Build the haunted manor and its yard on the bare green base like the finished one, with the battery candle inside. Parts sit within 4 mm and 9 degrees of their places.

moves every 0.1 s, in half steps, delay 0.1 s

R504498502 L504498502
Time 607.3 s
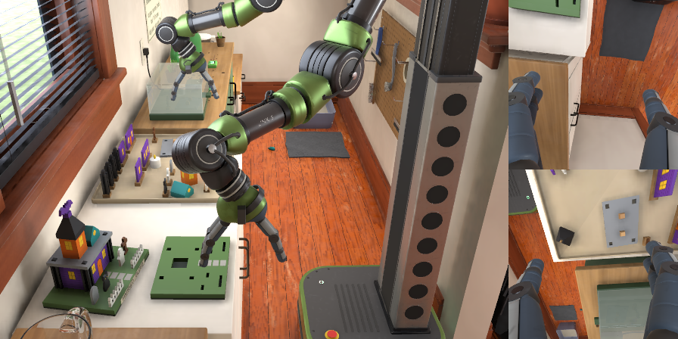C529 R445650661500600500400500497126t500425646i512574647m488574647e509565653 L495651440500600500600500503126t500575645i512426647m488426647e540576497

R508506510500496500500 L508500512499508502500
R516518527499490502500 L515504529497520503500
R531538553498480504500 L527510556495540506500
R547556581498468505500 L543512585494558508500
R569562604498460504500 L555508615494570508500
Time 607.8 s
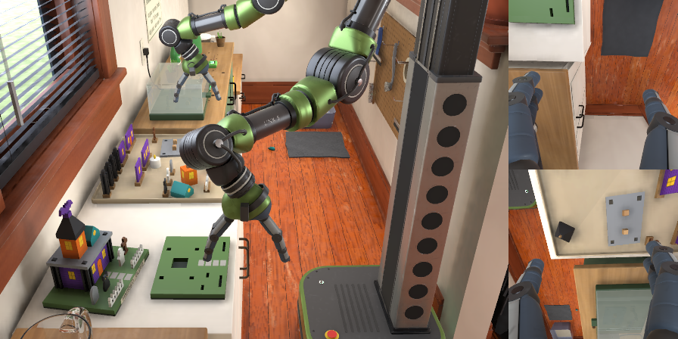C529 R448656668499600499401499487126t500425646i512574647m488574647e512568656 L498652447497600498599503485126t500575645i512426647m488426647e548585507

R588558617499456502500 L565498637496576505500
R605544618500456500500 L567488651498574499500
R618528613503456499500 L568480656500572496500
R626514605503458499500 L566476655501566494500
R633502600503460499500 L564474654501564494500
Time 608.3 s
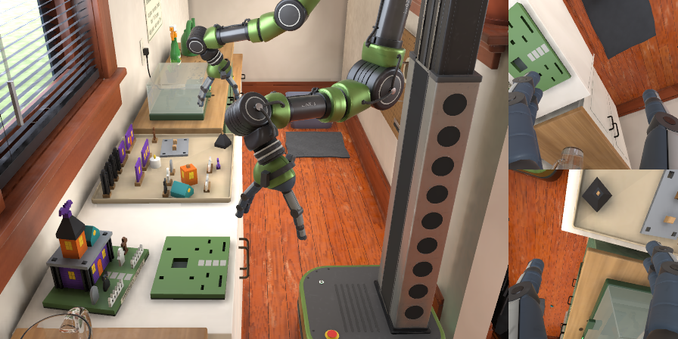C529 R469665691499600498410498457126t500425646i512574647m488574647e534584661 L512650477496600499578502438126t500575645i512426647m488426647e575596532

R636494597503464499500 L565474652501562494500
R637490595503464499500 L565474652501562494500
R636490592503466499500 L567474653501562494500
R631490588503466499500 L567476653502564496500
R615492576503470499500 L566478651503564497500
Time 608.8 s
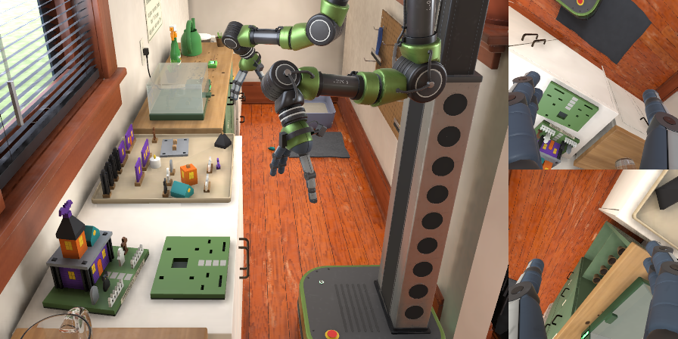C529 R497663711499600498424498435126t500425646i512574647m488574647e559593658 L526645509500600498543499410126t500575645i512426647m488426647e603594540

R589496560503476499500 L565480646503566499500
R557498539503484499500 L557484627503558499500
R528500520 L545488599503546499500
R510498507503496499500 L528494563504530500500
L515498535
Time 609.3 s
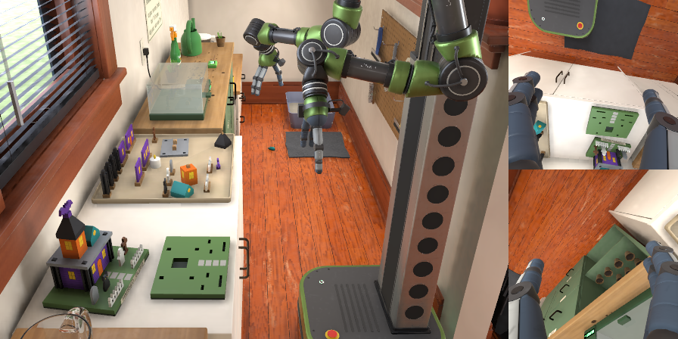C529 R510663719500600499432499427126t500425646i512574647m488574647e566595656 L537641532500600498508498400126t500575645i512426647m488426647e617589528

hold
hold
hold
hold
hold
hold
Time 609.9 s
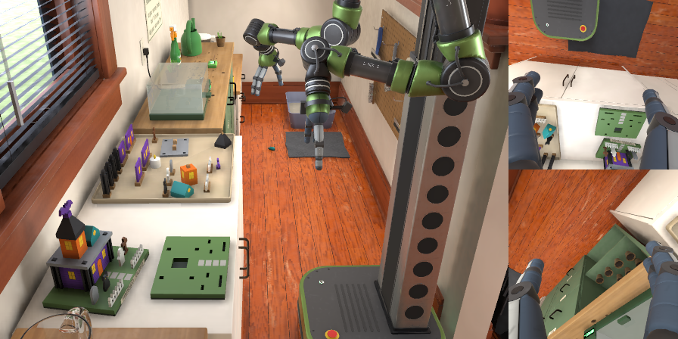C529 R509663719500600500432500427126t500425646i512574647m488574647e567595656 L538641535500600500504500400126t500575645i512426647m488426647e618588524

R503498499
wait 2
B500500501
B502501506
B504503514
B507505525
B510507535
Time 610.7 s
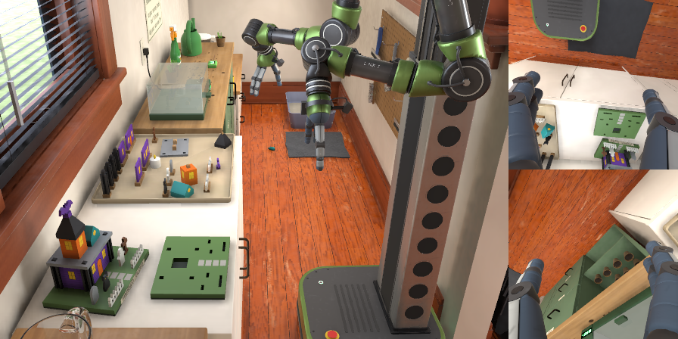C529 R507663717500600500433500426126t500425646i512574647m488574647e565595655 L538641534500600500505500400126t500575645i512426647m488426647e619588524

B513509545
R500498496 B515511554
B517512562
L502500496 B519513569
B520515575
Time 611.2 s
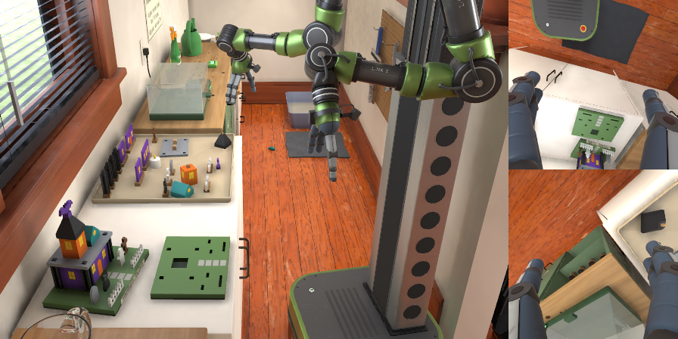C529 R481663695500600500446500416126t500425646i512574647m488574647e549595643 L542641519500600500522500402126t500575645i512426647m488426647e624588523

B521516579
B522517583
B523517585
B523518586
B523518586
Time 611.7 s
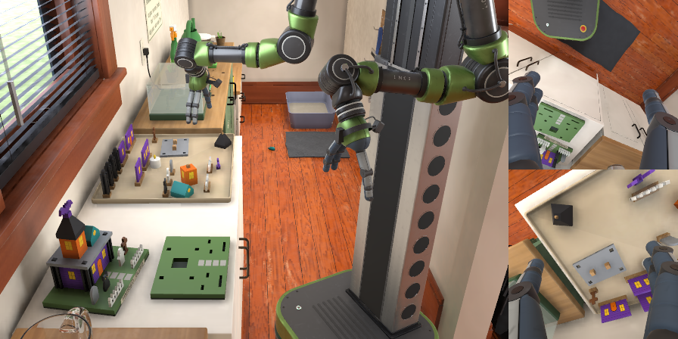C529 R445663642500600500475500403126t500425646i512574647m488574647e523595611 L557641494500600500551500414126t500575645i512426647m488426647e634588523

B523517584
B522516581
B521515577
B519515572
B517513565
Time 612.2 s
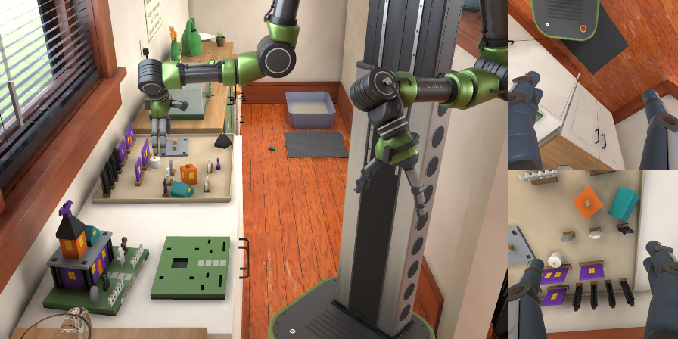C529 R428663591500600500501500400126t500425646i512574647m488574647e513595585 L575641477500600500572500430126t500575645i512426647m488426647e641588525

B515511557
B514509549
B512508540
B509506530
B505504520
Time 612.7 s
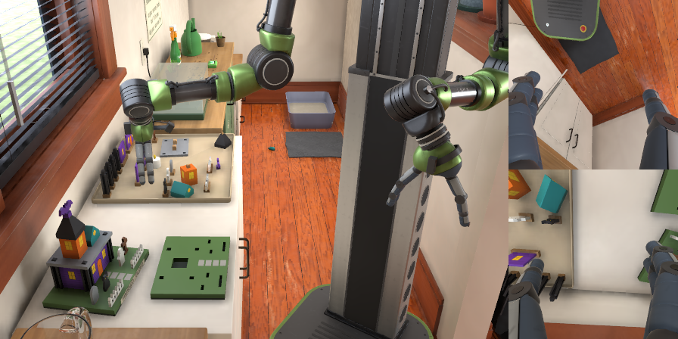C529 R424663551500600500521500402126t500425646i512574647m488574647e509595562 L591641468500600500584500446126t500575645i512426647m488426647e646588528

B502502510
hold
hold
hold
hold
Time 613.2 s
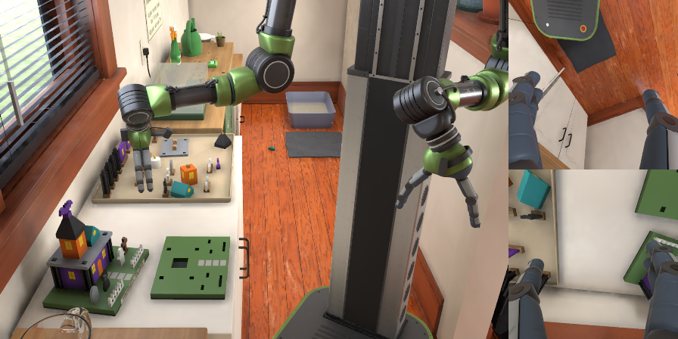C529 R425663544500600500524500403126t500425646i512574647m488574647e509595557 L594641467500600500586500449126t500575645i512426647m488426647e647588529

hold
hold
hold
hold
R499500522t500502500i500498500m500498500
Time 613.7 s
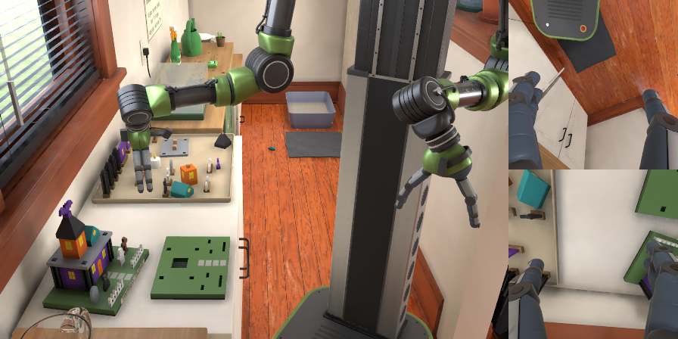C529 R424663544500600500524500403126t500425646i512574647m488574647e509595557 L594641467500600500586500449126t500575645i512426647m488426647e647588529

R495504544t500511500i500489500m500489500
R489510583500498500500t500512500i500488500m500488500
R484516613t500511499i500489499m500489499
R481518639500496500500t500510499i500490499m500490499
R480520651t500511500i500489500m500489500
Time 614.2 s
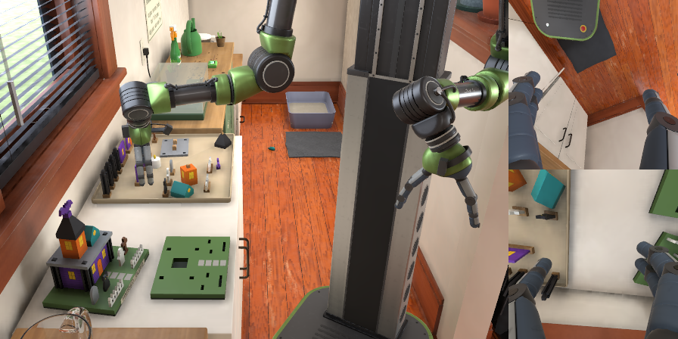C529 R423664554500600500525500403107t500437646i512561647m488561647e510595559 L594641467500600500586500449126t500575645i512426647m488426647e647588529

R480520656502496501500t500512500i500488500m500488500
R477522657502496501500t500512500i500487500m500487500
R477524657502496501500t500512500i500488500m500488500
R477524657t500512500i500488500m500488500
R477528657502496501500t500507500i500495500m500495500
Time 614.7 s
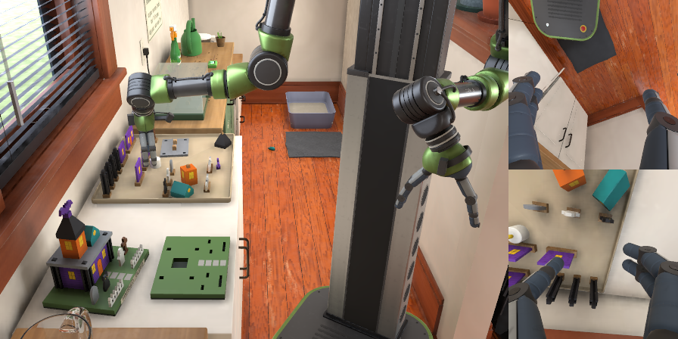C529 R419669586501600499528499404072t500454645i512544646m488544646e507595564 L594641467500600500586500449126t500575645i512426647m488426647e647588529

R478534655t500502500i500498500m500498500
R480546647502496501500t500506500i500495500m500495500
R483556630t500515497i500488498m500488498
R487560597t500504500i500497500m500497500
R492554562501498503500t500496500i500502500m500502500
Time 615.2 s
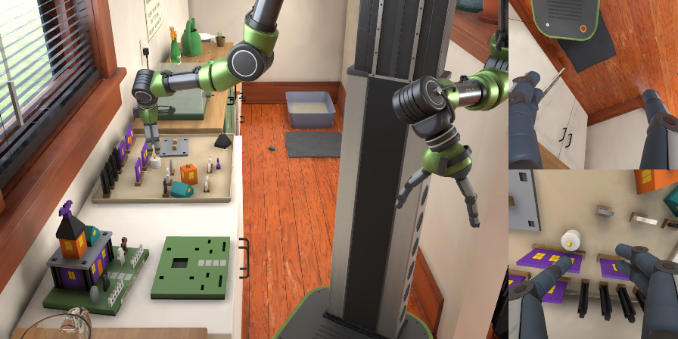C529 R414677617501600499530499405050t500466645i512534646m488534646e495592573 L594641467500600500586500449126t500575645i512426647m488426647e647588529

R498536530i500505501m500505501
hold
R502502501502500501500
hold
hold
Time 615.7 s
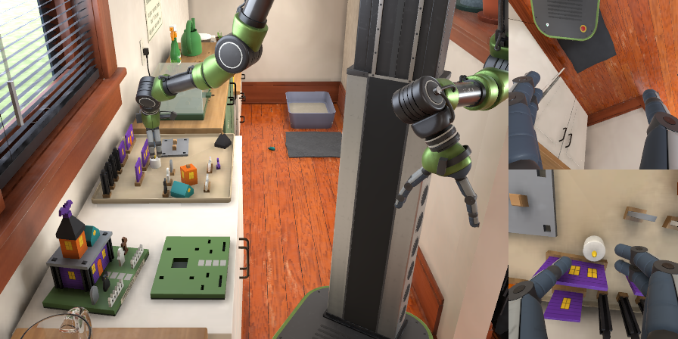C529 R413685625500600499531500405055t500463645i512535647m488535647e489589577 L594641467500600500586500449126t500575645i512426647m488426647e647588529

hold
R502516501t500505500i500495500m500495500
R502534501
R500546500500502500500i500495500m500495500
R500546500t500504500i500495500m500495500
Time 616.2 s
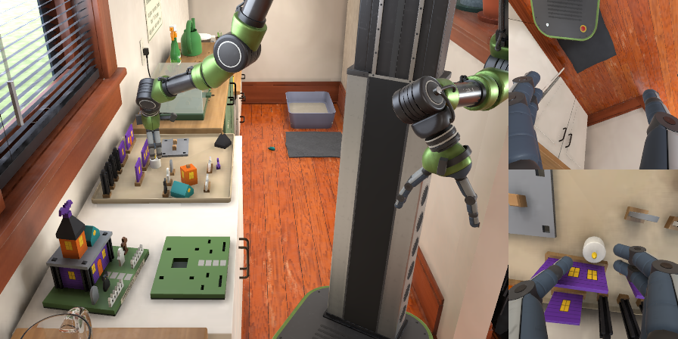C529 R413687625500600500531500405050t500466645i512533647m488533647e487588578 L594641467500600500586500449126t500575645i512426647m488426647e647588529

R500530500t500504500i500495500m500495500
Rt500504500i500495500m500495500
Rt500504500i500495500m500495500
R502498501t500504500i500495500m500495500
Rt500504500i500495500m500495500
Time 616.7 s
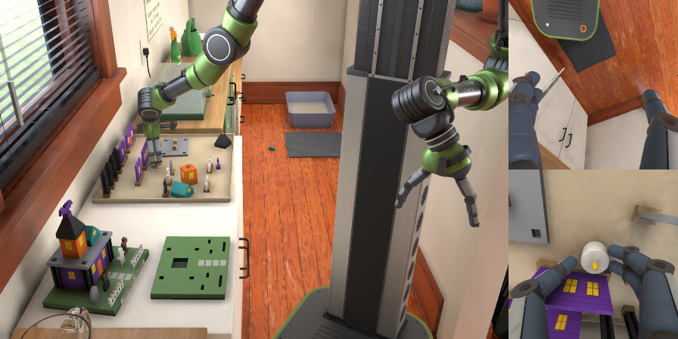C529 R413693625500600500530500405036t500472645i512525647m488525647e481585581 L594641467500600500586500449126t500575645i512426647m488426647e647588529

Rt500504500i500495500m500495500
Rt500504500i500495500m500495500
Rt500500501i500499500m500499500
Rt500505499i500496499m500496499
Rt500510496i500492497m500493497
Rt500514495i500490496m500490496
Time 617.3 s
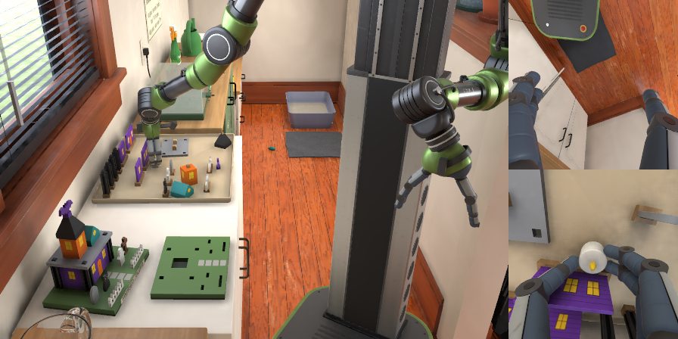C529 R413693625500600500530500405029t500475646i512521647m488521647e481584581 L594641467500600500586500449126t500575645i512426647m488426647e647588529

R503498499t500512496
Rt500512496i500489497m500490497
hold
hold
R503480493
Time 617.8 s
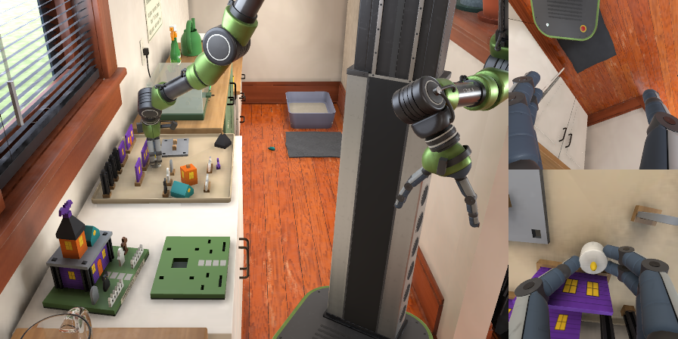C529 R413693625500600500530500405027t500476645i512521646m488520646e481585581 L594641467500600500586500449126t500575645i512426647m488426647e647588529

R505460480500502500500
R511436446
R521424411500506500500
R528420376500506500500
R531424358500508500500
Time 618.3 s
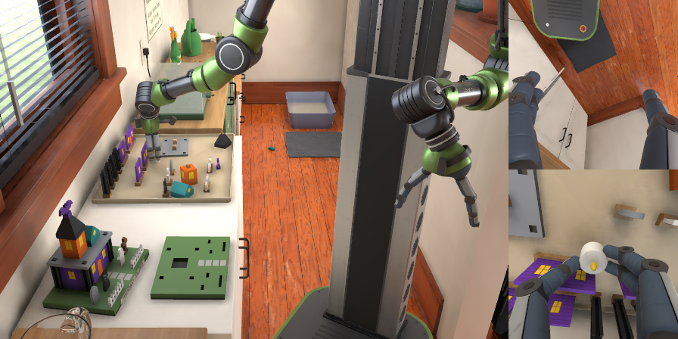C529 R414685618500600500529500404027t500476645i512521647m488520646e491590574 L594641467500600500586500449126t500575645i512426647m488426647e647588529

R536438347500508500500
R539454342498510499500
R545470338498510499500
R548482337498510499500
R554492338498510499500
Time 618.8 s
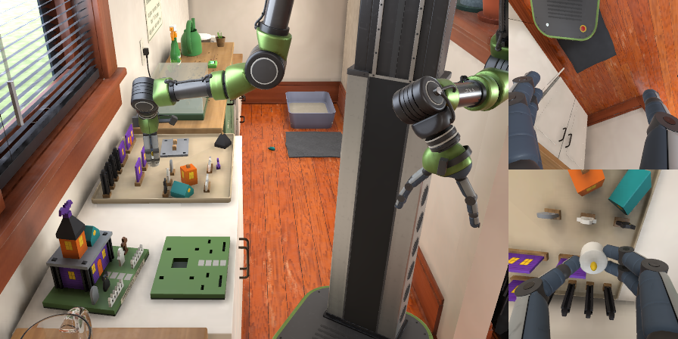C529 R422673584500600500522500402027t500476645i512521647m488520646e510595563 L594641467500600500586500449126t500575645i512426647m488426647e647588529

R556500339498510499500
R559504340498512499500
R559510340498512499500
R561512341498512499500
R561514341498510499500
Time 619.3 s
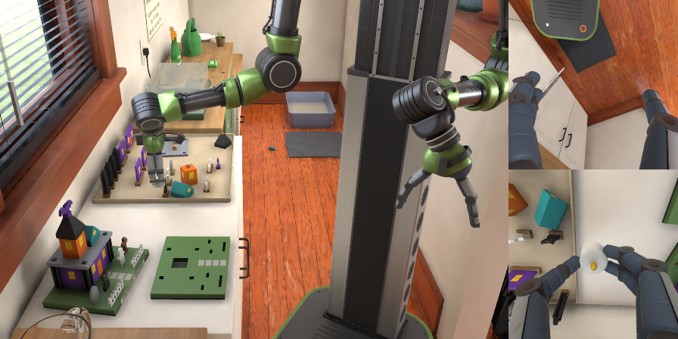C529 R431673554500600500515500401027t500476645i512521647m488520646e514596560 L594641467500600500586500449126t500575645i512426647m488426647e647588529

R560516343498510499500
R560520343498510499500
R560528343498512499500
R562534344498512499500
R560542349498510499500
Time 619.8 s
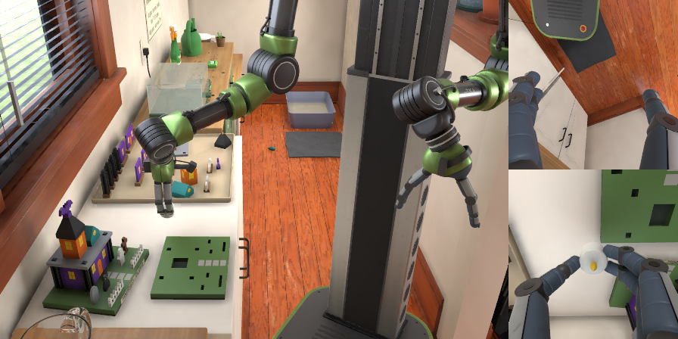C529 R444677518500600500507500400027t500476645i512521647m488520646e508594550 L594641467500600500586500449126t500575645i512426647m488426647e647588529

R555548360498510499500
R542552392
R529548425498506499500
R515534463
R507516485
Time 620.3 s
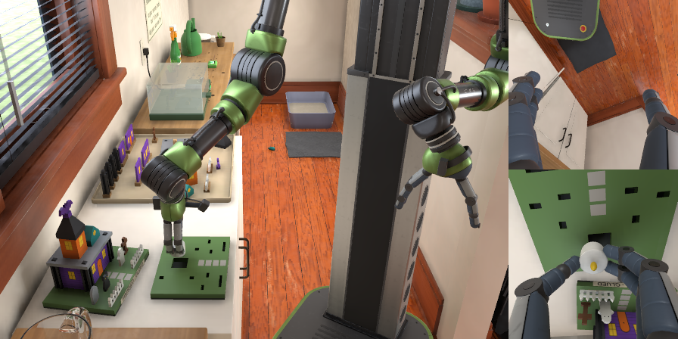C529 R453686495500600500502500400027t500476645i512521647m488520646e501590536 L594641467500600500586500449126t500575645i512426647m488426647e647588529

hold
hold
hold
hold
R502500501498500499500
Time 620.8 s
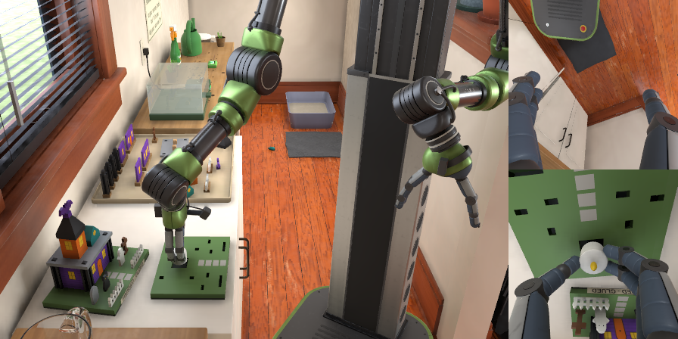C529 R454689493501600499501499400027t500476645i512521647m488520646e500589534 L594641467500600500586500449126t500575645i512426647m488426647e647588529

R501502503496500498500
R500506504496498498500
R500508504
R500510504
R501510503
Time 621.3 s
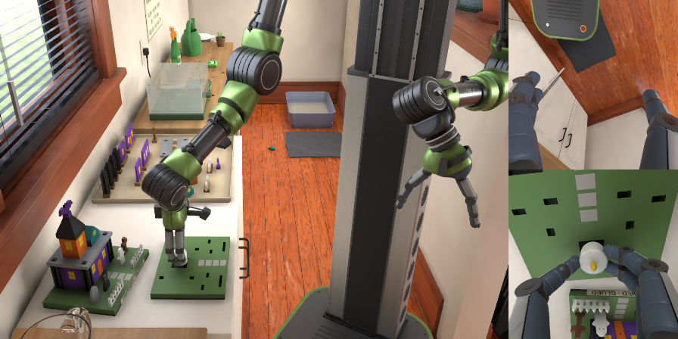C529 R454690493501600498502498400027t500476645i512521647m488520646e500589534 L594641467500600500586500449126t500575645i512426647m488426647e647588529

R501512503
R500512500
R502512501
R502512501
hold
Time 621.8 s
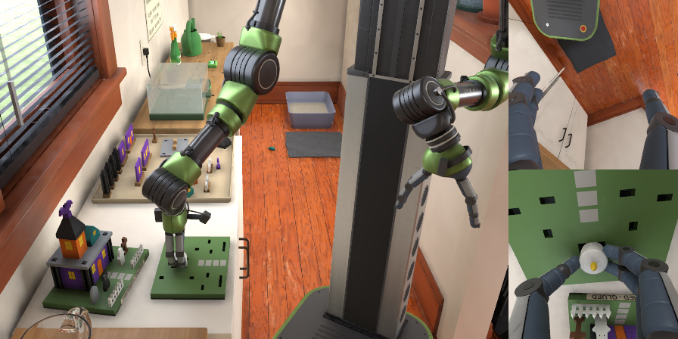C529 R454692493501600498502498400027t500476645i512521647m488520646e498588533 L594641467500600500586500449126t500575645i512426647m488426647e647588529

hold
R501500503
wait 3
Rt500509498i500491497m500492498
R500496500t500503499i500497499m500497499
Rt500499500i500501500m500501500
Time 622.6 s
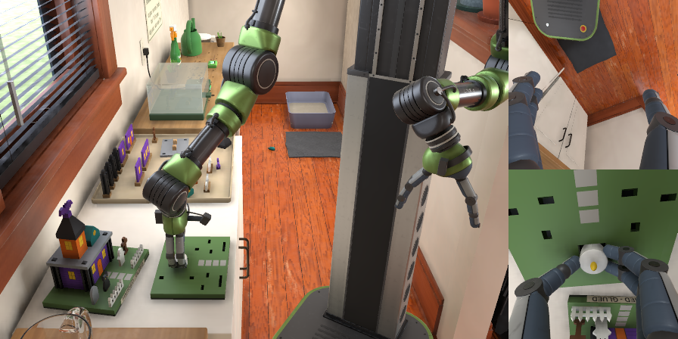C529 R454693493501600498502498400027t500476645i512521647m488520646e498587532 L594641467500600500586500449126t500575645i512426647m488426647e647588529

Rt500498500i500502500m500502500
R502496501t500497500i500503500m500503500
R502492501t500496500i500504500m500504500
R502480501t500491500i500511500m500510500
R501466503t500494500i500509500
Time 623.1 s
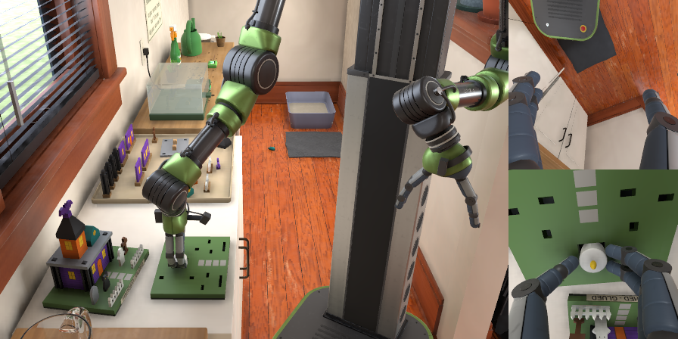C529 R454692493501600498502498400036t500472645i512525647m488525647e498588532 L594641467500600500586500449126t500575645i512426647m488426647e647588529

R501454503m500507500
R503454503
R502466501t500499501
R502482501
hold
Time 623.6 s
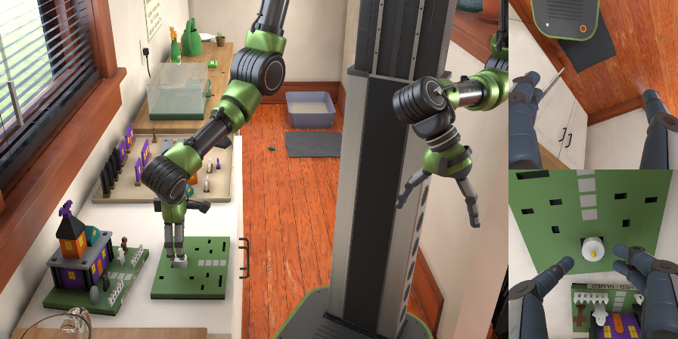C529 R454685493501600498502498400050t500466645i512533647m488533647e502590537 L594641467500600500586500449126t500575645i512426647m488426647e647588529

hold
hold
R503490523499508502500t500509500i500491500m500492500
R504480548499516502500t500512500i500488500m500488500
R511474591497526503500t500513500i500487500m500488500
R516474624497534503500t500512500i500488500m500488500
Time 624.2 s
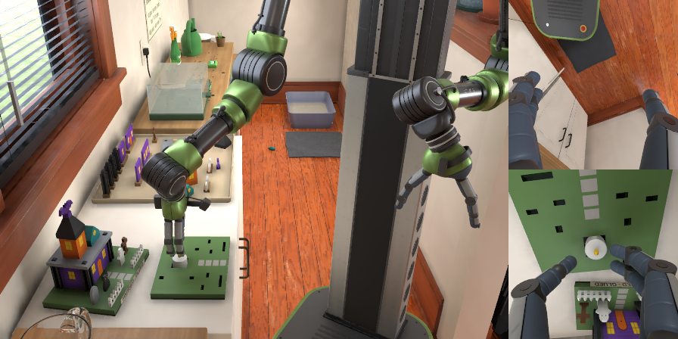C529 R454683495501600498498498400037t500472646i512527647m488527647e504591540 L594641467500600500586500449126t500575645i512426647m488426647e647588529

R523482653498538504500t500504499i500496499m500497499
R523488667500542504500t500503500i500497500m500497500
R524492669500544504500t500504499i500497499m500498499
R524492669503546503500t500509497i500493498m500494498
R526490670503548503500t500501500i500499500m500499500
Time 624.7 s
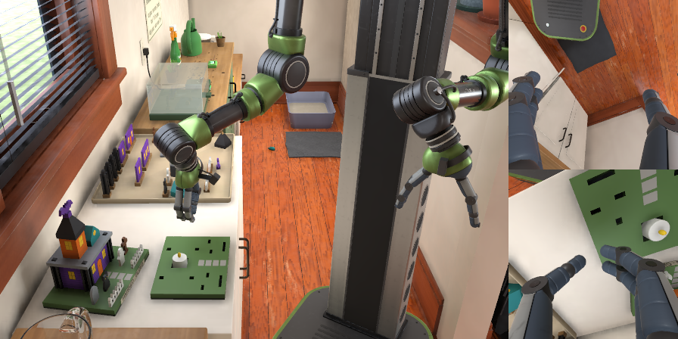C529 R458679528497600496469495405016t500484645i512516646m488517646e523596563 L594641467500600500586500449126t500575645i512426647m488426647e647588529

R528488671504548502500t500504499i500497499m500497500
R529488669504548500500t500497501i500502501m500500501
R527490668507550499500t500498501
R524492669508552497500t500497501
R522494670509556495500
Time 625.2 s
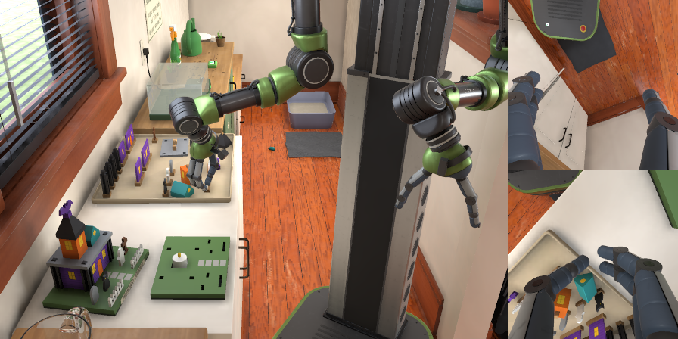C529 R464677563496600499438497422013t500485645i512515646m488515646e537595565 L594641467500600500586500449126t500575645i512426647m488426647e647588529

R516496672508558493500
R508498671509562491500
R497506672508566488500
R486514667508570486500
R470530643507568479500
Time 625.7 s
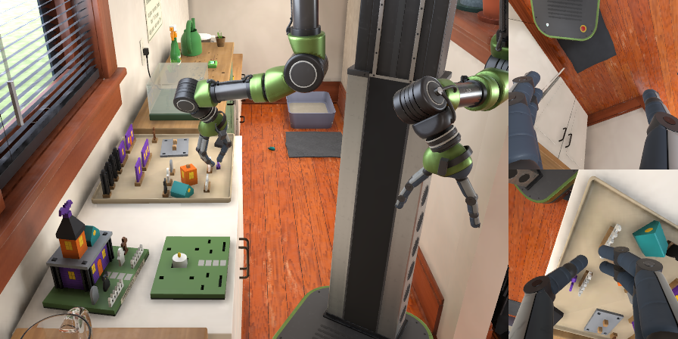C529 R468677595502600503413503451014t500484645i512515646m488515646e530596560 L594641467500600500586500449126t500575645i512426647m488426647e647588529

R458540613505566474500
R453546575504554471500
R460546544502540477500
R477534518501524483500
R489518504
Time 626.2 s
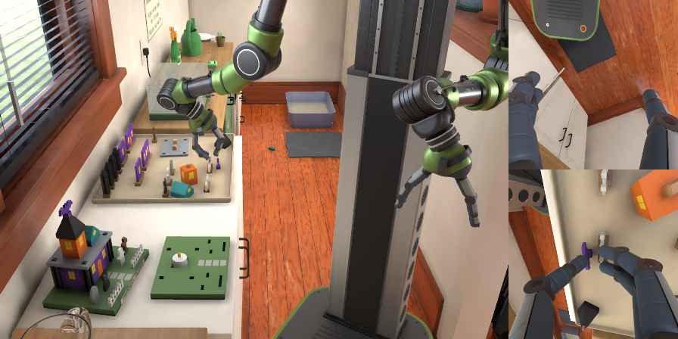C529 R461685617520598502402520492014t500484645i512515646m488515646e498592577 L594641467500600500586500449126t500575645i512426647m488426647e647588529

hold
hold
hold
hold
R502512496
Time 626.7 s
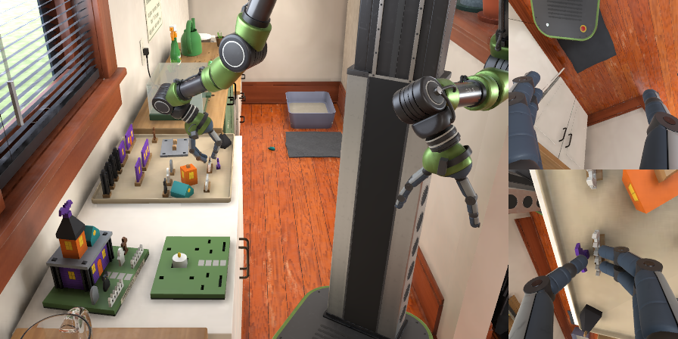C529 R460687617523597501403523497014t500484645i512515646m488515646e491589581 L594641467500600500586500449126t500575645i512426647m488426647e647588529

R501524492
R500532489500502500500
R500530489
R501520492
hold
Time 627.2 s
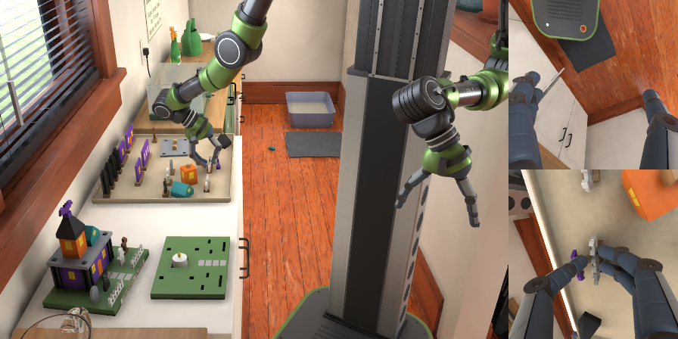C529 R460692616524597501403524498014t500484645i512515646m488515646e488587582 L594641467500600500586500449126t500575645i512426647m488426647e647588529

hold
hold
Rt500504500i500496500m500497500
Rm500496500
Rt500505500i500495500
Rt500505500i500495500m500496500
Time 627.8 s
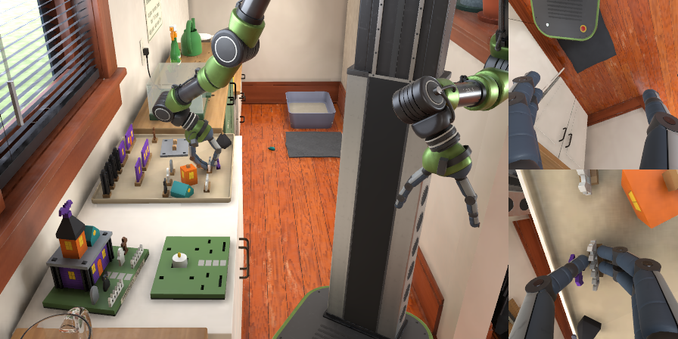C529 R460693616523597500403523498009t500487645i512513647m488513646e486587583 L594641467500600500586500449126t500575645i512426647m488426647e647588529

Rt500505500i500495500m500496500
Rt500499500i500499500m500496500
Rt500503498i500497498m500499499
Rt500508496i500494497m500496498
Rt500513494i500491496m500493497
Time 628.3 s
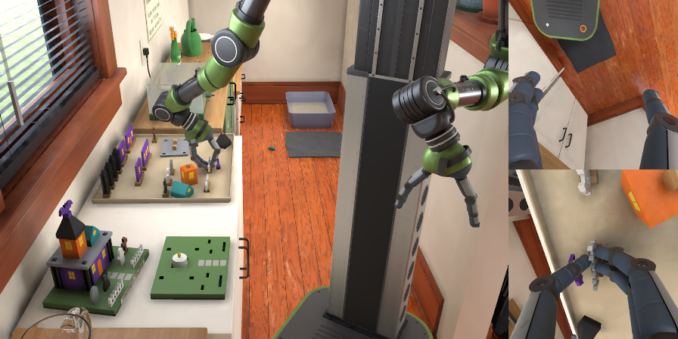C529 R459693616523597500403523498004t500489646i512510647m488510647e486587583 L594641467500600500586500449126t500575645i512426647m488426647e647588529

Rt500513494i500490496m500492496
Rt500511495m500491496
hold
hold
R498492499
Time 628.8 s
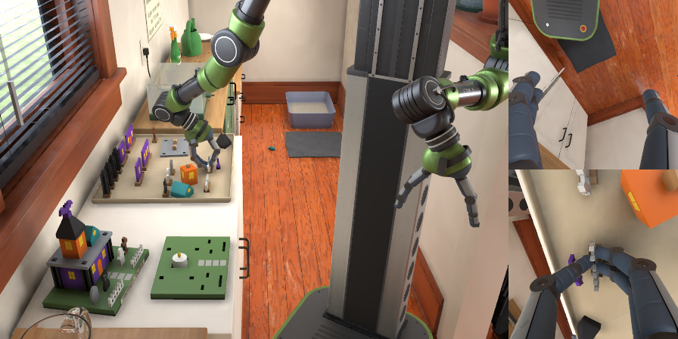C529 R459693616523597500403523498001t500492644i512509646m488510646e486587583 L594641467500600500586500449126t500575645i512426647m488426647e647588529

R494486499
R494478499
R498472499499498502500
R508464493500486504500
R517456481500472509500
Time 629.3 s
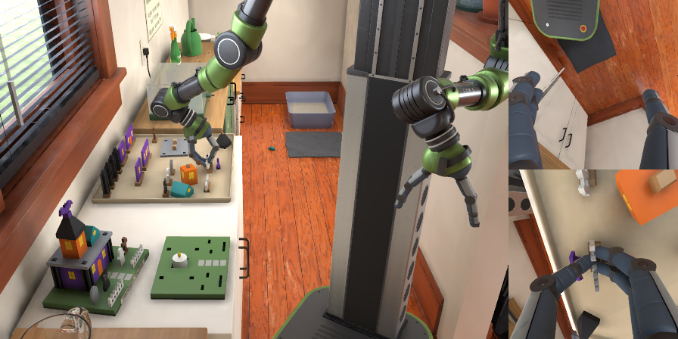C529 R458690616523597500403523497000t500492644i512509646m488510646e488588582 L594641467500600500586500449126t500575645i512426647m488426647e647588529

R532450458501452513500
R542450436498434514500
R546454409496422514500
R541458389496416509500
R537466374498414505500
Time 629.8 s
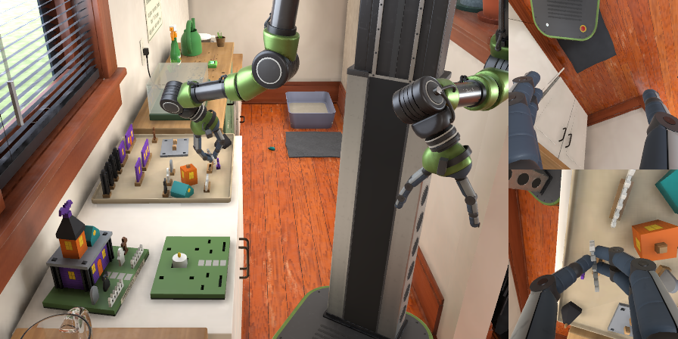C529 R464680604513599506410514459000t500492644i512509646m488510646e513596567 L594641467500600500586500449126t500575645i512426647m488426647e647588529

R532474367497414503500
R529484364495414502500
R524490364494414499500
R523498363492414499500
R519502361492414499500
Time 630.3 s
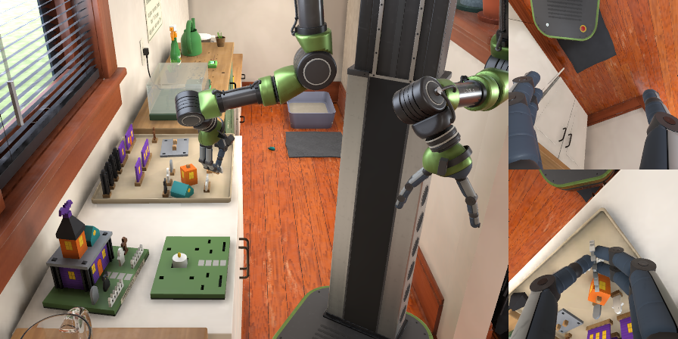C529 R470676577506599510450512414000t500492644i512509646m488510646e537595563 L594641467500600500586500449126t500575645i512426647m488426647e647588529

R518504359492414499500
R514506357492414499500
R514506357492414499500
R514506357492414499500
R514504357492414499500
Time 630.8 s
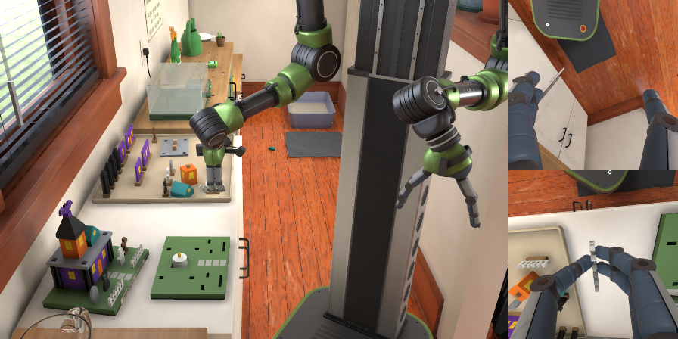C529 R473676548501600509509509401000t500492644i512509646m488510646e539594574 L594641467500600500586500449126t500575645i512426647m488426647e647588529

R515504360490414498500
R515506360491414496500
R518506363489414495500t500509496i500489495
R518510363490414493500
R519512366490414493500
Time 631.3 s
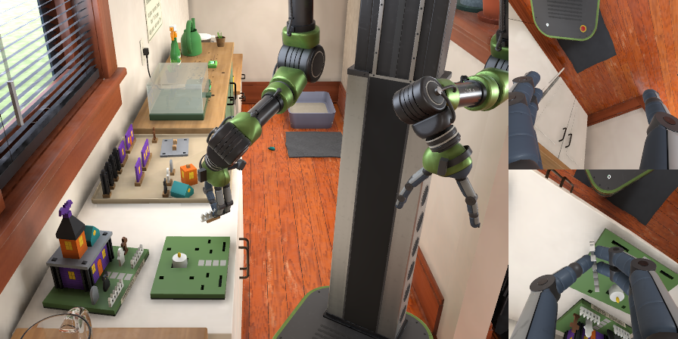C529 R475677519500600504564503424000t500492644i512509646m488510646e530595574 L594641467500600500586500449126t500575645i512426647m488426647e647588529

R517518365493414492500
R516522367493414492500
R516530369493416490500
R516534378493422490500
R514540401494438493500
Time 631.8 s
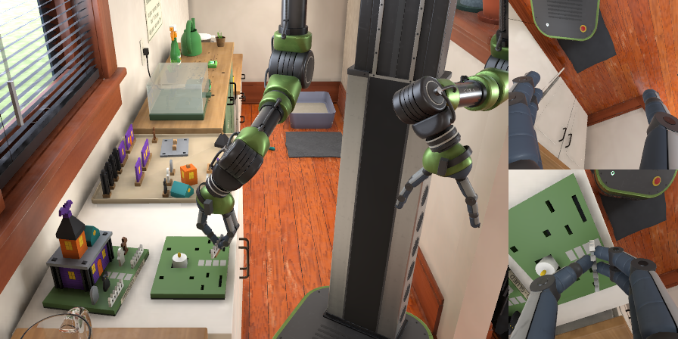C529 R479682491505600500597496475000t500492644i512509646m488510646e523596564 L594641467500600500586500449126t500575645i512426647m488426647e647588529

R511540432496456494500
R506530463497474497500
hold
hold
R501500503
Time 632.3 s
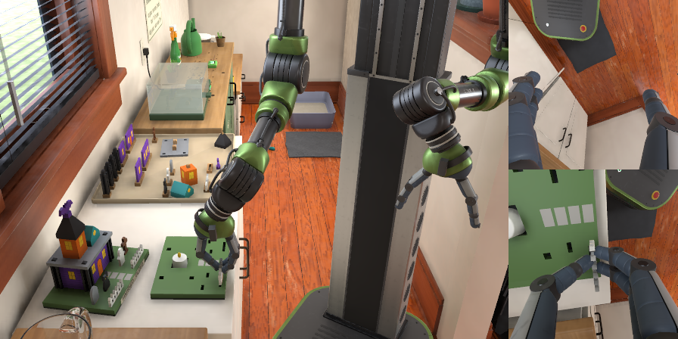C529 R480688479508600500600492501000t500492644i512509646m488510646e519596554 L594641467500600500586500449126t500575645i512426647m488426647e647588529

hold
hold
hold
hold
R499500502
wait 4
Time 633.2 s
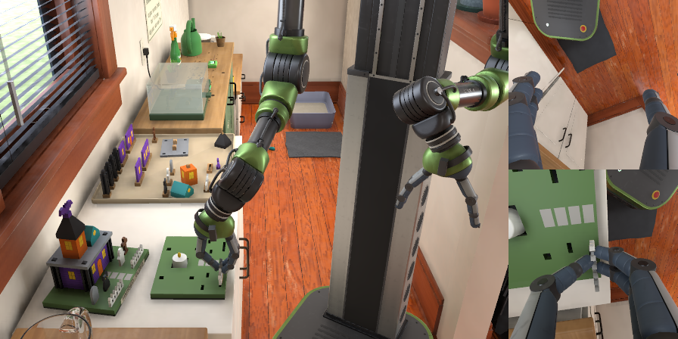C529 R480688480508600500600492501000t500492644i512509646m488510646e519596554 L594641467500600500586500449126t500575645i512426647m488426647e647588529

R499502502502502505500
R499506502503504508500
R499508502
R500510500
R500510500
R500512500
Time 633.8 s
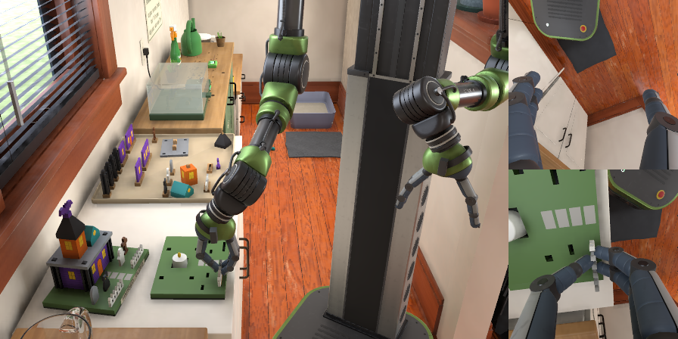C529 R480690480504600501600496499000t500492644i512509646m488510646e519596552 L594641467500600500586500449126t500575645i512426647m488426647e647588529

R501514503
R501514503
R501512503t500508497m500490496
R500508500
R500504500
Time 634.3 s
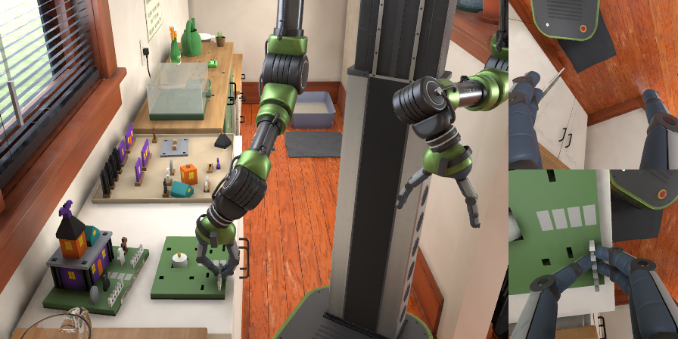C529 R480693480504600501600496499000t500492644i512509646m488509646e519595551 L594641467500600500586500449126t500575645i512426647m488426647e647588529

R501502503
hold
hold
R501498503t500505498i500495498m500496498
R499496502t500501500i500500501m500500501
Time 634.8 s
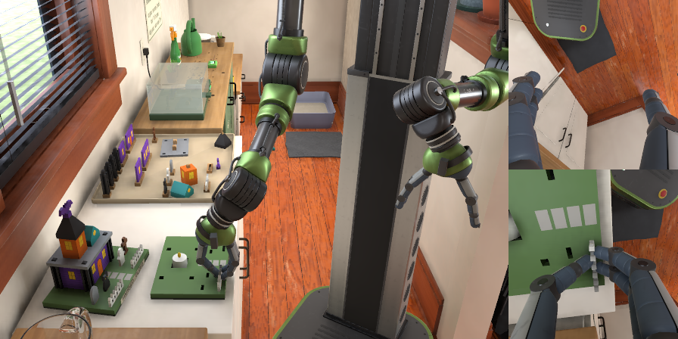C529 R480693480504600501600496499000t500491645i512509646m488509646e518595551 L594641467500600500586500449126t500575645i512426647m488426647e647588529

Rt500498500i500502500m500502500
R500496500t500497500i500502500m500502500
R502496501t500496500i500503499m500503499
R502492501t500491500i500508500m500508500
R501476503t500490500i500509500m500508500
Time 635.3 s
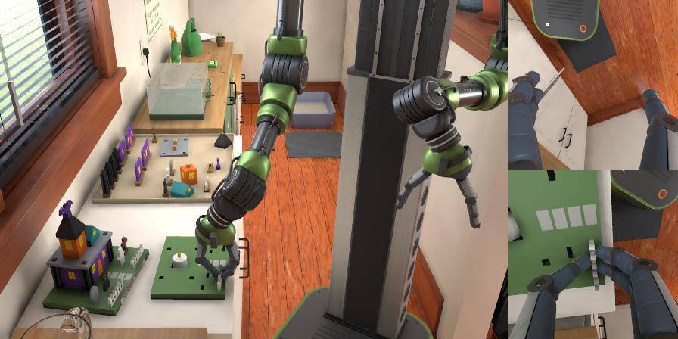C529 R480693480504600501600496499006t500488645i512511646m488512646e519595551 L594641467500600500586500449126t500575645i512426647m488426647e647588529

R499456506500504500500m500507500
R496440524500520500500i500504500m500504500
R492436547500538500500
R488446574498558499500t500499501
R484458589498572499500
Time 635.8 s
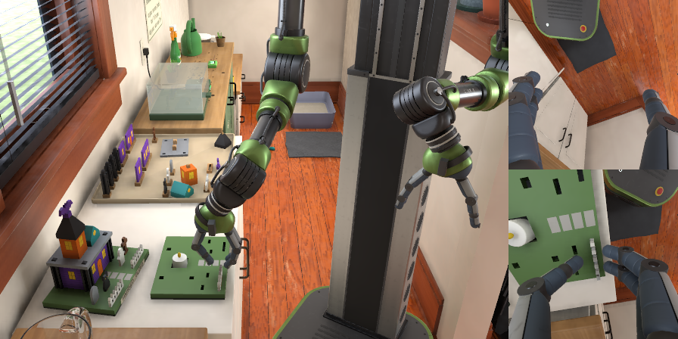C529 R479684483504600501599496490025t500478645i512520647m488520646e520596556 L594641467500600500586500449126t500575645i512426647m488426647e647588529

R481470599498580499500
R481478599501584498500
R483484600501584498500
R483490600501582498500
R483494600500582500500
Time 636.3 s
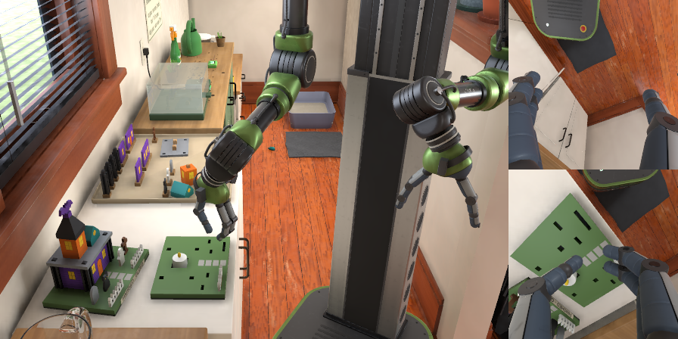C529 R476678502505600497579494439026t500478646i512521647m488521646e524596566 L594641467500600500586500449126t500575645i512426647m488426647e647588529

R482498602500582500500
R483498600500582500500
R482502602500582500500
R481502599498582499500
R483502600498584499500
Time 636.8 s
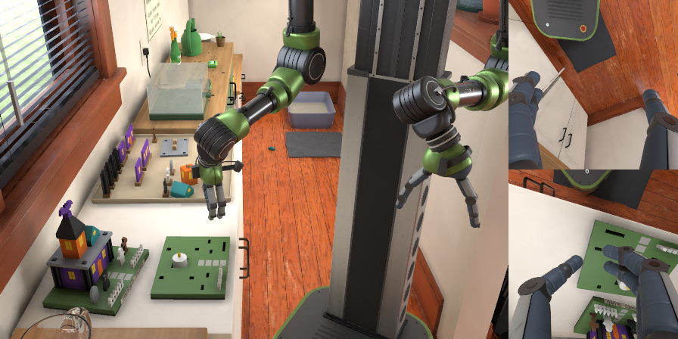C529 R472677525502600493526493404026t500478646i512521647m488521646e532595572 L594641467500600500586500449126t500575645i512426647m488426647e647588529

R483500600499584502500
R483500600499582502500
R483500600499582502500
R482500597499582502500
R484502598500582500500
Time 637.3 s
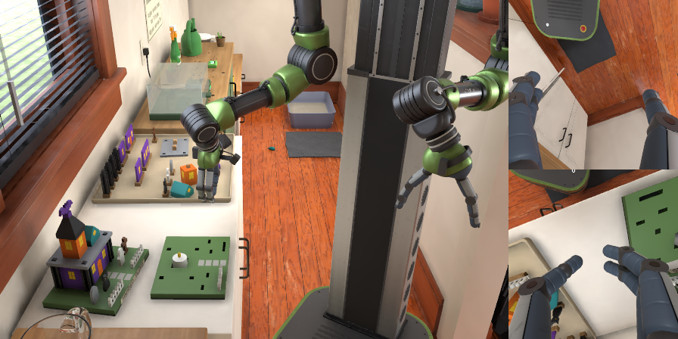C529 R468677545497600491467491406026t500478646i512521647m488521646e538595570 L594641467500600500586500449126t500575645i512426647m488426647e647588529

R482504597500582500500
R483508600502582501500
R482510597501582503500
R482514597502582501500
R481518595500582500500
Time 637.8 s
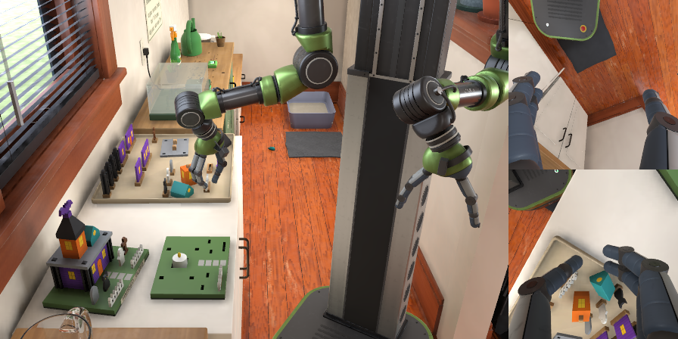C529 R465679564492600494424490436026t500478646i512521647m488521646e537595564 L594641467500600500586500449126t500575645i512426647m488426647e647588529

R484522594501580498500
R483526587501576498500
R486532570502562496500
R491534549502544496500
R495526526501524498500
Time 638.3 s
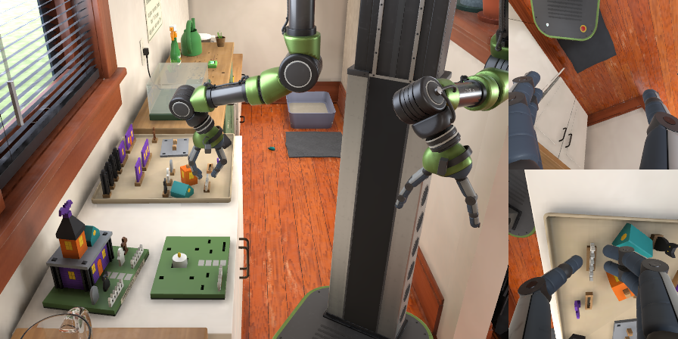C529 R461684583491600499401491490026t500478646i512521647m488521646e525596562 L594641467500600500586500449126t500575645i512426647m488426647e647588529

hold
hold
hold
R502498501
hold
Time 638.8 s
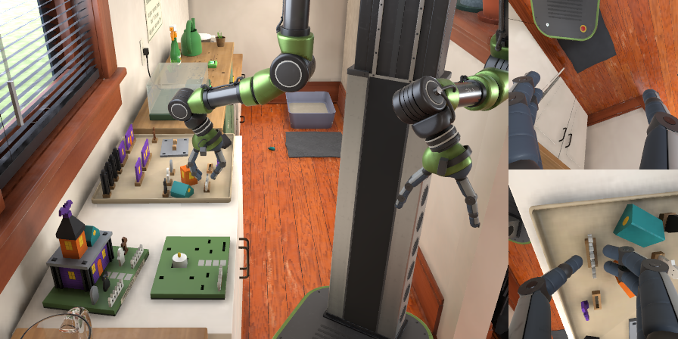C529 R461687585492600499400492497026t500478646i512521647m488521646e524596562 L594641467500600500586500449126t500575645i512426647m488426647e647588529

R502506501t500506500i500495500m500496501
R501518498
R501528498t500506499i500495500m500496500
R499530497t500506500i500495500m500494500
R501524498t500506500i500495500m500494500
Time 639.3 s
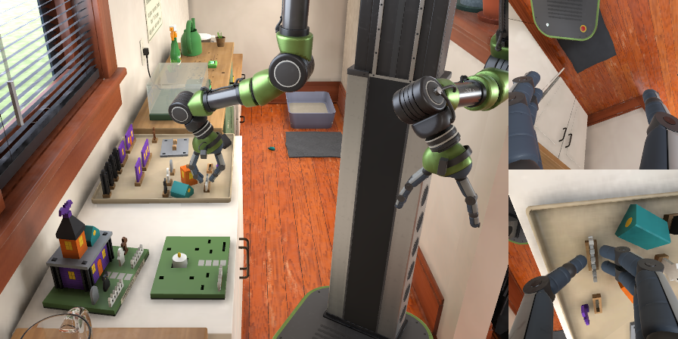C529 R461690585492600499400492497015t500484645i512516647m488517647e523596562 L594641467500600500586500449126t500575645i512426647m488426647e647588529

R501514498t500505500i500495500m500495500
Rt500506500i500495500m500494500
R502502501t500505500i500495500m500494500
Rt500503500i500495500m500494500
Rt500503498i500497498m500497498
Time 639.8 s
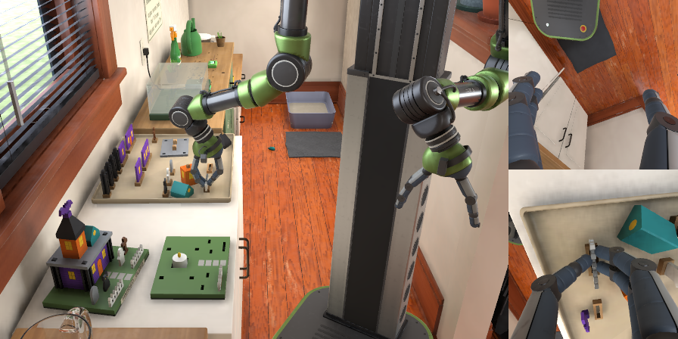C529 R461692585492600499400492497002t500490646i512510647m488510648e522596563 L594641467500600500586500449126t500575645i512426647m488426647e647588529

Rt500508496i500494497m500494497
Rt500513493i500491495m500491495
R500498500t500513494
R500486500t500513494i500491496m500490496
R501470498500498500500
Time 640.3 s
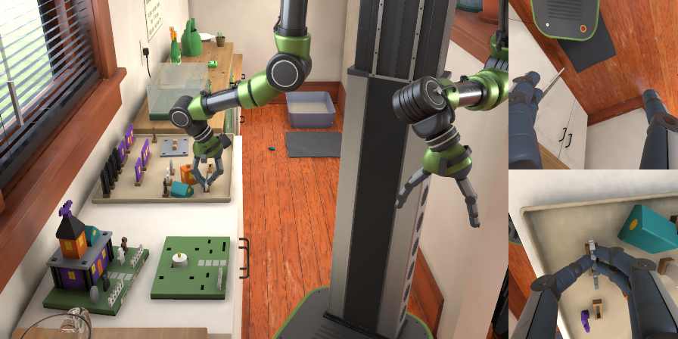C529 R461692585492600499400492497000t500492645i512509646m488509647e522596563 L594641467500600500586500449126t500575645i512426647m488426647e647588529

R505456489500488500500
R510450478500474500500i500490496
R515454458500452500500
R519460443500434500500
R522468431500422500500
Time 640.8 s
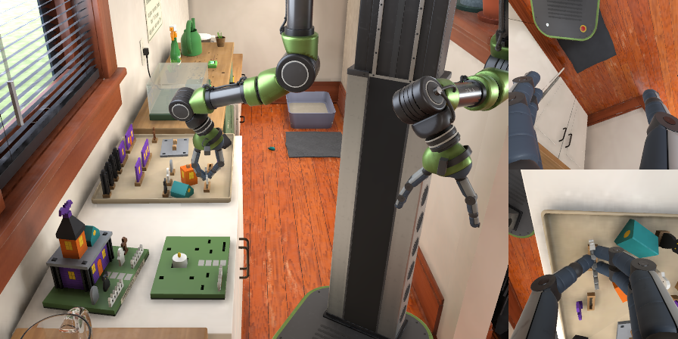C529 R462684581492600498402492480000t500492645i512509646m488509647e527596562 L594641467500600500586500449126t500575645i512426647m488426647e647588529

R522474427498416499500
R520480426498414499500
R518486427499414497500
R517492429499416497500
R517496429499416497500
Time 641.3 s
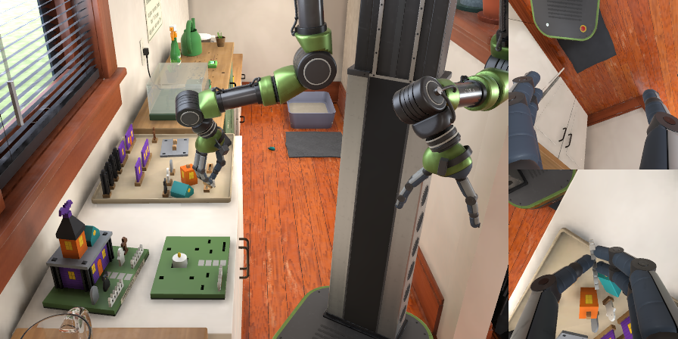C529 R466679565495600494431492428000t500492645i512509646m488509647e537595564 L594641467500600500586500449126t500575645i512426647m488426647e647588529

R515498428497416497500
R513500427499414497500
R513502427499414497500
R513502427499416497500
R513502429499416497500
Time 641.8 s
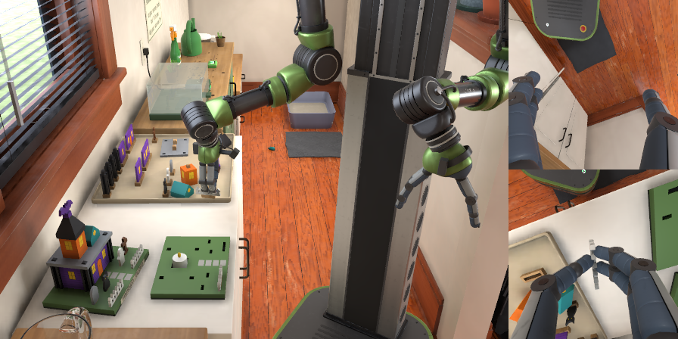C529 R469679550502600493485494401000t500492645i512509646m488509647e540594570 L594641467500600500586500449126t500575645i512426647m488426647e647588529

R514500430499416497500
R515500432499416497500
R515500432500416500500
R517500433500416500500
R518502436498414499500
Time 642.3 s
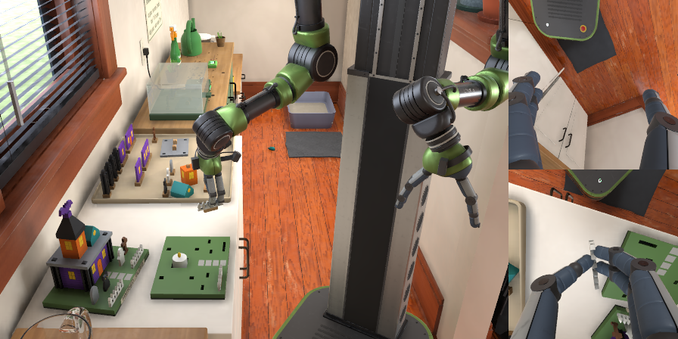C529 R472679536507600497544494410000t500492645i512509646m488509647e537594575 L594641467500600500586500449126t500575645i512426647m488426647e647588529

R520504437497414501500
R521506439496416500500
R523510440495416502500
R522514442496416500500
R523520445496418500500t500511495m500489495
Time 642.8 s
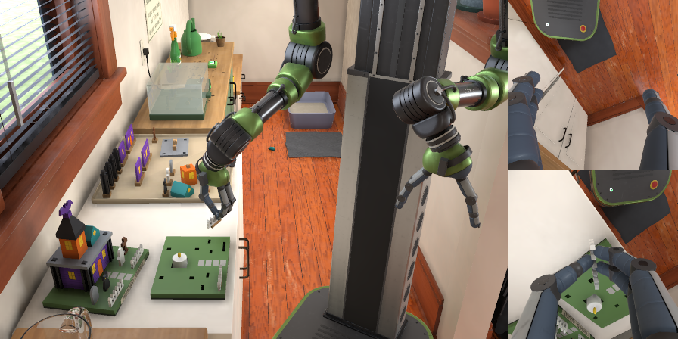C529 R476681521508600500590493458000t500492645i512509646m488509647e534594580 L594641467500600500586500449126t500575645i512426647m488426647e647588529

R521526448494422499500
R517532457494438499500
R513534471496454500500
R507526484496474500500
hold
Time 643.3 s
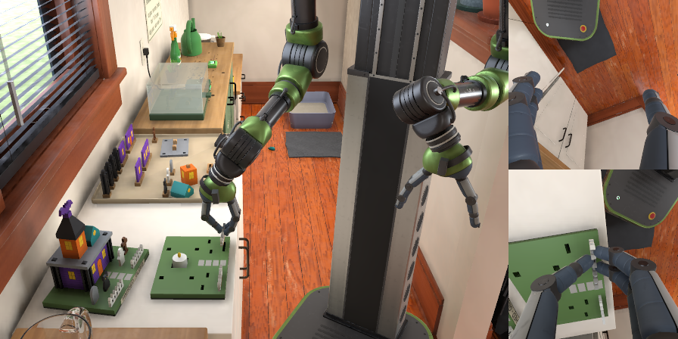C529 R480687513508600501600492499000t500492645i512509646m488509646e532594580 L594641467500600500586500449126t500575645i512426647m488426647e647588529

hold
hold
hold
R500502500
R499504502
R499508502503500499500
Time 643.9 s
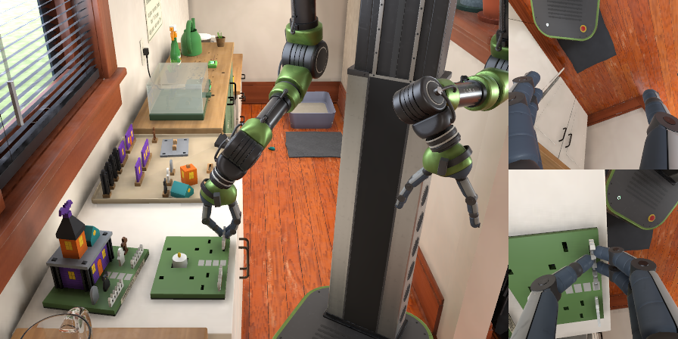C529 R480688513508600500600492501000t500492645i512509646m488509646e532594580 L594641467500600500586500449126t500575645i512426647m488426647e647588529

R499508502
R500510500
R500512500
R500514500
R500514500
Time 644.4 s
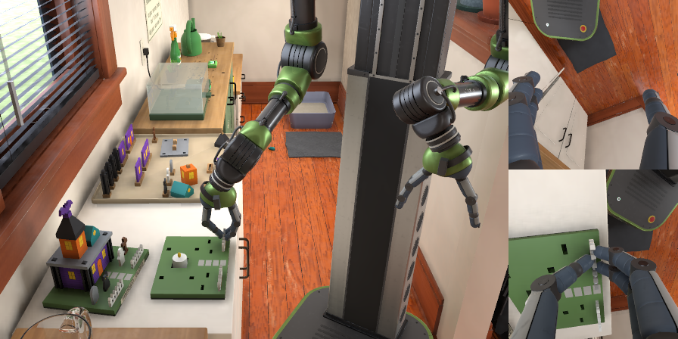C529 R480690513508600501600492501000t500492645i512509646m488509646e532594578 L594641467500600500586500449126t500575645i512426647m488426647e647588529

R500512500
R502510501
R501508503
hold
hold
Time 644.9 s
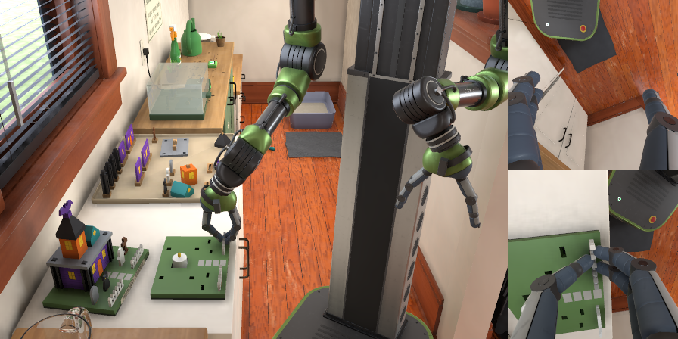C529 R480692513508600501600492501000t500492645i512509646m488509646e531595578 L594641467500600500586500449126t500575645i512426647m488426647e647588529

hold
R500500500t500506498i500495498m500495498
R500498500t500501500i500499500m500499500
R500496500t500498500i500502500m500501500
Rt500497500i500503500m500503500
R502496501t500496499i500504499m500504499
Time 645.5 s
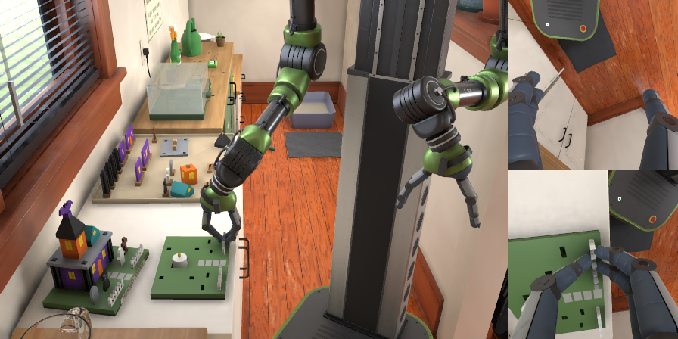C529 R479692513508600501600492501003t500490646i512510647m488510647e531595578 L594641467500600500586500449126t500575645i512426647m488426647e647588529

R502492501t500492500i500508500m500508500
R502476501t500490500i500509500m500509500
R498458504500504500500
R485444519502520501500
R470438537503542499500t500498500
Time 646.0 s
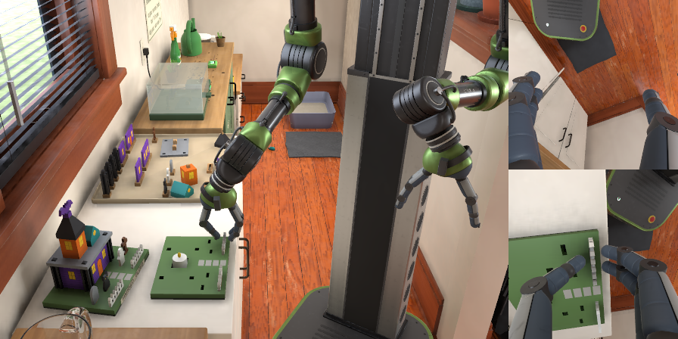C529 R479688513508600501600492500023t500479645i512520646m488520647e533594580 L594641467500600500586500449126t500575645i512426647m488426647e647588529

R457446557503562499500
R449456569503574497500
R446468576503580499500
R446474581503582499500
R447478583502584501500
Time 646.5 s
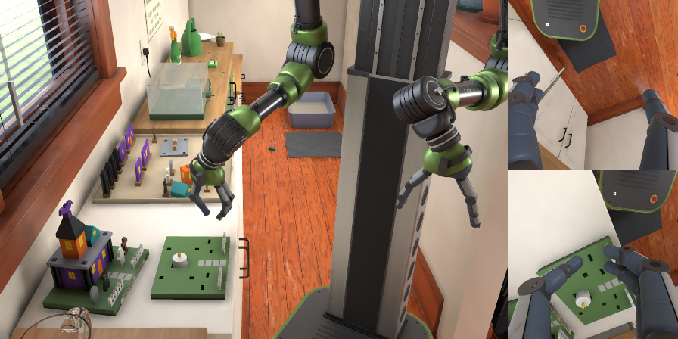C529 R472679524510600499592491461026t500478645i512521646m488521647e536594579 L594641467500600500586500449126t500575645i512426647m488426647e647588529

R449482589501584503500
R450486591500584504500
R452490592499584506500
R453492593499584506500
R454492596499584506500
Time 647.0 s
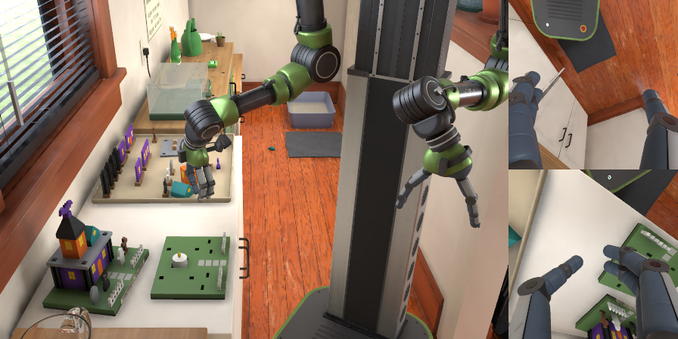C529 R461675542506600493553491416026t500478645i512521646m488521647e539594572 L594641467500600500586500449126t500575645i512426647m488426647e647588529

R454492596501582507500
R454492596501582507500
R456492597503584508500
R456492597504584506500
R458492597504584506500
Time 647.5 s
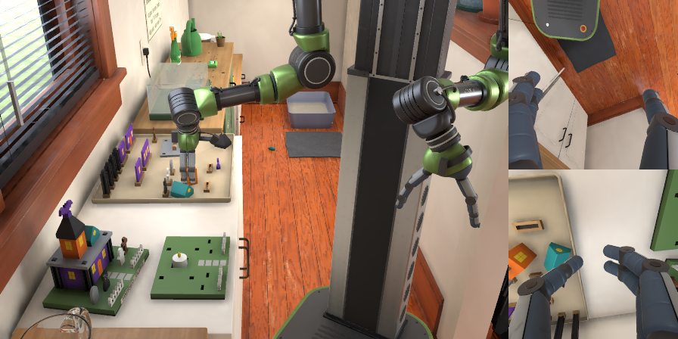C529 R452673561496600491497491400026t500478645i512521646m488521647e535595565 L594641467500600500586500449126t500575645i512426647m488426647e647588529

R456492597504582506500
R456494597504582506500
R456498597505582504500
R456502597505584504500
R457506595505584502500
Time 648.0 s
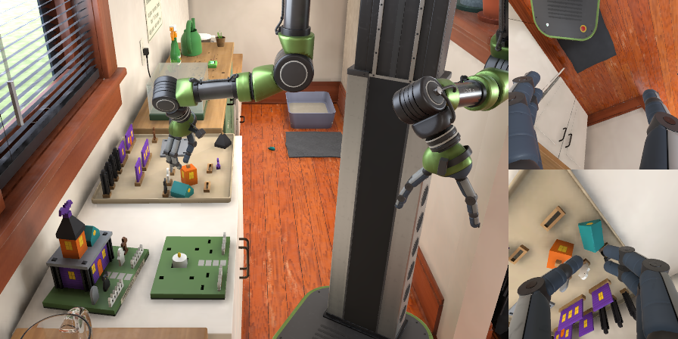C529 R443672581489599498442492419026t500478645i512521646m488521647e523596563 L594641467500600500586500449126t500575645i512426647m488426647e647588529

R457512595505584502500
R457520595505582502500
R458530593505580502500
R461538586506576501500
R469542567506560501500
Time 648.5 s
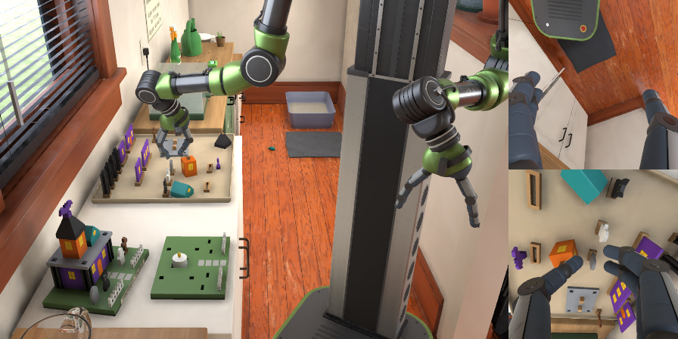C529 R434676601489599508406492466026t500478645i512521646m488521647e503594568 L594641467500600500586500449126t500575645i512426647m488426647e647588529

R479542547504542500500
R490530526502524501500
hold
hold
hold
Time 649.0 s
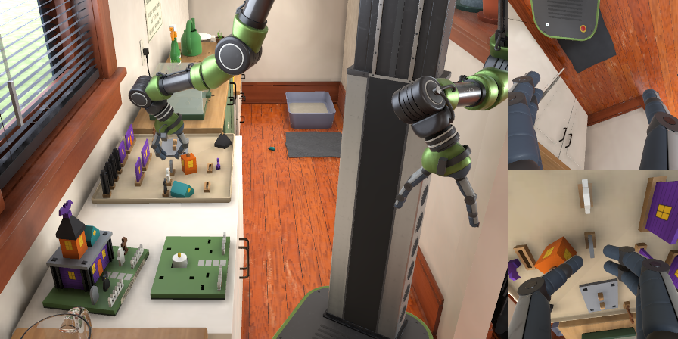C529 R429683612492599514400493496026t500478645i512521646m488521647e489589576 L594641467500600500586500449126t500575645i512426647m488426647e647588529

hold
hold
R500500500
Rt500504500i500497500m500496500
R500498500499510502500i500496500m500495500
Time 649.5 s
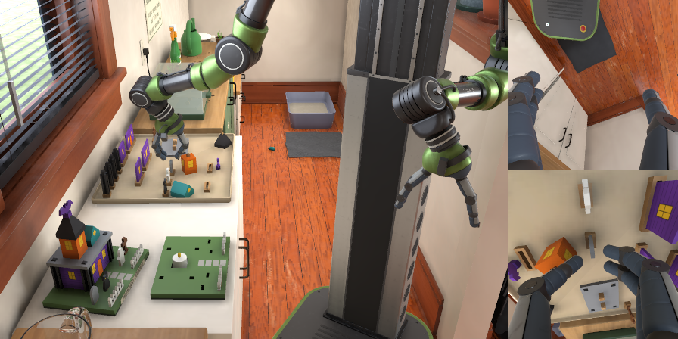C529 R429683612492599514400493496026t500478645i512521646m488521647e489589576 L594641467500600500586500449126t500575645i512426647m488426647e647588529

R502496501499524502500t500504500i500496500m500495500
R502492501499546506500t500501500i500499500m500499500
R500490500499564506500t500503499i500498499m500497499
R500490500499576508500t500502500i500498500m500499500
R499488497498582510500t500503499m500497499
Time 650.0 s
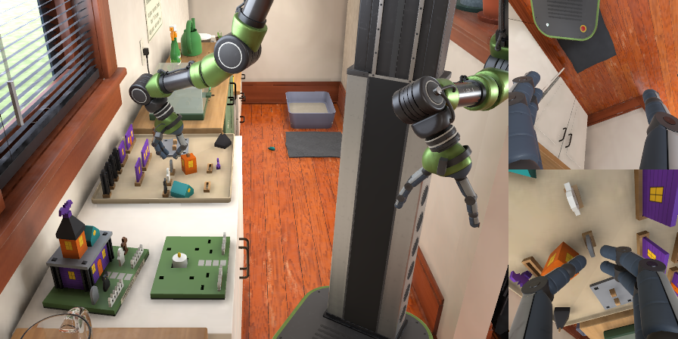C529 R429682612493598516405489528015t500484645i512517646m488515646e488588577 L594641467500600500586500449126t500575645i512426647m488426647e647588529

R501490498500584511500t500507497i500494498m500494498
R501488498502584510500t500500501i500499501m500500501
R498490499502584510500t500501500i500499500m500499500
R498490499503586508500t500496502i500502501m500503501
R499490497505586509500t500498501
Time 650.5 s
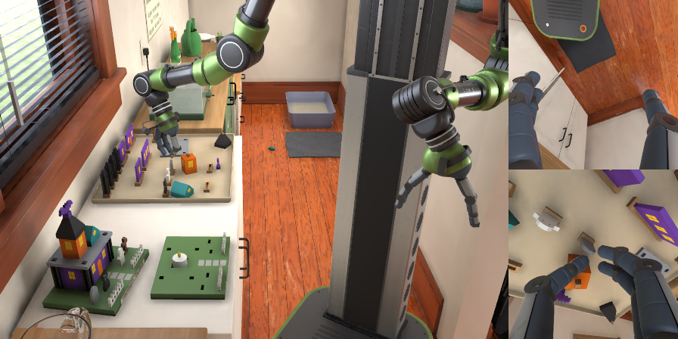C529 R428680611497598520434483573010t500486645i512514646m488513646e490589578 L594641467500600500586500449126t500575645i512426647m488426647e647588529

R499490497506586507500
R501492498506584507500
R498492499506584507500
R498494499508586506500
R499496497509586504500
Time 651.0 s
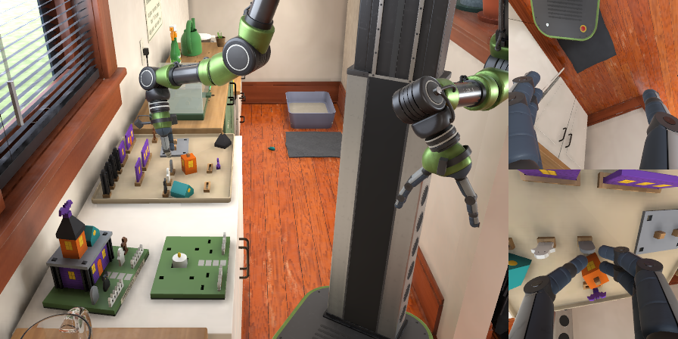C529 R428679611505597523488477597014t500484645i512515646m488515646e494591578 L594641467500600500586500449126t500575645i512426647m488426647e647588529

R500496500509586504500
R498498499509584504500
R500500500510584502500
R500500500509584500500
R500502500510586498500
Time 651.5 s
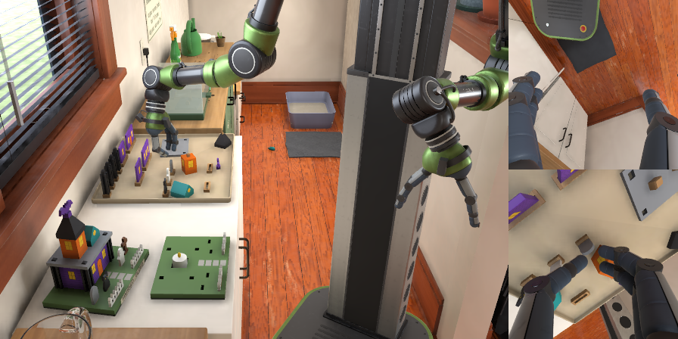C529 R428679611518596523546471584014t500484645i512515646m488515646e498592576 L594641467500600500586500449126t500575645i512426647m488426647e647588529

R502504501508586497500
R502506501508586497500
R503508503508584497500
R503512503509582495500
R503514503507578494500
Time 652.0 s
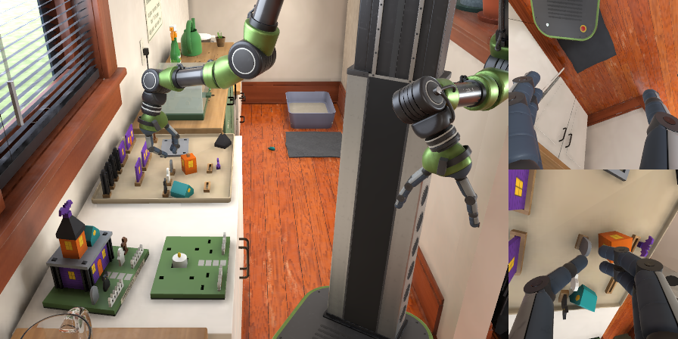C529 R428680612532594512585465540014t500484645i512515646m488515646e498592575 L594641467500600500586500449126t500575645i512426647m488426647e647588529

R503516503506566496500
R503514503503550497500
R504512502503530497500
hold
hold
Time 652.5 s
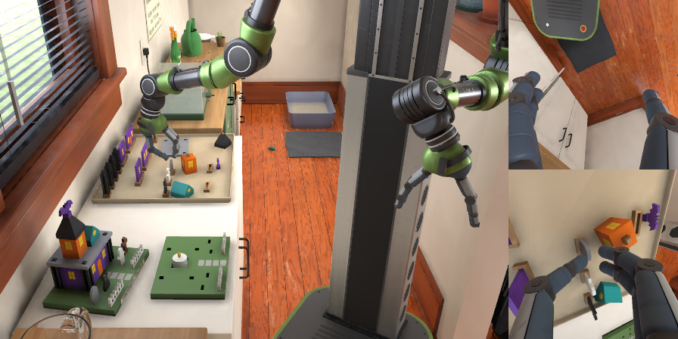C529 R428683612538592501592462504014t500484645i512515646m488515646e495591576 L594641467500600500586500449126t500575645i512426647m488426647e647588529

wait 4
R503498499
R503496497
hold
R503498499
hold
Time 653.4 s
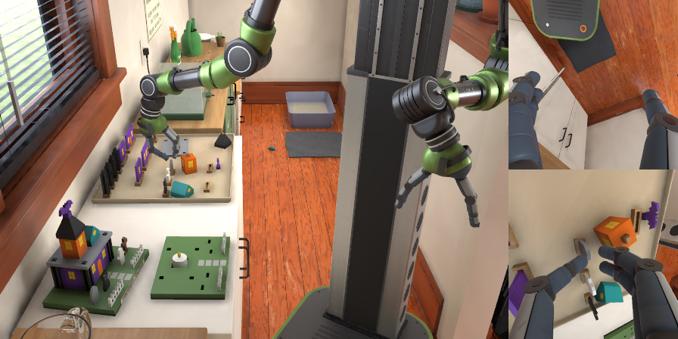C529 R429683612538592502592462503014t500484645i512515646m488515646e495591576 L594641467500600500586500449126t500575645i512426647m488426647e647588529

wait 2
R502510501
R502522501
R502530501500502500500
R502530501
R502520501
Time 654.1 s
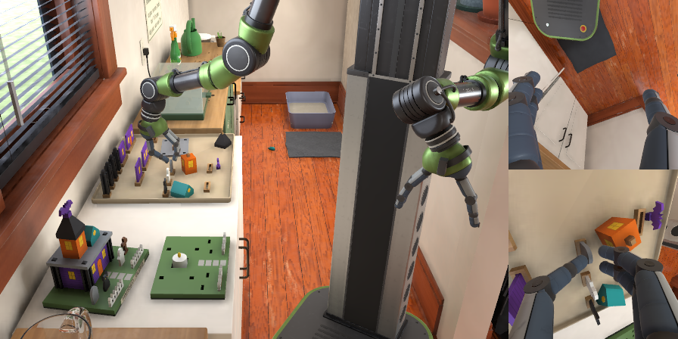C529 R429686612538592502592462503014t500484645i512515646m488515646e493590577 L594641467500600500586500449126t500575645i512426647m488426647e647588529

hold
R502502501499500502500
hold
hold
hold
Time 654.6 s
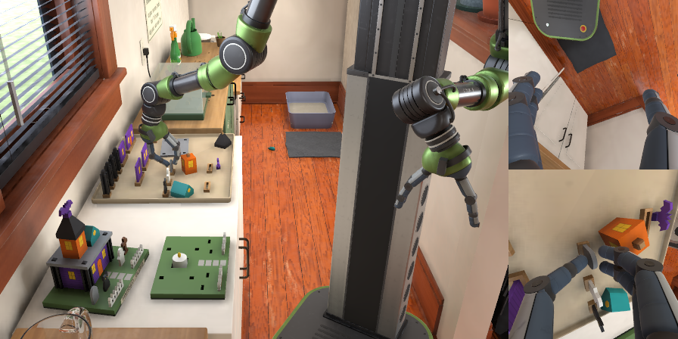C529 R429689612538592501592462502014t500484645i512515646m488515646e492590578 L594641467500600500586500449126t500575645i512426647m488426647e647588529

Rt500505500i500496500m500496500
hold
R500498500t500505500i500496500m500496500
Rt500505500i500496500m500496500
Rt500501500i500495500m500495500
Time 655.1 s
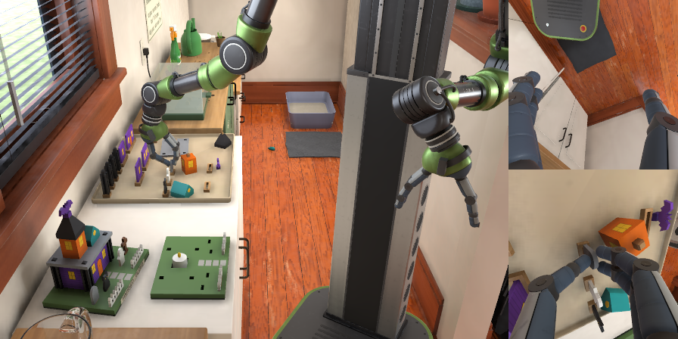C529 R429689612538592501592462502006t500489646i512512646m488511646e492590578 L594641467500600500586500449126t500575645i512426647m488426647e647588529

Rt500502499i500499500m500499500
Rt500506497i500497498m500496498
Rt500512495i500494497m500494497
Rt500514494i500491496m500491496
Rt500512494
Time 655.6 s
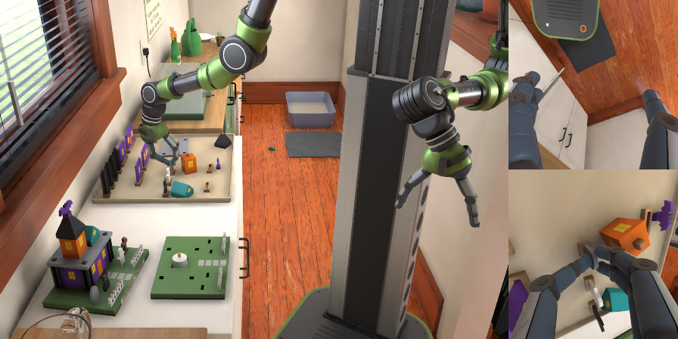C529 R428689612538593501593462502002t500491645i512510646m488510646e492590578 L594641467500600500586500449126t500575645i512426647m488426647e647588529

R503498499i500490496m500490496
hold
Rt500511495
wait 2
R496494500
R490490498
R489480500
R495472498500498500500
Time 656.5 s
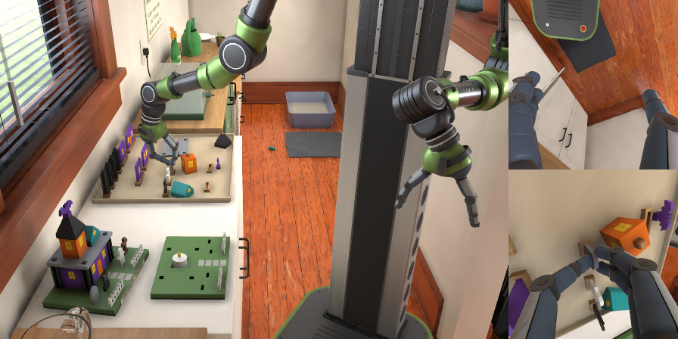C529 R428688612538593501593462502001t500491644i512510646m488510646e491590578 L594641467500600500586500449126t500575645i512426647m488426647e647588529

R506460492500492500500
R517448477500482500500
R535434448499460502500
R551426418498440504500
R560432393498424505500
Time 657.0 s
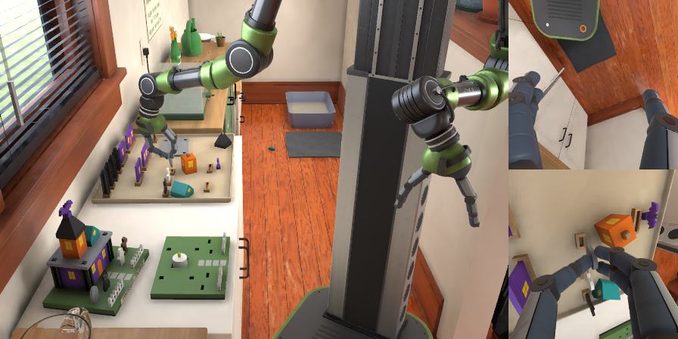C529 R429680609537593504592462510001t500491644i512510646m488509646e498592574 L594641467500600500586500449126t500575645i512426647m488426647e647588529

R560444378497416507500
R557462370495412506500
R554474366493412506500
R550484365493412506500
R549490364491412505500
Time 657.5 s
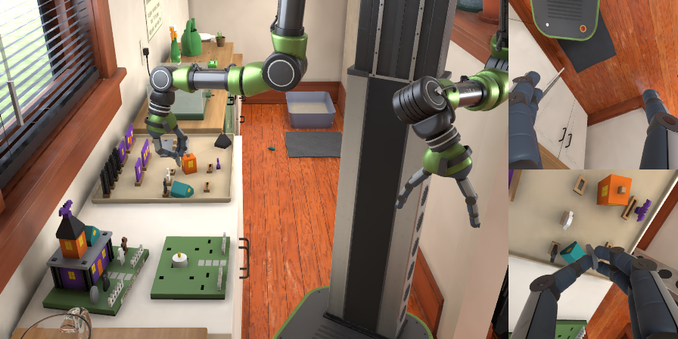C529 R439669585525594522573467560001t500491644i512510646m488509646e521596563 L594641467500600500586500449126t500575645i512426647m488426647e647588529

R549496362489412504500
R548498361490412502500
R548502361488412501500
R546504360489412500500
R545506362487412499500t500510496m500490495
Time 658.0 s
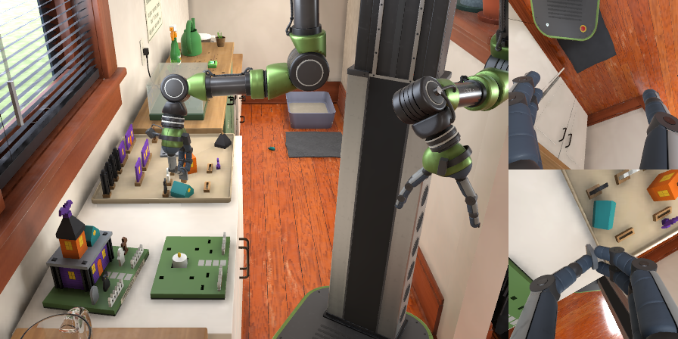C529 R448668557506596527524472593001t500491644i512510646m488509646e534596563 L594641467500600500586500449126t500575645i512426647m488426647e647588529

R543506361488412497500
R542506359488412497500
R542506359489412495500
R542508359489412495500
R542510359492412494500
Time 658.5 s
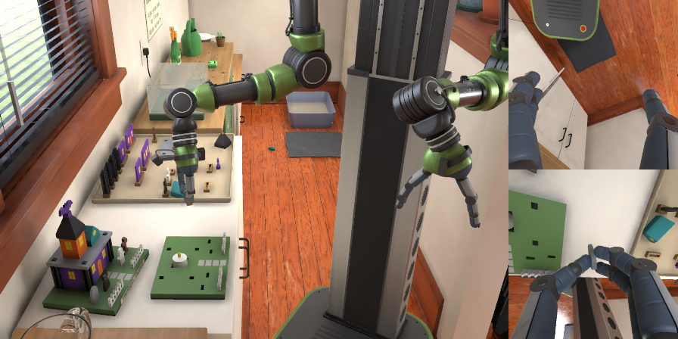C529 R456669528492598520464479591001t500491645i512509646m488508645e532596567 L594641467500600500586500449126t500575645i512426647m488426647e647588529

R540514358492412494500
R538518357493412492500
R538526357493412490500
R538532357494412489500
R537540361496414489500
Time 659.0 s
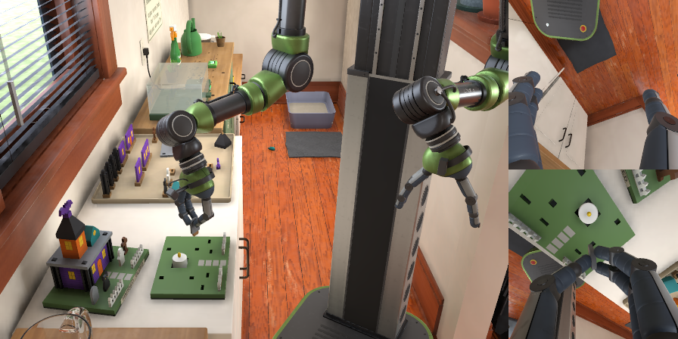C529 R464672498487599509416485553001t500491645i512509646m488508645e519596559 L594641467500600500586500449126t500575645i512426647m488426647e647588529

R533546365496418489500t500511495m500492497
R526550393497436492500
R520546426498454495500
R513532462497474497500
hold
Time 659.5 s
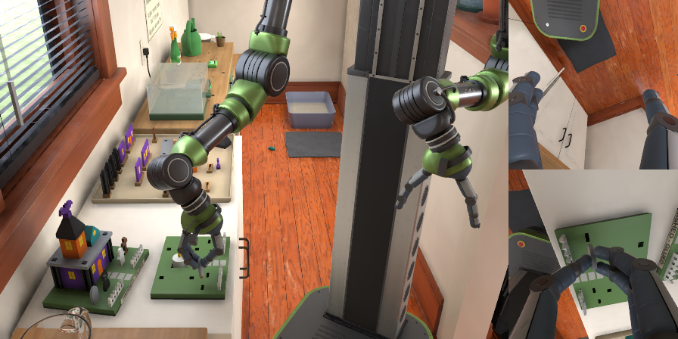C529 R470682473491600501400491503001t500491645i512509646m488509646e504591537 L594641467500600500586500449126t500575645i512426647m488426647e647588529

hold
hold
hold
hold
hold
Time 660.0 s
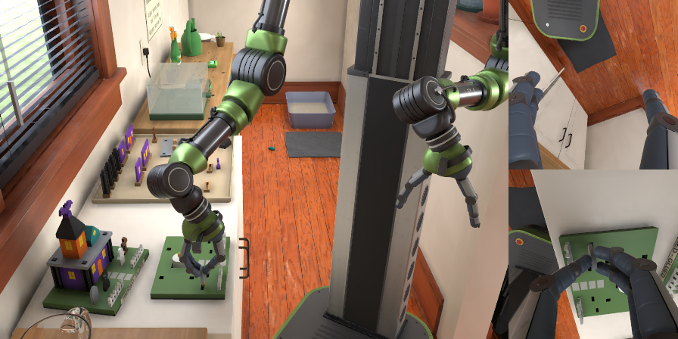C529 R470684471492600500400492498001t500491645i512509646m488509646e502589534 L594641467500600500586500449126t500575645i512426647m488426647e647588529

hold
hold
R500500504
hold
hold
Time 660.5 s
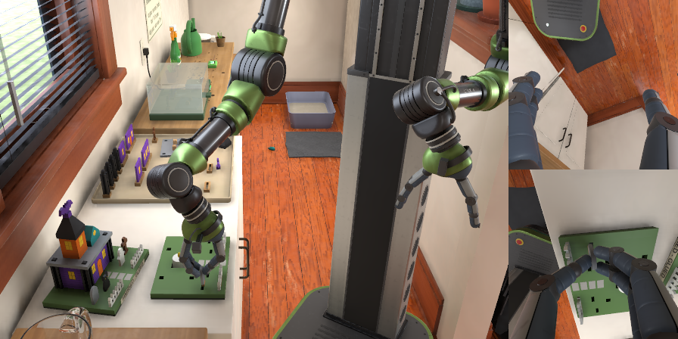C529 R470684471492600500400492498001t500491645i512509646m488509646e502589534 L594641467500600500586500449126t500575645i512426647m488426647e647588529

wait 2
R500500500500500504500
R503502499499498513500
R503506499498496514500
R504508502
R500510500499498506500
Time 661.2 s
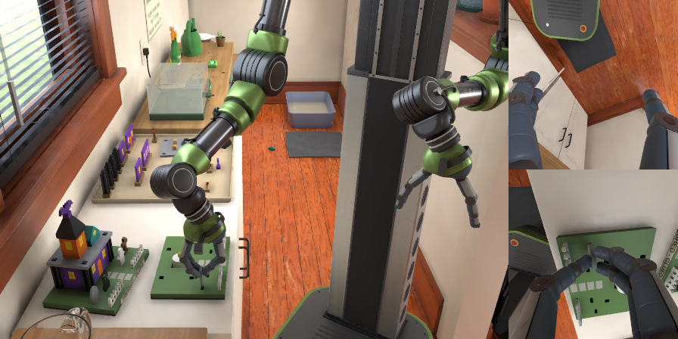C529 R470685471487599500401487497001t500491645i512509646m488509646e504590535 L594641467500600500586500449126t500575645i512426647m488426647e647588529

R501512503
R500514500
R499514502
R502512501
R502508501
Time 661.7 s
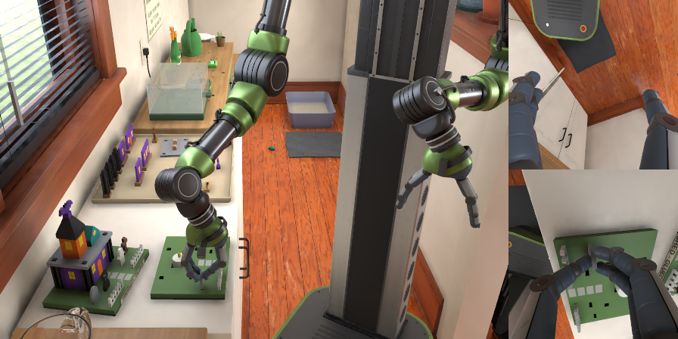C529 R470688471485599499401485496001t500491645i512509646m488509646e503590534 L594641467500600500586500449126t500575645i512426647m488426647e647588529

R502506501
hold
hold
hold
R499498502t500508497i500493497m500494498
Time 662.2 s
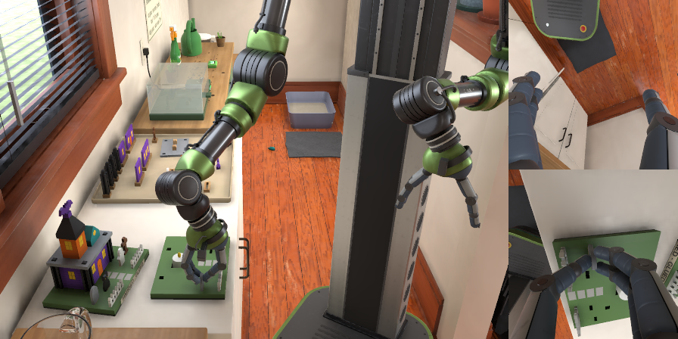C529 R470689471485599499401485496001t500491645i512509646m488509646e503590534 L594641467500600500586500449126t500575645i512426647m488426647e647588529

R500496500t500503499i500497499m500498499
R500494500t500499500i500501500m500501500
Rt500498500i500502500m500502500
R501494503t500497500i500503500m500503500
R501492503t500496500i500504500m500504500
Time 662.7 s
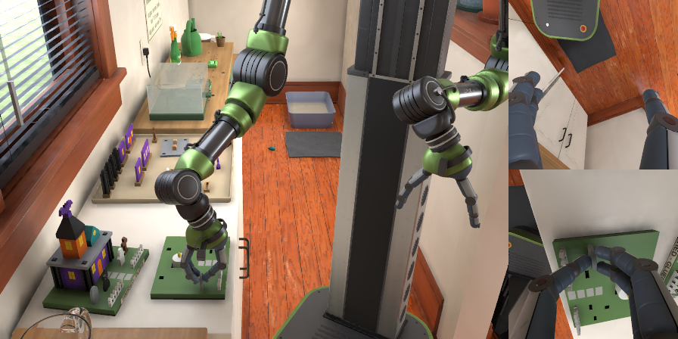C529 R470688470485599499401485496005t500488645i512511646m488511646e503590534 L594641467500600500586500449126t500575645i512426647m488426647e647588529

R501476503t500490500i500509500m500509500
R499460506
R490444531m500507500
R480438563
R464446602
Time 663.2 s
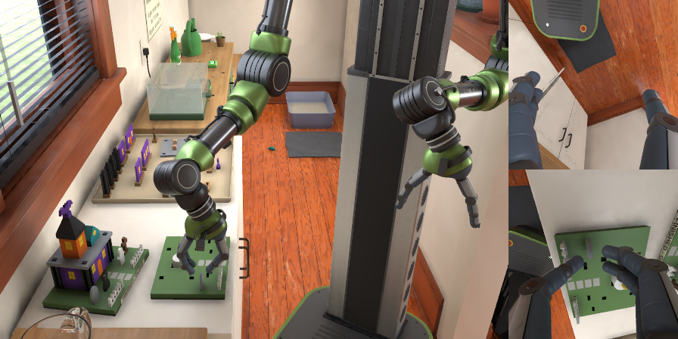C529 R469682473485599499401485496024t500479645i512520646m488520646e505591537 L594641467500600500586500449126t500575645i512426647m488426647e647588529

R457460630501500503500
R450478649i500501500
R448488652
R448496654501500503500
R448502654502500505500
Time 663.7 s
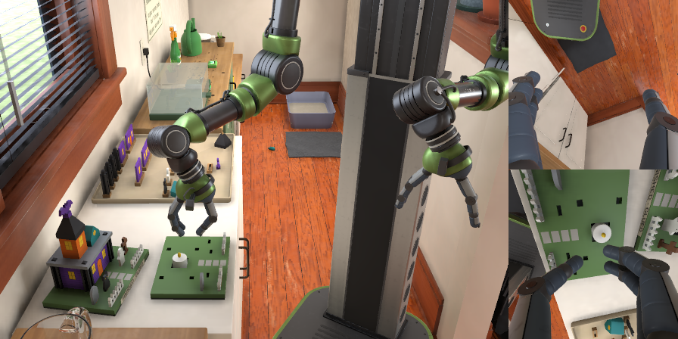C529 R459675503484599499401484496026t500478645i512521646m488521646e515596556 L594641467500600500586500449126t500575645i512426647m488426647e647588529

R449508655
R449510655501500507500
R449510655501500507500
R448510654503500508500
R448506654
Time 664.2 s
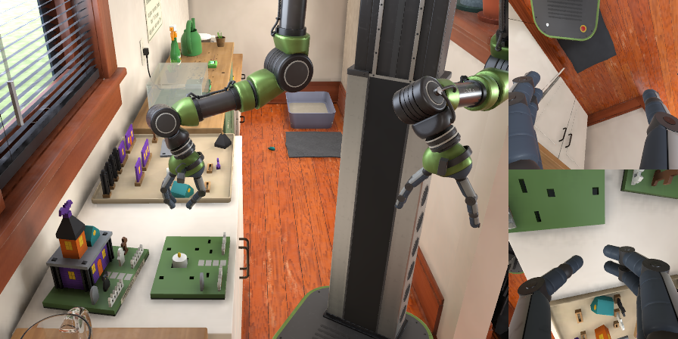C529 R450676531480598498402480496026t500478645i512521646m488521646e521596562 L594641467500600500586500449126t500575645i512426647m488426647e647588529

R448502654
R448500654
R448500654
R447504656503500497500
R449506657503500493500
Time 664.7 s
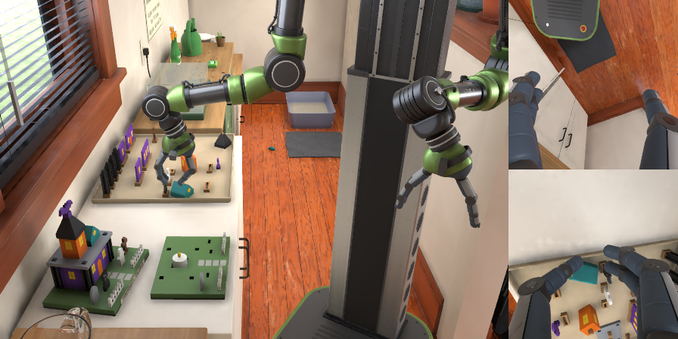C529 R438677566479598499402479496026t500478645i512521646m488521646e516596563 L594641467500600500586500449126t500575645i512426647m488426647e647588529

R450508653502500486500
R453508643502502481500
R464516613502502481500
R475522579502502486500
R488520541502500490500
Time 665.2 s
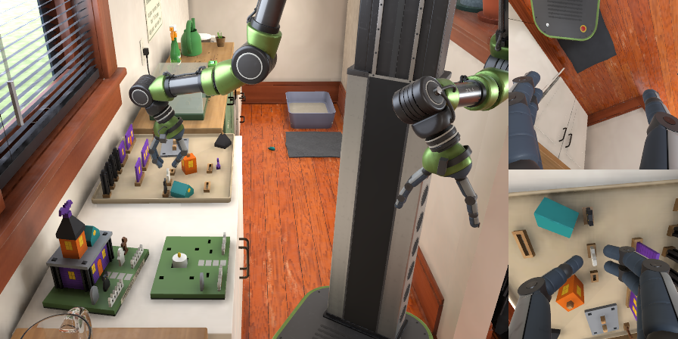C529 R431679591489599499401489497026t500478645i512521646m488521646e499593569 L594641467500600500586500449126t500575645i512426647m488426647e647588529

hold
R500500504501500498500
R502498501
hold
hold
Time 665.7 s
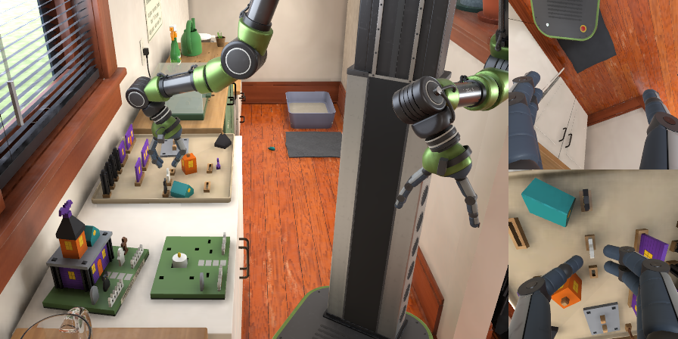C529 R430681595492600500400492497026t500478645i512521646m488521646e492591572 L594641467500600500586500449126t500575645i512426647m488426647e647588529

R500514500t500505500i500496500m500496500
R501530498
R503542499t500505500i500496500
R503542497t500505500i500496500m500496500
R503528499t500505500i500496500m500496500
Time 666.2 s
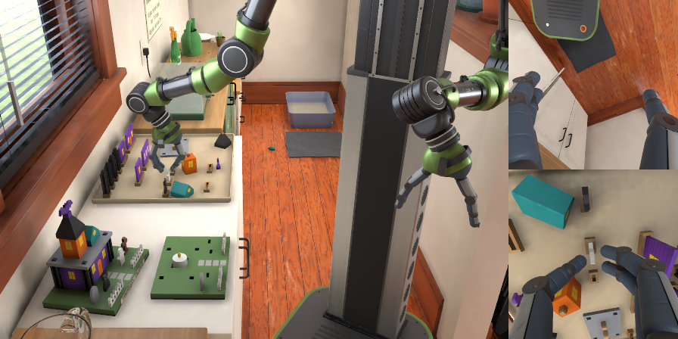C529 R430686595492600500400492497017t500483645i512517646m488517646e490590572 L594641467500600500586500449126t500575645i512426647m488426647e647588529

Rt500505500i500496500
Rt500505500i500496500m500496500
Rt500505500i500496500m500496500
Rt500505500i500496500m500496500
Rt500505500i500496500m500496500
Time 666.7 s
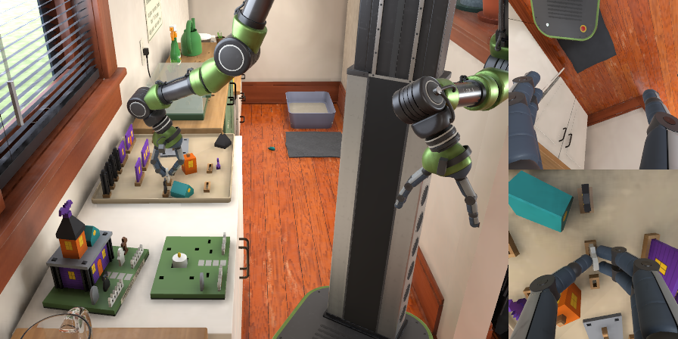C529 R430689595492600500400492497004t500491646i512512647m488512647e488589573 L594641467500600500586500449126t500575645i512426647m488426647e647588529

Rt500502499i500499500m500499500
Rt500507496i500495498m500495498
Rt500511494i500491496m500492496
Rt500512494i500490496m500491496
R503500499t500512494i500490496m500490496
hold
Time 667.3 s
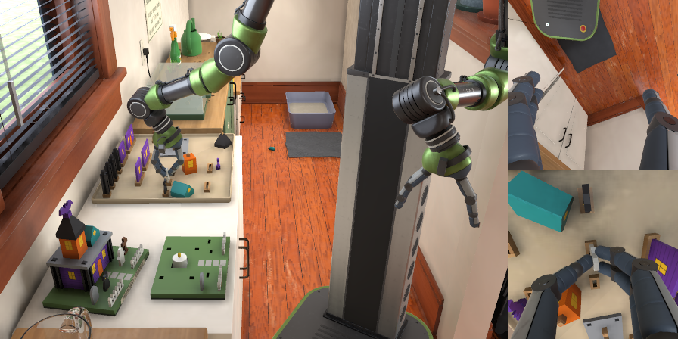C529 R430689595492600500400492497001t500493645i512511646m488511646e488589573 L594641467500600500586500449126t500575645i512426647m488426647e647588529

hold
R504490500t500511495
R506482501
R506472501
R505466498500496500500
R511454490501482503500
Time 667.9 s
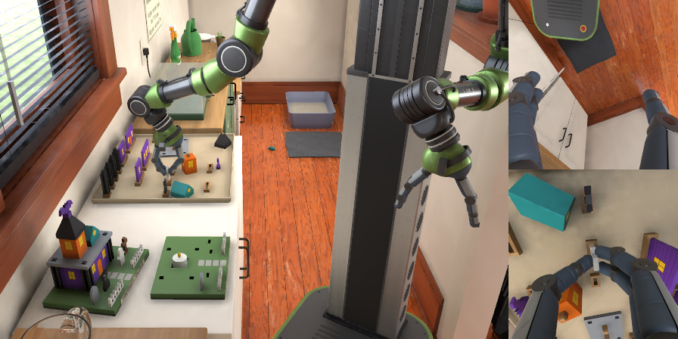C529 R430687595492600500400492497001t500493645i512511646m488511646e491590572 L594641467500600500586500449126t500575645i512426647m488426647e647588529

R518446480503466503500
R531440466502444505500
R540440455502430505500
R545448444500420504500
R549458436501416503500
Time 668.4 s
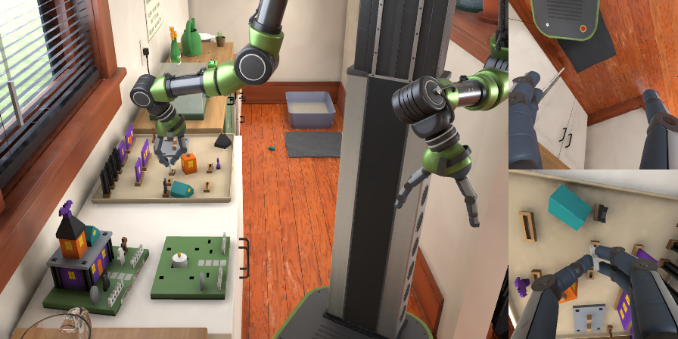C529 R434677590490599498405490471001t500493645i512511646m488511646e503594567 L594641467500600500586500449126t500575645i512426647m488426647e647588529

R547470431500416500500
R545480426500416500500
R542490422501416498500
R542496418501416498500
R541500415501416498500
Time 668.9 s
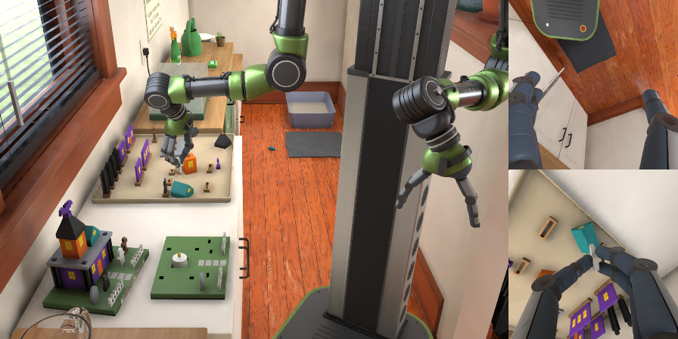C529 R444670574493599493443490418001t500493645i512511646m488511646e524596563 L594641467500600500586500449126t500575645i512426647m488426647e647588529

R541502413500416500500
R540502413500416500500
R538504412500416500500
R537504409501416498500
R538504407501416498500
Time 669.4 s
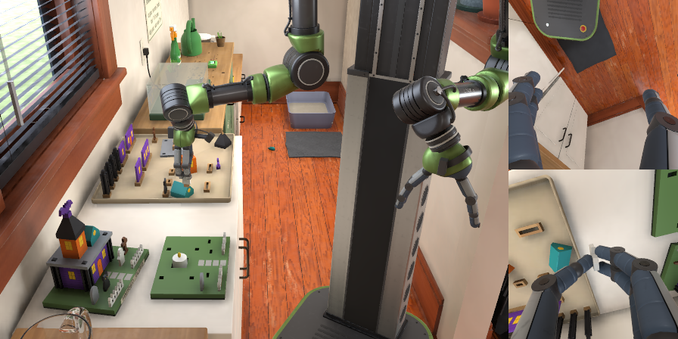C529 R451671557498600491494491401001t500493645i512511646m488511646e533596565 L594641467500600500586500449126t500575645i512426647m488426647e647588529

R538504407500418500500
R538504407500418500500
R540508408500416500500
R539510405498416499500
R539512405498416499500i500489495
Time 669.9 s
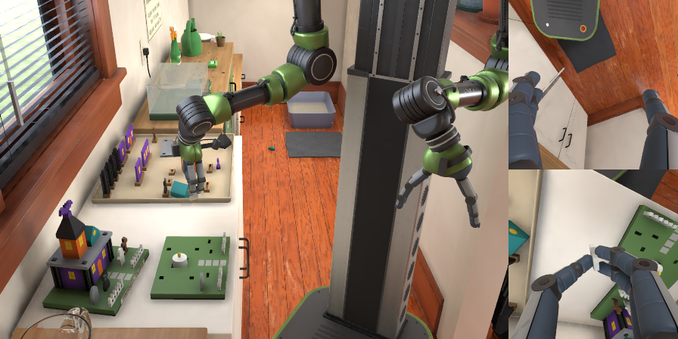C529 R458672538503600493551493415001t500493645i512511646m488511646e536595571 L594641467500600500586500449126t500575645i512426647m488426647e647588529

R539516405498416499500
R538522407500416500500
R538526407498418499500
R535532408498420499500
R535538413498424499500
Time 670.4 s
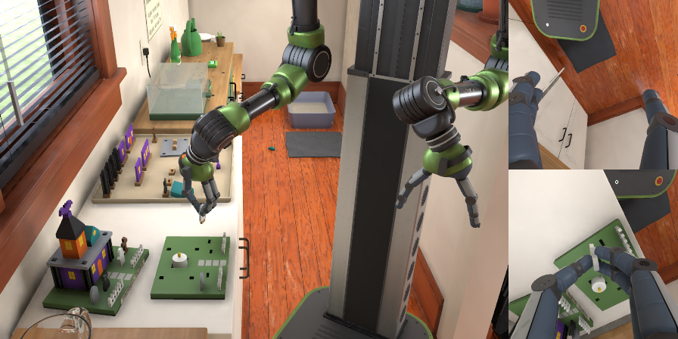C529 R467676516507600498593493465001t500493645i512510646m488511646e532595574 L594641467500600500586500449126t500575645i512426647m488426647e647588529

R528544429498438499500
R520544450498456499500
R510532474498476499500
hold
hold
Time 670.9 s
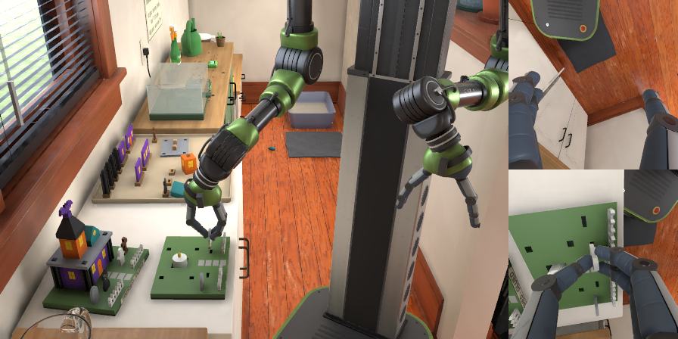C529 R471684504508600500600492500001t500493645i512510646m488511646e528596571 L594641467500600500586500449126t500575645i512426647m488426647e647588529

hold
hold
hold
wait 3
R499500502501502498500
R498504504500506496500
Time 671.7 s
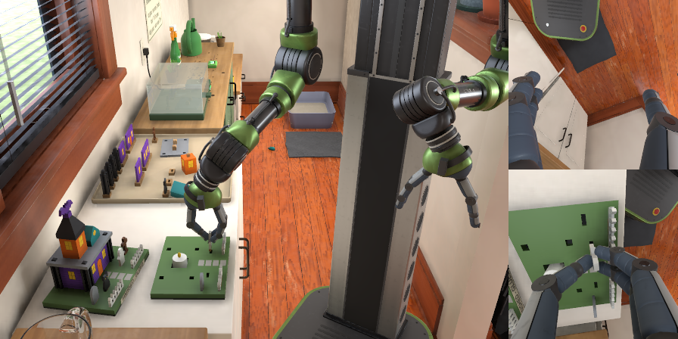C529 R471685504508600500600492501001t500493645i512510646m488511646e528596571 L594641467500600500586500449126t500575645i512426647m488426647e647588529

R498506504499508493500
R498508504
R499510502
R499512502
R502514501
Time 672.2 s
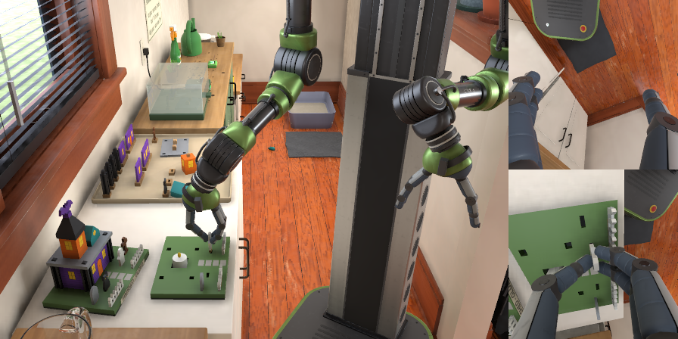C529 R471686504511599499599489497001t500493645i512510646m488511646e527596570 L594641467500600500586500449126t500575645i512426647m488426647e647588529

R502514501
R502514501t500510496
R499510502
R499506502
hold
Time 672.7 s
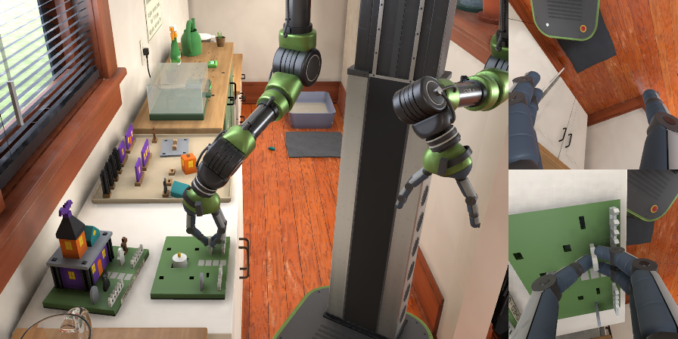C529 R471689504511599499599489497001t500492645i512510646m488510646e527596569 L594641467500600500586500449126t500575645i512426647m488426647e647588529

hold
R500498500t500508496i500493497m500493497
Rt500503499i500497499m500498499
R500496500t500499500i500501500m500501500
R500496500t500498500i500502500m500502500
R500494500t500497500i500503500m500503500
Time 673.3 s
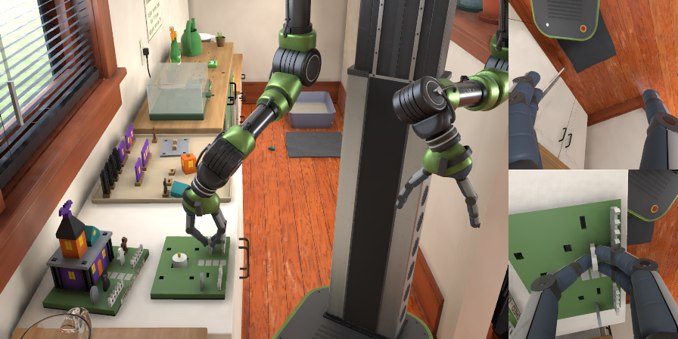C529 R471689504511599499599489497004t500491646i512511646m488512646e527596569 L594641467500600500586500449126t500575645i512426647m488426647e647588529

R501492503t500496500i500504500m500504500
R501476503t500486500i500512500m500512500
R498458504t500487500i500510500m500510500
R488438512497506501500t500490500
R471426526497512503500
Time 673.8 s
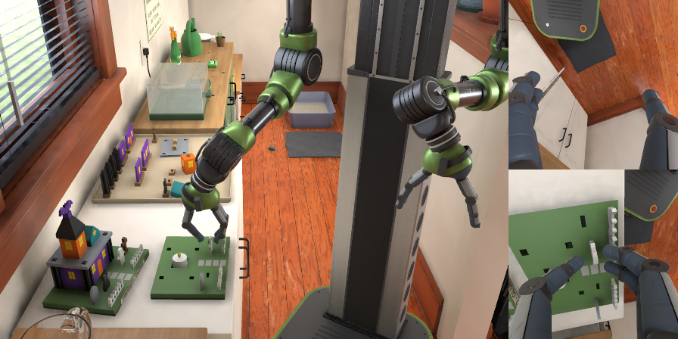C529 R471684504511599499599489497027t500478646i512522646m488522646e527596570 L594641467500600500586500449126t500575645i512426647m488426647e647588529

R442426551493522506500
R415434576491532509500i500501500
R394448593490540513500
R387460600489544515500
R381472602491544516500
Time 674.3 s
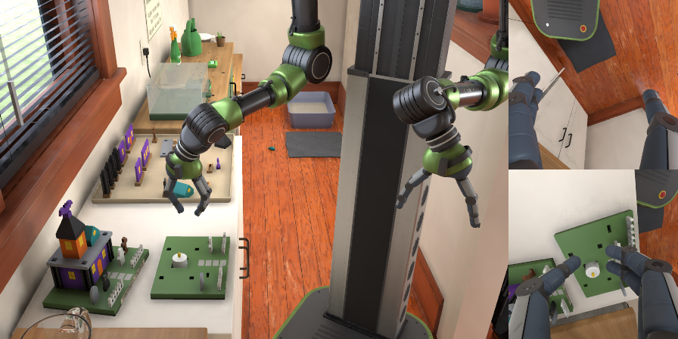C529 R456671517505600492597493478031t500475646i512524646m488524646e533595573 L594641467500600500586500449126t500575645i512426647m488426647e647588529

R380480604491546516500
R378484605493546516500
R380488606494548517500
R378488605496548518500
R379490603496548518500
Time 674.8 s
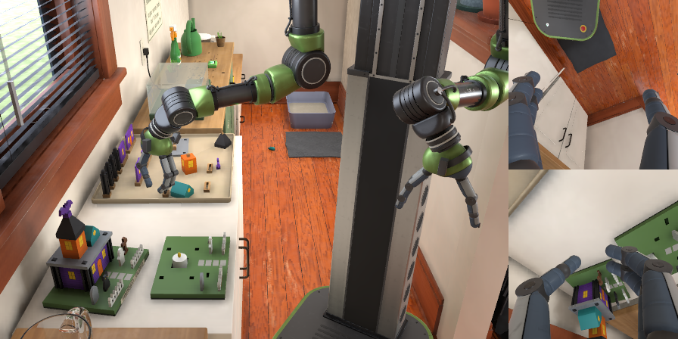C529 R429667540489598486584501445031t500475646i512524646m488524646e530596565 L594641467500600500586500449126t500575645i512426647m488426647e647588529

R379490603498548519500
R379492603498548519500
R379498603500548520500
R379508601500548520500
R384518597500546520500
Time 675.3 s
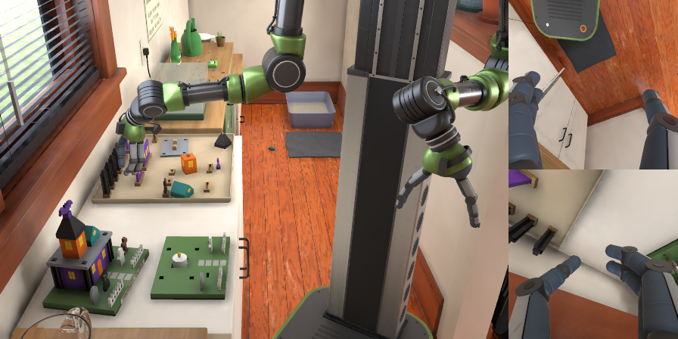C529 R404666562473596490560509421031t500475646i512524646m488524646e513596562 L594641467500600500586500449126t500575645i512426647m488426647e647588529

R391528589502544519500
R418536570502534514500
R444538545502522510500
R474528523
R490514508501504503500
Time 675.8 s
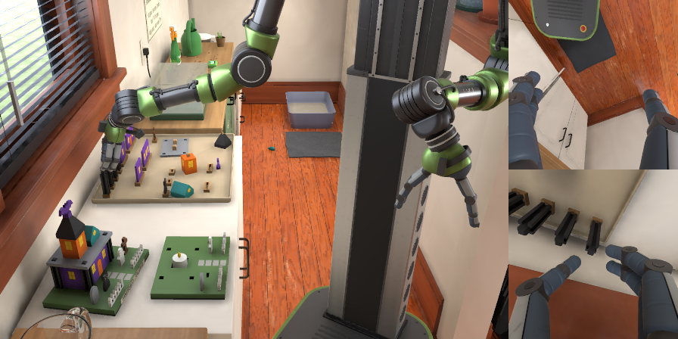C529 R388672576463593498540514410031t500475646i512524646m488524646e498593562 L594641467500600500586500449126t500575645i512426647m488426647e647588529

hold
hold
R503498499
hold
hold
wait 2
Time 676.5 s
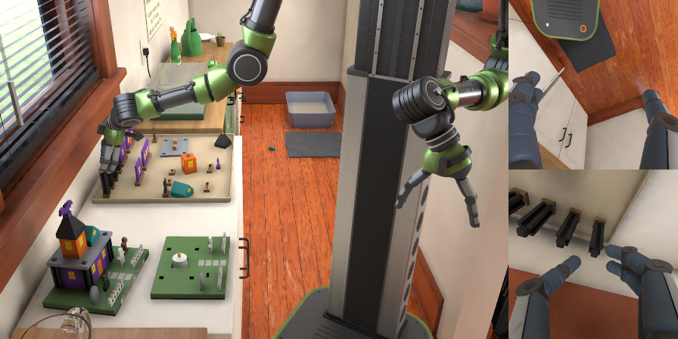C529 R387673576463593499539515409031t500475646i512524646m488524646e495592562 L594641467500600500586500449126t500575645i512426647m488426647e647588529

R504498500
hold
hold
hold
R502514501501500494500
R501530503501500487500
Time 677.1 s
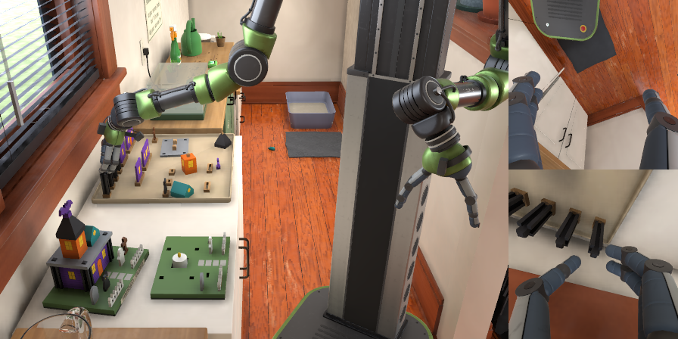C529 R387673576463593499539515409031t500475646i512524646m488524646e495592562 L594641467500600500586500449126t500575645i512426647m488426647e647588529

R499542502501500483500
R499542502500500485500
R499528502500500489500
hold
R502502501
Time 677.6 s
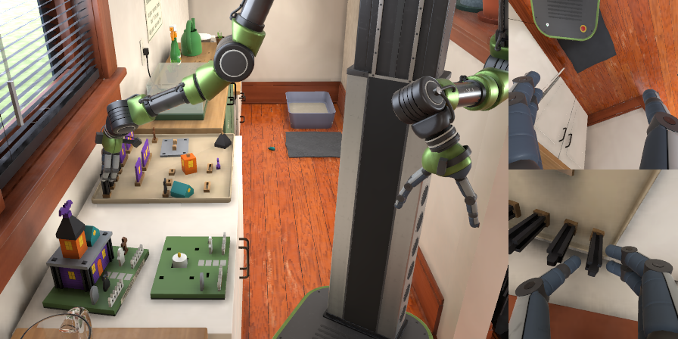C529 R387681576472596499541511409031t500475646i512524646m488524646e487589562 L594641467500600500586500449126t500575645i512426647m488426647e647588529

hold
hold
hold
Rt500511500m500492500
hold
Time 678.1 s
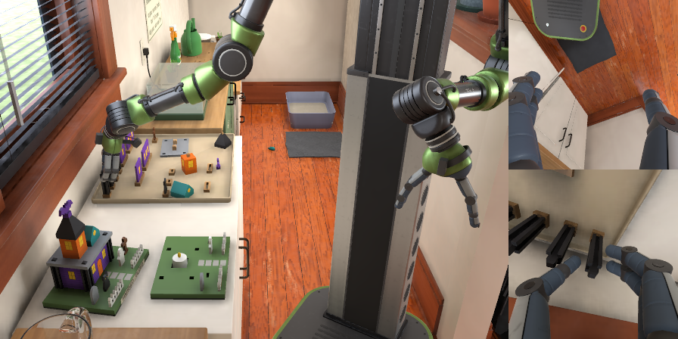C529 R387681576472596499541511409031t500475646i512524646m488524646e486589562 L594641467500600500586500449126t500575645i512426647m488426647e647588529

Rm500492500
Rm500491499
Rm500490499
Rm500490498
Rt500502499m500490498
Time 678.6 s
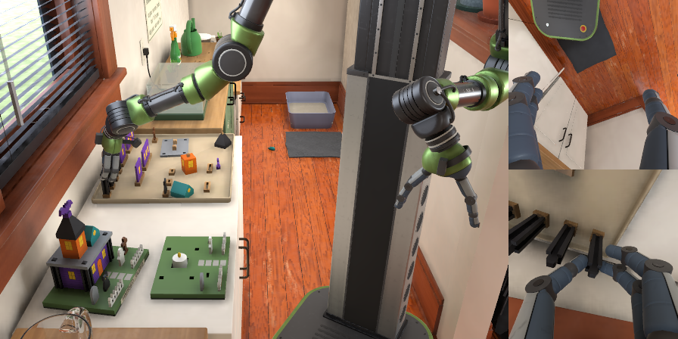C529 R387681576472596499541511409017t500484646i512524646m488513647e486589562 L594641467500600500586500449126t500575645i512426647m488426647e647588529

Rt500504498m500489497
Rt500506497
Rt500509497m500491497
Rt500511496
hold
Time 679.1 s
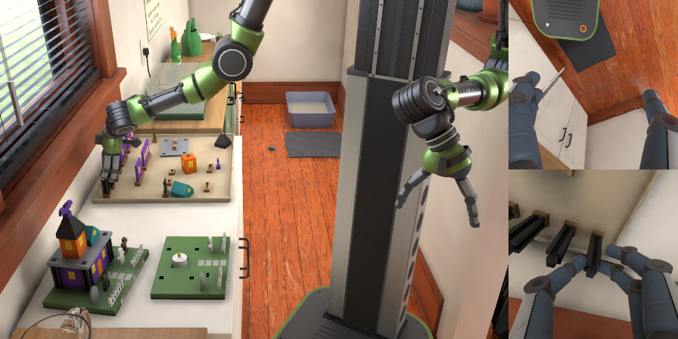C529 R387681576472596499541511409016t500484646i512524646m488511647e486589562 L594641467500600500586500449126t500575645i512426647m488426647e647588529

hold
R502484501
R503470497
R513454486
R527446469
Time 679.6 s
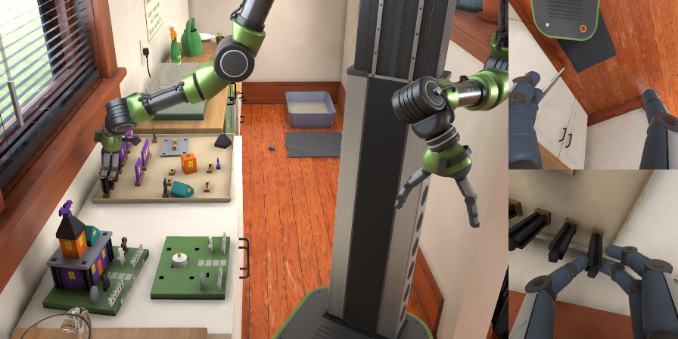C529 R387679576472596499541511409015t500486645i512524646m488512648e487589562 L594641467500600500586500449126t500575645i512426647m488426647e647588529

R549442436498500499500
R571444407
R586452383496500500500
R594460371
R593470367496502500500
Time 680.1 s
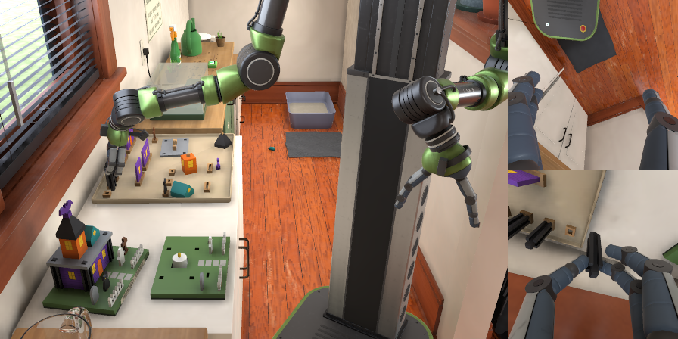C529 R398668560472596498541510409015t500486645i512524646m488513648e501594560 L594641467500600500586500449126t500575645i512426647m488426647e647588529

R594480365496502498500
R594486365
R594490365496500498500
R593492362495500498500
R591494361
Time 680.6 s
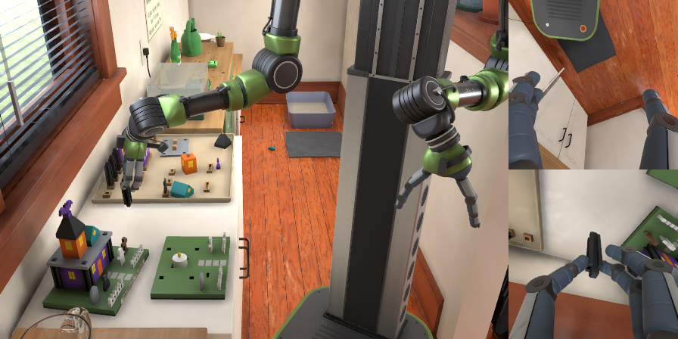C529 R417664531472596497540509409015t500487645i512524646m488513648e513596558 L594641467500600500586500449126t500575645i512426647m488426647e647588529

R590498361495500498500
R586504359
R584516358496500498500
R581526356496500500500
R575540363496500500500
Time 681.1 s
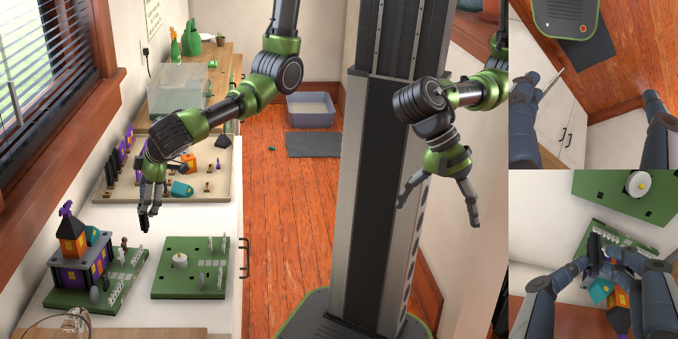C529 R435665502473596495540506408015t500487645i512524646m488513648e514595553 L594641467500600500586500449126t500575645i512426647m488426647e647588529

R567548372494500499500
R550554404
R535550437
R520536472
hold
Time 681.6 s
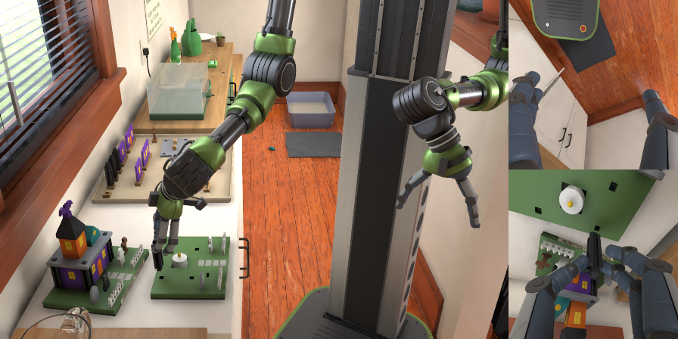C529 R446676480472596493539504408015t500487645i512524646m488513648e508592538 L594641467500600500586500449126t500575645i512426647m488426647e647588529

R503504499
hold
hold
hold
hold
hold
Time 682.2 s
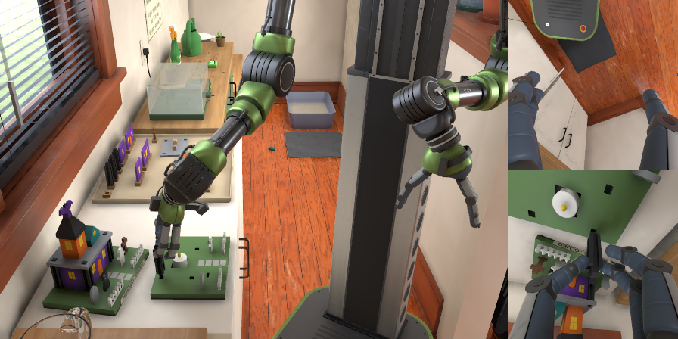C529 R446676479473596492540504408015t500487645i512524646m488513648e508592538 L594641467500600500586500449126t500575645i512426647m488426647e647588529

R501502503497498503500
R502506505494494504500
R502510505
R500510504
R501512503
R501514503
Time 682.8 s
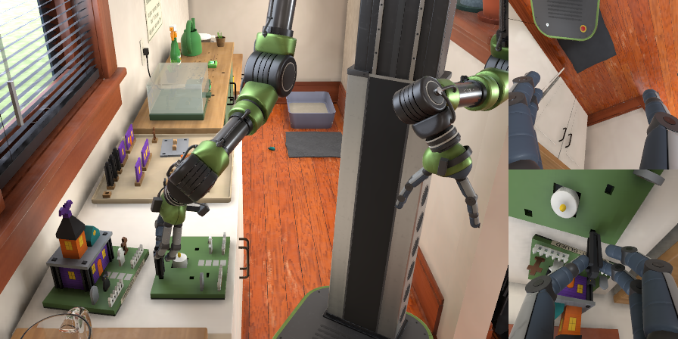C529 R446678480471595489542502409015t500487645i512524646m488513648e509592539 L594641467500600500586500449126t500575645i512426647m488426647e647588529

R501514503
R501514503
R499510502
R500508500
hold
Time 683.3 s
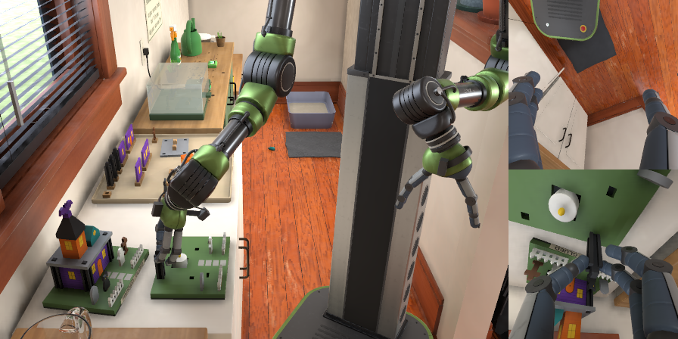C529 R446681480471595489542502409015t500487645i512524646m488513648e508592538 L594641467500600500586500449126t500575645i512426647m488426647e647588529

R502500501
hold
R501500503
hold
hold
hold
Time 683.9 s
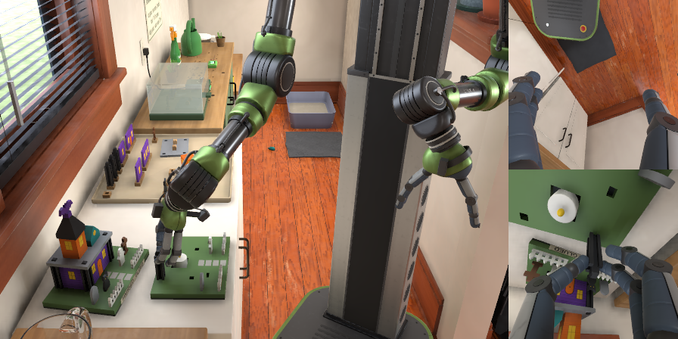C529 R446681480471595489542502409015t500487645i512524646m488513648e508592538 L594641467500600500586500449126t500575645i512426647m488426647e647588529

R500498500t500499501m500492497
Rt500499500m500497499
R500496500i500501500m500501500
R500496500t500500499i500503500m500503500
R500494500t500498499i500504500m500504500
R499492502t500496500i500505500m500504500
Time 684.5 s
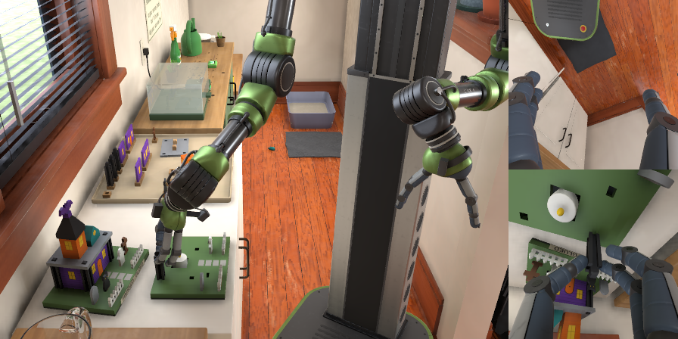C529 R446681480471595489542502409018t500485645i512525646m488515648e508592538 L594641467500600500586500449126t500575645i512426647m488426647e647588529

R501480503t500491500i500505500m500511499
R501464503i500502500m500508499
R502444501i500498500
R502432501i500495500
R501432503i500495500
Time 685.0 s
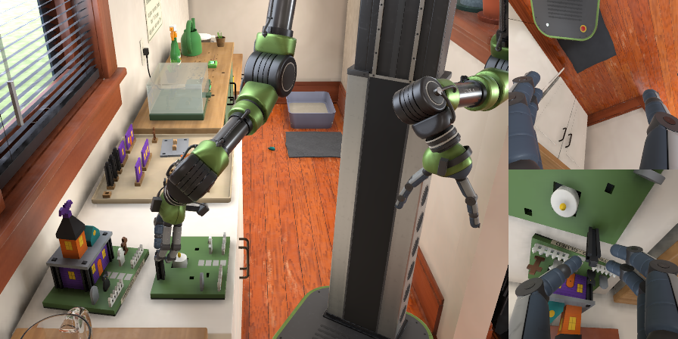C529 R446675480471595489542502409034t500476645i512529646m488524647e510593541 L594641467500600500586500449126t500575645i512426647m488426647e647588529

R501440503i500496500
R501462503
hold
hold
Rm500499499
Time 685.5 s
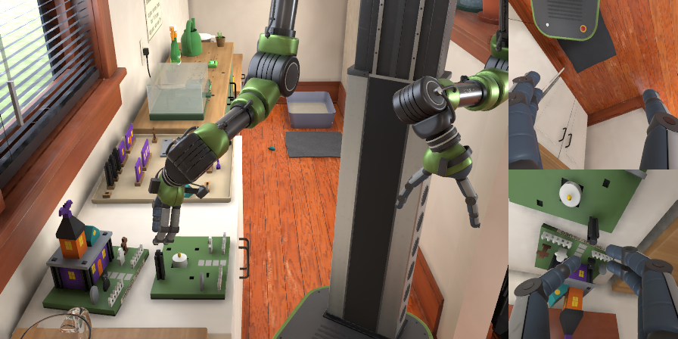C529 R446665480471595489542502409032t500475645i512524646m488525647e511593543 L594641467500600500586500449126t500575645i512426647m488426647e647588529

hold
R501498503t500500501
B497497500
B488490500
B476480500
B465471500
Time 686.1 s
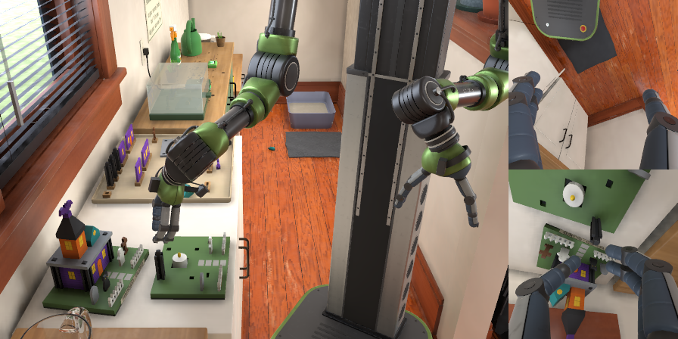C529 R446666482471595490542503409031t500475646i512524646m488523646e511594545 L594642469500600501586501449126t500575645i512426647m488426647e647588531

R498496514 B458464500
B455461500
B456463500
B463469499
B474478499
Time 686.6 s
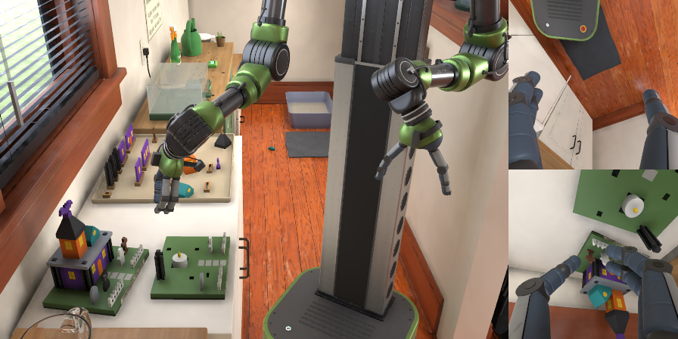C529 R441665515472595488542501409031t500475646i512524646m488523646e506594577 L588641502500600500586500449126t500575645i512426647m488426647e642588562

B487489500
hold
hold
hold
hold
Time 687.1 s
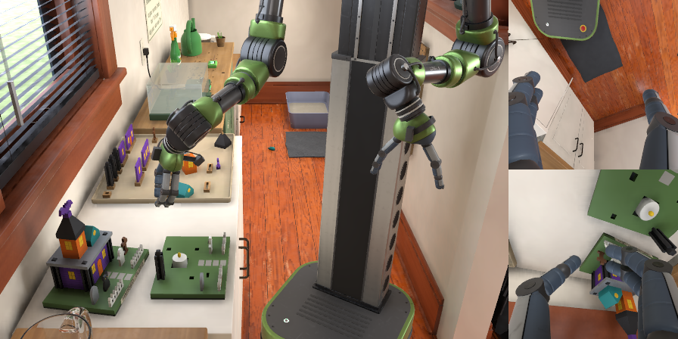C529 R440665517471595489542502409031t500475646i512524646m488523646e505593581 L588642504500600500586500449126t500575645i512426647m488426647e641588567

hold
hold
hold
hold
hold
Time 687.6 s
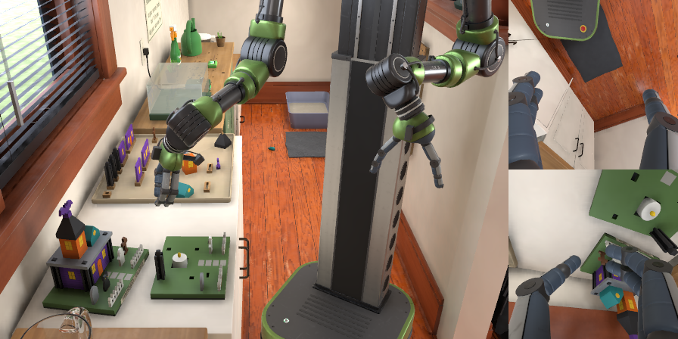C529 R440665518471595489542502409031t500475646i512524646m488523646e505594581 L588641505500600500586500449126t500575645i512426647m488426647e641588567

hold
hold
hold
hold
R501506503e498506499 L501506503e498508499
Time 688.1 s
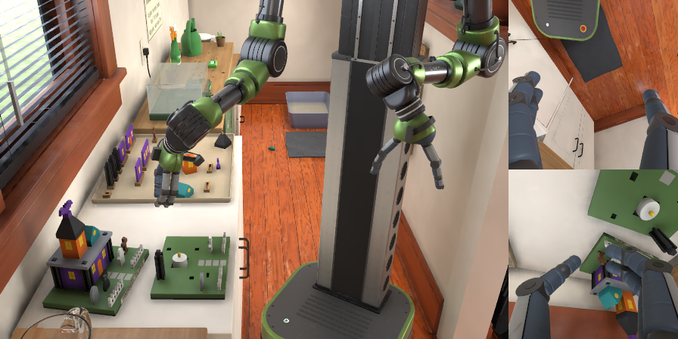C529 R440665517471595489542502409031t500475646i512524646m488523646e505593581 L588641505500600500586500449126t500575645i512426647m488426647e641588567

R500520500e499520497 L500520500e498522499
R500540500e499538497 L500540500e498538499
R500552500e498550499 L500552500e500550500
R501556503e500554500 L501556503e500554500
R501546503e501552503 L501546503e500552500
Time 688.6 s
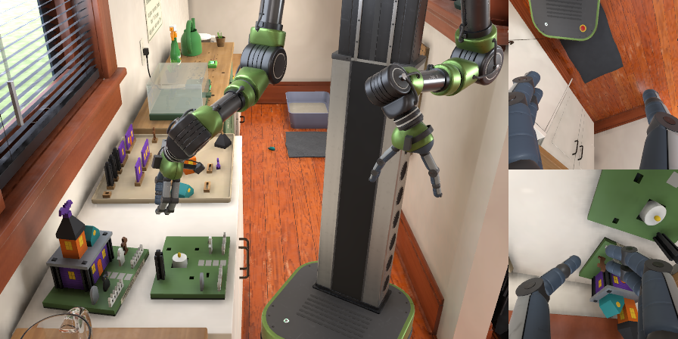C529 R440672517471595489542502409031t500475646i512524646m488523646e505598580 L588648504500600500586500449126t500575645i512426647m488426647e641593567

R501528503e501536503 L501530503e500536500
L501512503
hold
hold
R499498517501490498500t500503499i500498500m500499500
R493498539501480494500t500504499
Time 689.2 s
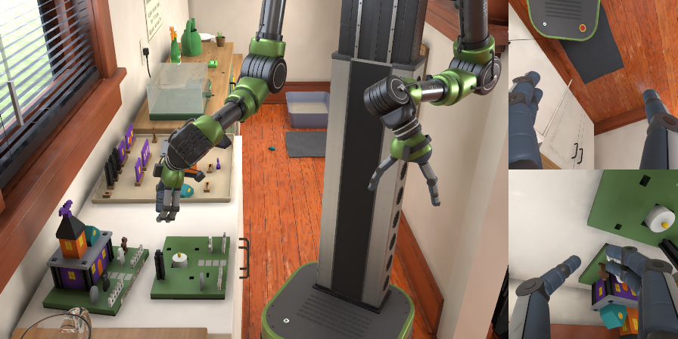C529 R440677517471595489542502409031t500475646i512524646m488523646e505605581 L588653505500600500586500449126t500575645i512426647m488426647e641600567

R487496571502462490500t500509497i500495499m500495499
R481496599504448486500t500502500i500499500m500499500
R479494620507434485500t500505499i500495499m500496499
R475492632509428484500t500496502i500500501m500500501
R476492636511424485500
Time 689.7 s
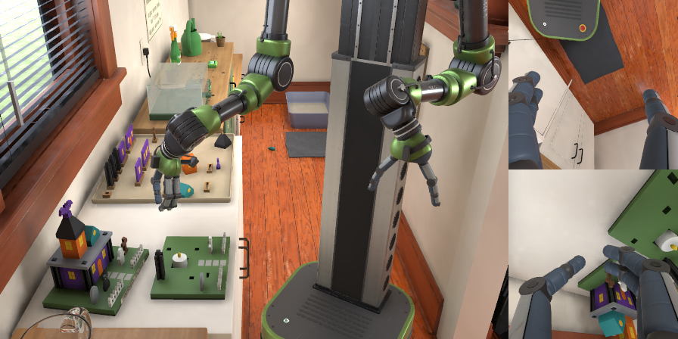C529 R438676531482597484565499424022t500481644i512520646m488521646e511607594 L588653505500600500586500449126t500575645i512426647m488426647e641600567

R476494636513424486500t500496501i500502501
R476496636515424487500
R476500634517424488500
R476510630519426491500
R478524622519432493500
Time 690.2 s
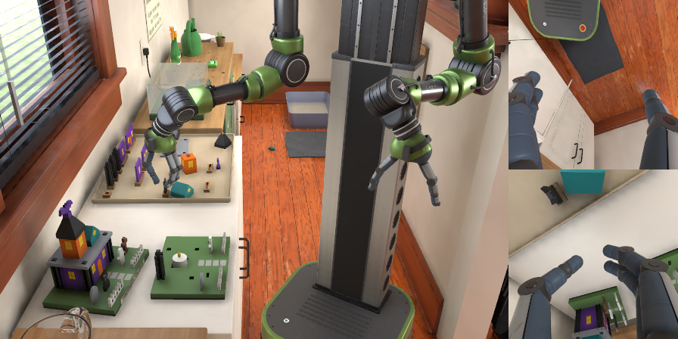C529 R433675559502599488595494468026t500478646i512521647m488521647e522608604 L588653505500600500586500449126t500575645i512426647m488426647e641600567

R483534596515446496500
R490538566512464499500
R496528533507480499500
R498516514
hold
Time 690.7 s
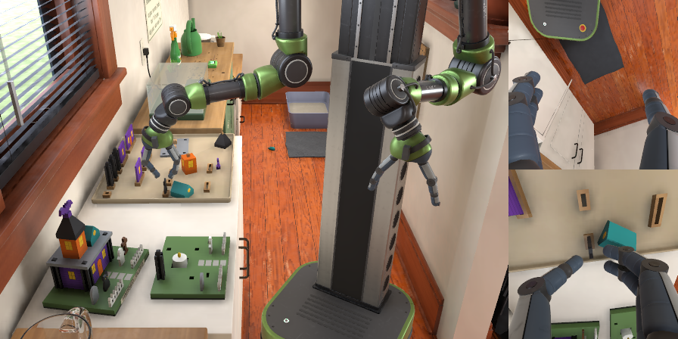C529 R430682578508600499600492502026t500478646i512521647m488521647e525607603 L588653505500600500586500449126t500575645i512426647m488426647e641600566

hold
L502500501
hold
R502504501t500505500i500495500m500495500
R501516498
R501526498t500505500i500494500m500495500
R501530498t500505500i500494500m500495500
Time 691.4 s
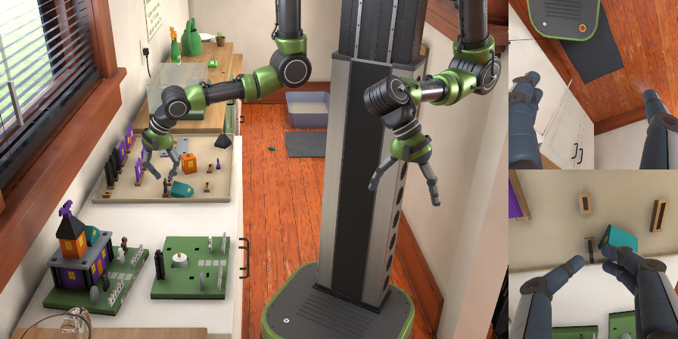C529 R430683578508600500600492504020t500481646i512518647m488518647e524607603 L588653505500600500586500449126t500575645i512426647m488426647e641600567

R500524500t500505500i500494500m500495500
R500514500t500505500i500494500m500495500
Rt500505500i500494500m500495500
Rt500505500i500494500m500495500
Rt500505500i500494500m500494500
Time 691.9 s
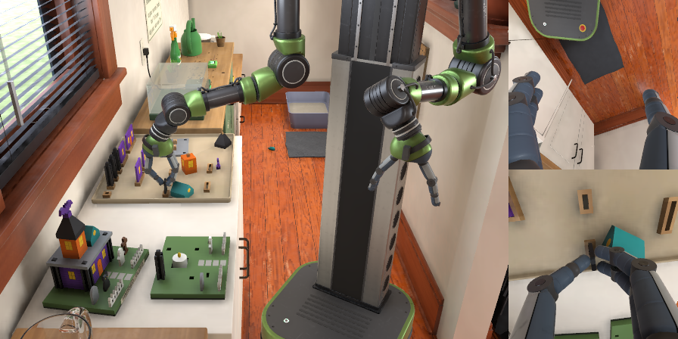C529 R430688578508600500600492503005t500488646i512510647m488511647e523608602 L588653505500600500586500449126t500575645i512426647m488426647e641600567

Rt500503499i500497499m500498499
Rt500507496i500494497m500495497
Rt500512493i500491494m500491495
Rt500513493i500490494m500490495
Ri500490495
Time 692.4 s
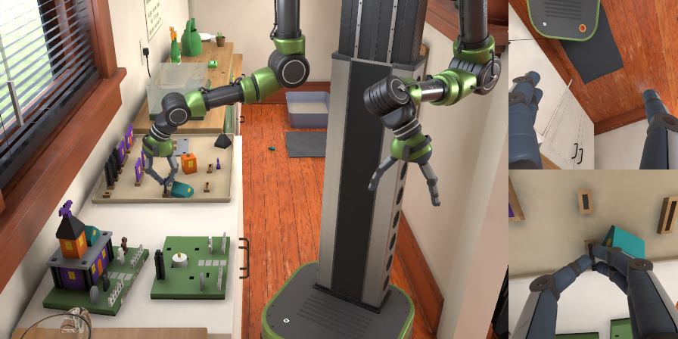C529 R430688578508600500600492503001t500490645i512508647m488509646e523608602 L588653505500600500586500449126t500575645i512426647m488426647e641600567

R502492501t500512495
R502478501i500489496
R504460491
R508444473
R520436441500502500500
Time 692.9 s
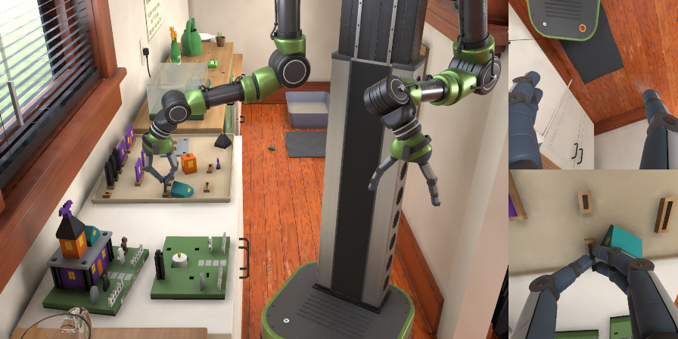C529 R430685578508600500600492503001t500490645i512508647m488509646e523607602 L588653505500600500586500449126t500575645i512426647m488426647e641600567

R538436403
R553444373500504500500
R562456353
R568468346500504500500
R569480343498504499500
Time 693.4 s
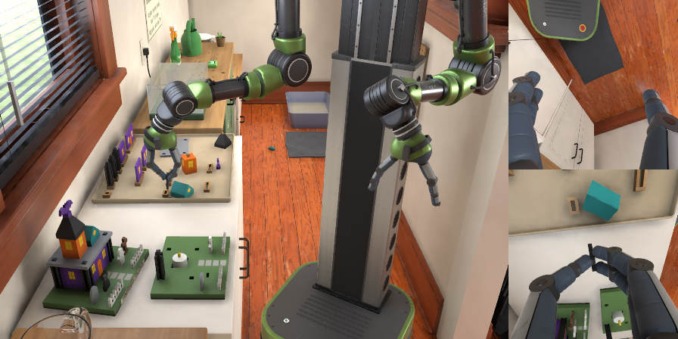C529 R437673558508600501600492502001t500490645i512508647m488509646e523607604 L588653505500600500586500449126t500575645i512426647m488426647e641600567

R571486343498504499500
R574492342498504499500
R576494343
R576496343498504499500
R575502345
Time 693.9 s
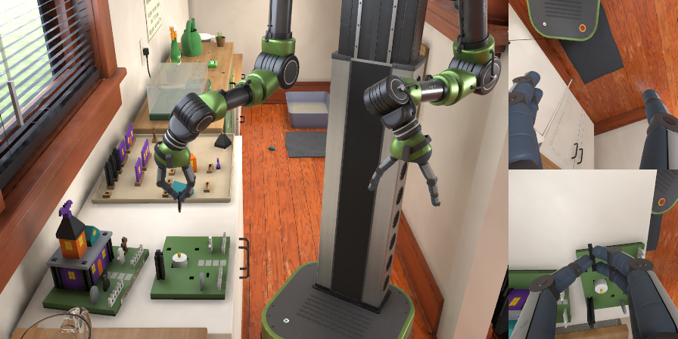C529 R451670525507600501600493499001t500490645i512508647m488509646e513608596 L588653505500600500586500449126t500575645i512426647m488426647e641600567

R575512345498504499500
R574530351
R573546359498504499500
R563558386
R547558420
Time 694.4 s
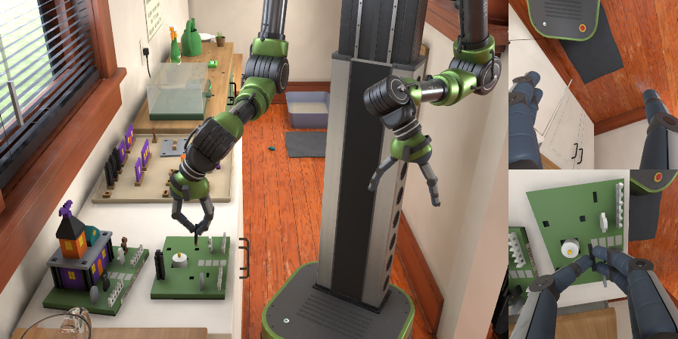C529 R466674493507600500600493497001t500490645i512508647m488509646e507603573 L588653505500600500586500449126t500575645i512426647m488426647e641600567

R529548456
hold
hold
hold
hold
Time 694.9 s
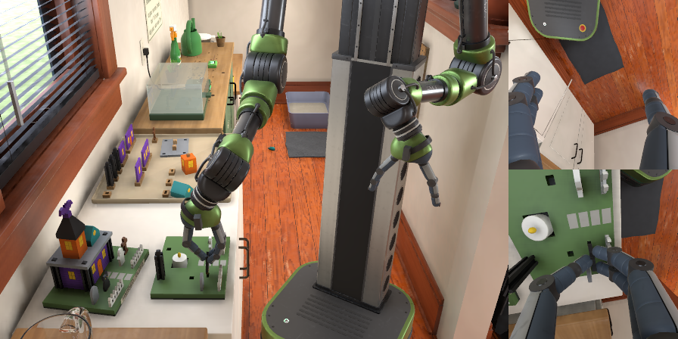C529 R472683482507600500600493496001t500490645i512508647m488509646e506599561 L588653505500600500586500449126t500575645i512426647m488426647e641600567

R499500502
hold
hold
R499498502501500498500
R499502502502502496500
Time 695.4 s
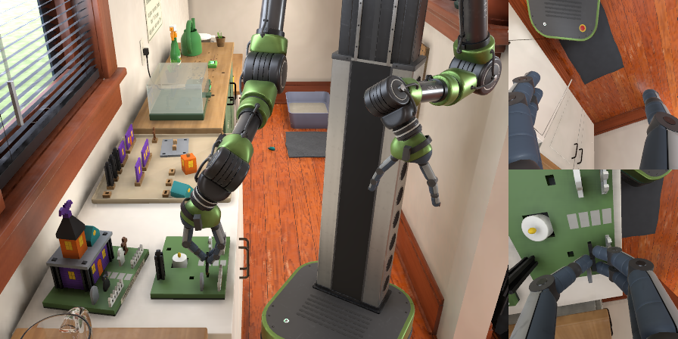C529 R472683482508600500600492496001t500490645i512508647m488509646e506599561 L588653505500600500586500449126t500575645i512426647m488426647e641600567

R497506501501502492500
R497508501
R497508501
R499510502
R499512502
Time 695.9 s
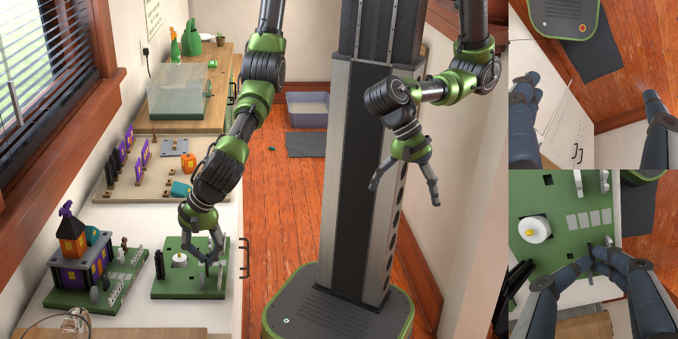C529 R472685482511599500599489495001t500490645i512508647m488509646e505598559 L588653505500600500586500449126t500575645i512426647m488426647e641600567

R501514503
R501512503
R501512503
R499508502
hold
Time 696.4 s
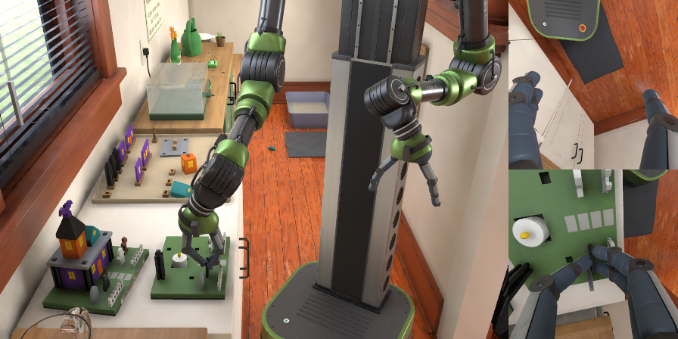C529 R472687482511599500599489495001t500490645i512508647m488509646e505597558 L588653505500600500586500449126t500575645i512426647m488426647e641600567

hold
R501500503
hold
Ri500488495m500491497
hold
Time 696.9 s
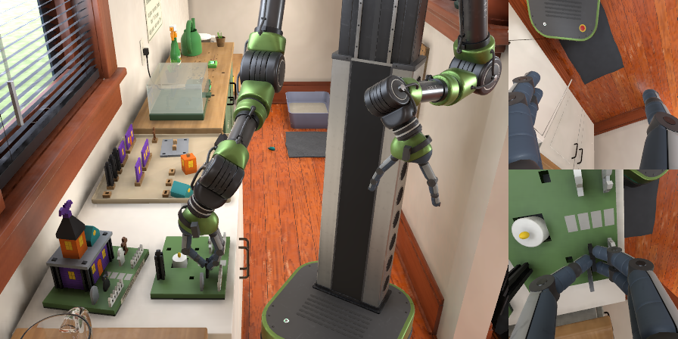C529 R472688482511599500599489495001t500490645i512508647m488509647e504597558 L588653505500600500586500449126t500575645i512426647m488426647e641600567

Rt500506498i500494498m500495499
R500498500t500501500i500500501m500500499
R500496500t500499500i500502500m500501500
Rt500497500i500503500m500503500
R499496502t500496500i500503499m500503500
R499494502t500492500i500509500m500508500
R501484503t500491500i500511500m500509500
R501466503i500509500
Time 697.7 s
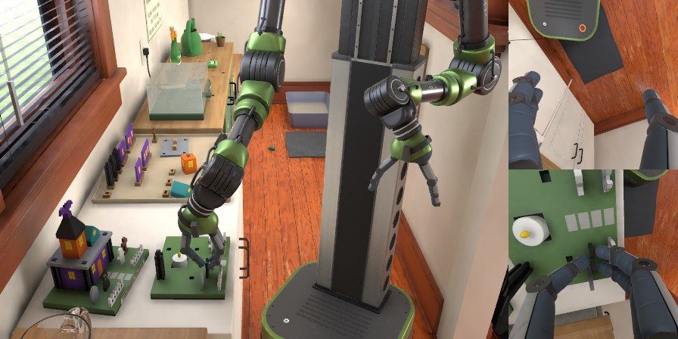C529 R472687482511599500599489495011t500485645i512513647m488513647e504597558 L588653504500600500586500449126t500575645i512426647m488426647e641600567

R495450520498508499500
R481440555498524499500
R466444594496542498500
R453454628494558499500
R446466647494566499500
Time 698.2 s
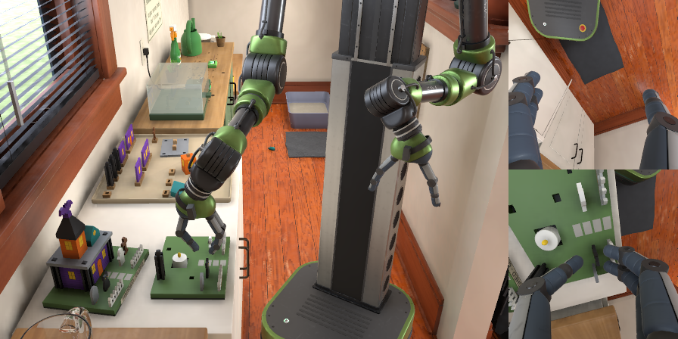C529 R469677491511599497598488481025t500478645i512521647m488521647e506603572 L588653504500600500586500449126t500575645i512426647m488426647e641600567

R444474657493570501500
R443480659495572502500
R443484659495572502500
R444488657497572503500
R444492657496572505500
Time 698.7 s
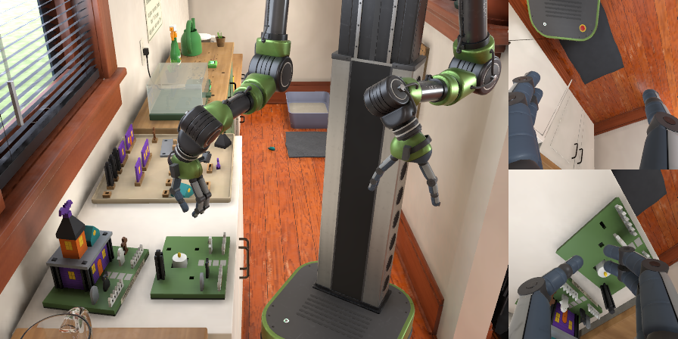C529 R457672522507599487577486437026t500478645i512521647m488521647e512607594 L588653505500600500586500449126t500575645i512426647m488426647e641600567

R444494657496572505500
R444496657498572505500
R444498657498572505500
R444500657498572505500
R444502657499572508500
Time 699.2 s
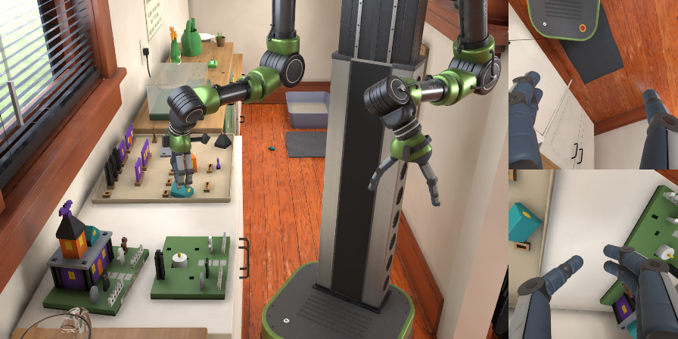C529 R447671551497598483541485410026t500478645i512521647m488521647e519608603 L588653505500600500586500449126t500575645i512426647m488426647e641600567

R444502657499572508500
R444502657501572507500
R444500657501572507500
R442500656501572507500
R442500656503572508500
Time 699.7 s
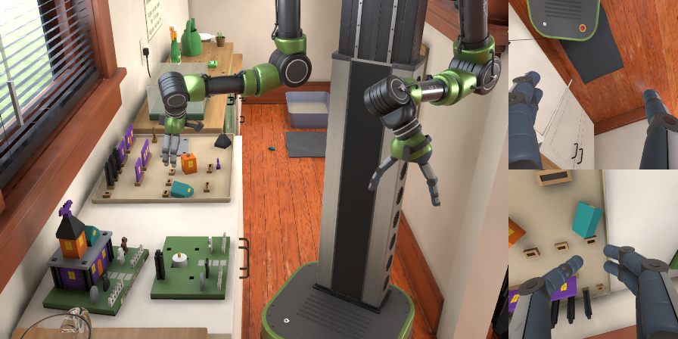C529 R434671587483598486487484402026t500478645i512521647m488521647e523608602 L588653505500600500586500449126t500575645i512426647m488426647e641600567

R442500656503572508500
R442500656504572506500
R441502655504572506500
R441504655506572507500
R441508653506572505500
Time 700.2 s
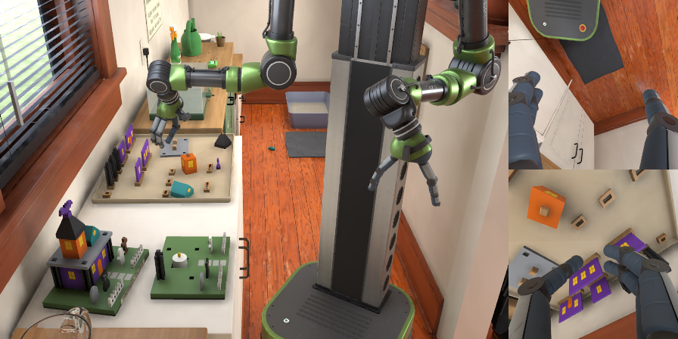C529 R424671616475597497446483418026t500478645i512521647m488521647e514608600 L588653505500600500586500449126t500575645i512426647m488426647e641600567

R441510653506572505500
R441514653506572505500
R443516654506572505500
R445522651506570505500
R445526646507568503500
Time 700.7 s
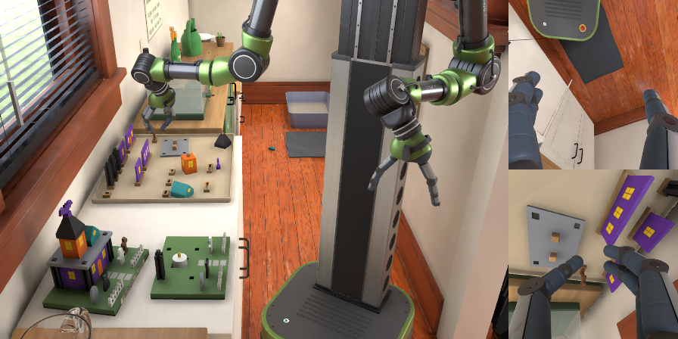C529 R412674648474596513413483455026t500478645i512521647m488521647e492604608 L588653505500600500586500449126t500575645i512426647m488426647e641600567

R453530624505558502500
R467534593505544502500
R484530554504526502500
R496518524
hold
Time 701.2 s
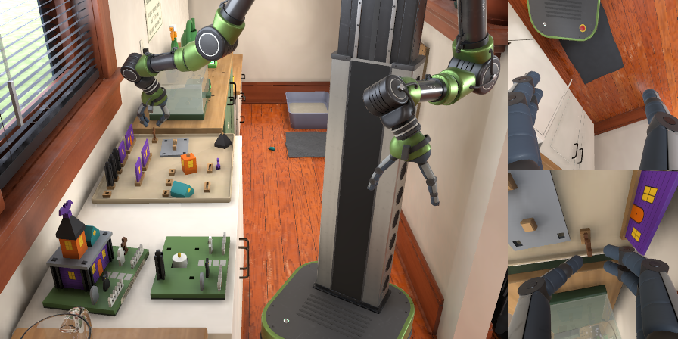C529 R403681673481595526402482491026t500478645i512521647m488521647e468591623 L588653505500600500586500449126t500575645i512426647m488426647e641600567

hold
hold
hold
R501514498t500504500i500495500m500496500
R503528499i500494500m500495500
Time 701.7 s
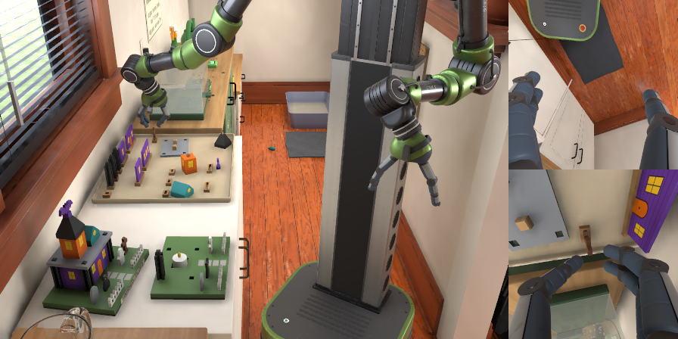C529 R403682673481594527402482492026t500478645i512521647m488521647e468591623 L588653505500600500586500449126t500575645i512426647m488426647e641600567

R503538497500502500500t500505500i500494500m500495500
R503536499t500505500i500494500m500495500
R503526499t500504500i500494500m500495500
Rt500505500i500494500m500495500
Rt500505500i500494499m500495500
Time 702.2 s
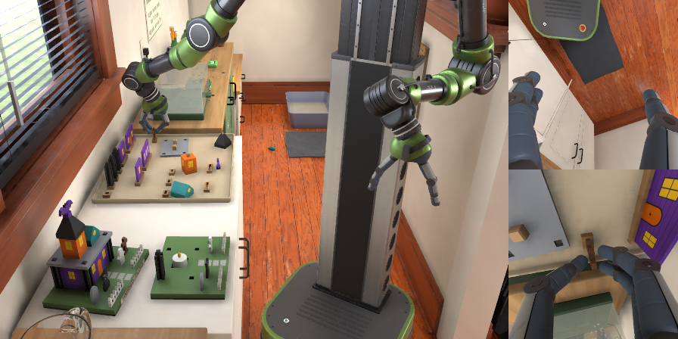C529 R403688673481594527402482493011t500485645i512513647m488514647e463587625 L588653505500600500586500449126t500575645i512426647m488426647e641600567

Rt500505500i500494499m500494500
Rt500505500i500494500m500494500
Rt500502499i500498499m500498499
R503498499t500507496i500495497m500495497
Rt500511494i500492495m500492495
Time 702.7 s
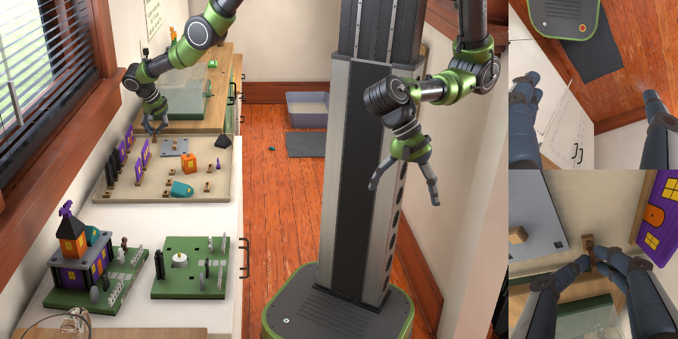C529 R403689673481594527402482492003t500489646i512508648m488509648e462587626 L588653505500600500586500449126t500575645i512426647m488426647e641600567

Rt500513494i500490496m500491496
R502490501m500491496
R502478501t500511495
R505462489500494500500
R516452470500484500500
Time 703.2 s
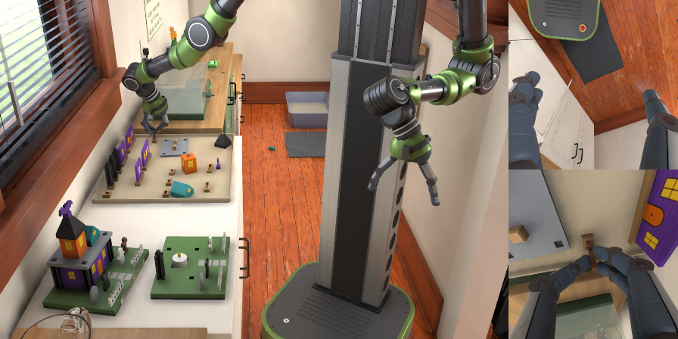C529 R403688673481594527402482493001t500490645i512508647m488509646e464588625 L588653505500600500586500449126t500575645i512426647m488426647e641600567

R531446437501466498500
R549446401499448497500
R563450371499430497500
R571456354500422496500
R571464348500416496500
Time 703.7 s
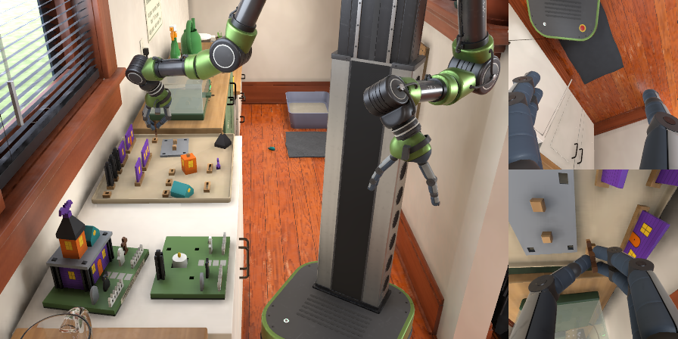C529 R409678659476595521407483468001t500490645i512508647m488509646e484601612 L588653505500600500586500449126t500575645i512426647m488426647e641600567

R569472347500414496500
R568478346500414496500
R567484344500414496500
R564486345502414496500
R564490345502412496500
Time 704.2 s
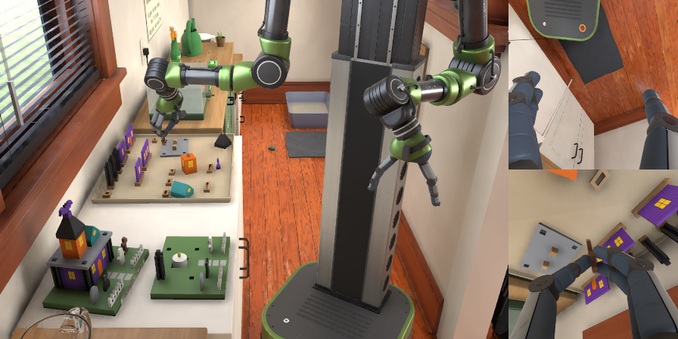C529 R423672624471596503445487417001t500490645i512508647m488509646e518608600 L588653505500600500586500449126t500575645i512426647m488426647e641600566

R561492346502412496500
R562494344500412496500
R561496346499414497500
R561498346499414497500
R560500347501412498500
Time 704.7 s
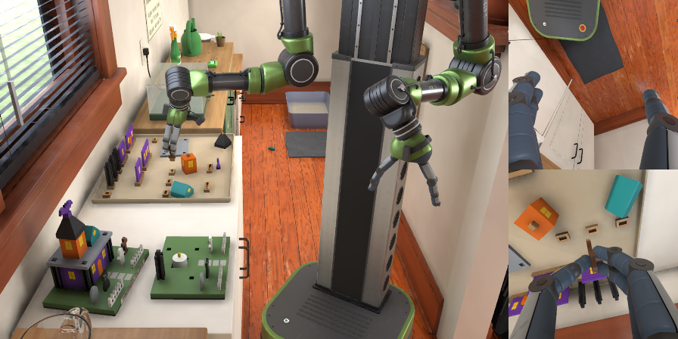C529 R436670591477597489503489401001t500490645i512508647m488509646e532606606 L588653505500600500586500449126t500575645i512426647m488426647e641600567

R562502348501412498500
R563504351500412500500
R565508352499414502500
R567512352497414503500
R569518353497414503500
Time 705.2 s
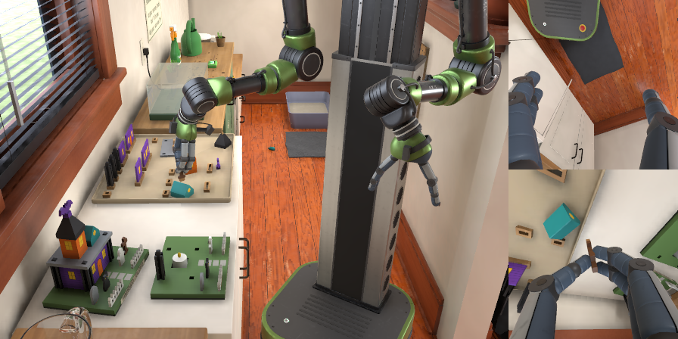C529 R448671560487597479561491421001t500490645i512508647m488509646e531606614 L588653505500600500586500449126t500575645i512426647m488426647e641600567

R568522355497412503500i500490495
R569528358495412502500
R570534360495414502500
R570540365493416501500
R560544382493428501500
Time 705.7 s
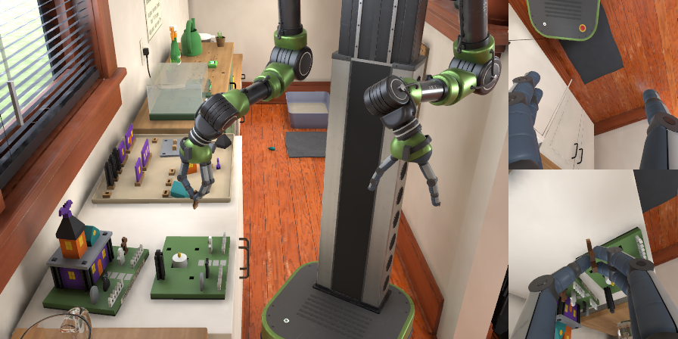C529 R462676530500597474595492471001t500490645i512507646m488509646e523607612 L588653505500600500586500449126t500575645i512426647m488426647e641600567

R544548412493446501500
R529540445496466500500
R514526474
hold
R501502498498498499500
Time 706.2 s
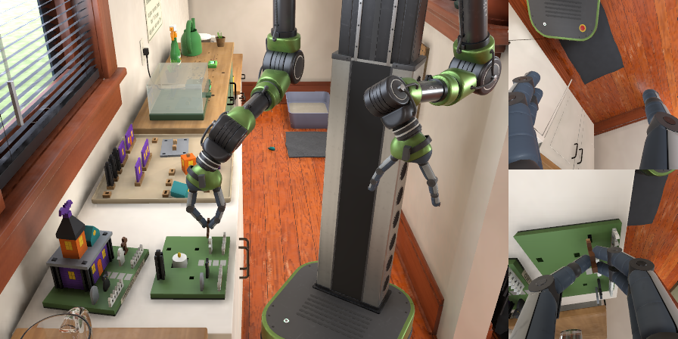C529 R470683516508596473600492502001t500490645i512507646m488509646e519608607 L588653505500600500586500449126t500575645i512426647m488426647e641600567

hold
hold
R500500500
R497504501499502493500
R497508503499504484500
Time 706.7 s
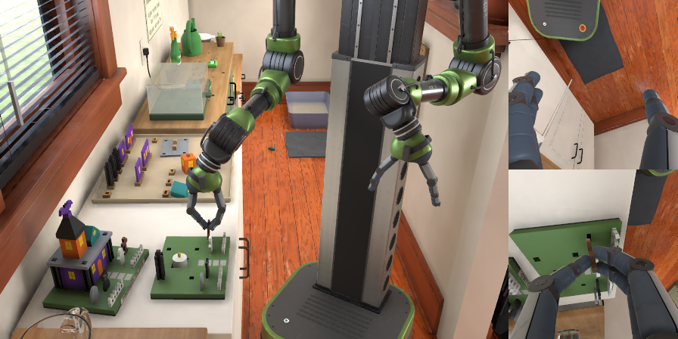C529 R470684515509596472600491503001t500490645i512507646m488509646e519608606 L588653505500600500586500449126t500575645i512426647m488426647e641600567

R497510503
R499512502
R501512503
R501512503
R501514503
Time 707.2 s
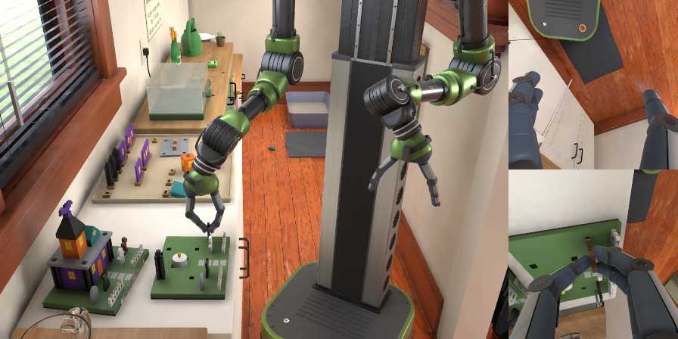C529 R470686515515595471599485501001t500490645i512507646m488509646e519608605 L588653505500600500586500449126t500575645i512426647m488426647e641600567

R500514500
R500512500
R500508500
hold
hold
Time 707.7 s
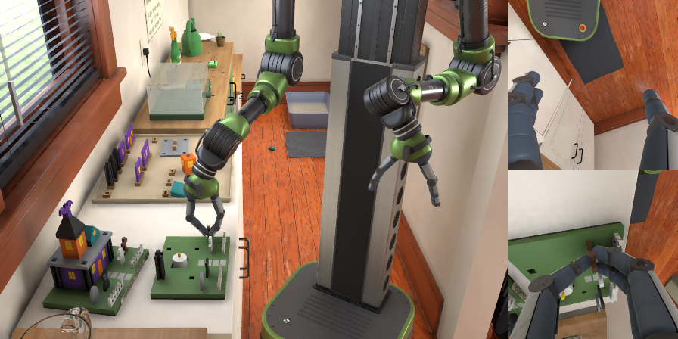C529 R470689515515595471599485501001t500490645i512507646m488509646e518608604 L588653505500600500586500449126t500575645i512426647m488426647e641600567

hold
Rt500508497i500492497m500493498
R500496500t500503499i500497499m500498499
Rt500499500i500501500m500501500
R500494500t500498500i500502500m500502500
Rt500497500i500503500m500503500
R502492501t500496500i500504500m500504500
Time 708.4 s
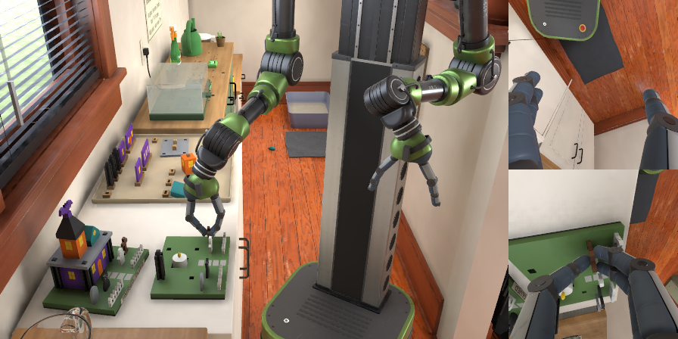C529 R470689515514595471599485501004t500488645i512509647m488510647e518608604 L588653505500600500586500449126t500575645i512426647m488426647e641600567

R501478503t500488500i500513500m500512500
R498458504i500513500m500512500
R487438514499506502500
R469426530499514502500
R441428557499526506500
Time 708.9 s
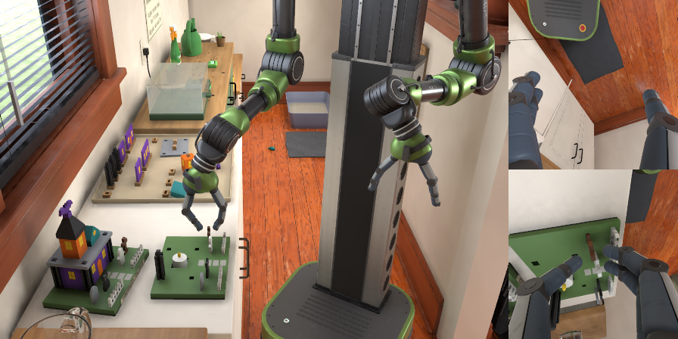C529 R469683515514595471599485500028t500476645i512522647m488522647e519608605 L588653505500600500586500449126t500575645i512426647m488426647e641600567

R414436578499534508500
R398450594500542511500
R389460599501546513500
R385472604502548514500
R382480605502548514500
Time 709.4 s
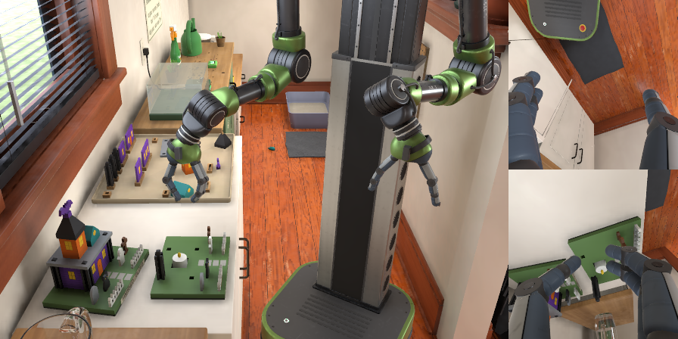C529 R452670531502595468597491477031t500475645i512524647m488524647e524607609 L588653505500600500586500449126t500575645i512426647m488426647e641600567

R380486604503548512500
R381488602505550513500
R380490604506550511500
R382490605508550512500
R380490604508548512500
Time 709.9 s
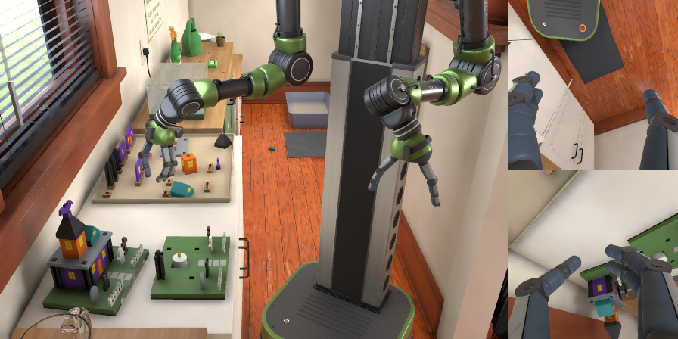C529 R428667552483595473584499445031t500475645i512524647m488524647e524607605 L588653505500600500586500449126t500575645i512426647m488426647e641600567

R381492602508550512500
R381498602508550512500
R381506602510550511500
R385518599510548511500
R393528590509544509500
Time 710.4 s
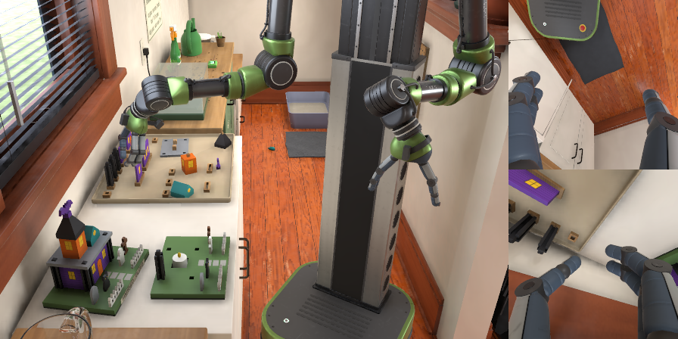C529 R401666576468594488557509418031t500475645i512524647m488524647e508607597 L588653505500600500586500449126t500575645i512426647m488426647e641600567

R418538570507534508500
R446538546506522505500
R474528523
R491514509
hold
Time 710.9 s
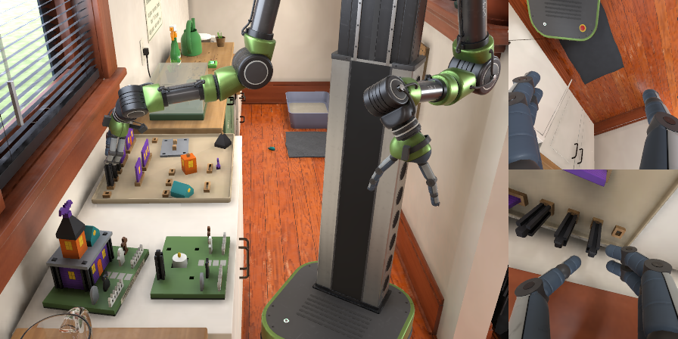C529 R387673588463593498540514409031t500475645i512524647m488524647e497606595 L588653505500600500586500449126t500575645i512426647m488426647e641600567

hold
hold
hold
R499514502501500494500
R499530502499500488500
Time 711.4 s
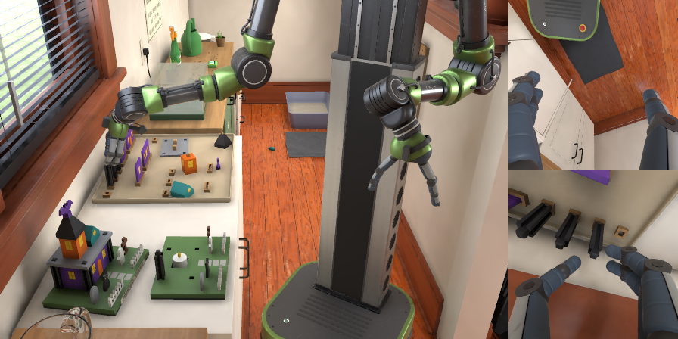C529 R387674588463593499540515409031t500475645i512524647m488524647e496605595 L588653505500600500586500449126t500575645i512426647m488426647e641600567

R499542502500502485500
R499540502500502485500
R499528502500502489500
hold
R502504501499500497500
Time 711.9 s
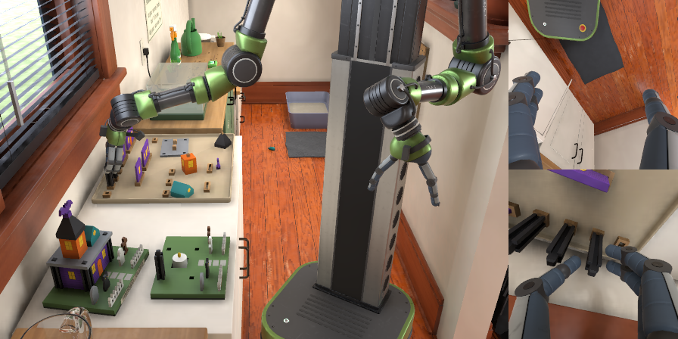C529 R387681589472596499540511409031t500475645i512524647m488524647e490604593 L588653505500600500586500449126t500575645i512426647m488426647e641600567

R502498501
hold
hold
Rt500510500m500491500
hold
Rm500491499
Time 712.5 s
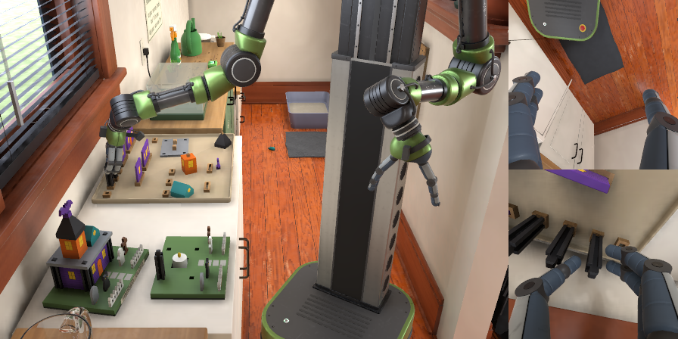C529 R387682589473596499540510409029t500477645i512524647m488523647e489603593 L588653505500600500586500449126t500575645i512426647m488426647e641600567

Rt500504500m500490498
Rm500490498
Rm500490498
Rt500504500m500490498
Rt500506499m500489497
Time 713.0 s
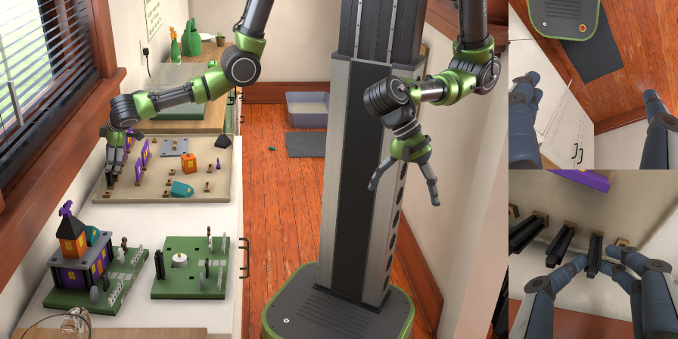C529 R387682589473596499540510409017t500484646i512524647m488512646e489603593 L588653505500600500586500449126t500575645i512426647m488426647e641600567

Rt500509498
Rt500511497
Rt500512496
hold
hold
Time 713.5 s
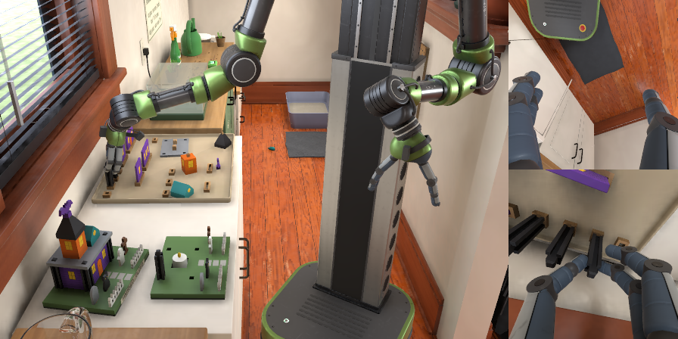C529 R387681589472596499540510409015t500486646i512524647m488512648e489603593 L588653505500600500586500449126t500575645i512426647m488426647e641600567

R502486501
R503472499
R513456491
R529448476
R559446448497500501500
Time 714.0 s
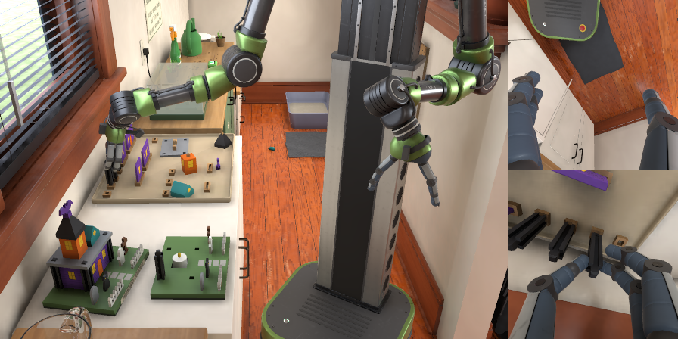C529 R387678588472596499540510409014t500487646i512524647m488513648e490604594 L588653505500600500586500449126t500575645i512426647m488426647e641600567

R584448422
R605458400496500500500
R611468390
R615480387496500498500
R616488386496500498500
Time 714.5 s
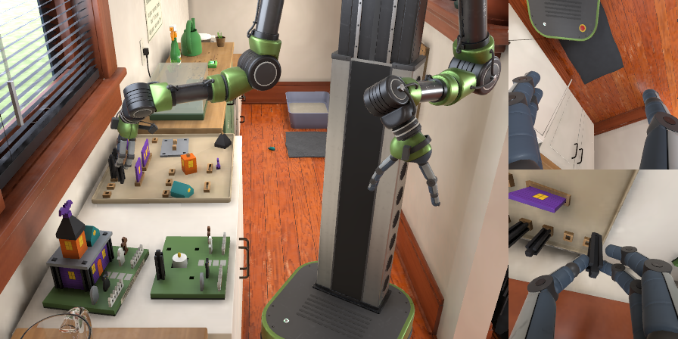C529 R405668570472596497540509409014t500487646i512524647m488513648e505607594 L588653505500600500586500449126t500575645i512426647m488426647e641600567

R614494385496500500500
R614498385496500500500
R614498385495500498500
R615498383495500498500
R615498383
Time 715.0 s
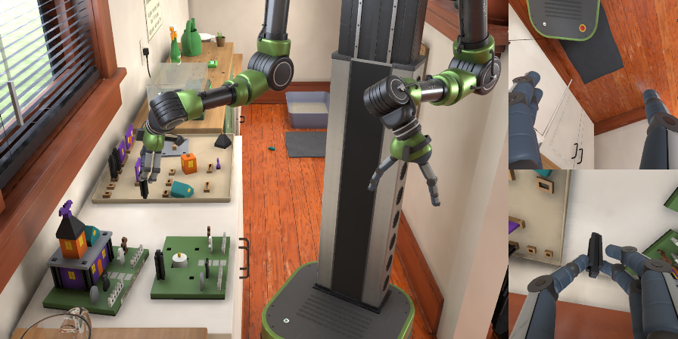C529 R426667548471596495540507409014t500487646i512524647m488513648e510607594 L588653505500600500586500449126t500575645i512426647m488426647e641600567

R615502383496500498500
R614508385496500498500
R614516385495500498500
R610526389
R604534398496500498500
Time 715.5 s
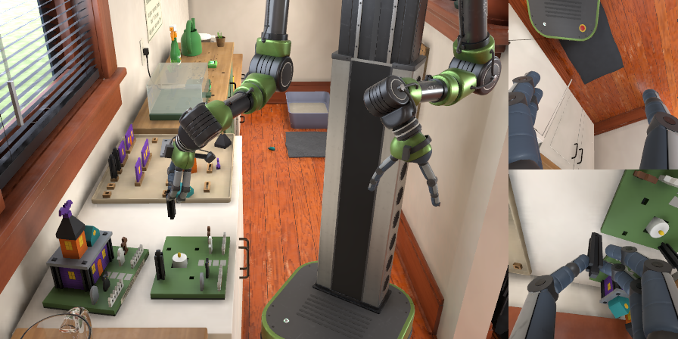C529 R449668524472596493540505408014t500487646i512524647m488513648e510607588 L588653505500600500586500449126t500575645i512426647m488426647e641600567

R579542422
R554542448
R527530475
R513516491498500499500
hold
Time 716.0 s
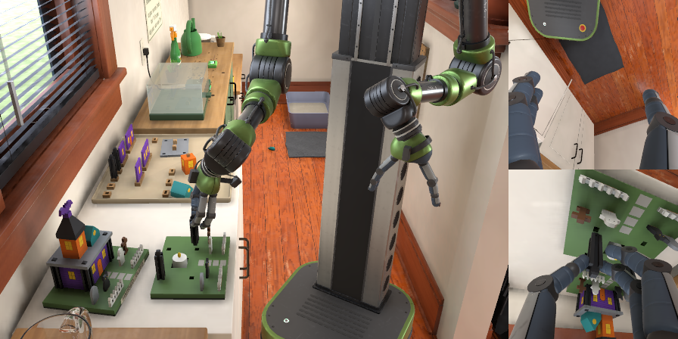C529 R464676507472596492539504408014t500487646i512524647m488513648e510605577 L588653504500600500586500449126t500575645i512426647m488426647e641600567

hold
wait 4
R499498502
hold
hold
R499500502502500501500
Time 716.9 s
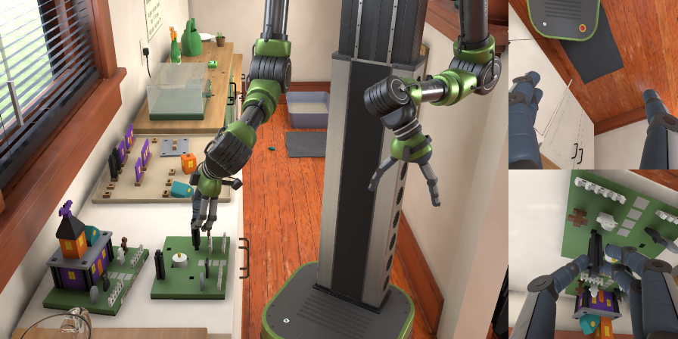C529 R464676507472596492539503408014t500487646i512524647m488513648e510605577 L588653505500600500586500449126t500575645i512426647m488426647e641600567

R498504504504498502500
R500508504505496502500
R501510503
R502510501
R502512501
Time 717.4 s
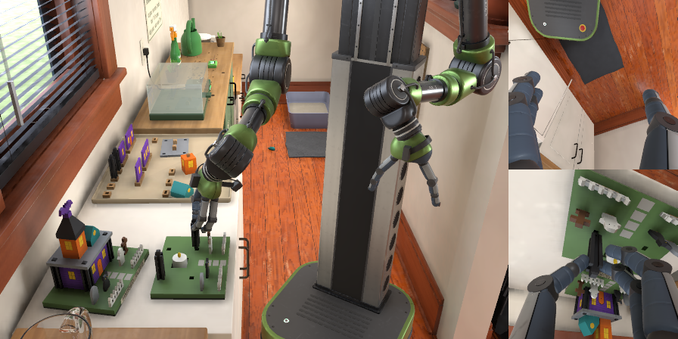C529 R464678508471596494541506409014t500487646i512524647m488513648e510604576 L588653505500600500586500449126t500575645i512426647m488426647e641600567

R500512500
R499514502
R499512502
R501510503
R501506503
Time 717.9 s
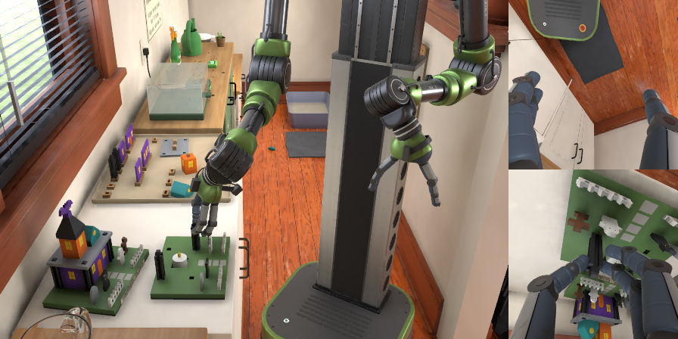C529 R464681508471596494541506409014t500487646i512524647m488513648e509604575 L588653505500600500586500449126t500575645i512426647m488426647e641600567

hold
hold
R499498502t500499500m500491497
R499496502m500497499
Ri500501500m500501500
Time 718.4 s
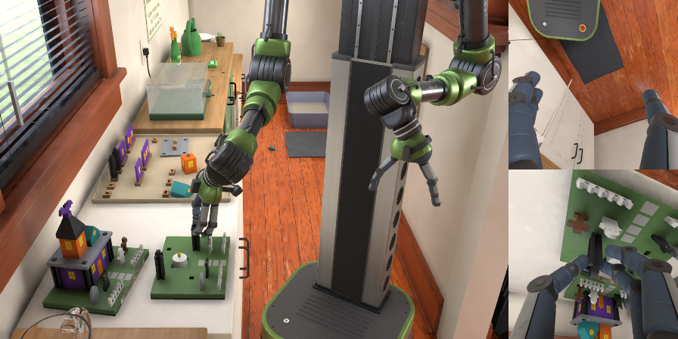C529 R464681508471596494541506409016t500485646i512524647m488513648e509604575 L588653505500600500586500449126t500575645i512426647m488426647e641600567

R499496502t500500499i500503500m500503500
R499496502t500498500i500504500m500504500
R499492502t500496500i500505500m500504500
R501474503t500490500i500507500m500511499
R498454504i500504500m500508499
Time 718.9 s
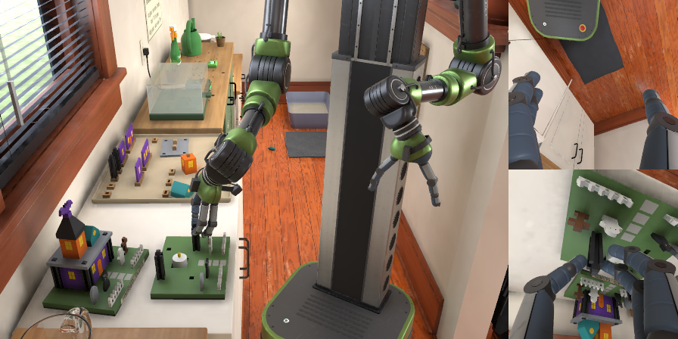C529 R464680508471596494541506409027t500480646i512529647m488519648e509604575 L588653505500600500586500449126t500575645i512426647m488426647e641600567

R485434518t500494499i500499500
R467426538497498501500i500496500m500501499
R438434573499496502500i500494500
R414446602498496504500i500495500
R396464622500498504500
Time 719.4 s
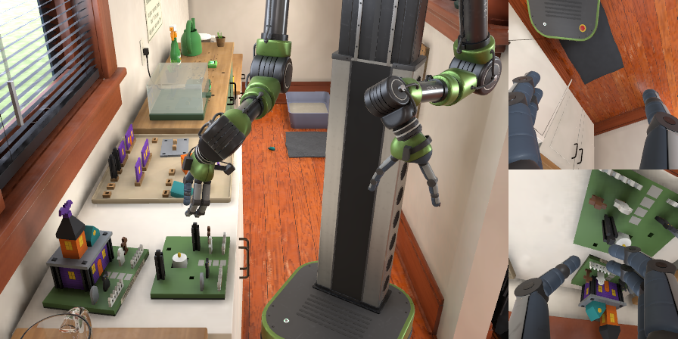C529 R456667517471595492542506410033t500475645i512526647m488524647e511606586 L588653505500600500586500449126t500575645i512426647m488426647e641600567

R390474630502500505500i500498500
R390484632
R390492632504502506500
R390498632504502506500
R391500633504502506500
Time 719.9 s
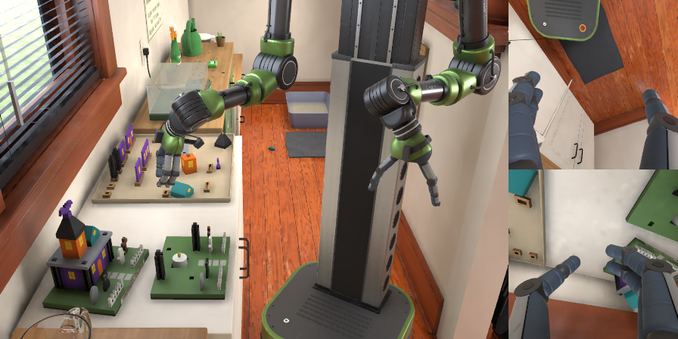C529 R435663541469595493542507410032t500475645i512524647m488524647e513608596 L588653505500600500586500449126t500575645i512426647m488426647e641600567

R391500633504502506500
R391500633504502506500
R390500632504502506500
R390502632504502506500
R390510632504502506500
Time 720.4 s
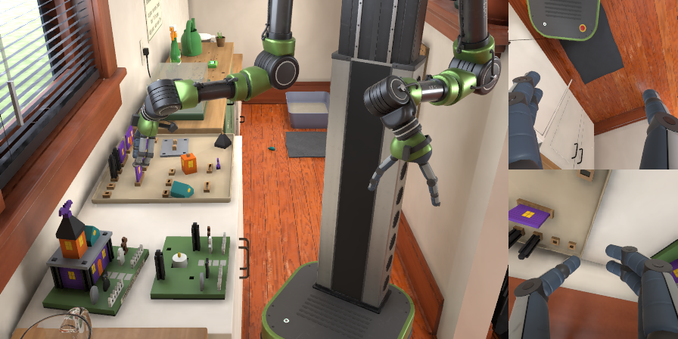C529 R411663572466594496541510409032t500475645i512524647m488524647e513608598 L588653505500600500586500449126t500575645i512426647m488426647e641600567

R390518632504502506500
R392528627504502506500
R400538619505502504500
R423546592
R447546564
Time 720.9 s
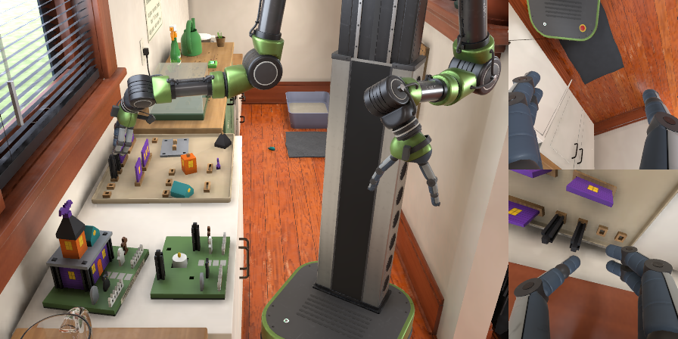C529 R391668595464593498540513409032t500475645i512524647m488524647e504607597 L588653505500600500586500449126t500575645i512426647m488426647e641600567

R474534532501500503500
hold
hold
hold
hold
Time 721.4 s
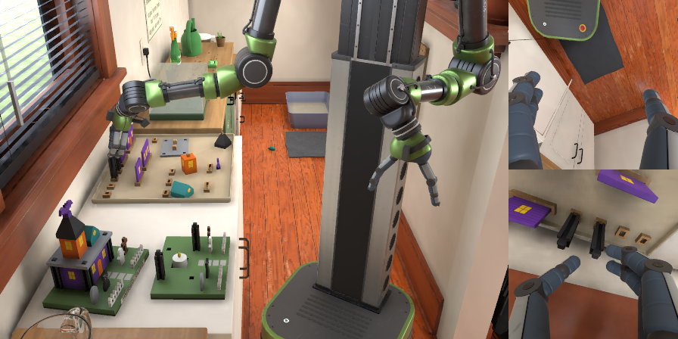C529 R386674601463593499540515409032t500475645i512524647m488524647e498606598 L588653505500600500586500449126t500575645i512426647m488426647e641600567

hold
hold
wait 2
R501514498500500496500
R501530498500500489500
R498540499500500485500
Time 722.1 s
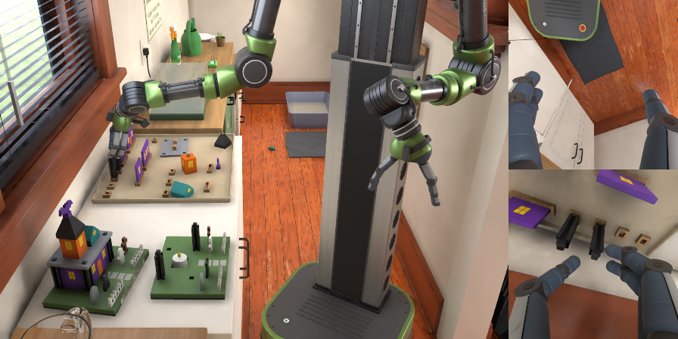C529 R386676601465594499540514409032t500475645i512524647m488524647e496606597 L588653505500600500586500449126t500575645i512426647m488426647e641600567

R498540499501502483500
R500528500
R502514501
R502502501499500497500
hold
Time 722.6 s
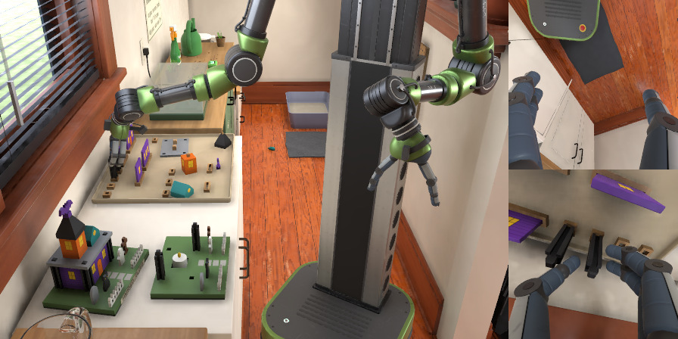C529 R386682601472596499540511409032t500475645i512524647m488524647e491604597 L588653505500600500586500449126t500575645i512426647m488426647e641600567

hold
hold
Rt500511500m500491500
hold
Rm500491500
Rt500504500m500490499
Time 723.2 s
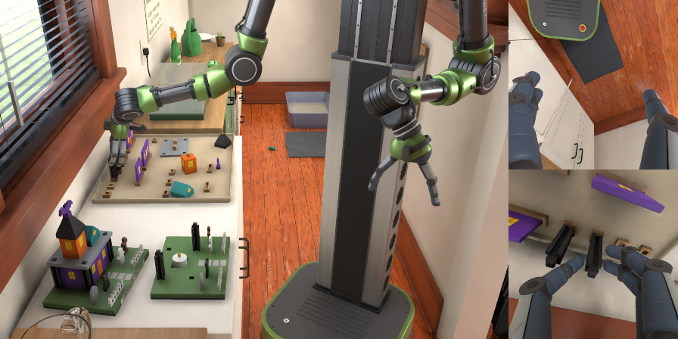C529 R386681601473596499540510409022t500482645i512524647m488518647e490604597 L588653505500600500586500449126t500575645i512426647m488426647e641600567

Rm500490498
Rt500502500m500489497
Rt500504500m500490497
Rt500507499
Rt500509497
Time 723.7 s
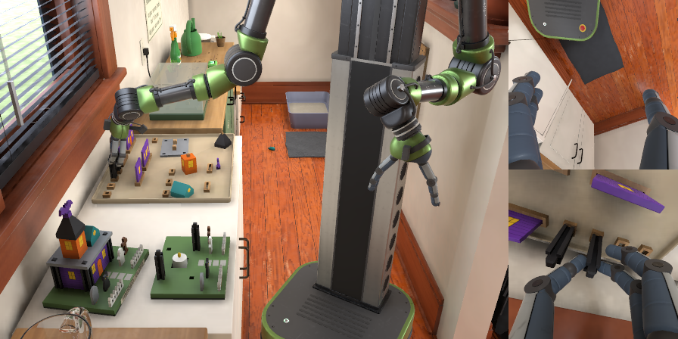C529 R386681601473596499540510409017t500483647i512524647m488511647e490604597 L588653505500600500586500449126t500575645i512426647m488426647e641600567

Rt500511496
Rt500511495
hold
hold
R502486501
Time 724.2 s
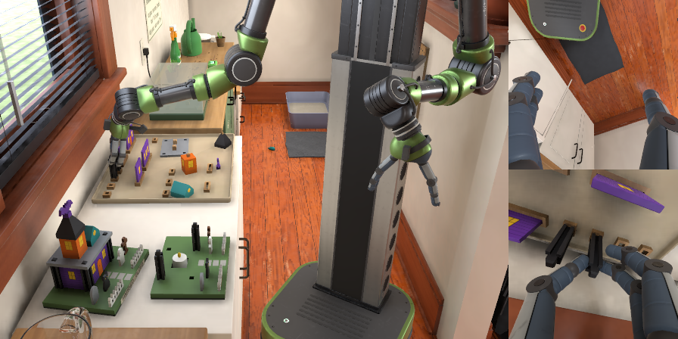C529 R386681601473596499540510409015t500487645i512524647m488513648e490604597 L588653505500600500586500449126t500575645i512426647m488426647e641600567

R503470497
R513454486500494500500
R528446467500486500500
R550446433497474501500
R571448402497464501500
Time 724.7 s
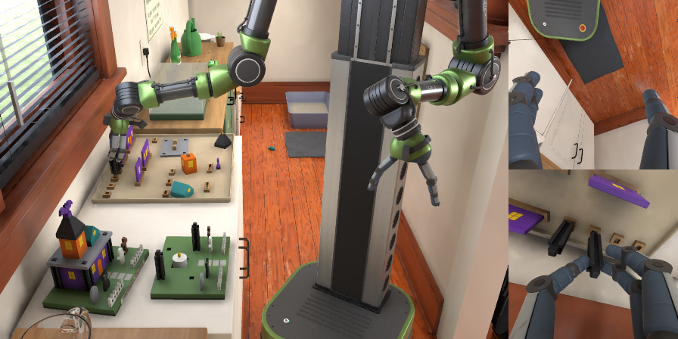C529 R387676599473596498543510410014t500488645i512524647m488514648e494605597 L588653505500600500586500449126t500575645i512426647m488426647e641600567

R585454380497454501500
R589460371498450499500
R591470368496448498500
R590478365496448498500
R591484363496446498500
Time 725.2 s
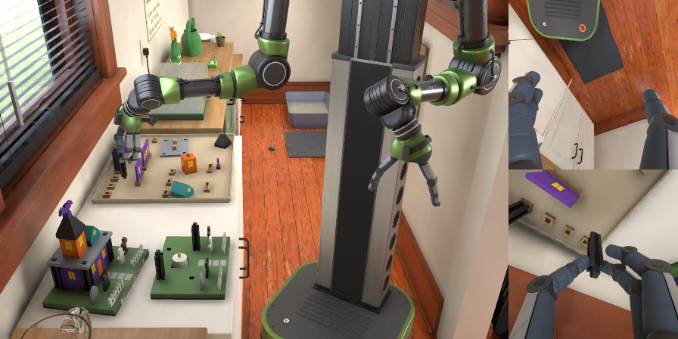C529 R403666575475596489568510427014t500488645i512524647m488514648e510608598 L588653505500600500586500449126t500575645i512426647m488426647e641600567

R591486361496446498500
R591488361496446498500
R591490361495448496500
R591490361497448497500
R590492361495446496500
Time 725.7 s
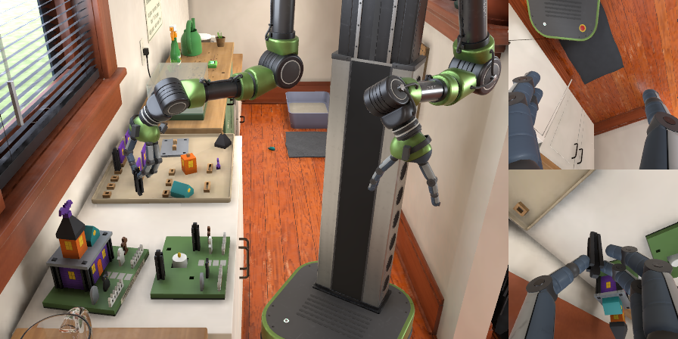C529 R422664546482596479590508457014t500488645i512524647m488514648e517608601 L588653505500600500586500449126t500575645i512426647m488426647e641600567

R590492361497446497500
R590494359497446497500
R590500359497446497500
R590506359497446497500
R588516360497446497500
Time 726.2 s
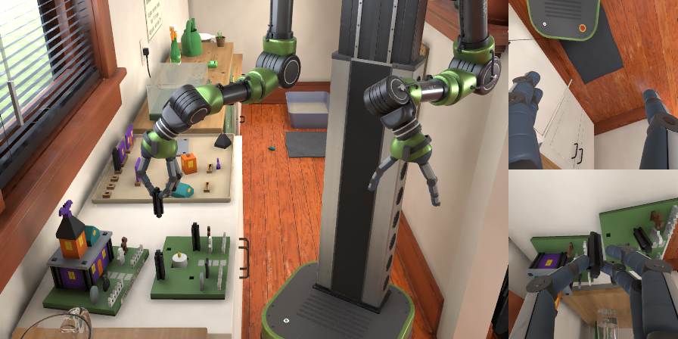C529 R442662514494596473600506497014t500488645i512524647m488514648e514608597 L588653505500600500586500449126t500575645i512426647m488426647e641600567

R587526362497448497500
R582542368497450497500
R574556380499454497500
R557562409499464497500
R537558442499476497500
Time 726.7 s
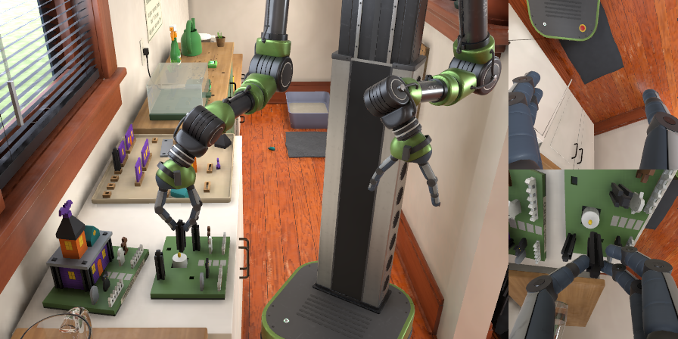C529 R459670487505596473595504532014t500488645i512524647m488514648e509606584 L588653505500600500586500449126t500575645i512426647m488426647e641600567

R520538472
R507518490498494499500
hold
R499500502
hold
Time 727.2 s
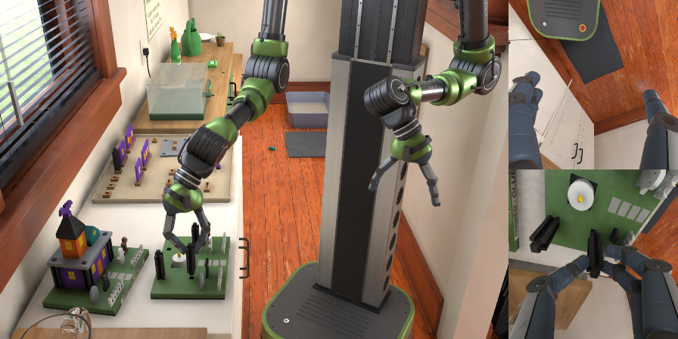C529 R462676481509596473592503540014t500488645i512524647m488514648e508605581 L588653505500600500586500449126t500575645i512426647m488426647e641600567

hold
hold
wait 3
R499502502499498497500
R497506503495496496500
R495508502496496494500
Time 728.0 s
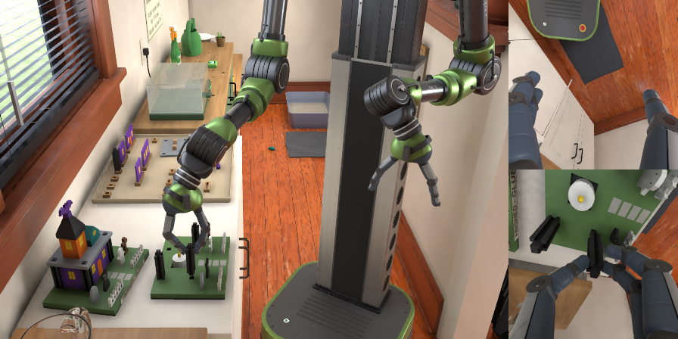C529 R462677481509596473591503540014t500488645i512524647m488514648e508605580 L588653505500600500586500449126t500575645i512426647m488426647e641600567

R497510503
R499510502
R501510503
R501512503
R502512501
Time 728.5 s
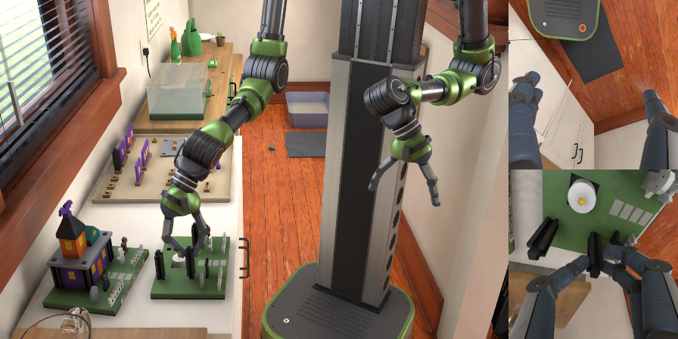C529 R461679481512595471591501542014t500488645i512524647m488514648e507605580 L588653505500600500586500449126t500575645i512426647m488426647e641600567

R500512500
R500510500
hold
hold
R501500503
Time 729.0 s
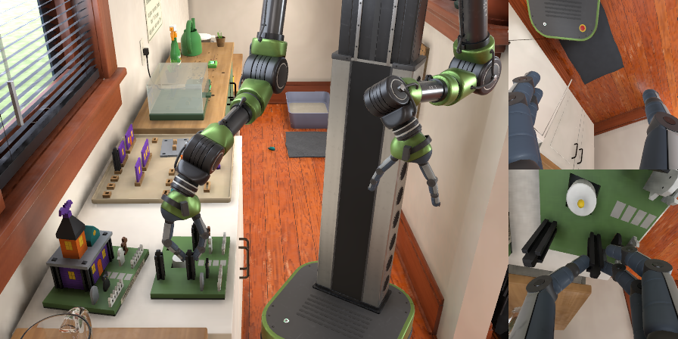C529 R461681481512595471591501542014t500488645i512524647m488514648e506605579 L588653505500600500586500449126t500575645i512426647m488426647e641600567

hold
hold
hold
R501498503t500499501m500492497
Rt500499500m500497499
R499496502i500501500m500501500
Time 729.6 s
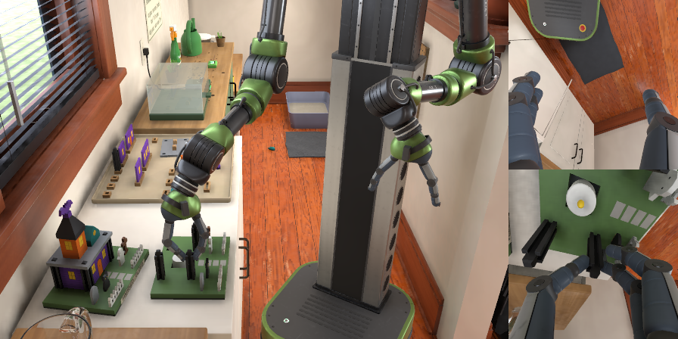C529 R461681481512595471591501542016t500486645i512524647m488514648e506605580 L588653505500600500586500449126t500575645i512426647m488426647e641600567

R499496502t500500499i500503500m500503500
R500494500t500498499i500504500m500504500
R502490501t500496500i500505500m500504500
R502474501t500490500i500505500m500510499
R499454506500502500500i500502500m500507499
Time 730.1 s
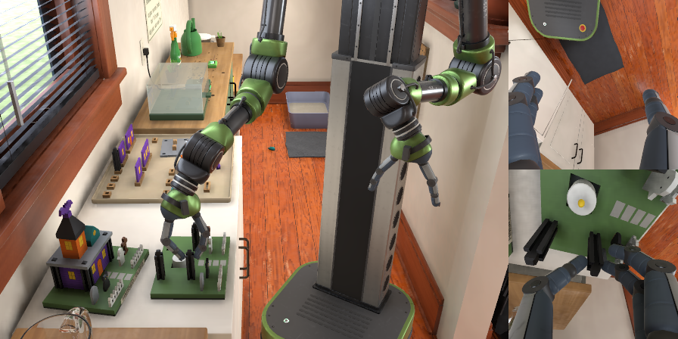C529 R462680481512595471591501542026t500481645i512529647m488520648e507605580 L588653505500600500586500449126t500575645i512426647m488426647e641600567

R487434523500508500500i500498500
R474426548499516502500t500497501i500495500
R452434586497528501500i500494500
R436446618497540503500i500496500
R420462642497548503500
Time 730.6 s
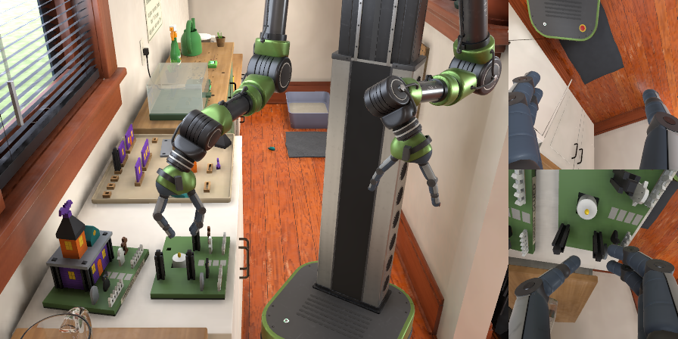C529 R456668490508595469595502532033t500475646i512525647m488525647e509606586 L588653505500600500586500449126t500575645i512426647m488426647e641600567

R417472649498550505500m500499500
R416482651498552505500
R416490651498552505500
R414496652499554506500
R414498652499552506500
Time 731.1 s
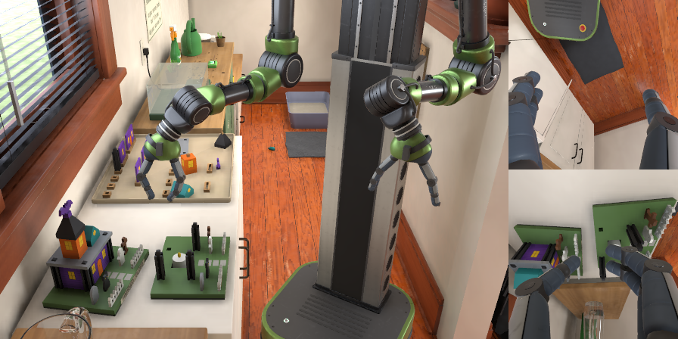C529 R439663520494594467600505497032t500475646i512524647m488524647e517608601 L588653505500600500586500449126t500575645i512426647m488426647e641600567

R414500652499554506500
R414502652499552506500
R414502652501554507500
R414502652502552505500
R414502650502554505500
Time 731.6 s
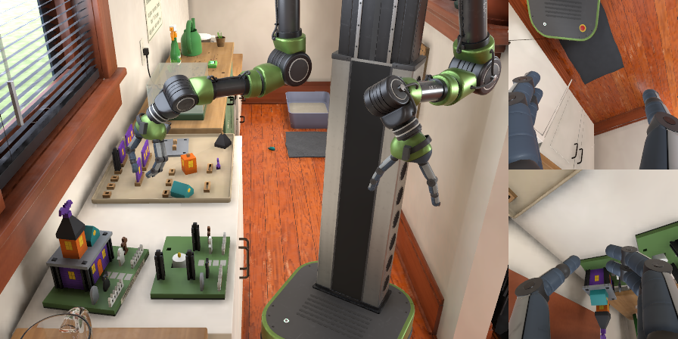C529 R422663552479593471591508460032t500475646i512524647m488524647e523607605 L588653505500600500586500449126t500575645i512426647m488426647e641600567

R413502649502554505500
R413506649504554506500
R412508651503554508500
R413516649504552506500
R413520649504552506500
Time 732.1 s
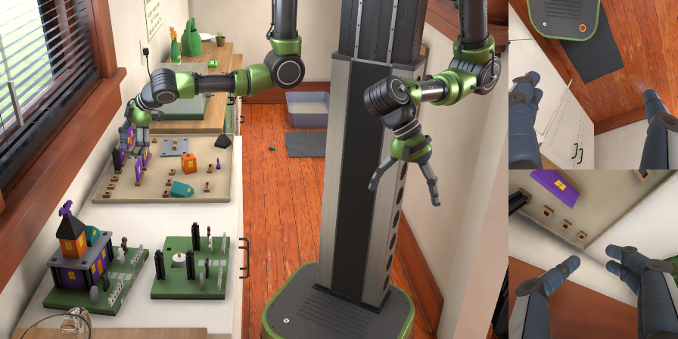C529 R404664583466592482570512429032t500475646i512524647m488524647e519608601 L588653505500600500586500449126t500575645i512426647m488426647e641600567

R415530644504552506500
R421536635505548504500
R436542607505538504500
R455542576503526503500
R477532540504516502500
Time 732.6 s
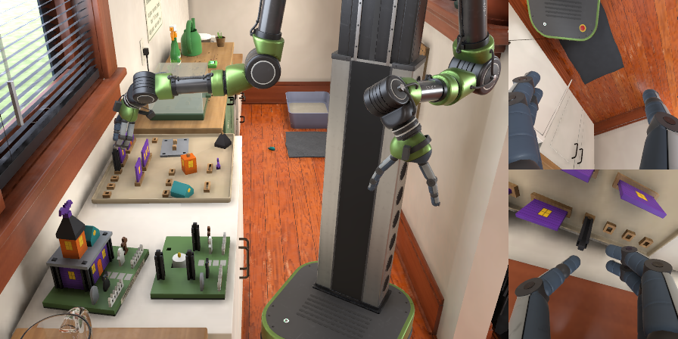C529 R387672612460592497542515410032t500475646i512524647m488524647e502607600 L588653505500600500586500449126t500575645i512426647m488426647e641600567

R492516518502508501500
hold
hold
hold
R500498500
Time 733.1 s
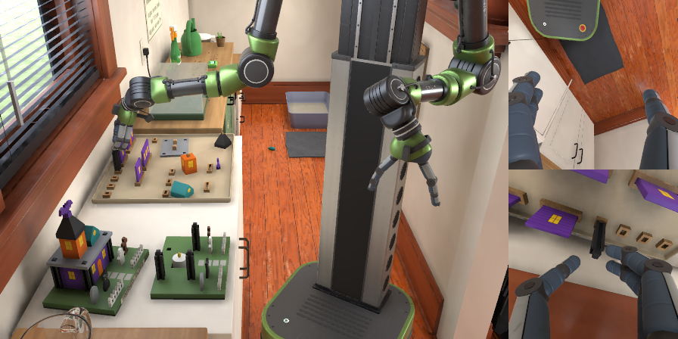C529 R386674614460591499538516409032t500475646i512524647m488524647e500606600 L588653505500600500586500449126t500575645i512426647m488426647e641600567

R500502500
R500518500
R501536498
R501550498
R503550499
R503536499
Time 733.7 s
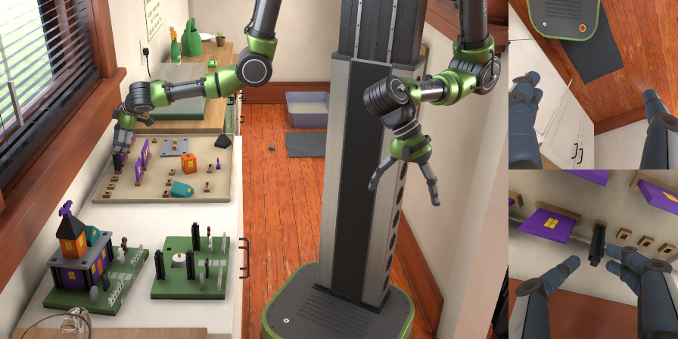C529 R386678614460591499538516409032t500475646i512524647m488524647e498606600 L588653505500600500586500449126t500575645i512426647m488426647e641600567

hold
hold
hold
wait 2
Rt500511500m500491500
hold
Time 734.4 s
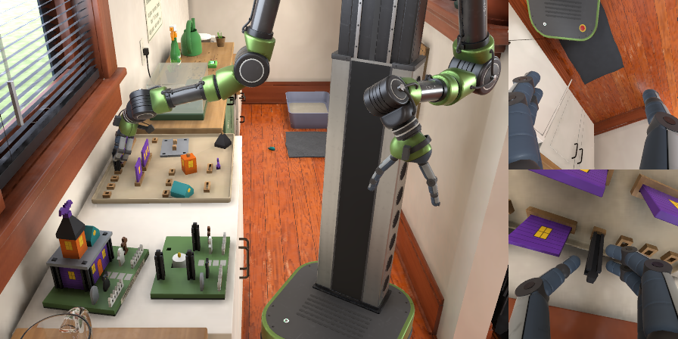C529 R386683613460591499538516409032t500475646i512524647m488523647e497606600 L588653505500600500586500449126t500575645i512426647m488426647e641600567

Rm500490499
Rm500489498
Rm500489498
Rt500503499m500489497
Rt500505498m500488496
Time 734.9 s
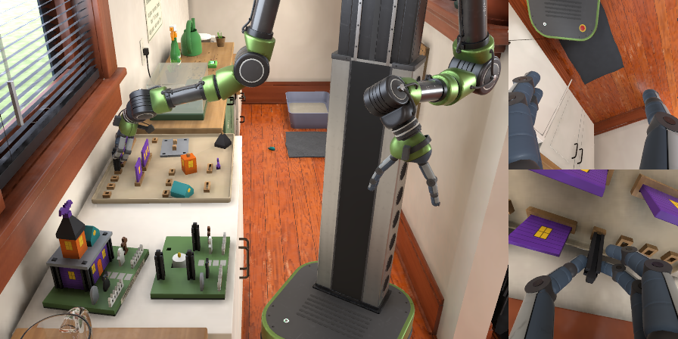C529 R386683613460591499538516409017t500484646i512524647m488512647e497606600 L588653505500600500586500449126t500575645i512426647m488426647e641600567

Rt500508497
Rt500510496
Rt500512495
Rt500513495
hold
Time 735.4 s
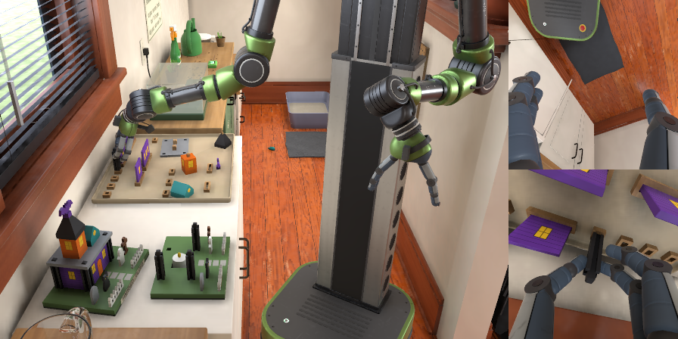C529 R386683613460591499538516409015t500485645i512524647m488512647e497606600 L588653505500600500586500449126t500575645i512426647m488426647e641600567

hold
R502484501
R502470496
R511454481499500502500
R522446457
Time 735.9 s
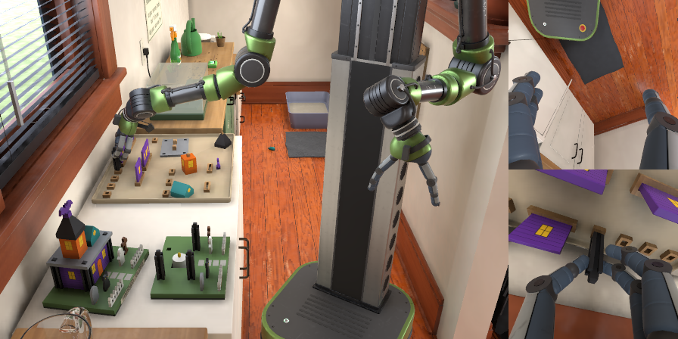C529 R386681613460591499538516409014t500487645i512524647m488513648e497606600 L588653505500600500586500449126t500575645i512426647m488426647e641600567

R540446417497500503500
R551450383
R564462358497500503500
R573470349496498500500
R580482348
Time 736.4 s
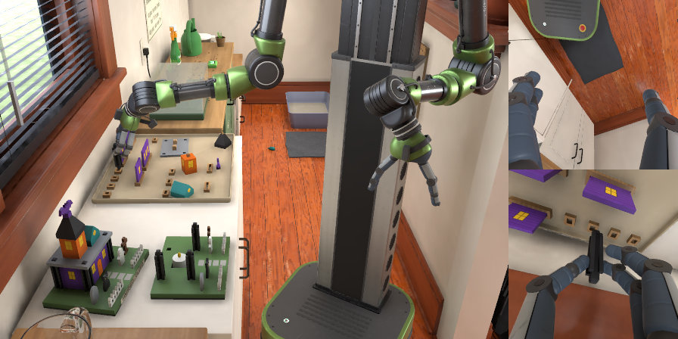C529 R394671593458591498538515409014t500488645i512524647m488514648e508607598 L588653505500600500586500449126t500575645i512426647m488426647e641600567

R586490350
R589494352496500498500
R593498353496500498500
R595498354495500498500
R595498354
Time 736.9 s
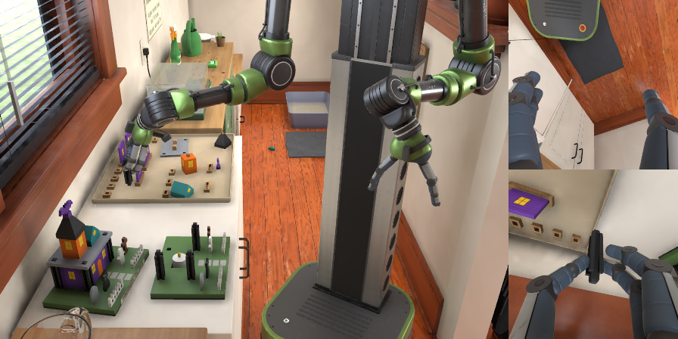C529 R410669564458591496538514409014t500488645i512524647m488514648e512608597 L588653505500600500586500449126t500575645i512426647m488426647e641600567

R595498354
R597502355497500497500
R597508355495500496500
R598516358
R594526360495498498500
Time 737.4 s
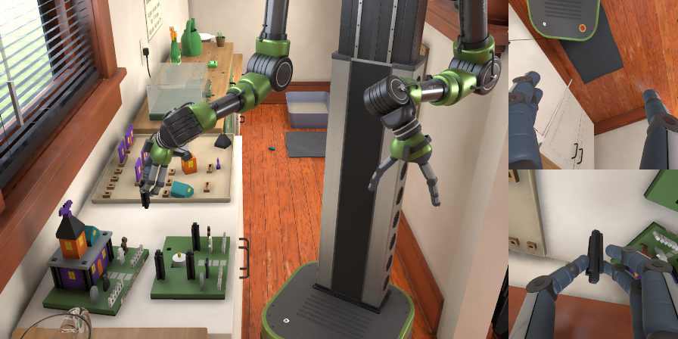C529 R431669531459591494538511408014t500488645i512524647m488514648e508607587 L588653505500600500586500449126t500575645i512426647m488426647e641600567

R588536369
R569542397
R548544432
R526532468
R512518488
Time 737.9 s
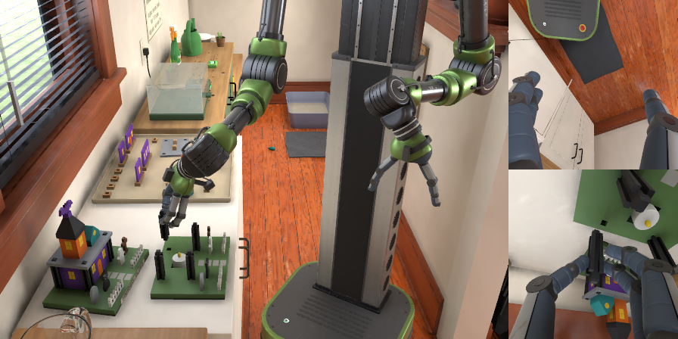C529 R446677508459591492539510408014t500488645i512524647m488514648e506603573 L588653504500600500586500449126t500575645i512426647m488426647e641600567

hold
R501500503498500499500
R499498502
hold
R499500502499498502500
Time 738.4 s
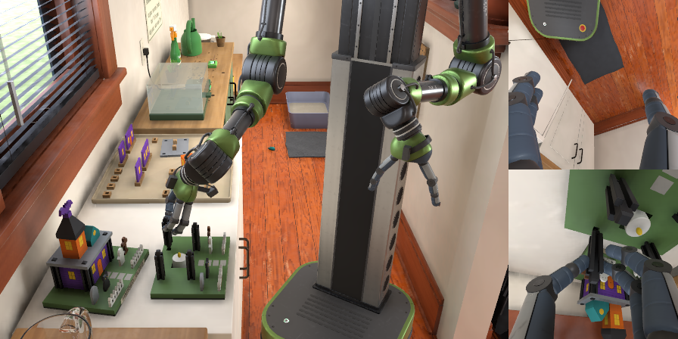C529 R446678507460591491539509408014t500488645i512524647m488514648e506603573 L588653505500600500586500449126t500575645i512426647m488426647e641600567

R501504503498494504500
R502508505
R502508505497494501500
R501510503497498501500
R500510500
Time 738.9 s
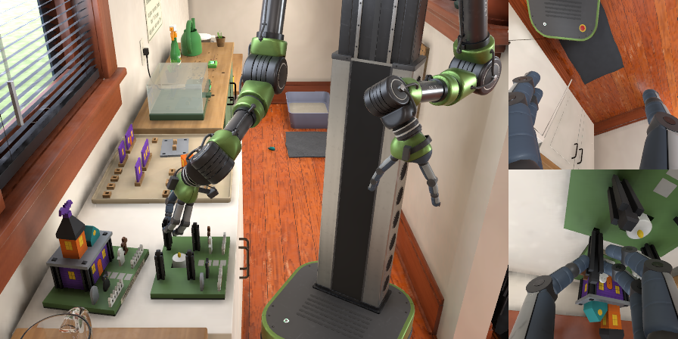C529 R446680508459591489542508409014t500488645i512524647m488514648e506603574 L588653505500600500586500449126t500575645i512426647m488426647e641600567

R500512500
R500514500
R501512503
R501510503
R501506503
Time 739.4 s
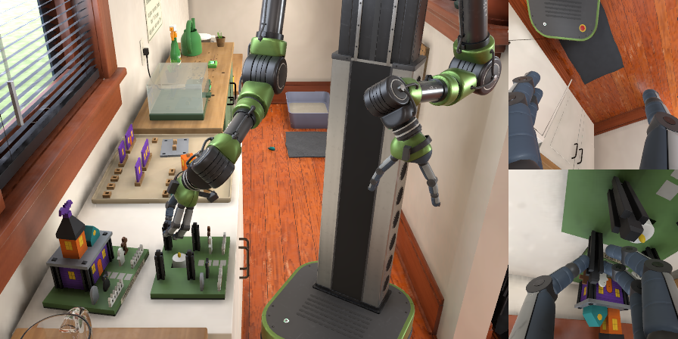C529 R446683508459590489541508409014t500488645i512524647m488514648e506603573 L588653505500600500586500449126t500575645i512426647m488426647e641600567

hold
hold
hold
Rt500499501m500493498
R500496500t500499500m500499500
Rt500499500i500502500m500502500
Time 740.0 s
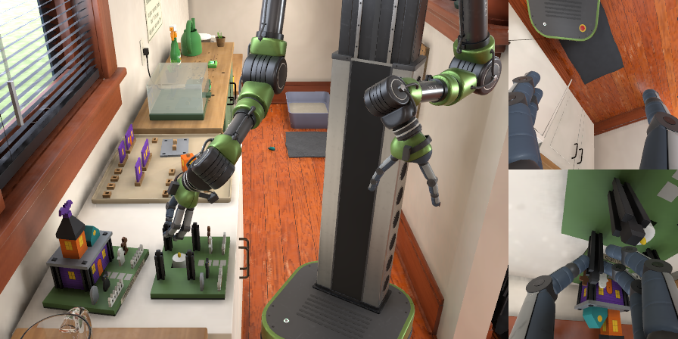C529 R446683508458590489541508409015t500486645i512524647m488514648e506603573 L588653505500600500586500449126t500575645i512426647m488426647e641600567

R499496502t500499499i500503500m500503500
R499496502t500497499i500505500m500504499
R501492503t500490500i500507500m500511499
R501474503i500504500m500509499
R500452504i500499500m500506500
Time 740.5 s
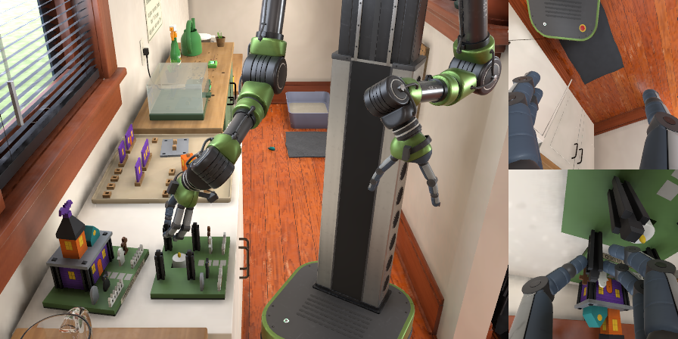C529 R446682507459590489541508409025t500482645i512529647m488519647e506603573 L588653505500600500586500449126t500575645i512426647m488426647e641600567

R495432515498504499500i500496500m500501500
R487424534499512497500i500494500
R472436577496528494500m500499499
R454454615493540490500
R444476648490552489500
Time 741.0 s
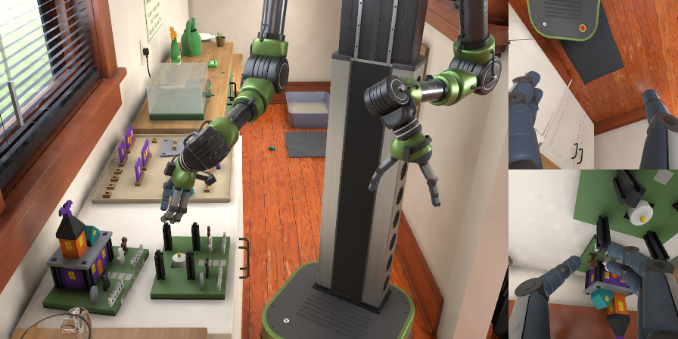C529 R444670512459591490536506407032t500475645i512525647m488524647e507605579 L588653505500600500586500449126t500575645i512426647m488426647e641600567

R439488659487556490500
R440500662487560490500
R440506662488560492500
R441512660487562494500
R442514661486562496500
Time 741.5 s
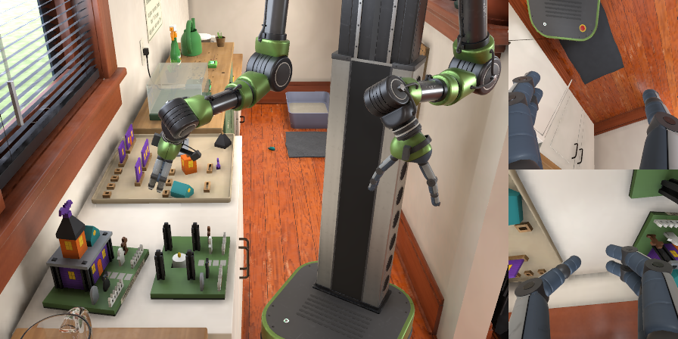C529 R433668544464593497498496400031t500475645i512524647m488524646e509607592 L588653505500600500586500449126t500575645i512426647m488426647e641600567

R442516662486564496500
R442514662486566498500
R442512662486570498500
R442510662485572500500
R443508663485576500500
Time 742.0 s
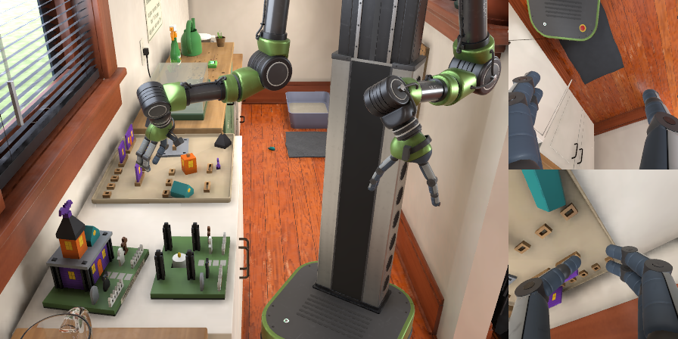C529 R421671578467594503454486413031t500475645i512524647m488524646e509607597 L588653505500600500586500449126t500575645i512426647m488426647e641600567

R444510661487578501500
R445512660487580499500
R448516654489582495500
R454516640489582491500
R462514621491578485500
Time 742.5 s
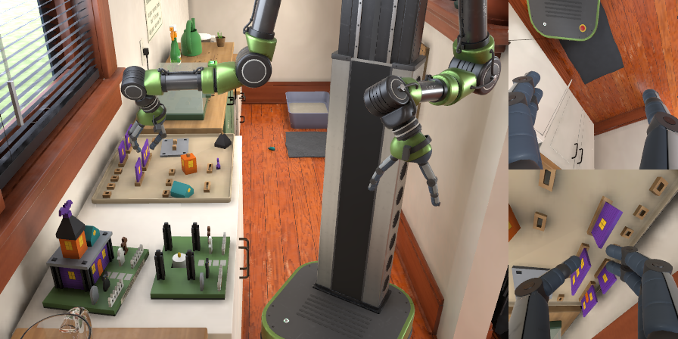C529 R409674611472595510414480452031t500475645i512524647m488524646e496605600 L588653505500600500586500449126t500575645i512426647m488426647e641600567

R474518591491564485500
R484522563493546486500
R493518534
hold
R501500503500502500500
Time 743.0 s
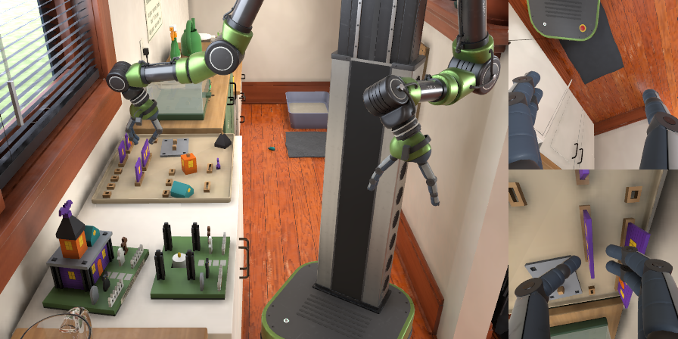C529 R404679630486598513401487494031t500475645i512524647m488524646e477599607 L588653505500600500586500449126t500575645i512426647m488426647e641600567

hold
hold
hold
hold
R503506499t500503500i500496500m500496500
R503514499t500504500i500495500
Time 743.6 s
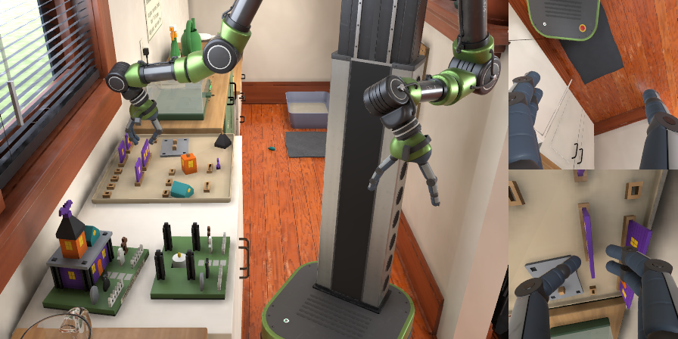C529 R404679630487598513401487495031t500475645i512524647m488524646e476598608 L588653505500600500586500449126t500575645i512426647m488426647e641600567

R503524499t500504500i500495500m500496500
R503530499t500504500i500495500m500496500
R503530499t500504500i500495500m500496500
R503526499t500504500i500495500m500496500
Rt500504500i500495500m500496500
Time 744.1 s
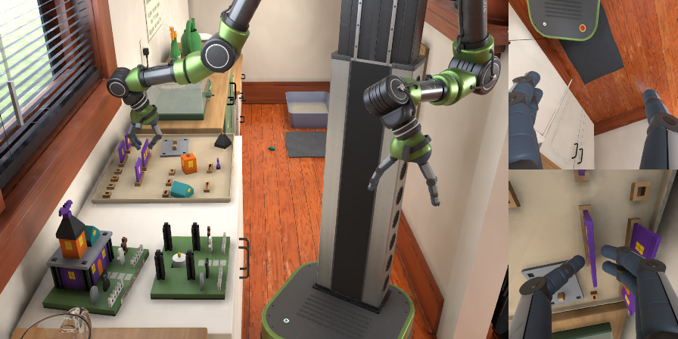C529 R404684630487598513401487495020t500481645i512518647m488518646e474598608 L588653505500600500586500449126t500575645i512426647m488426647e641600567

R503506499t500504500i500495500m500496500
Rt500504500i500495500m500496500
Rt500504500i500495500m500496500
Rt500504500i500495500m500496500
Rt500504500i500494500m500496500
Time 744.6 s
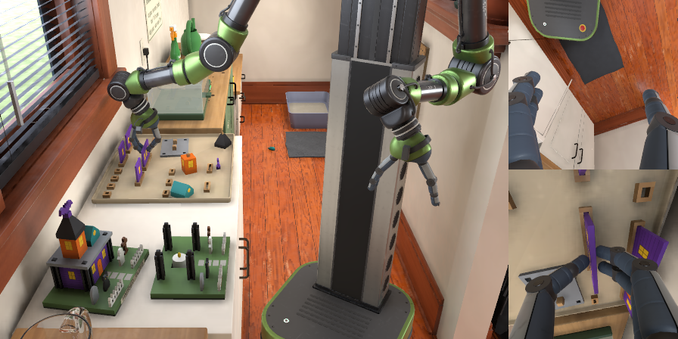C529 R404686630486598513401487495006t500487645i512510647m488512646e473597608 L588653505500600500586500449126t500575645i512426647m488426647e641600567

Rt500499500i500499499m500496500
Rt500499500m500495500
Ri500500499m500495500
Rt500504499i500496499m500499499
R504498500t500511496i500491497m500495497
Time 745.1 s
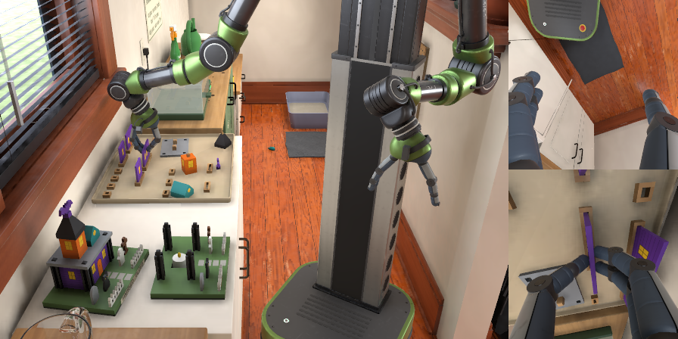C529 R404686630486598513401487495004t500487646i512509646m488508647e474597608 L588653505500600500586500449126t500575645i512426647m488426647e641600567

Rt500517493i500487495m500490495
Rt500517492i500487494m500488494
Ri500486494
Rm500487494
hold
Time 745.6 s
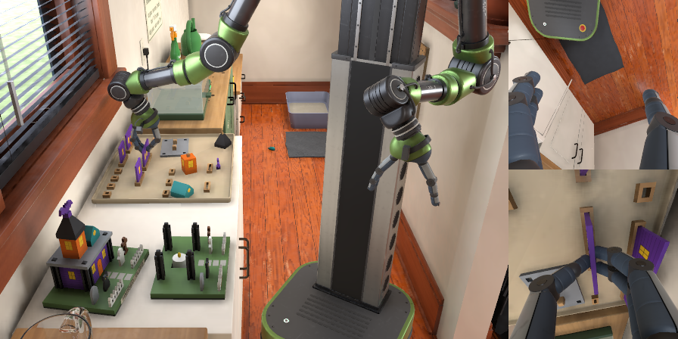C529 R404686630487598513401487495000t500490645i512507646m488508646e474597608 L588653505500600500586500449126t500575645i512426647m488426647e641600567

hold
R500490500
R500482500
R500472500
R503468497501496503500
R513460491502482505500
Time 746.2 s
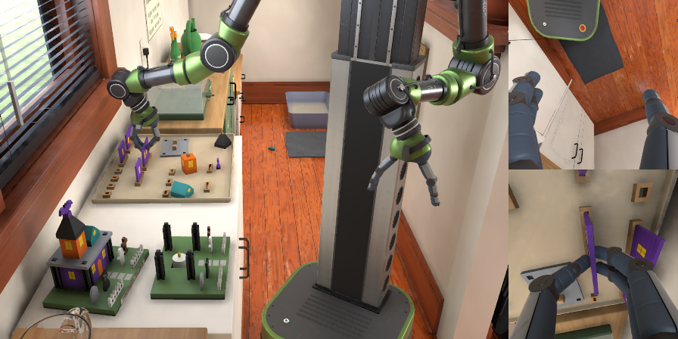C529 R404684630487598513401487495000t500490645i512507647m488508646e475598608 L588653505500600500586500449126t500575645i512426647m488426647e641600567

R525454478505464509500
R539448463506446511500
R548444447507430514500
R554442430505422513500
R556440416505418509500
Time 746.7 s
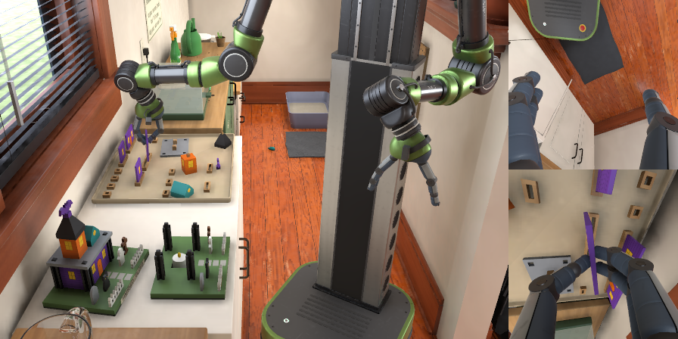C529 R409675625477597511407482469000t500490645i512507647m488508646e490604603 L588653505500600500586500449126t500575645i512426647m488426647e641600567

R554442401504416506500
R551448392505416502500
R548456384504416500500
R546462378504416500500
R544468375503416497500
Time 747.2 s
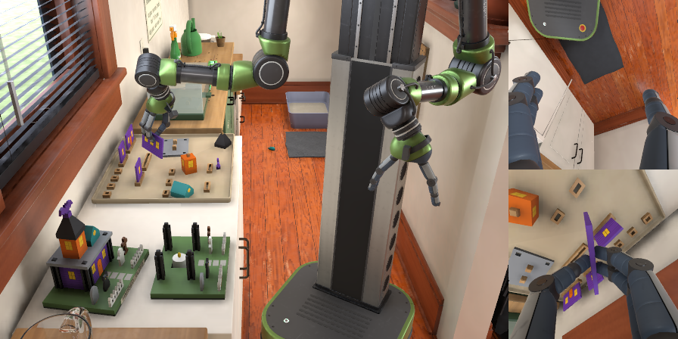C529 R419663604470595498442480421000t500490645i512507647m488508646e511608600 L588653505500600500586500449126t500575645i512426647m488426647e641600567

R542474370503416497500t500515493i500485493
R539478366503418497500
R539482362505418498500
R536482358505418498500
R535482355505416498500
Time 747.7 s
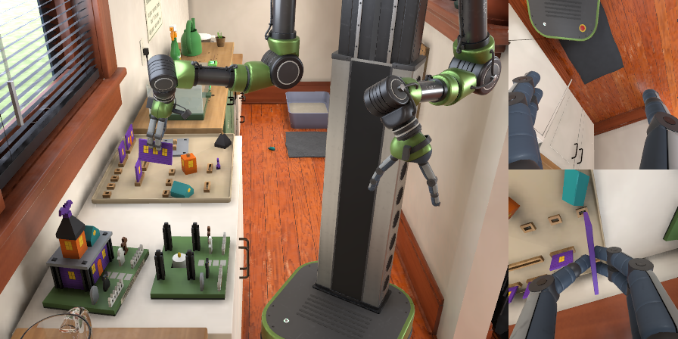C529 R428658573478596485502485401000t500490645i512507646m488508646e518608601 L588653505500600500586500449126t500575645i512426647m488426647e641600567

R534482353504416500500
R532484352504416502500
R533486355502416501500
R533488355502416501500
R533490355502416501500
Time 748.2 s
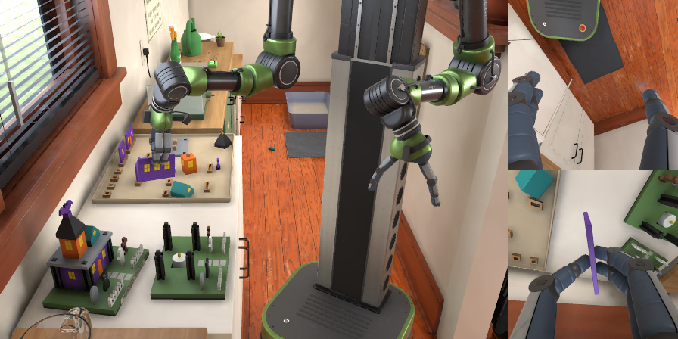C529 R434655546488597480553489416000t500490645i512507646m488508646e514608599 L588653505500600500586500449126t500575645i512426647m488426647e641600567

R532494356501418503500
R533500355499418502500
R533506355499418502500
R531514358498418504500
R530520366498422504500
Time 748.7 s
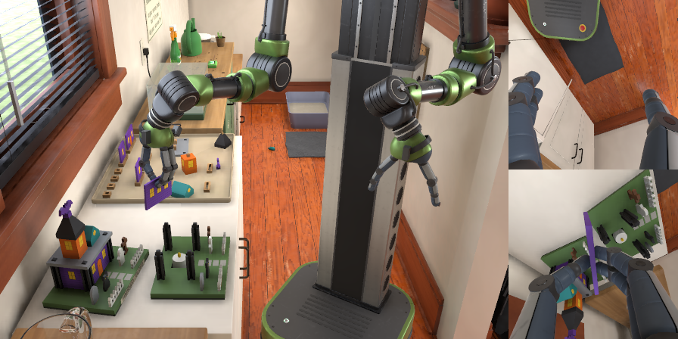C529 R441654512501598479594491466000t500490645i512507646m488508646e507606586 L588653505500600500586500449126t500575645i512426647m488426647e641600567

R524528394497438503500
R516532426497458501500
R508526462498478499500
R503514484498490499500
R501504498
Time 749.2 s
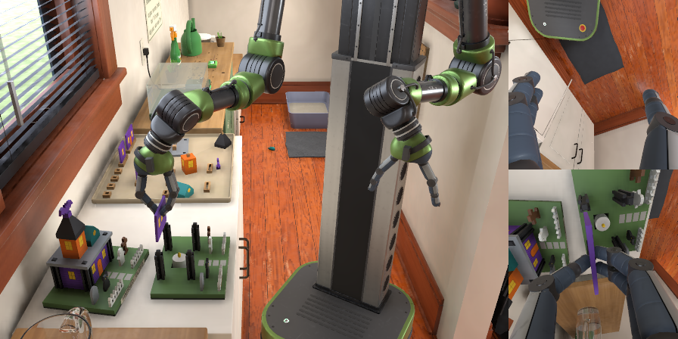C529 R445660494508598480600492501000t500490645i512507646m488508646e503604579 L588653504500600500586500449126t500575645i512426647m488426647e641600567

hold
hold
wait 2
R499498502
hold
hold
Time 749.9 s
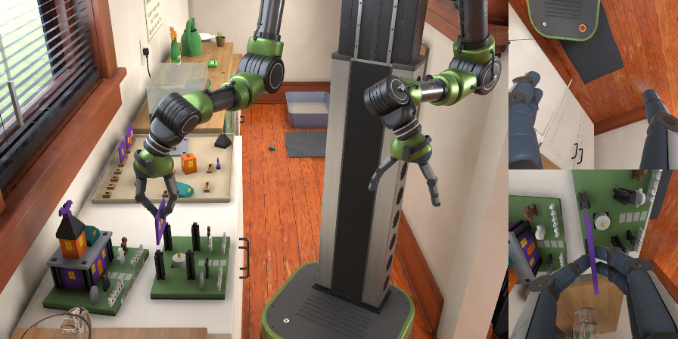C529 R445660494508598479600492502000t500490645i512507646m488508646e503604579 L588653505500600500586500449126t500575645i512426647m488426647e641600567

R499500502
R499502502502502496500
R497506503
R499508502
R498510504501500498500
R500510504
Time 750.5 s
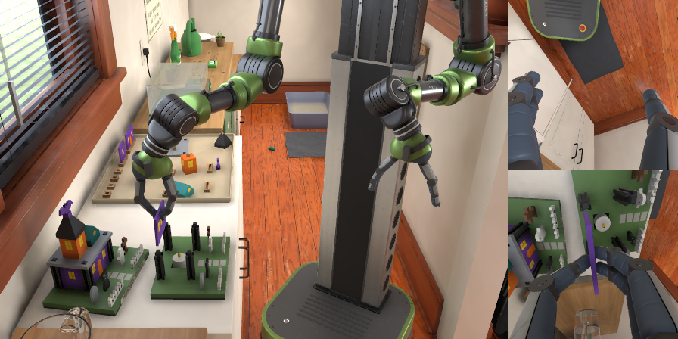C529 R444662494509598480600491501000t500490645i512507646m488508646e503604578 L588653505500600500586500449126t500575645i512426647m488426647e641600567

R499508506t500514493i500484492m500488495
R501506507
R501506507502500501500
R501504503506500501500
R502504496509500500500
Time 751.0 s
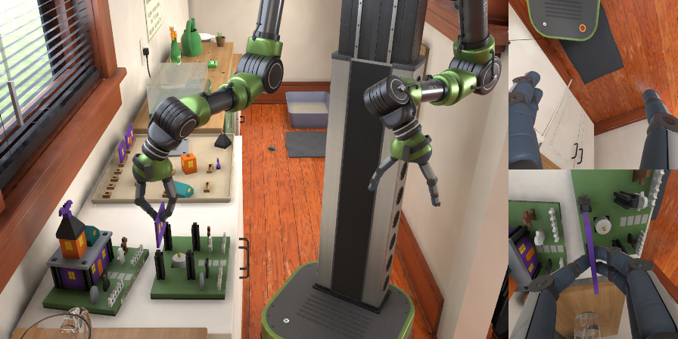C529 R444664495510598481600490501000t500489645i512507646m488507646e503604578 L588653505500600500586500449126t500575645i512426647m488426647e641600567

R502504490512500499500
R501506492511500500500
R501510494
R501512498504500500500
R502514501
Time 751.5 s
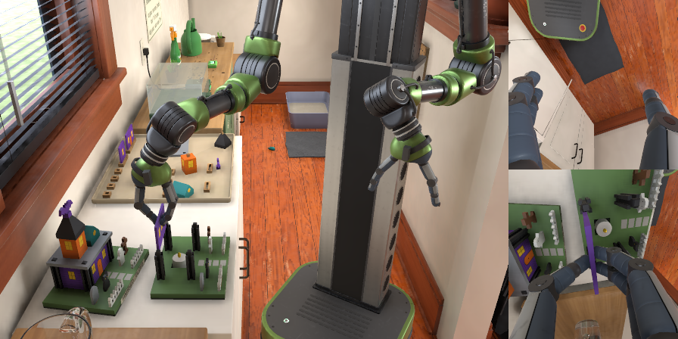C529 R444665493510599488600490501000t500489645i512507646m488507646e501603575 L588653504500600500586500449126t500575645i512426647m488426647e641600567

R502510501
hold
hold
hold
hold
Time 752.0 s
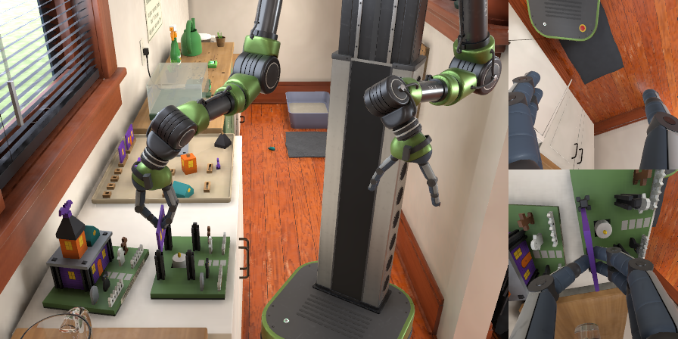C529 R445667493510599488599490500000t500490645i512506646m488508647e500602574 L588653505500600500586500449126t500575645i512426647m488426647e641600567

R499518502500502500500
R499534502
R501552503500504500500
R501558503500504500500
R502560505500504500500
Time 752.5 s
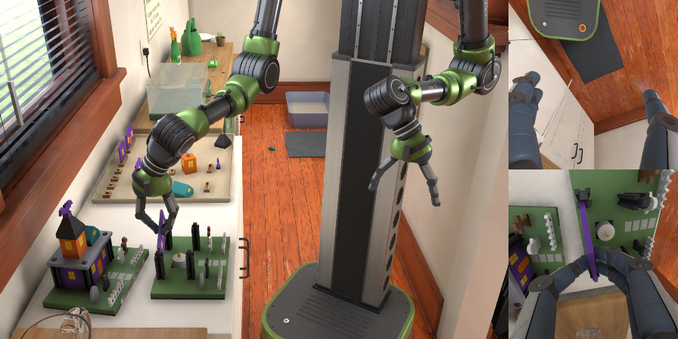C529 R444673492510599488599490499000t500490645i512506646m488508647e500602572 L588653505500600500586500449126t500575645i512426647m488426647e641600567

R503560508501504498500t500514494i500486493m500486493
R500550509
R501538507
hold
R501516503
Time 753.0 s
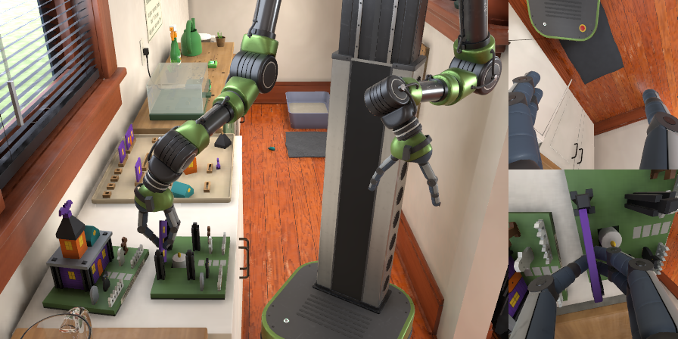C529 R444682493511599488599489497000t500490645i512506646m488508646e498601570 L588653505500600500586500449126t500575645i512426647m488426647e641600567

R501508503
hold
hold
R501488507
R498472510
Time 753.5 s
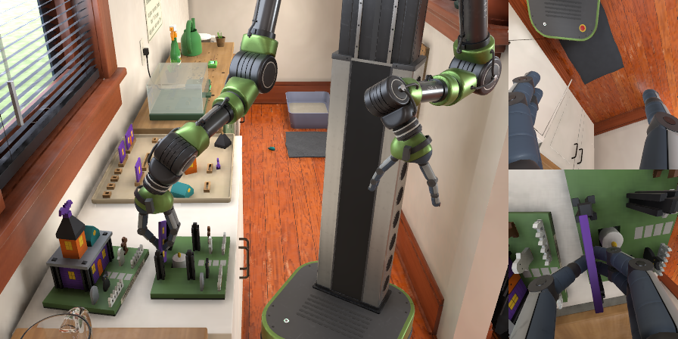C529 R444682493511599489599489497000t500489645i512506646m488507646e498601570 L588653505500600500586500449126t500575645i512426647m488426647e641600567

R498456510
R499448508
R501446507
R502448505498500499500
R502448505497500501500
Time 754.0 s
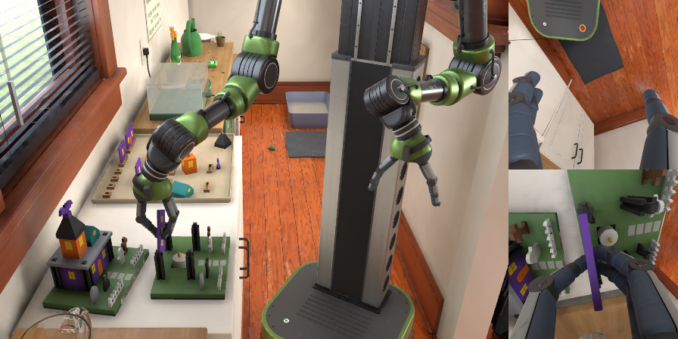C529 R444674494511599488599489497000t500489645i512506646m488507646e500602573 L588653505500600500586500449126t500575645i512426647m488426647e641600567

R502446505496500500500
R500436515493500501500
R499428530489500500500
R499436561481500498500
R498454591474500499500
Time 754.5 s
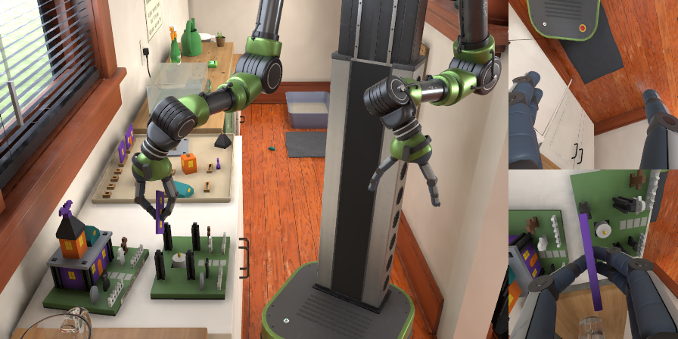C529 R444662497510598483599489497000t500489645i512506646m488507646e502604578 L588653504500600500586500449126t500575645i512426647m488426647e641600567

R499480614470500499500
R499502623468500499500
R500524621470500499500
R499542614470500499500
R499562603473500501500
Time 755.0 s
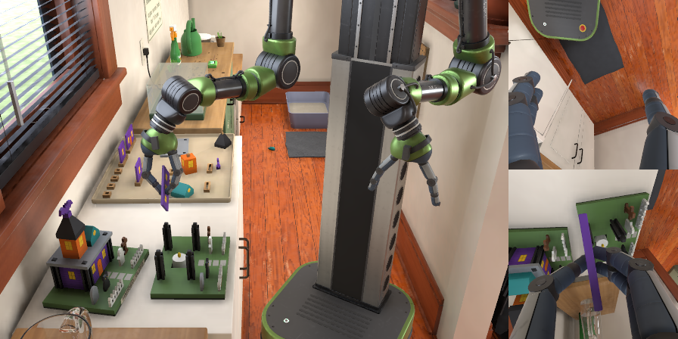C529 R444660519511592463599488500000t500489645i512506646m488507646e515608599 L588653505500600500586500449126t500575645i512426647m488426647e641600567

R498578591476500500500
R499594574480500500500
R500602557485500500500
R501594536488502501500
R502578521
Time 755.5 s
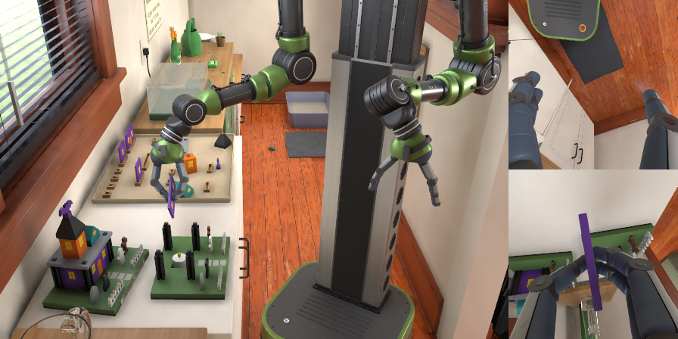C529 R444677535512585449599488502000t500489645i512506646m488507646e527607607 L588653505500600500586500449126t500575645i512426647m488426647e641600567

R500548509
hold
R499506502500500500500
hold
hold
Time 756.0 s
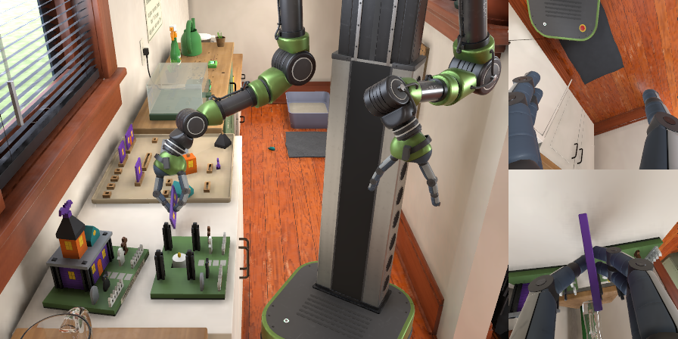C529 R444685537511584447599489502000t500489645i512506646m488507646e527607606 L588653505500600500586500449126t500575645i512426647m488426647e641600567

hold
R502500501
R502504501
R502510501
R501512503
R500510504502500501500
R499506506506500501500
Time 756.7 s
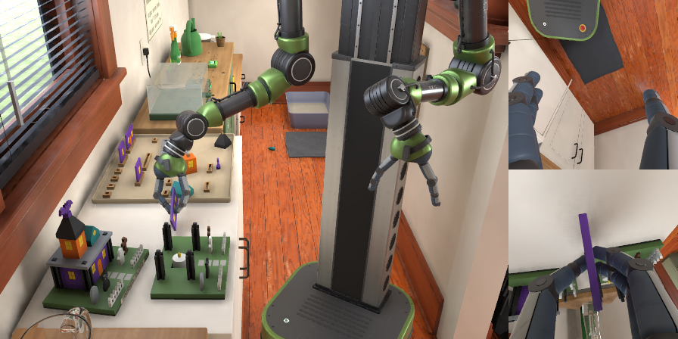C529 R444687537511584447599488502000t500489645i512506646m488507646e526607606 L588653505500600500586500449126t500575645i512426647m488426647e641600567

R500504509509500500500
R500502511511500500500
R500504511513500501500
R500504511513500499500
R500506509513500499500
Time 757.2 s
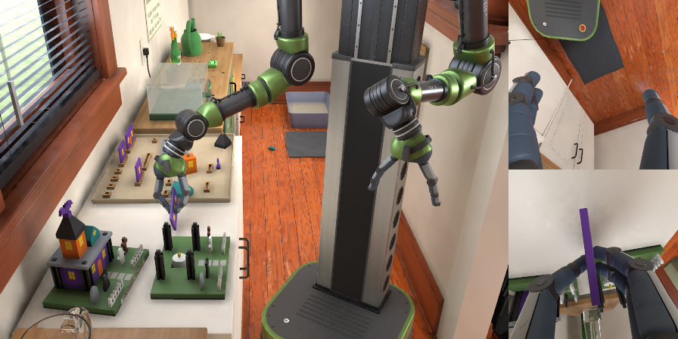C529 R444688539511588454599489501000t500489645i512506646m488507646e525607606 L588653505500600500586500449126t500575645i512426647m488426647e641600567

R500506509513500499500
R502506510513500499500
R502506510513500501500
R500506509513500501500
R500506509513500501500
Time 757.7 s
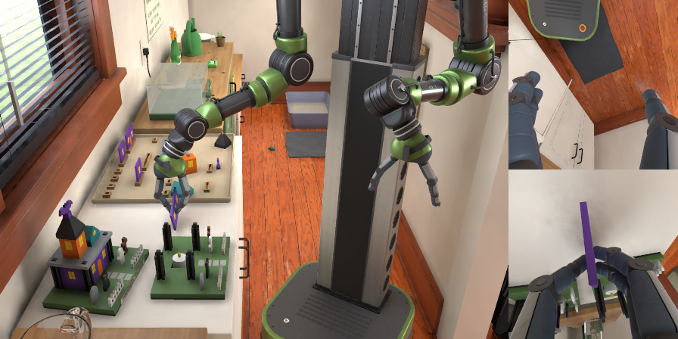C529 R444689541511591461599488500000t500489645i512506646m488507646e525607605 L588653505500600500586500449126t500575645i512426647m488426647e641600567

R500506509513500499500
R500506509513500499500
R500506509513500499500
R500506509513500499500
R500508509513500499500
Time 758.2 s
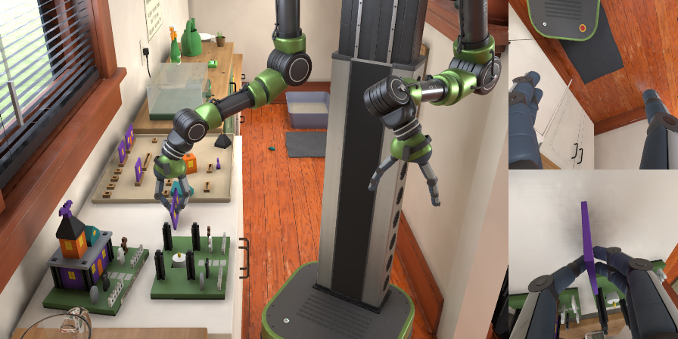C529 R444690543511594469599488499000t500489645i512506646m488507646e523607605 L588653505500600500586500449126t500575645i512426647m488426647e641600567

R500508509513500501500
R501508507511500500500
R500506504
R499506502
hold
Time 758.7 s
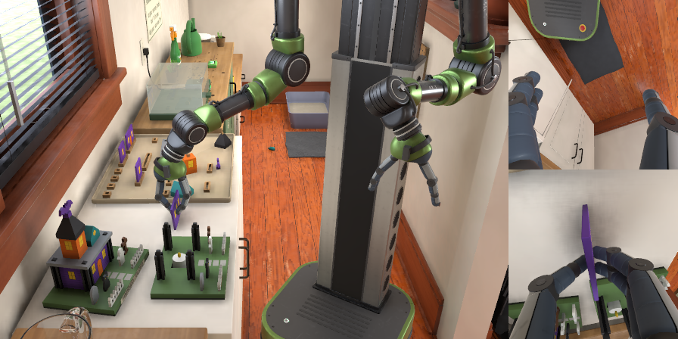C529 R444691544511596476599489498000t500489645i512506646m488507646e522608604 L588653505500600500586500449126t500575645i512426647m488426647e641600567

R500504500
R501504498
R501506498
hold
R502506501
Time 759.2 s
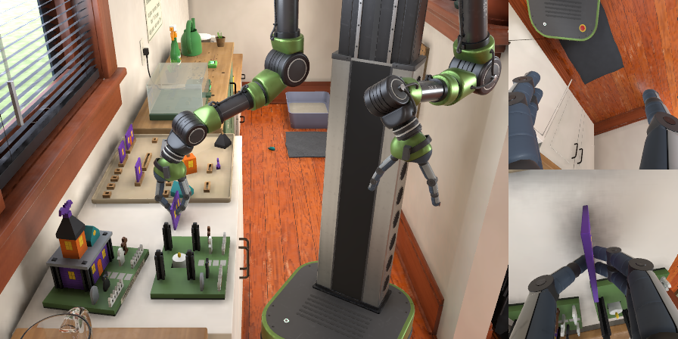C529 R444692544511596476599489498000t500489645i512506646m488507646e522608604 L588653505500600500586500449126t500575645i512426647m488426647e641600567

R500500500
hold
R500500500
hold
hold
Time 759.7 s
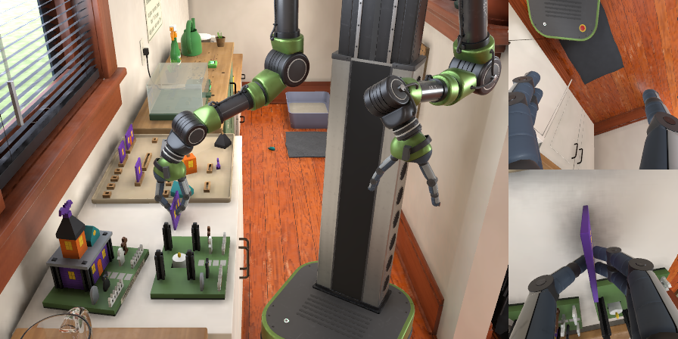C529 R444692544511596476599488498000t500489645i512506646m488507646e522608604 L588653505500600500586500449126t500575645i512426647m488426647e641600567

hold
R502486501i500485493m500489495
R501470498
R500444489
R502424477498500499500
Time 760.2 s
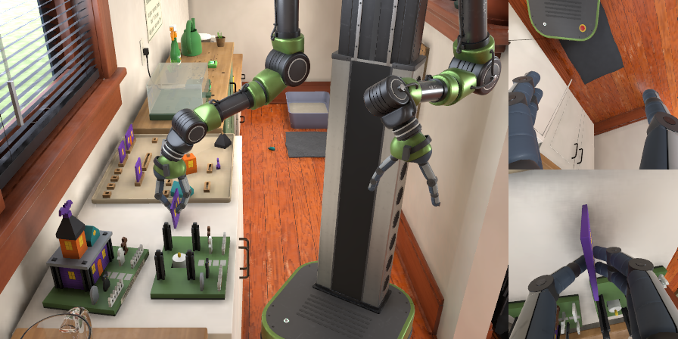C529 R444688544511597476599489498000t500489645i512506646m488507646e523607605 L588653505500600500586500449126t500575645i512426647m488426647e641600567

R504400453496500500500
R506382428493500501500
R505378401493500501500
R506386380493500501500
R506412360493500501500
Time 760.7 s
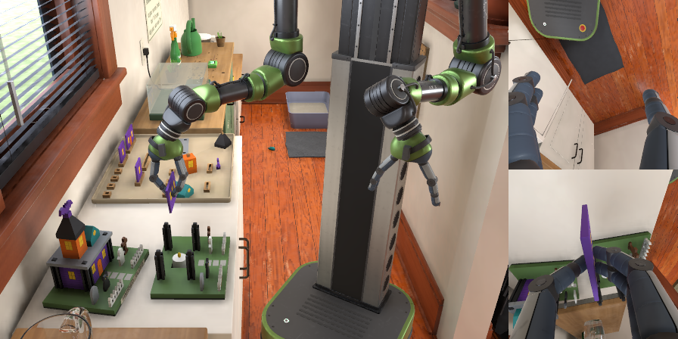C529 R444668531510596473599489498000t500489645i512506646m488507646e521608604 L588653505500600500586500449126t500575645i512426647m488426647e641600567

R508442348
R507476340495498502500
R508504348495500502500
R506526380
R506536419496500500500
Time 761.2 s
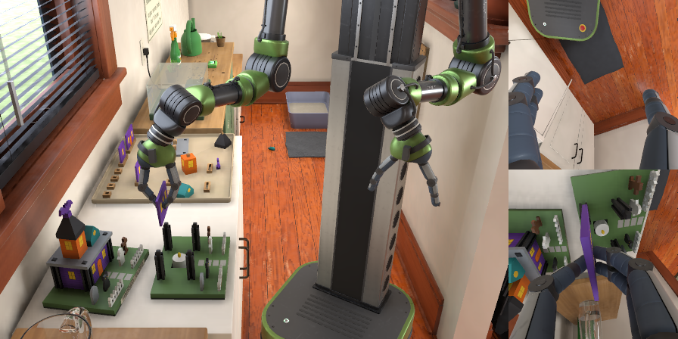C529 R445661497509595470600491499000t500489645i512506646m488507646e506606585 L588653504500600500586500449126t500575645i512426647m488426647e641600567

R503530460
hold
hold
hold
hold
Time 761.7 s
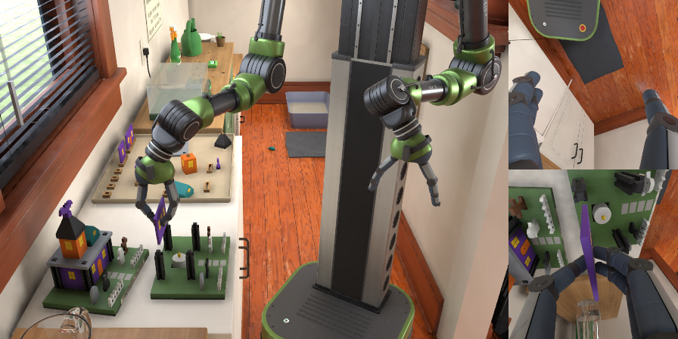C529 R445665492509594468600491499000t500489645i512506646m488507646e504605582 L588653505500600500586500449126t500575645i512426647m488426647e641600567

hold
R501500503497500503500
R500502504492500507500
R502506505491500509500
R502508505
R501508503496500505500
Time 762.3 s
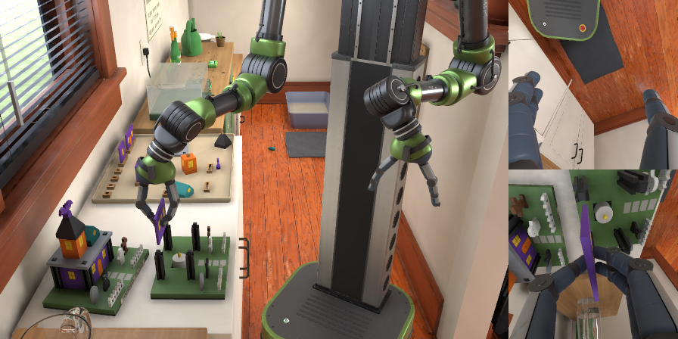C529 R445665492506594466600493499000t500489645i512506646m488507646e506606584 L588653505500600500586500449126t500575645i512426647m488426647e641600567

R501510503
R500510504
R500508509
R500504509503500499500
R502504505506500501500
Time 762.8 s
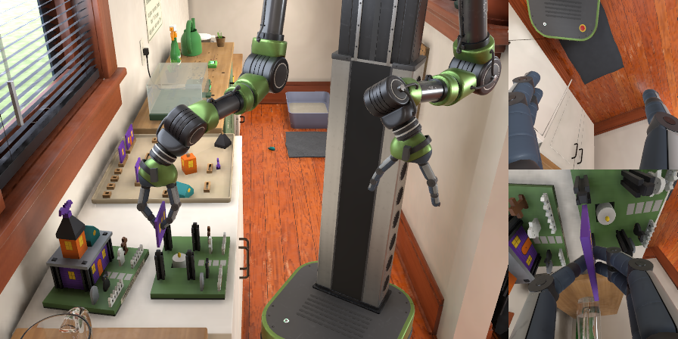C529 R445667492504593464600495500000t500489645i512506646m488507646e507606585 L588653505500600500586500449126t500575645i512426647m488426647e641600567

R501504498511500500500
R501506494513500501500
R500504491511500500500
hold
hold
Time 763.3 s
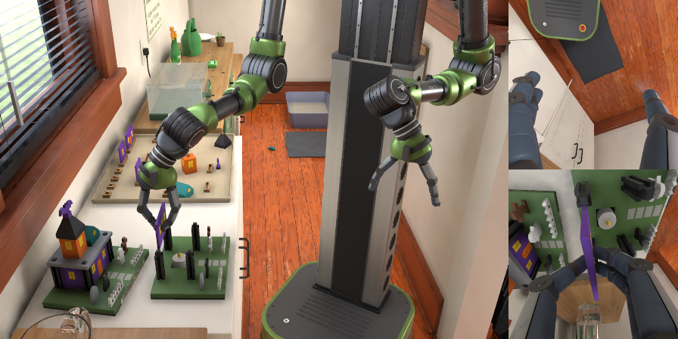C529 R445669492504595470600495499000t500489645i512506646m488507646e505605582 L588653505500600500586500449126t500575645i512426647m488426647e641600567

hold
hold
R502500501
R502504501
R502506501
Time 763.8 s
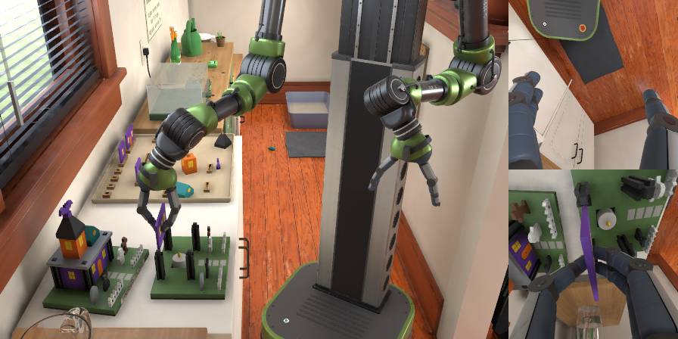C529 R445669492504596471600496499000t500489645i512506646m488507646e505605581 L588653505500600500586500449126t500575645i512426647m488426647e641600567

R501508503
R501508503
R501508503
R500508500
R500506500
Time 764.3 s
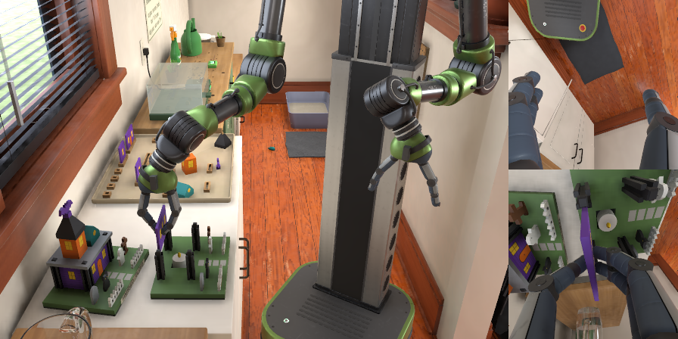C529 R445671492504596471600496499000t500489645i512506646m488507646e505605581 L588653505500600500586500449126t500575645i512426647m488426647e641600567

hold
R501502503
hold
hold
hold
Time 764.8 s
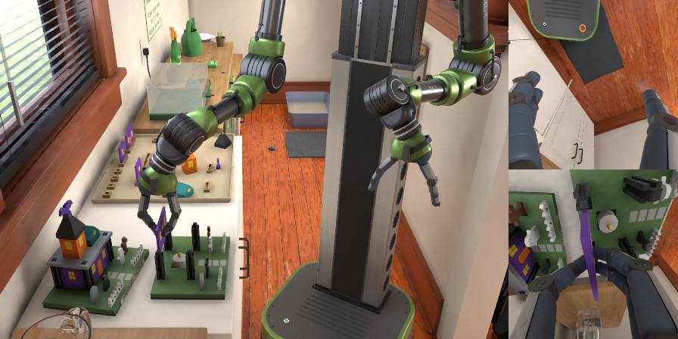C529 R445672492504596471600495499000t500489645i512506646m488507646e505605581 L588653505500600500586500449126t500575645i512426647m488426647e641600567

R502516501
R502534501
R502550501
R500554500
R499554502
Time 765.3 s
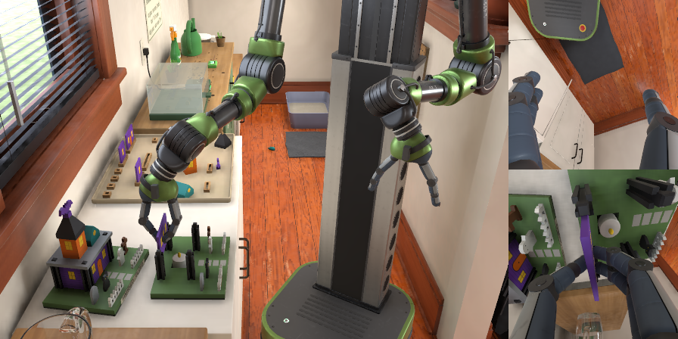C529 R445678492504596471600495499000t500489645i512506646m488507646e504605580 L588653505500600500586500449126t500575645i512426647m488426647e641600567

R501552503
R501542503500500500500
R502530501
R502516501
hold
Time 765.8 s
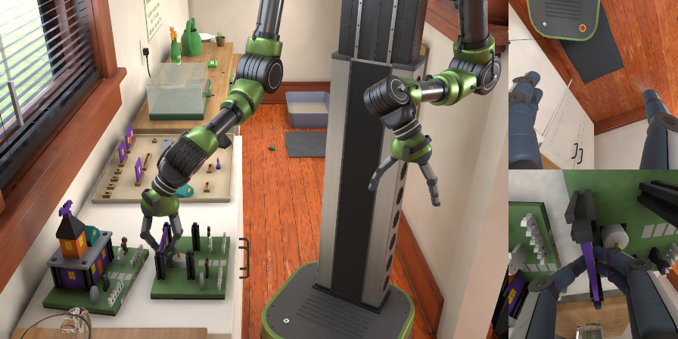C529 R445687492504596471600495499000t500489645i512506646m488507646e502604577 L588653505500600500586500449126t500575645i512426647m488426647e641600567

hold
hold
Rt500511495i500488494m500492496
R502496501t500504499i500496499m500497499
Rt500499500i500501500m500501500
R502494501t500498500i500502500m500502500
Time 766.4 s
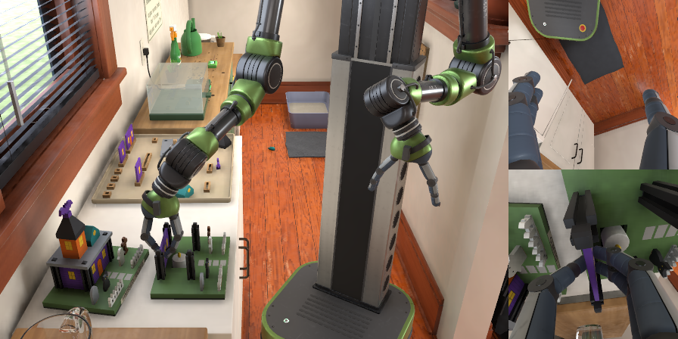C529 R445688492504596472600495499001t500489645i512507646m488508646e502604577 L588653505500600500586500449126t500575645i512426647m488426647e641600567

Rt500497500i500503500m500503500
R501492503t500496500i500504500m500504500
R501476503t500490500i500512500m500511500
R499454502t500493500
R499430502500502500500
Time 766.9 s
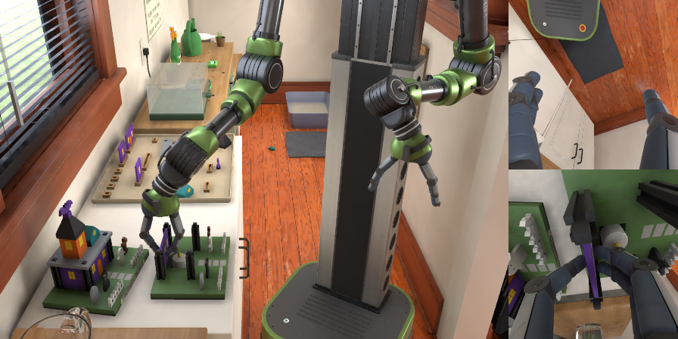C529 R445686492504596472600495499013t500483646i512512646m488513646e503604578 L588653505500600500586500449126t500575645i512426647m488426647e641600567

R496420505500510500500
R486430511500530500500
R476452520503554499500
R469474525504574500500
R465484528504582500500
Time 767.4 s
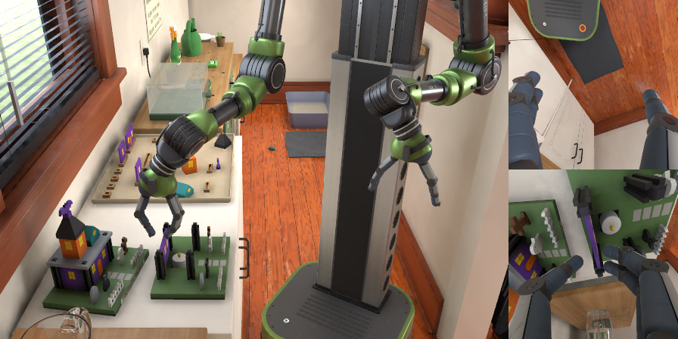C529 R443673493500596471599495486025t500478646i512521646m488520646e504605580 L588653505500600500586500449126t500575645i512426647m488426647e641600567

R465492528506586501500
R467496529506586501500
R469500530507586499500
R470504532505586498500
R471506535505586498500
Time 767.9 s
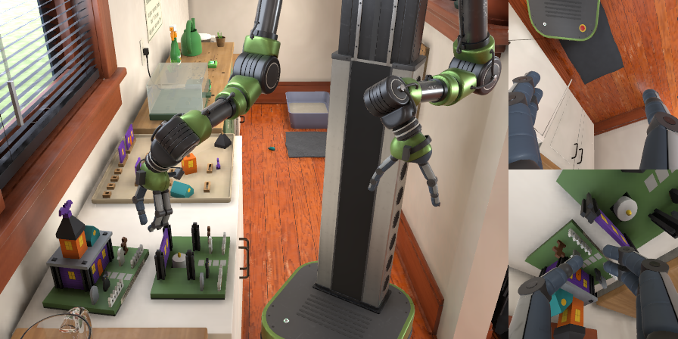C529 R436671499486597479573496432025t500478646i512521646m488520646e500602572 L588653505500600500586500449126t500575645i512426647m488426647e641600567

R473508536503586497500
R475510537504586495500
R474510539504586495500
R473512540502588495500
R475512541502586495500
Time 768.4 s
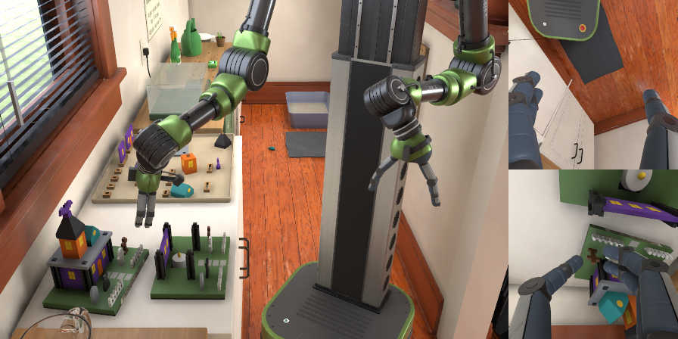C529 R430673507479598493520497402025t500478646i512521646m488520646e491596563 L588653505500600500586500449126t500575645i512426647m488426647e641600567

R476512544500586496500
R477512547500586496500
R479512547500586496500
R480512548499586493500
R481512551499586493500
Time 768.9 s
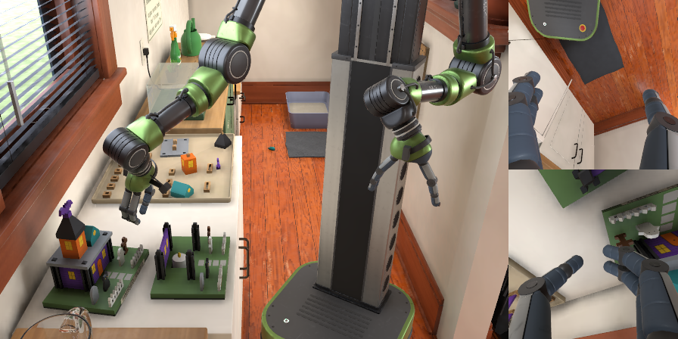C529 R425676516482598506459498409025t500478646i512521646m488520646e480589557 L588653505500600500586500449126t500575645i512426647m488426647e641600567

R482510553496586494500
R484508554496586494500
R485506557495586496500
R486504560495586496500
R487502562495586496500
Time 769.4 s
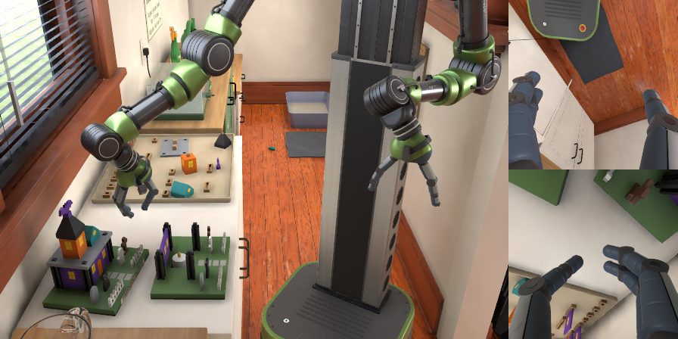C529 R421679527494599512410500456025t500478646i512521646m488520646e469586563 L588653505500600500586500449126t500575645i512426647m488426647e641600567

R490498566494586495500
R490496566494586495500
R492494571492586494500
R491490573492586494500
R492488575492586494500
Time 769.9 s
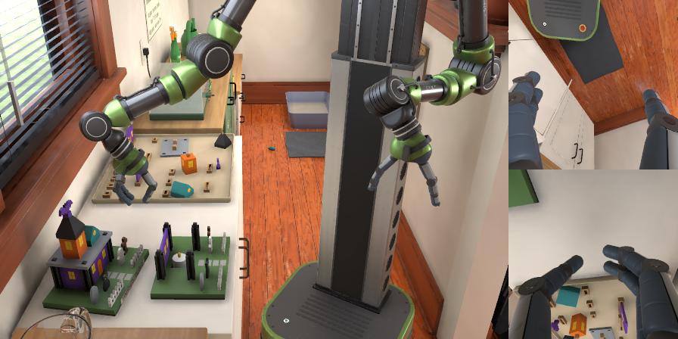C529 R419679539503600509401502510025t500478646i512521646m488520646e470592575 L588653505500600500586500449126t500575645i512426647m488426647e641600567

R493486578492586494500
R491484582490586493500
R490484585489586495500
R487482586487584494500
R486482588487584494500
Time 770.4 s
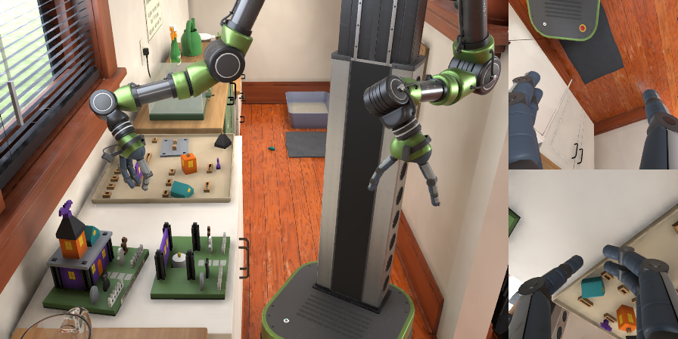C529 R417676555510599498425509566025t500478646i512521646m488520646e479599590 L588653505500600500586500449126t500575645i512426647m488426647e641600567

R484482589486584496500
R483484591486584496500
R480484592486584498500
R476486592486584498500
R473488593485586500500
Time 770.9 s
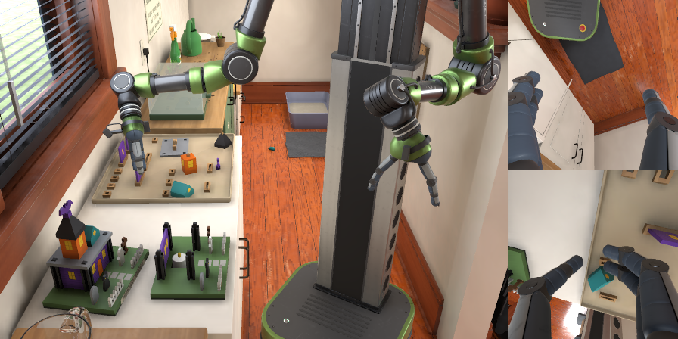C529 R414673574508598482477519595025t500478646i512521646m488520646e490604600 L588653505500600500586500449126t500575645i512426647m488426647e641600567

R469490593485586500500
R466492594484584501500
R463494595483584503500
R459498596482584505500
R457502595482584505500
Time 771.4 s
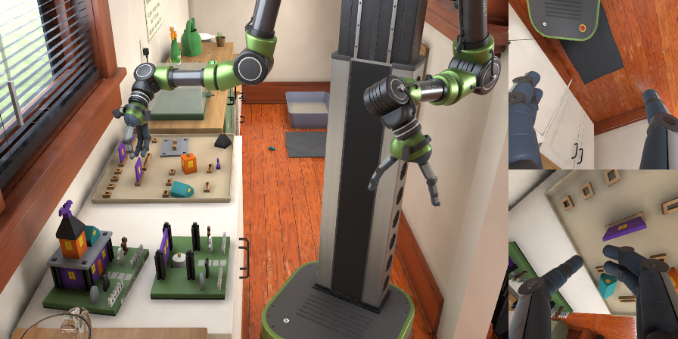C529 R406671595491595469540532586025t500478646i512521646m488520646e500606605 L588653505500600500586500449126t500575645i512426647m488426647e641600567

R452504597484584506500
R450508596483584508500
R445512596484584510500
R445516598486584511500
R444520595488584512500
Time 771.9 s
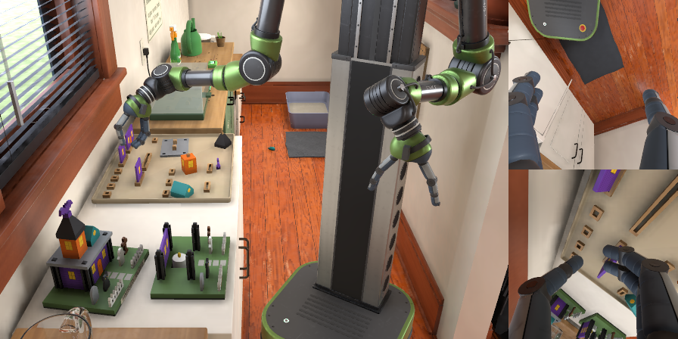C529 R395672615467590470579544543025t500478646i512521646m488520646e503607606 L588653505500600500586500449126t500575645i512426647m488426647e641600567

R447524588490580513500
R457530571492566512500
R471534550496548509500
R483526527
R492514512501512503500
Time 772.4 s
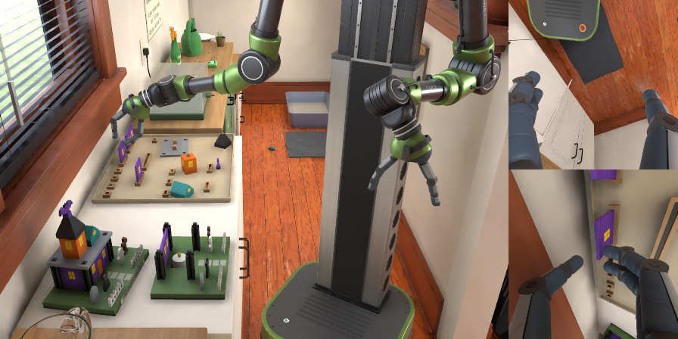C529 R386677630450585483586551501025t500478646i512521646m488520646e501606607 L588653505500600500586500449126t500575645i512426647m488426647e641600567

hold
hold
hold
hold
hold
R503498499
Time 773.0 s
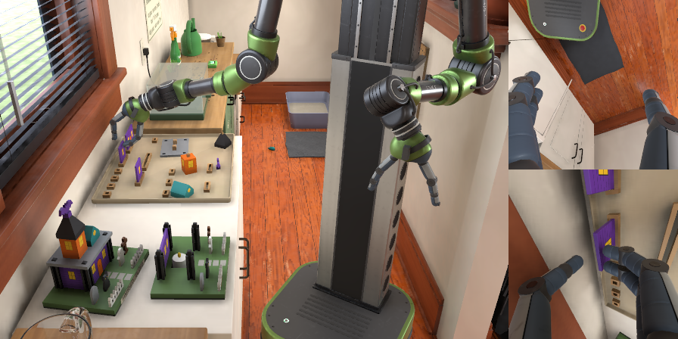C529 R384679632448584486585552497025t500478646i512521646m488520646e501606607 L588653505500600500586500449126t500575645i512426647m488426647e641600567

R503498497
hold
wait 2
R499510502501500494500
R499524502501500487500
R498534504501500483500
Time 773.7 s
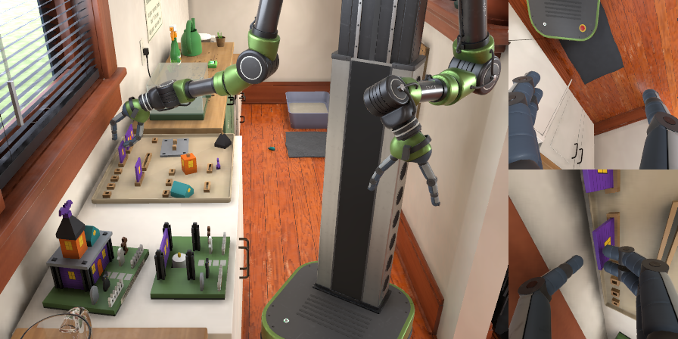C529 R385679632449585486586551497025t500478646i512521646m488520646e501606607 L588653505500600500586500449126t500575645i512426647m488426647e641600567

R498534504499502482500
R498524504
hold
R502502501501500498500
hold
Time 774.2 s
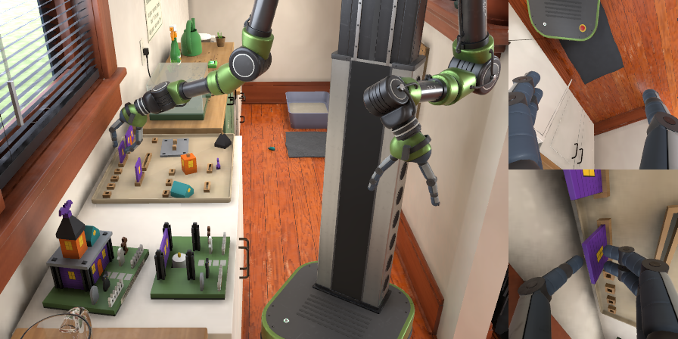C529 R384686632457589486590543496025t500478646i512521646m488520646e495605609 L588653505500600500586500449126t500575645i512426647m488426647e641600567

hold
hold
Rt500505500i500495500m500496500
hold
Rt500505500m500496500
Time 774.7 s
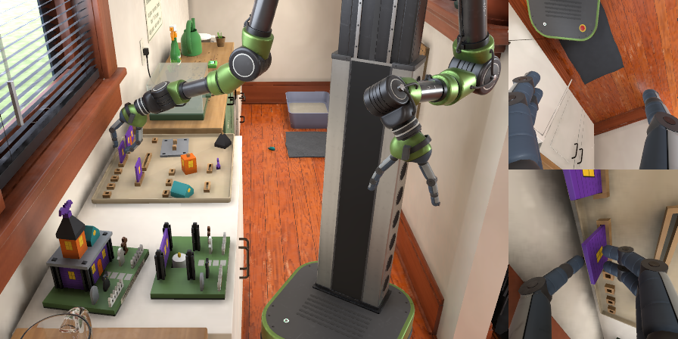C529 R384686632457589486590542497021t500480646i512519646m488519646e495605609 L588653505500600500586500449126t500575645i512426647m488426647e641600567

Rt500505500i500495500m500496500
Rt500505500i500495500m500496500
Rt500505500i500495500m500496500
Rt500505500i500495500m500496500
Rt500505500i500495500m500496500
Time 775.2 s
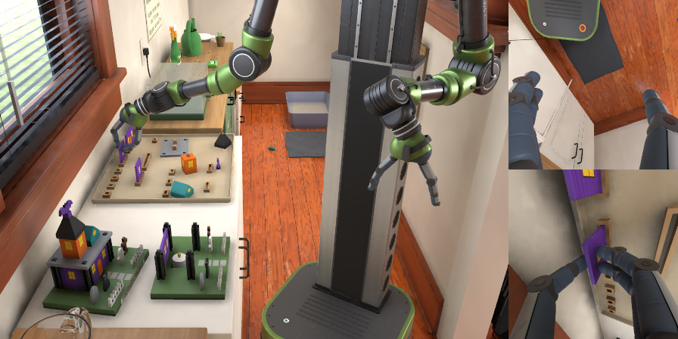C529 R384686632457589486590543497008t500488646i512512647m488513646e495605609 L588653505500600500586500449126t500575645i512426647m488426647e641600567

Rt500500499i500500499m500496500
Rt500504498i500497498m500498499
Rt500511495i500492497m500494497
R502498501t500517492i500487495m500490495
Rt500517492i500486495m500488495
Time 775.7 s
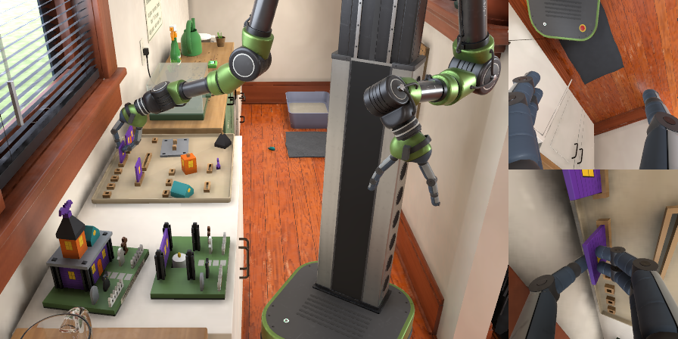C529 R384686632458589486591542497004t500490645i512511646m488511646e495605609 L588653505500600500586500449126t500575645i512426647m488426647e641600567

Ri500486494
hold
Rt500515493
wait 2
R506492501
R511486500500500500500
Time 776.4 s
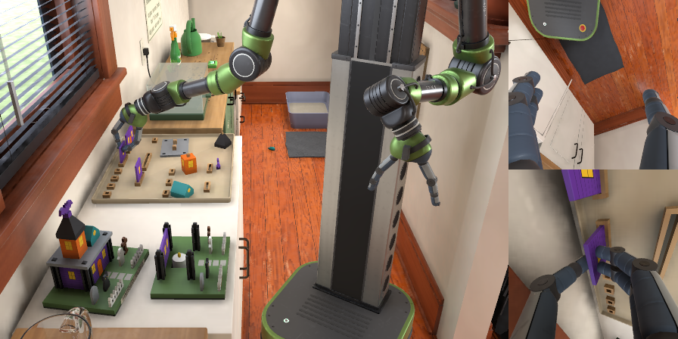C529 R384686632458590486591542497002t500491645i512511646m488511646e495605609 L588653505500600500586500449126t500575645i512426647m488426647e641600567

R512478499
R508472497
R509462484498496499500
R514452465499490497500
R527444431498480495500
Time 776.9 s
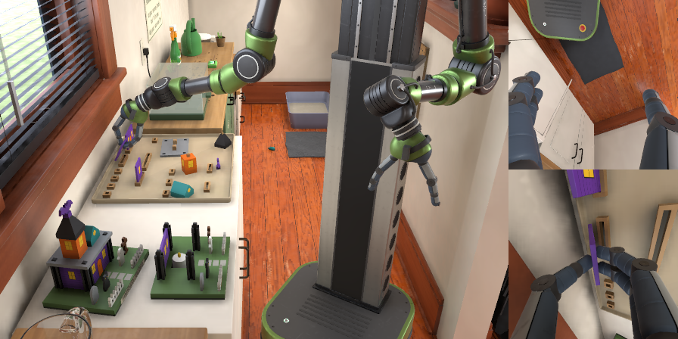C529 R386681632458590486591542497001t500493644i512510646m488511646e499606608 L588653505500600500586500449126t500575645i512426647m488426647e641600567

R542440398498470490500
R551440374499464488500
R554442362499460487500t500512494m500487494
R556450356499458487500
R559456355500456485500
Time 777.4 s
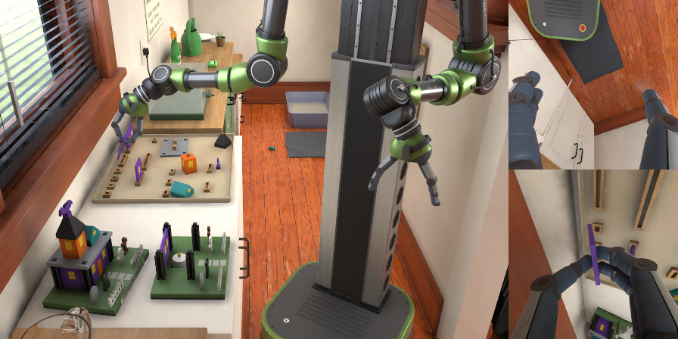C529 R393670612467592478592536515001t500493644i512510646m488511646e509607602 L588653505500600500586500449126t500575645i512426647m488426647e641600567

R562464353500456485500
R562468353500456485500
R565472352500456485500
R565476352502456486500
R568478351502454486500
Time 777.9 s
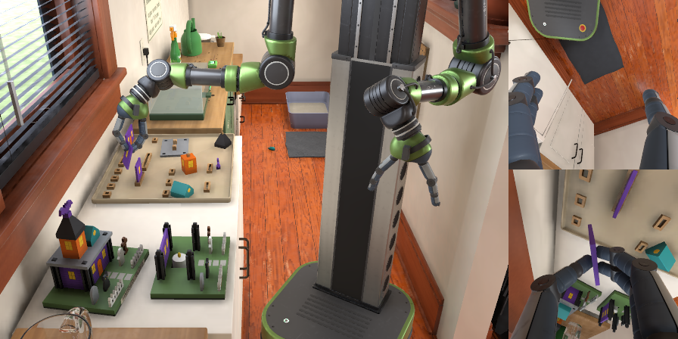C529 R406662581485595472587526543001t500493644i512510646m488511646e515608600 L588653505500600500586500449126t500575645i512426647m488426647e641600567

R568480351505454485500
R568480351505454485500
R568480351507454485500
R568480351506454487500
R570480350508454488500
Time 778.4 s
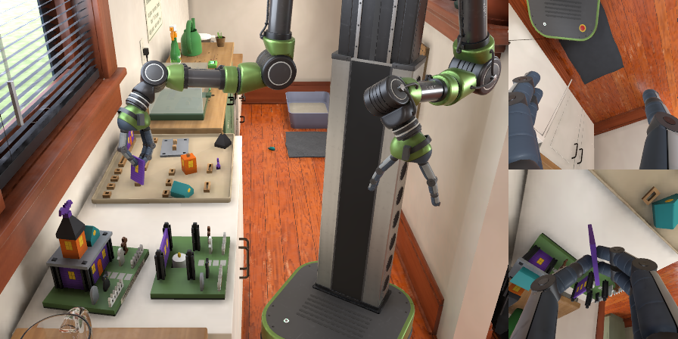C529 R419658550504597475571515569001t500493644i512510646m488511646e513608599 L588653505500600500586500449126t500575645i512426647m488426647e641600567

R570482350508454488500
R570484350509454489500
R569486349509454489500
R571490348509454489500
R571496348511454490500
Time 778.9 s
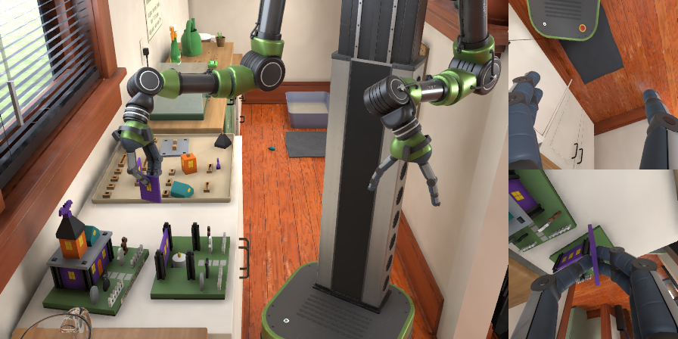C529 R434655519519597485545505589001t500493644i512510646m488511646e503606591 L588653505500600500586500449126t500575645i512426647m488426647e641600567

R572500350510454492500
R571508354512456492500
R566514365511458494500
R552522394509468495500
R538526427505478498500
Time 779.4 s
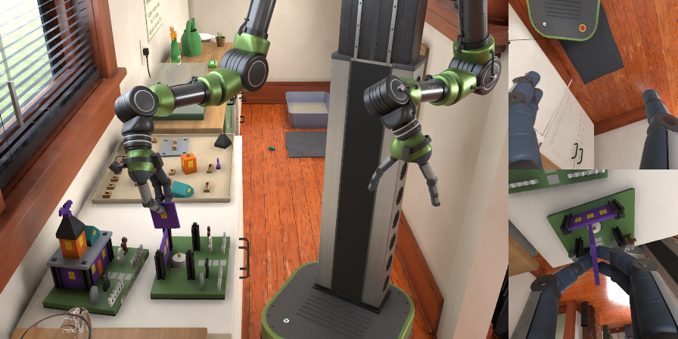C529 R448656488527596502515494599001t500493644i512510646m488511646e491599571 L588653505500600500586500449126t500575645i512426647m488426647e641600567

R521522463
R508512486500494500500
R503502499
R499498502498500499500
hold
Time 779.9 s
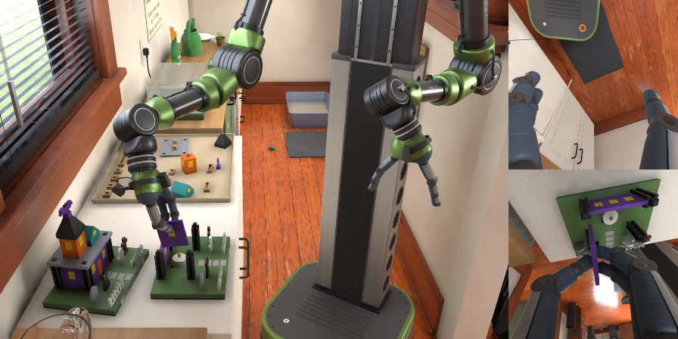C529 R452660479528596508504491600001t500493644i512510646m488511646e488595562 L588653505500600500586500449126t500575645i512426647m488426647e641600567

Rt500511495i500486494
R502500501499498502500
R503504499498492505500
R503508499498490505500
R500510500
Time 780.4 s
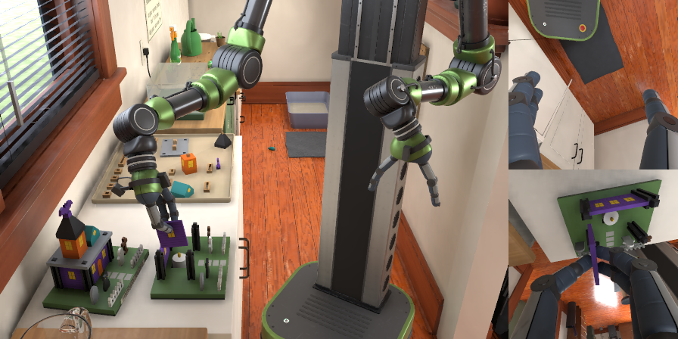C529 R452660479526596507502492600001t500492644i512510646m488510646e488595562 L588653505500600500586500449126t500575645i512426647m488426647e641600567

R500510500
R497510501498498499500
R497510501
R495506502
R497504503500500504500
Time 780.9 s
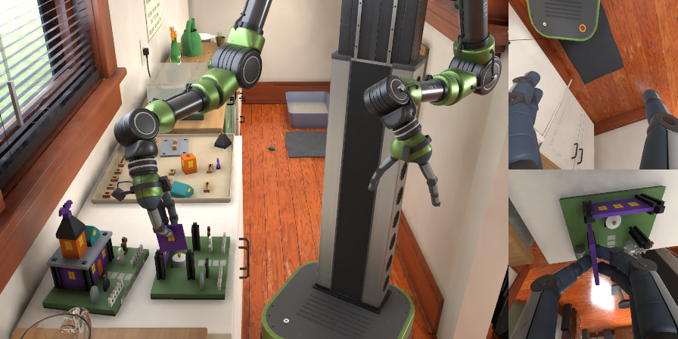C529 R452663478526596507499493600001t500492644i512510646m488510646e488594561 L588653505500600500586500449126t500575645i512426647m488426647e641600567

R504504502501500512500
R510504502501500518500
R516504503500500520500
R514504502499500517500
R513508501499500513500
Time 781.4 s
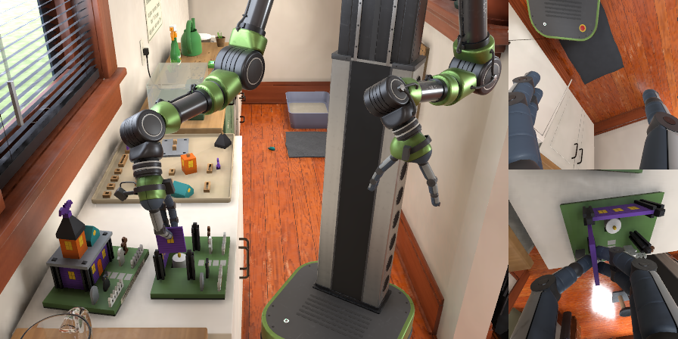C529 R453664478517598507500493600001t500492644i512510646m488510646e492597564 L588653505500600500586500449126t500575645i512426647m488426647e641600567

R506510501
R504512502
R501512503
R501508503
hold
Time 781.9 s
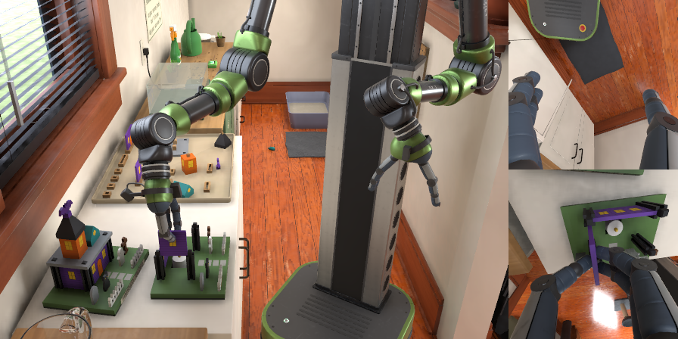C529 R453666478513599507500493600001t500492644i512510646m488510646e493597564 L588653505500600500586500449126t500575645i512426647m488426647e641600567

hold
hold
hold
hold
R501500503
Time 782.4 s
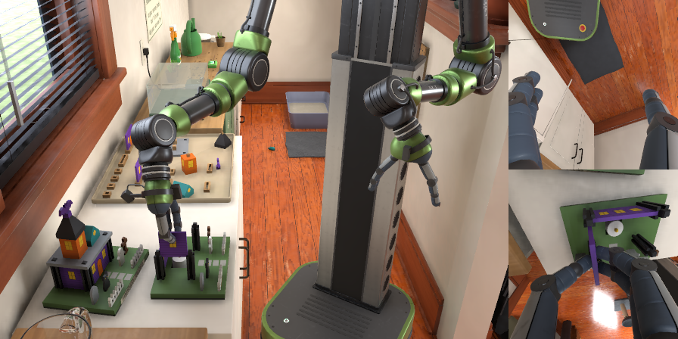C529 R454667479513599507500493600001t500492644i512510646m488510646e493597564 L588653505500600500586500449126t500575645i512426647m488426647e641600567

hold
hold
R501498503
hold
R501504503
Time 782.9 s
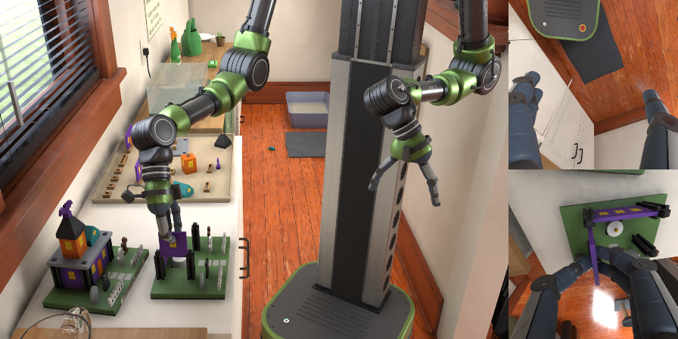C529 R454667479513599507500493600001t500492644i512510646m488510646e493597564 L588653505500600500586500449126t500575645i512426647m488426647e641600567

R499520502
R499538502
R499552502
R501556503500502500500
R501556503
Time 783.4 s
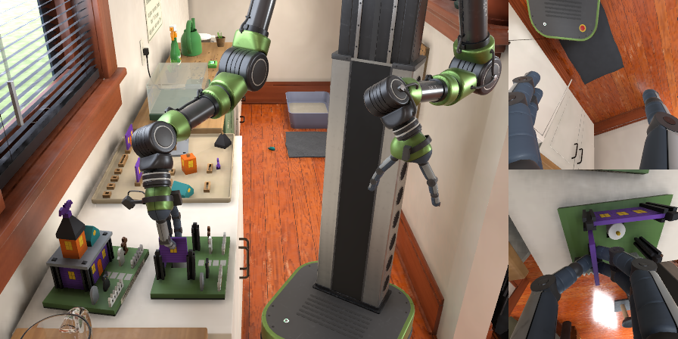C529 R453673479513599507500493600001t500492644i512510646m488510646e492596563 L588653505500600500586500449126t500575645i512426647m488426647e641600567

R501550503498502499500
R501540503
R501526503
R500512500
hold
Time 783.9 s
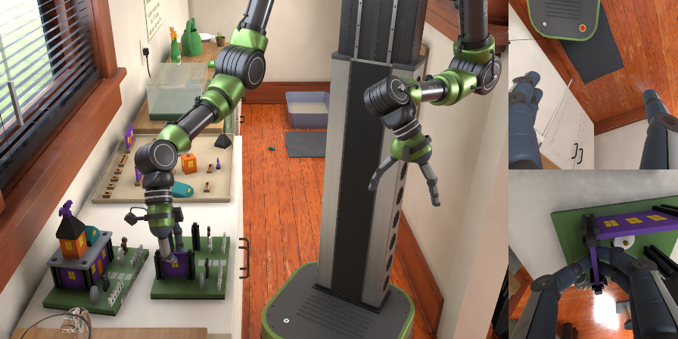C529 R453682479514599506501493600001t500492644i512509646m488510646e490595560 L588653505500600500586500449126t500575645i512426647m488426647e641600567

hold
hold
hold
hold
R501498503t500508497i500489495m500490495
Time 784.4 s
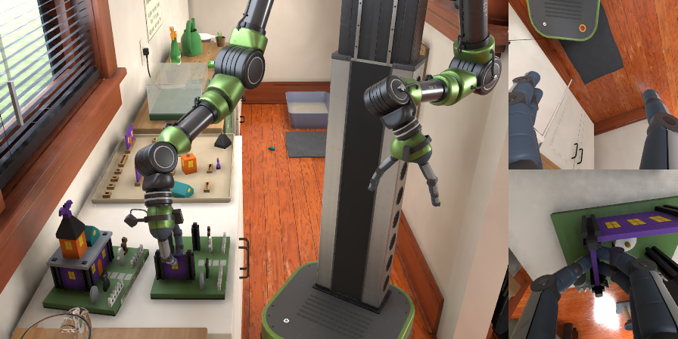C529 R453683479514599506501493600001t500492644i512509646m488510646e490595560 L588653505500600500586500449126t500575645i512426647m488426647e641600567

R501496503t500503499i500496499m500496499
R501494503t500499500i500501500m500501500
Rt500498499i500502500m500503500
R499494502t500497500i500503500m500504500
R500492500t500496500i500504500m500504500
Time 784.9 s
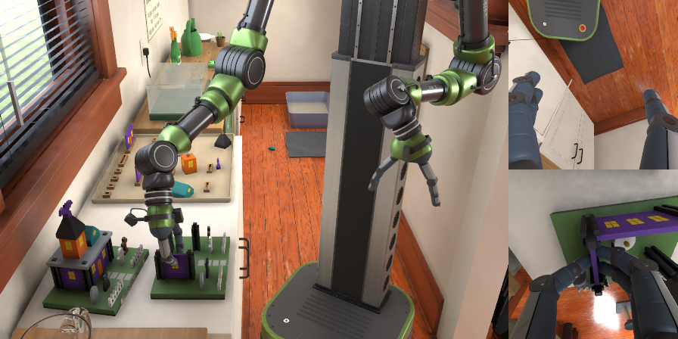C529 R453682479514599506501493600005t500490645i512511646m488512646e490595561 L588653505500600500586500449126t500575645i512426647m488426647e641600567

R500476500t500490500i500509500m500509500
R500456504500502500500t500490500m500506500
R495434526501508498500m500505501
R484424554499518497500t500497501
R470430594500532496500t500499501
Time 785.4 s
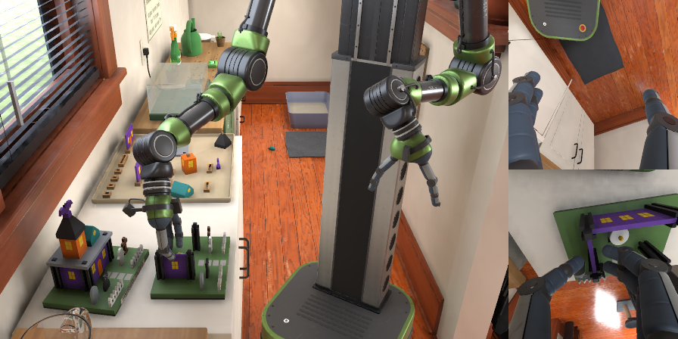C529 R453675480514599506504493600024t500479645i512520646m488520646e492597563 L588653504500600500586500449126t500575645i512426647m488426647e641600567

R456444625500544496500
R446462647500550496500
R441476655500554496500
R438488656499554493500
R436494655501554494500
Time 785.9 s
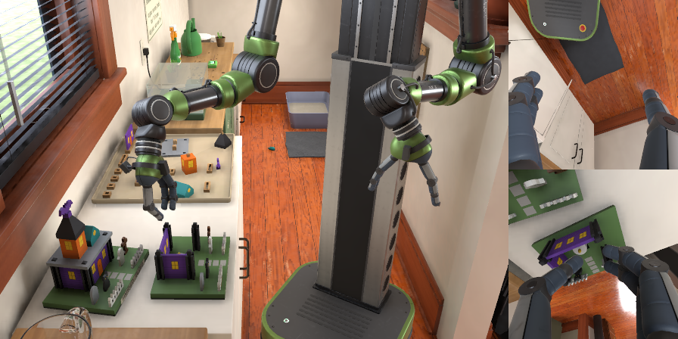C529 R442665510518598499538494592025t500478646i512521646m488521647e501605586 L588653505500600500586500449126t500575645i512426647m488426647e641600567

R436500655500554496500
R436504655500556496500
R438506656497556497500
R436508655497554497500
R436508655497554497500
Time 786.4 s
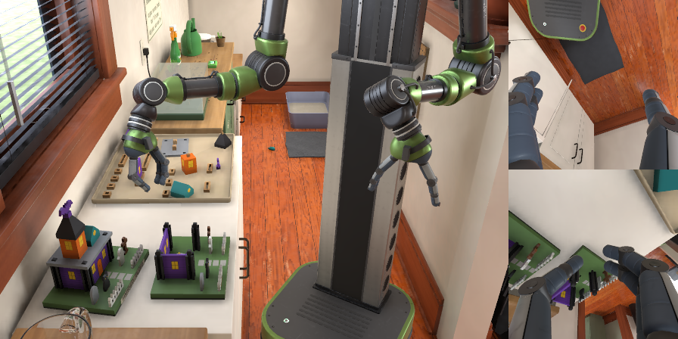C529 R430665538520597490568493573025t500478646i512521646m488521647e507607595 L588653505500600500586500449126t500575645i512426647m488426647e641600567

R436508655499554497500
R436510655499556497500
R436514655499556497500
R436520655496554498500
R437526654496554498500
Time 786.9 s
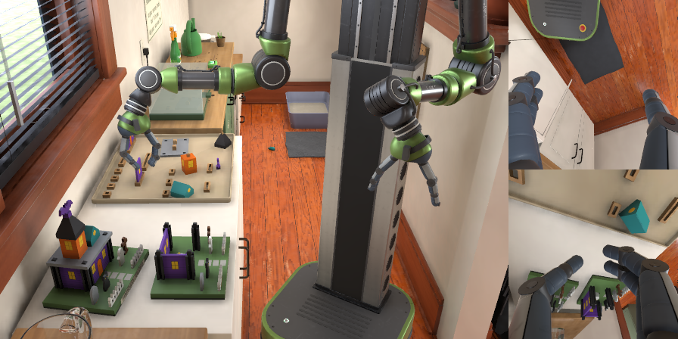C529 R418668570517597480591493542025t500478646i512521646m488521647e510608599 L588653505500600500586500449126t500575645i512426647m488426647e641600567

R439536648498552499500
R442544636498550499500
R456548607500538500500
R471546575500526500500
R487534538502514501500
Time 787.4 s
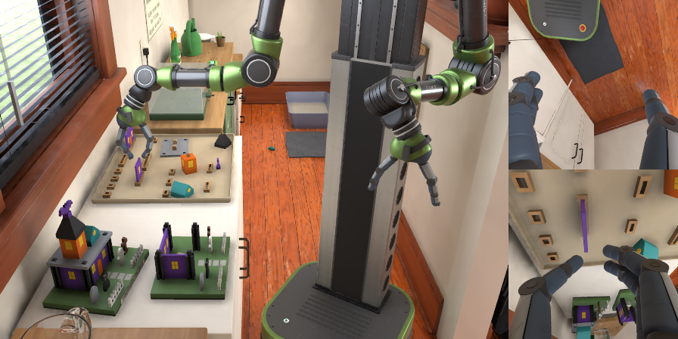C529 R406675597510596473599492509025t500478646i512521646m488521647e503607602 L588653505500600500586500449126t500575645i512426647m488426647e641600567

hold
R500504504
hold
R502498501500500500500
hold
R500506500t500506500i500495500m500495500
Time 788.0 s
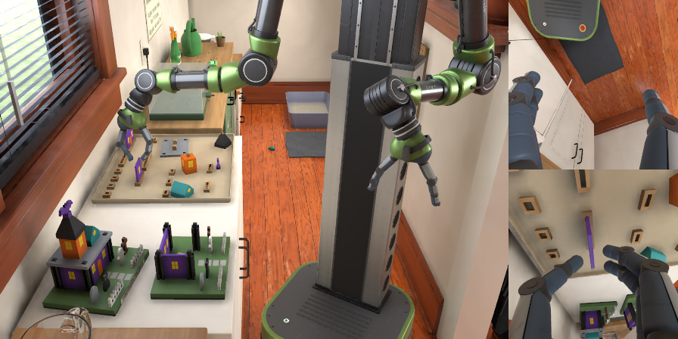C529 R405679601509596473600492505025t500478646i512521646m488521647e501606603 L588653505500600500586500449126t500575645i512426647m488426647e641600567

R500520500
R501532498t500506500m500495500
R501538498t500506500i500495500m500495500
R499530497t500506500i500495500m500495500
Rt500506500i500495500m500495500
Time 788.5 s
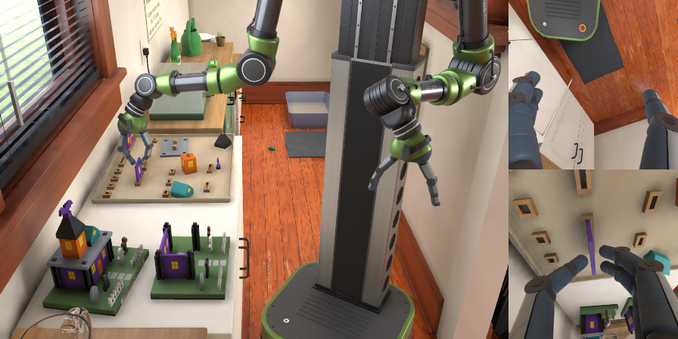C529 R405683601509596473600492505013t500485646i512515646m488515647e500606603 L588653505500600500586500449126t500575645i512426647m488426647e641600567

Rt500506500i500495500m500494500
Rt500506500i500495500m500494500
Rt500502499i500499499m500499499
Rt500507496i500495498m500495497
Rt500513493i500490496m500490495
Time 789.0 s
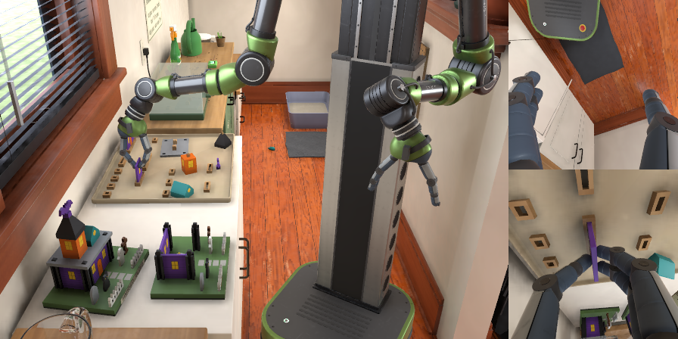C529 R405685600509596473600492505003t500491646i512511647m488511647e499606603 L588653505500600500586500449126t500575645i512426647m488426647e641600567

R502500501t500517491i500487494m500486494
hold
Ri500487494
R502490501
R502478501
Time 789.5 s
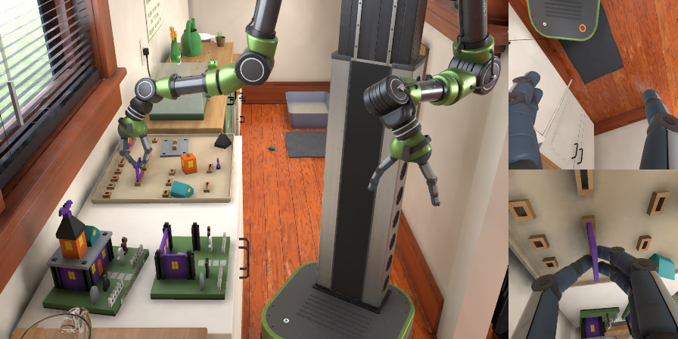C529 R405686600509596473600492505000t500493645i512510646m488510646e499606603 L588653505500600500586500449126t500575645i512426647m488426647e641600567

R506460492500496500500
R513442475498488499500
R527430444498474499500
R545424411496458500500
R563426381494444499500
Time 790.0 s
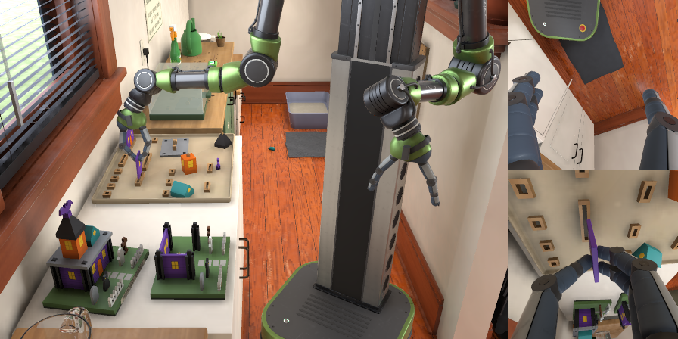C529 R407676595511596473599492514000t500493645i512510646m488510646e502607602 L588653505500600500586500449126t500575645i512426647m488426647e641600567

R571432363494434499500
R577444355495430498500
R579454351495428496500
R579460349494428495500
R578462349494426495500
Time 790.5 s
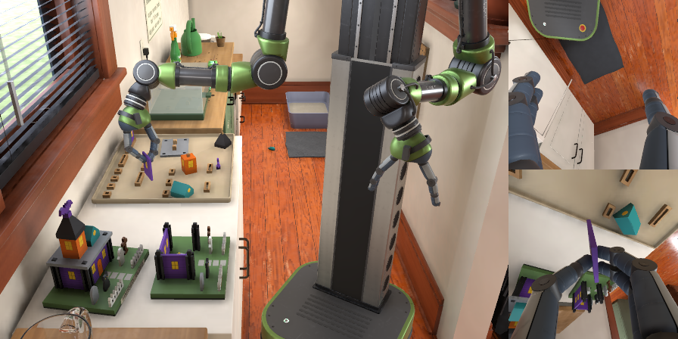C529 R422664567524595479582492557000t500493645i512510646m488510646e508607600 L588653505500600500586500449126t500575645i512426647m488426647e641600567

R578464347494426495500
R578464347494426495500
R579468345494428493500
R579472345496426494500
R579484345496428494500
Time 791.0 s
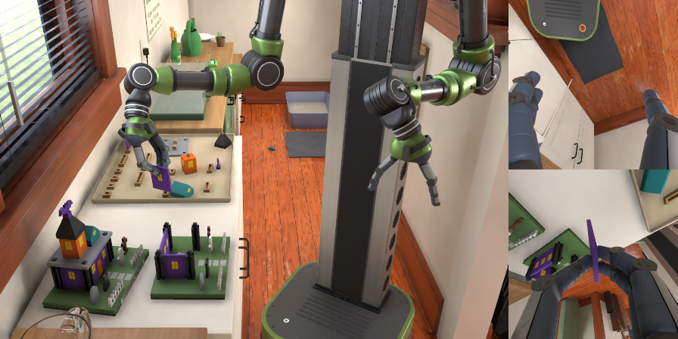C529 R439656532536593494537492593000t500493645i512510646m488510646e502606592 L588653505500600500586500449126t500575645i512426647m488426647e641600567

R578496347496428494500
R568512369496438494500
R554526401498454495500
R533528442499472497500
R517520473
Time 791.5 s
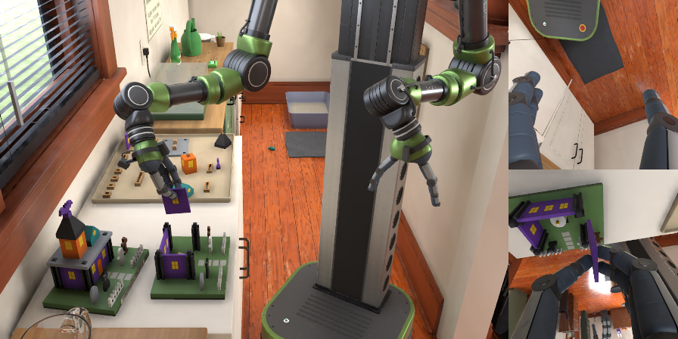C529 R451658508538592508499492600000t500493645i512510646m488510646e494603581 L588653504500600500586500449126t500575645i512426647m488426647e641600567

R506508492498496499500
hold
hold
hold
hold
R500502500502500501500
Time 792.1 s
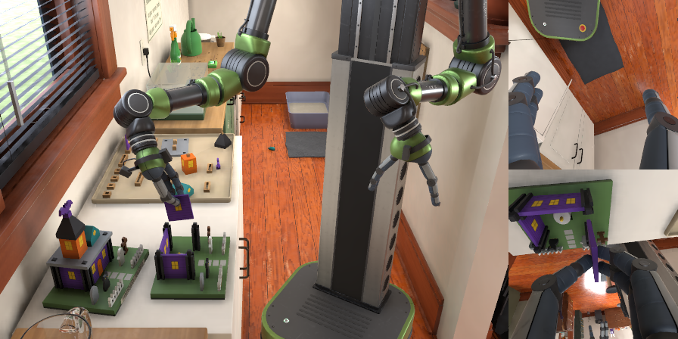C529 R452660506539592508495493600000t500493645i512510646m488510646e492602578 L588653505500600500586500449126t500575645i512426647m488426647e641600567

R500504500504500502500
R500508500
R500508500
R499510502
R499508502501502498500
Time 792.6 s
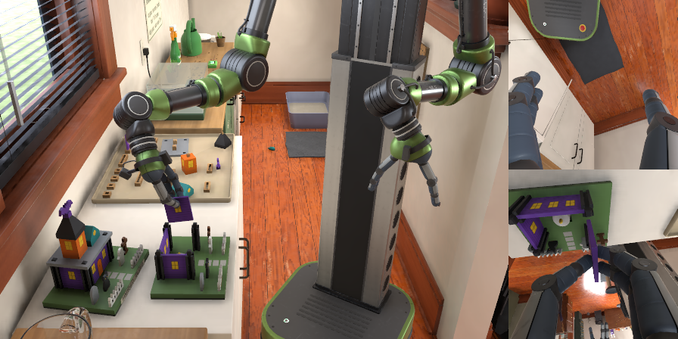C529 R452661506538592510495491599000t500493645i512510646m488510646e492602577 L588653505500600500586500449126t500575645i512426647m488426647e641600567

R497508503
R496504500501500503500
R500504500500500509500t500515493i500487494m500486494
R506504501500500515500
R514504502499500517500
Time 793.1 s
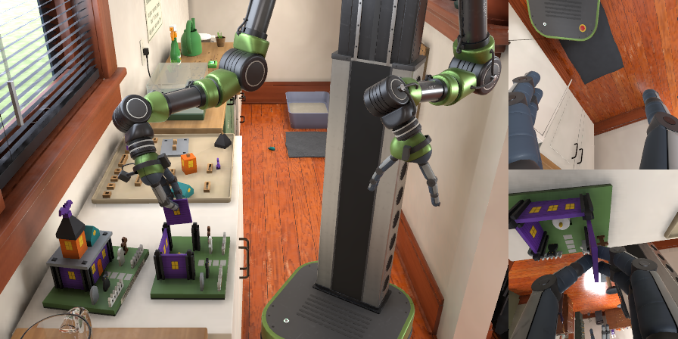C529 R451663506538592510496490599000t500492645i512510646m488510646e492601577 L588653505500600500586500449126t500575645i512426647m488426647e641600567

R516504503498500519500
R514506502500500515500
R510508502
R505512502500500504500
R502512501
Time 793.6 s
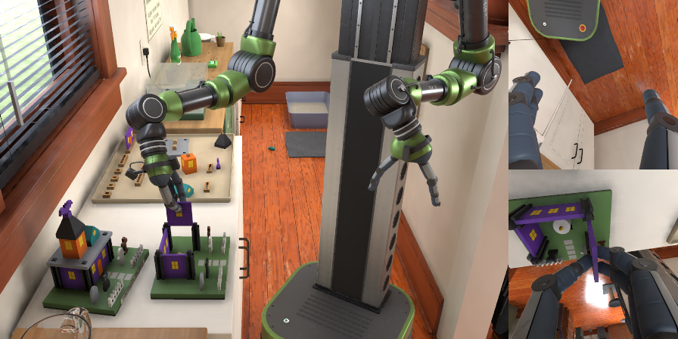C529 R453664506527596510497490599000t500492645i512510646m488510646e497604580 L588653505500600500586500449126t500575645i512426647m488426647e641600567

R502512501
hold
hold
hold
hold
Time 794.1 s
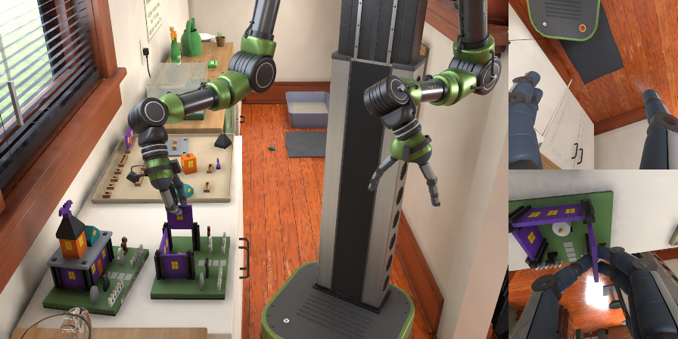C529 R453667506526596510497490599000t500492645i512510646m488510646e497604580 L588653505500600500586500449126t500575645i512426647m488426647e641600567

R500516500
R500534500
R500550500
R499556502
R499556502497498501500
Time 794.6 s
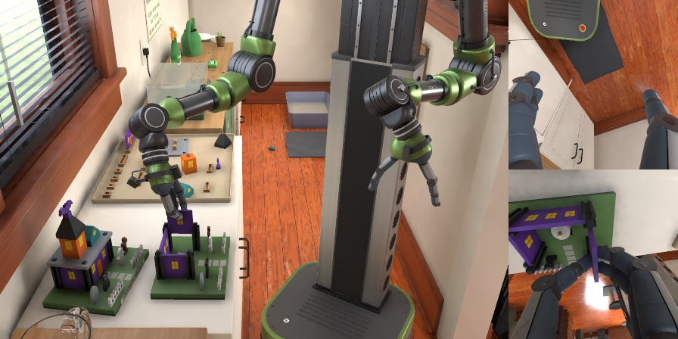C529 R453671506527596510497490599000t500492645i512510646m488510646e497603580 L588653505500600500586500449126t500575645i512426647m488426647e641600567

R501552503
R501542503
R501532503
hold
hold
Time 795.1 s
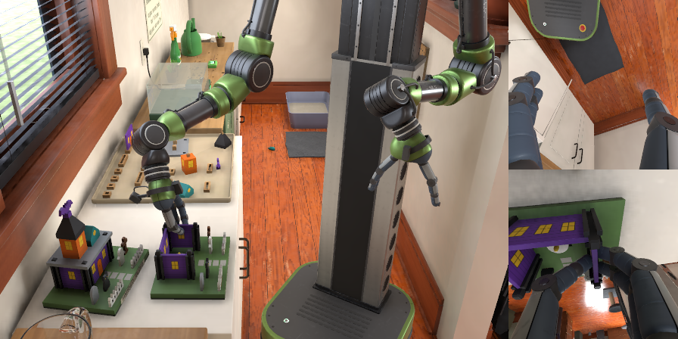C529 R453681506526596510496491600000t500492645i512510646m488510646e495603578 L588653505500600500586500449126t500575645i512426647m488426647e641600567

R500500500
hold
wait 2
Rt500510495i500491496m500491496
R500496500t500502499i500498499m500498499
Rt500499500i500501500m500501500
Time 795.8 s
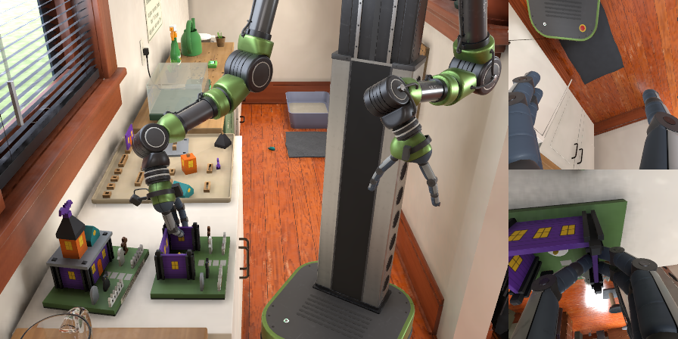C529 R453682506526596509496491600001t500492645i512510646m488510646e495603578 L588653505500600500586500449126t500575645i512426647m488426647e641600567

R500494500t500498500i500502500m500502500
R502494501t500497500i500503500m500503500
R502490501t500493500i500505500m500505500
R501476503t500488500i500510500m500509500
R499458506t500490500i500507500
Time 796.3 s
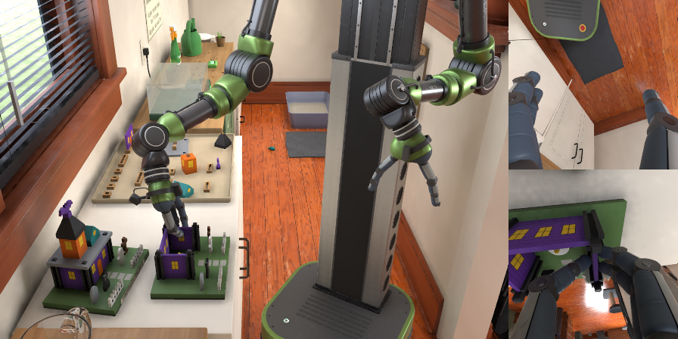C529 R453682506526596509496491600009t500488645i512514646m488514647e495603578 L588653505500600500586500449126t500575645i512426647m488426647e641600567

R492438527497508501500
R481430555493516501500
R466436594488528503500
R455448624484536506500
R443462645482544510500
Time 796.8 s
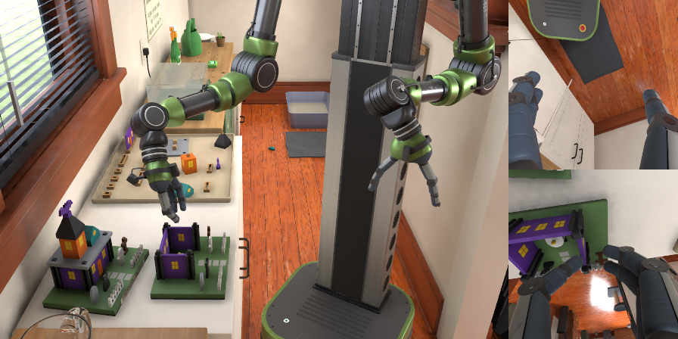C529 R450671513526597504504495600026t500478645i512521646m488521647e500605586 L588653504500600500586500449126t500575645i512426647m488426647e641600567

R438474652484546510500
R435482653485548513500
R435490653485546513500
R435496653487546514500
R435500653487546514500
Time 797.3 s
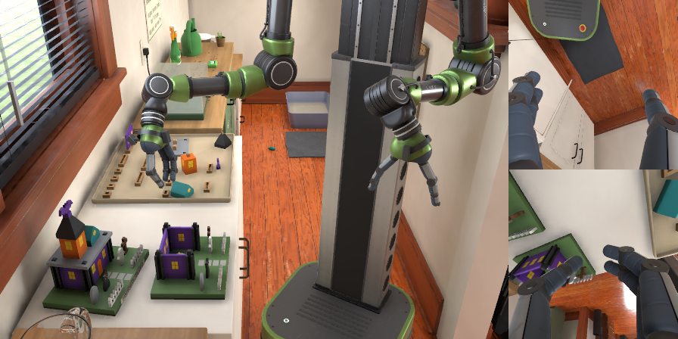C529 R438665543517597485535508593026t500478645i512521646m488521647e514608600 L588653505500600500586500449126t500575645i512426647m488426647e641600567

R435504653489546515500
R433506652490548517500
R433506652492546518500
R431508651492546518500
R433508652493546516500
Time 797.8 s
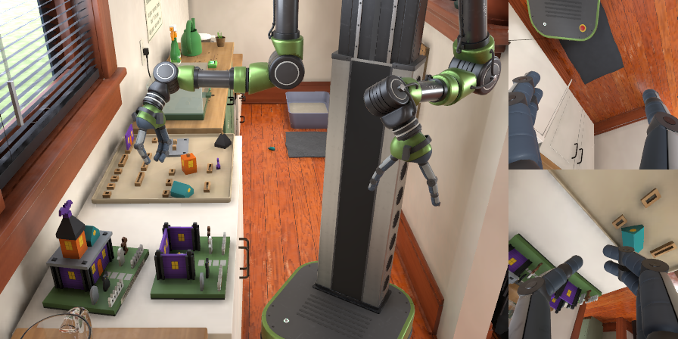C529 R424665573499596473562521576026t500478645i512521646m488521647e521608600 L588653505500600500586500449126t500575645i512426647m488426647e641600567

R431508651494546517500
R431508651496546518500
R431508651497546521500
R431508651497546521500
R432510649499546522500
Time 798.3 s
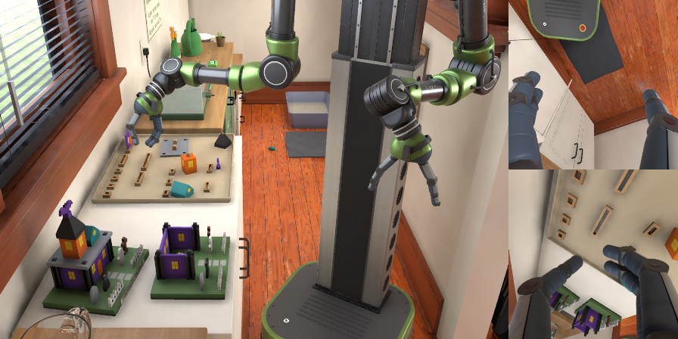C529 R410666604478594472579534551026t500478645i512521646m488521647e516608600 L588653505500600500586500449126t500575645i512426647m488426647e641600567

R432514649500546520500
R435518648502544521500
R433522648502544521500
R434528646503544521500
R436534640504544520500
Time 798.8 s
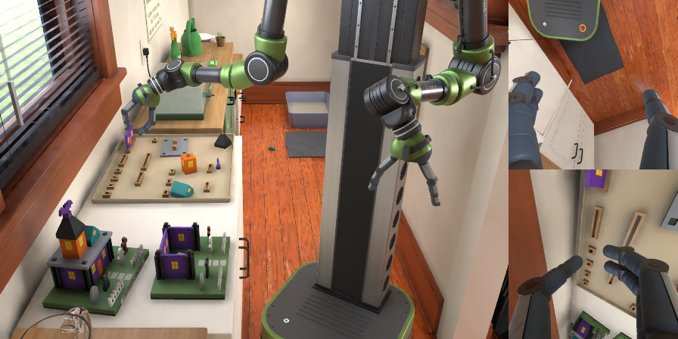C529 R396669635457589481585546525026t500478645i512521646m488521647e506607607 L588653505500600500586500449126t500575645i512426647m488426647e641600567

R440540631505540518500
R454542602505532513500
R469542569505522509500
R485530537504512506500
hold
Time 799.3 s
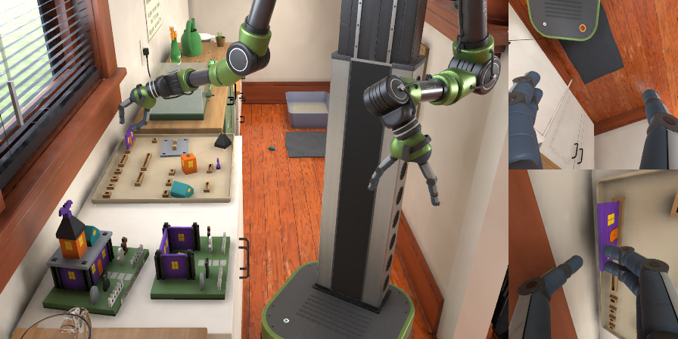C529 R384678661444583497583556503026t500478645i512521646m488521647e491603619 L588653505500600500586500449126t500575645i512426647m488426647e641600567

hold
hold
hold
hold
hold
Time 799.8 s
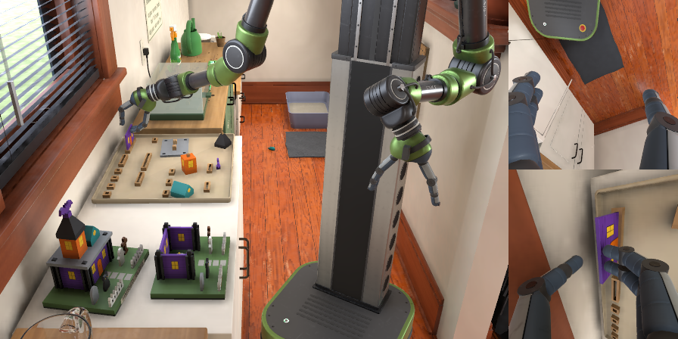C529 R383679662443582498582557503026t500478645i512521646m488521647e491602619 L588653505500600500586500449126t500575645i512426647m488426647e641600567

hold
R501498498
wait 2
R503512499501500494500
R503524499501502487500
R503534499501502483500
R503536499501502483500
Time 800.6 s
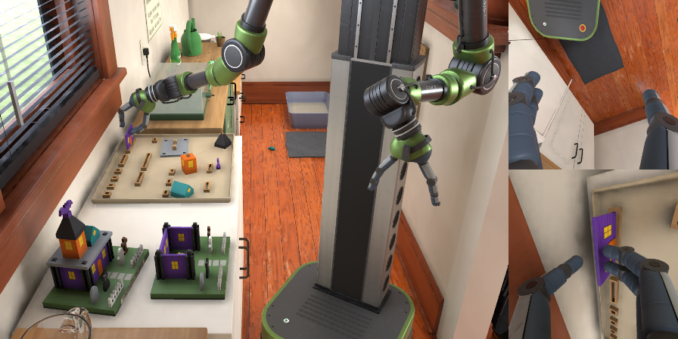C529 R383682662447584498584553503026t500478645i512521646m488521647e490602619 L588653505500600500586500449126t500575645i512426647m488426647e641600567

R502524501
R502512501501500494500
hold
hold
hold
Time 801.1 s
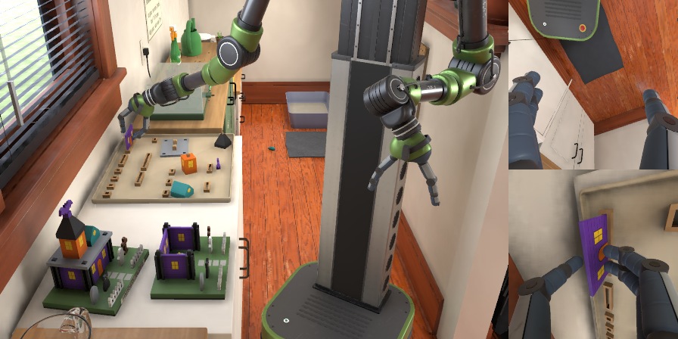C529 R384686662452588499588548502026t500478645i512521646m488521647e486600621 L588653505500600500586500449126t500575645i512426647m488426647e641600567

Rt500504500i500496500m500496500
Rt500505500i500495500m500495500
Rm500495500
Rt500505500i500495500m500495500
Rt500505500i500495500m500495500
Rt500505500i500495500m500495500
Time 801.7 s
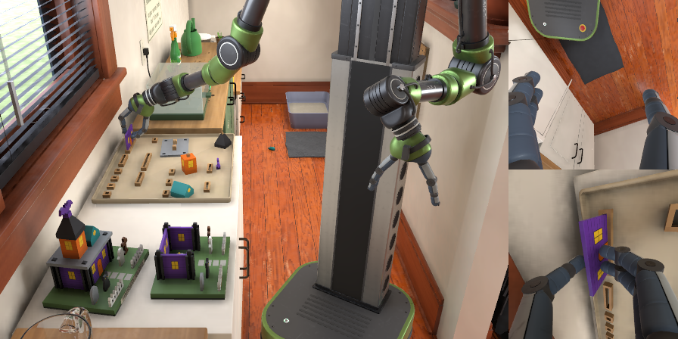C529 R384686662452588499588548502014t500484645i512515647m488515647e486600621 L588653505500600500586500449126t500575645i512426647m488426647e641600567

Rt500505500i500495500m500495500
Rt500505500i500495500m500495500
Rt500501500i500499500m500499500
Rt500506497i500495498m500495498
Rt500513493i500491495m500490495
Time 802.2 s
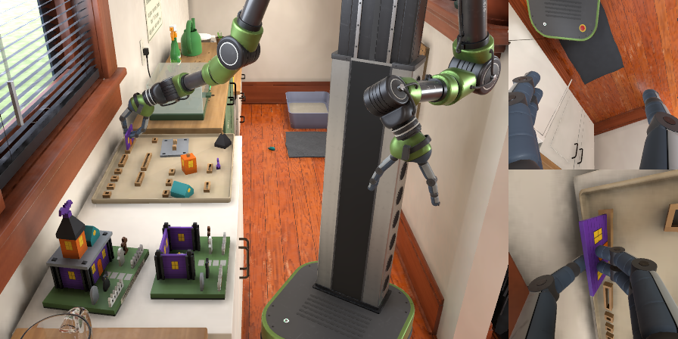C529 R384686662452588499588548502006t500488646i512511647m488511647e486600621 L588653505500600500586500449126t500575645i512426647m488426647e641600567

Rt500517491i500487494m500487494
hold
Rt500515493i500487495m500487495
Rm500487494
hold
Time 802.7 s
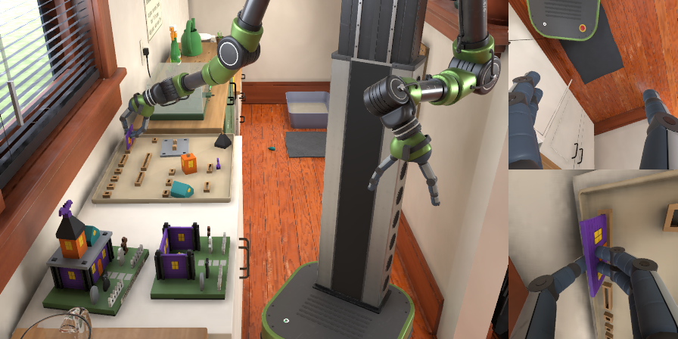C529 R384686662453588499588547502003t500490644i512510646m488510646e486600621 L588653505500600500586500449126t500575645i512426647m488426647e641600567

hold
R505490498
R509484500500500500500
R510476498
R509470495500498500500
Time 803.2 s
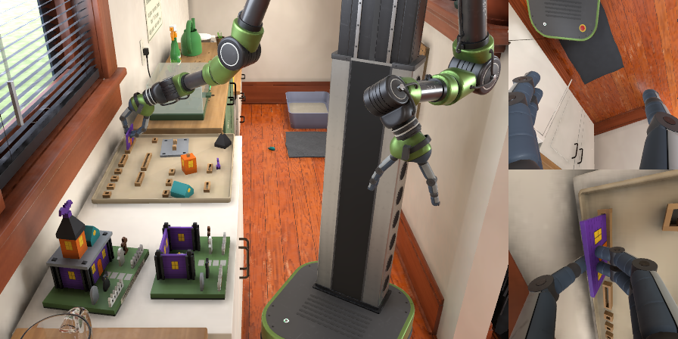C529 R384685662453588499588547502003t500490644i512510646m488510646e487601621 L588653505500600500586500449126t500575645i512426647m488426647e641600567

R512462479501490498500
R521452459500478496500
R539448423501458492500t500511495i500487494
R553444392502442490500
R566448370506430487500
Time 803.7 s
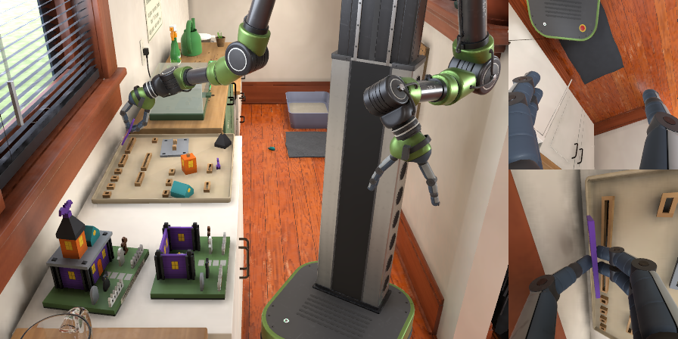C529 R387677656455589494588545512001t500492644i512510646m488510646e494604616 L588653505500600500586500449126t500575645i512426647m488426647e641600567

R570452360508426488500
R572458357509424489500
R571464354509422489500
R570468351509420489500
R570472350510420492500
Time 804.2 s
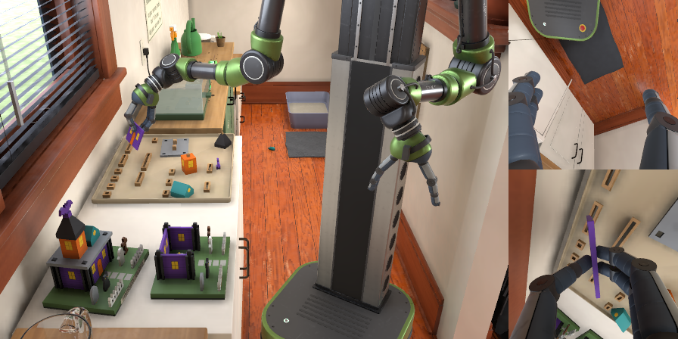C529 R401668628470593481574536557001t500492644i512510646m488510646e505607607 L588653505500600500586500449126t500575645i512426647m488426647e641600567

R571474348512420492500
R571476348511420494500
R571478348512420497500
R571478348512420499500
R571480348513420499500
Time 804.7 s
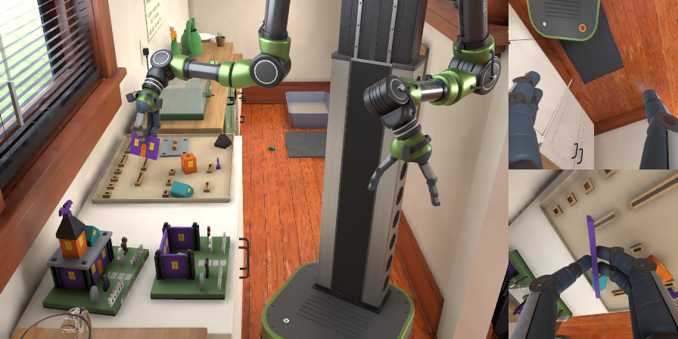C529 R416662593489597478528524593001t500492644i512510646m488510646e512608601 L588653505500600500586500449126t500575645i512426647m488426647e641600567

R569478347513420501500
R572478346512420503500
R572478346511418505500
R575478345511418505500
R572480346510418507500i500486493
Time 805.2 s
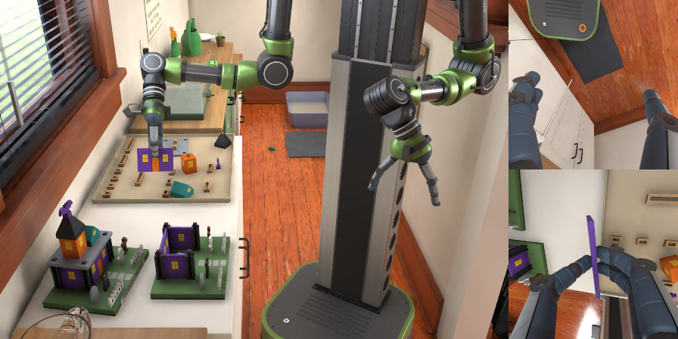C529 R429659565497599484478515596001t500492644i512510646m488510646e513608600 L588653505500600500586500449126t500575645i512426647m488426647e641600567

R575480345509420509500
R575482345508420510500
R575486345506418511500
R575490345506418511500
R575496345503418512500
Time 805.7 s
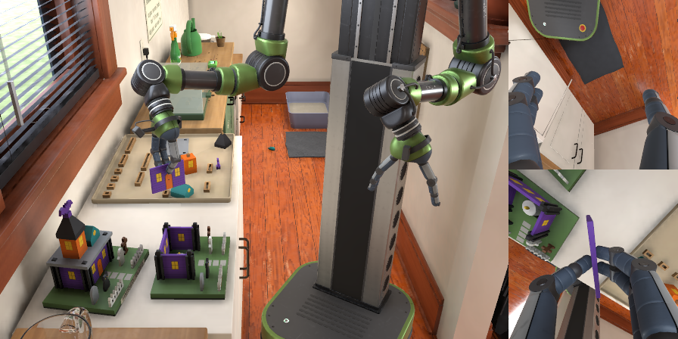C529 R445655531497600492425503566000t500492644i512509646m488510646e505607592 L588653505500600500586500449126t500575645i512426647m488426647e641600567

R576500348503418512500
R573506353501418512500
R569512367502424510500
R556522396501438507500
R539526430500456504500
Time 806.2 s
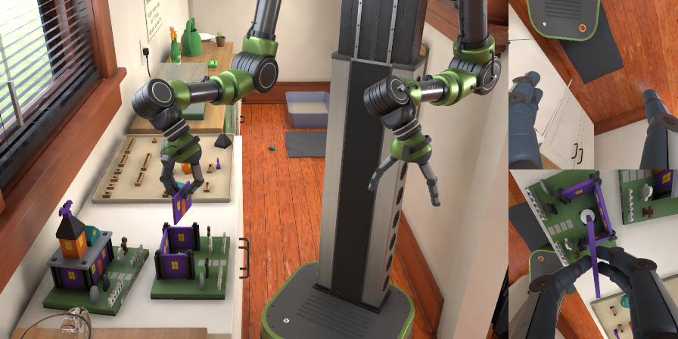C529 R458656503493600493402494519000t500492644i512509646m488510646e498603578 L588653505500600500586500449126t500575645i512426647m488426647e641600567

R521522463499476502500
Rt500510496m500487494
hold
hold
R502498501
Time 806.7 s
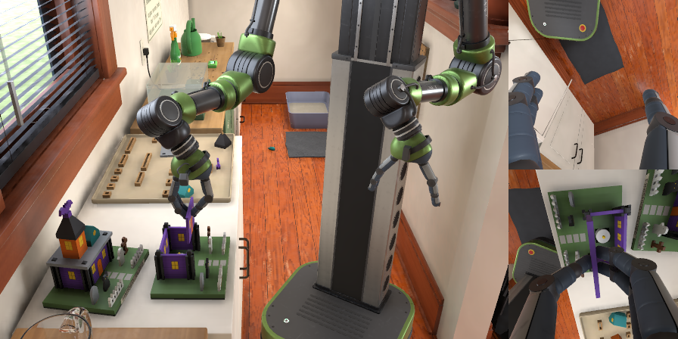C529 R463660493492599492400492499001t500492644i512509646m488509646e497601570 L588653505500600500586500449126t500575645i512426647m488426647e641600567

hold
R502500501
R501506503
R503510503501502498500
R503512503
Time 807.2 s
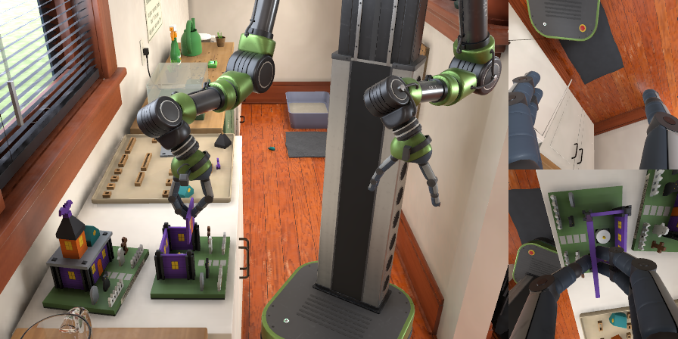C529 R463660493492599492400492500001t500492644i512509646m488509646e497601570 L588653505500600500586500449126t500575645i512426647m488426647e641600567

R501510503
R501510503500500500500
R500508504
R501508507
R501506507502500501500
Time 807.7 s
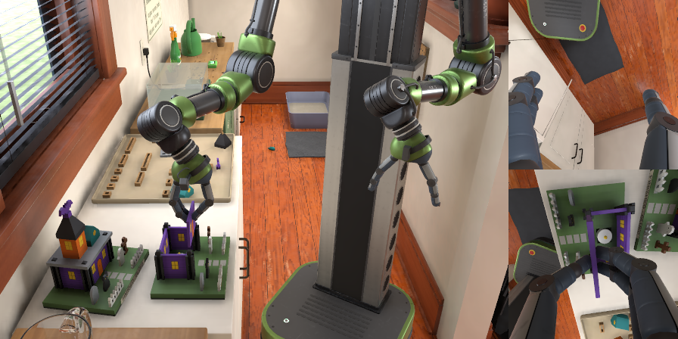C529 R463663494493599492400493500001t500492644i512509646m488509646e496601570 L588653505500600500586500449126t500575645i512426647m488426647e641600567

R500504504504500500500
R500504500508500501500
R501504494511500500500
R502506490513500501500
R501508492
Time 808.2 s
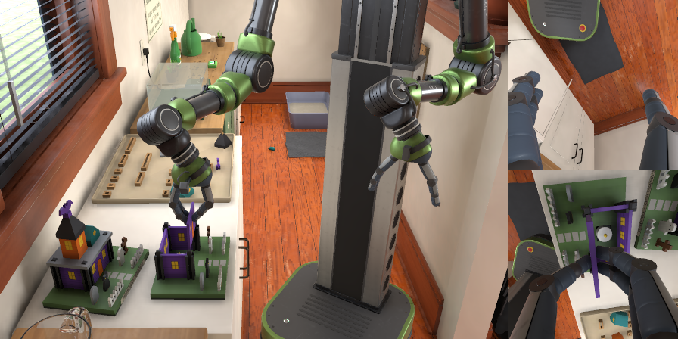C529 R463664494493600497400493500001t500492644i512509646m488509646e496600568 L588653505500600500586500449126t500575645i512426647m488426647e641600567

R502510496
R500512500
R501512503
R501510503
hold
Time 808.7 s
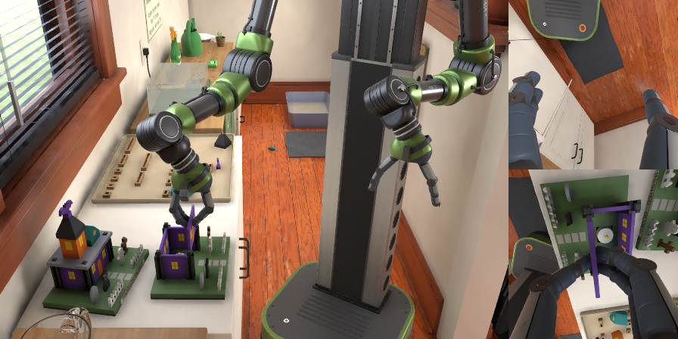C529 R463667493493600500400493500001t500492644i512509646m488509646e495598565 L588653505500600500586500449126t500575645i512426647m488426647e641600567

hold
hold
hold
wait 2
R500498504
hold
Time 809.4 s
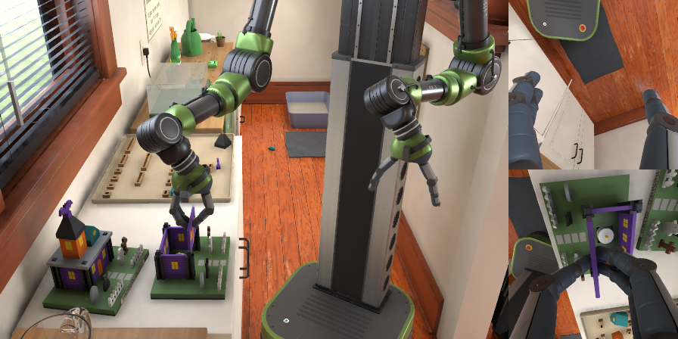C529 R463667493493600500400493500001t500492644i512509646m488509646e495598565 L588653505500600500586500449126t500575645i512426647m488426647e641600567

hold
hold
R501516503
R501534503t500510496i500485493m500487494
R501550503
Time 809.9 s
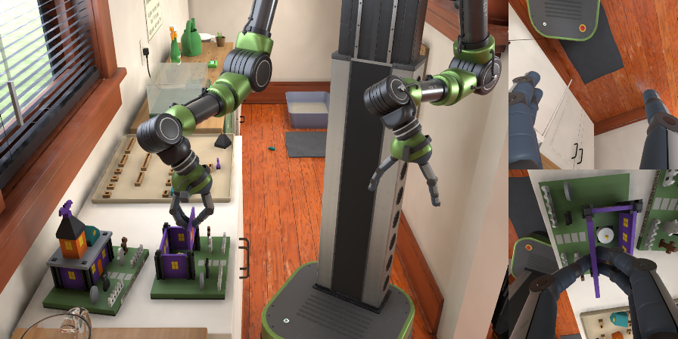C529 R463669493493600500400493500001t500491644i512509646m488509646e495598565 L588653505500600500586500449126t500575645i512426647m488426647e641600567

R500554500
R500556500501500498500
R500552500
R501544503
R501532503
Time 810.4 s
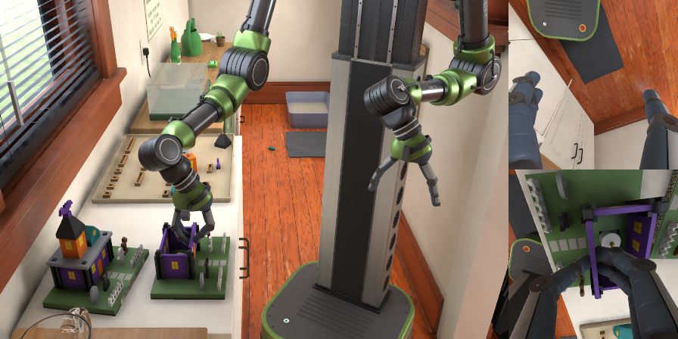C529 R463680493494600501400494500001t500491644i512509646m488509646e493597563 L588653505500600500586500449126t500575645i512426647m488426647e641600567

R501518503
hold
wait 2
R499496502t500508497i500489495m500490496
Rt500503499i500496498m500497499
R499494502t500499500i500501500m500501500
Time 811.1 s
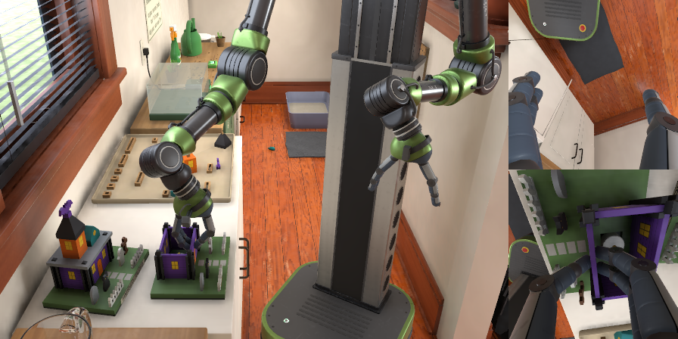C529 R463683493494600501400494500001t500491644i512509646m488509646e492596561 L588653505500600500586500449126t500575645i512426647m488426647e641600567

Rt500498500i500502500m500502500
R501494503t500497500i500503500m500503500
R502492501t500496500i500504500m500504500
R502476501t500487500i500512500m500512500
R502458505t500480500i500520500m500520500
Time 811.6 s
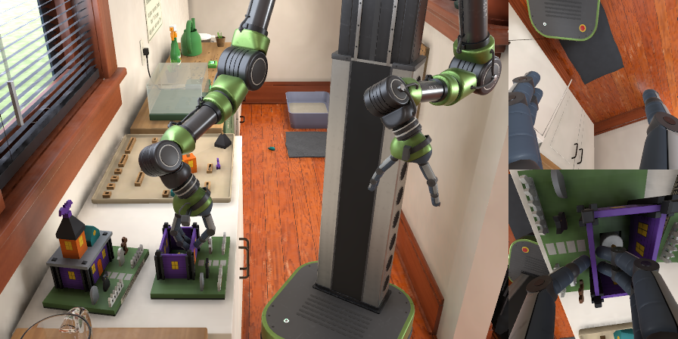C529 R463682493494600501400494500008t500487645i512512646m488512646e492596562 L588653505500600500586500449126t500575645i512426647m488426647e641600567

R497438527500508500500t500474501i500526501m500525501
R490430555500516500500t500472500i500528500m500528500
R479440596498528499500t500480500i500521500m500521500
R470454629497538501500t500488500
R460472651497546501500
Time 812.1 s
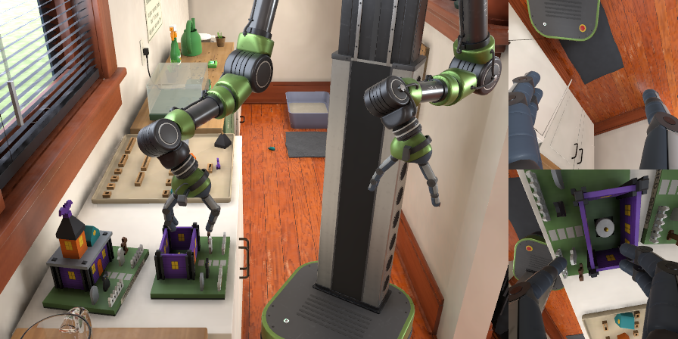C529 R461671500494600501400494507074t500454645i512545647m488545647e496601571 L588653504500600500586500449126t500575645i512426647m488426647e641600567

R457484658497548501500
R453496661500548500500
R454504659500548500500
R452510658500548500500
R453512657499548502500
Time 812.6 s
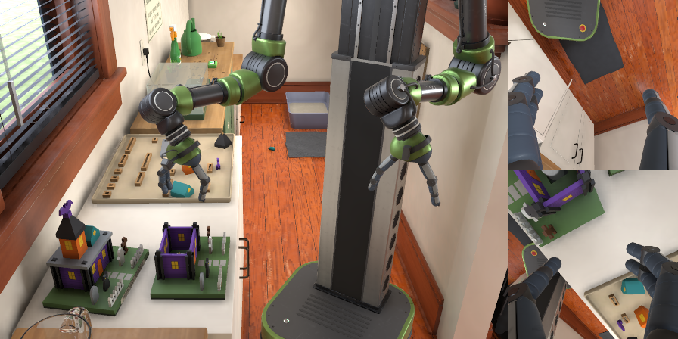C529 R453668532494600501408494539084t500449646i512550647m488550647e507607592 L588653505500600500586500449126t500575645i512426647m488426647e641600567

R450516658501546503500
R450518658501546503500
R449518657501546503500
R450518658500546504500
R450518658500544504500
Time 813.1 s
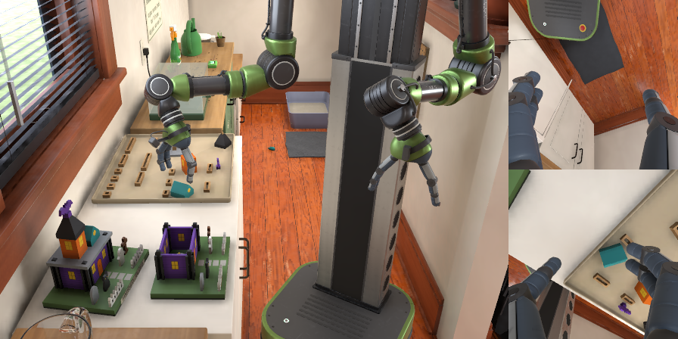C529 R443671564494600502426494567084t500449646i512550647m488550647e515608600 L588653505500600500586500449126t500575645i512426647m488426647e641600567

R452518658501542503500
R452518658502542501500
R454516659500540500500
R456516660500540500500
R460518662500538500500
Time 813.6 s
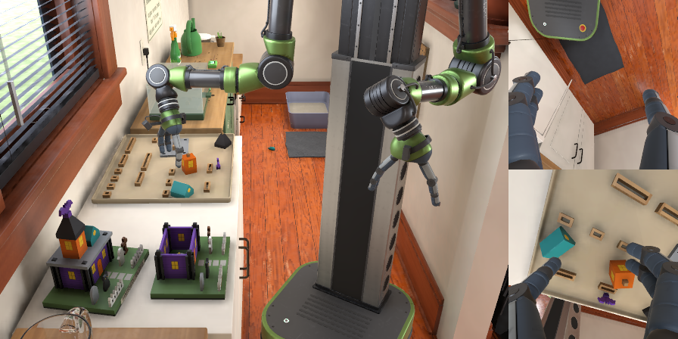C529 R433675596494600503450494586084t500449646i512550647m488550647e513608601 L588653505500600500586500449126t500575645i512426647m488426647e641600567

R464520662501536498500
R468522663499532497500
R474526664498530495500
R479530662498528495500
R484536657496526494500
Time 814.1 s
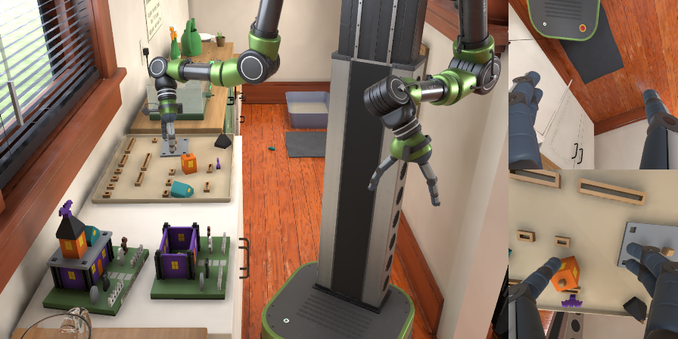C529 R426679630496600502473497596084t500449646i512550647m488550647e500606608 L588653505500600500586500449126t500575645i512426647m488426647e641600567

R488538646496522494500
R492540615497516497500
R496538577499512497500
R500528539
hold
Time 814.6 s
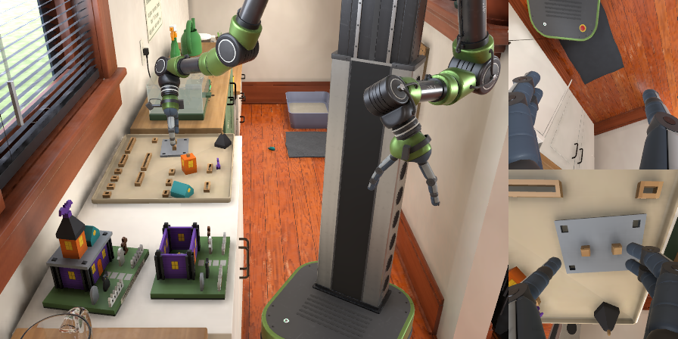C529 R424688657500600499488501599084t500449646i512550647m488550647e484599626 L588653505500600500586500449126t500575645i512426647m488426647e641600567

hold
hold
hold
hold
hold
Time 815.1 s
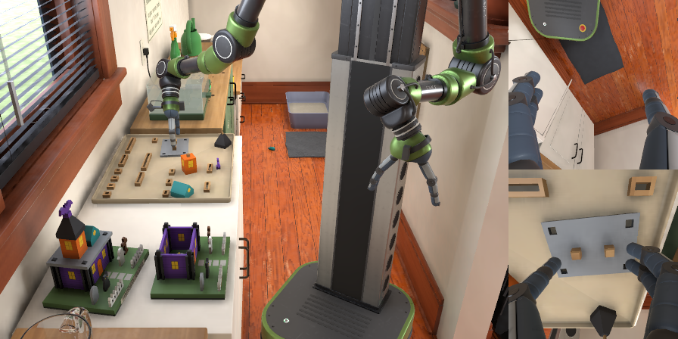C529 R424689659500600500489500599084t500449646i512550647m488550647e483597628 L588653505500600500586500449126t500575645i512426647m488426647e641600567

hold
R501498498
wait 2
R501510498t500505500i500495500m500495500
R502520496
R503528497i500495500
R503526497t500505500i500495500m500495500
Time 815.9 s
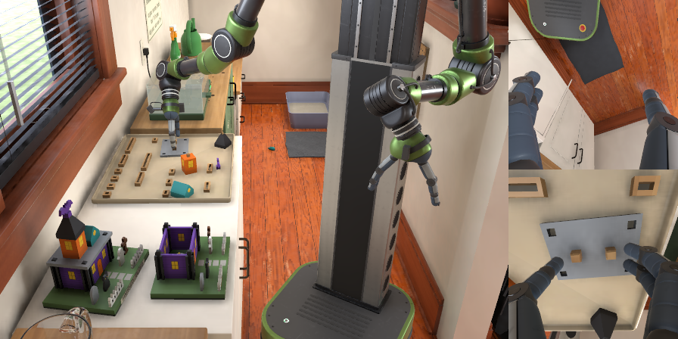C529 R424692659500600500489500599075t500453646i512546647m488546647e481596629 L588653505500600500586500449126t500575645i512426647m488426647e641600567

Rt500505500i500495500m500495500
R501508498t500505500i500495500m500495500
Rt500505500i500495500m500495500
Rt500505500i500495500m500495500
R503498499t500505500i500495500m500495500
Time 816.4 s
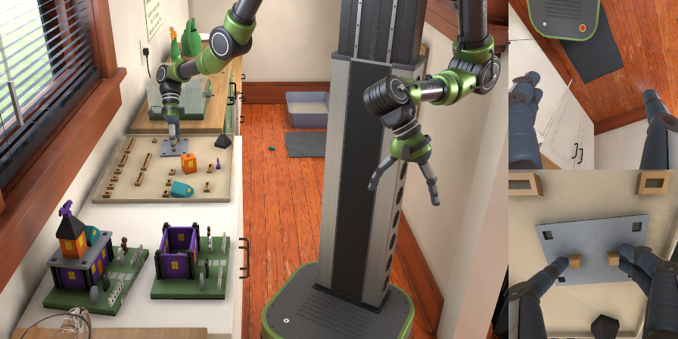C529 R424695659500600500489500599063t500460646i512539647m488540647e480595630 L588653505500600500586500449126t500575645i512426647m488426647e641600567

Rt500505500i500495500m500499500
Rt500501500i500499500
Rt500506499i500496499m500495499
R502488495t500511498i500493499m500490499
R501470487t500514497i500490498m500488498
R505444465500502500500
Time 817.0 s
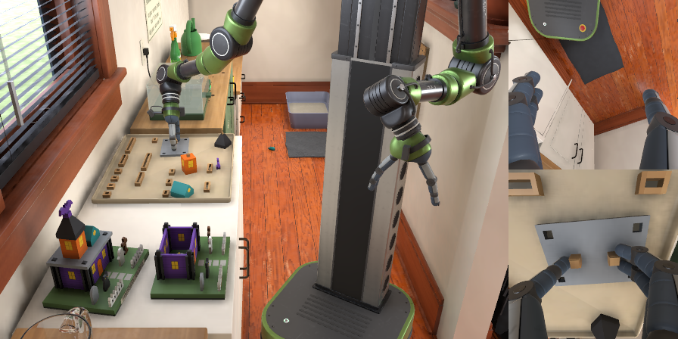C529 R424693658500600500489500599055t500464645i512533646m488539647e481596628 L588653505500600500586500449126t500575645i512426647m488426647e641600567

R509420432500506500500t500514498m500485498
R514406397500508500500i500497500m500483498
R518402372497510501500m500482497
R521408356497510501500
R526420347497508501500
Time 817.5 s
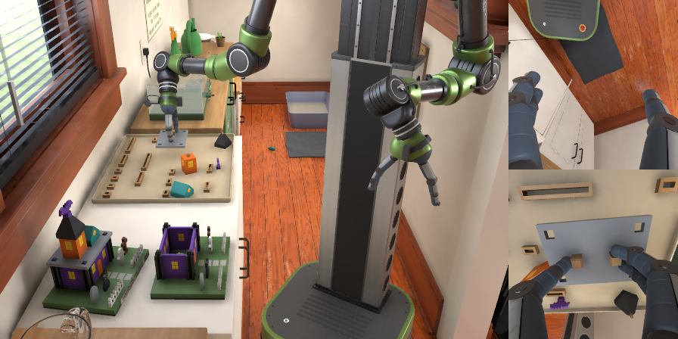C529 R425677641500600500494500600052t500465645i512530646m488540647e494604615 L588653505500600500586500449126t500575645i512426647m488426647e641600567

R528434341498506499500
R531448336498506499500
R531460334
R535470331
R537478332
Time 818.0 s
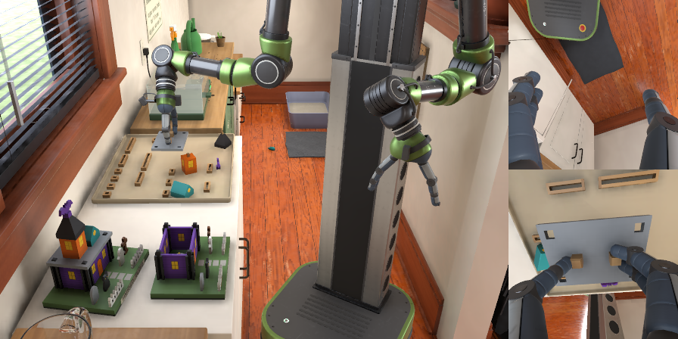C529 R431665605500600500498500600052t500465645i512530646m488540647e514608601 L588653505500600500586500449126t500575645i512426647m488426647e641600567

R537484330499502502500
R537488330
R537490330
R537490330
R537490330
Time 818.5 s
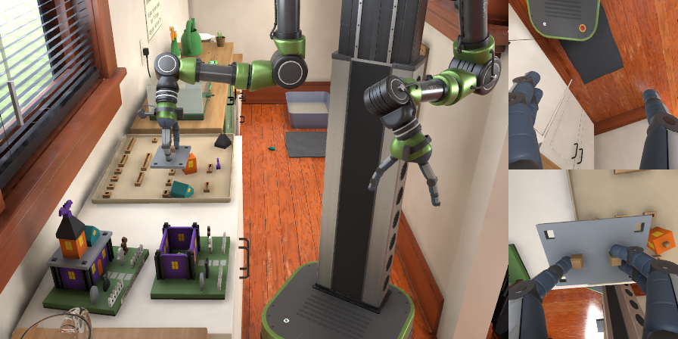C529 R438662573500600501499499600052t500465645i512530646m488540647e523608601 L588653505500600500586500449126t500575645i512426647m488426647e641600567

R537492330498500499500
R538494328
R538496328
R538500328
R536504328
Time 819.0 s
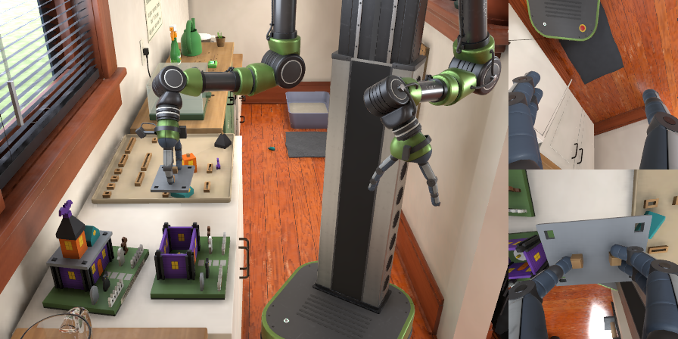C529 R445661535500600501499499600052t500465645i512530646m488540647e517608600 L588653505500600500586500449126t500575645i512426647m488426647e641600567

R536510328
R537518332
R537524337
R533530359
R525536393
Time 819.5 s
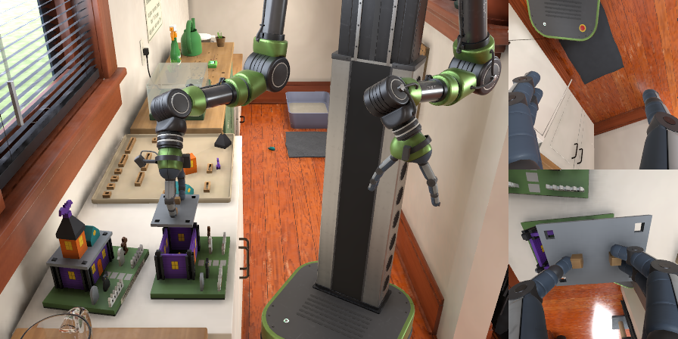C529 R452664504500600501499499600052t500465645i512530646m488540647e507607590 L588653505500600500586500449126t500575645i512426647m488426647e641600567

R515532434
R508520468
R502508490
hold
hold
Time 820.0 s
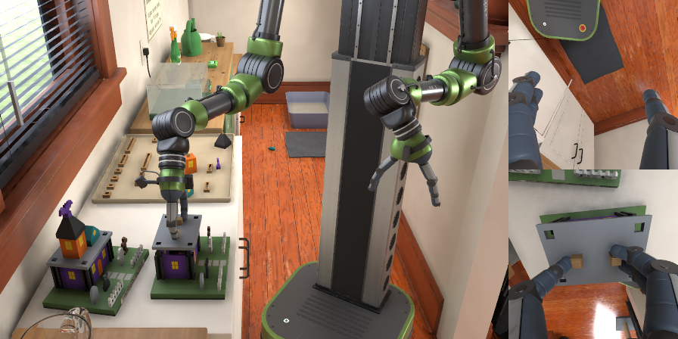C529 R454669492500600500499500600052t500465645i512530646m488540647e503605581 L588653505500600500586500449126t500575645i512426647m488426647e641600567

hold
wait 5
R499500502
R498504499503498499500
R496508498
R496510498
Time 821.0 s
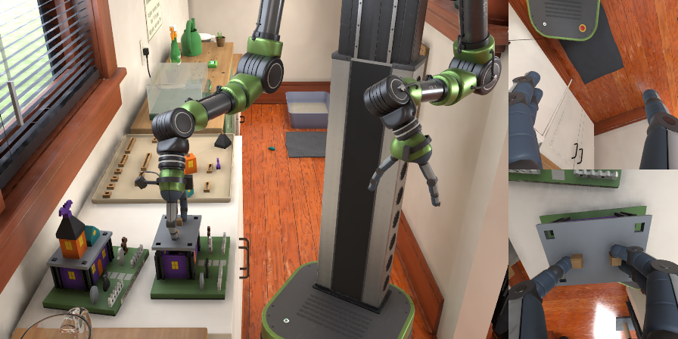C529 R454670492500600500499500600052t500465645i512530646m488540647e503605581 L588653505500600500586500449126t500575645i512426647m488426647e641600567

R498510499501498498500
R500510500
R502510501
R501512503
R501512503
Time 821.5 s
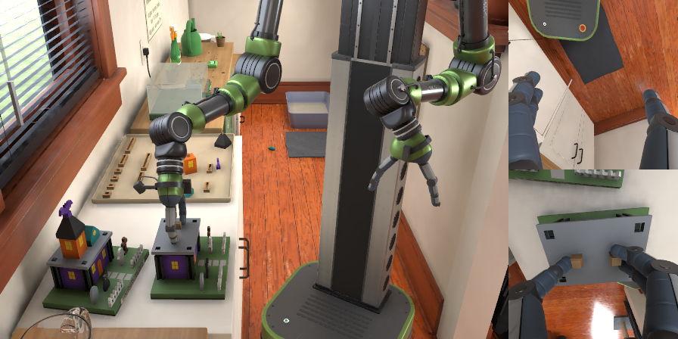C529 R453672492501600501497499600052t500465645i512530646m488540647e501604579 L588653505500600500586500449126t500575645i512426647m488426647e641600567

R500510500
hold
R502504501
hold
hold
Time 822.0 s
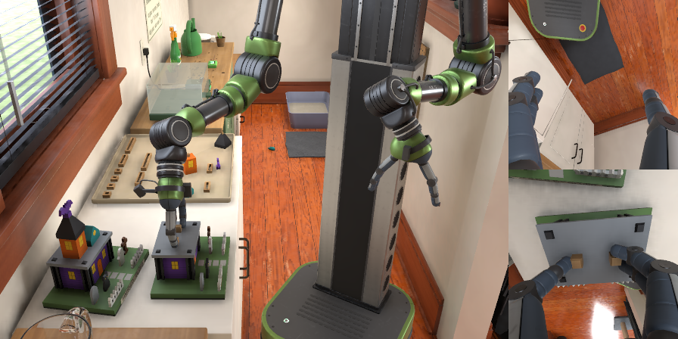C529 R453674492501600501497499600052t500465645i512530646m488540647e501604579 L588653505500600500586500449126t500575645i512426647m488426647e641600567

R501498503t500510498i500499500m500486498
R501496503t500504499m500495499
Rt500499500i500501500m500501500
R499494502t500498500i500502500m500502500
Rt500497500i500504500m500503500
R501490503t500496500i500505500m500503500
R502474501t500489500i500516500m500510500
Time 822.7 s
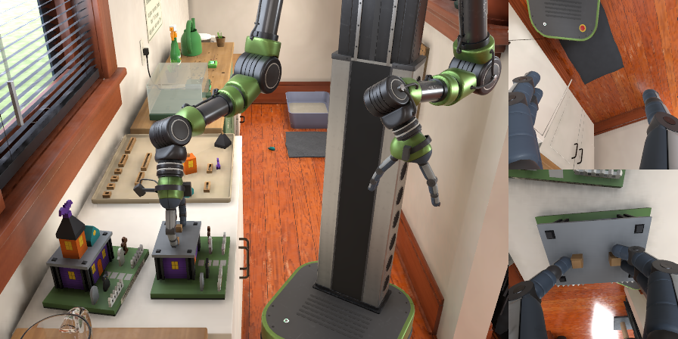C529 R453674492501600501497499600058t500462645i512532646m488543647e501604579 L588653505500600500586500449126t500575645i512426647m488426647e641600567

R502456505500496500500m500507500
R497442521504476502500i500510501m500503500
R494440541507454503500m500497500
R491450559511434505500m500497500
R490462570513422506500
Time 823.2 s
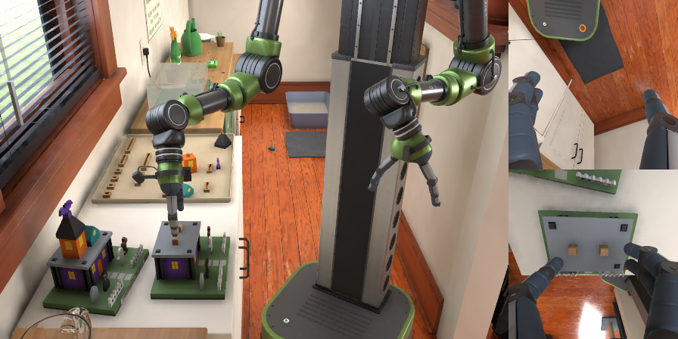C529 R453665496500600504482496598078t500452645i512547647m488548647e502604580 L588653505500600500586500449126t500575645i512426647m488426647e641600567

R490474575512418508500
R490482575513416510500
R491492573512416512500
R493500569511414514500
R492508567509414515500
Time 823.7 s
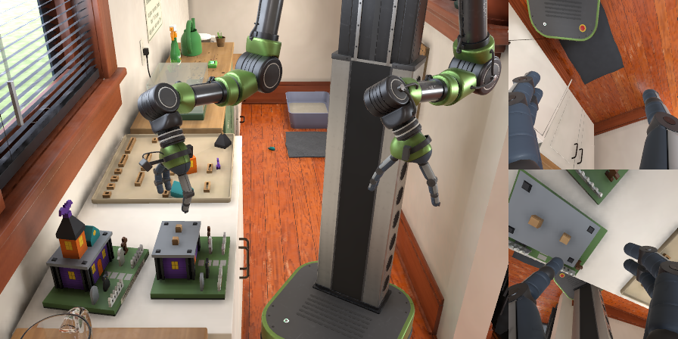C529 R450660512487599509427484567078t500452645i512547647m488547647e502605584 L588653505500600500586500449126t500575645i512426647m488426647e641600567

R493516565508416517500
R492524562505416518500
R492528560504416520500
R492532560502416519500
R491534559501414516500
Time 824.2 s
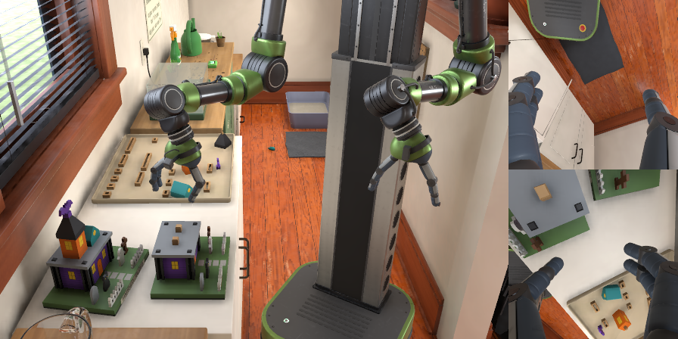C529 R448664524472596501406473519078t500452645i512547647m488547647e506606589 L588653505500600500586500449126t500575645i512426647m488426647e641600567

R491536558501414513500
R490536557499414513500
R490534555498414510500
R490530555499414506500
R490524555501414503500
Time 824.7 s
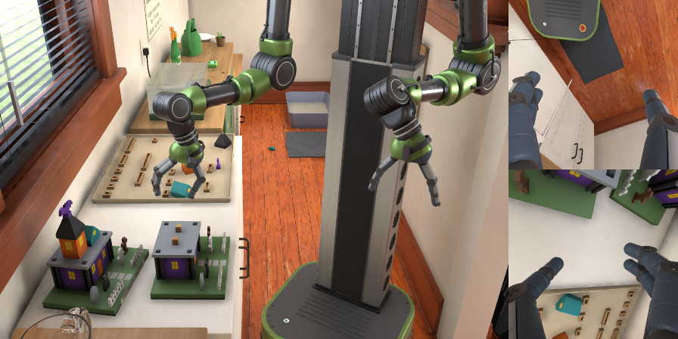C529 R446672536470593479418463457078t500452645i512547647m488547647e513608597 L588653505500600500586500449126t500575645i512426647m488426647e641600567

R490520555504414500500
R491514553507412499500
R491510553510412498500
R491506553512414497500
R490504555514414498500
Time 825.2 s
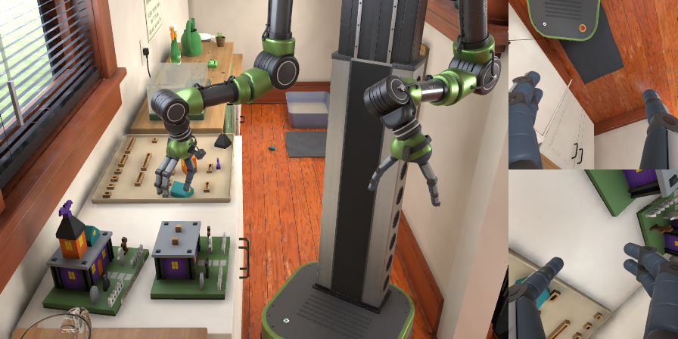C529 R444676547487594469458467415078t500452645i512547647m488547647e514608599 L588653505500600500586500449126t500575645i512426647m488426647e641600567

R492502556516416499500
R492500556518416499500
R495500555521416503500
R495502555520414505500
R499506556519414506500
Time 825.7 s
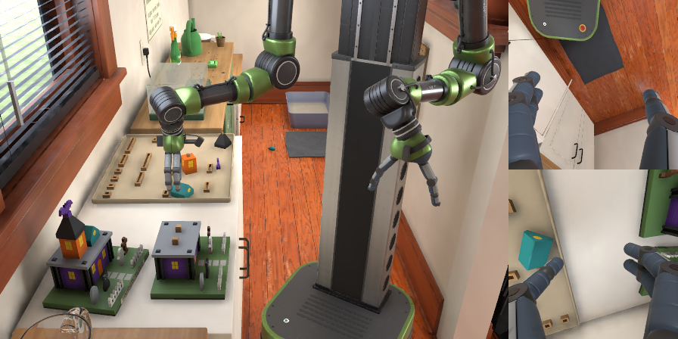C529 R443676557503597477509477403078t500452645i512547647m488547647e515608599 L588653505500600500586500449126t500575645i512426647m488426647e641600567

R498510558518416508500
R499512561517416510500
R499516561517416512500
R501520562516418514500
R502526558513422515500
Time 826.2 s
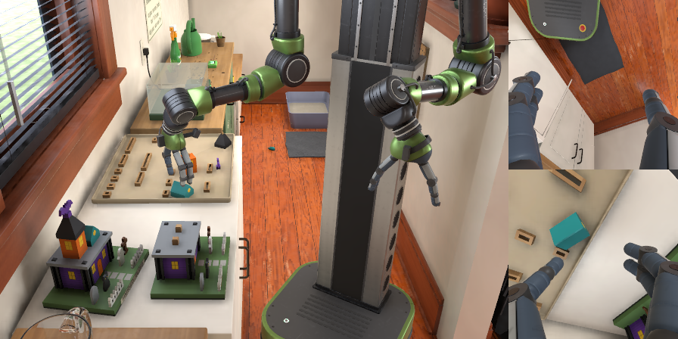C529 R442679570506600493565491424078t500452645i512547647m488547647e522608604 L588653505500600500586500449126t500575645i512426647m488426647e641600567

R502532549509436513500
R503534537505454509500
R502526521502474505500
R500514509500488504500
hold
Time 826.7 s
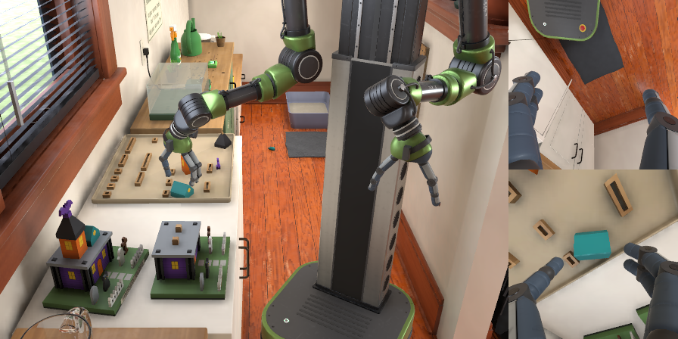C529 R443685578501600500589499453078t500452645i512547647m488547647e531606608 L588653505500600500586500449126t500575645i512426647m488426647e641600567

hold
hold
R502506501t500505501i500496500m500496500
R502516501t500506501i500495500m500495500
R502530501m500495500
R499540502t500505500i500495500m500495500
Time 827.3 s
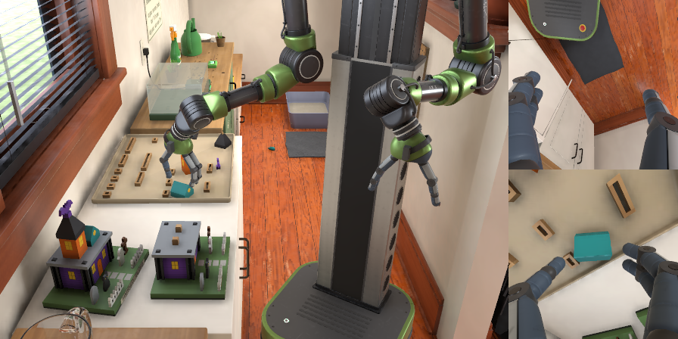C529 R443686578500600500589500454072t500456646i512544647m488545647e532606608 L588653505500600500586500449126t500575645i512426647m488426647e641600567

R499540502t500504500i500495500m500495500
R501532503500502500500t500505500i500495500m500495500
R502518501t500505500i500495500m500495500
Rt500505500i500495500m500495500
Rt500505500i500495500m500495500
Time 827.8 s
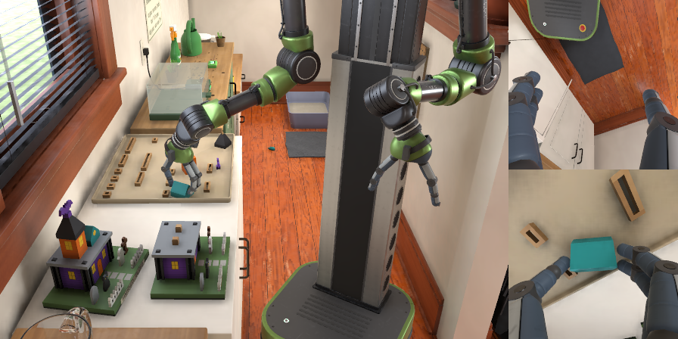C529 R443693578500600500589500454057t500463646i512537647m488537647e530606607 L588653505500600500586500449126t500575645i512426647m488426647e641600567

Rt500505500i500495500m500495500
Rt500501500i500499500m500495500
Rt500503499i500498499m500498499
Rt500509498i500494499m500495499
Rt500514496i500490498m500492498
R501488498t500514496i500489498m500490498
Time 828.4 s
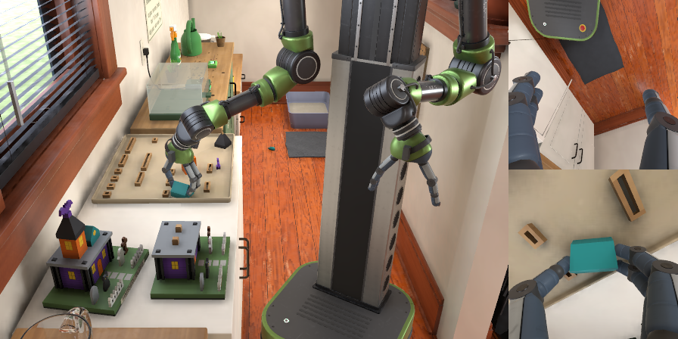C529 R443693578500600500589500453050t500467645i512534647m488534646e530607607 L588653505500600500586500449126t500575645i512426647m488426647e641600567

R501468492500498500500t500514497i500488498m500489498
R504442471500494500500t500513497
R510420439500488500500
R516408402500482500500
R521406376500478500500
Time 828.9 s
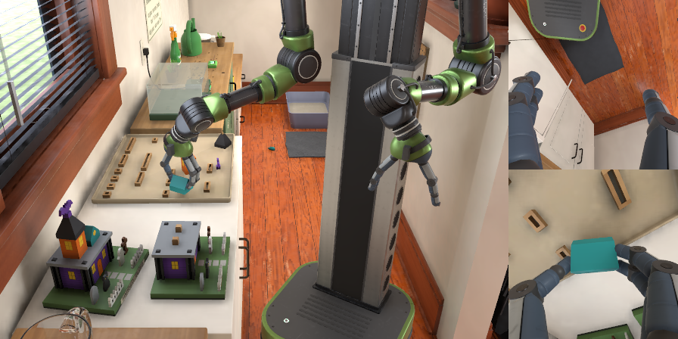C529 R443684572499600500590501457049t500468645i512534647m488534646e531606609 L588653505500600500586500449126t500575645i512426647m488426647e641600567

R522412359498476499500
R523422348498474499500
R525430344499472497500
R524434342499472497500
R524440340499470497500
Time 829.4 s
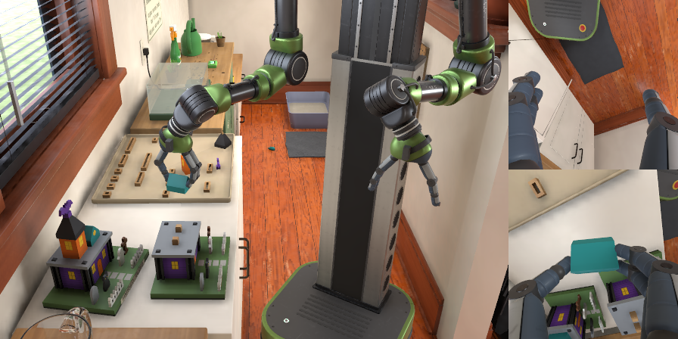C529 R448666539499600500597501476049t500468645i512534647m488534646e519608603 L588653505500600500586500449126t500575645i512426647m488426647e641600567

R525446338498470499500
R527464339498470499500
R526488341498472499500
R524514366500476500500
R518536403500482500500
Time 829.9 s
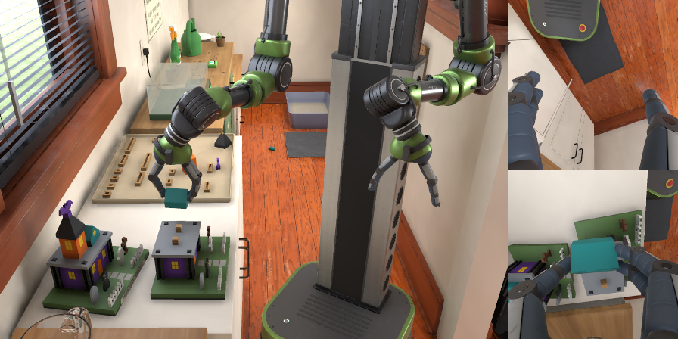C529 R452660509500600500600500495049t500468645i512534647m488534646e510607588 L588653505500600500586500449126t500575645i512426647m488426647e641600567

R511538446
R505526478
R502510495498498499500
hold
hold
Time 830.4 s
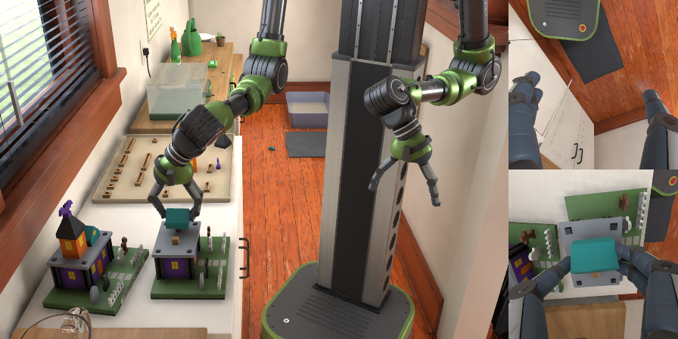C529 R454665499500600500600500501049t500468645i512534647m488534646e506605578 L588653505500600500586500449126t500575645i512426647m488426647e641600567

R499498502
R499500502
R498502504498502499500
R496506505499504497500
R497508507
R498510505
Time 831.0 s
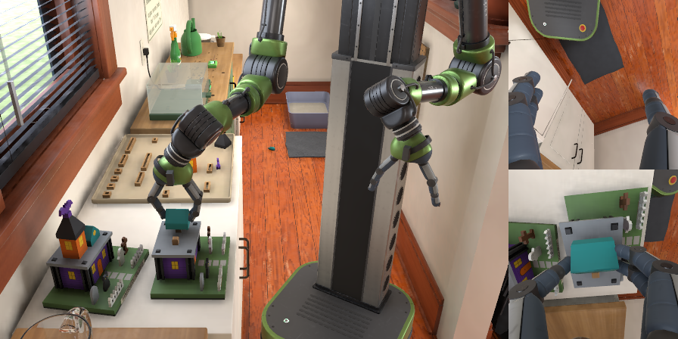C529 R453666499501600500600499500049t500468645i512534647m488534646e506605578 L588653505500600500586500449126t500575645i512426647m488426647e641600567

R499510502
R501512503
R500512500
R501514503
R502514501
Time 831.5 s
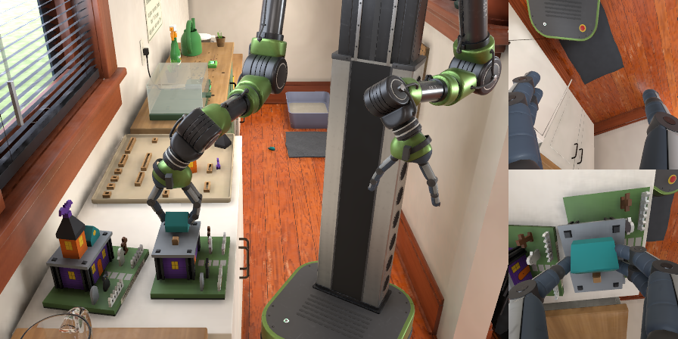C529 R453669500501600500600499499049t500468645i512534647m488534646e506604578 L588653505500600500586500449126t500575645i512426647m488426647e641600567

R501512503
R501510503
R499508502t500512498m500488498
hold
hold
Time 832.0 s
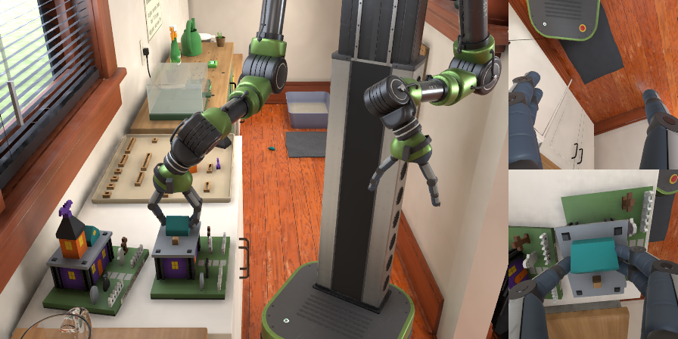C529 R453671500501600500600499500049t500468645i512534647m488534646e506604578 L588653505500600500586500449126t500575645i512426647m488426647e641600567

hold
Rt500506499i500494499m500494499
R499498502t500501500i500501500m500501500
R499496502t500499500i500502500m500502500
Rt500497500i500503500m500503500
R501494503t500496500i500503500m500503500
R501490503t500491500i500507500m500507500
R501474503i500505500m500506500
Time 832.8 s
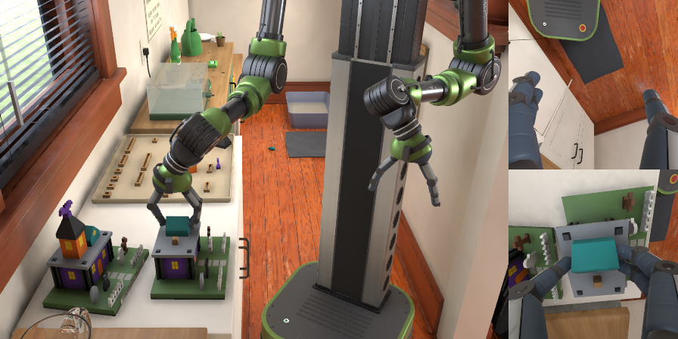C529 R453671500501600500600499499055t500465645i512537647m488537646e506604578 L588653505500600500586500449126t500575645i512426647m488426647e641600567

R500456504m500503500
R499436522500506500500m500501500
R496430547500512500500
R490440590500524500500
R485458629500536500500
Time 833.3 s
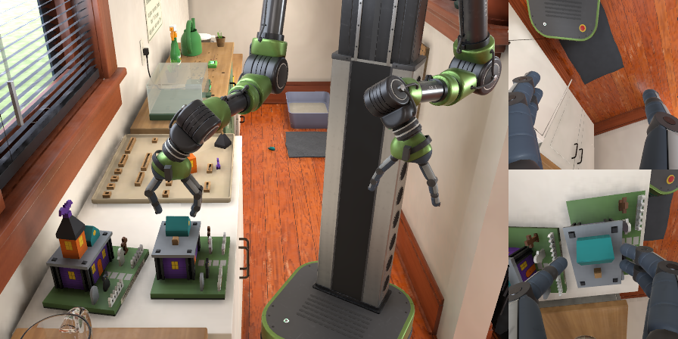C529 R452660504501600499600499496067t500457645i512542647m488542647e508606583 L588653504500600500586500449126t500575645i512426647m488426647e641600567

R482480656503544499500
R481496667503546499500
R480508669503546499500
R480518669503546499500
R480522669503546499500
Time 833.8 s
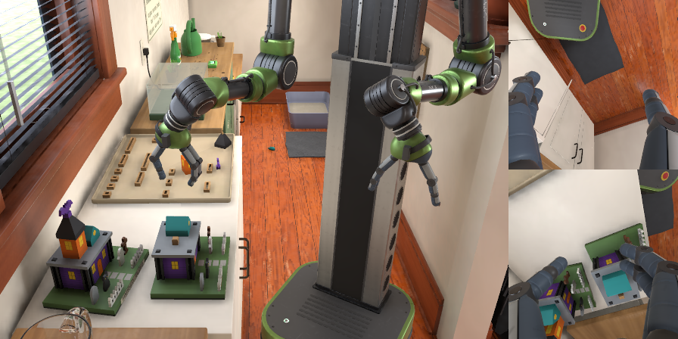C529 R449657532502600499595498469067t500457645i512542647m488542647e514608598 L588653505500600500586500449126t500575645i512426647m488426647e641600567

R481524667504546500500
R481524667504546502500
R481524667504546502500
R481526667502546501500
R482528665503546499500
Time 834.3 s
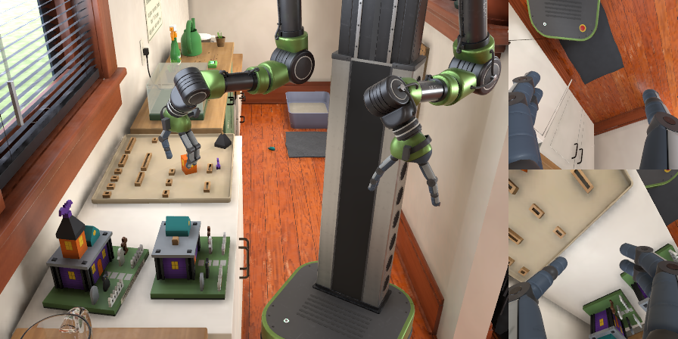C529 R446662567502600500580498440067t500457645i512542647m488542647e527607609 L588653505500600500586500449126t500575645i512426647m488426647e641600567

R485536664503544499500
R487542663504542502500
R490552658503540503500
R493558646502538505500
R497562613502528505500
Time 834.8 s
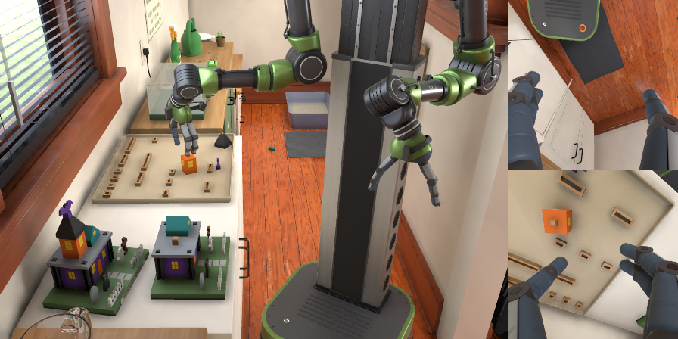C529 R443670604502600499555498416067t500457645i512542647m488542647e536606603 L588653505500600500586500449126t500575645i512426647m488426647e641600567

R498556576503518503500
R500540539
R499520517502504501500
hold
hold
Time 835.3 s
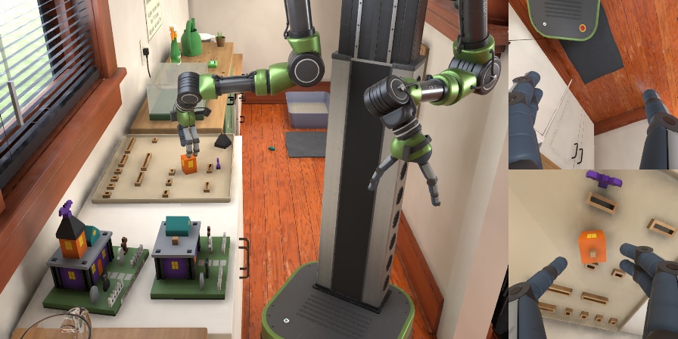C529 R443679616500600500545500411067t500457645i512542647m488542647e535606600 L588653505500600500586500449126t500575645i512426647m488426647e641600567

hold
R500510500t500505500i500495500m500495500
R500520500
R502536501t500505500i500495500m500495500
R502546501t500505500i500495500m500495500
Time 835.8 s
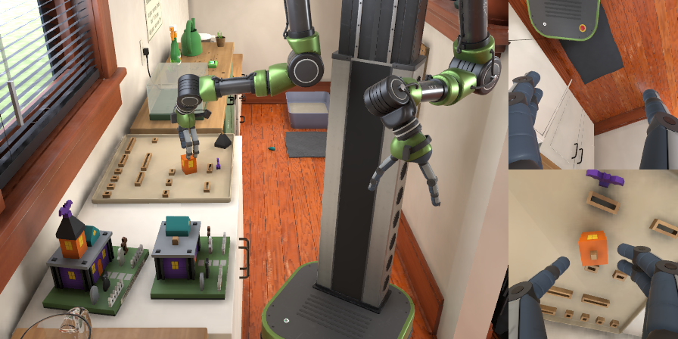C529 R443681616500600500545500411060t500461645i512538647m488538647e535606600 L588653505500600500586500449126t500575645i512426647m488426647e641600567

R503546499t500505500i500495500m500495500
R503538499t500505500i500495500m500495500
R503524499t500505500i500495500m500495500
Rt500504500i500495500m500495500
Rt500505500i500495500m500495500
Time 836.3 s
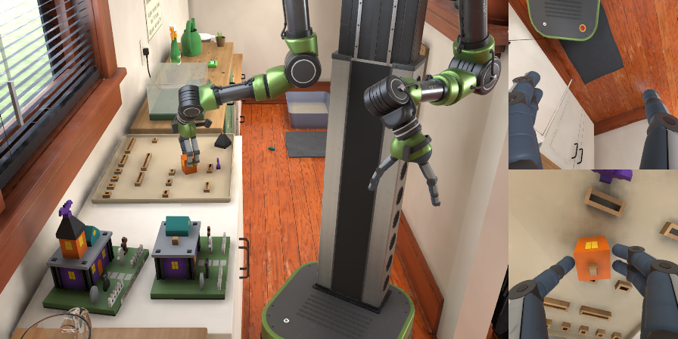C529 R443689616500600500545500411046t500468645i512531647m488532647e533606600 L588653505500600500586500449126t500575645i512426647m488426647e641600567

Rt500504500i500495500m500495500
Rt500504500i500495500m500495500
Rt500504500i500495500m500495500
Rt500501500i500499500m500499500
Rt500505499i500496499m500496499
R499490497500498500500t500510497i500493498m500493498
R500474489t500514496i500490497m500490497
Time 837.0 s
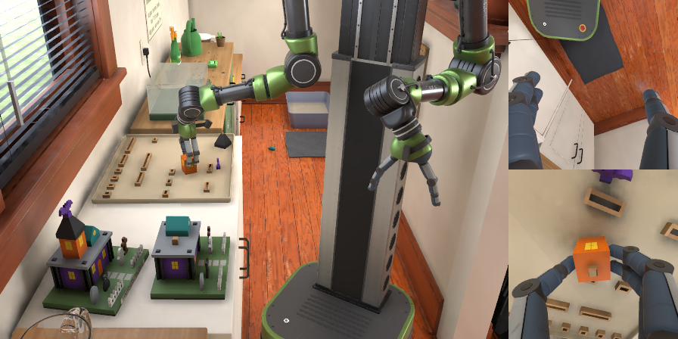C529 R443689616500600500545500411037t500472645i512526647m488526647e533606600 L588653505500600500586500449126t500575645i512426647m488426647e641600567

R502452466500492500500t500513496
R505434432501484498500i500489497m500489497
R507424398501476498500
R508420372501470498500
R512424358499466497500
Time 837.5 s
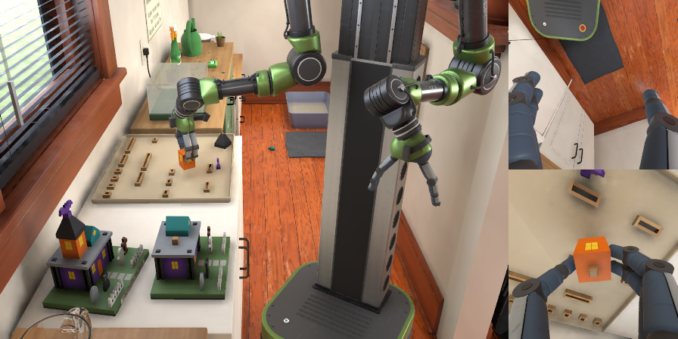C529 R443677602501600501555500417035t500474645i512526647m488526647e536606605 L588653505500600500586500449126t500575645i512426647m488426647e641600567

R512430352499464497500
R514438348498462499500
R516444345498462499500
R516446343498462499500
R516448343496462498500
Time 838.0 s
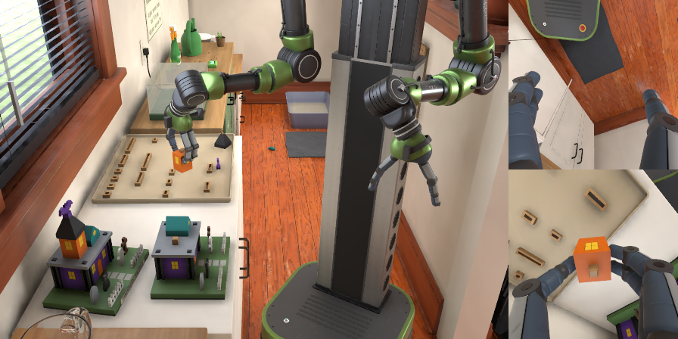C529 R446665574501600502573500432035t500474645i512526647m488526647e531606609 L588653505500600500586500449126t500575645i512426647m488426647e641600567

R517448341496462500500
R517450341496460500500
R517452341498460499500
R517454341498460499500
R518460339498460499500
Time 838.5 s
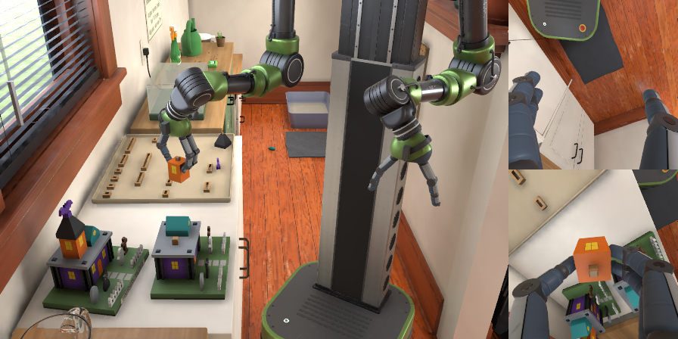C529 R449654538500600501590500457035t500474645i512526647m488526647e515608599 L588653505500600500586500449126t500575645i512426647m488426647e641600567

R518468339498460499500
R518478339498460499500
R518492339498460499500
R520512344497462501500
R518538354497462501500
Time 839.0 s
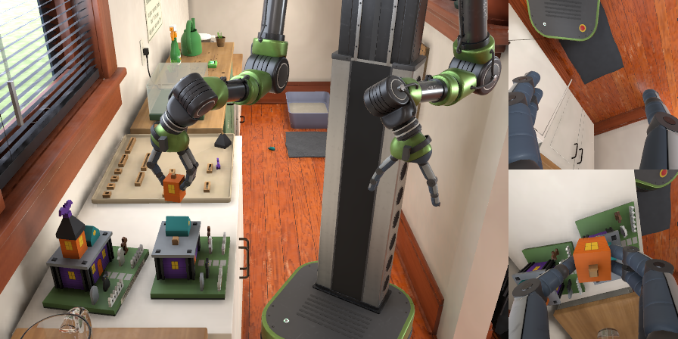C529 R452650507501600501598500482035t500474645i512526647m488526647e507606583 L588653505500600500586500449126t500575645i512426647m488426647e641600567

R516554382497468501500
R512560420498478499500
R506548457498488499500
R503530484
hold
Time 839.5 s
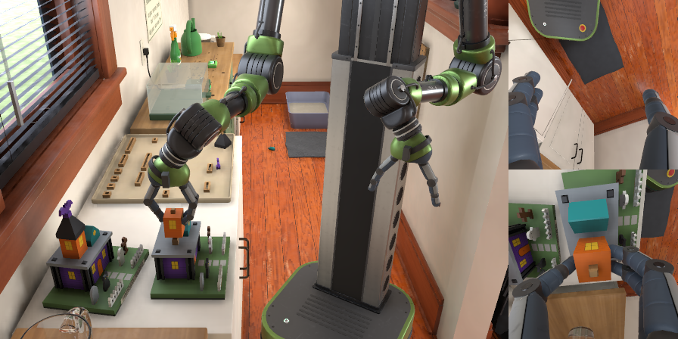C529 R454661487501600501600499500035t500474645i512526647m488526647e503601567 L588653504500600500586500449126t500575645i512426647m488426647e641600567

hold
hold
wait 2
R499502502
R499506502499500497500
R499508502
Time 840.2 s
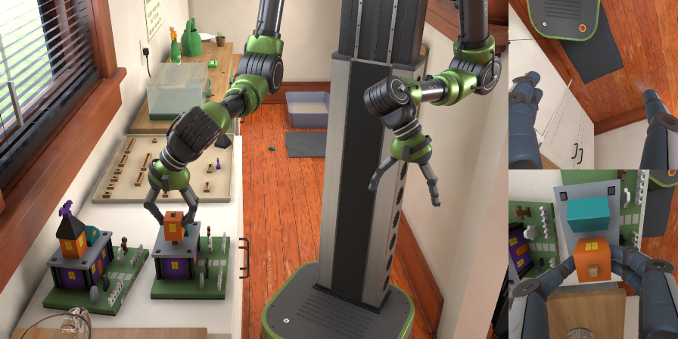C529 R454661487500600500600500500035t500474645i512526647m488526647e503601567 L588653505500600500586500449126t500575645i512426647m488426647e641600567

R499508502
R499510502
R499512502
R501512503
R501512503
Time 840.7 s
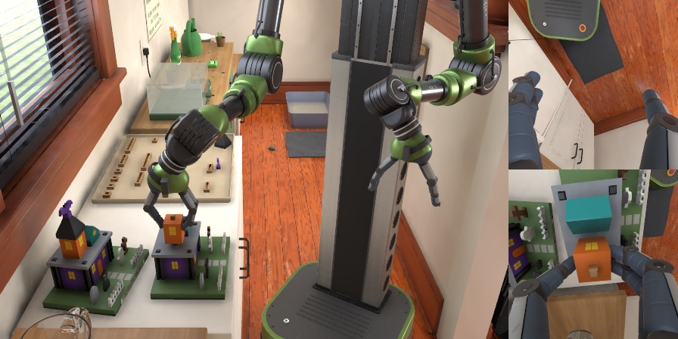C529 R453664487502600500600498500035t500474645i512526647m488526647e503600567 L588653505500600500586500449126t500575645i512426647m488426647e641600567

R501512503
R501512503
R500510500
R500508500
hold
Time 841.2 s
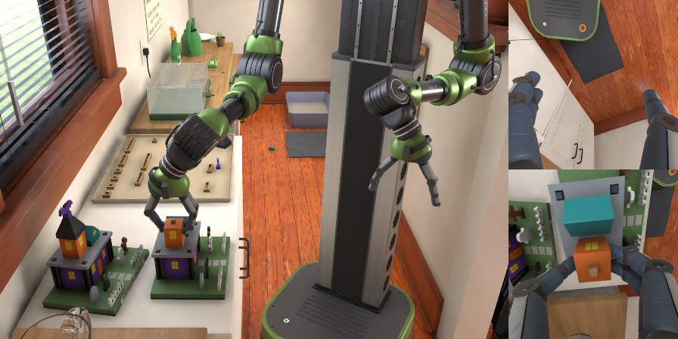C529 R454667487502600500600498500035t500474645i512526647m488526647e503600566 L588653505500600500586500449126t500575645i512426647m488426647e641600567

hold
R501500503
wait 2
Rt500506499i500494499m500495499
R499498502t500501500i500500501m500500501
R499496502t500499500i500502500m500502500
Rt500497500i500503500m500503500
R502494501t500496499i500503499m500503499
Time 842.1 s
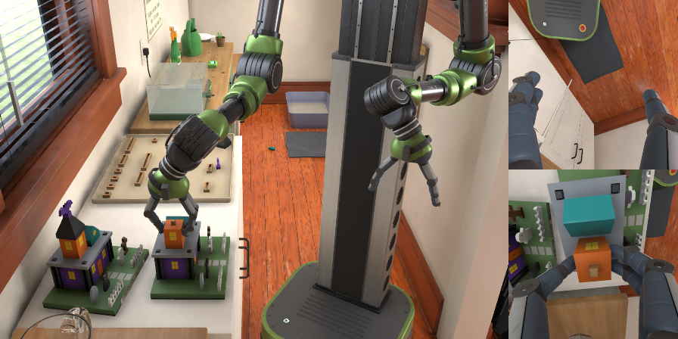C529 R453667487502600500600498500038t500472645i512528647m488528647e502600566 L588653505500600500586500449126t500575645i512426647m488426647e641600567

R502490501t500492500i500508500m500508500
R502474501t500488501i500512500m500512500
R501456503t500490501
R501436512500504500500
R500426529500508500500t500497500
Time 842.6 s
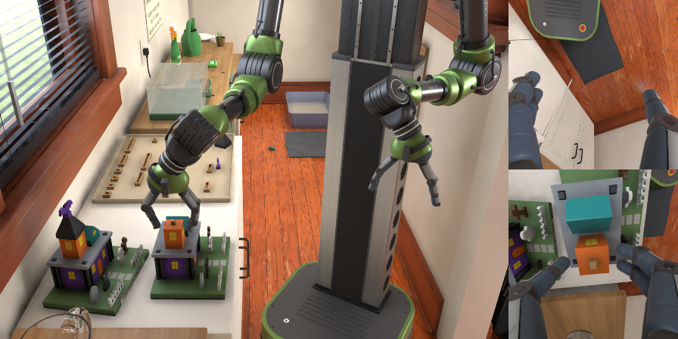C529 R453661487502600500600498500063t500459646i512540647m488540647e503601567 L588653505500600500586500449126t500575645i512426647m488426647e641600567

R498438572503524499500
R496458615503538499500
R497478648503550499500
R496490663503554499500
R496498668503556497500
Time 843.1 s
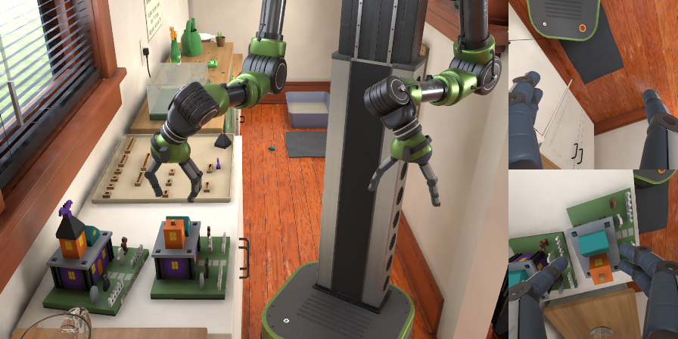C529 R453652509502600500597498474065t500458646i512540647m488540647e507605581 L588653505500600500586500449126t500575645i512426647m488426647e641600567

R496504668506558496500
R496510668506558496500
R496516668506558496500
R498520668504556495500
R498522668504556495500
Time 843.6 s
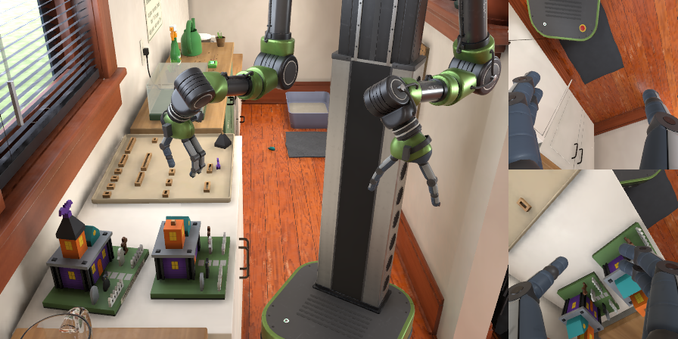C529 R453654540505600501581497441065t500458646i512540647m488540647e514608596 L588653505500600500586500449126t500575645i512426647m488426647e641600567

R499522667504556495500
R499522667504556495500
R500522665504556495500
R502524666504556495500
R506524665503556497500
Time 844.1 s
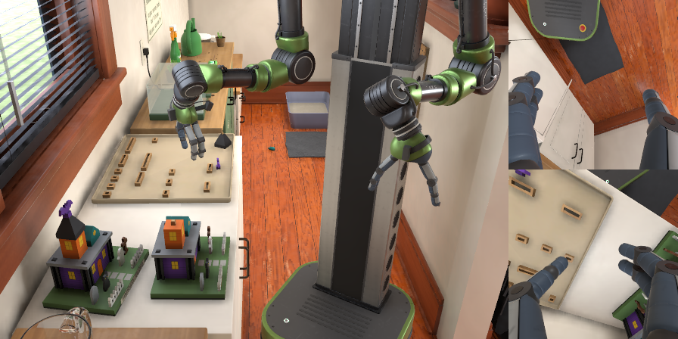C529 R453658574509600500551495414065t500458646i512540647m488540647e526607608 L588653505500600500586500449126t500575645i512426647m488426647e641600567

R508524666503556499500
R513524666502554501500
R515524665502552501500
R521526666503552503500
R522528664505552504500
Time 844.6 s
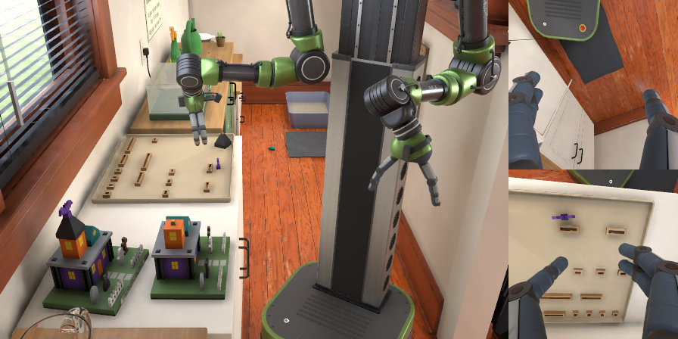C529 R456663608510599496514495401065t500458646i512540647m488540647e538605604 L588653505500600500586500449126t500575645i512426647m488426647e641600567

R527532664506550507500
R529536663506550507500
R530540661507548508500
R531544659508548506500
R532550653508546506500
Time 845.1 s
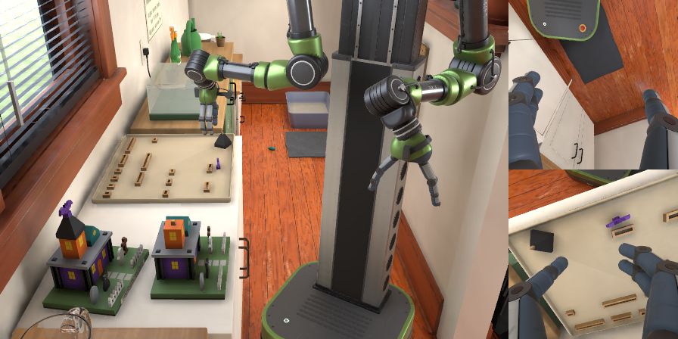C529 R462670641504600496478496402065t500458646i512540647m488540647e536605593 L588653505500600500586500449126t500575645i512426647m488426647e641600567

R532554642508542506500
R524554612507532503500
R517550578505522502500
R507534543
hold
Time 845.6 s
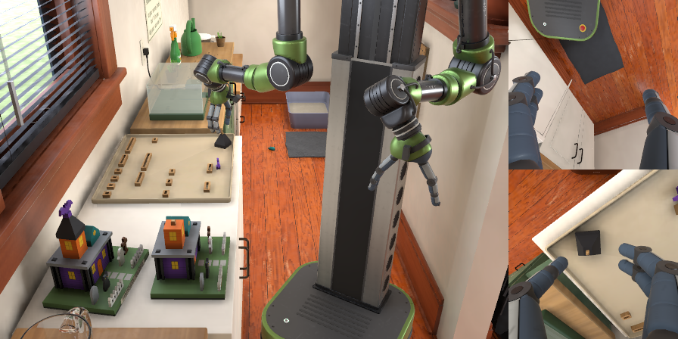C529 R467681665500600499454499411065t500458646i512540647m488540647e523607595 L588653505500600500586500449126t500575645i512426647m488426647e641600567

hold
hold
R500500500502500501500
hold
hold
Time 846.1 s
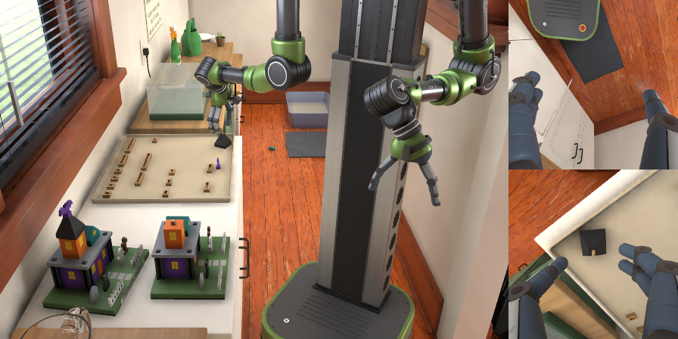C529 R467682666500600500454500411065t500458646i512540647m488540647e522607595 L588653505500600500586500449126t500575645i512426647m488426647e641600567

hold
R502518501t500505500i500495500m500495500
R503538499
R501556498t500505500i500495500m500495500
R501562498t500505500i500495500m500495500
R501560498t500505500i500495500m500495500
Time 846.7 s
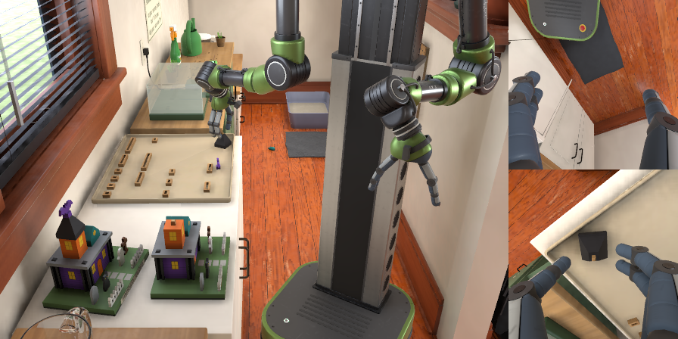C529 R467688666500600500454500411056t500463646i512536647m488536647e521608596 L588653505500600500586500449126t500575645i512426647m488426647e641600567

R503554499t500505500i500495500m500495500
R503536499t500505500i500494500m500495500
Rt500505500i500494500m500495500
R500504500t500505500i500494500m500495500
Rt500502499i500498499m500498499
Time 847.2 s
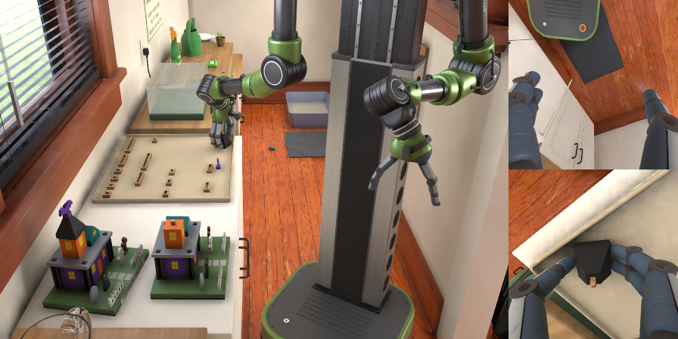C529 R468697666500600500454500411044t500469646i512529647m488530647e519608598 L588653505500600500586500449126t500575645i512426647m488426647e641600567

Rt500507498i500495498m500495498
Rt500513497i500491498m500491498
Rt500514497i500489498m500490498
hold
R500490496500498500500
R497474488500496500500m500489498
R491456461498488499500i500489497
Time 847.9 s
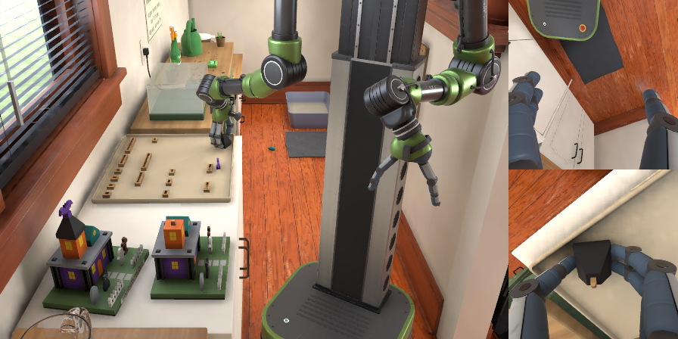C529 R467695665500600500455500411041t500471645i512529647m488529646e520608597 L588653505500600500586500449126t500575645i512426647m488426647e641600567

R484442425497478497500
R477436386495466496500
R472436364494458493500
R469440350494454493500
R469444345493452492500
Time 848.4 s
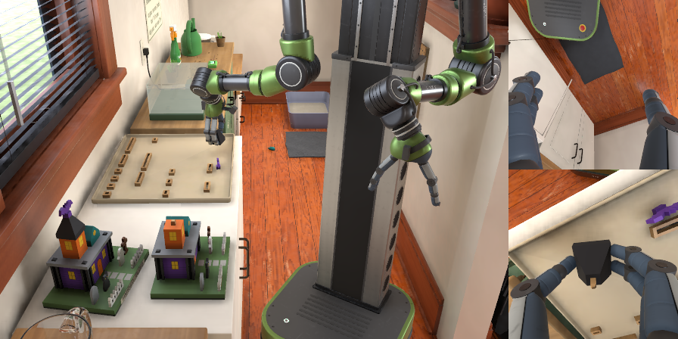C529 R463684647503600498473499404041t500471645i512528647m488529647e529607593 L588653505500600500586500449126t500575645i512426647m488426647e641600567

R471450342494452493500
R472454340494450493500
R477458338495450496500
R478460336495448496500
R482464336496448498500
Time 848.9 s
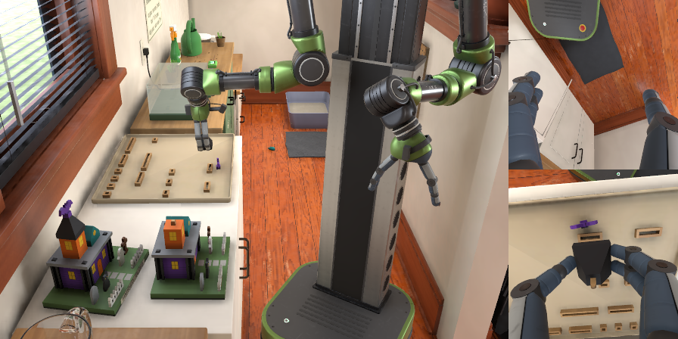C529 R457674614508600498507498400041t500471645i512528647m488529647e538605600 L588653505500600500586500449126t500575645i512426647m488426647e641600567

R485464335496446498500
R487464334497446501500
R492464334497444501500
R496464334497444503500
R501462333496444505500
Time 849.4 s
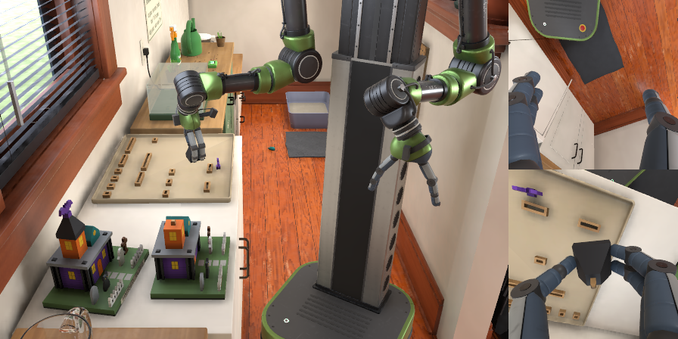C529 R453667580509600502544498410041t500471645i512528647m488529647e531606609 L588653505500600500586500449126t500575645i512426647m488426647e641600567

R502462332496444505500
R504462332496444505500
R504462332496444505500
R504464332496444505500
R504466332496444505500
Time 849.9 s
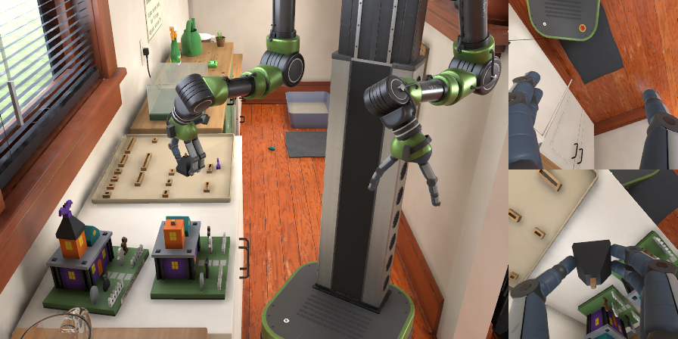C529 R453659546504600503576499435041t500471645i512528647m488529647e518608603 L588653505500600500586500449126t500575645i512426647m488426647e641600567

R504470332497444503500
R505474333495444502500
R505478333495442502500
R506484336495442502500
R505490340495444502500
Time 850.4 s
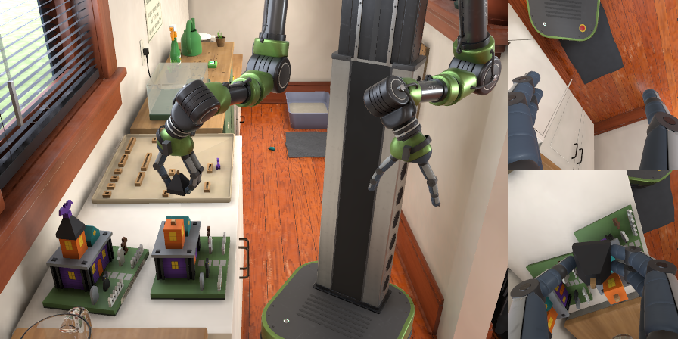C529 R453654511501600502596499471041t500471645i512528647m488529647e508606585 L588653505500600500586500449126t500575645i512426647m488426647e641600567

R504500361495452502500
R504512394495464502500
R503518435496478500500
R501514470
hold
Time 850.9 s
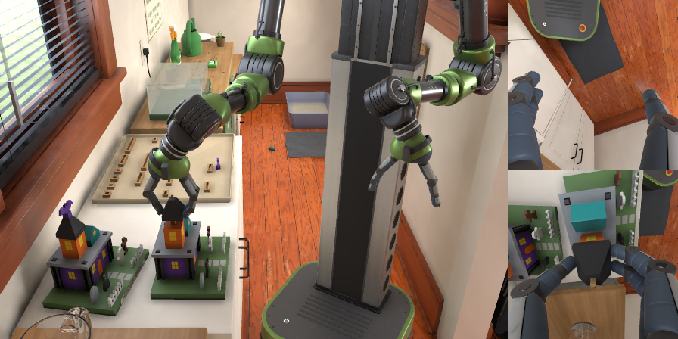C529 R454656487500600500600500499041t500471645i512528647m488529647e503601567 L588653504500600500586500449126t500575645i512426647m488426647e641600567

hold
hold
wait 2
R501502503
R501504503498500499500
R501508503
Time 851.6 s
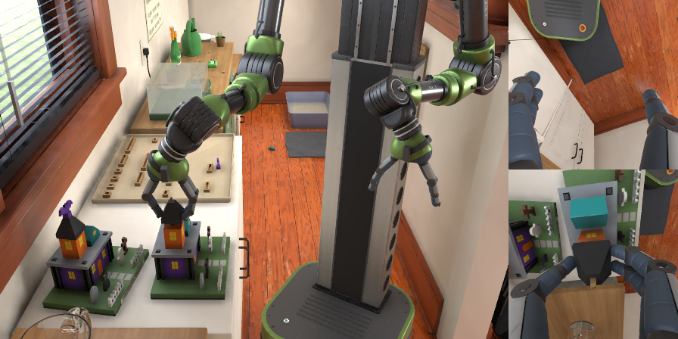C529 R454656487500600499600500499041t500471645i512528647m488529647e503601567 L588653505500600500586500449126t500575645i512426647m488426647e641600567

R499508502
R499510502
R499512502
R501512503
R501512503
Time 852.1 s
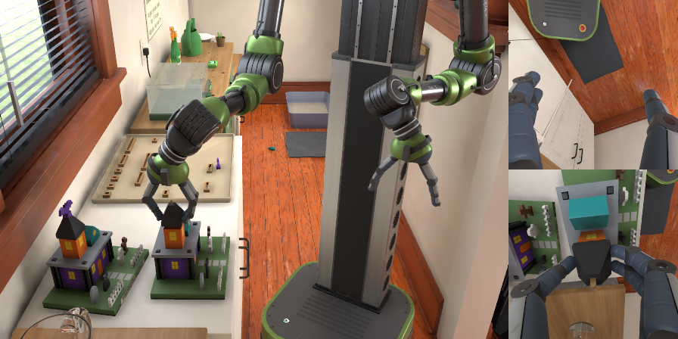C529 R454658487501600499600499499041t500471645i512528647m488529647e503601567 L588653505500600500586500449126t500575645i512426647m488426647e641600567

R501512503
R501510503
hold
hold
R501498503t500510497i500492498m500492498
Rt500503499i500497499m500497499
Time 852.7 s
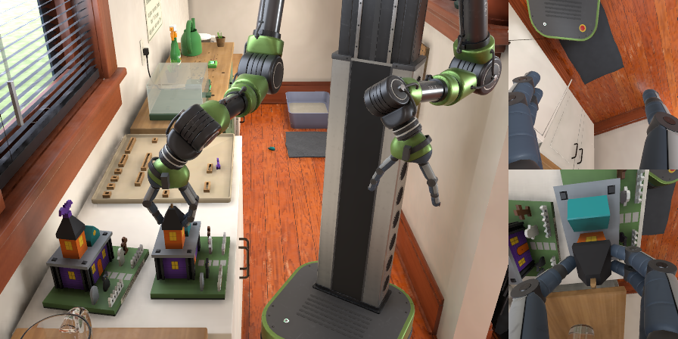C529 R454661487501600499600499499042t500470645i512529647m488529647e503601567 L588653505500600500586500449126t500575645i512426647m488426647e641600567

R500496500t500499500i500501500m500501500
R500494500t500498500i500502500m500502500
Rt500497500i500503500m500503500
R501492503t500496500i500504500m500504500
R501480503t500493500i500507500m500507500
R501464503
R501446503
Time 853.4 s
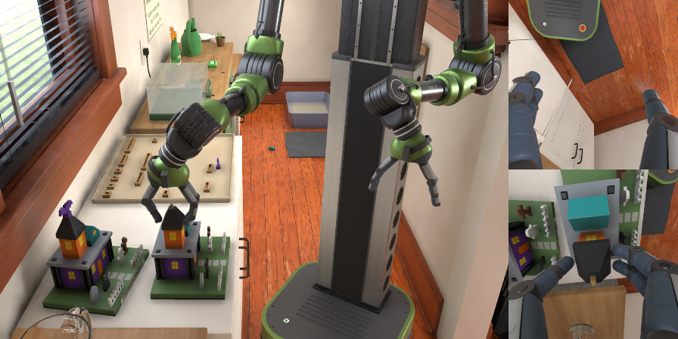C529 R454659487501600498600499499052t500465645i512534647m488534647e503601568 L588653505500600500586500449126t500575645i512426647m488426647e641600567

R501434503
R502436501
R502444501i500501500
R502464501
R499480502
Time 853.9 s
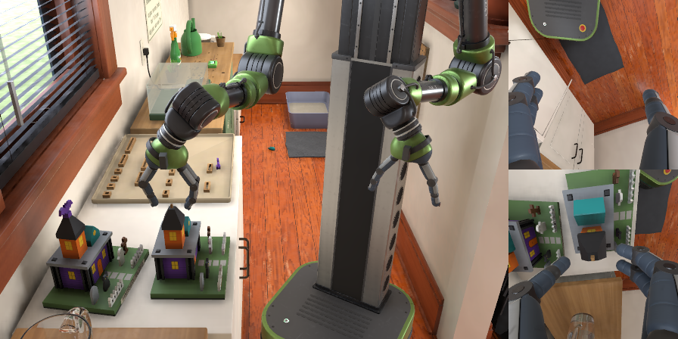C529 R454648487501600498600499499059t500461645i512537647m488537647e503601567 L588653505500600500586500449126t500575645i512426647m488426647e641600567

R499492502
hold
hold
R503500523500510500500t500504500i500496500m500496500
R505502546498522499500t500512500i500488500m500488500
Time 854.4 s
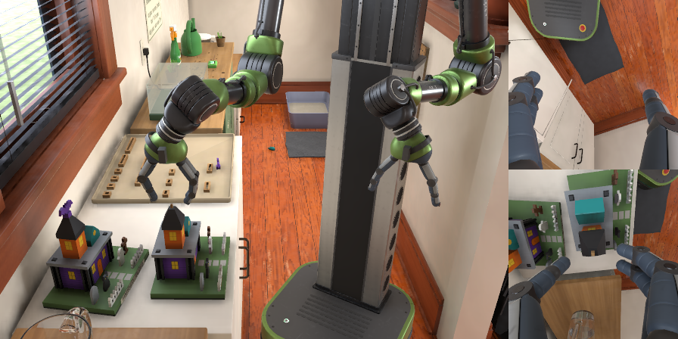C529 R454645487501600498600499499059t500461645i512538646m488537647e503601567 L588653505500600500586500449126t500575645i512426647m488426647e641600567

R508508589496542498500i500488500m500488500
R509516620495558496500t500512500i500488500m500488500
R507528644495572496500t500502500i500498500m500498500
R503538653494580495500t500506499i500495499m500495499
R499546653495582496500t500501500i500499500m500499500
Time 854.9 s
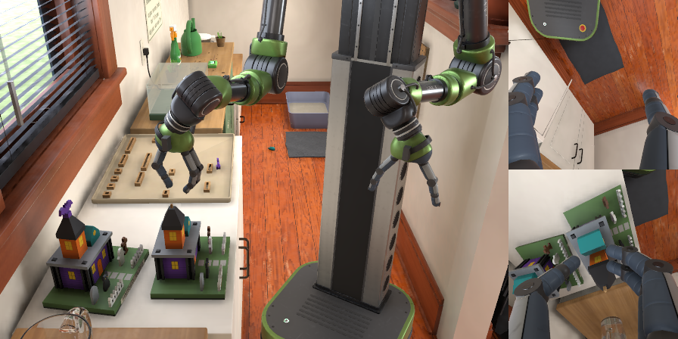C529 R455648507502600495593497465034t500474645i512525647m488525647e507605579 L588653505500600500586500449126t500575645i512426647m488426647e641600567

R497548652495582498500t500506499i500495499m500495499
R496550650495582498500t500502500i500498500m500498500
R496550650495582498500t500503500i500498500m500498500
R496552650495582498500t500507498i500494499m500494499
R497552648494582499500t500501500i500499500m500499500
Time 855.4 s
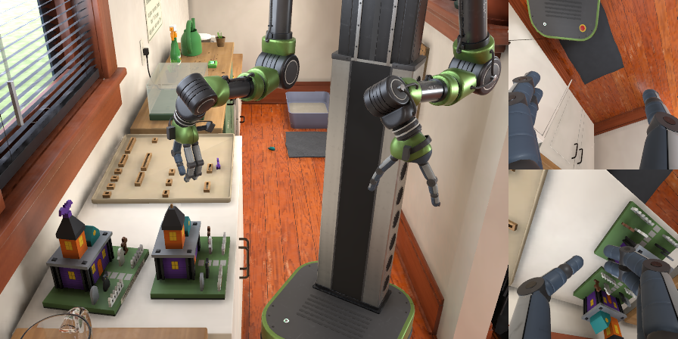C529 R455659538499599489557492419025t500479645i512521646m488521646e515608598 L588653505500600500586500449126t500575645i512426647m488426647e641600567

R496554645494582499500t500498501m500501501
R497554642496584500500i500502501
R498552635496584500500t500497501
R501550632497582501500
R504544627497582501500
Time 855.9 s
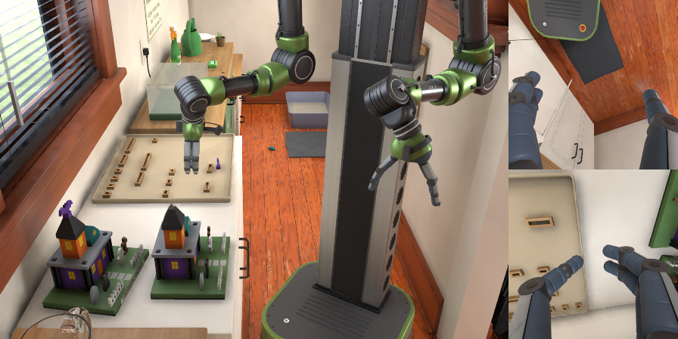C529 R454670567493599487501487401025t500478645i512521647m488521647e526607608 L588653505500600500586500449126t500575645i512426647m488426647e641600567

R507538624500582500500
R512532619500582500500
R517528618502582501500
R523526614503582503500
R527526609504584502500
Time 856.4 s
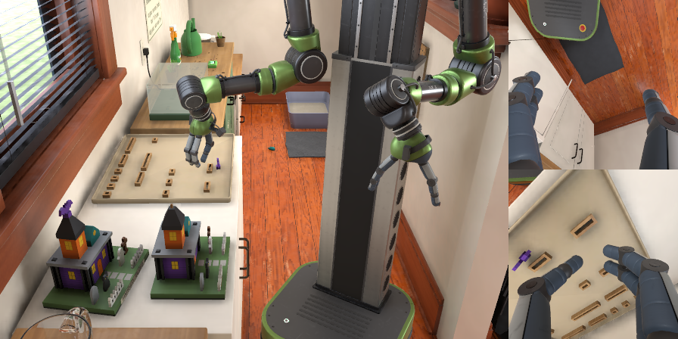C529 R457678595485599493441486420026t500478645i512521647m488521647e537605605 L588653505500600500586500449126t500575645i512426647m488426647e641600567

R533526603505584502500
R535526597508582501500
R538528590510580498500
R538528581511574494500
R531530562510560493500
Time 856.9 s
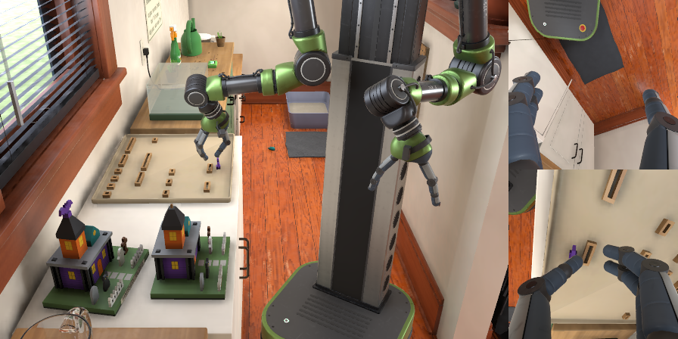C529 R463683614484599506409488461026t500478645i512521647m488521647e539605600 L588653505500600500586500449126t500575645i512426647m488426647e641600567

R522532543507542494500
R511524525504524495500
hold
hold
hold
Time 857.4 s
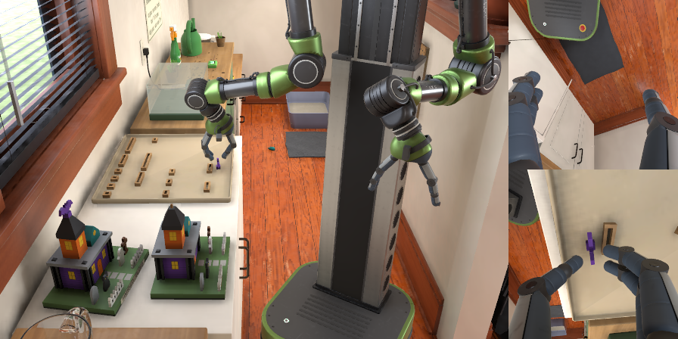C529 R467688621490599513402492484026t500478645i512521647m488521647e536606597 L588653505500600500586500449126t500575645i512426647m488426647e641600567

hold
R500512500t500505500i500495500m500494500
R501522498
R501532498t500505500i500495500m500494500
R501530498t500505500i500495500m500494500
R500522500t500505500i500495500m500494500
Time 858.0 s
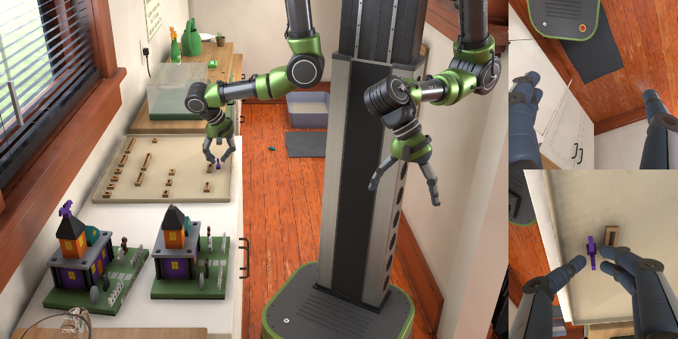C529 R467692621490599513402493484014t500484645i512515647m488514647e535606597 L588653505500600500586500449126t500575645i512426647m488426647e641600567

R500510500t500505500i500495500m500494500
Rt500505500i500495500m500494500
Rt500505500i500495500m500494499
Rt500503500i500495500m500495499
Rt500503498i500497498m500497498
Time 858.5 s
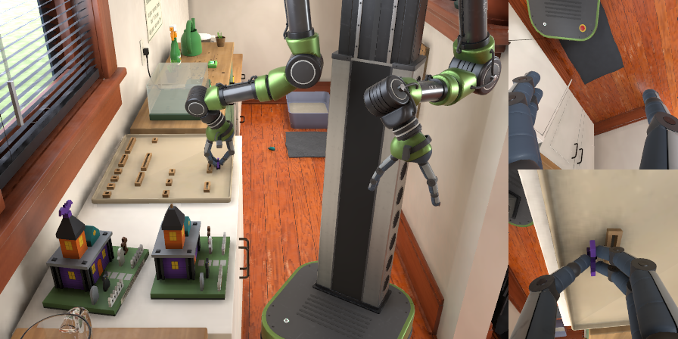C529 R467694621490599513402492484003t500489646i512510647m488508647e534606597 L588653505500600500586500449126t500575645i512426647m488426647e641600567

Rt500508496i500494497m500493497
Rt500513493i500491495m500490495
R499492497499496502500
R496474489499490502500m500489495
R486462472498474504500
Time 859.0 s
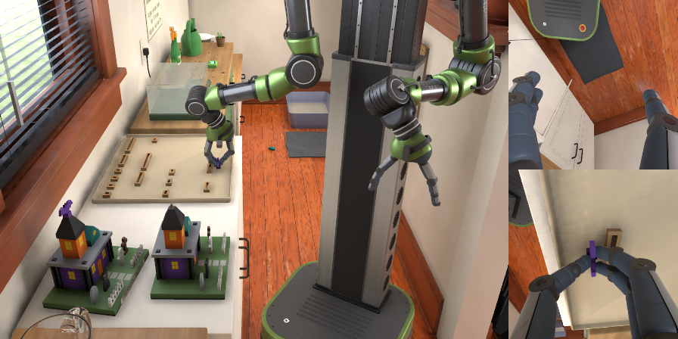C529 R467692620489599512402492482001t500490645i512509646m488507647e535606597 L588653505500600500586500449126t500575645i512426647m488426647e641600567

R476456447496454505500t500511495
R467458423496434505500
R463460407494422504500
R463460398495416502500
R466458390495414502500
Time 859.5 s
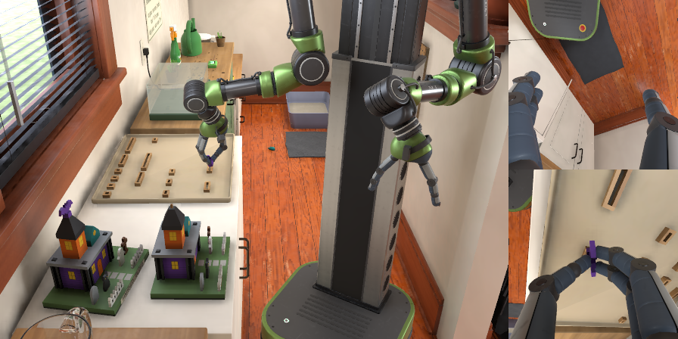C529 R460684605484599504419488443001t500490645i512509646m488507647e538605603 L588653505500600500586500449126t500575645i512426647m488426647e641600567

R471456386497414503500
R477456382497414501500
R480456379499416502500
R486454377499416502500
R489452374499414502500
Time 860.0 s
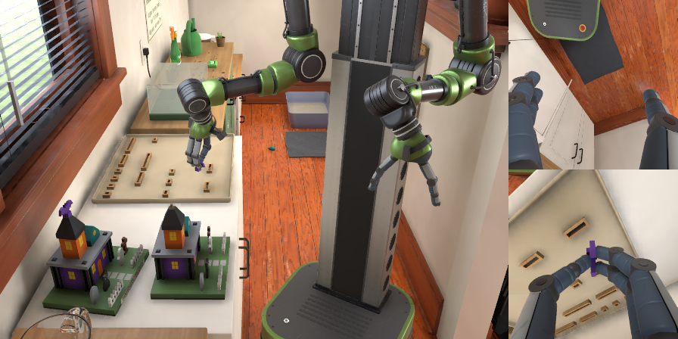C529 R455676583484598493461487409001t500490645i512509646m488507647e534606608 L588653505500600500586500449126t500575645i512426647m488426647e641600567

R492448371499414502500
R496444369502414501500
R499440366502414501500
R501436362504414502500
R502432360504414502500
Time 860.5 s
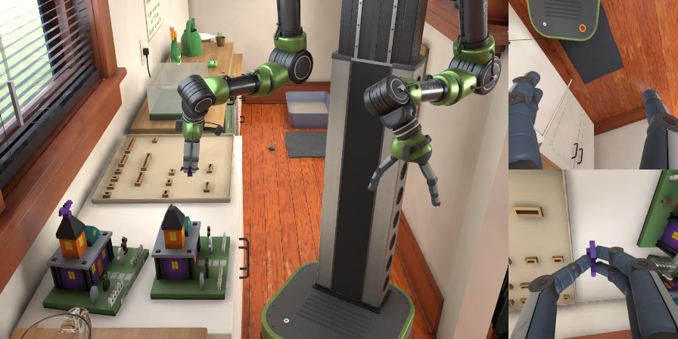C529 R453663553490599486528489405001t500490645i512509646m488507647e522607607 L588653505500600500586500449126t500575645i512426647m488426647e641600567

R503430358503416503500
R503432358501416503500
R503434358501416503500
R502438360501414503500
R504442361501414503500
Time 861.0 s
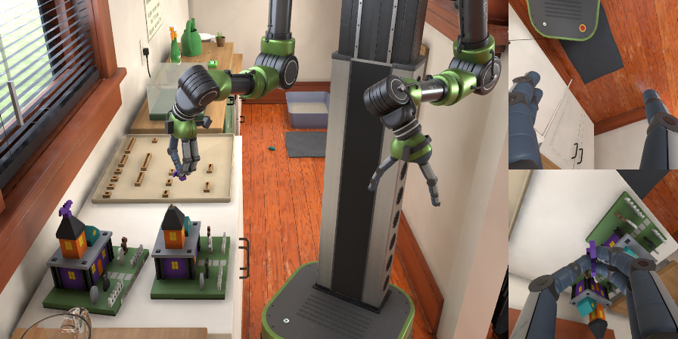C529 R453649523498599485578492438001t500490645i512509646m488507647e512607593 L588653505500600500586500449126t500575645i512426647m488426647e641600567

R505448359501414503500
R504454361499416502500
R505460364498418504500
R505476382498428504500
R504494409497444501500
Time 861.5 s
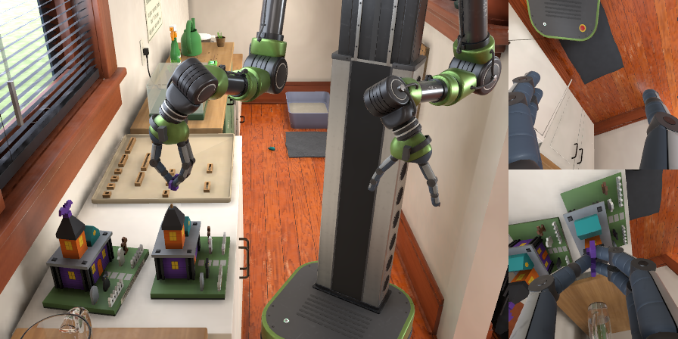C529 R454641497504599486599494487001t500490645i512509646m488507647e506605579 L588653505500600500586500449126t500575645i512426647m488426647e641600567

R503508444497464501500
R501510474498482499500
hold
R500500500
hold
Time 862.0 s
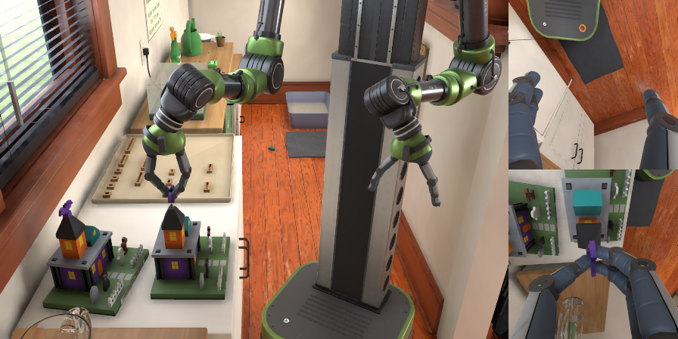C529 R454642487507599487599494509001t500490645i512509646m488507647e503603572 L588653505500600500586500449126t500575645i512426647m488426647e641600567

hold
R499500502499500497500
R497504503496502494500
R496508505497502492500
R497510503
R499510502
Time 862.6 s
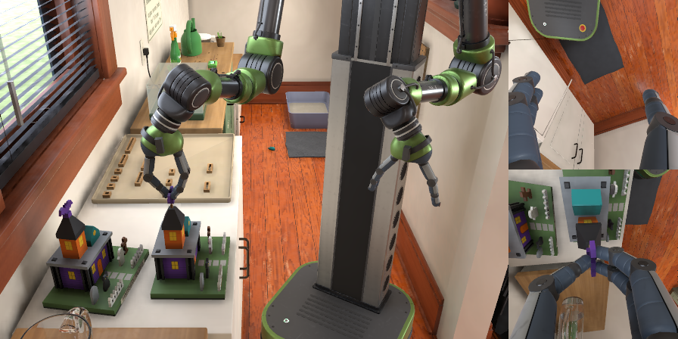C529 R453643487510598486599491508001t500490645i512509646m488507647e503603572 L588653505500600500586500449126t500575645i512426647m488426647e641600567

R500510500
R501512503
R501514503
R501514503
R501510503
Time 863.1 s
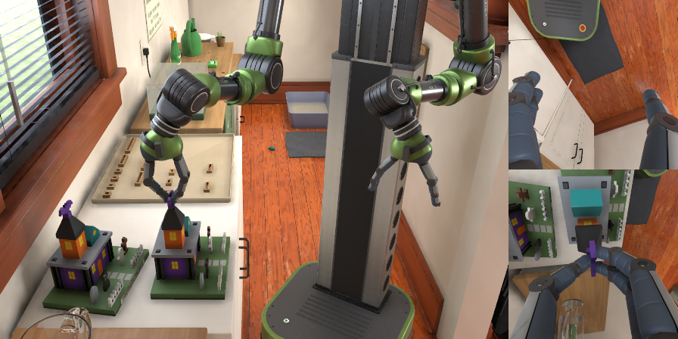C529 R453645487511598486599490508001t500490645i512509646m488507647e503603573 L588653505500600500586500449126t500575645i512426647m488426647e641600567

hold
hold
R501498503t500509496i500493497m500491496
R500496500t500503499i500497499m500497499
Rt500499500i500501500m500501500
R500494500t500498500i500502500m500502500
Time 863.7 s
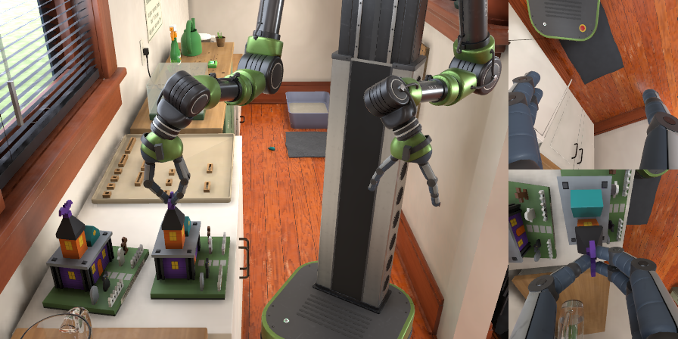C529 R453646487511598486599490508002t500489645i512509646m488508647e503603573 L588653505500600500586500449126t500575645i512426647m488426647e641600567

Rt500497500i500503500m500503500
R501490503t500496500i500504500m500504500
R501474503t500493500i500506500m500508500
R506454507t500495500
R525434527i500504500
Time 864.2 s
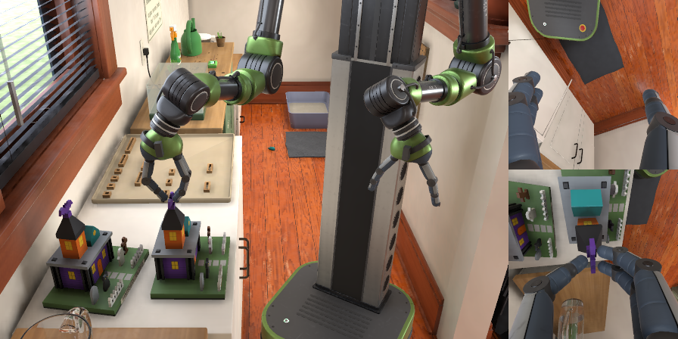C529 R453643487510598485599491508016t500482645i512516646m488515647e503603572 L588653505500600500586500449126t500575645i512426647m488426647e641600567

R550426554
R579438587
R603456608
R612474621
R613484619
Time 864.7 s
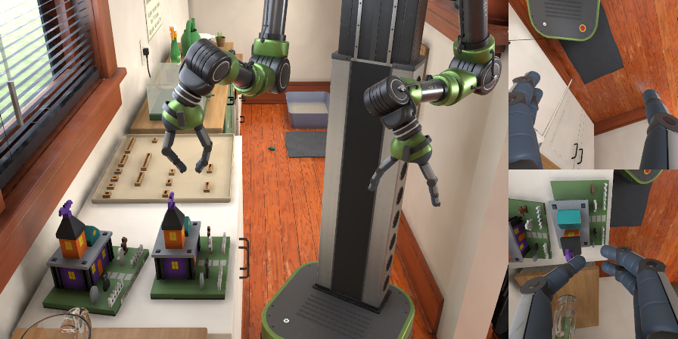C529 R469631503510598485599491508019t500481645i512518646m488517647e511607587 L588653505500600500586500449126t500575645i512426647m488426647e641600567

R592490601
R569494575
R541496545
hold
hold
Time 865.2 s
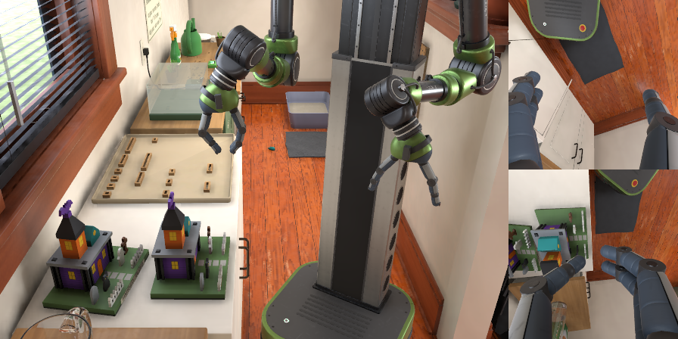C529 R483630517510598485599491508019t500481645i512518646m488517647e517608602 L588653505500600500586500449126t500575645i512426647m488426647e641600567

hold
hold
hold
hold
hold
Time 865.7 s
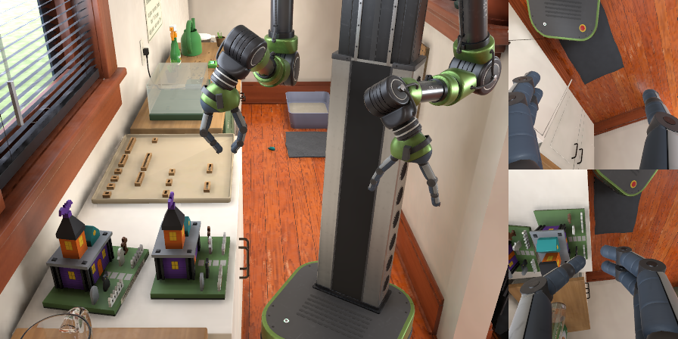C529 R483630517511598485599491508019t500481645i512518646m488517647e517608602 L588653505500600500586500449126t500575645i512426647m488426647e641600567

hold
hold
hold
hold
hold
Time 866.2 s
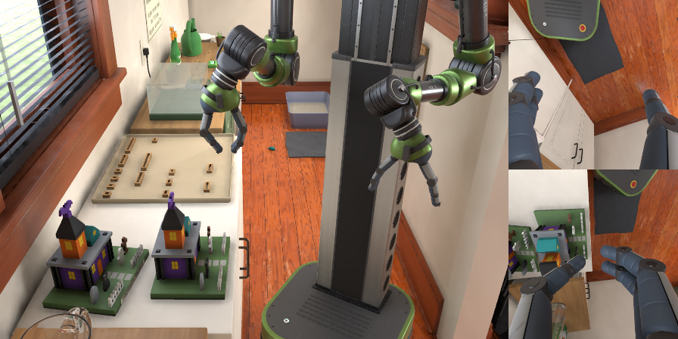C529 R483630517511598486599491508019t500481645i512518646m488517647e517608602 L588653505500600500586500449126t500575645i512426647m488426647e641600567

done
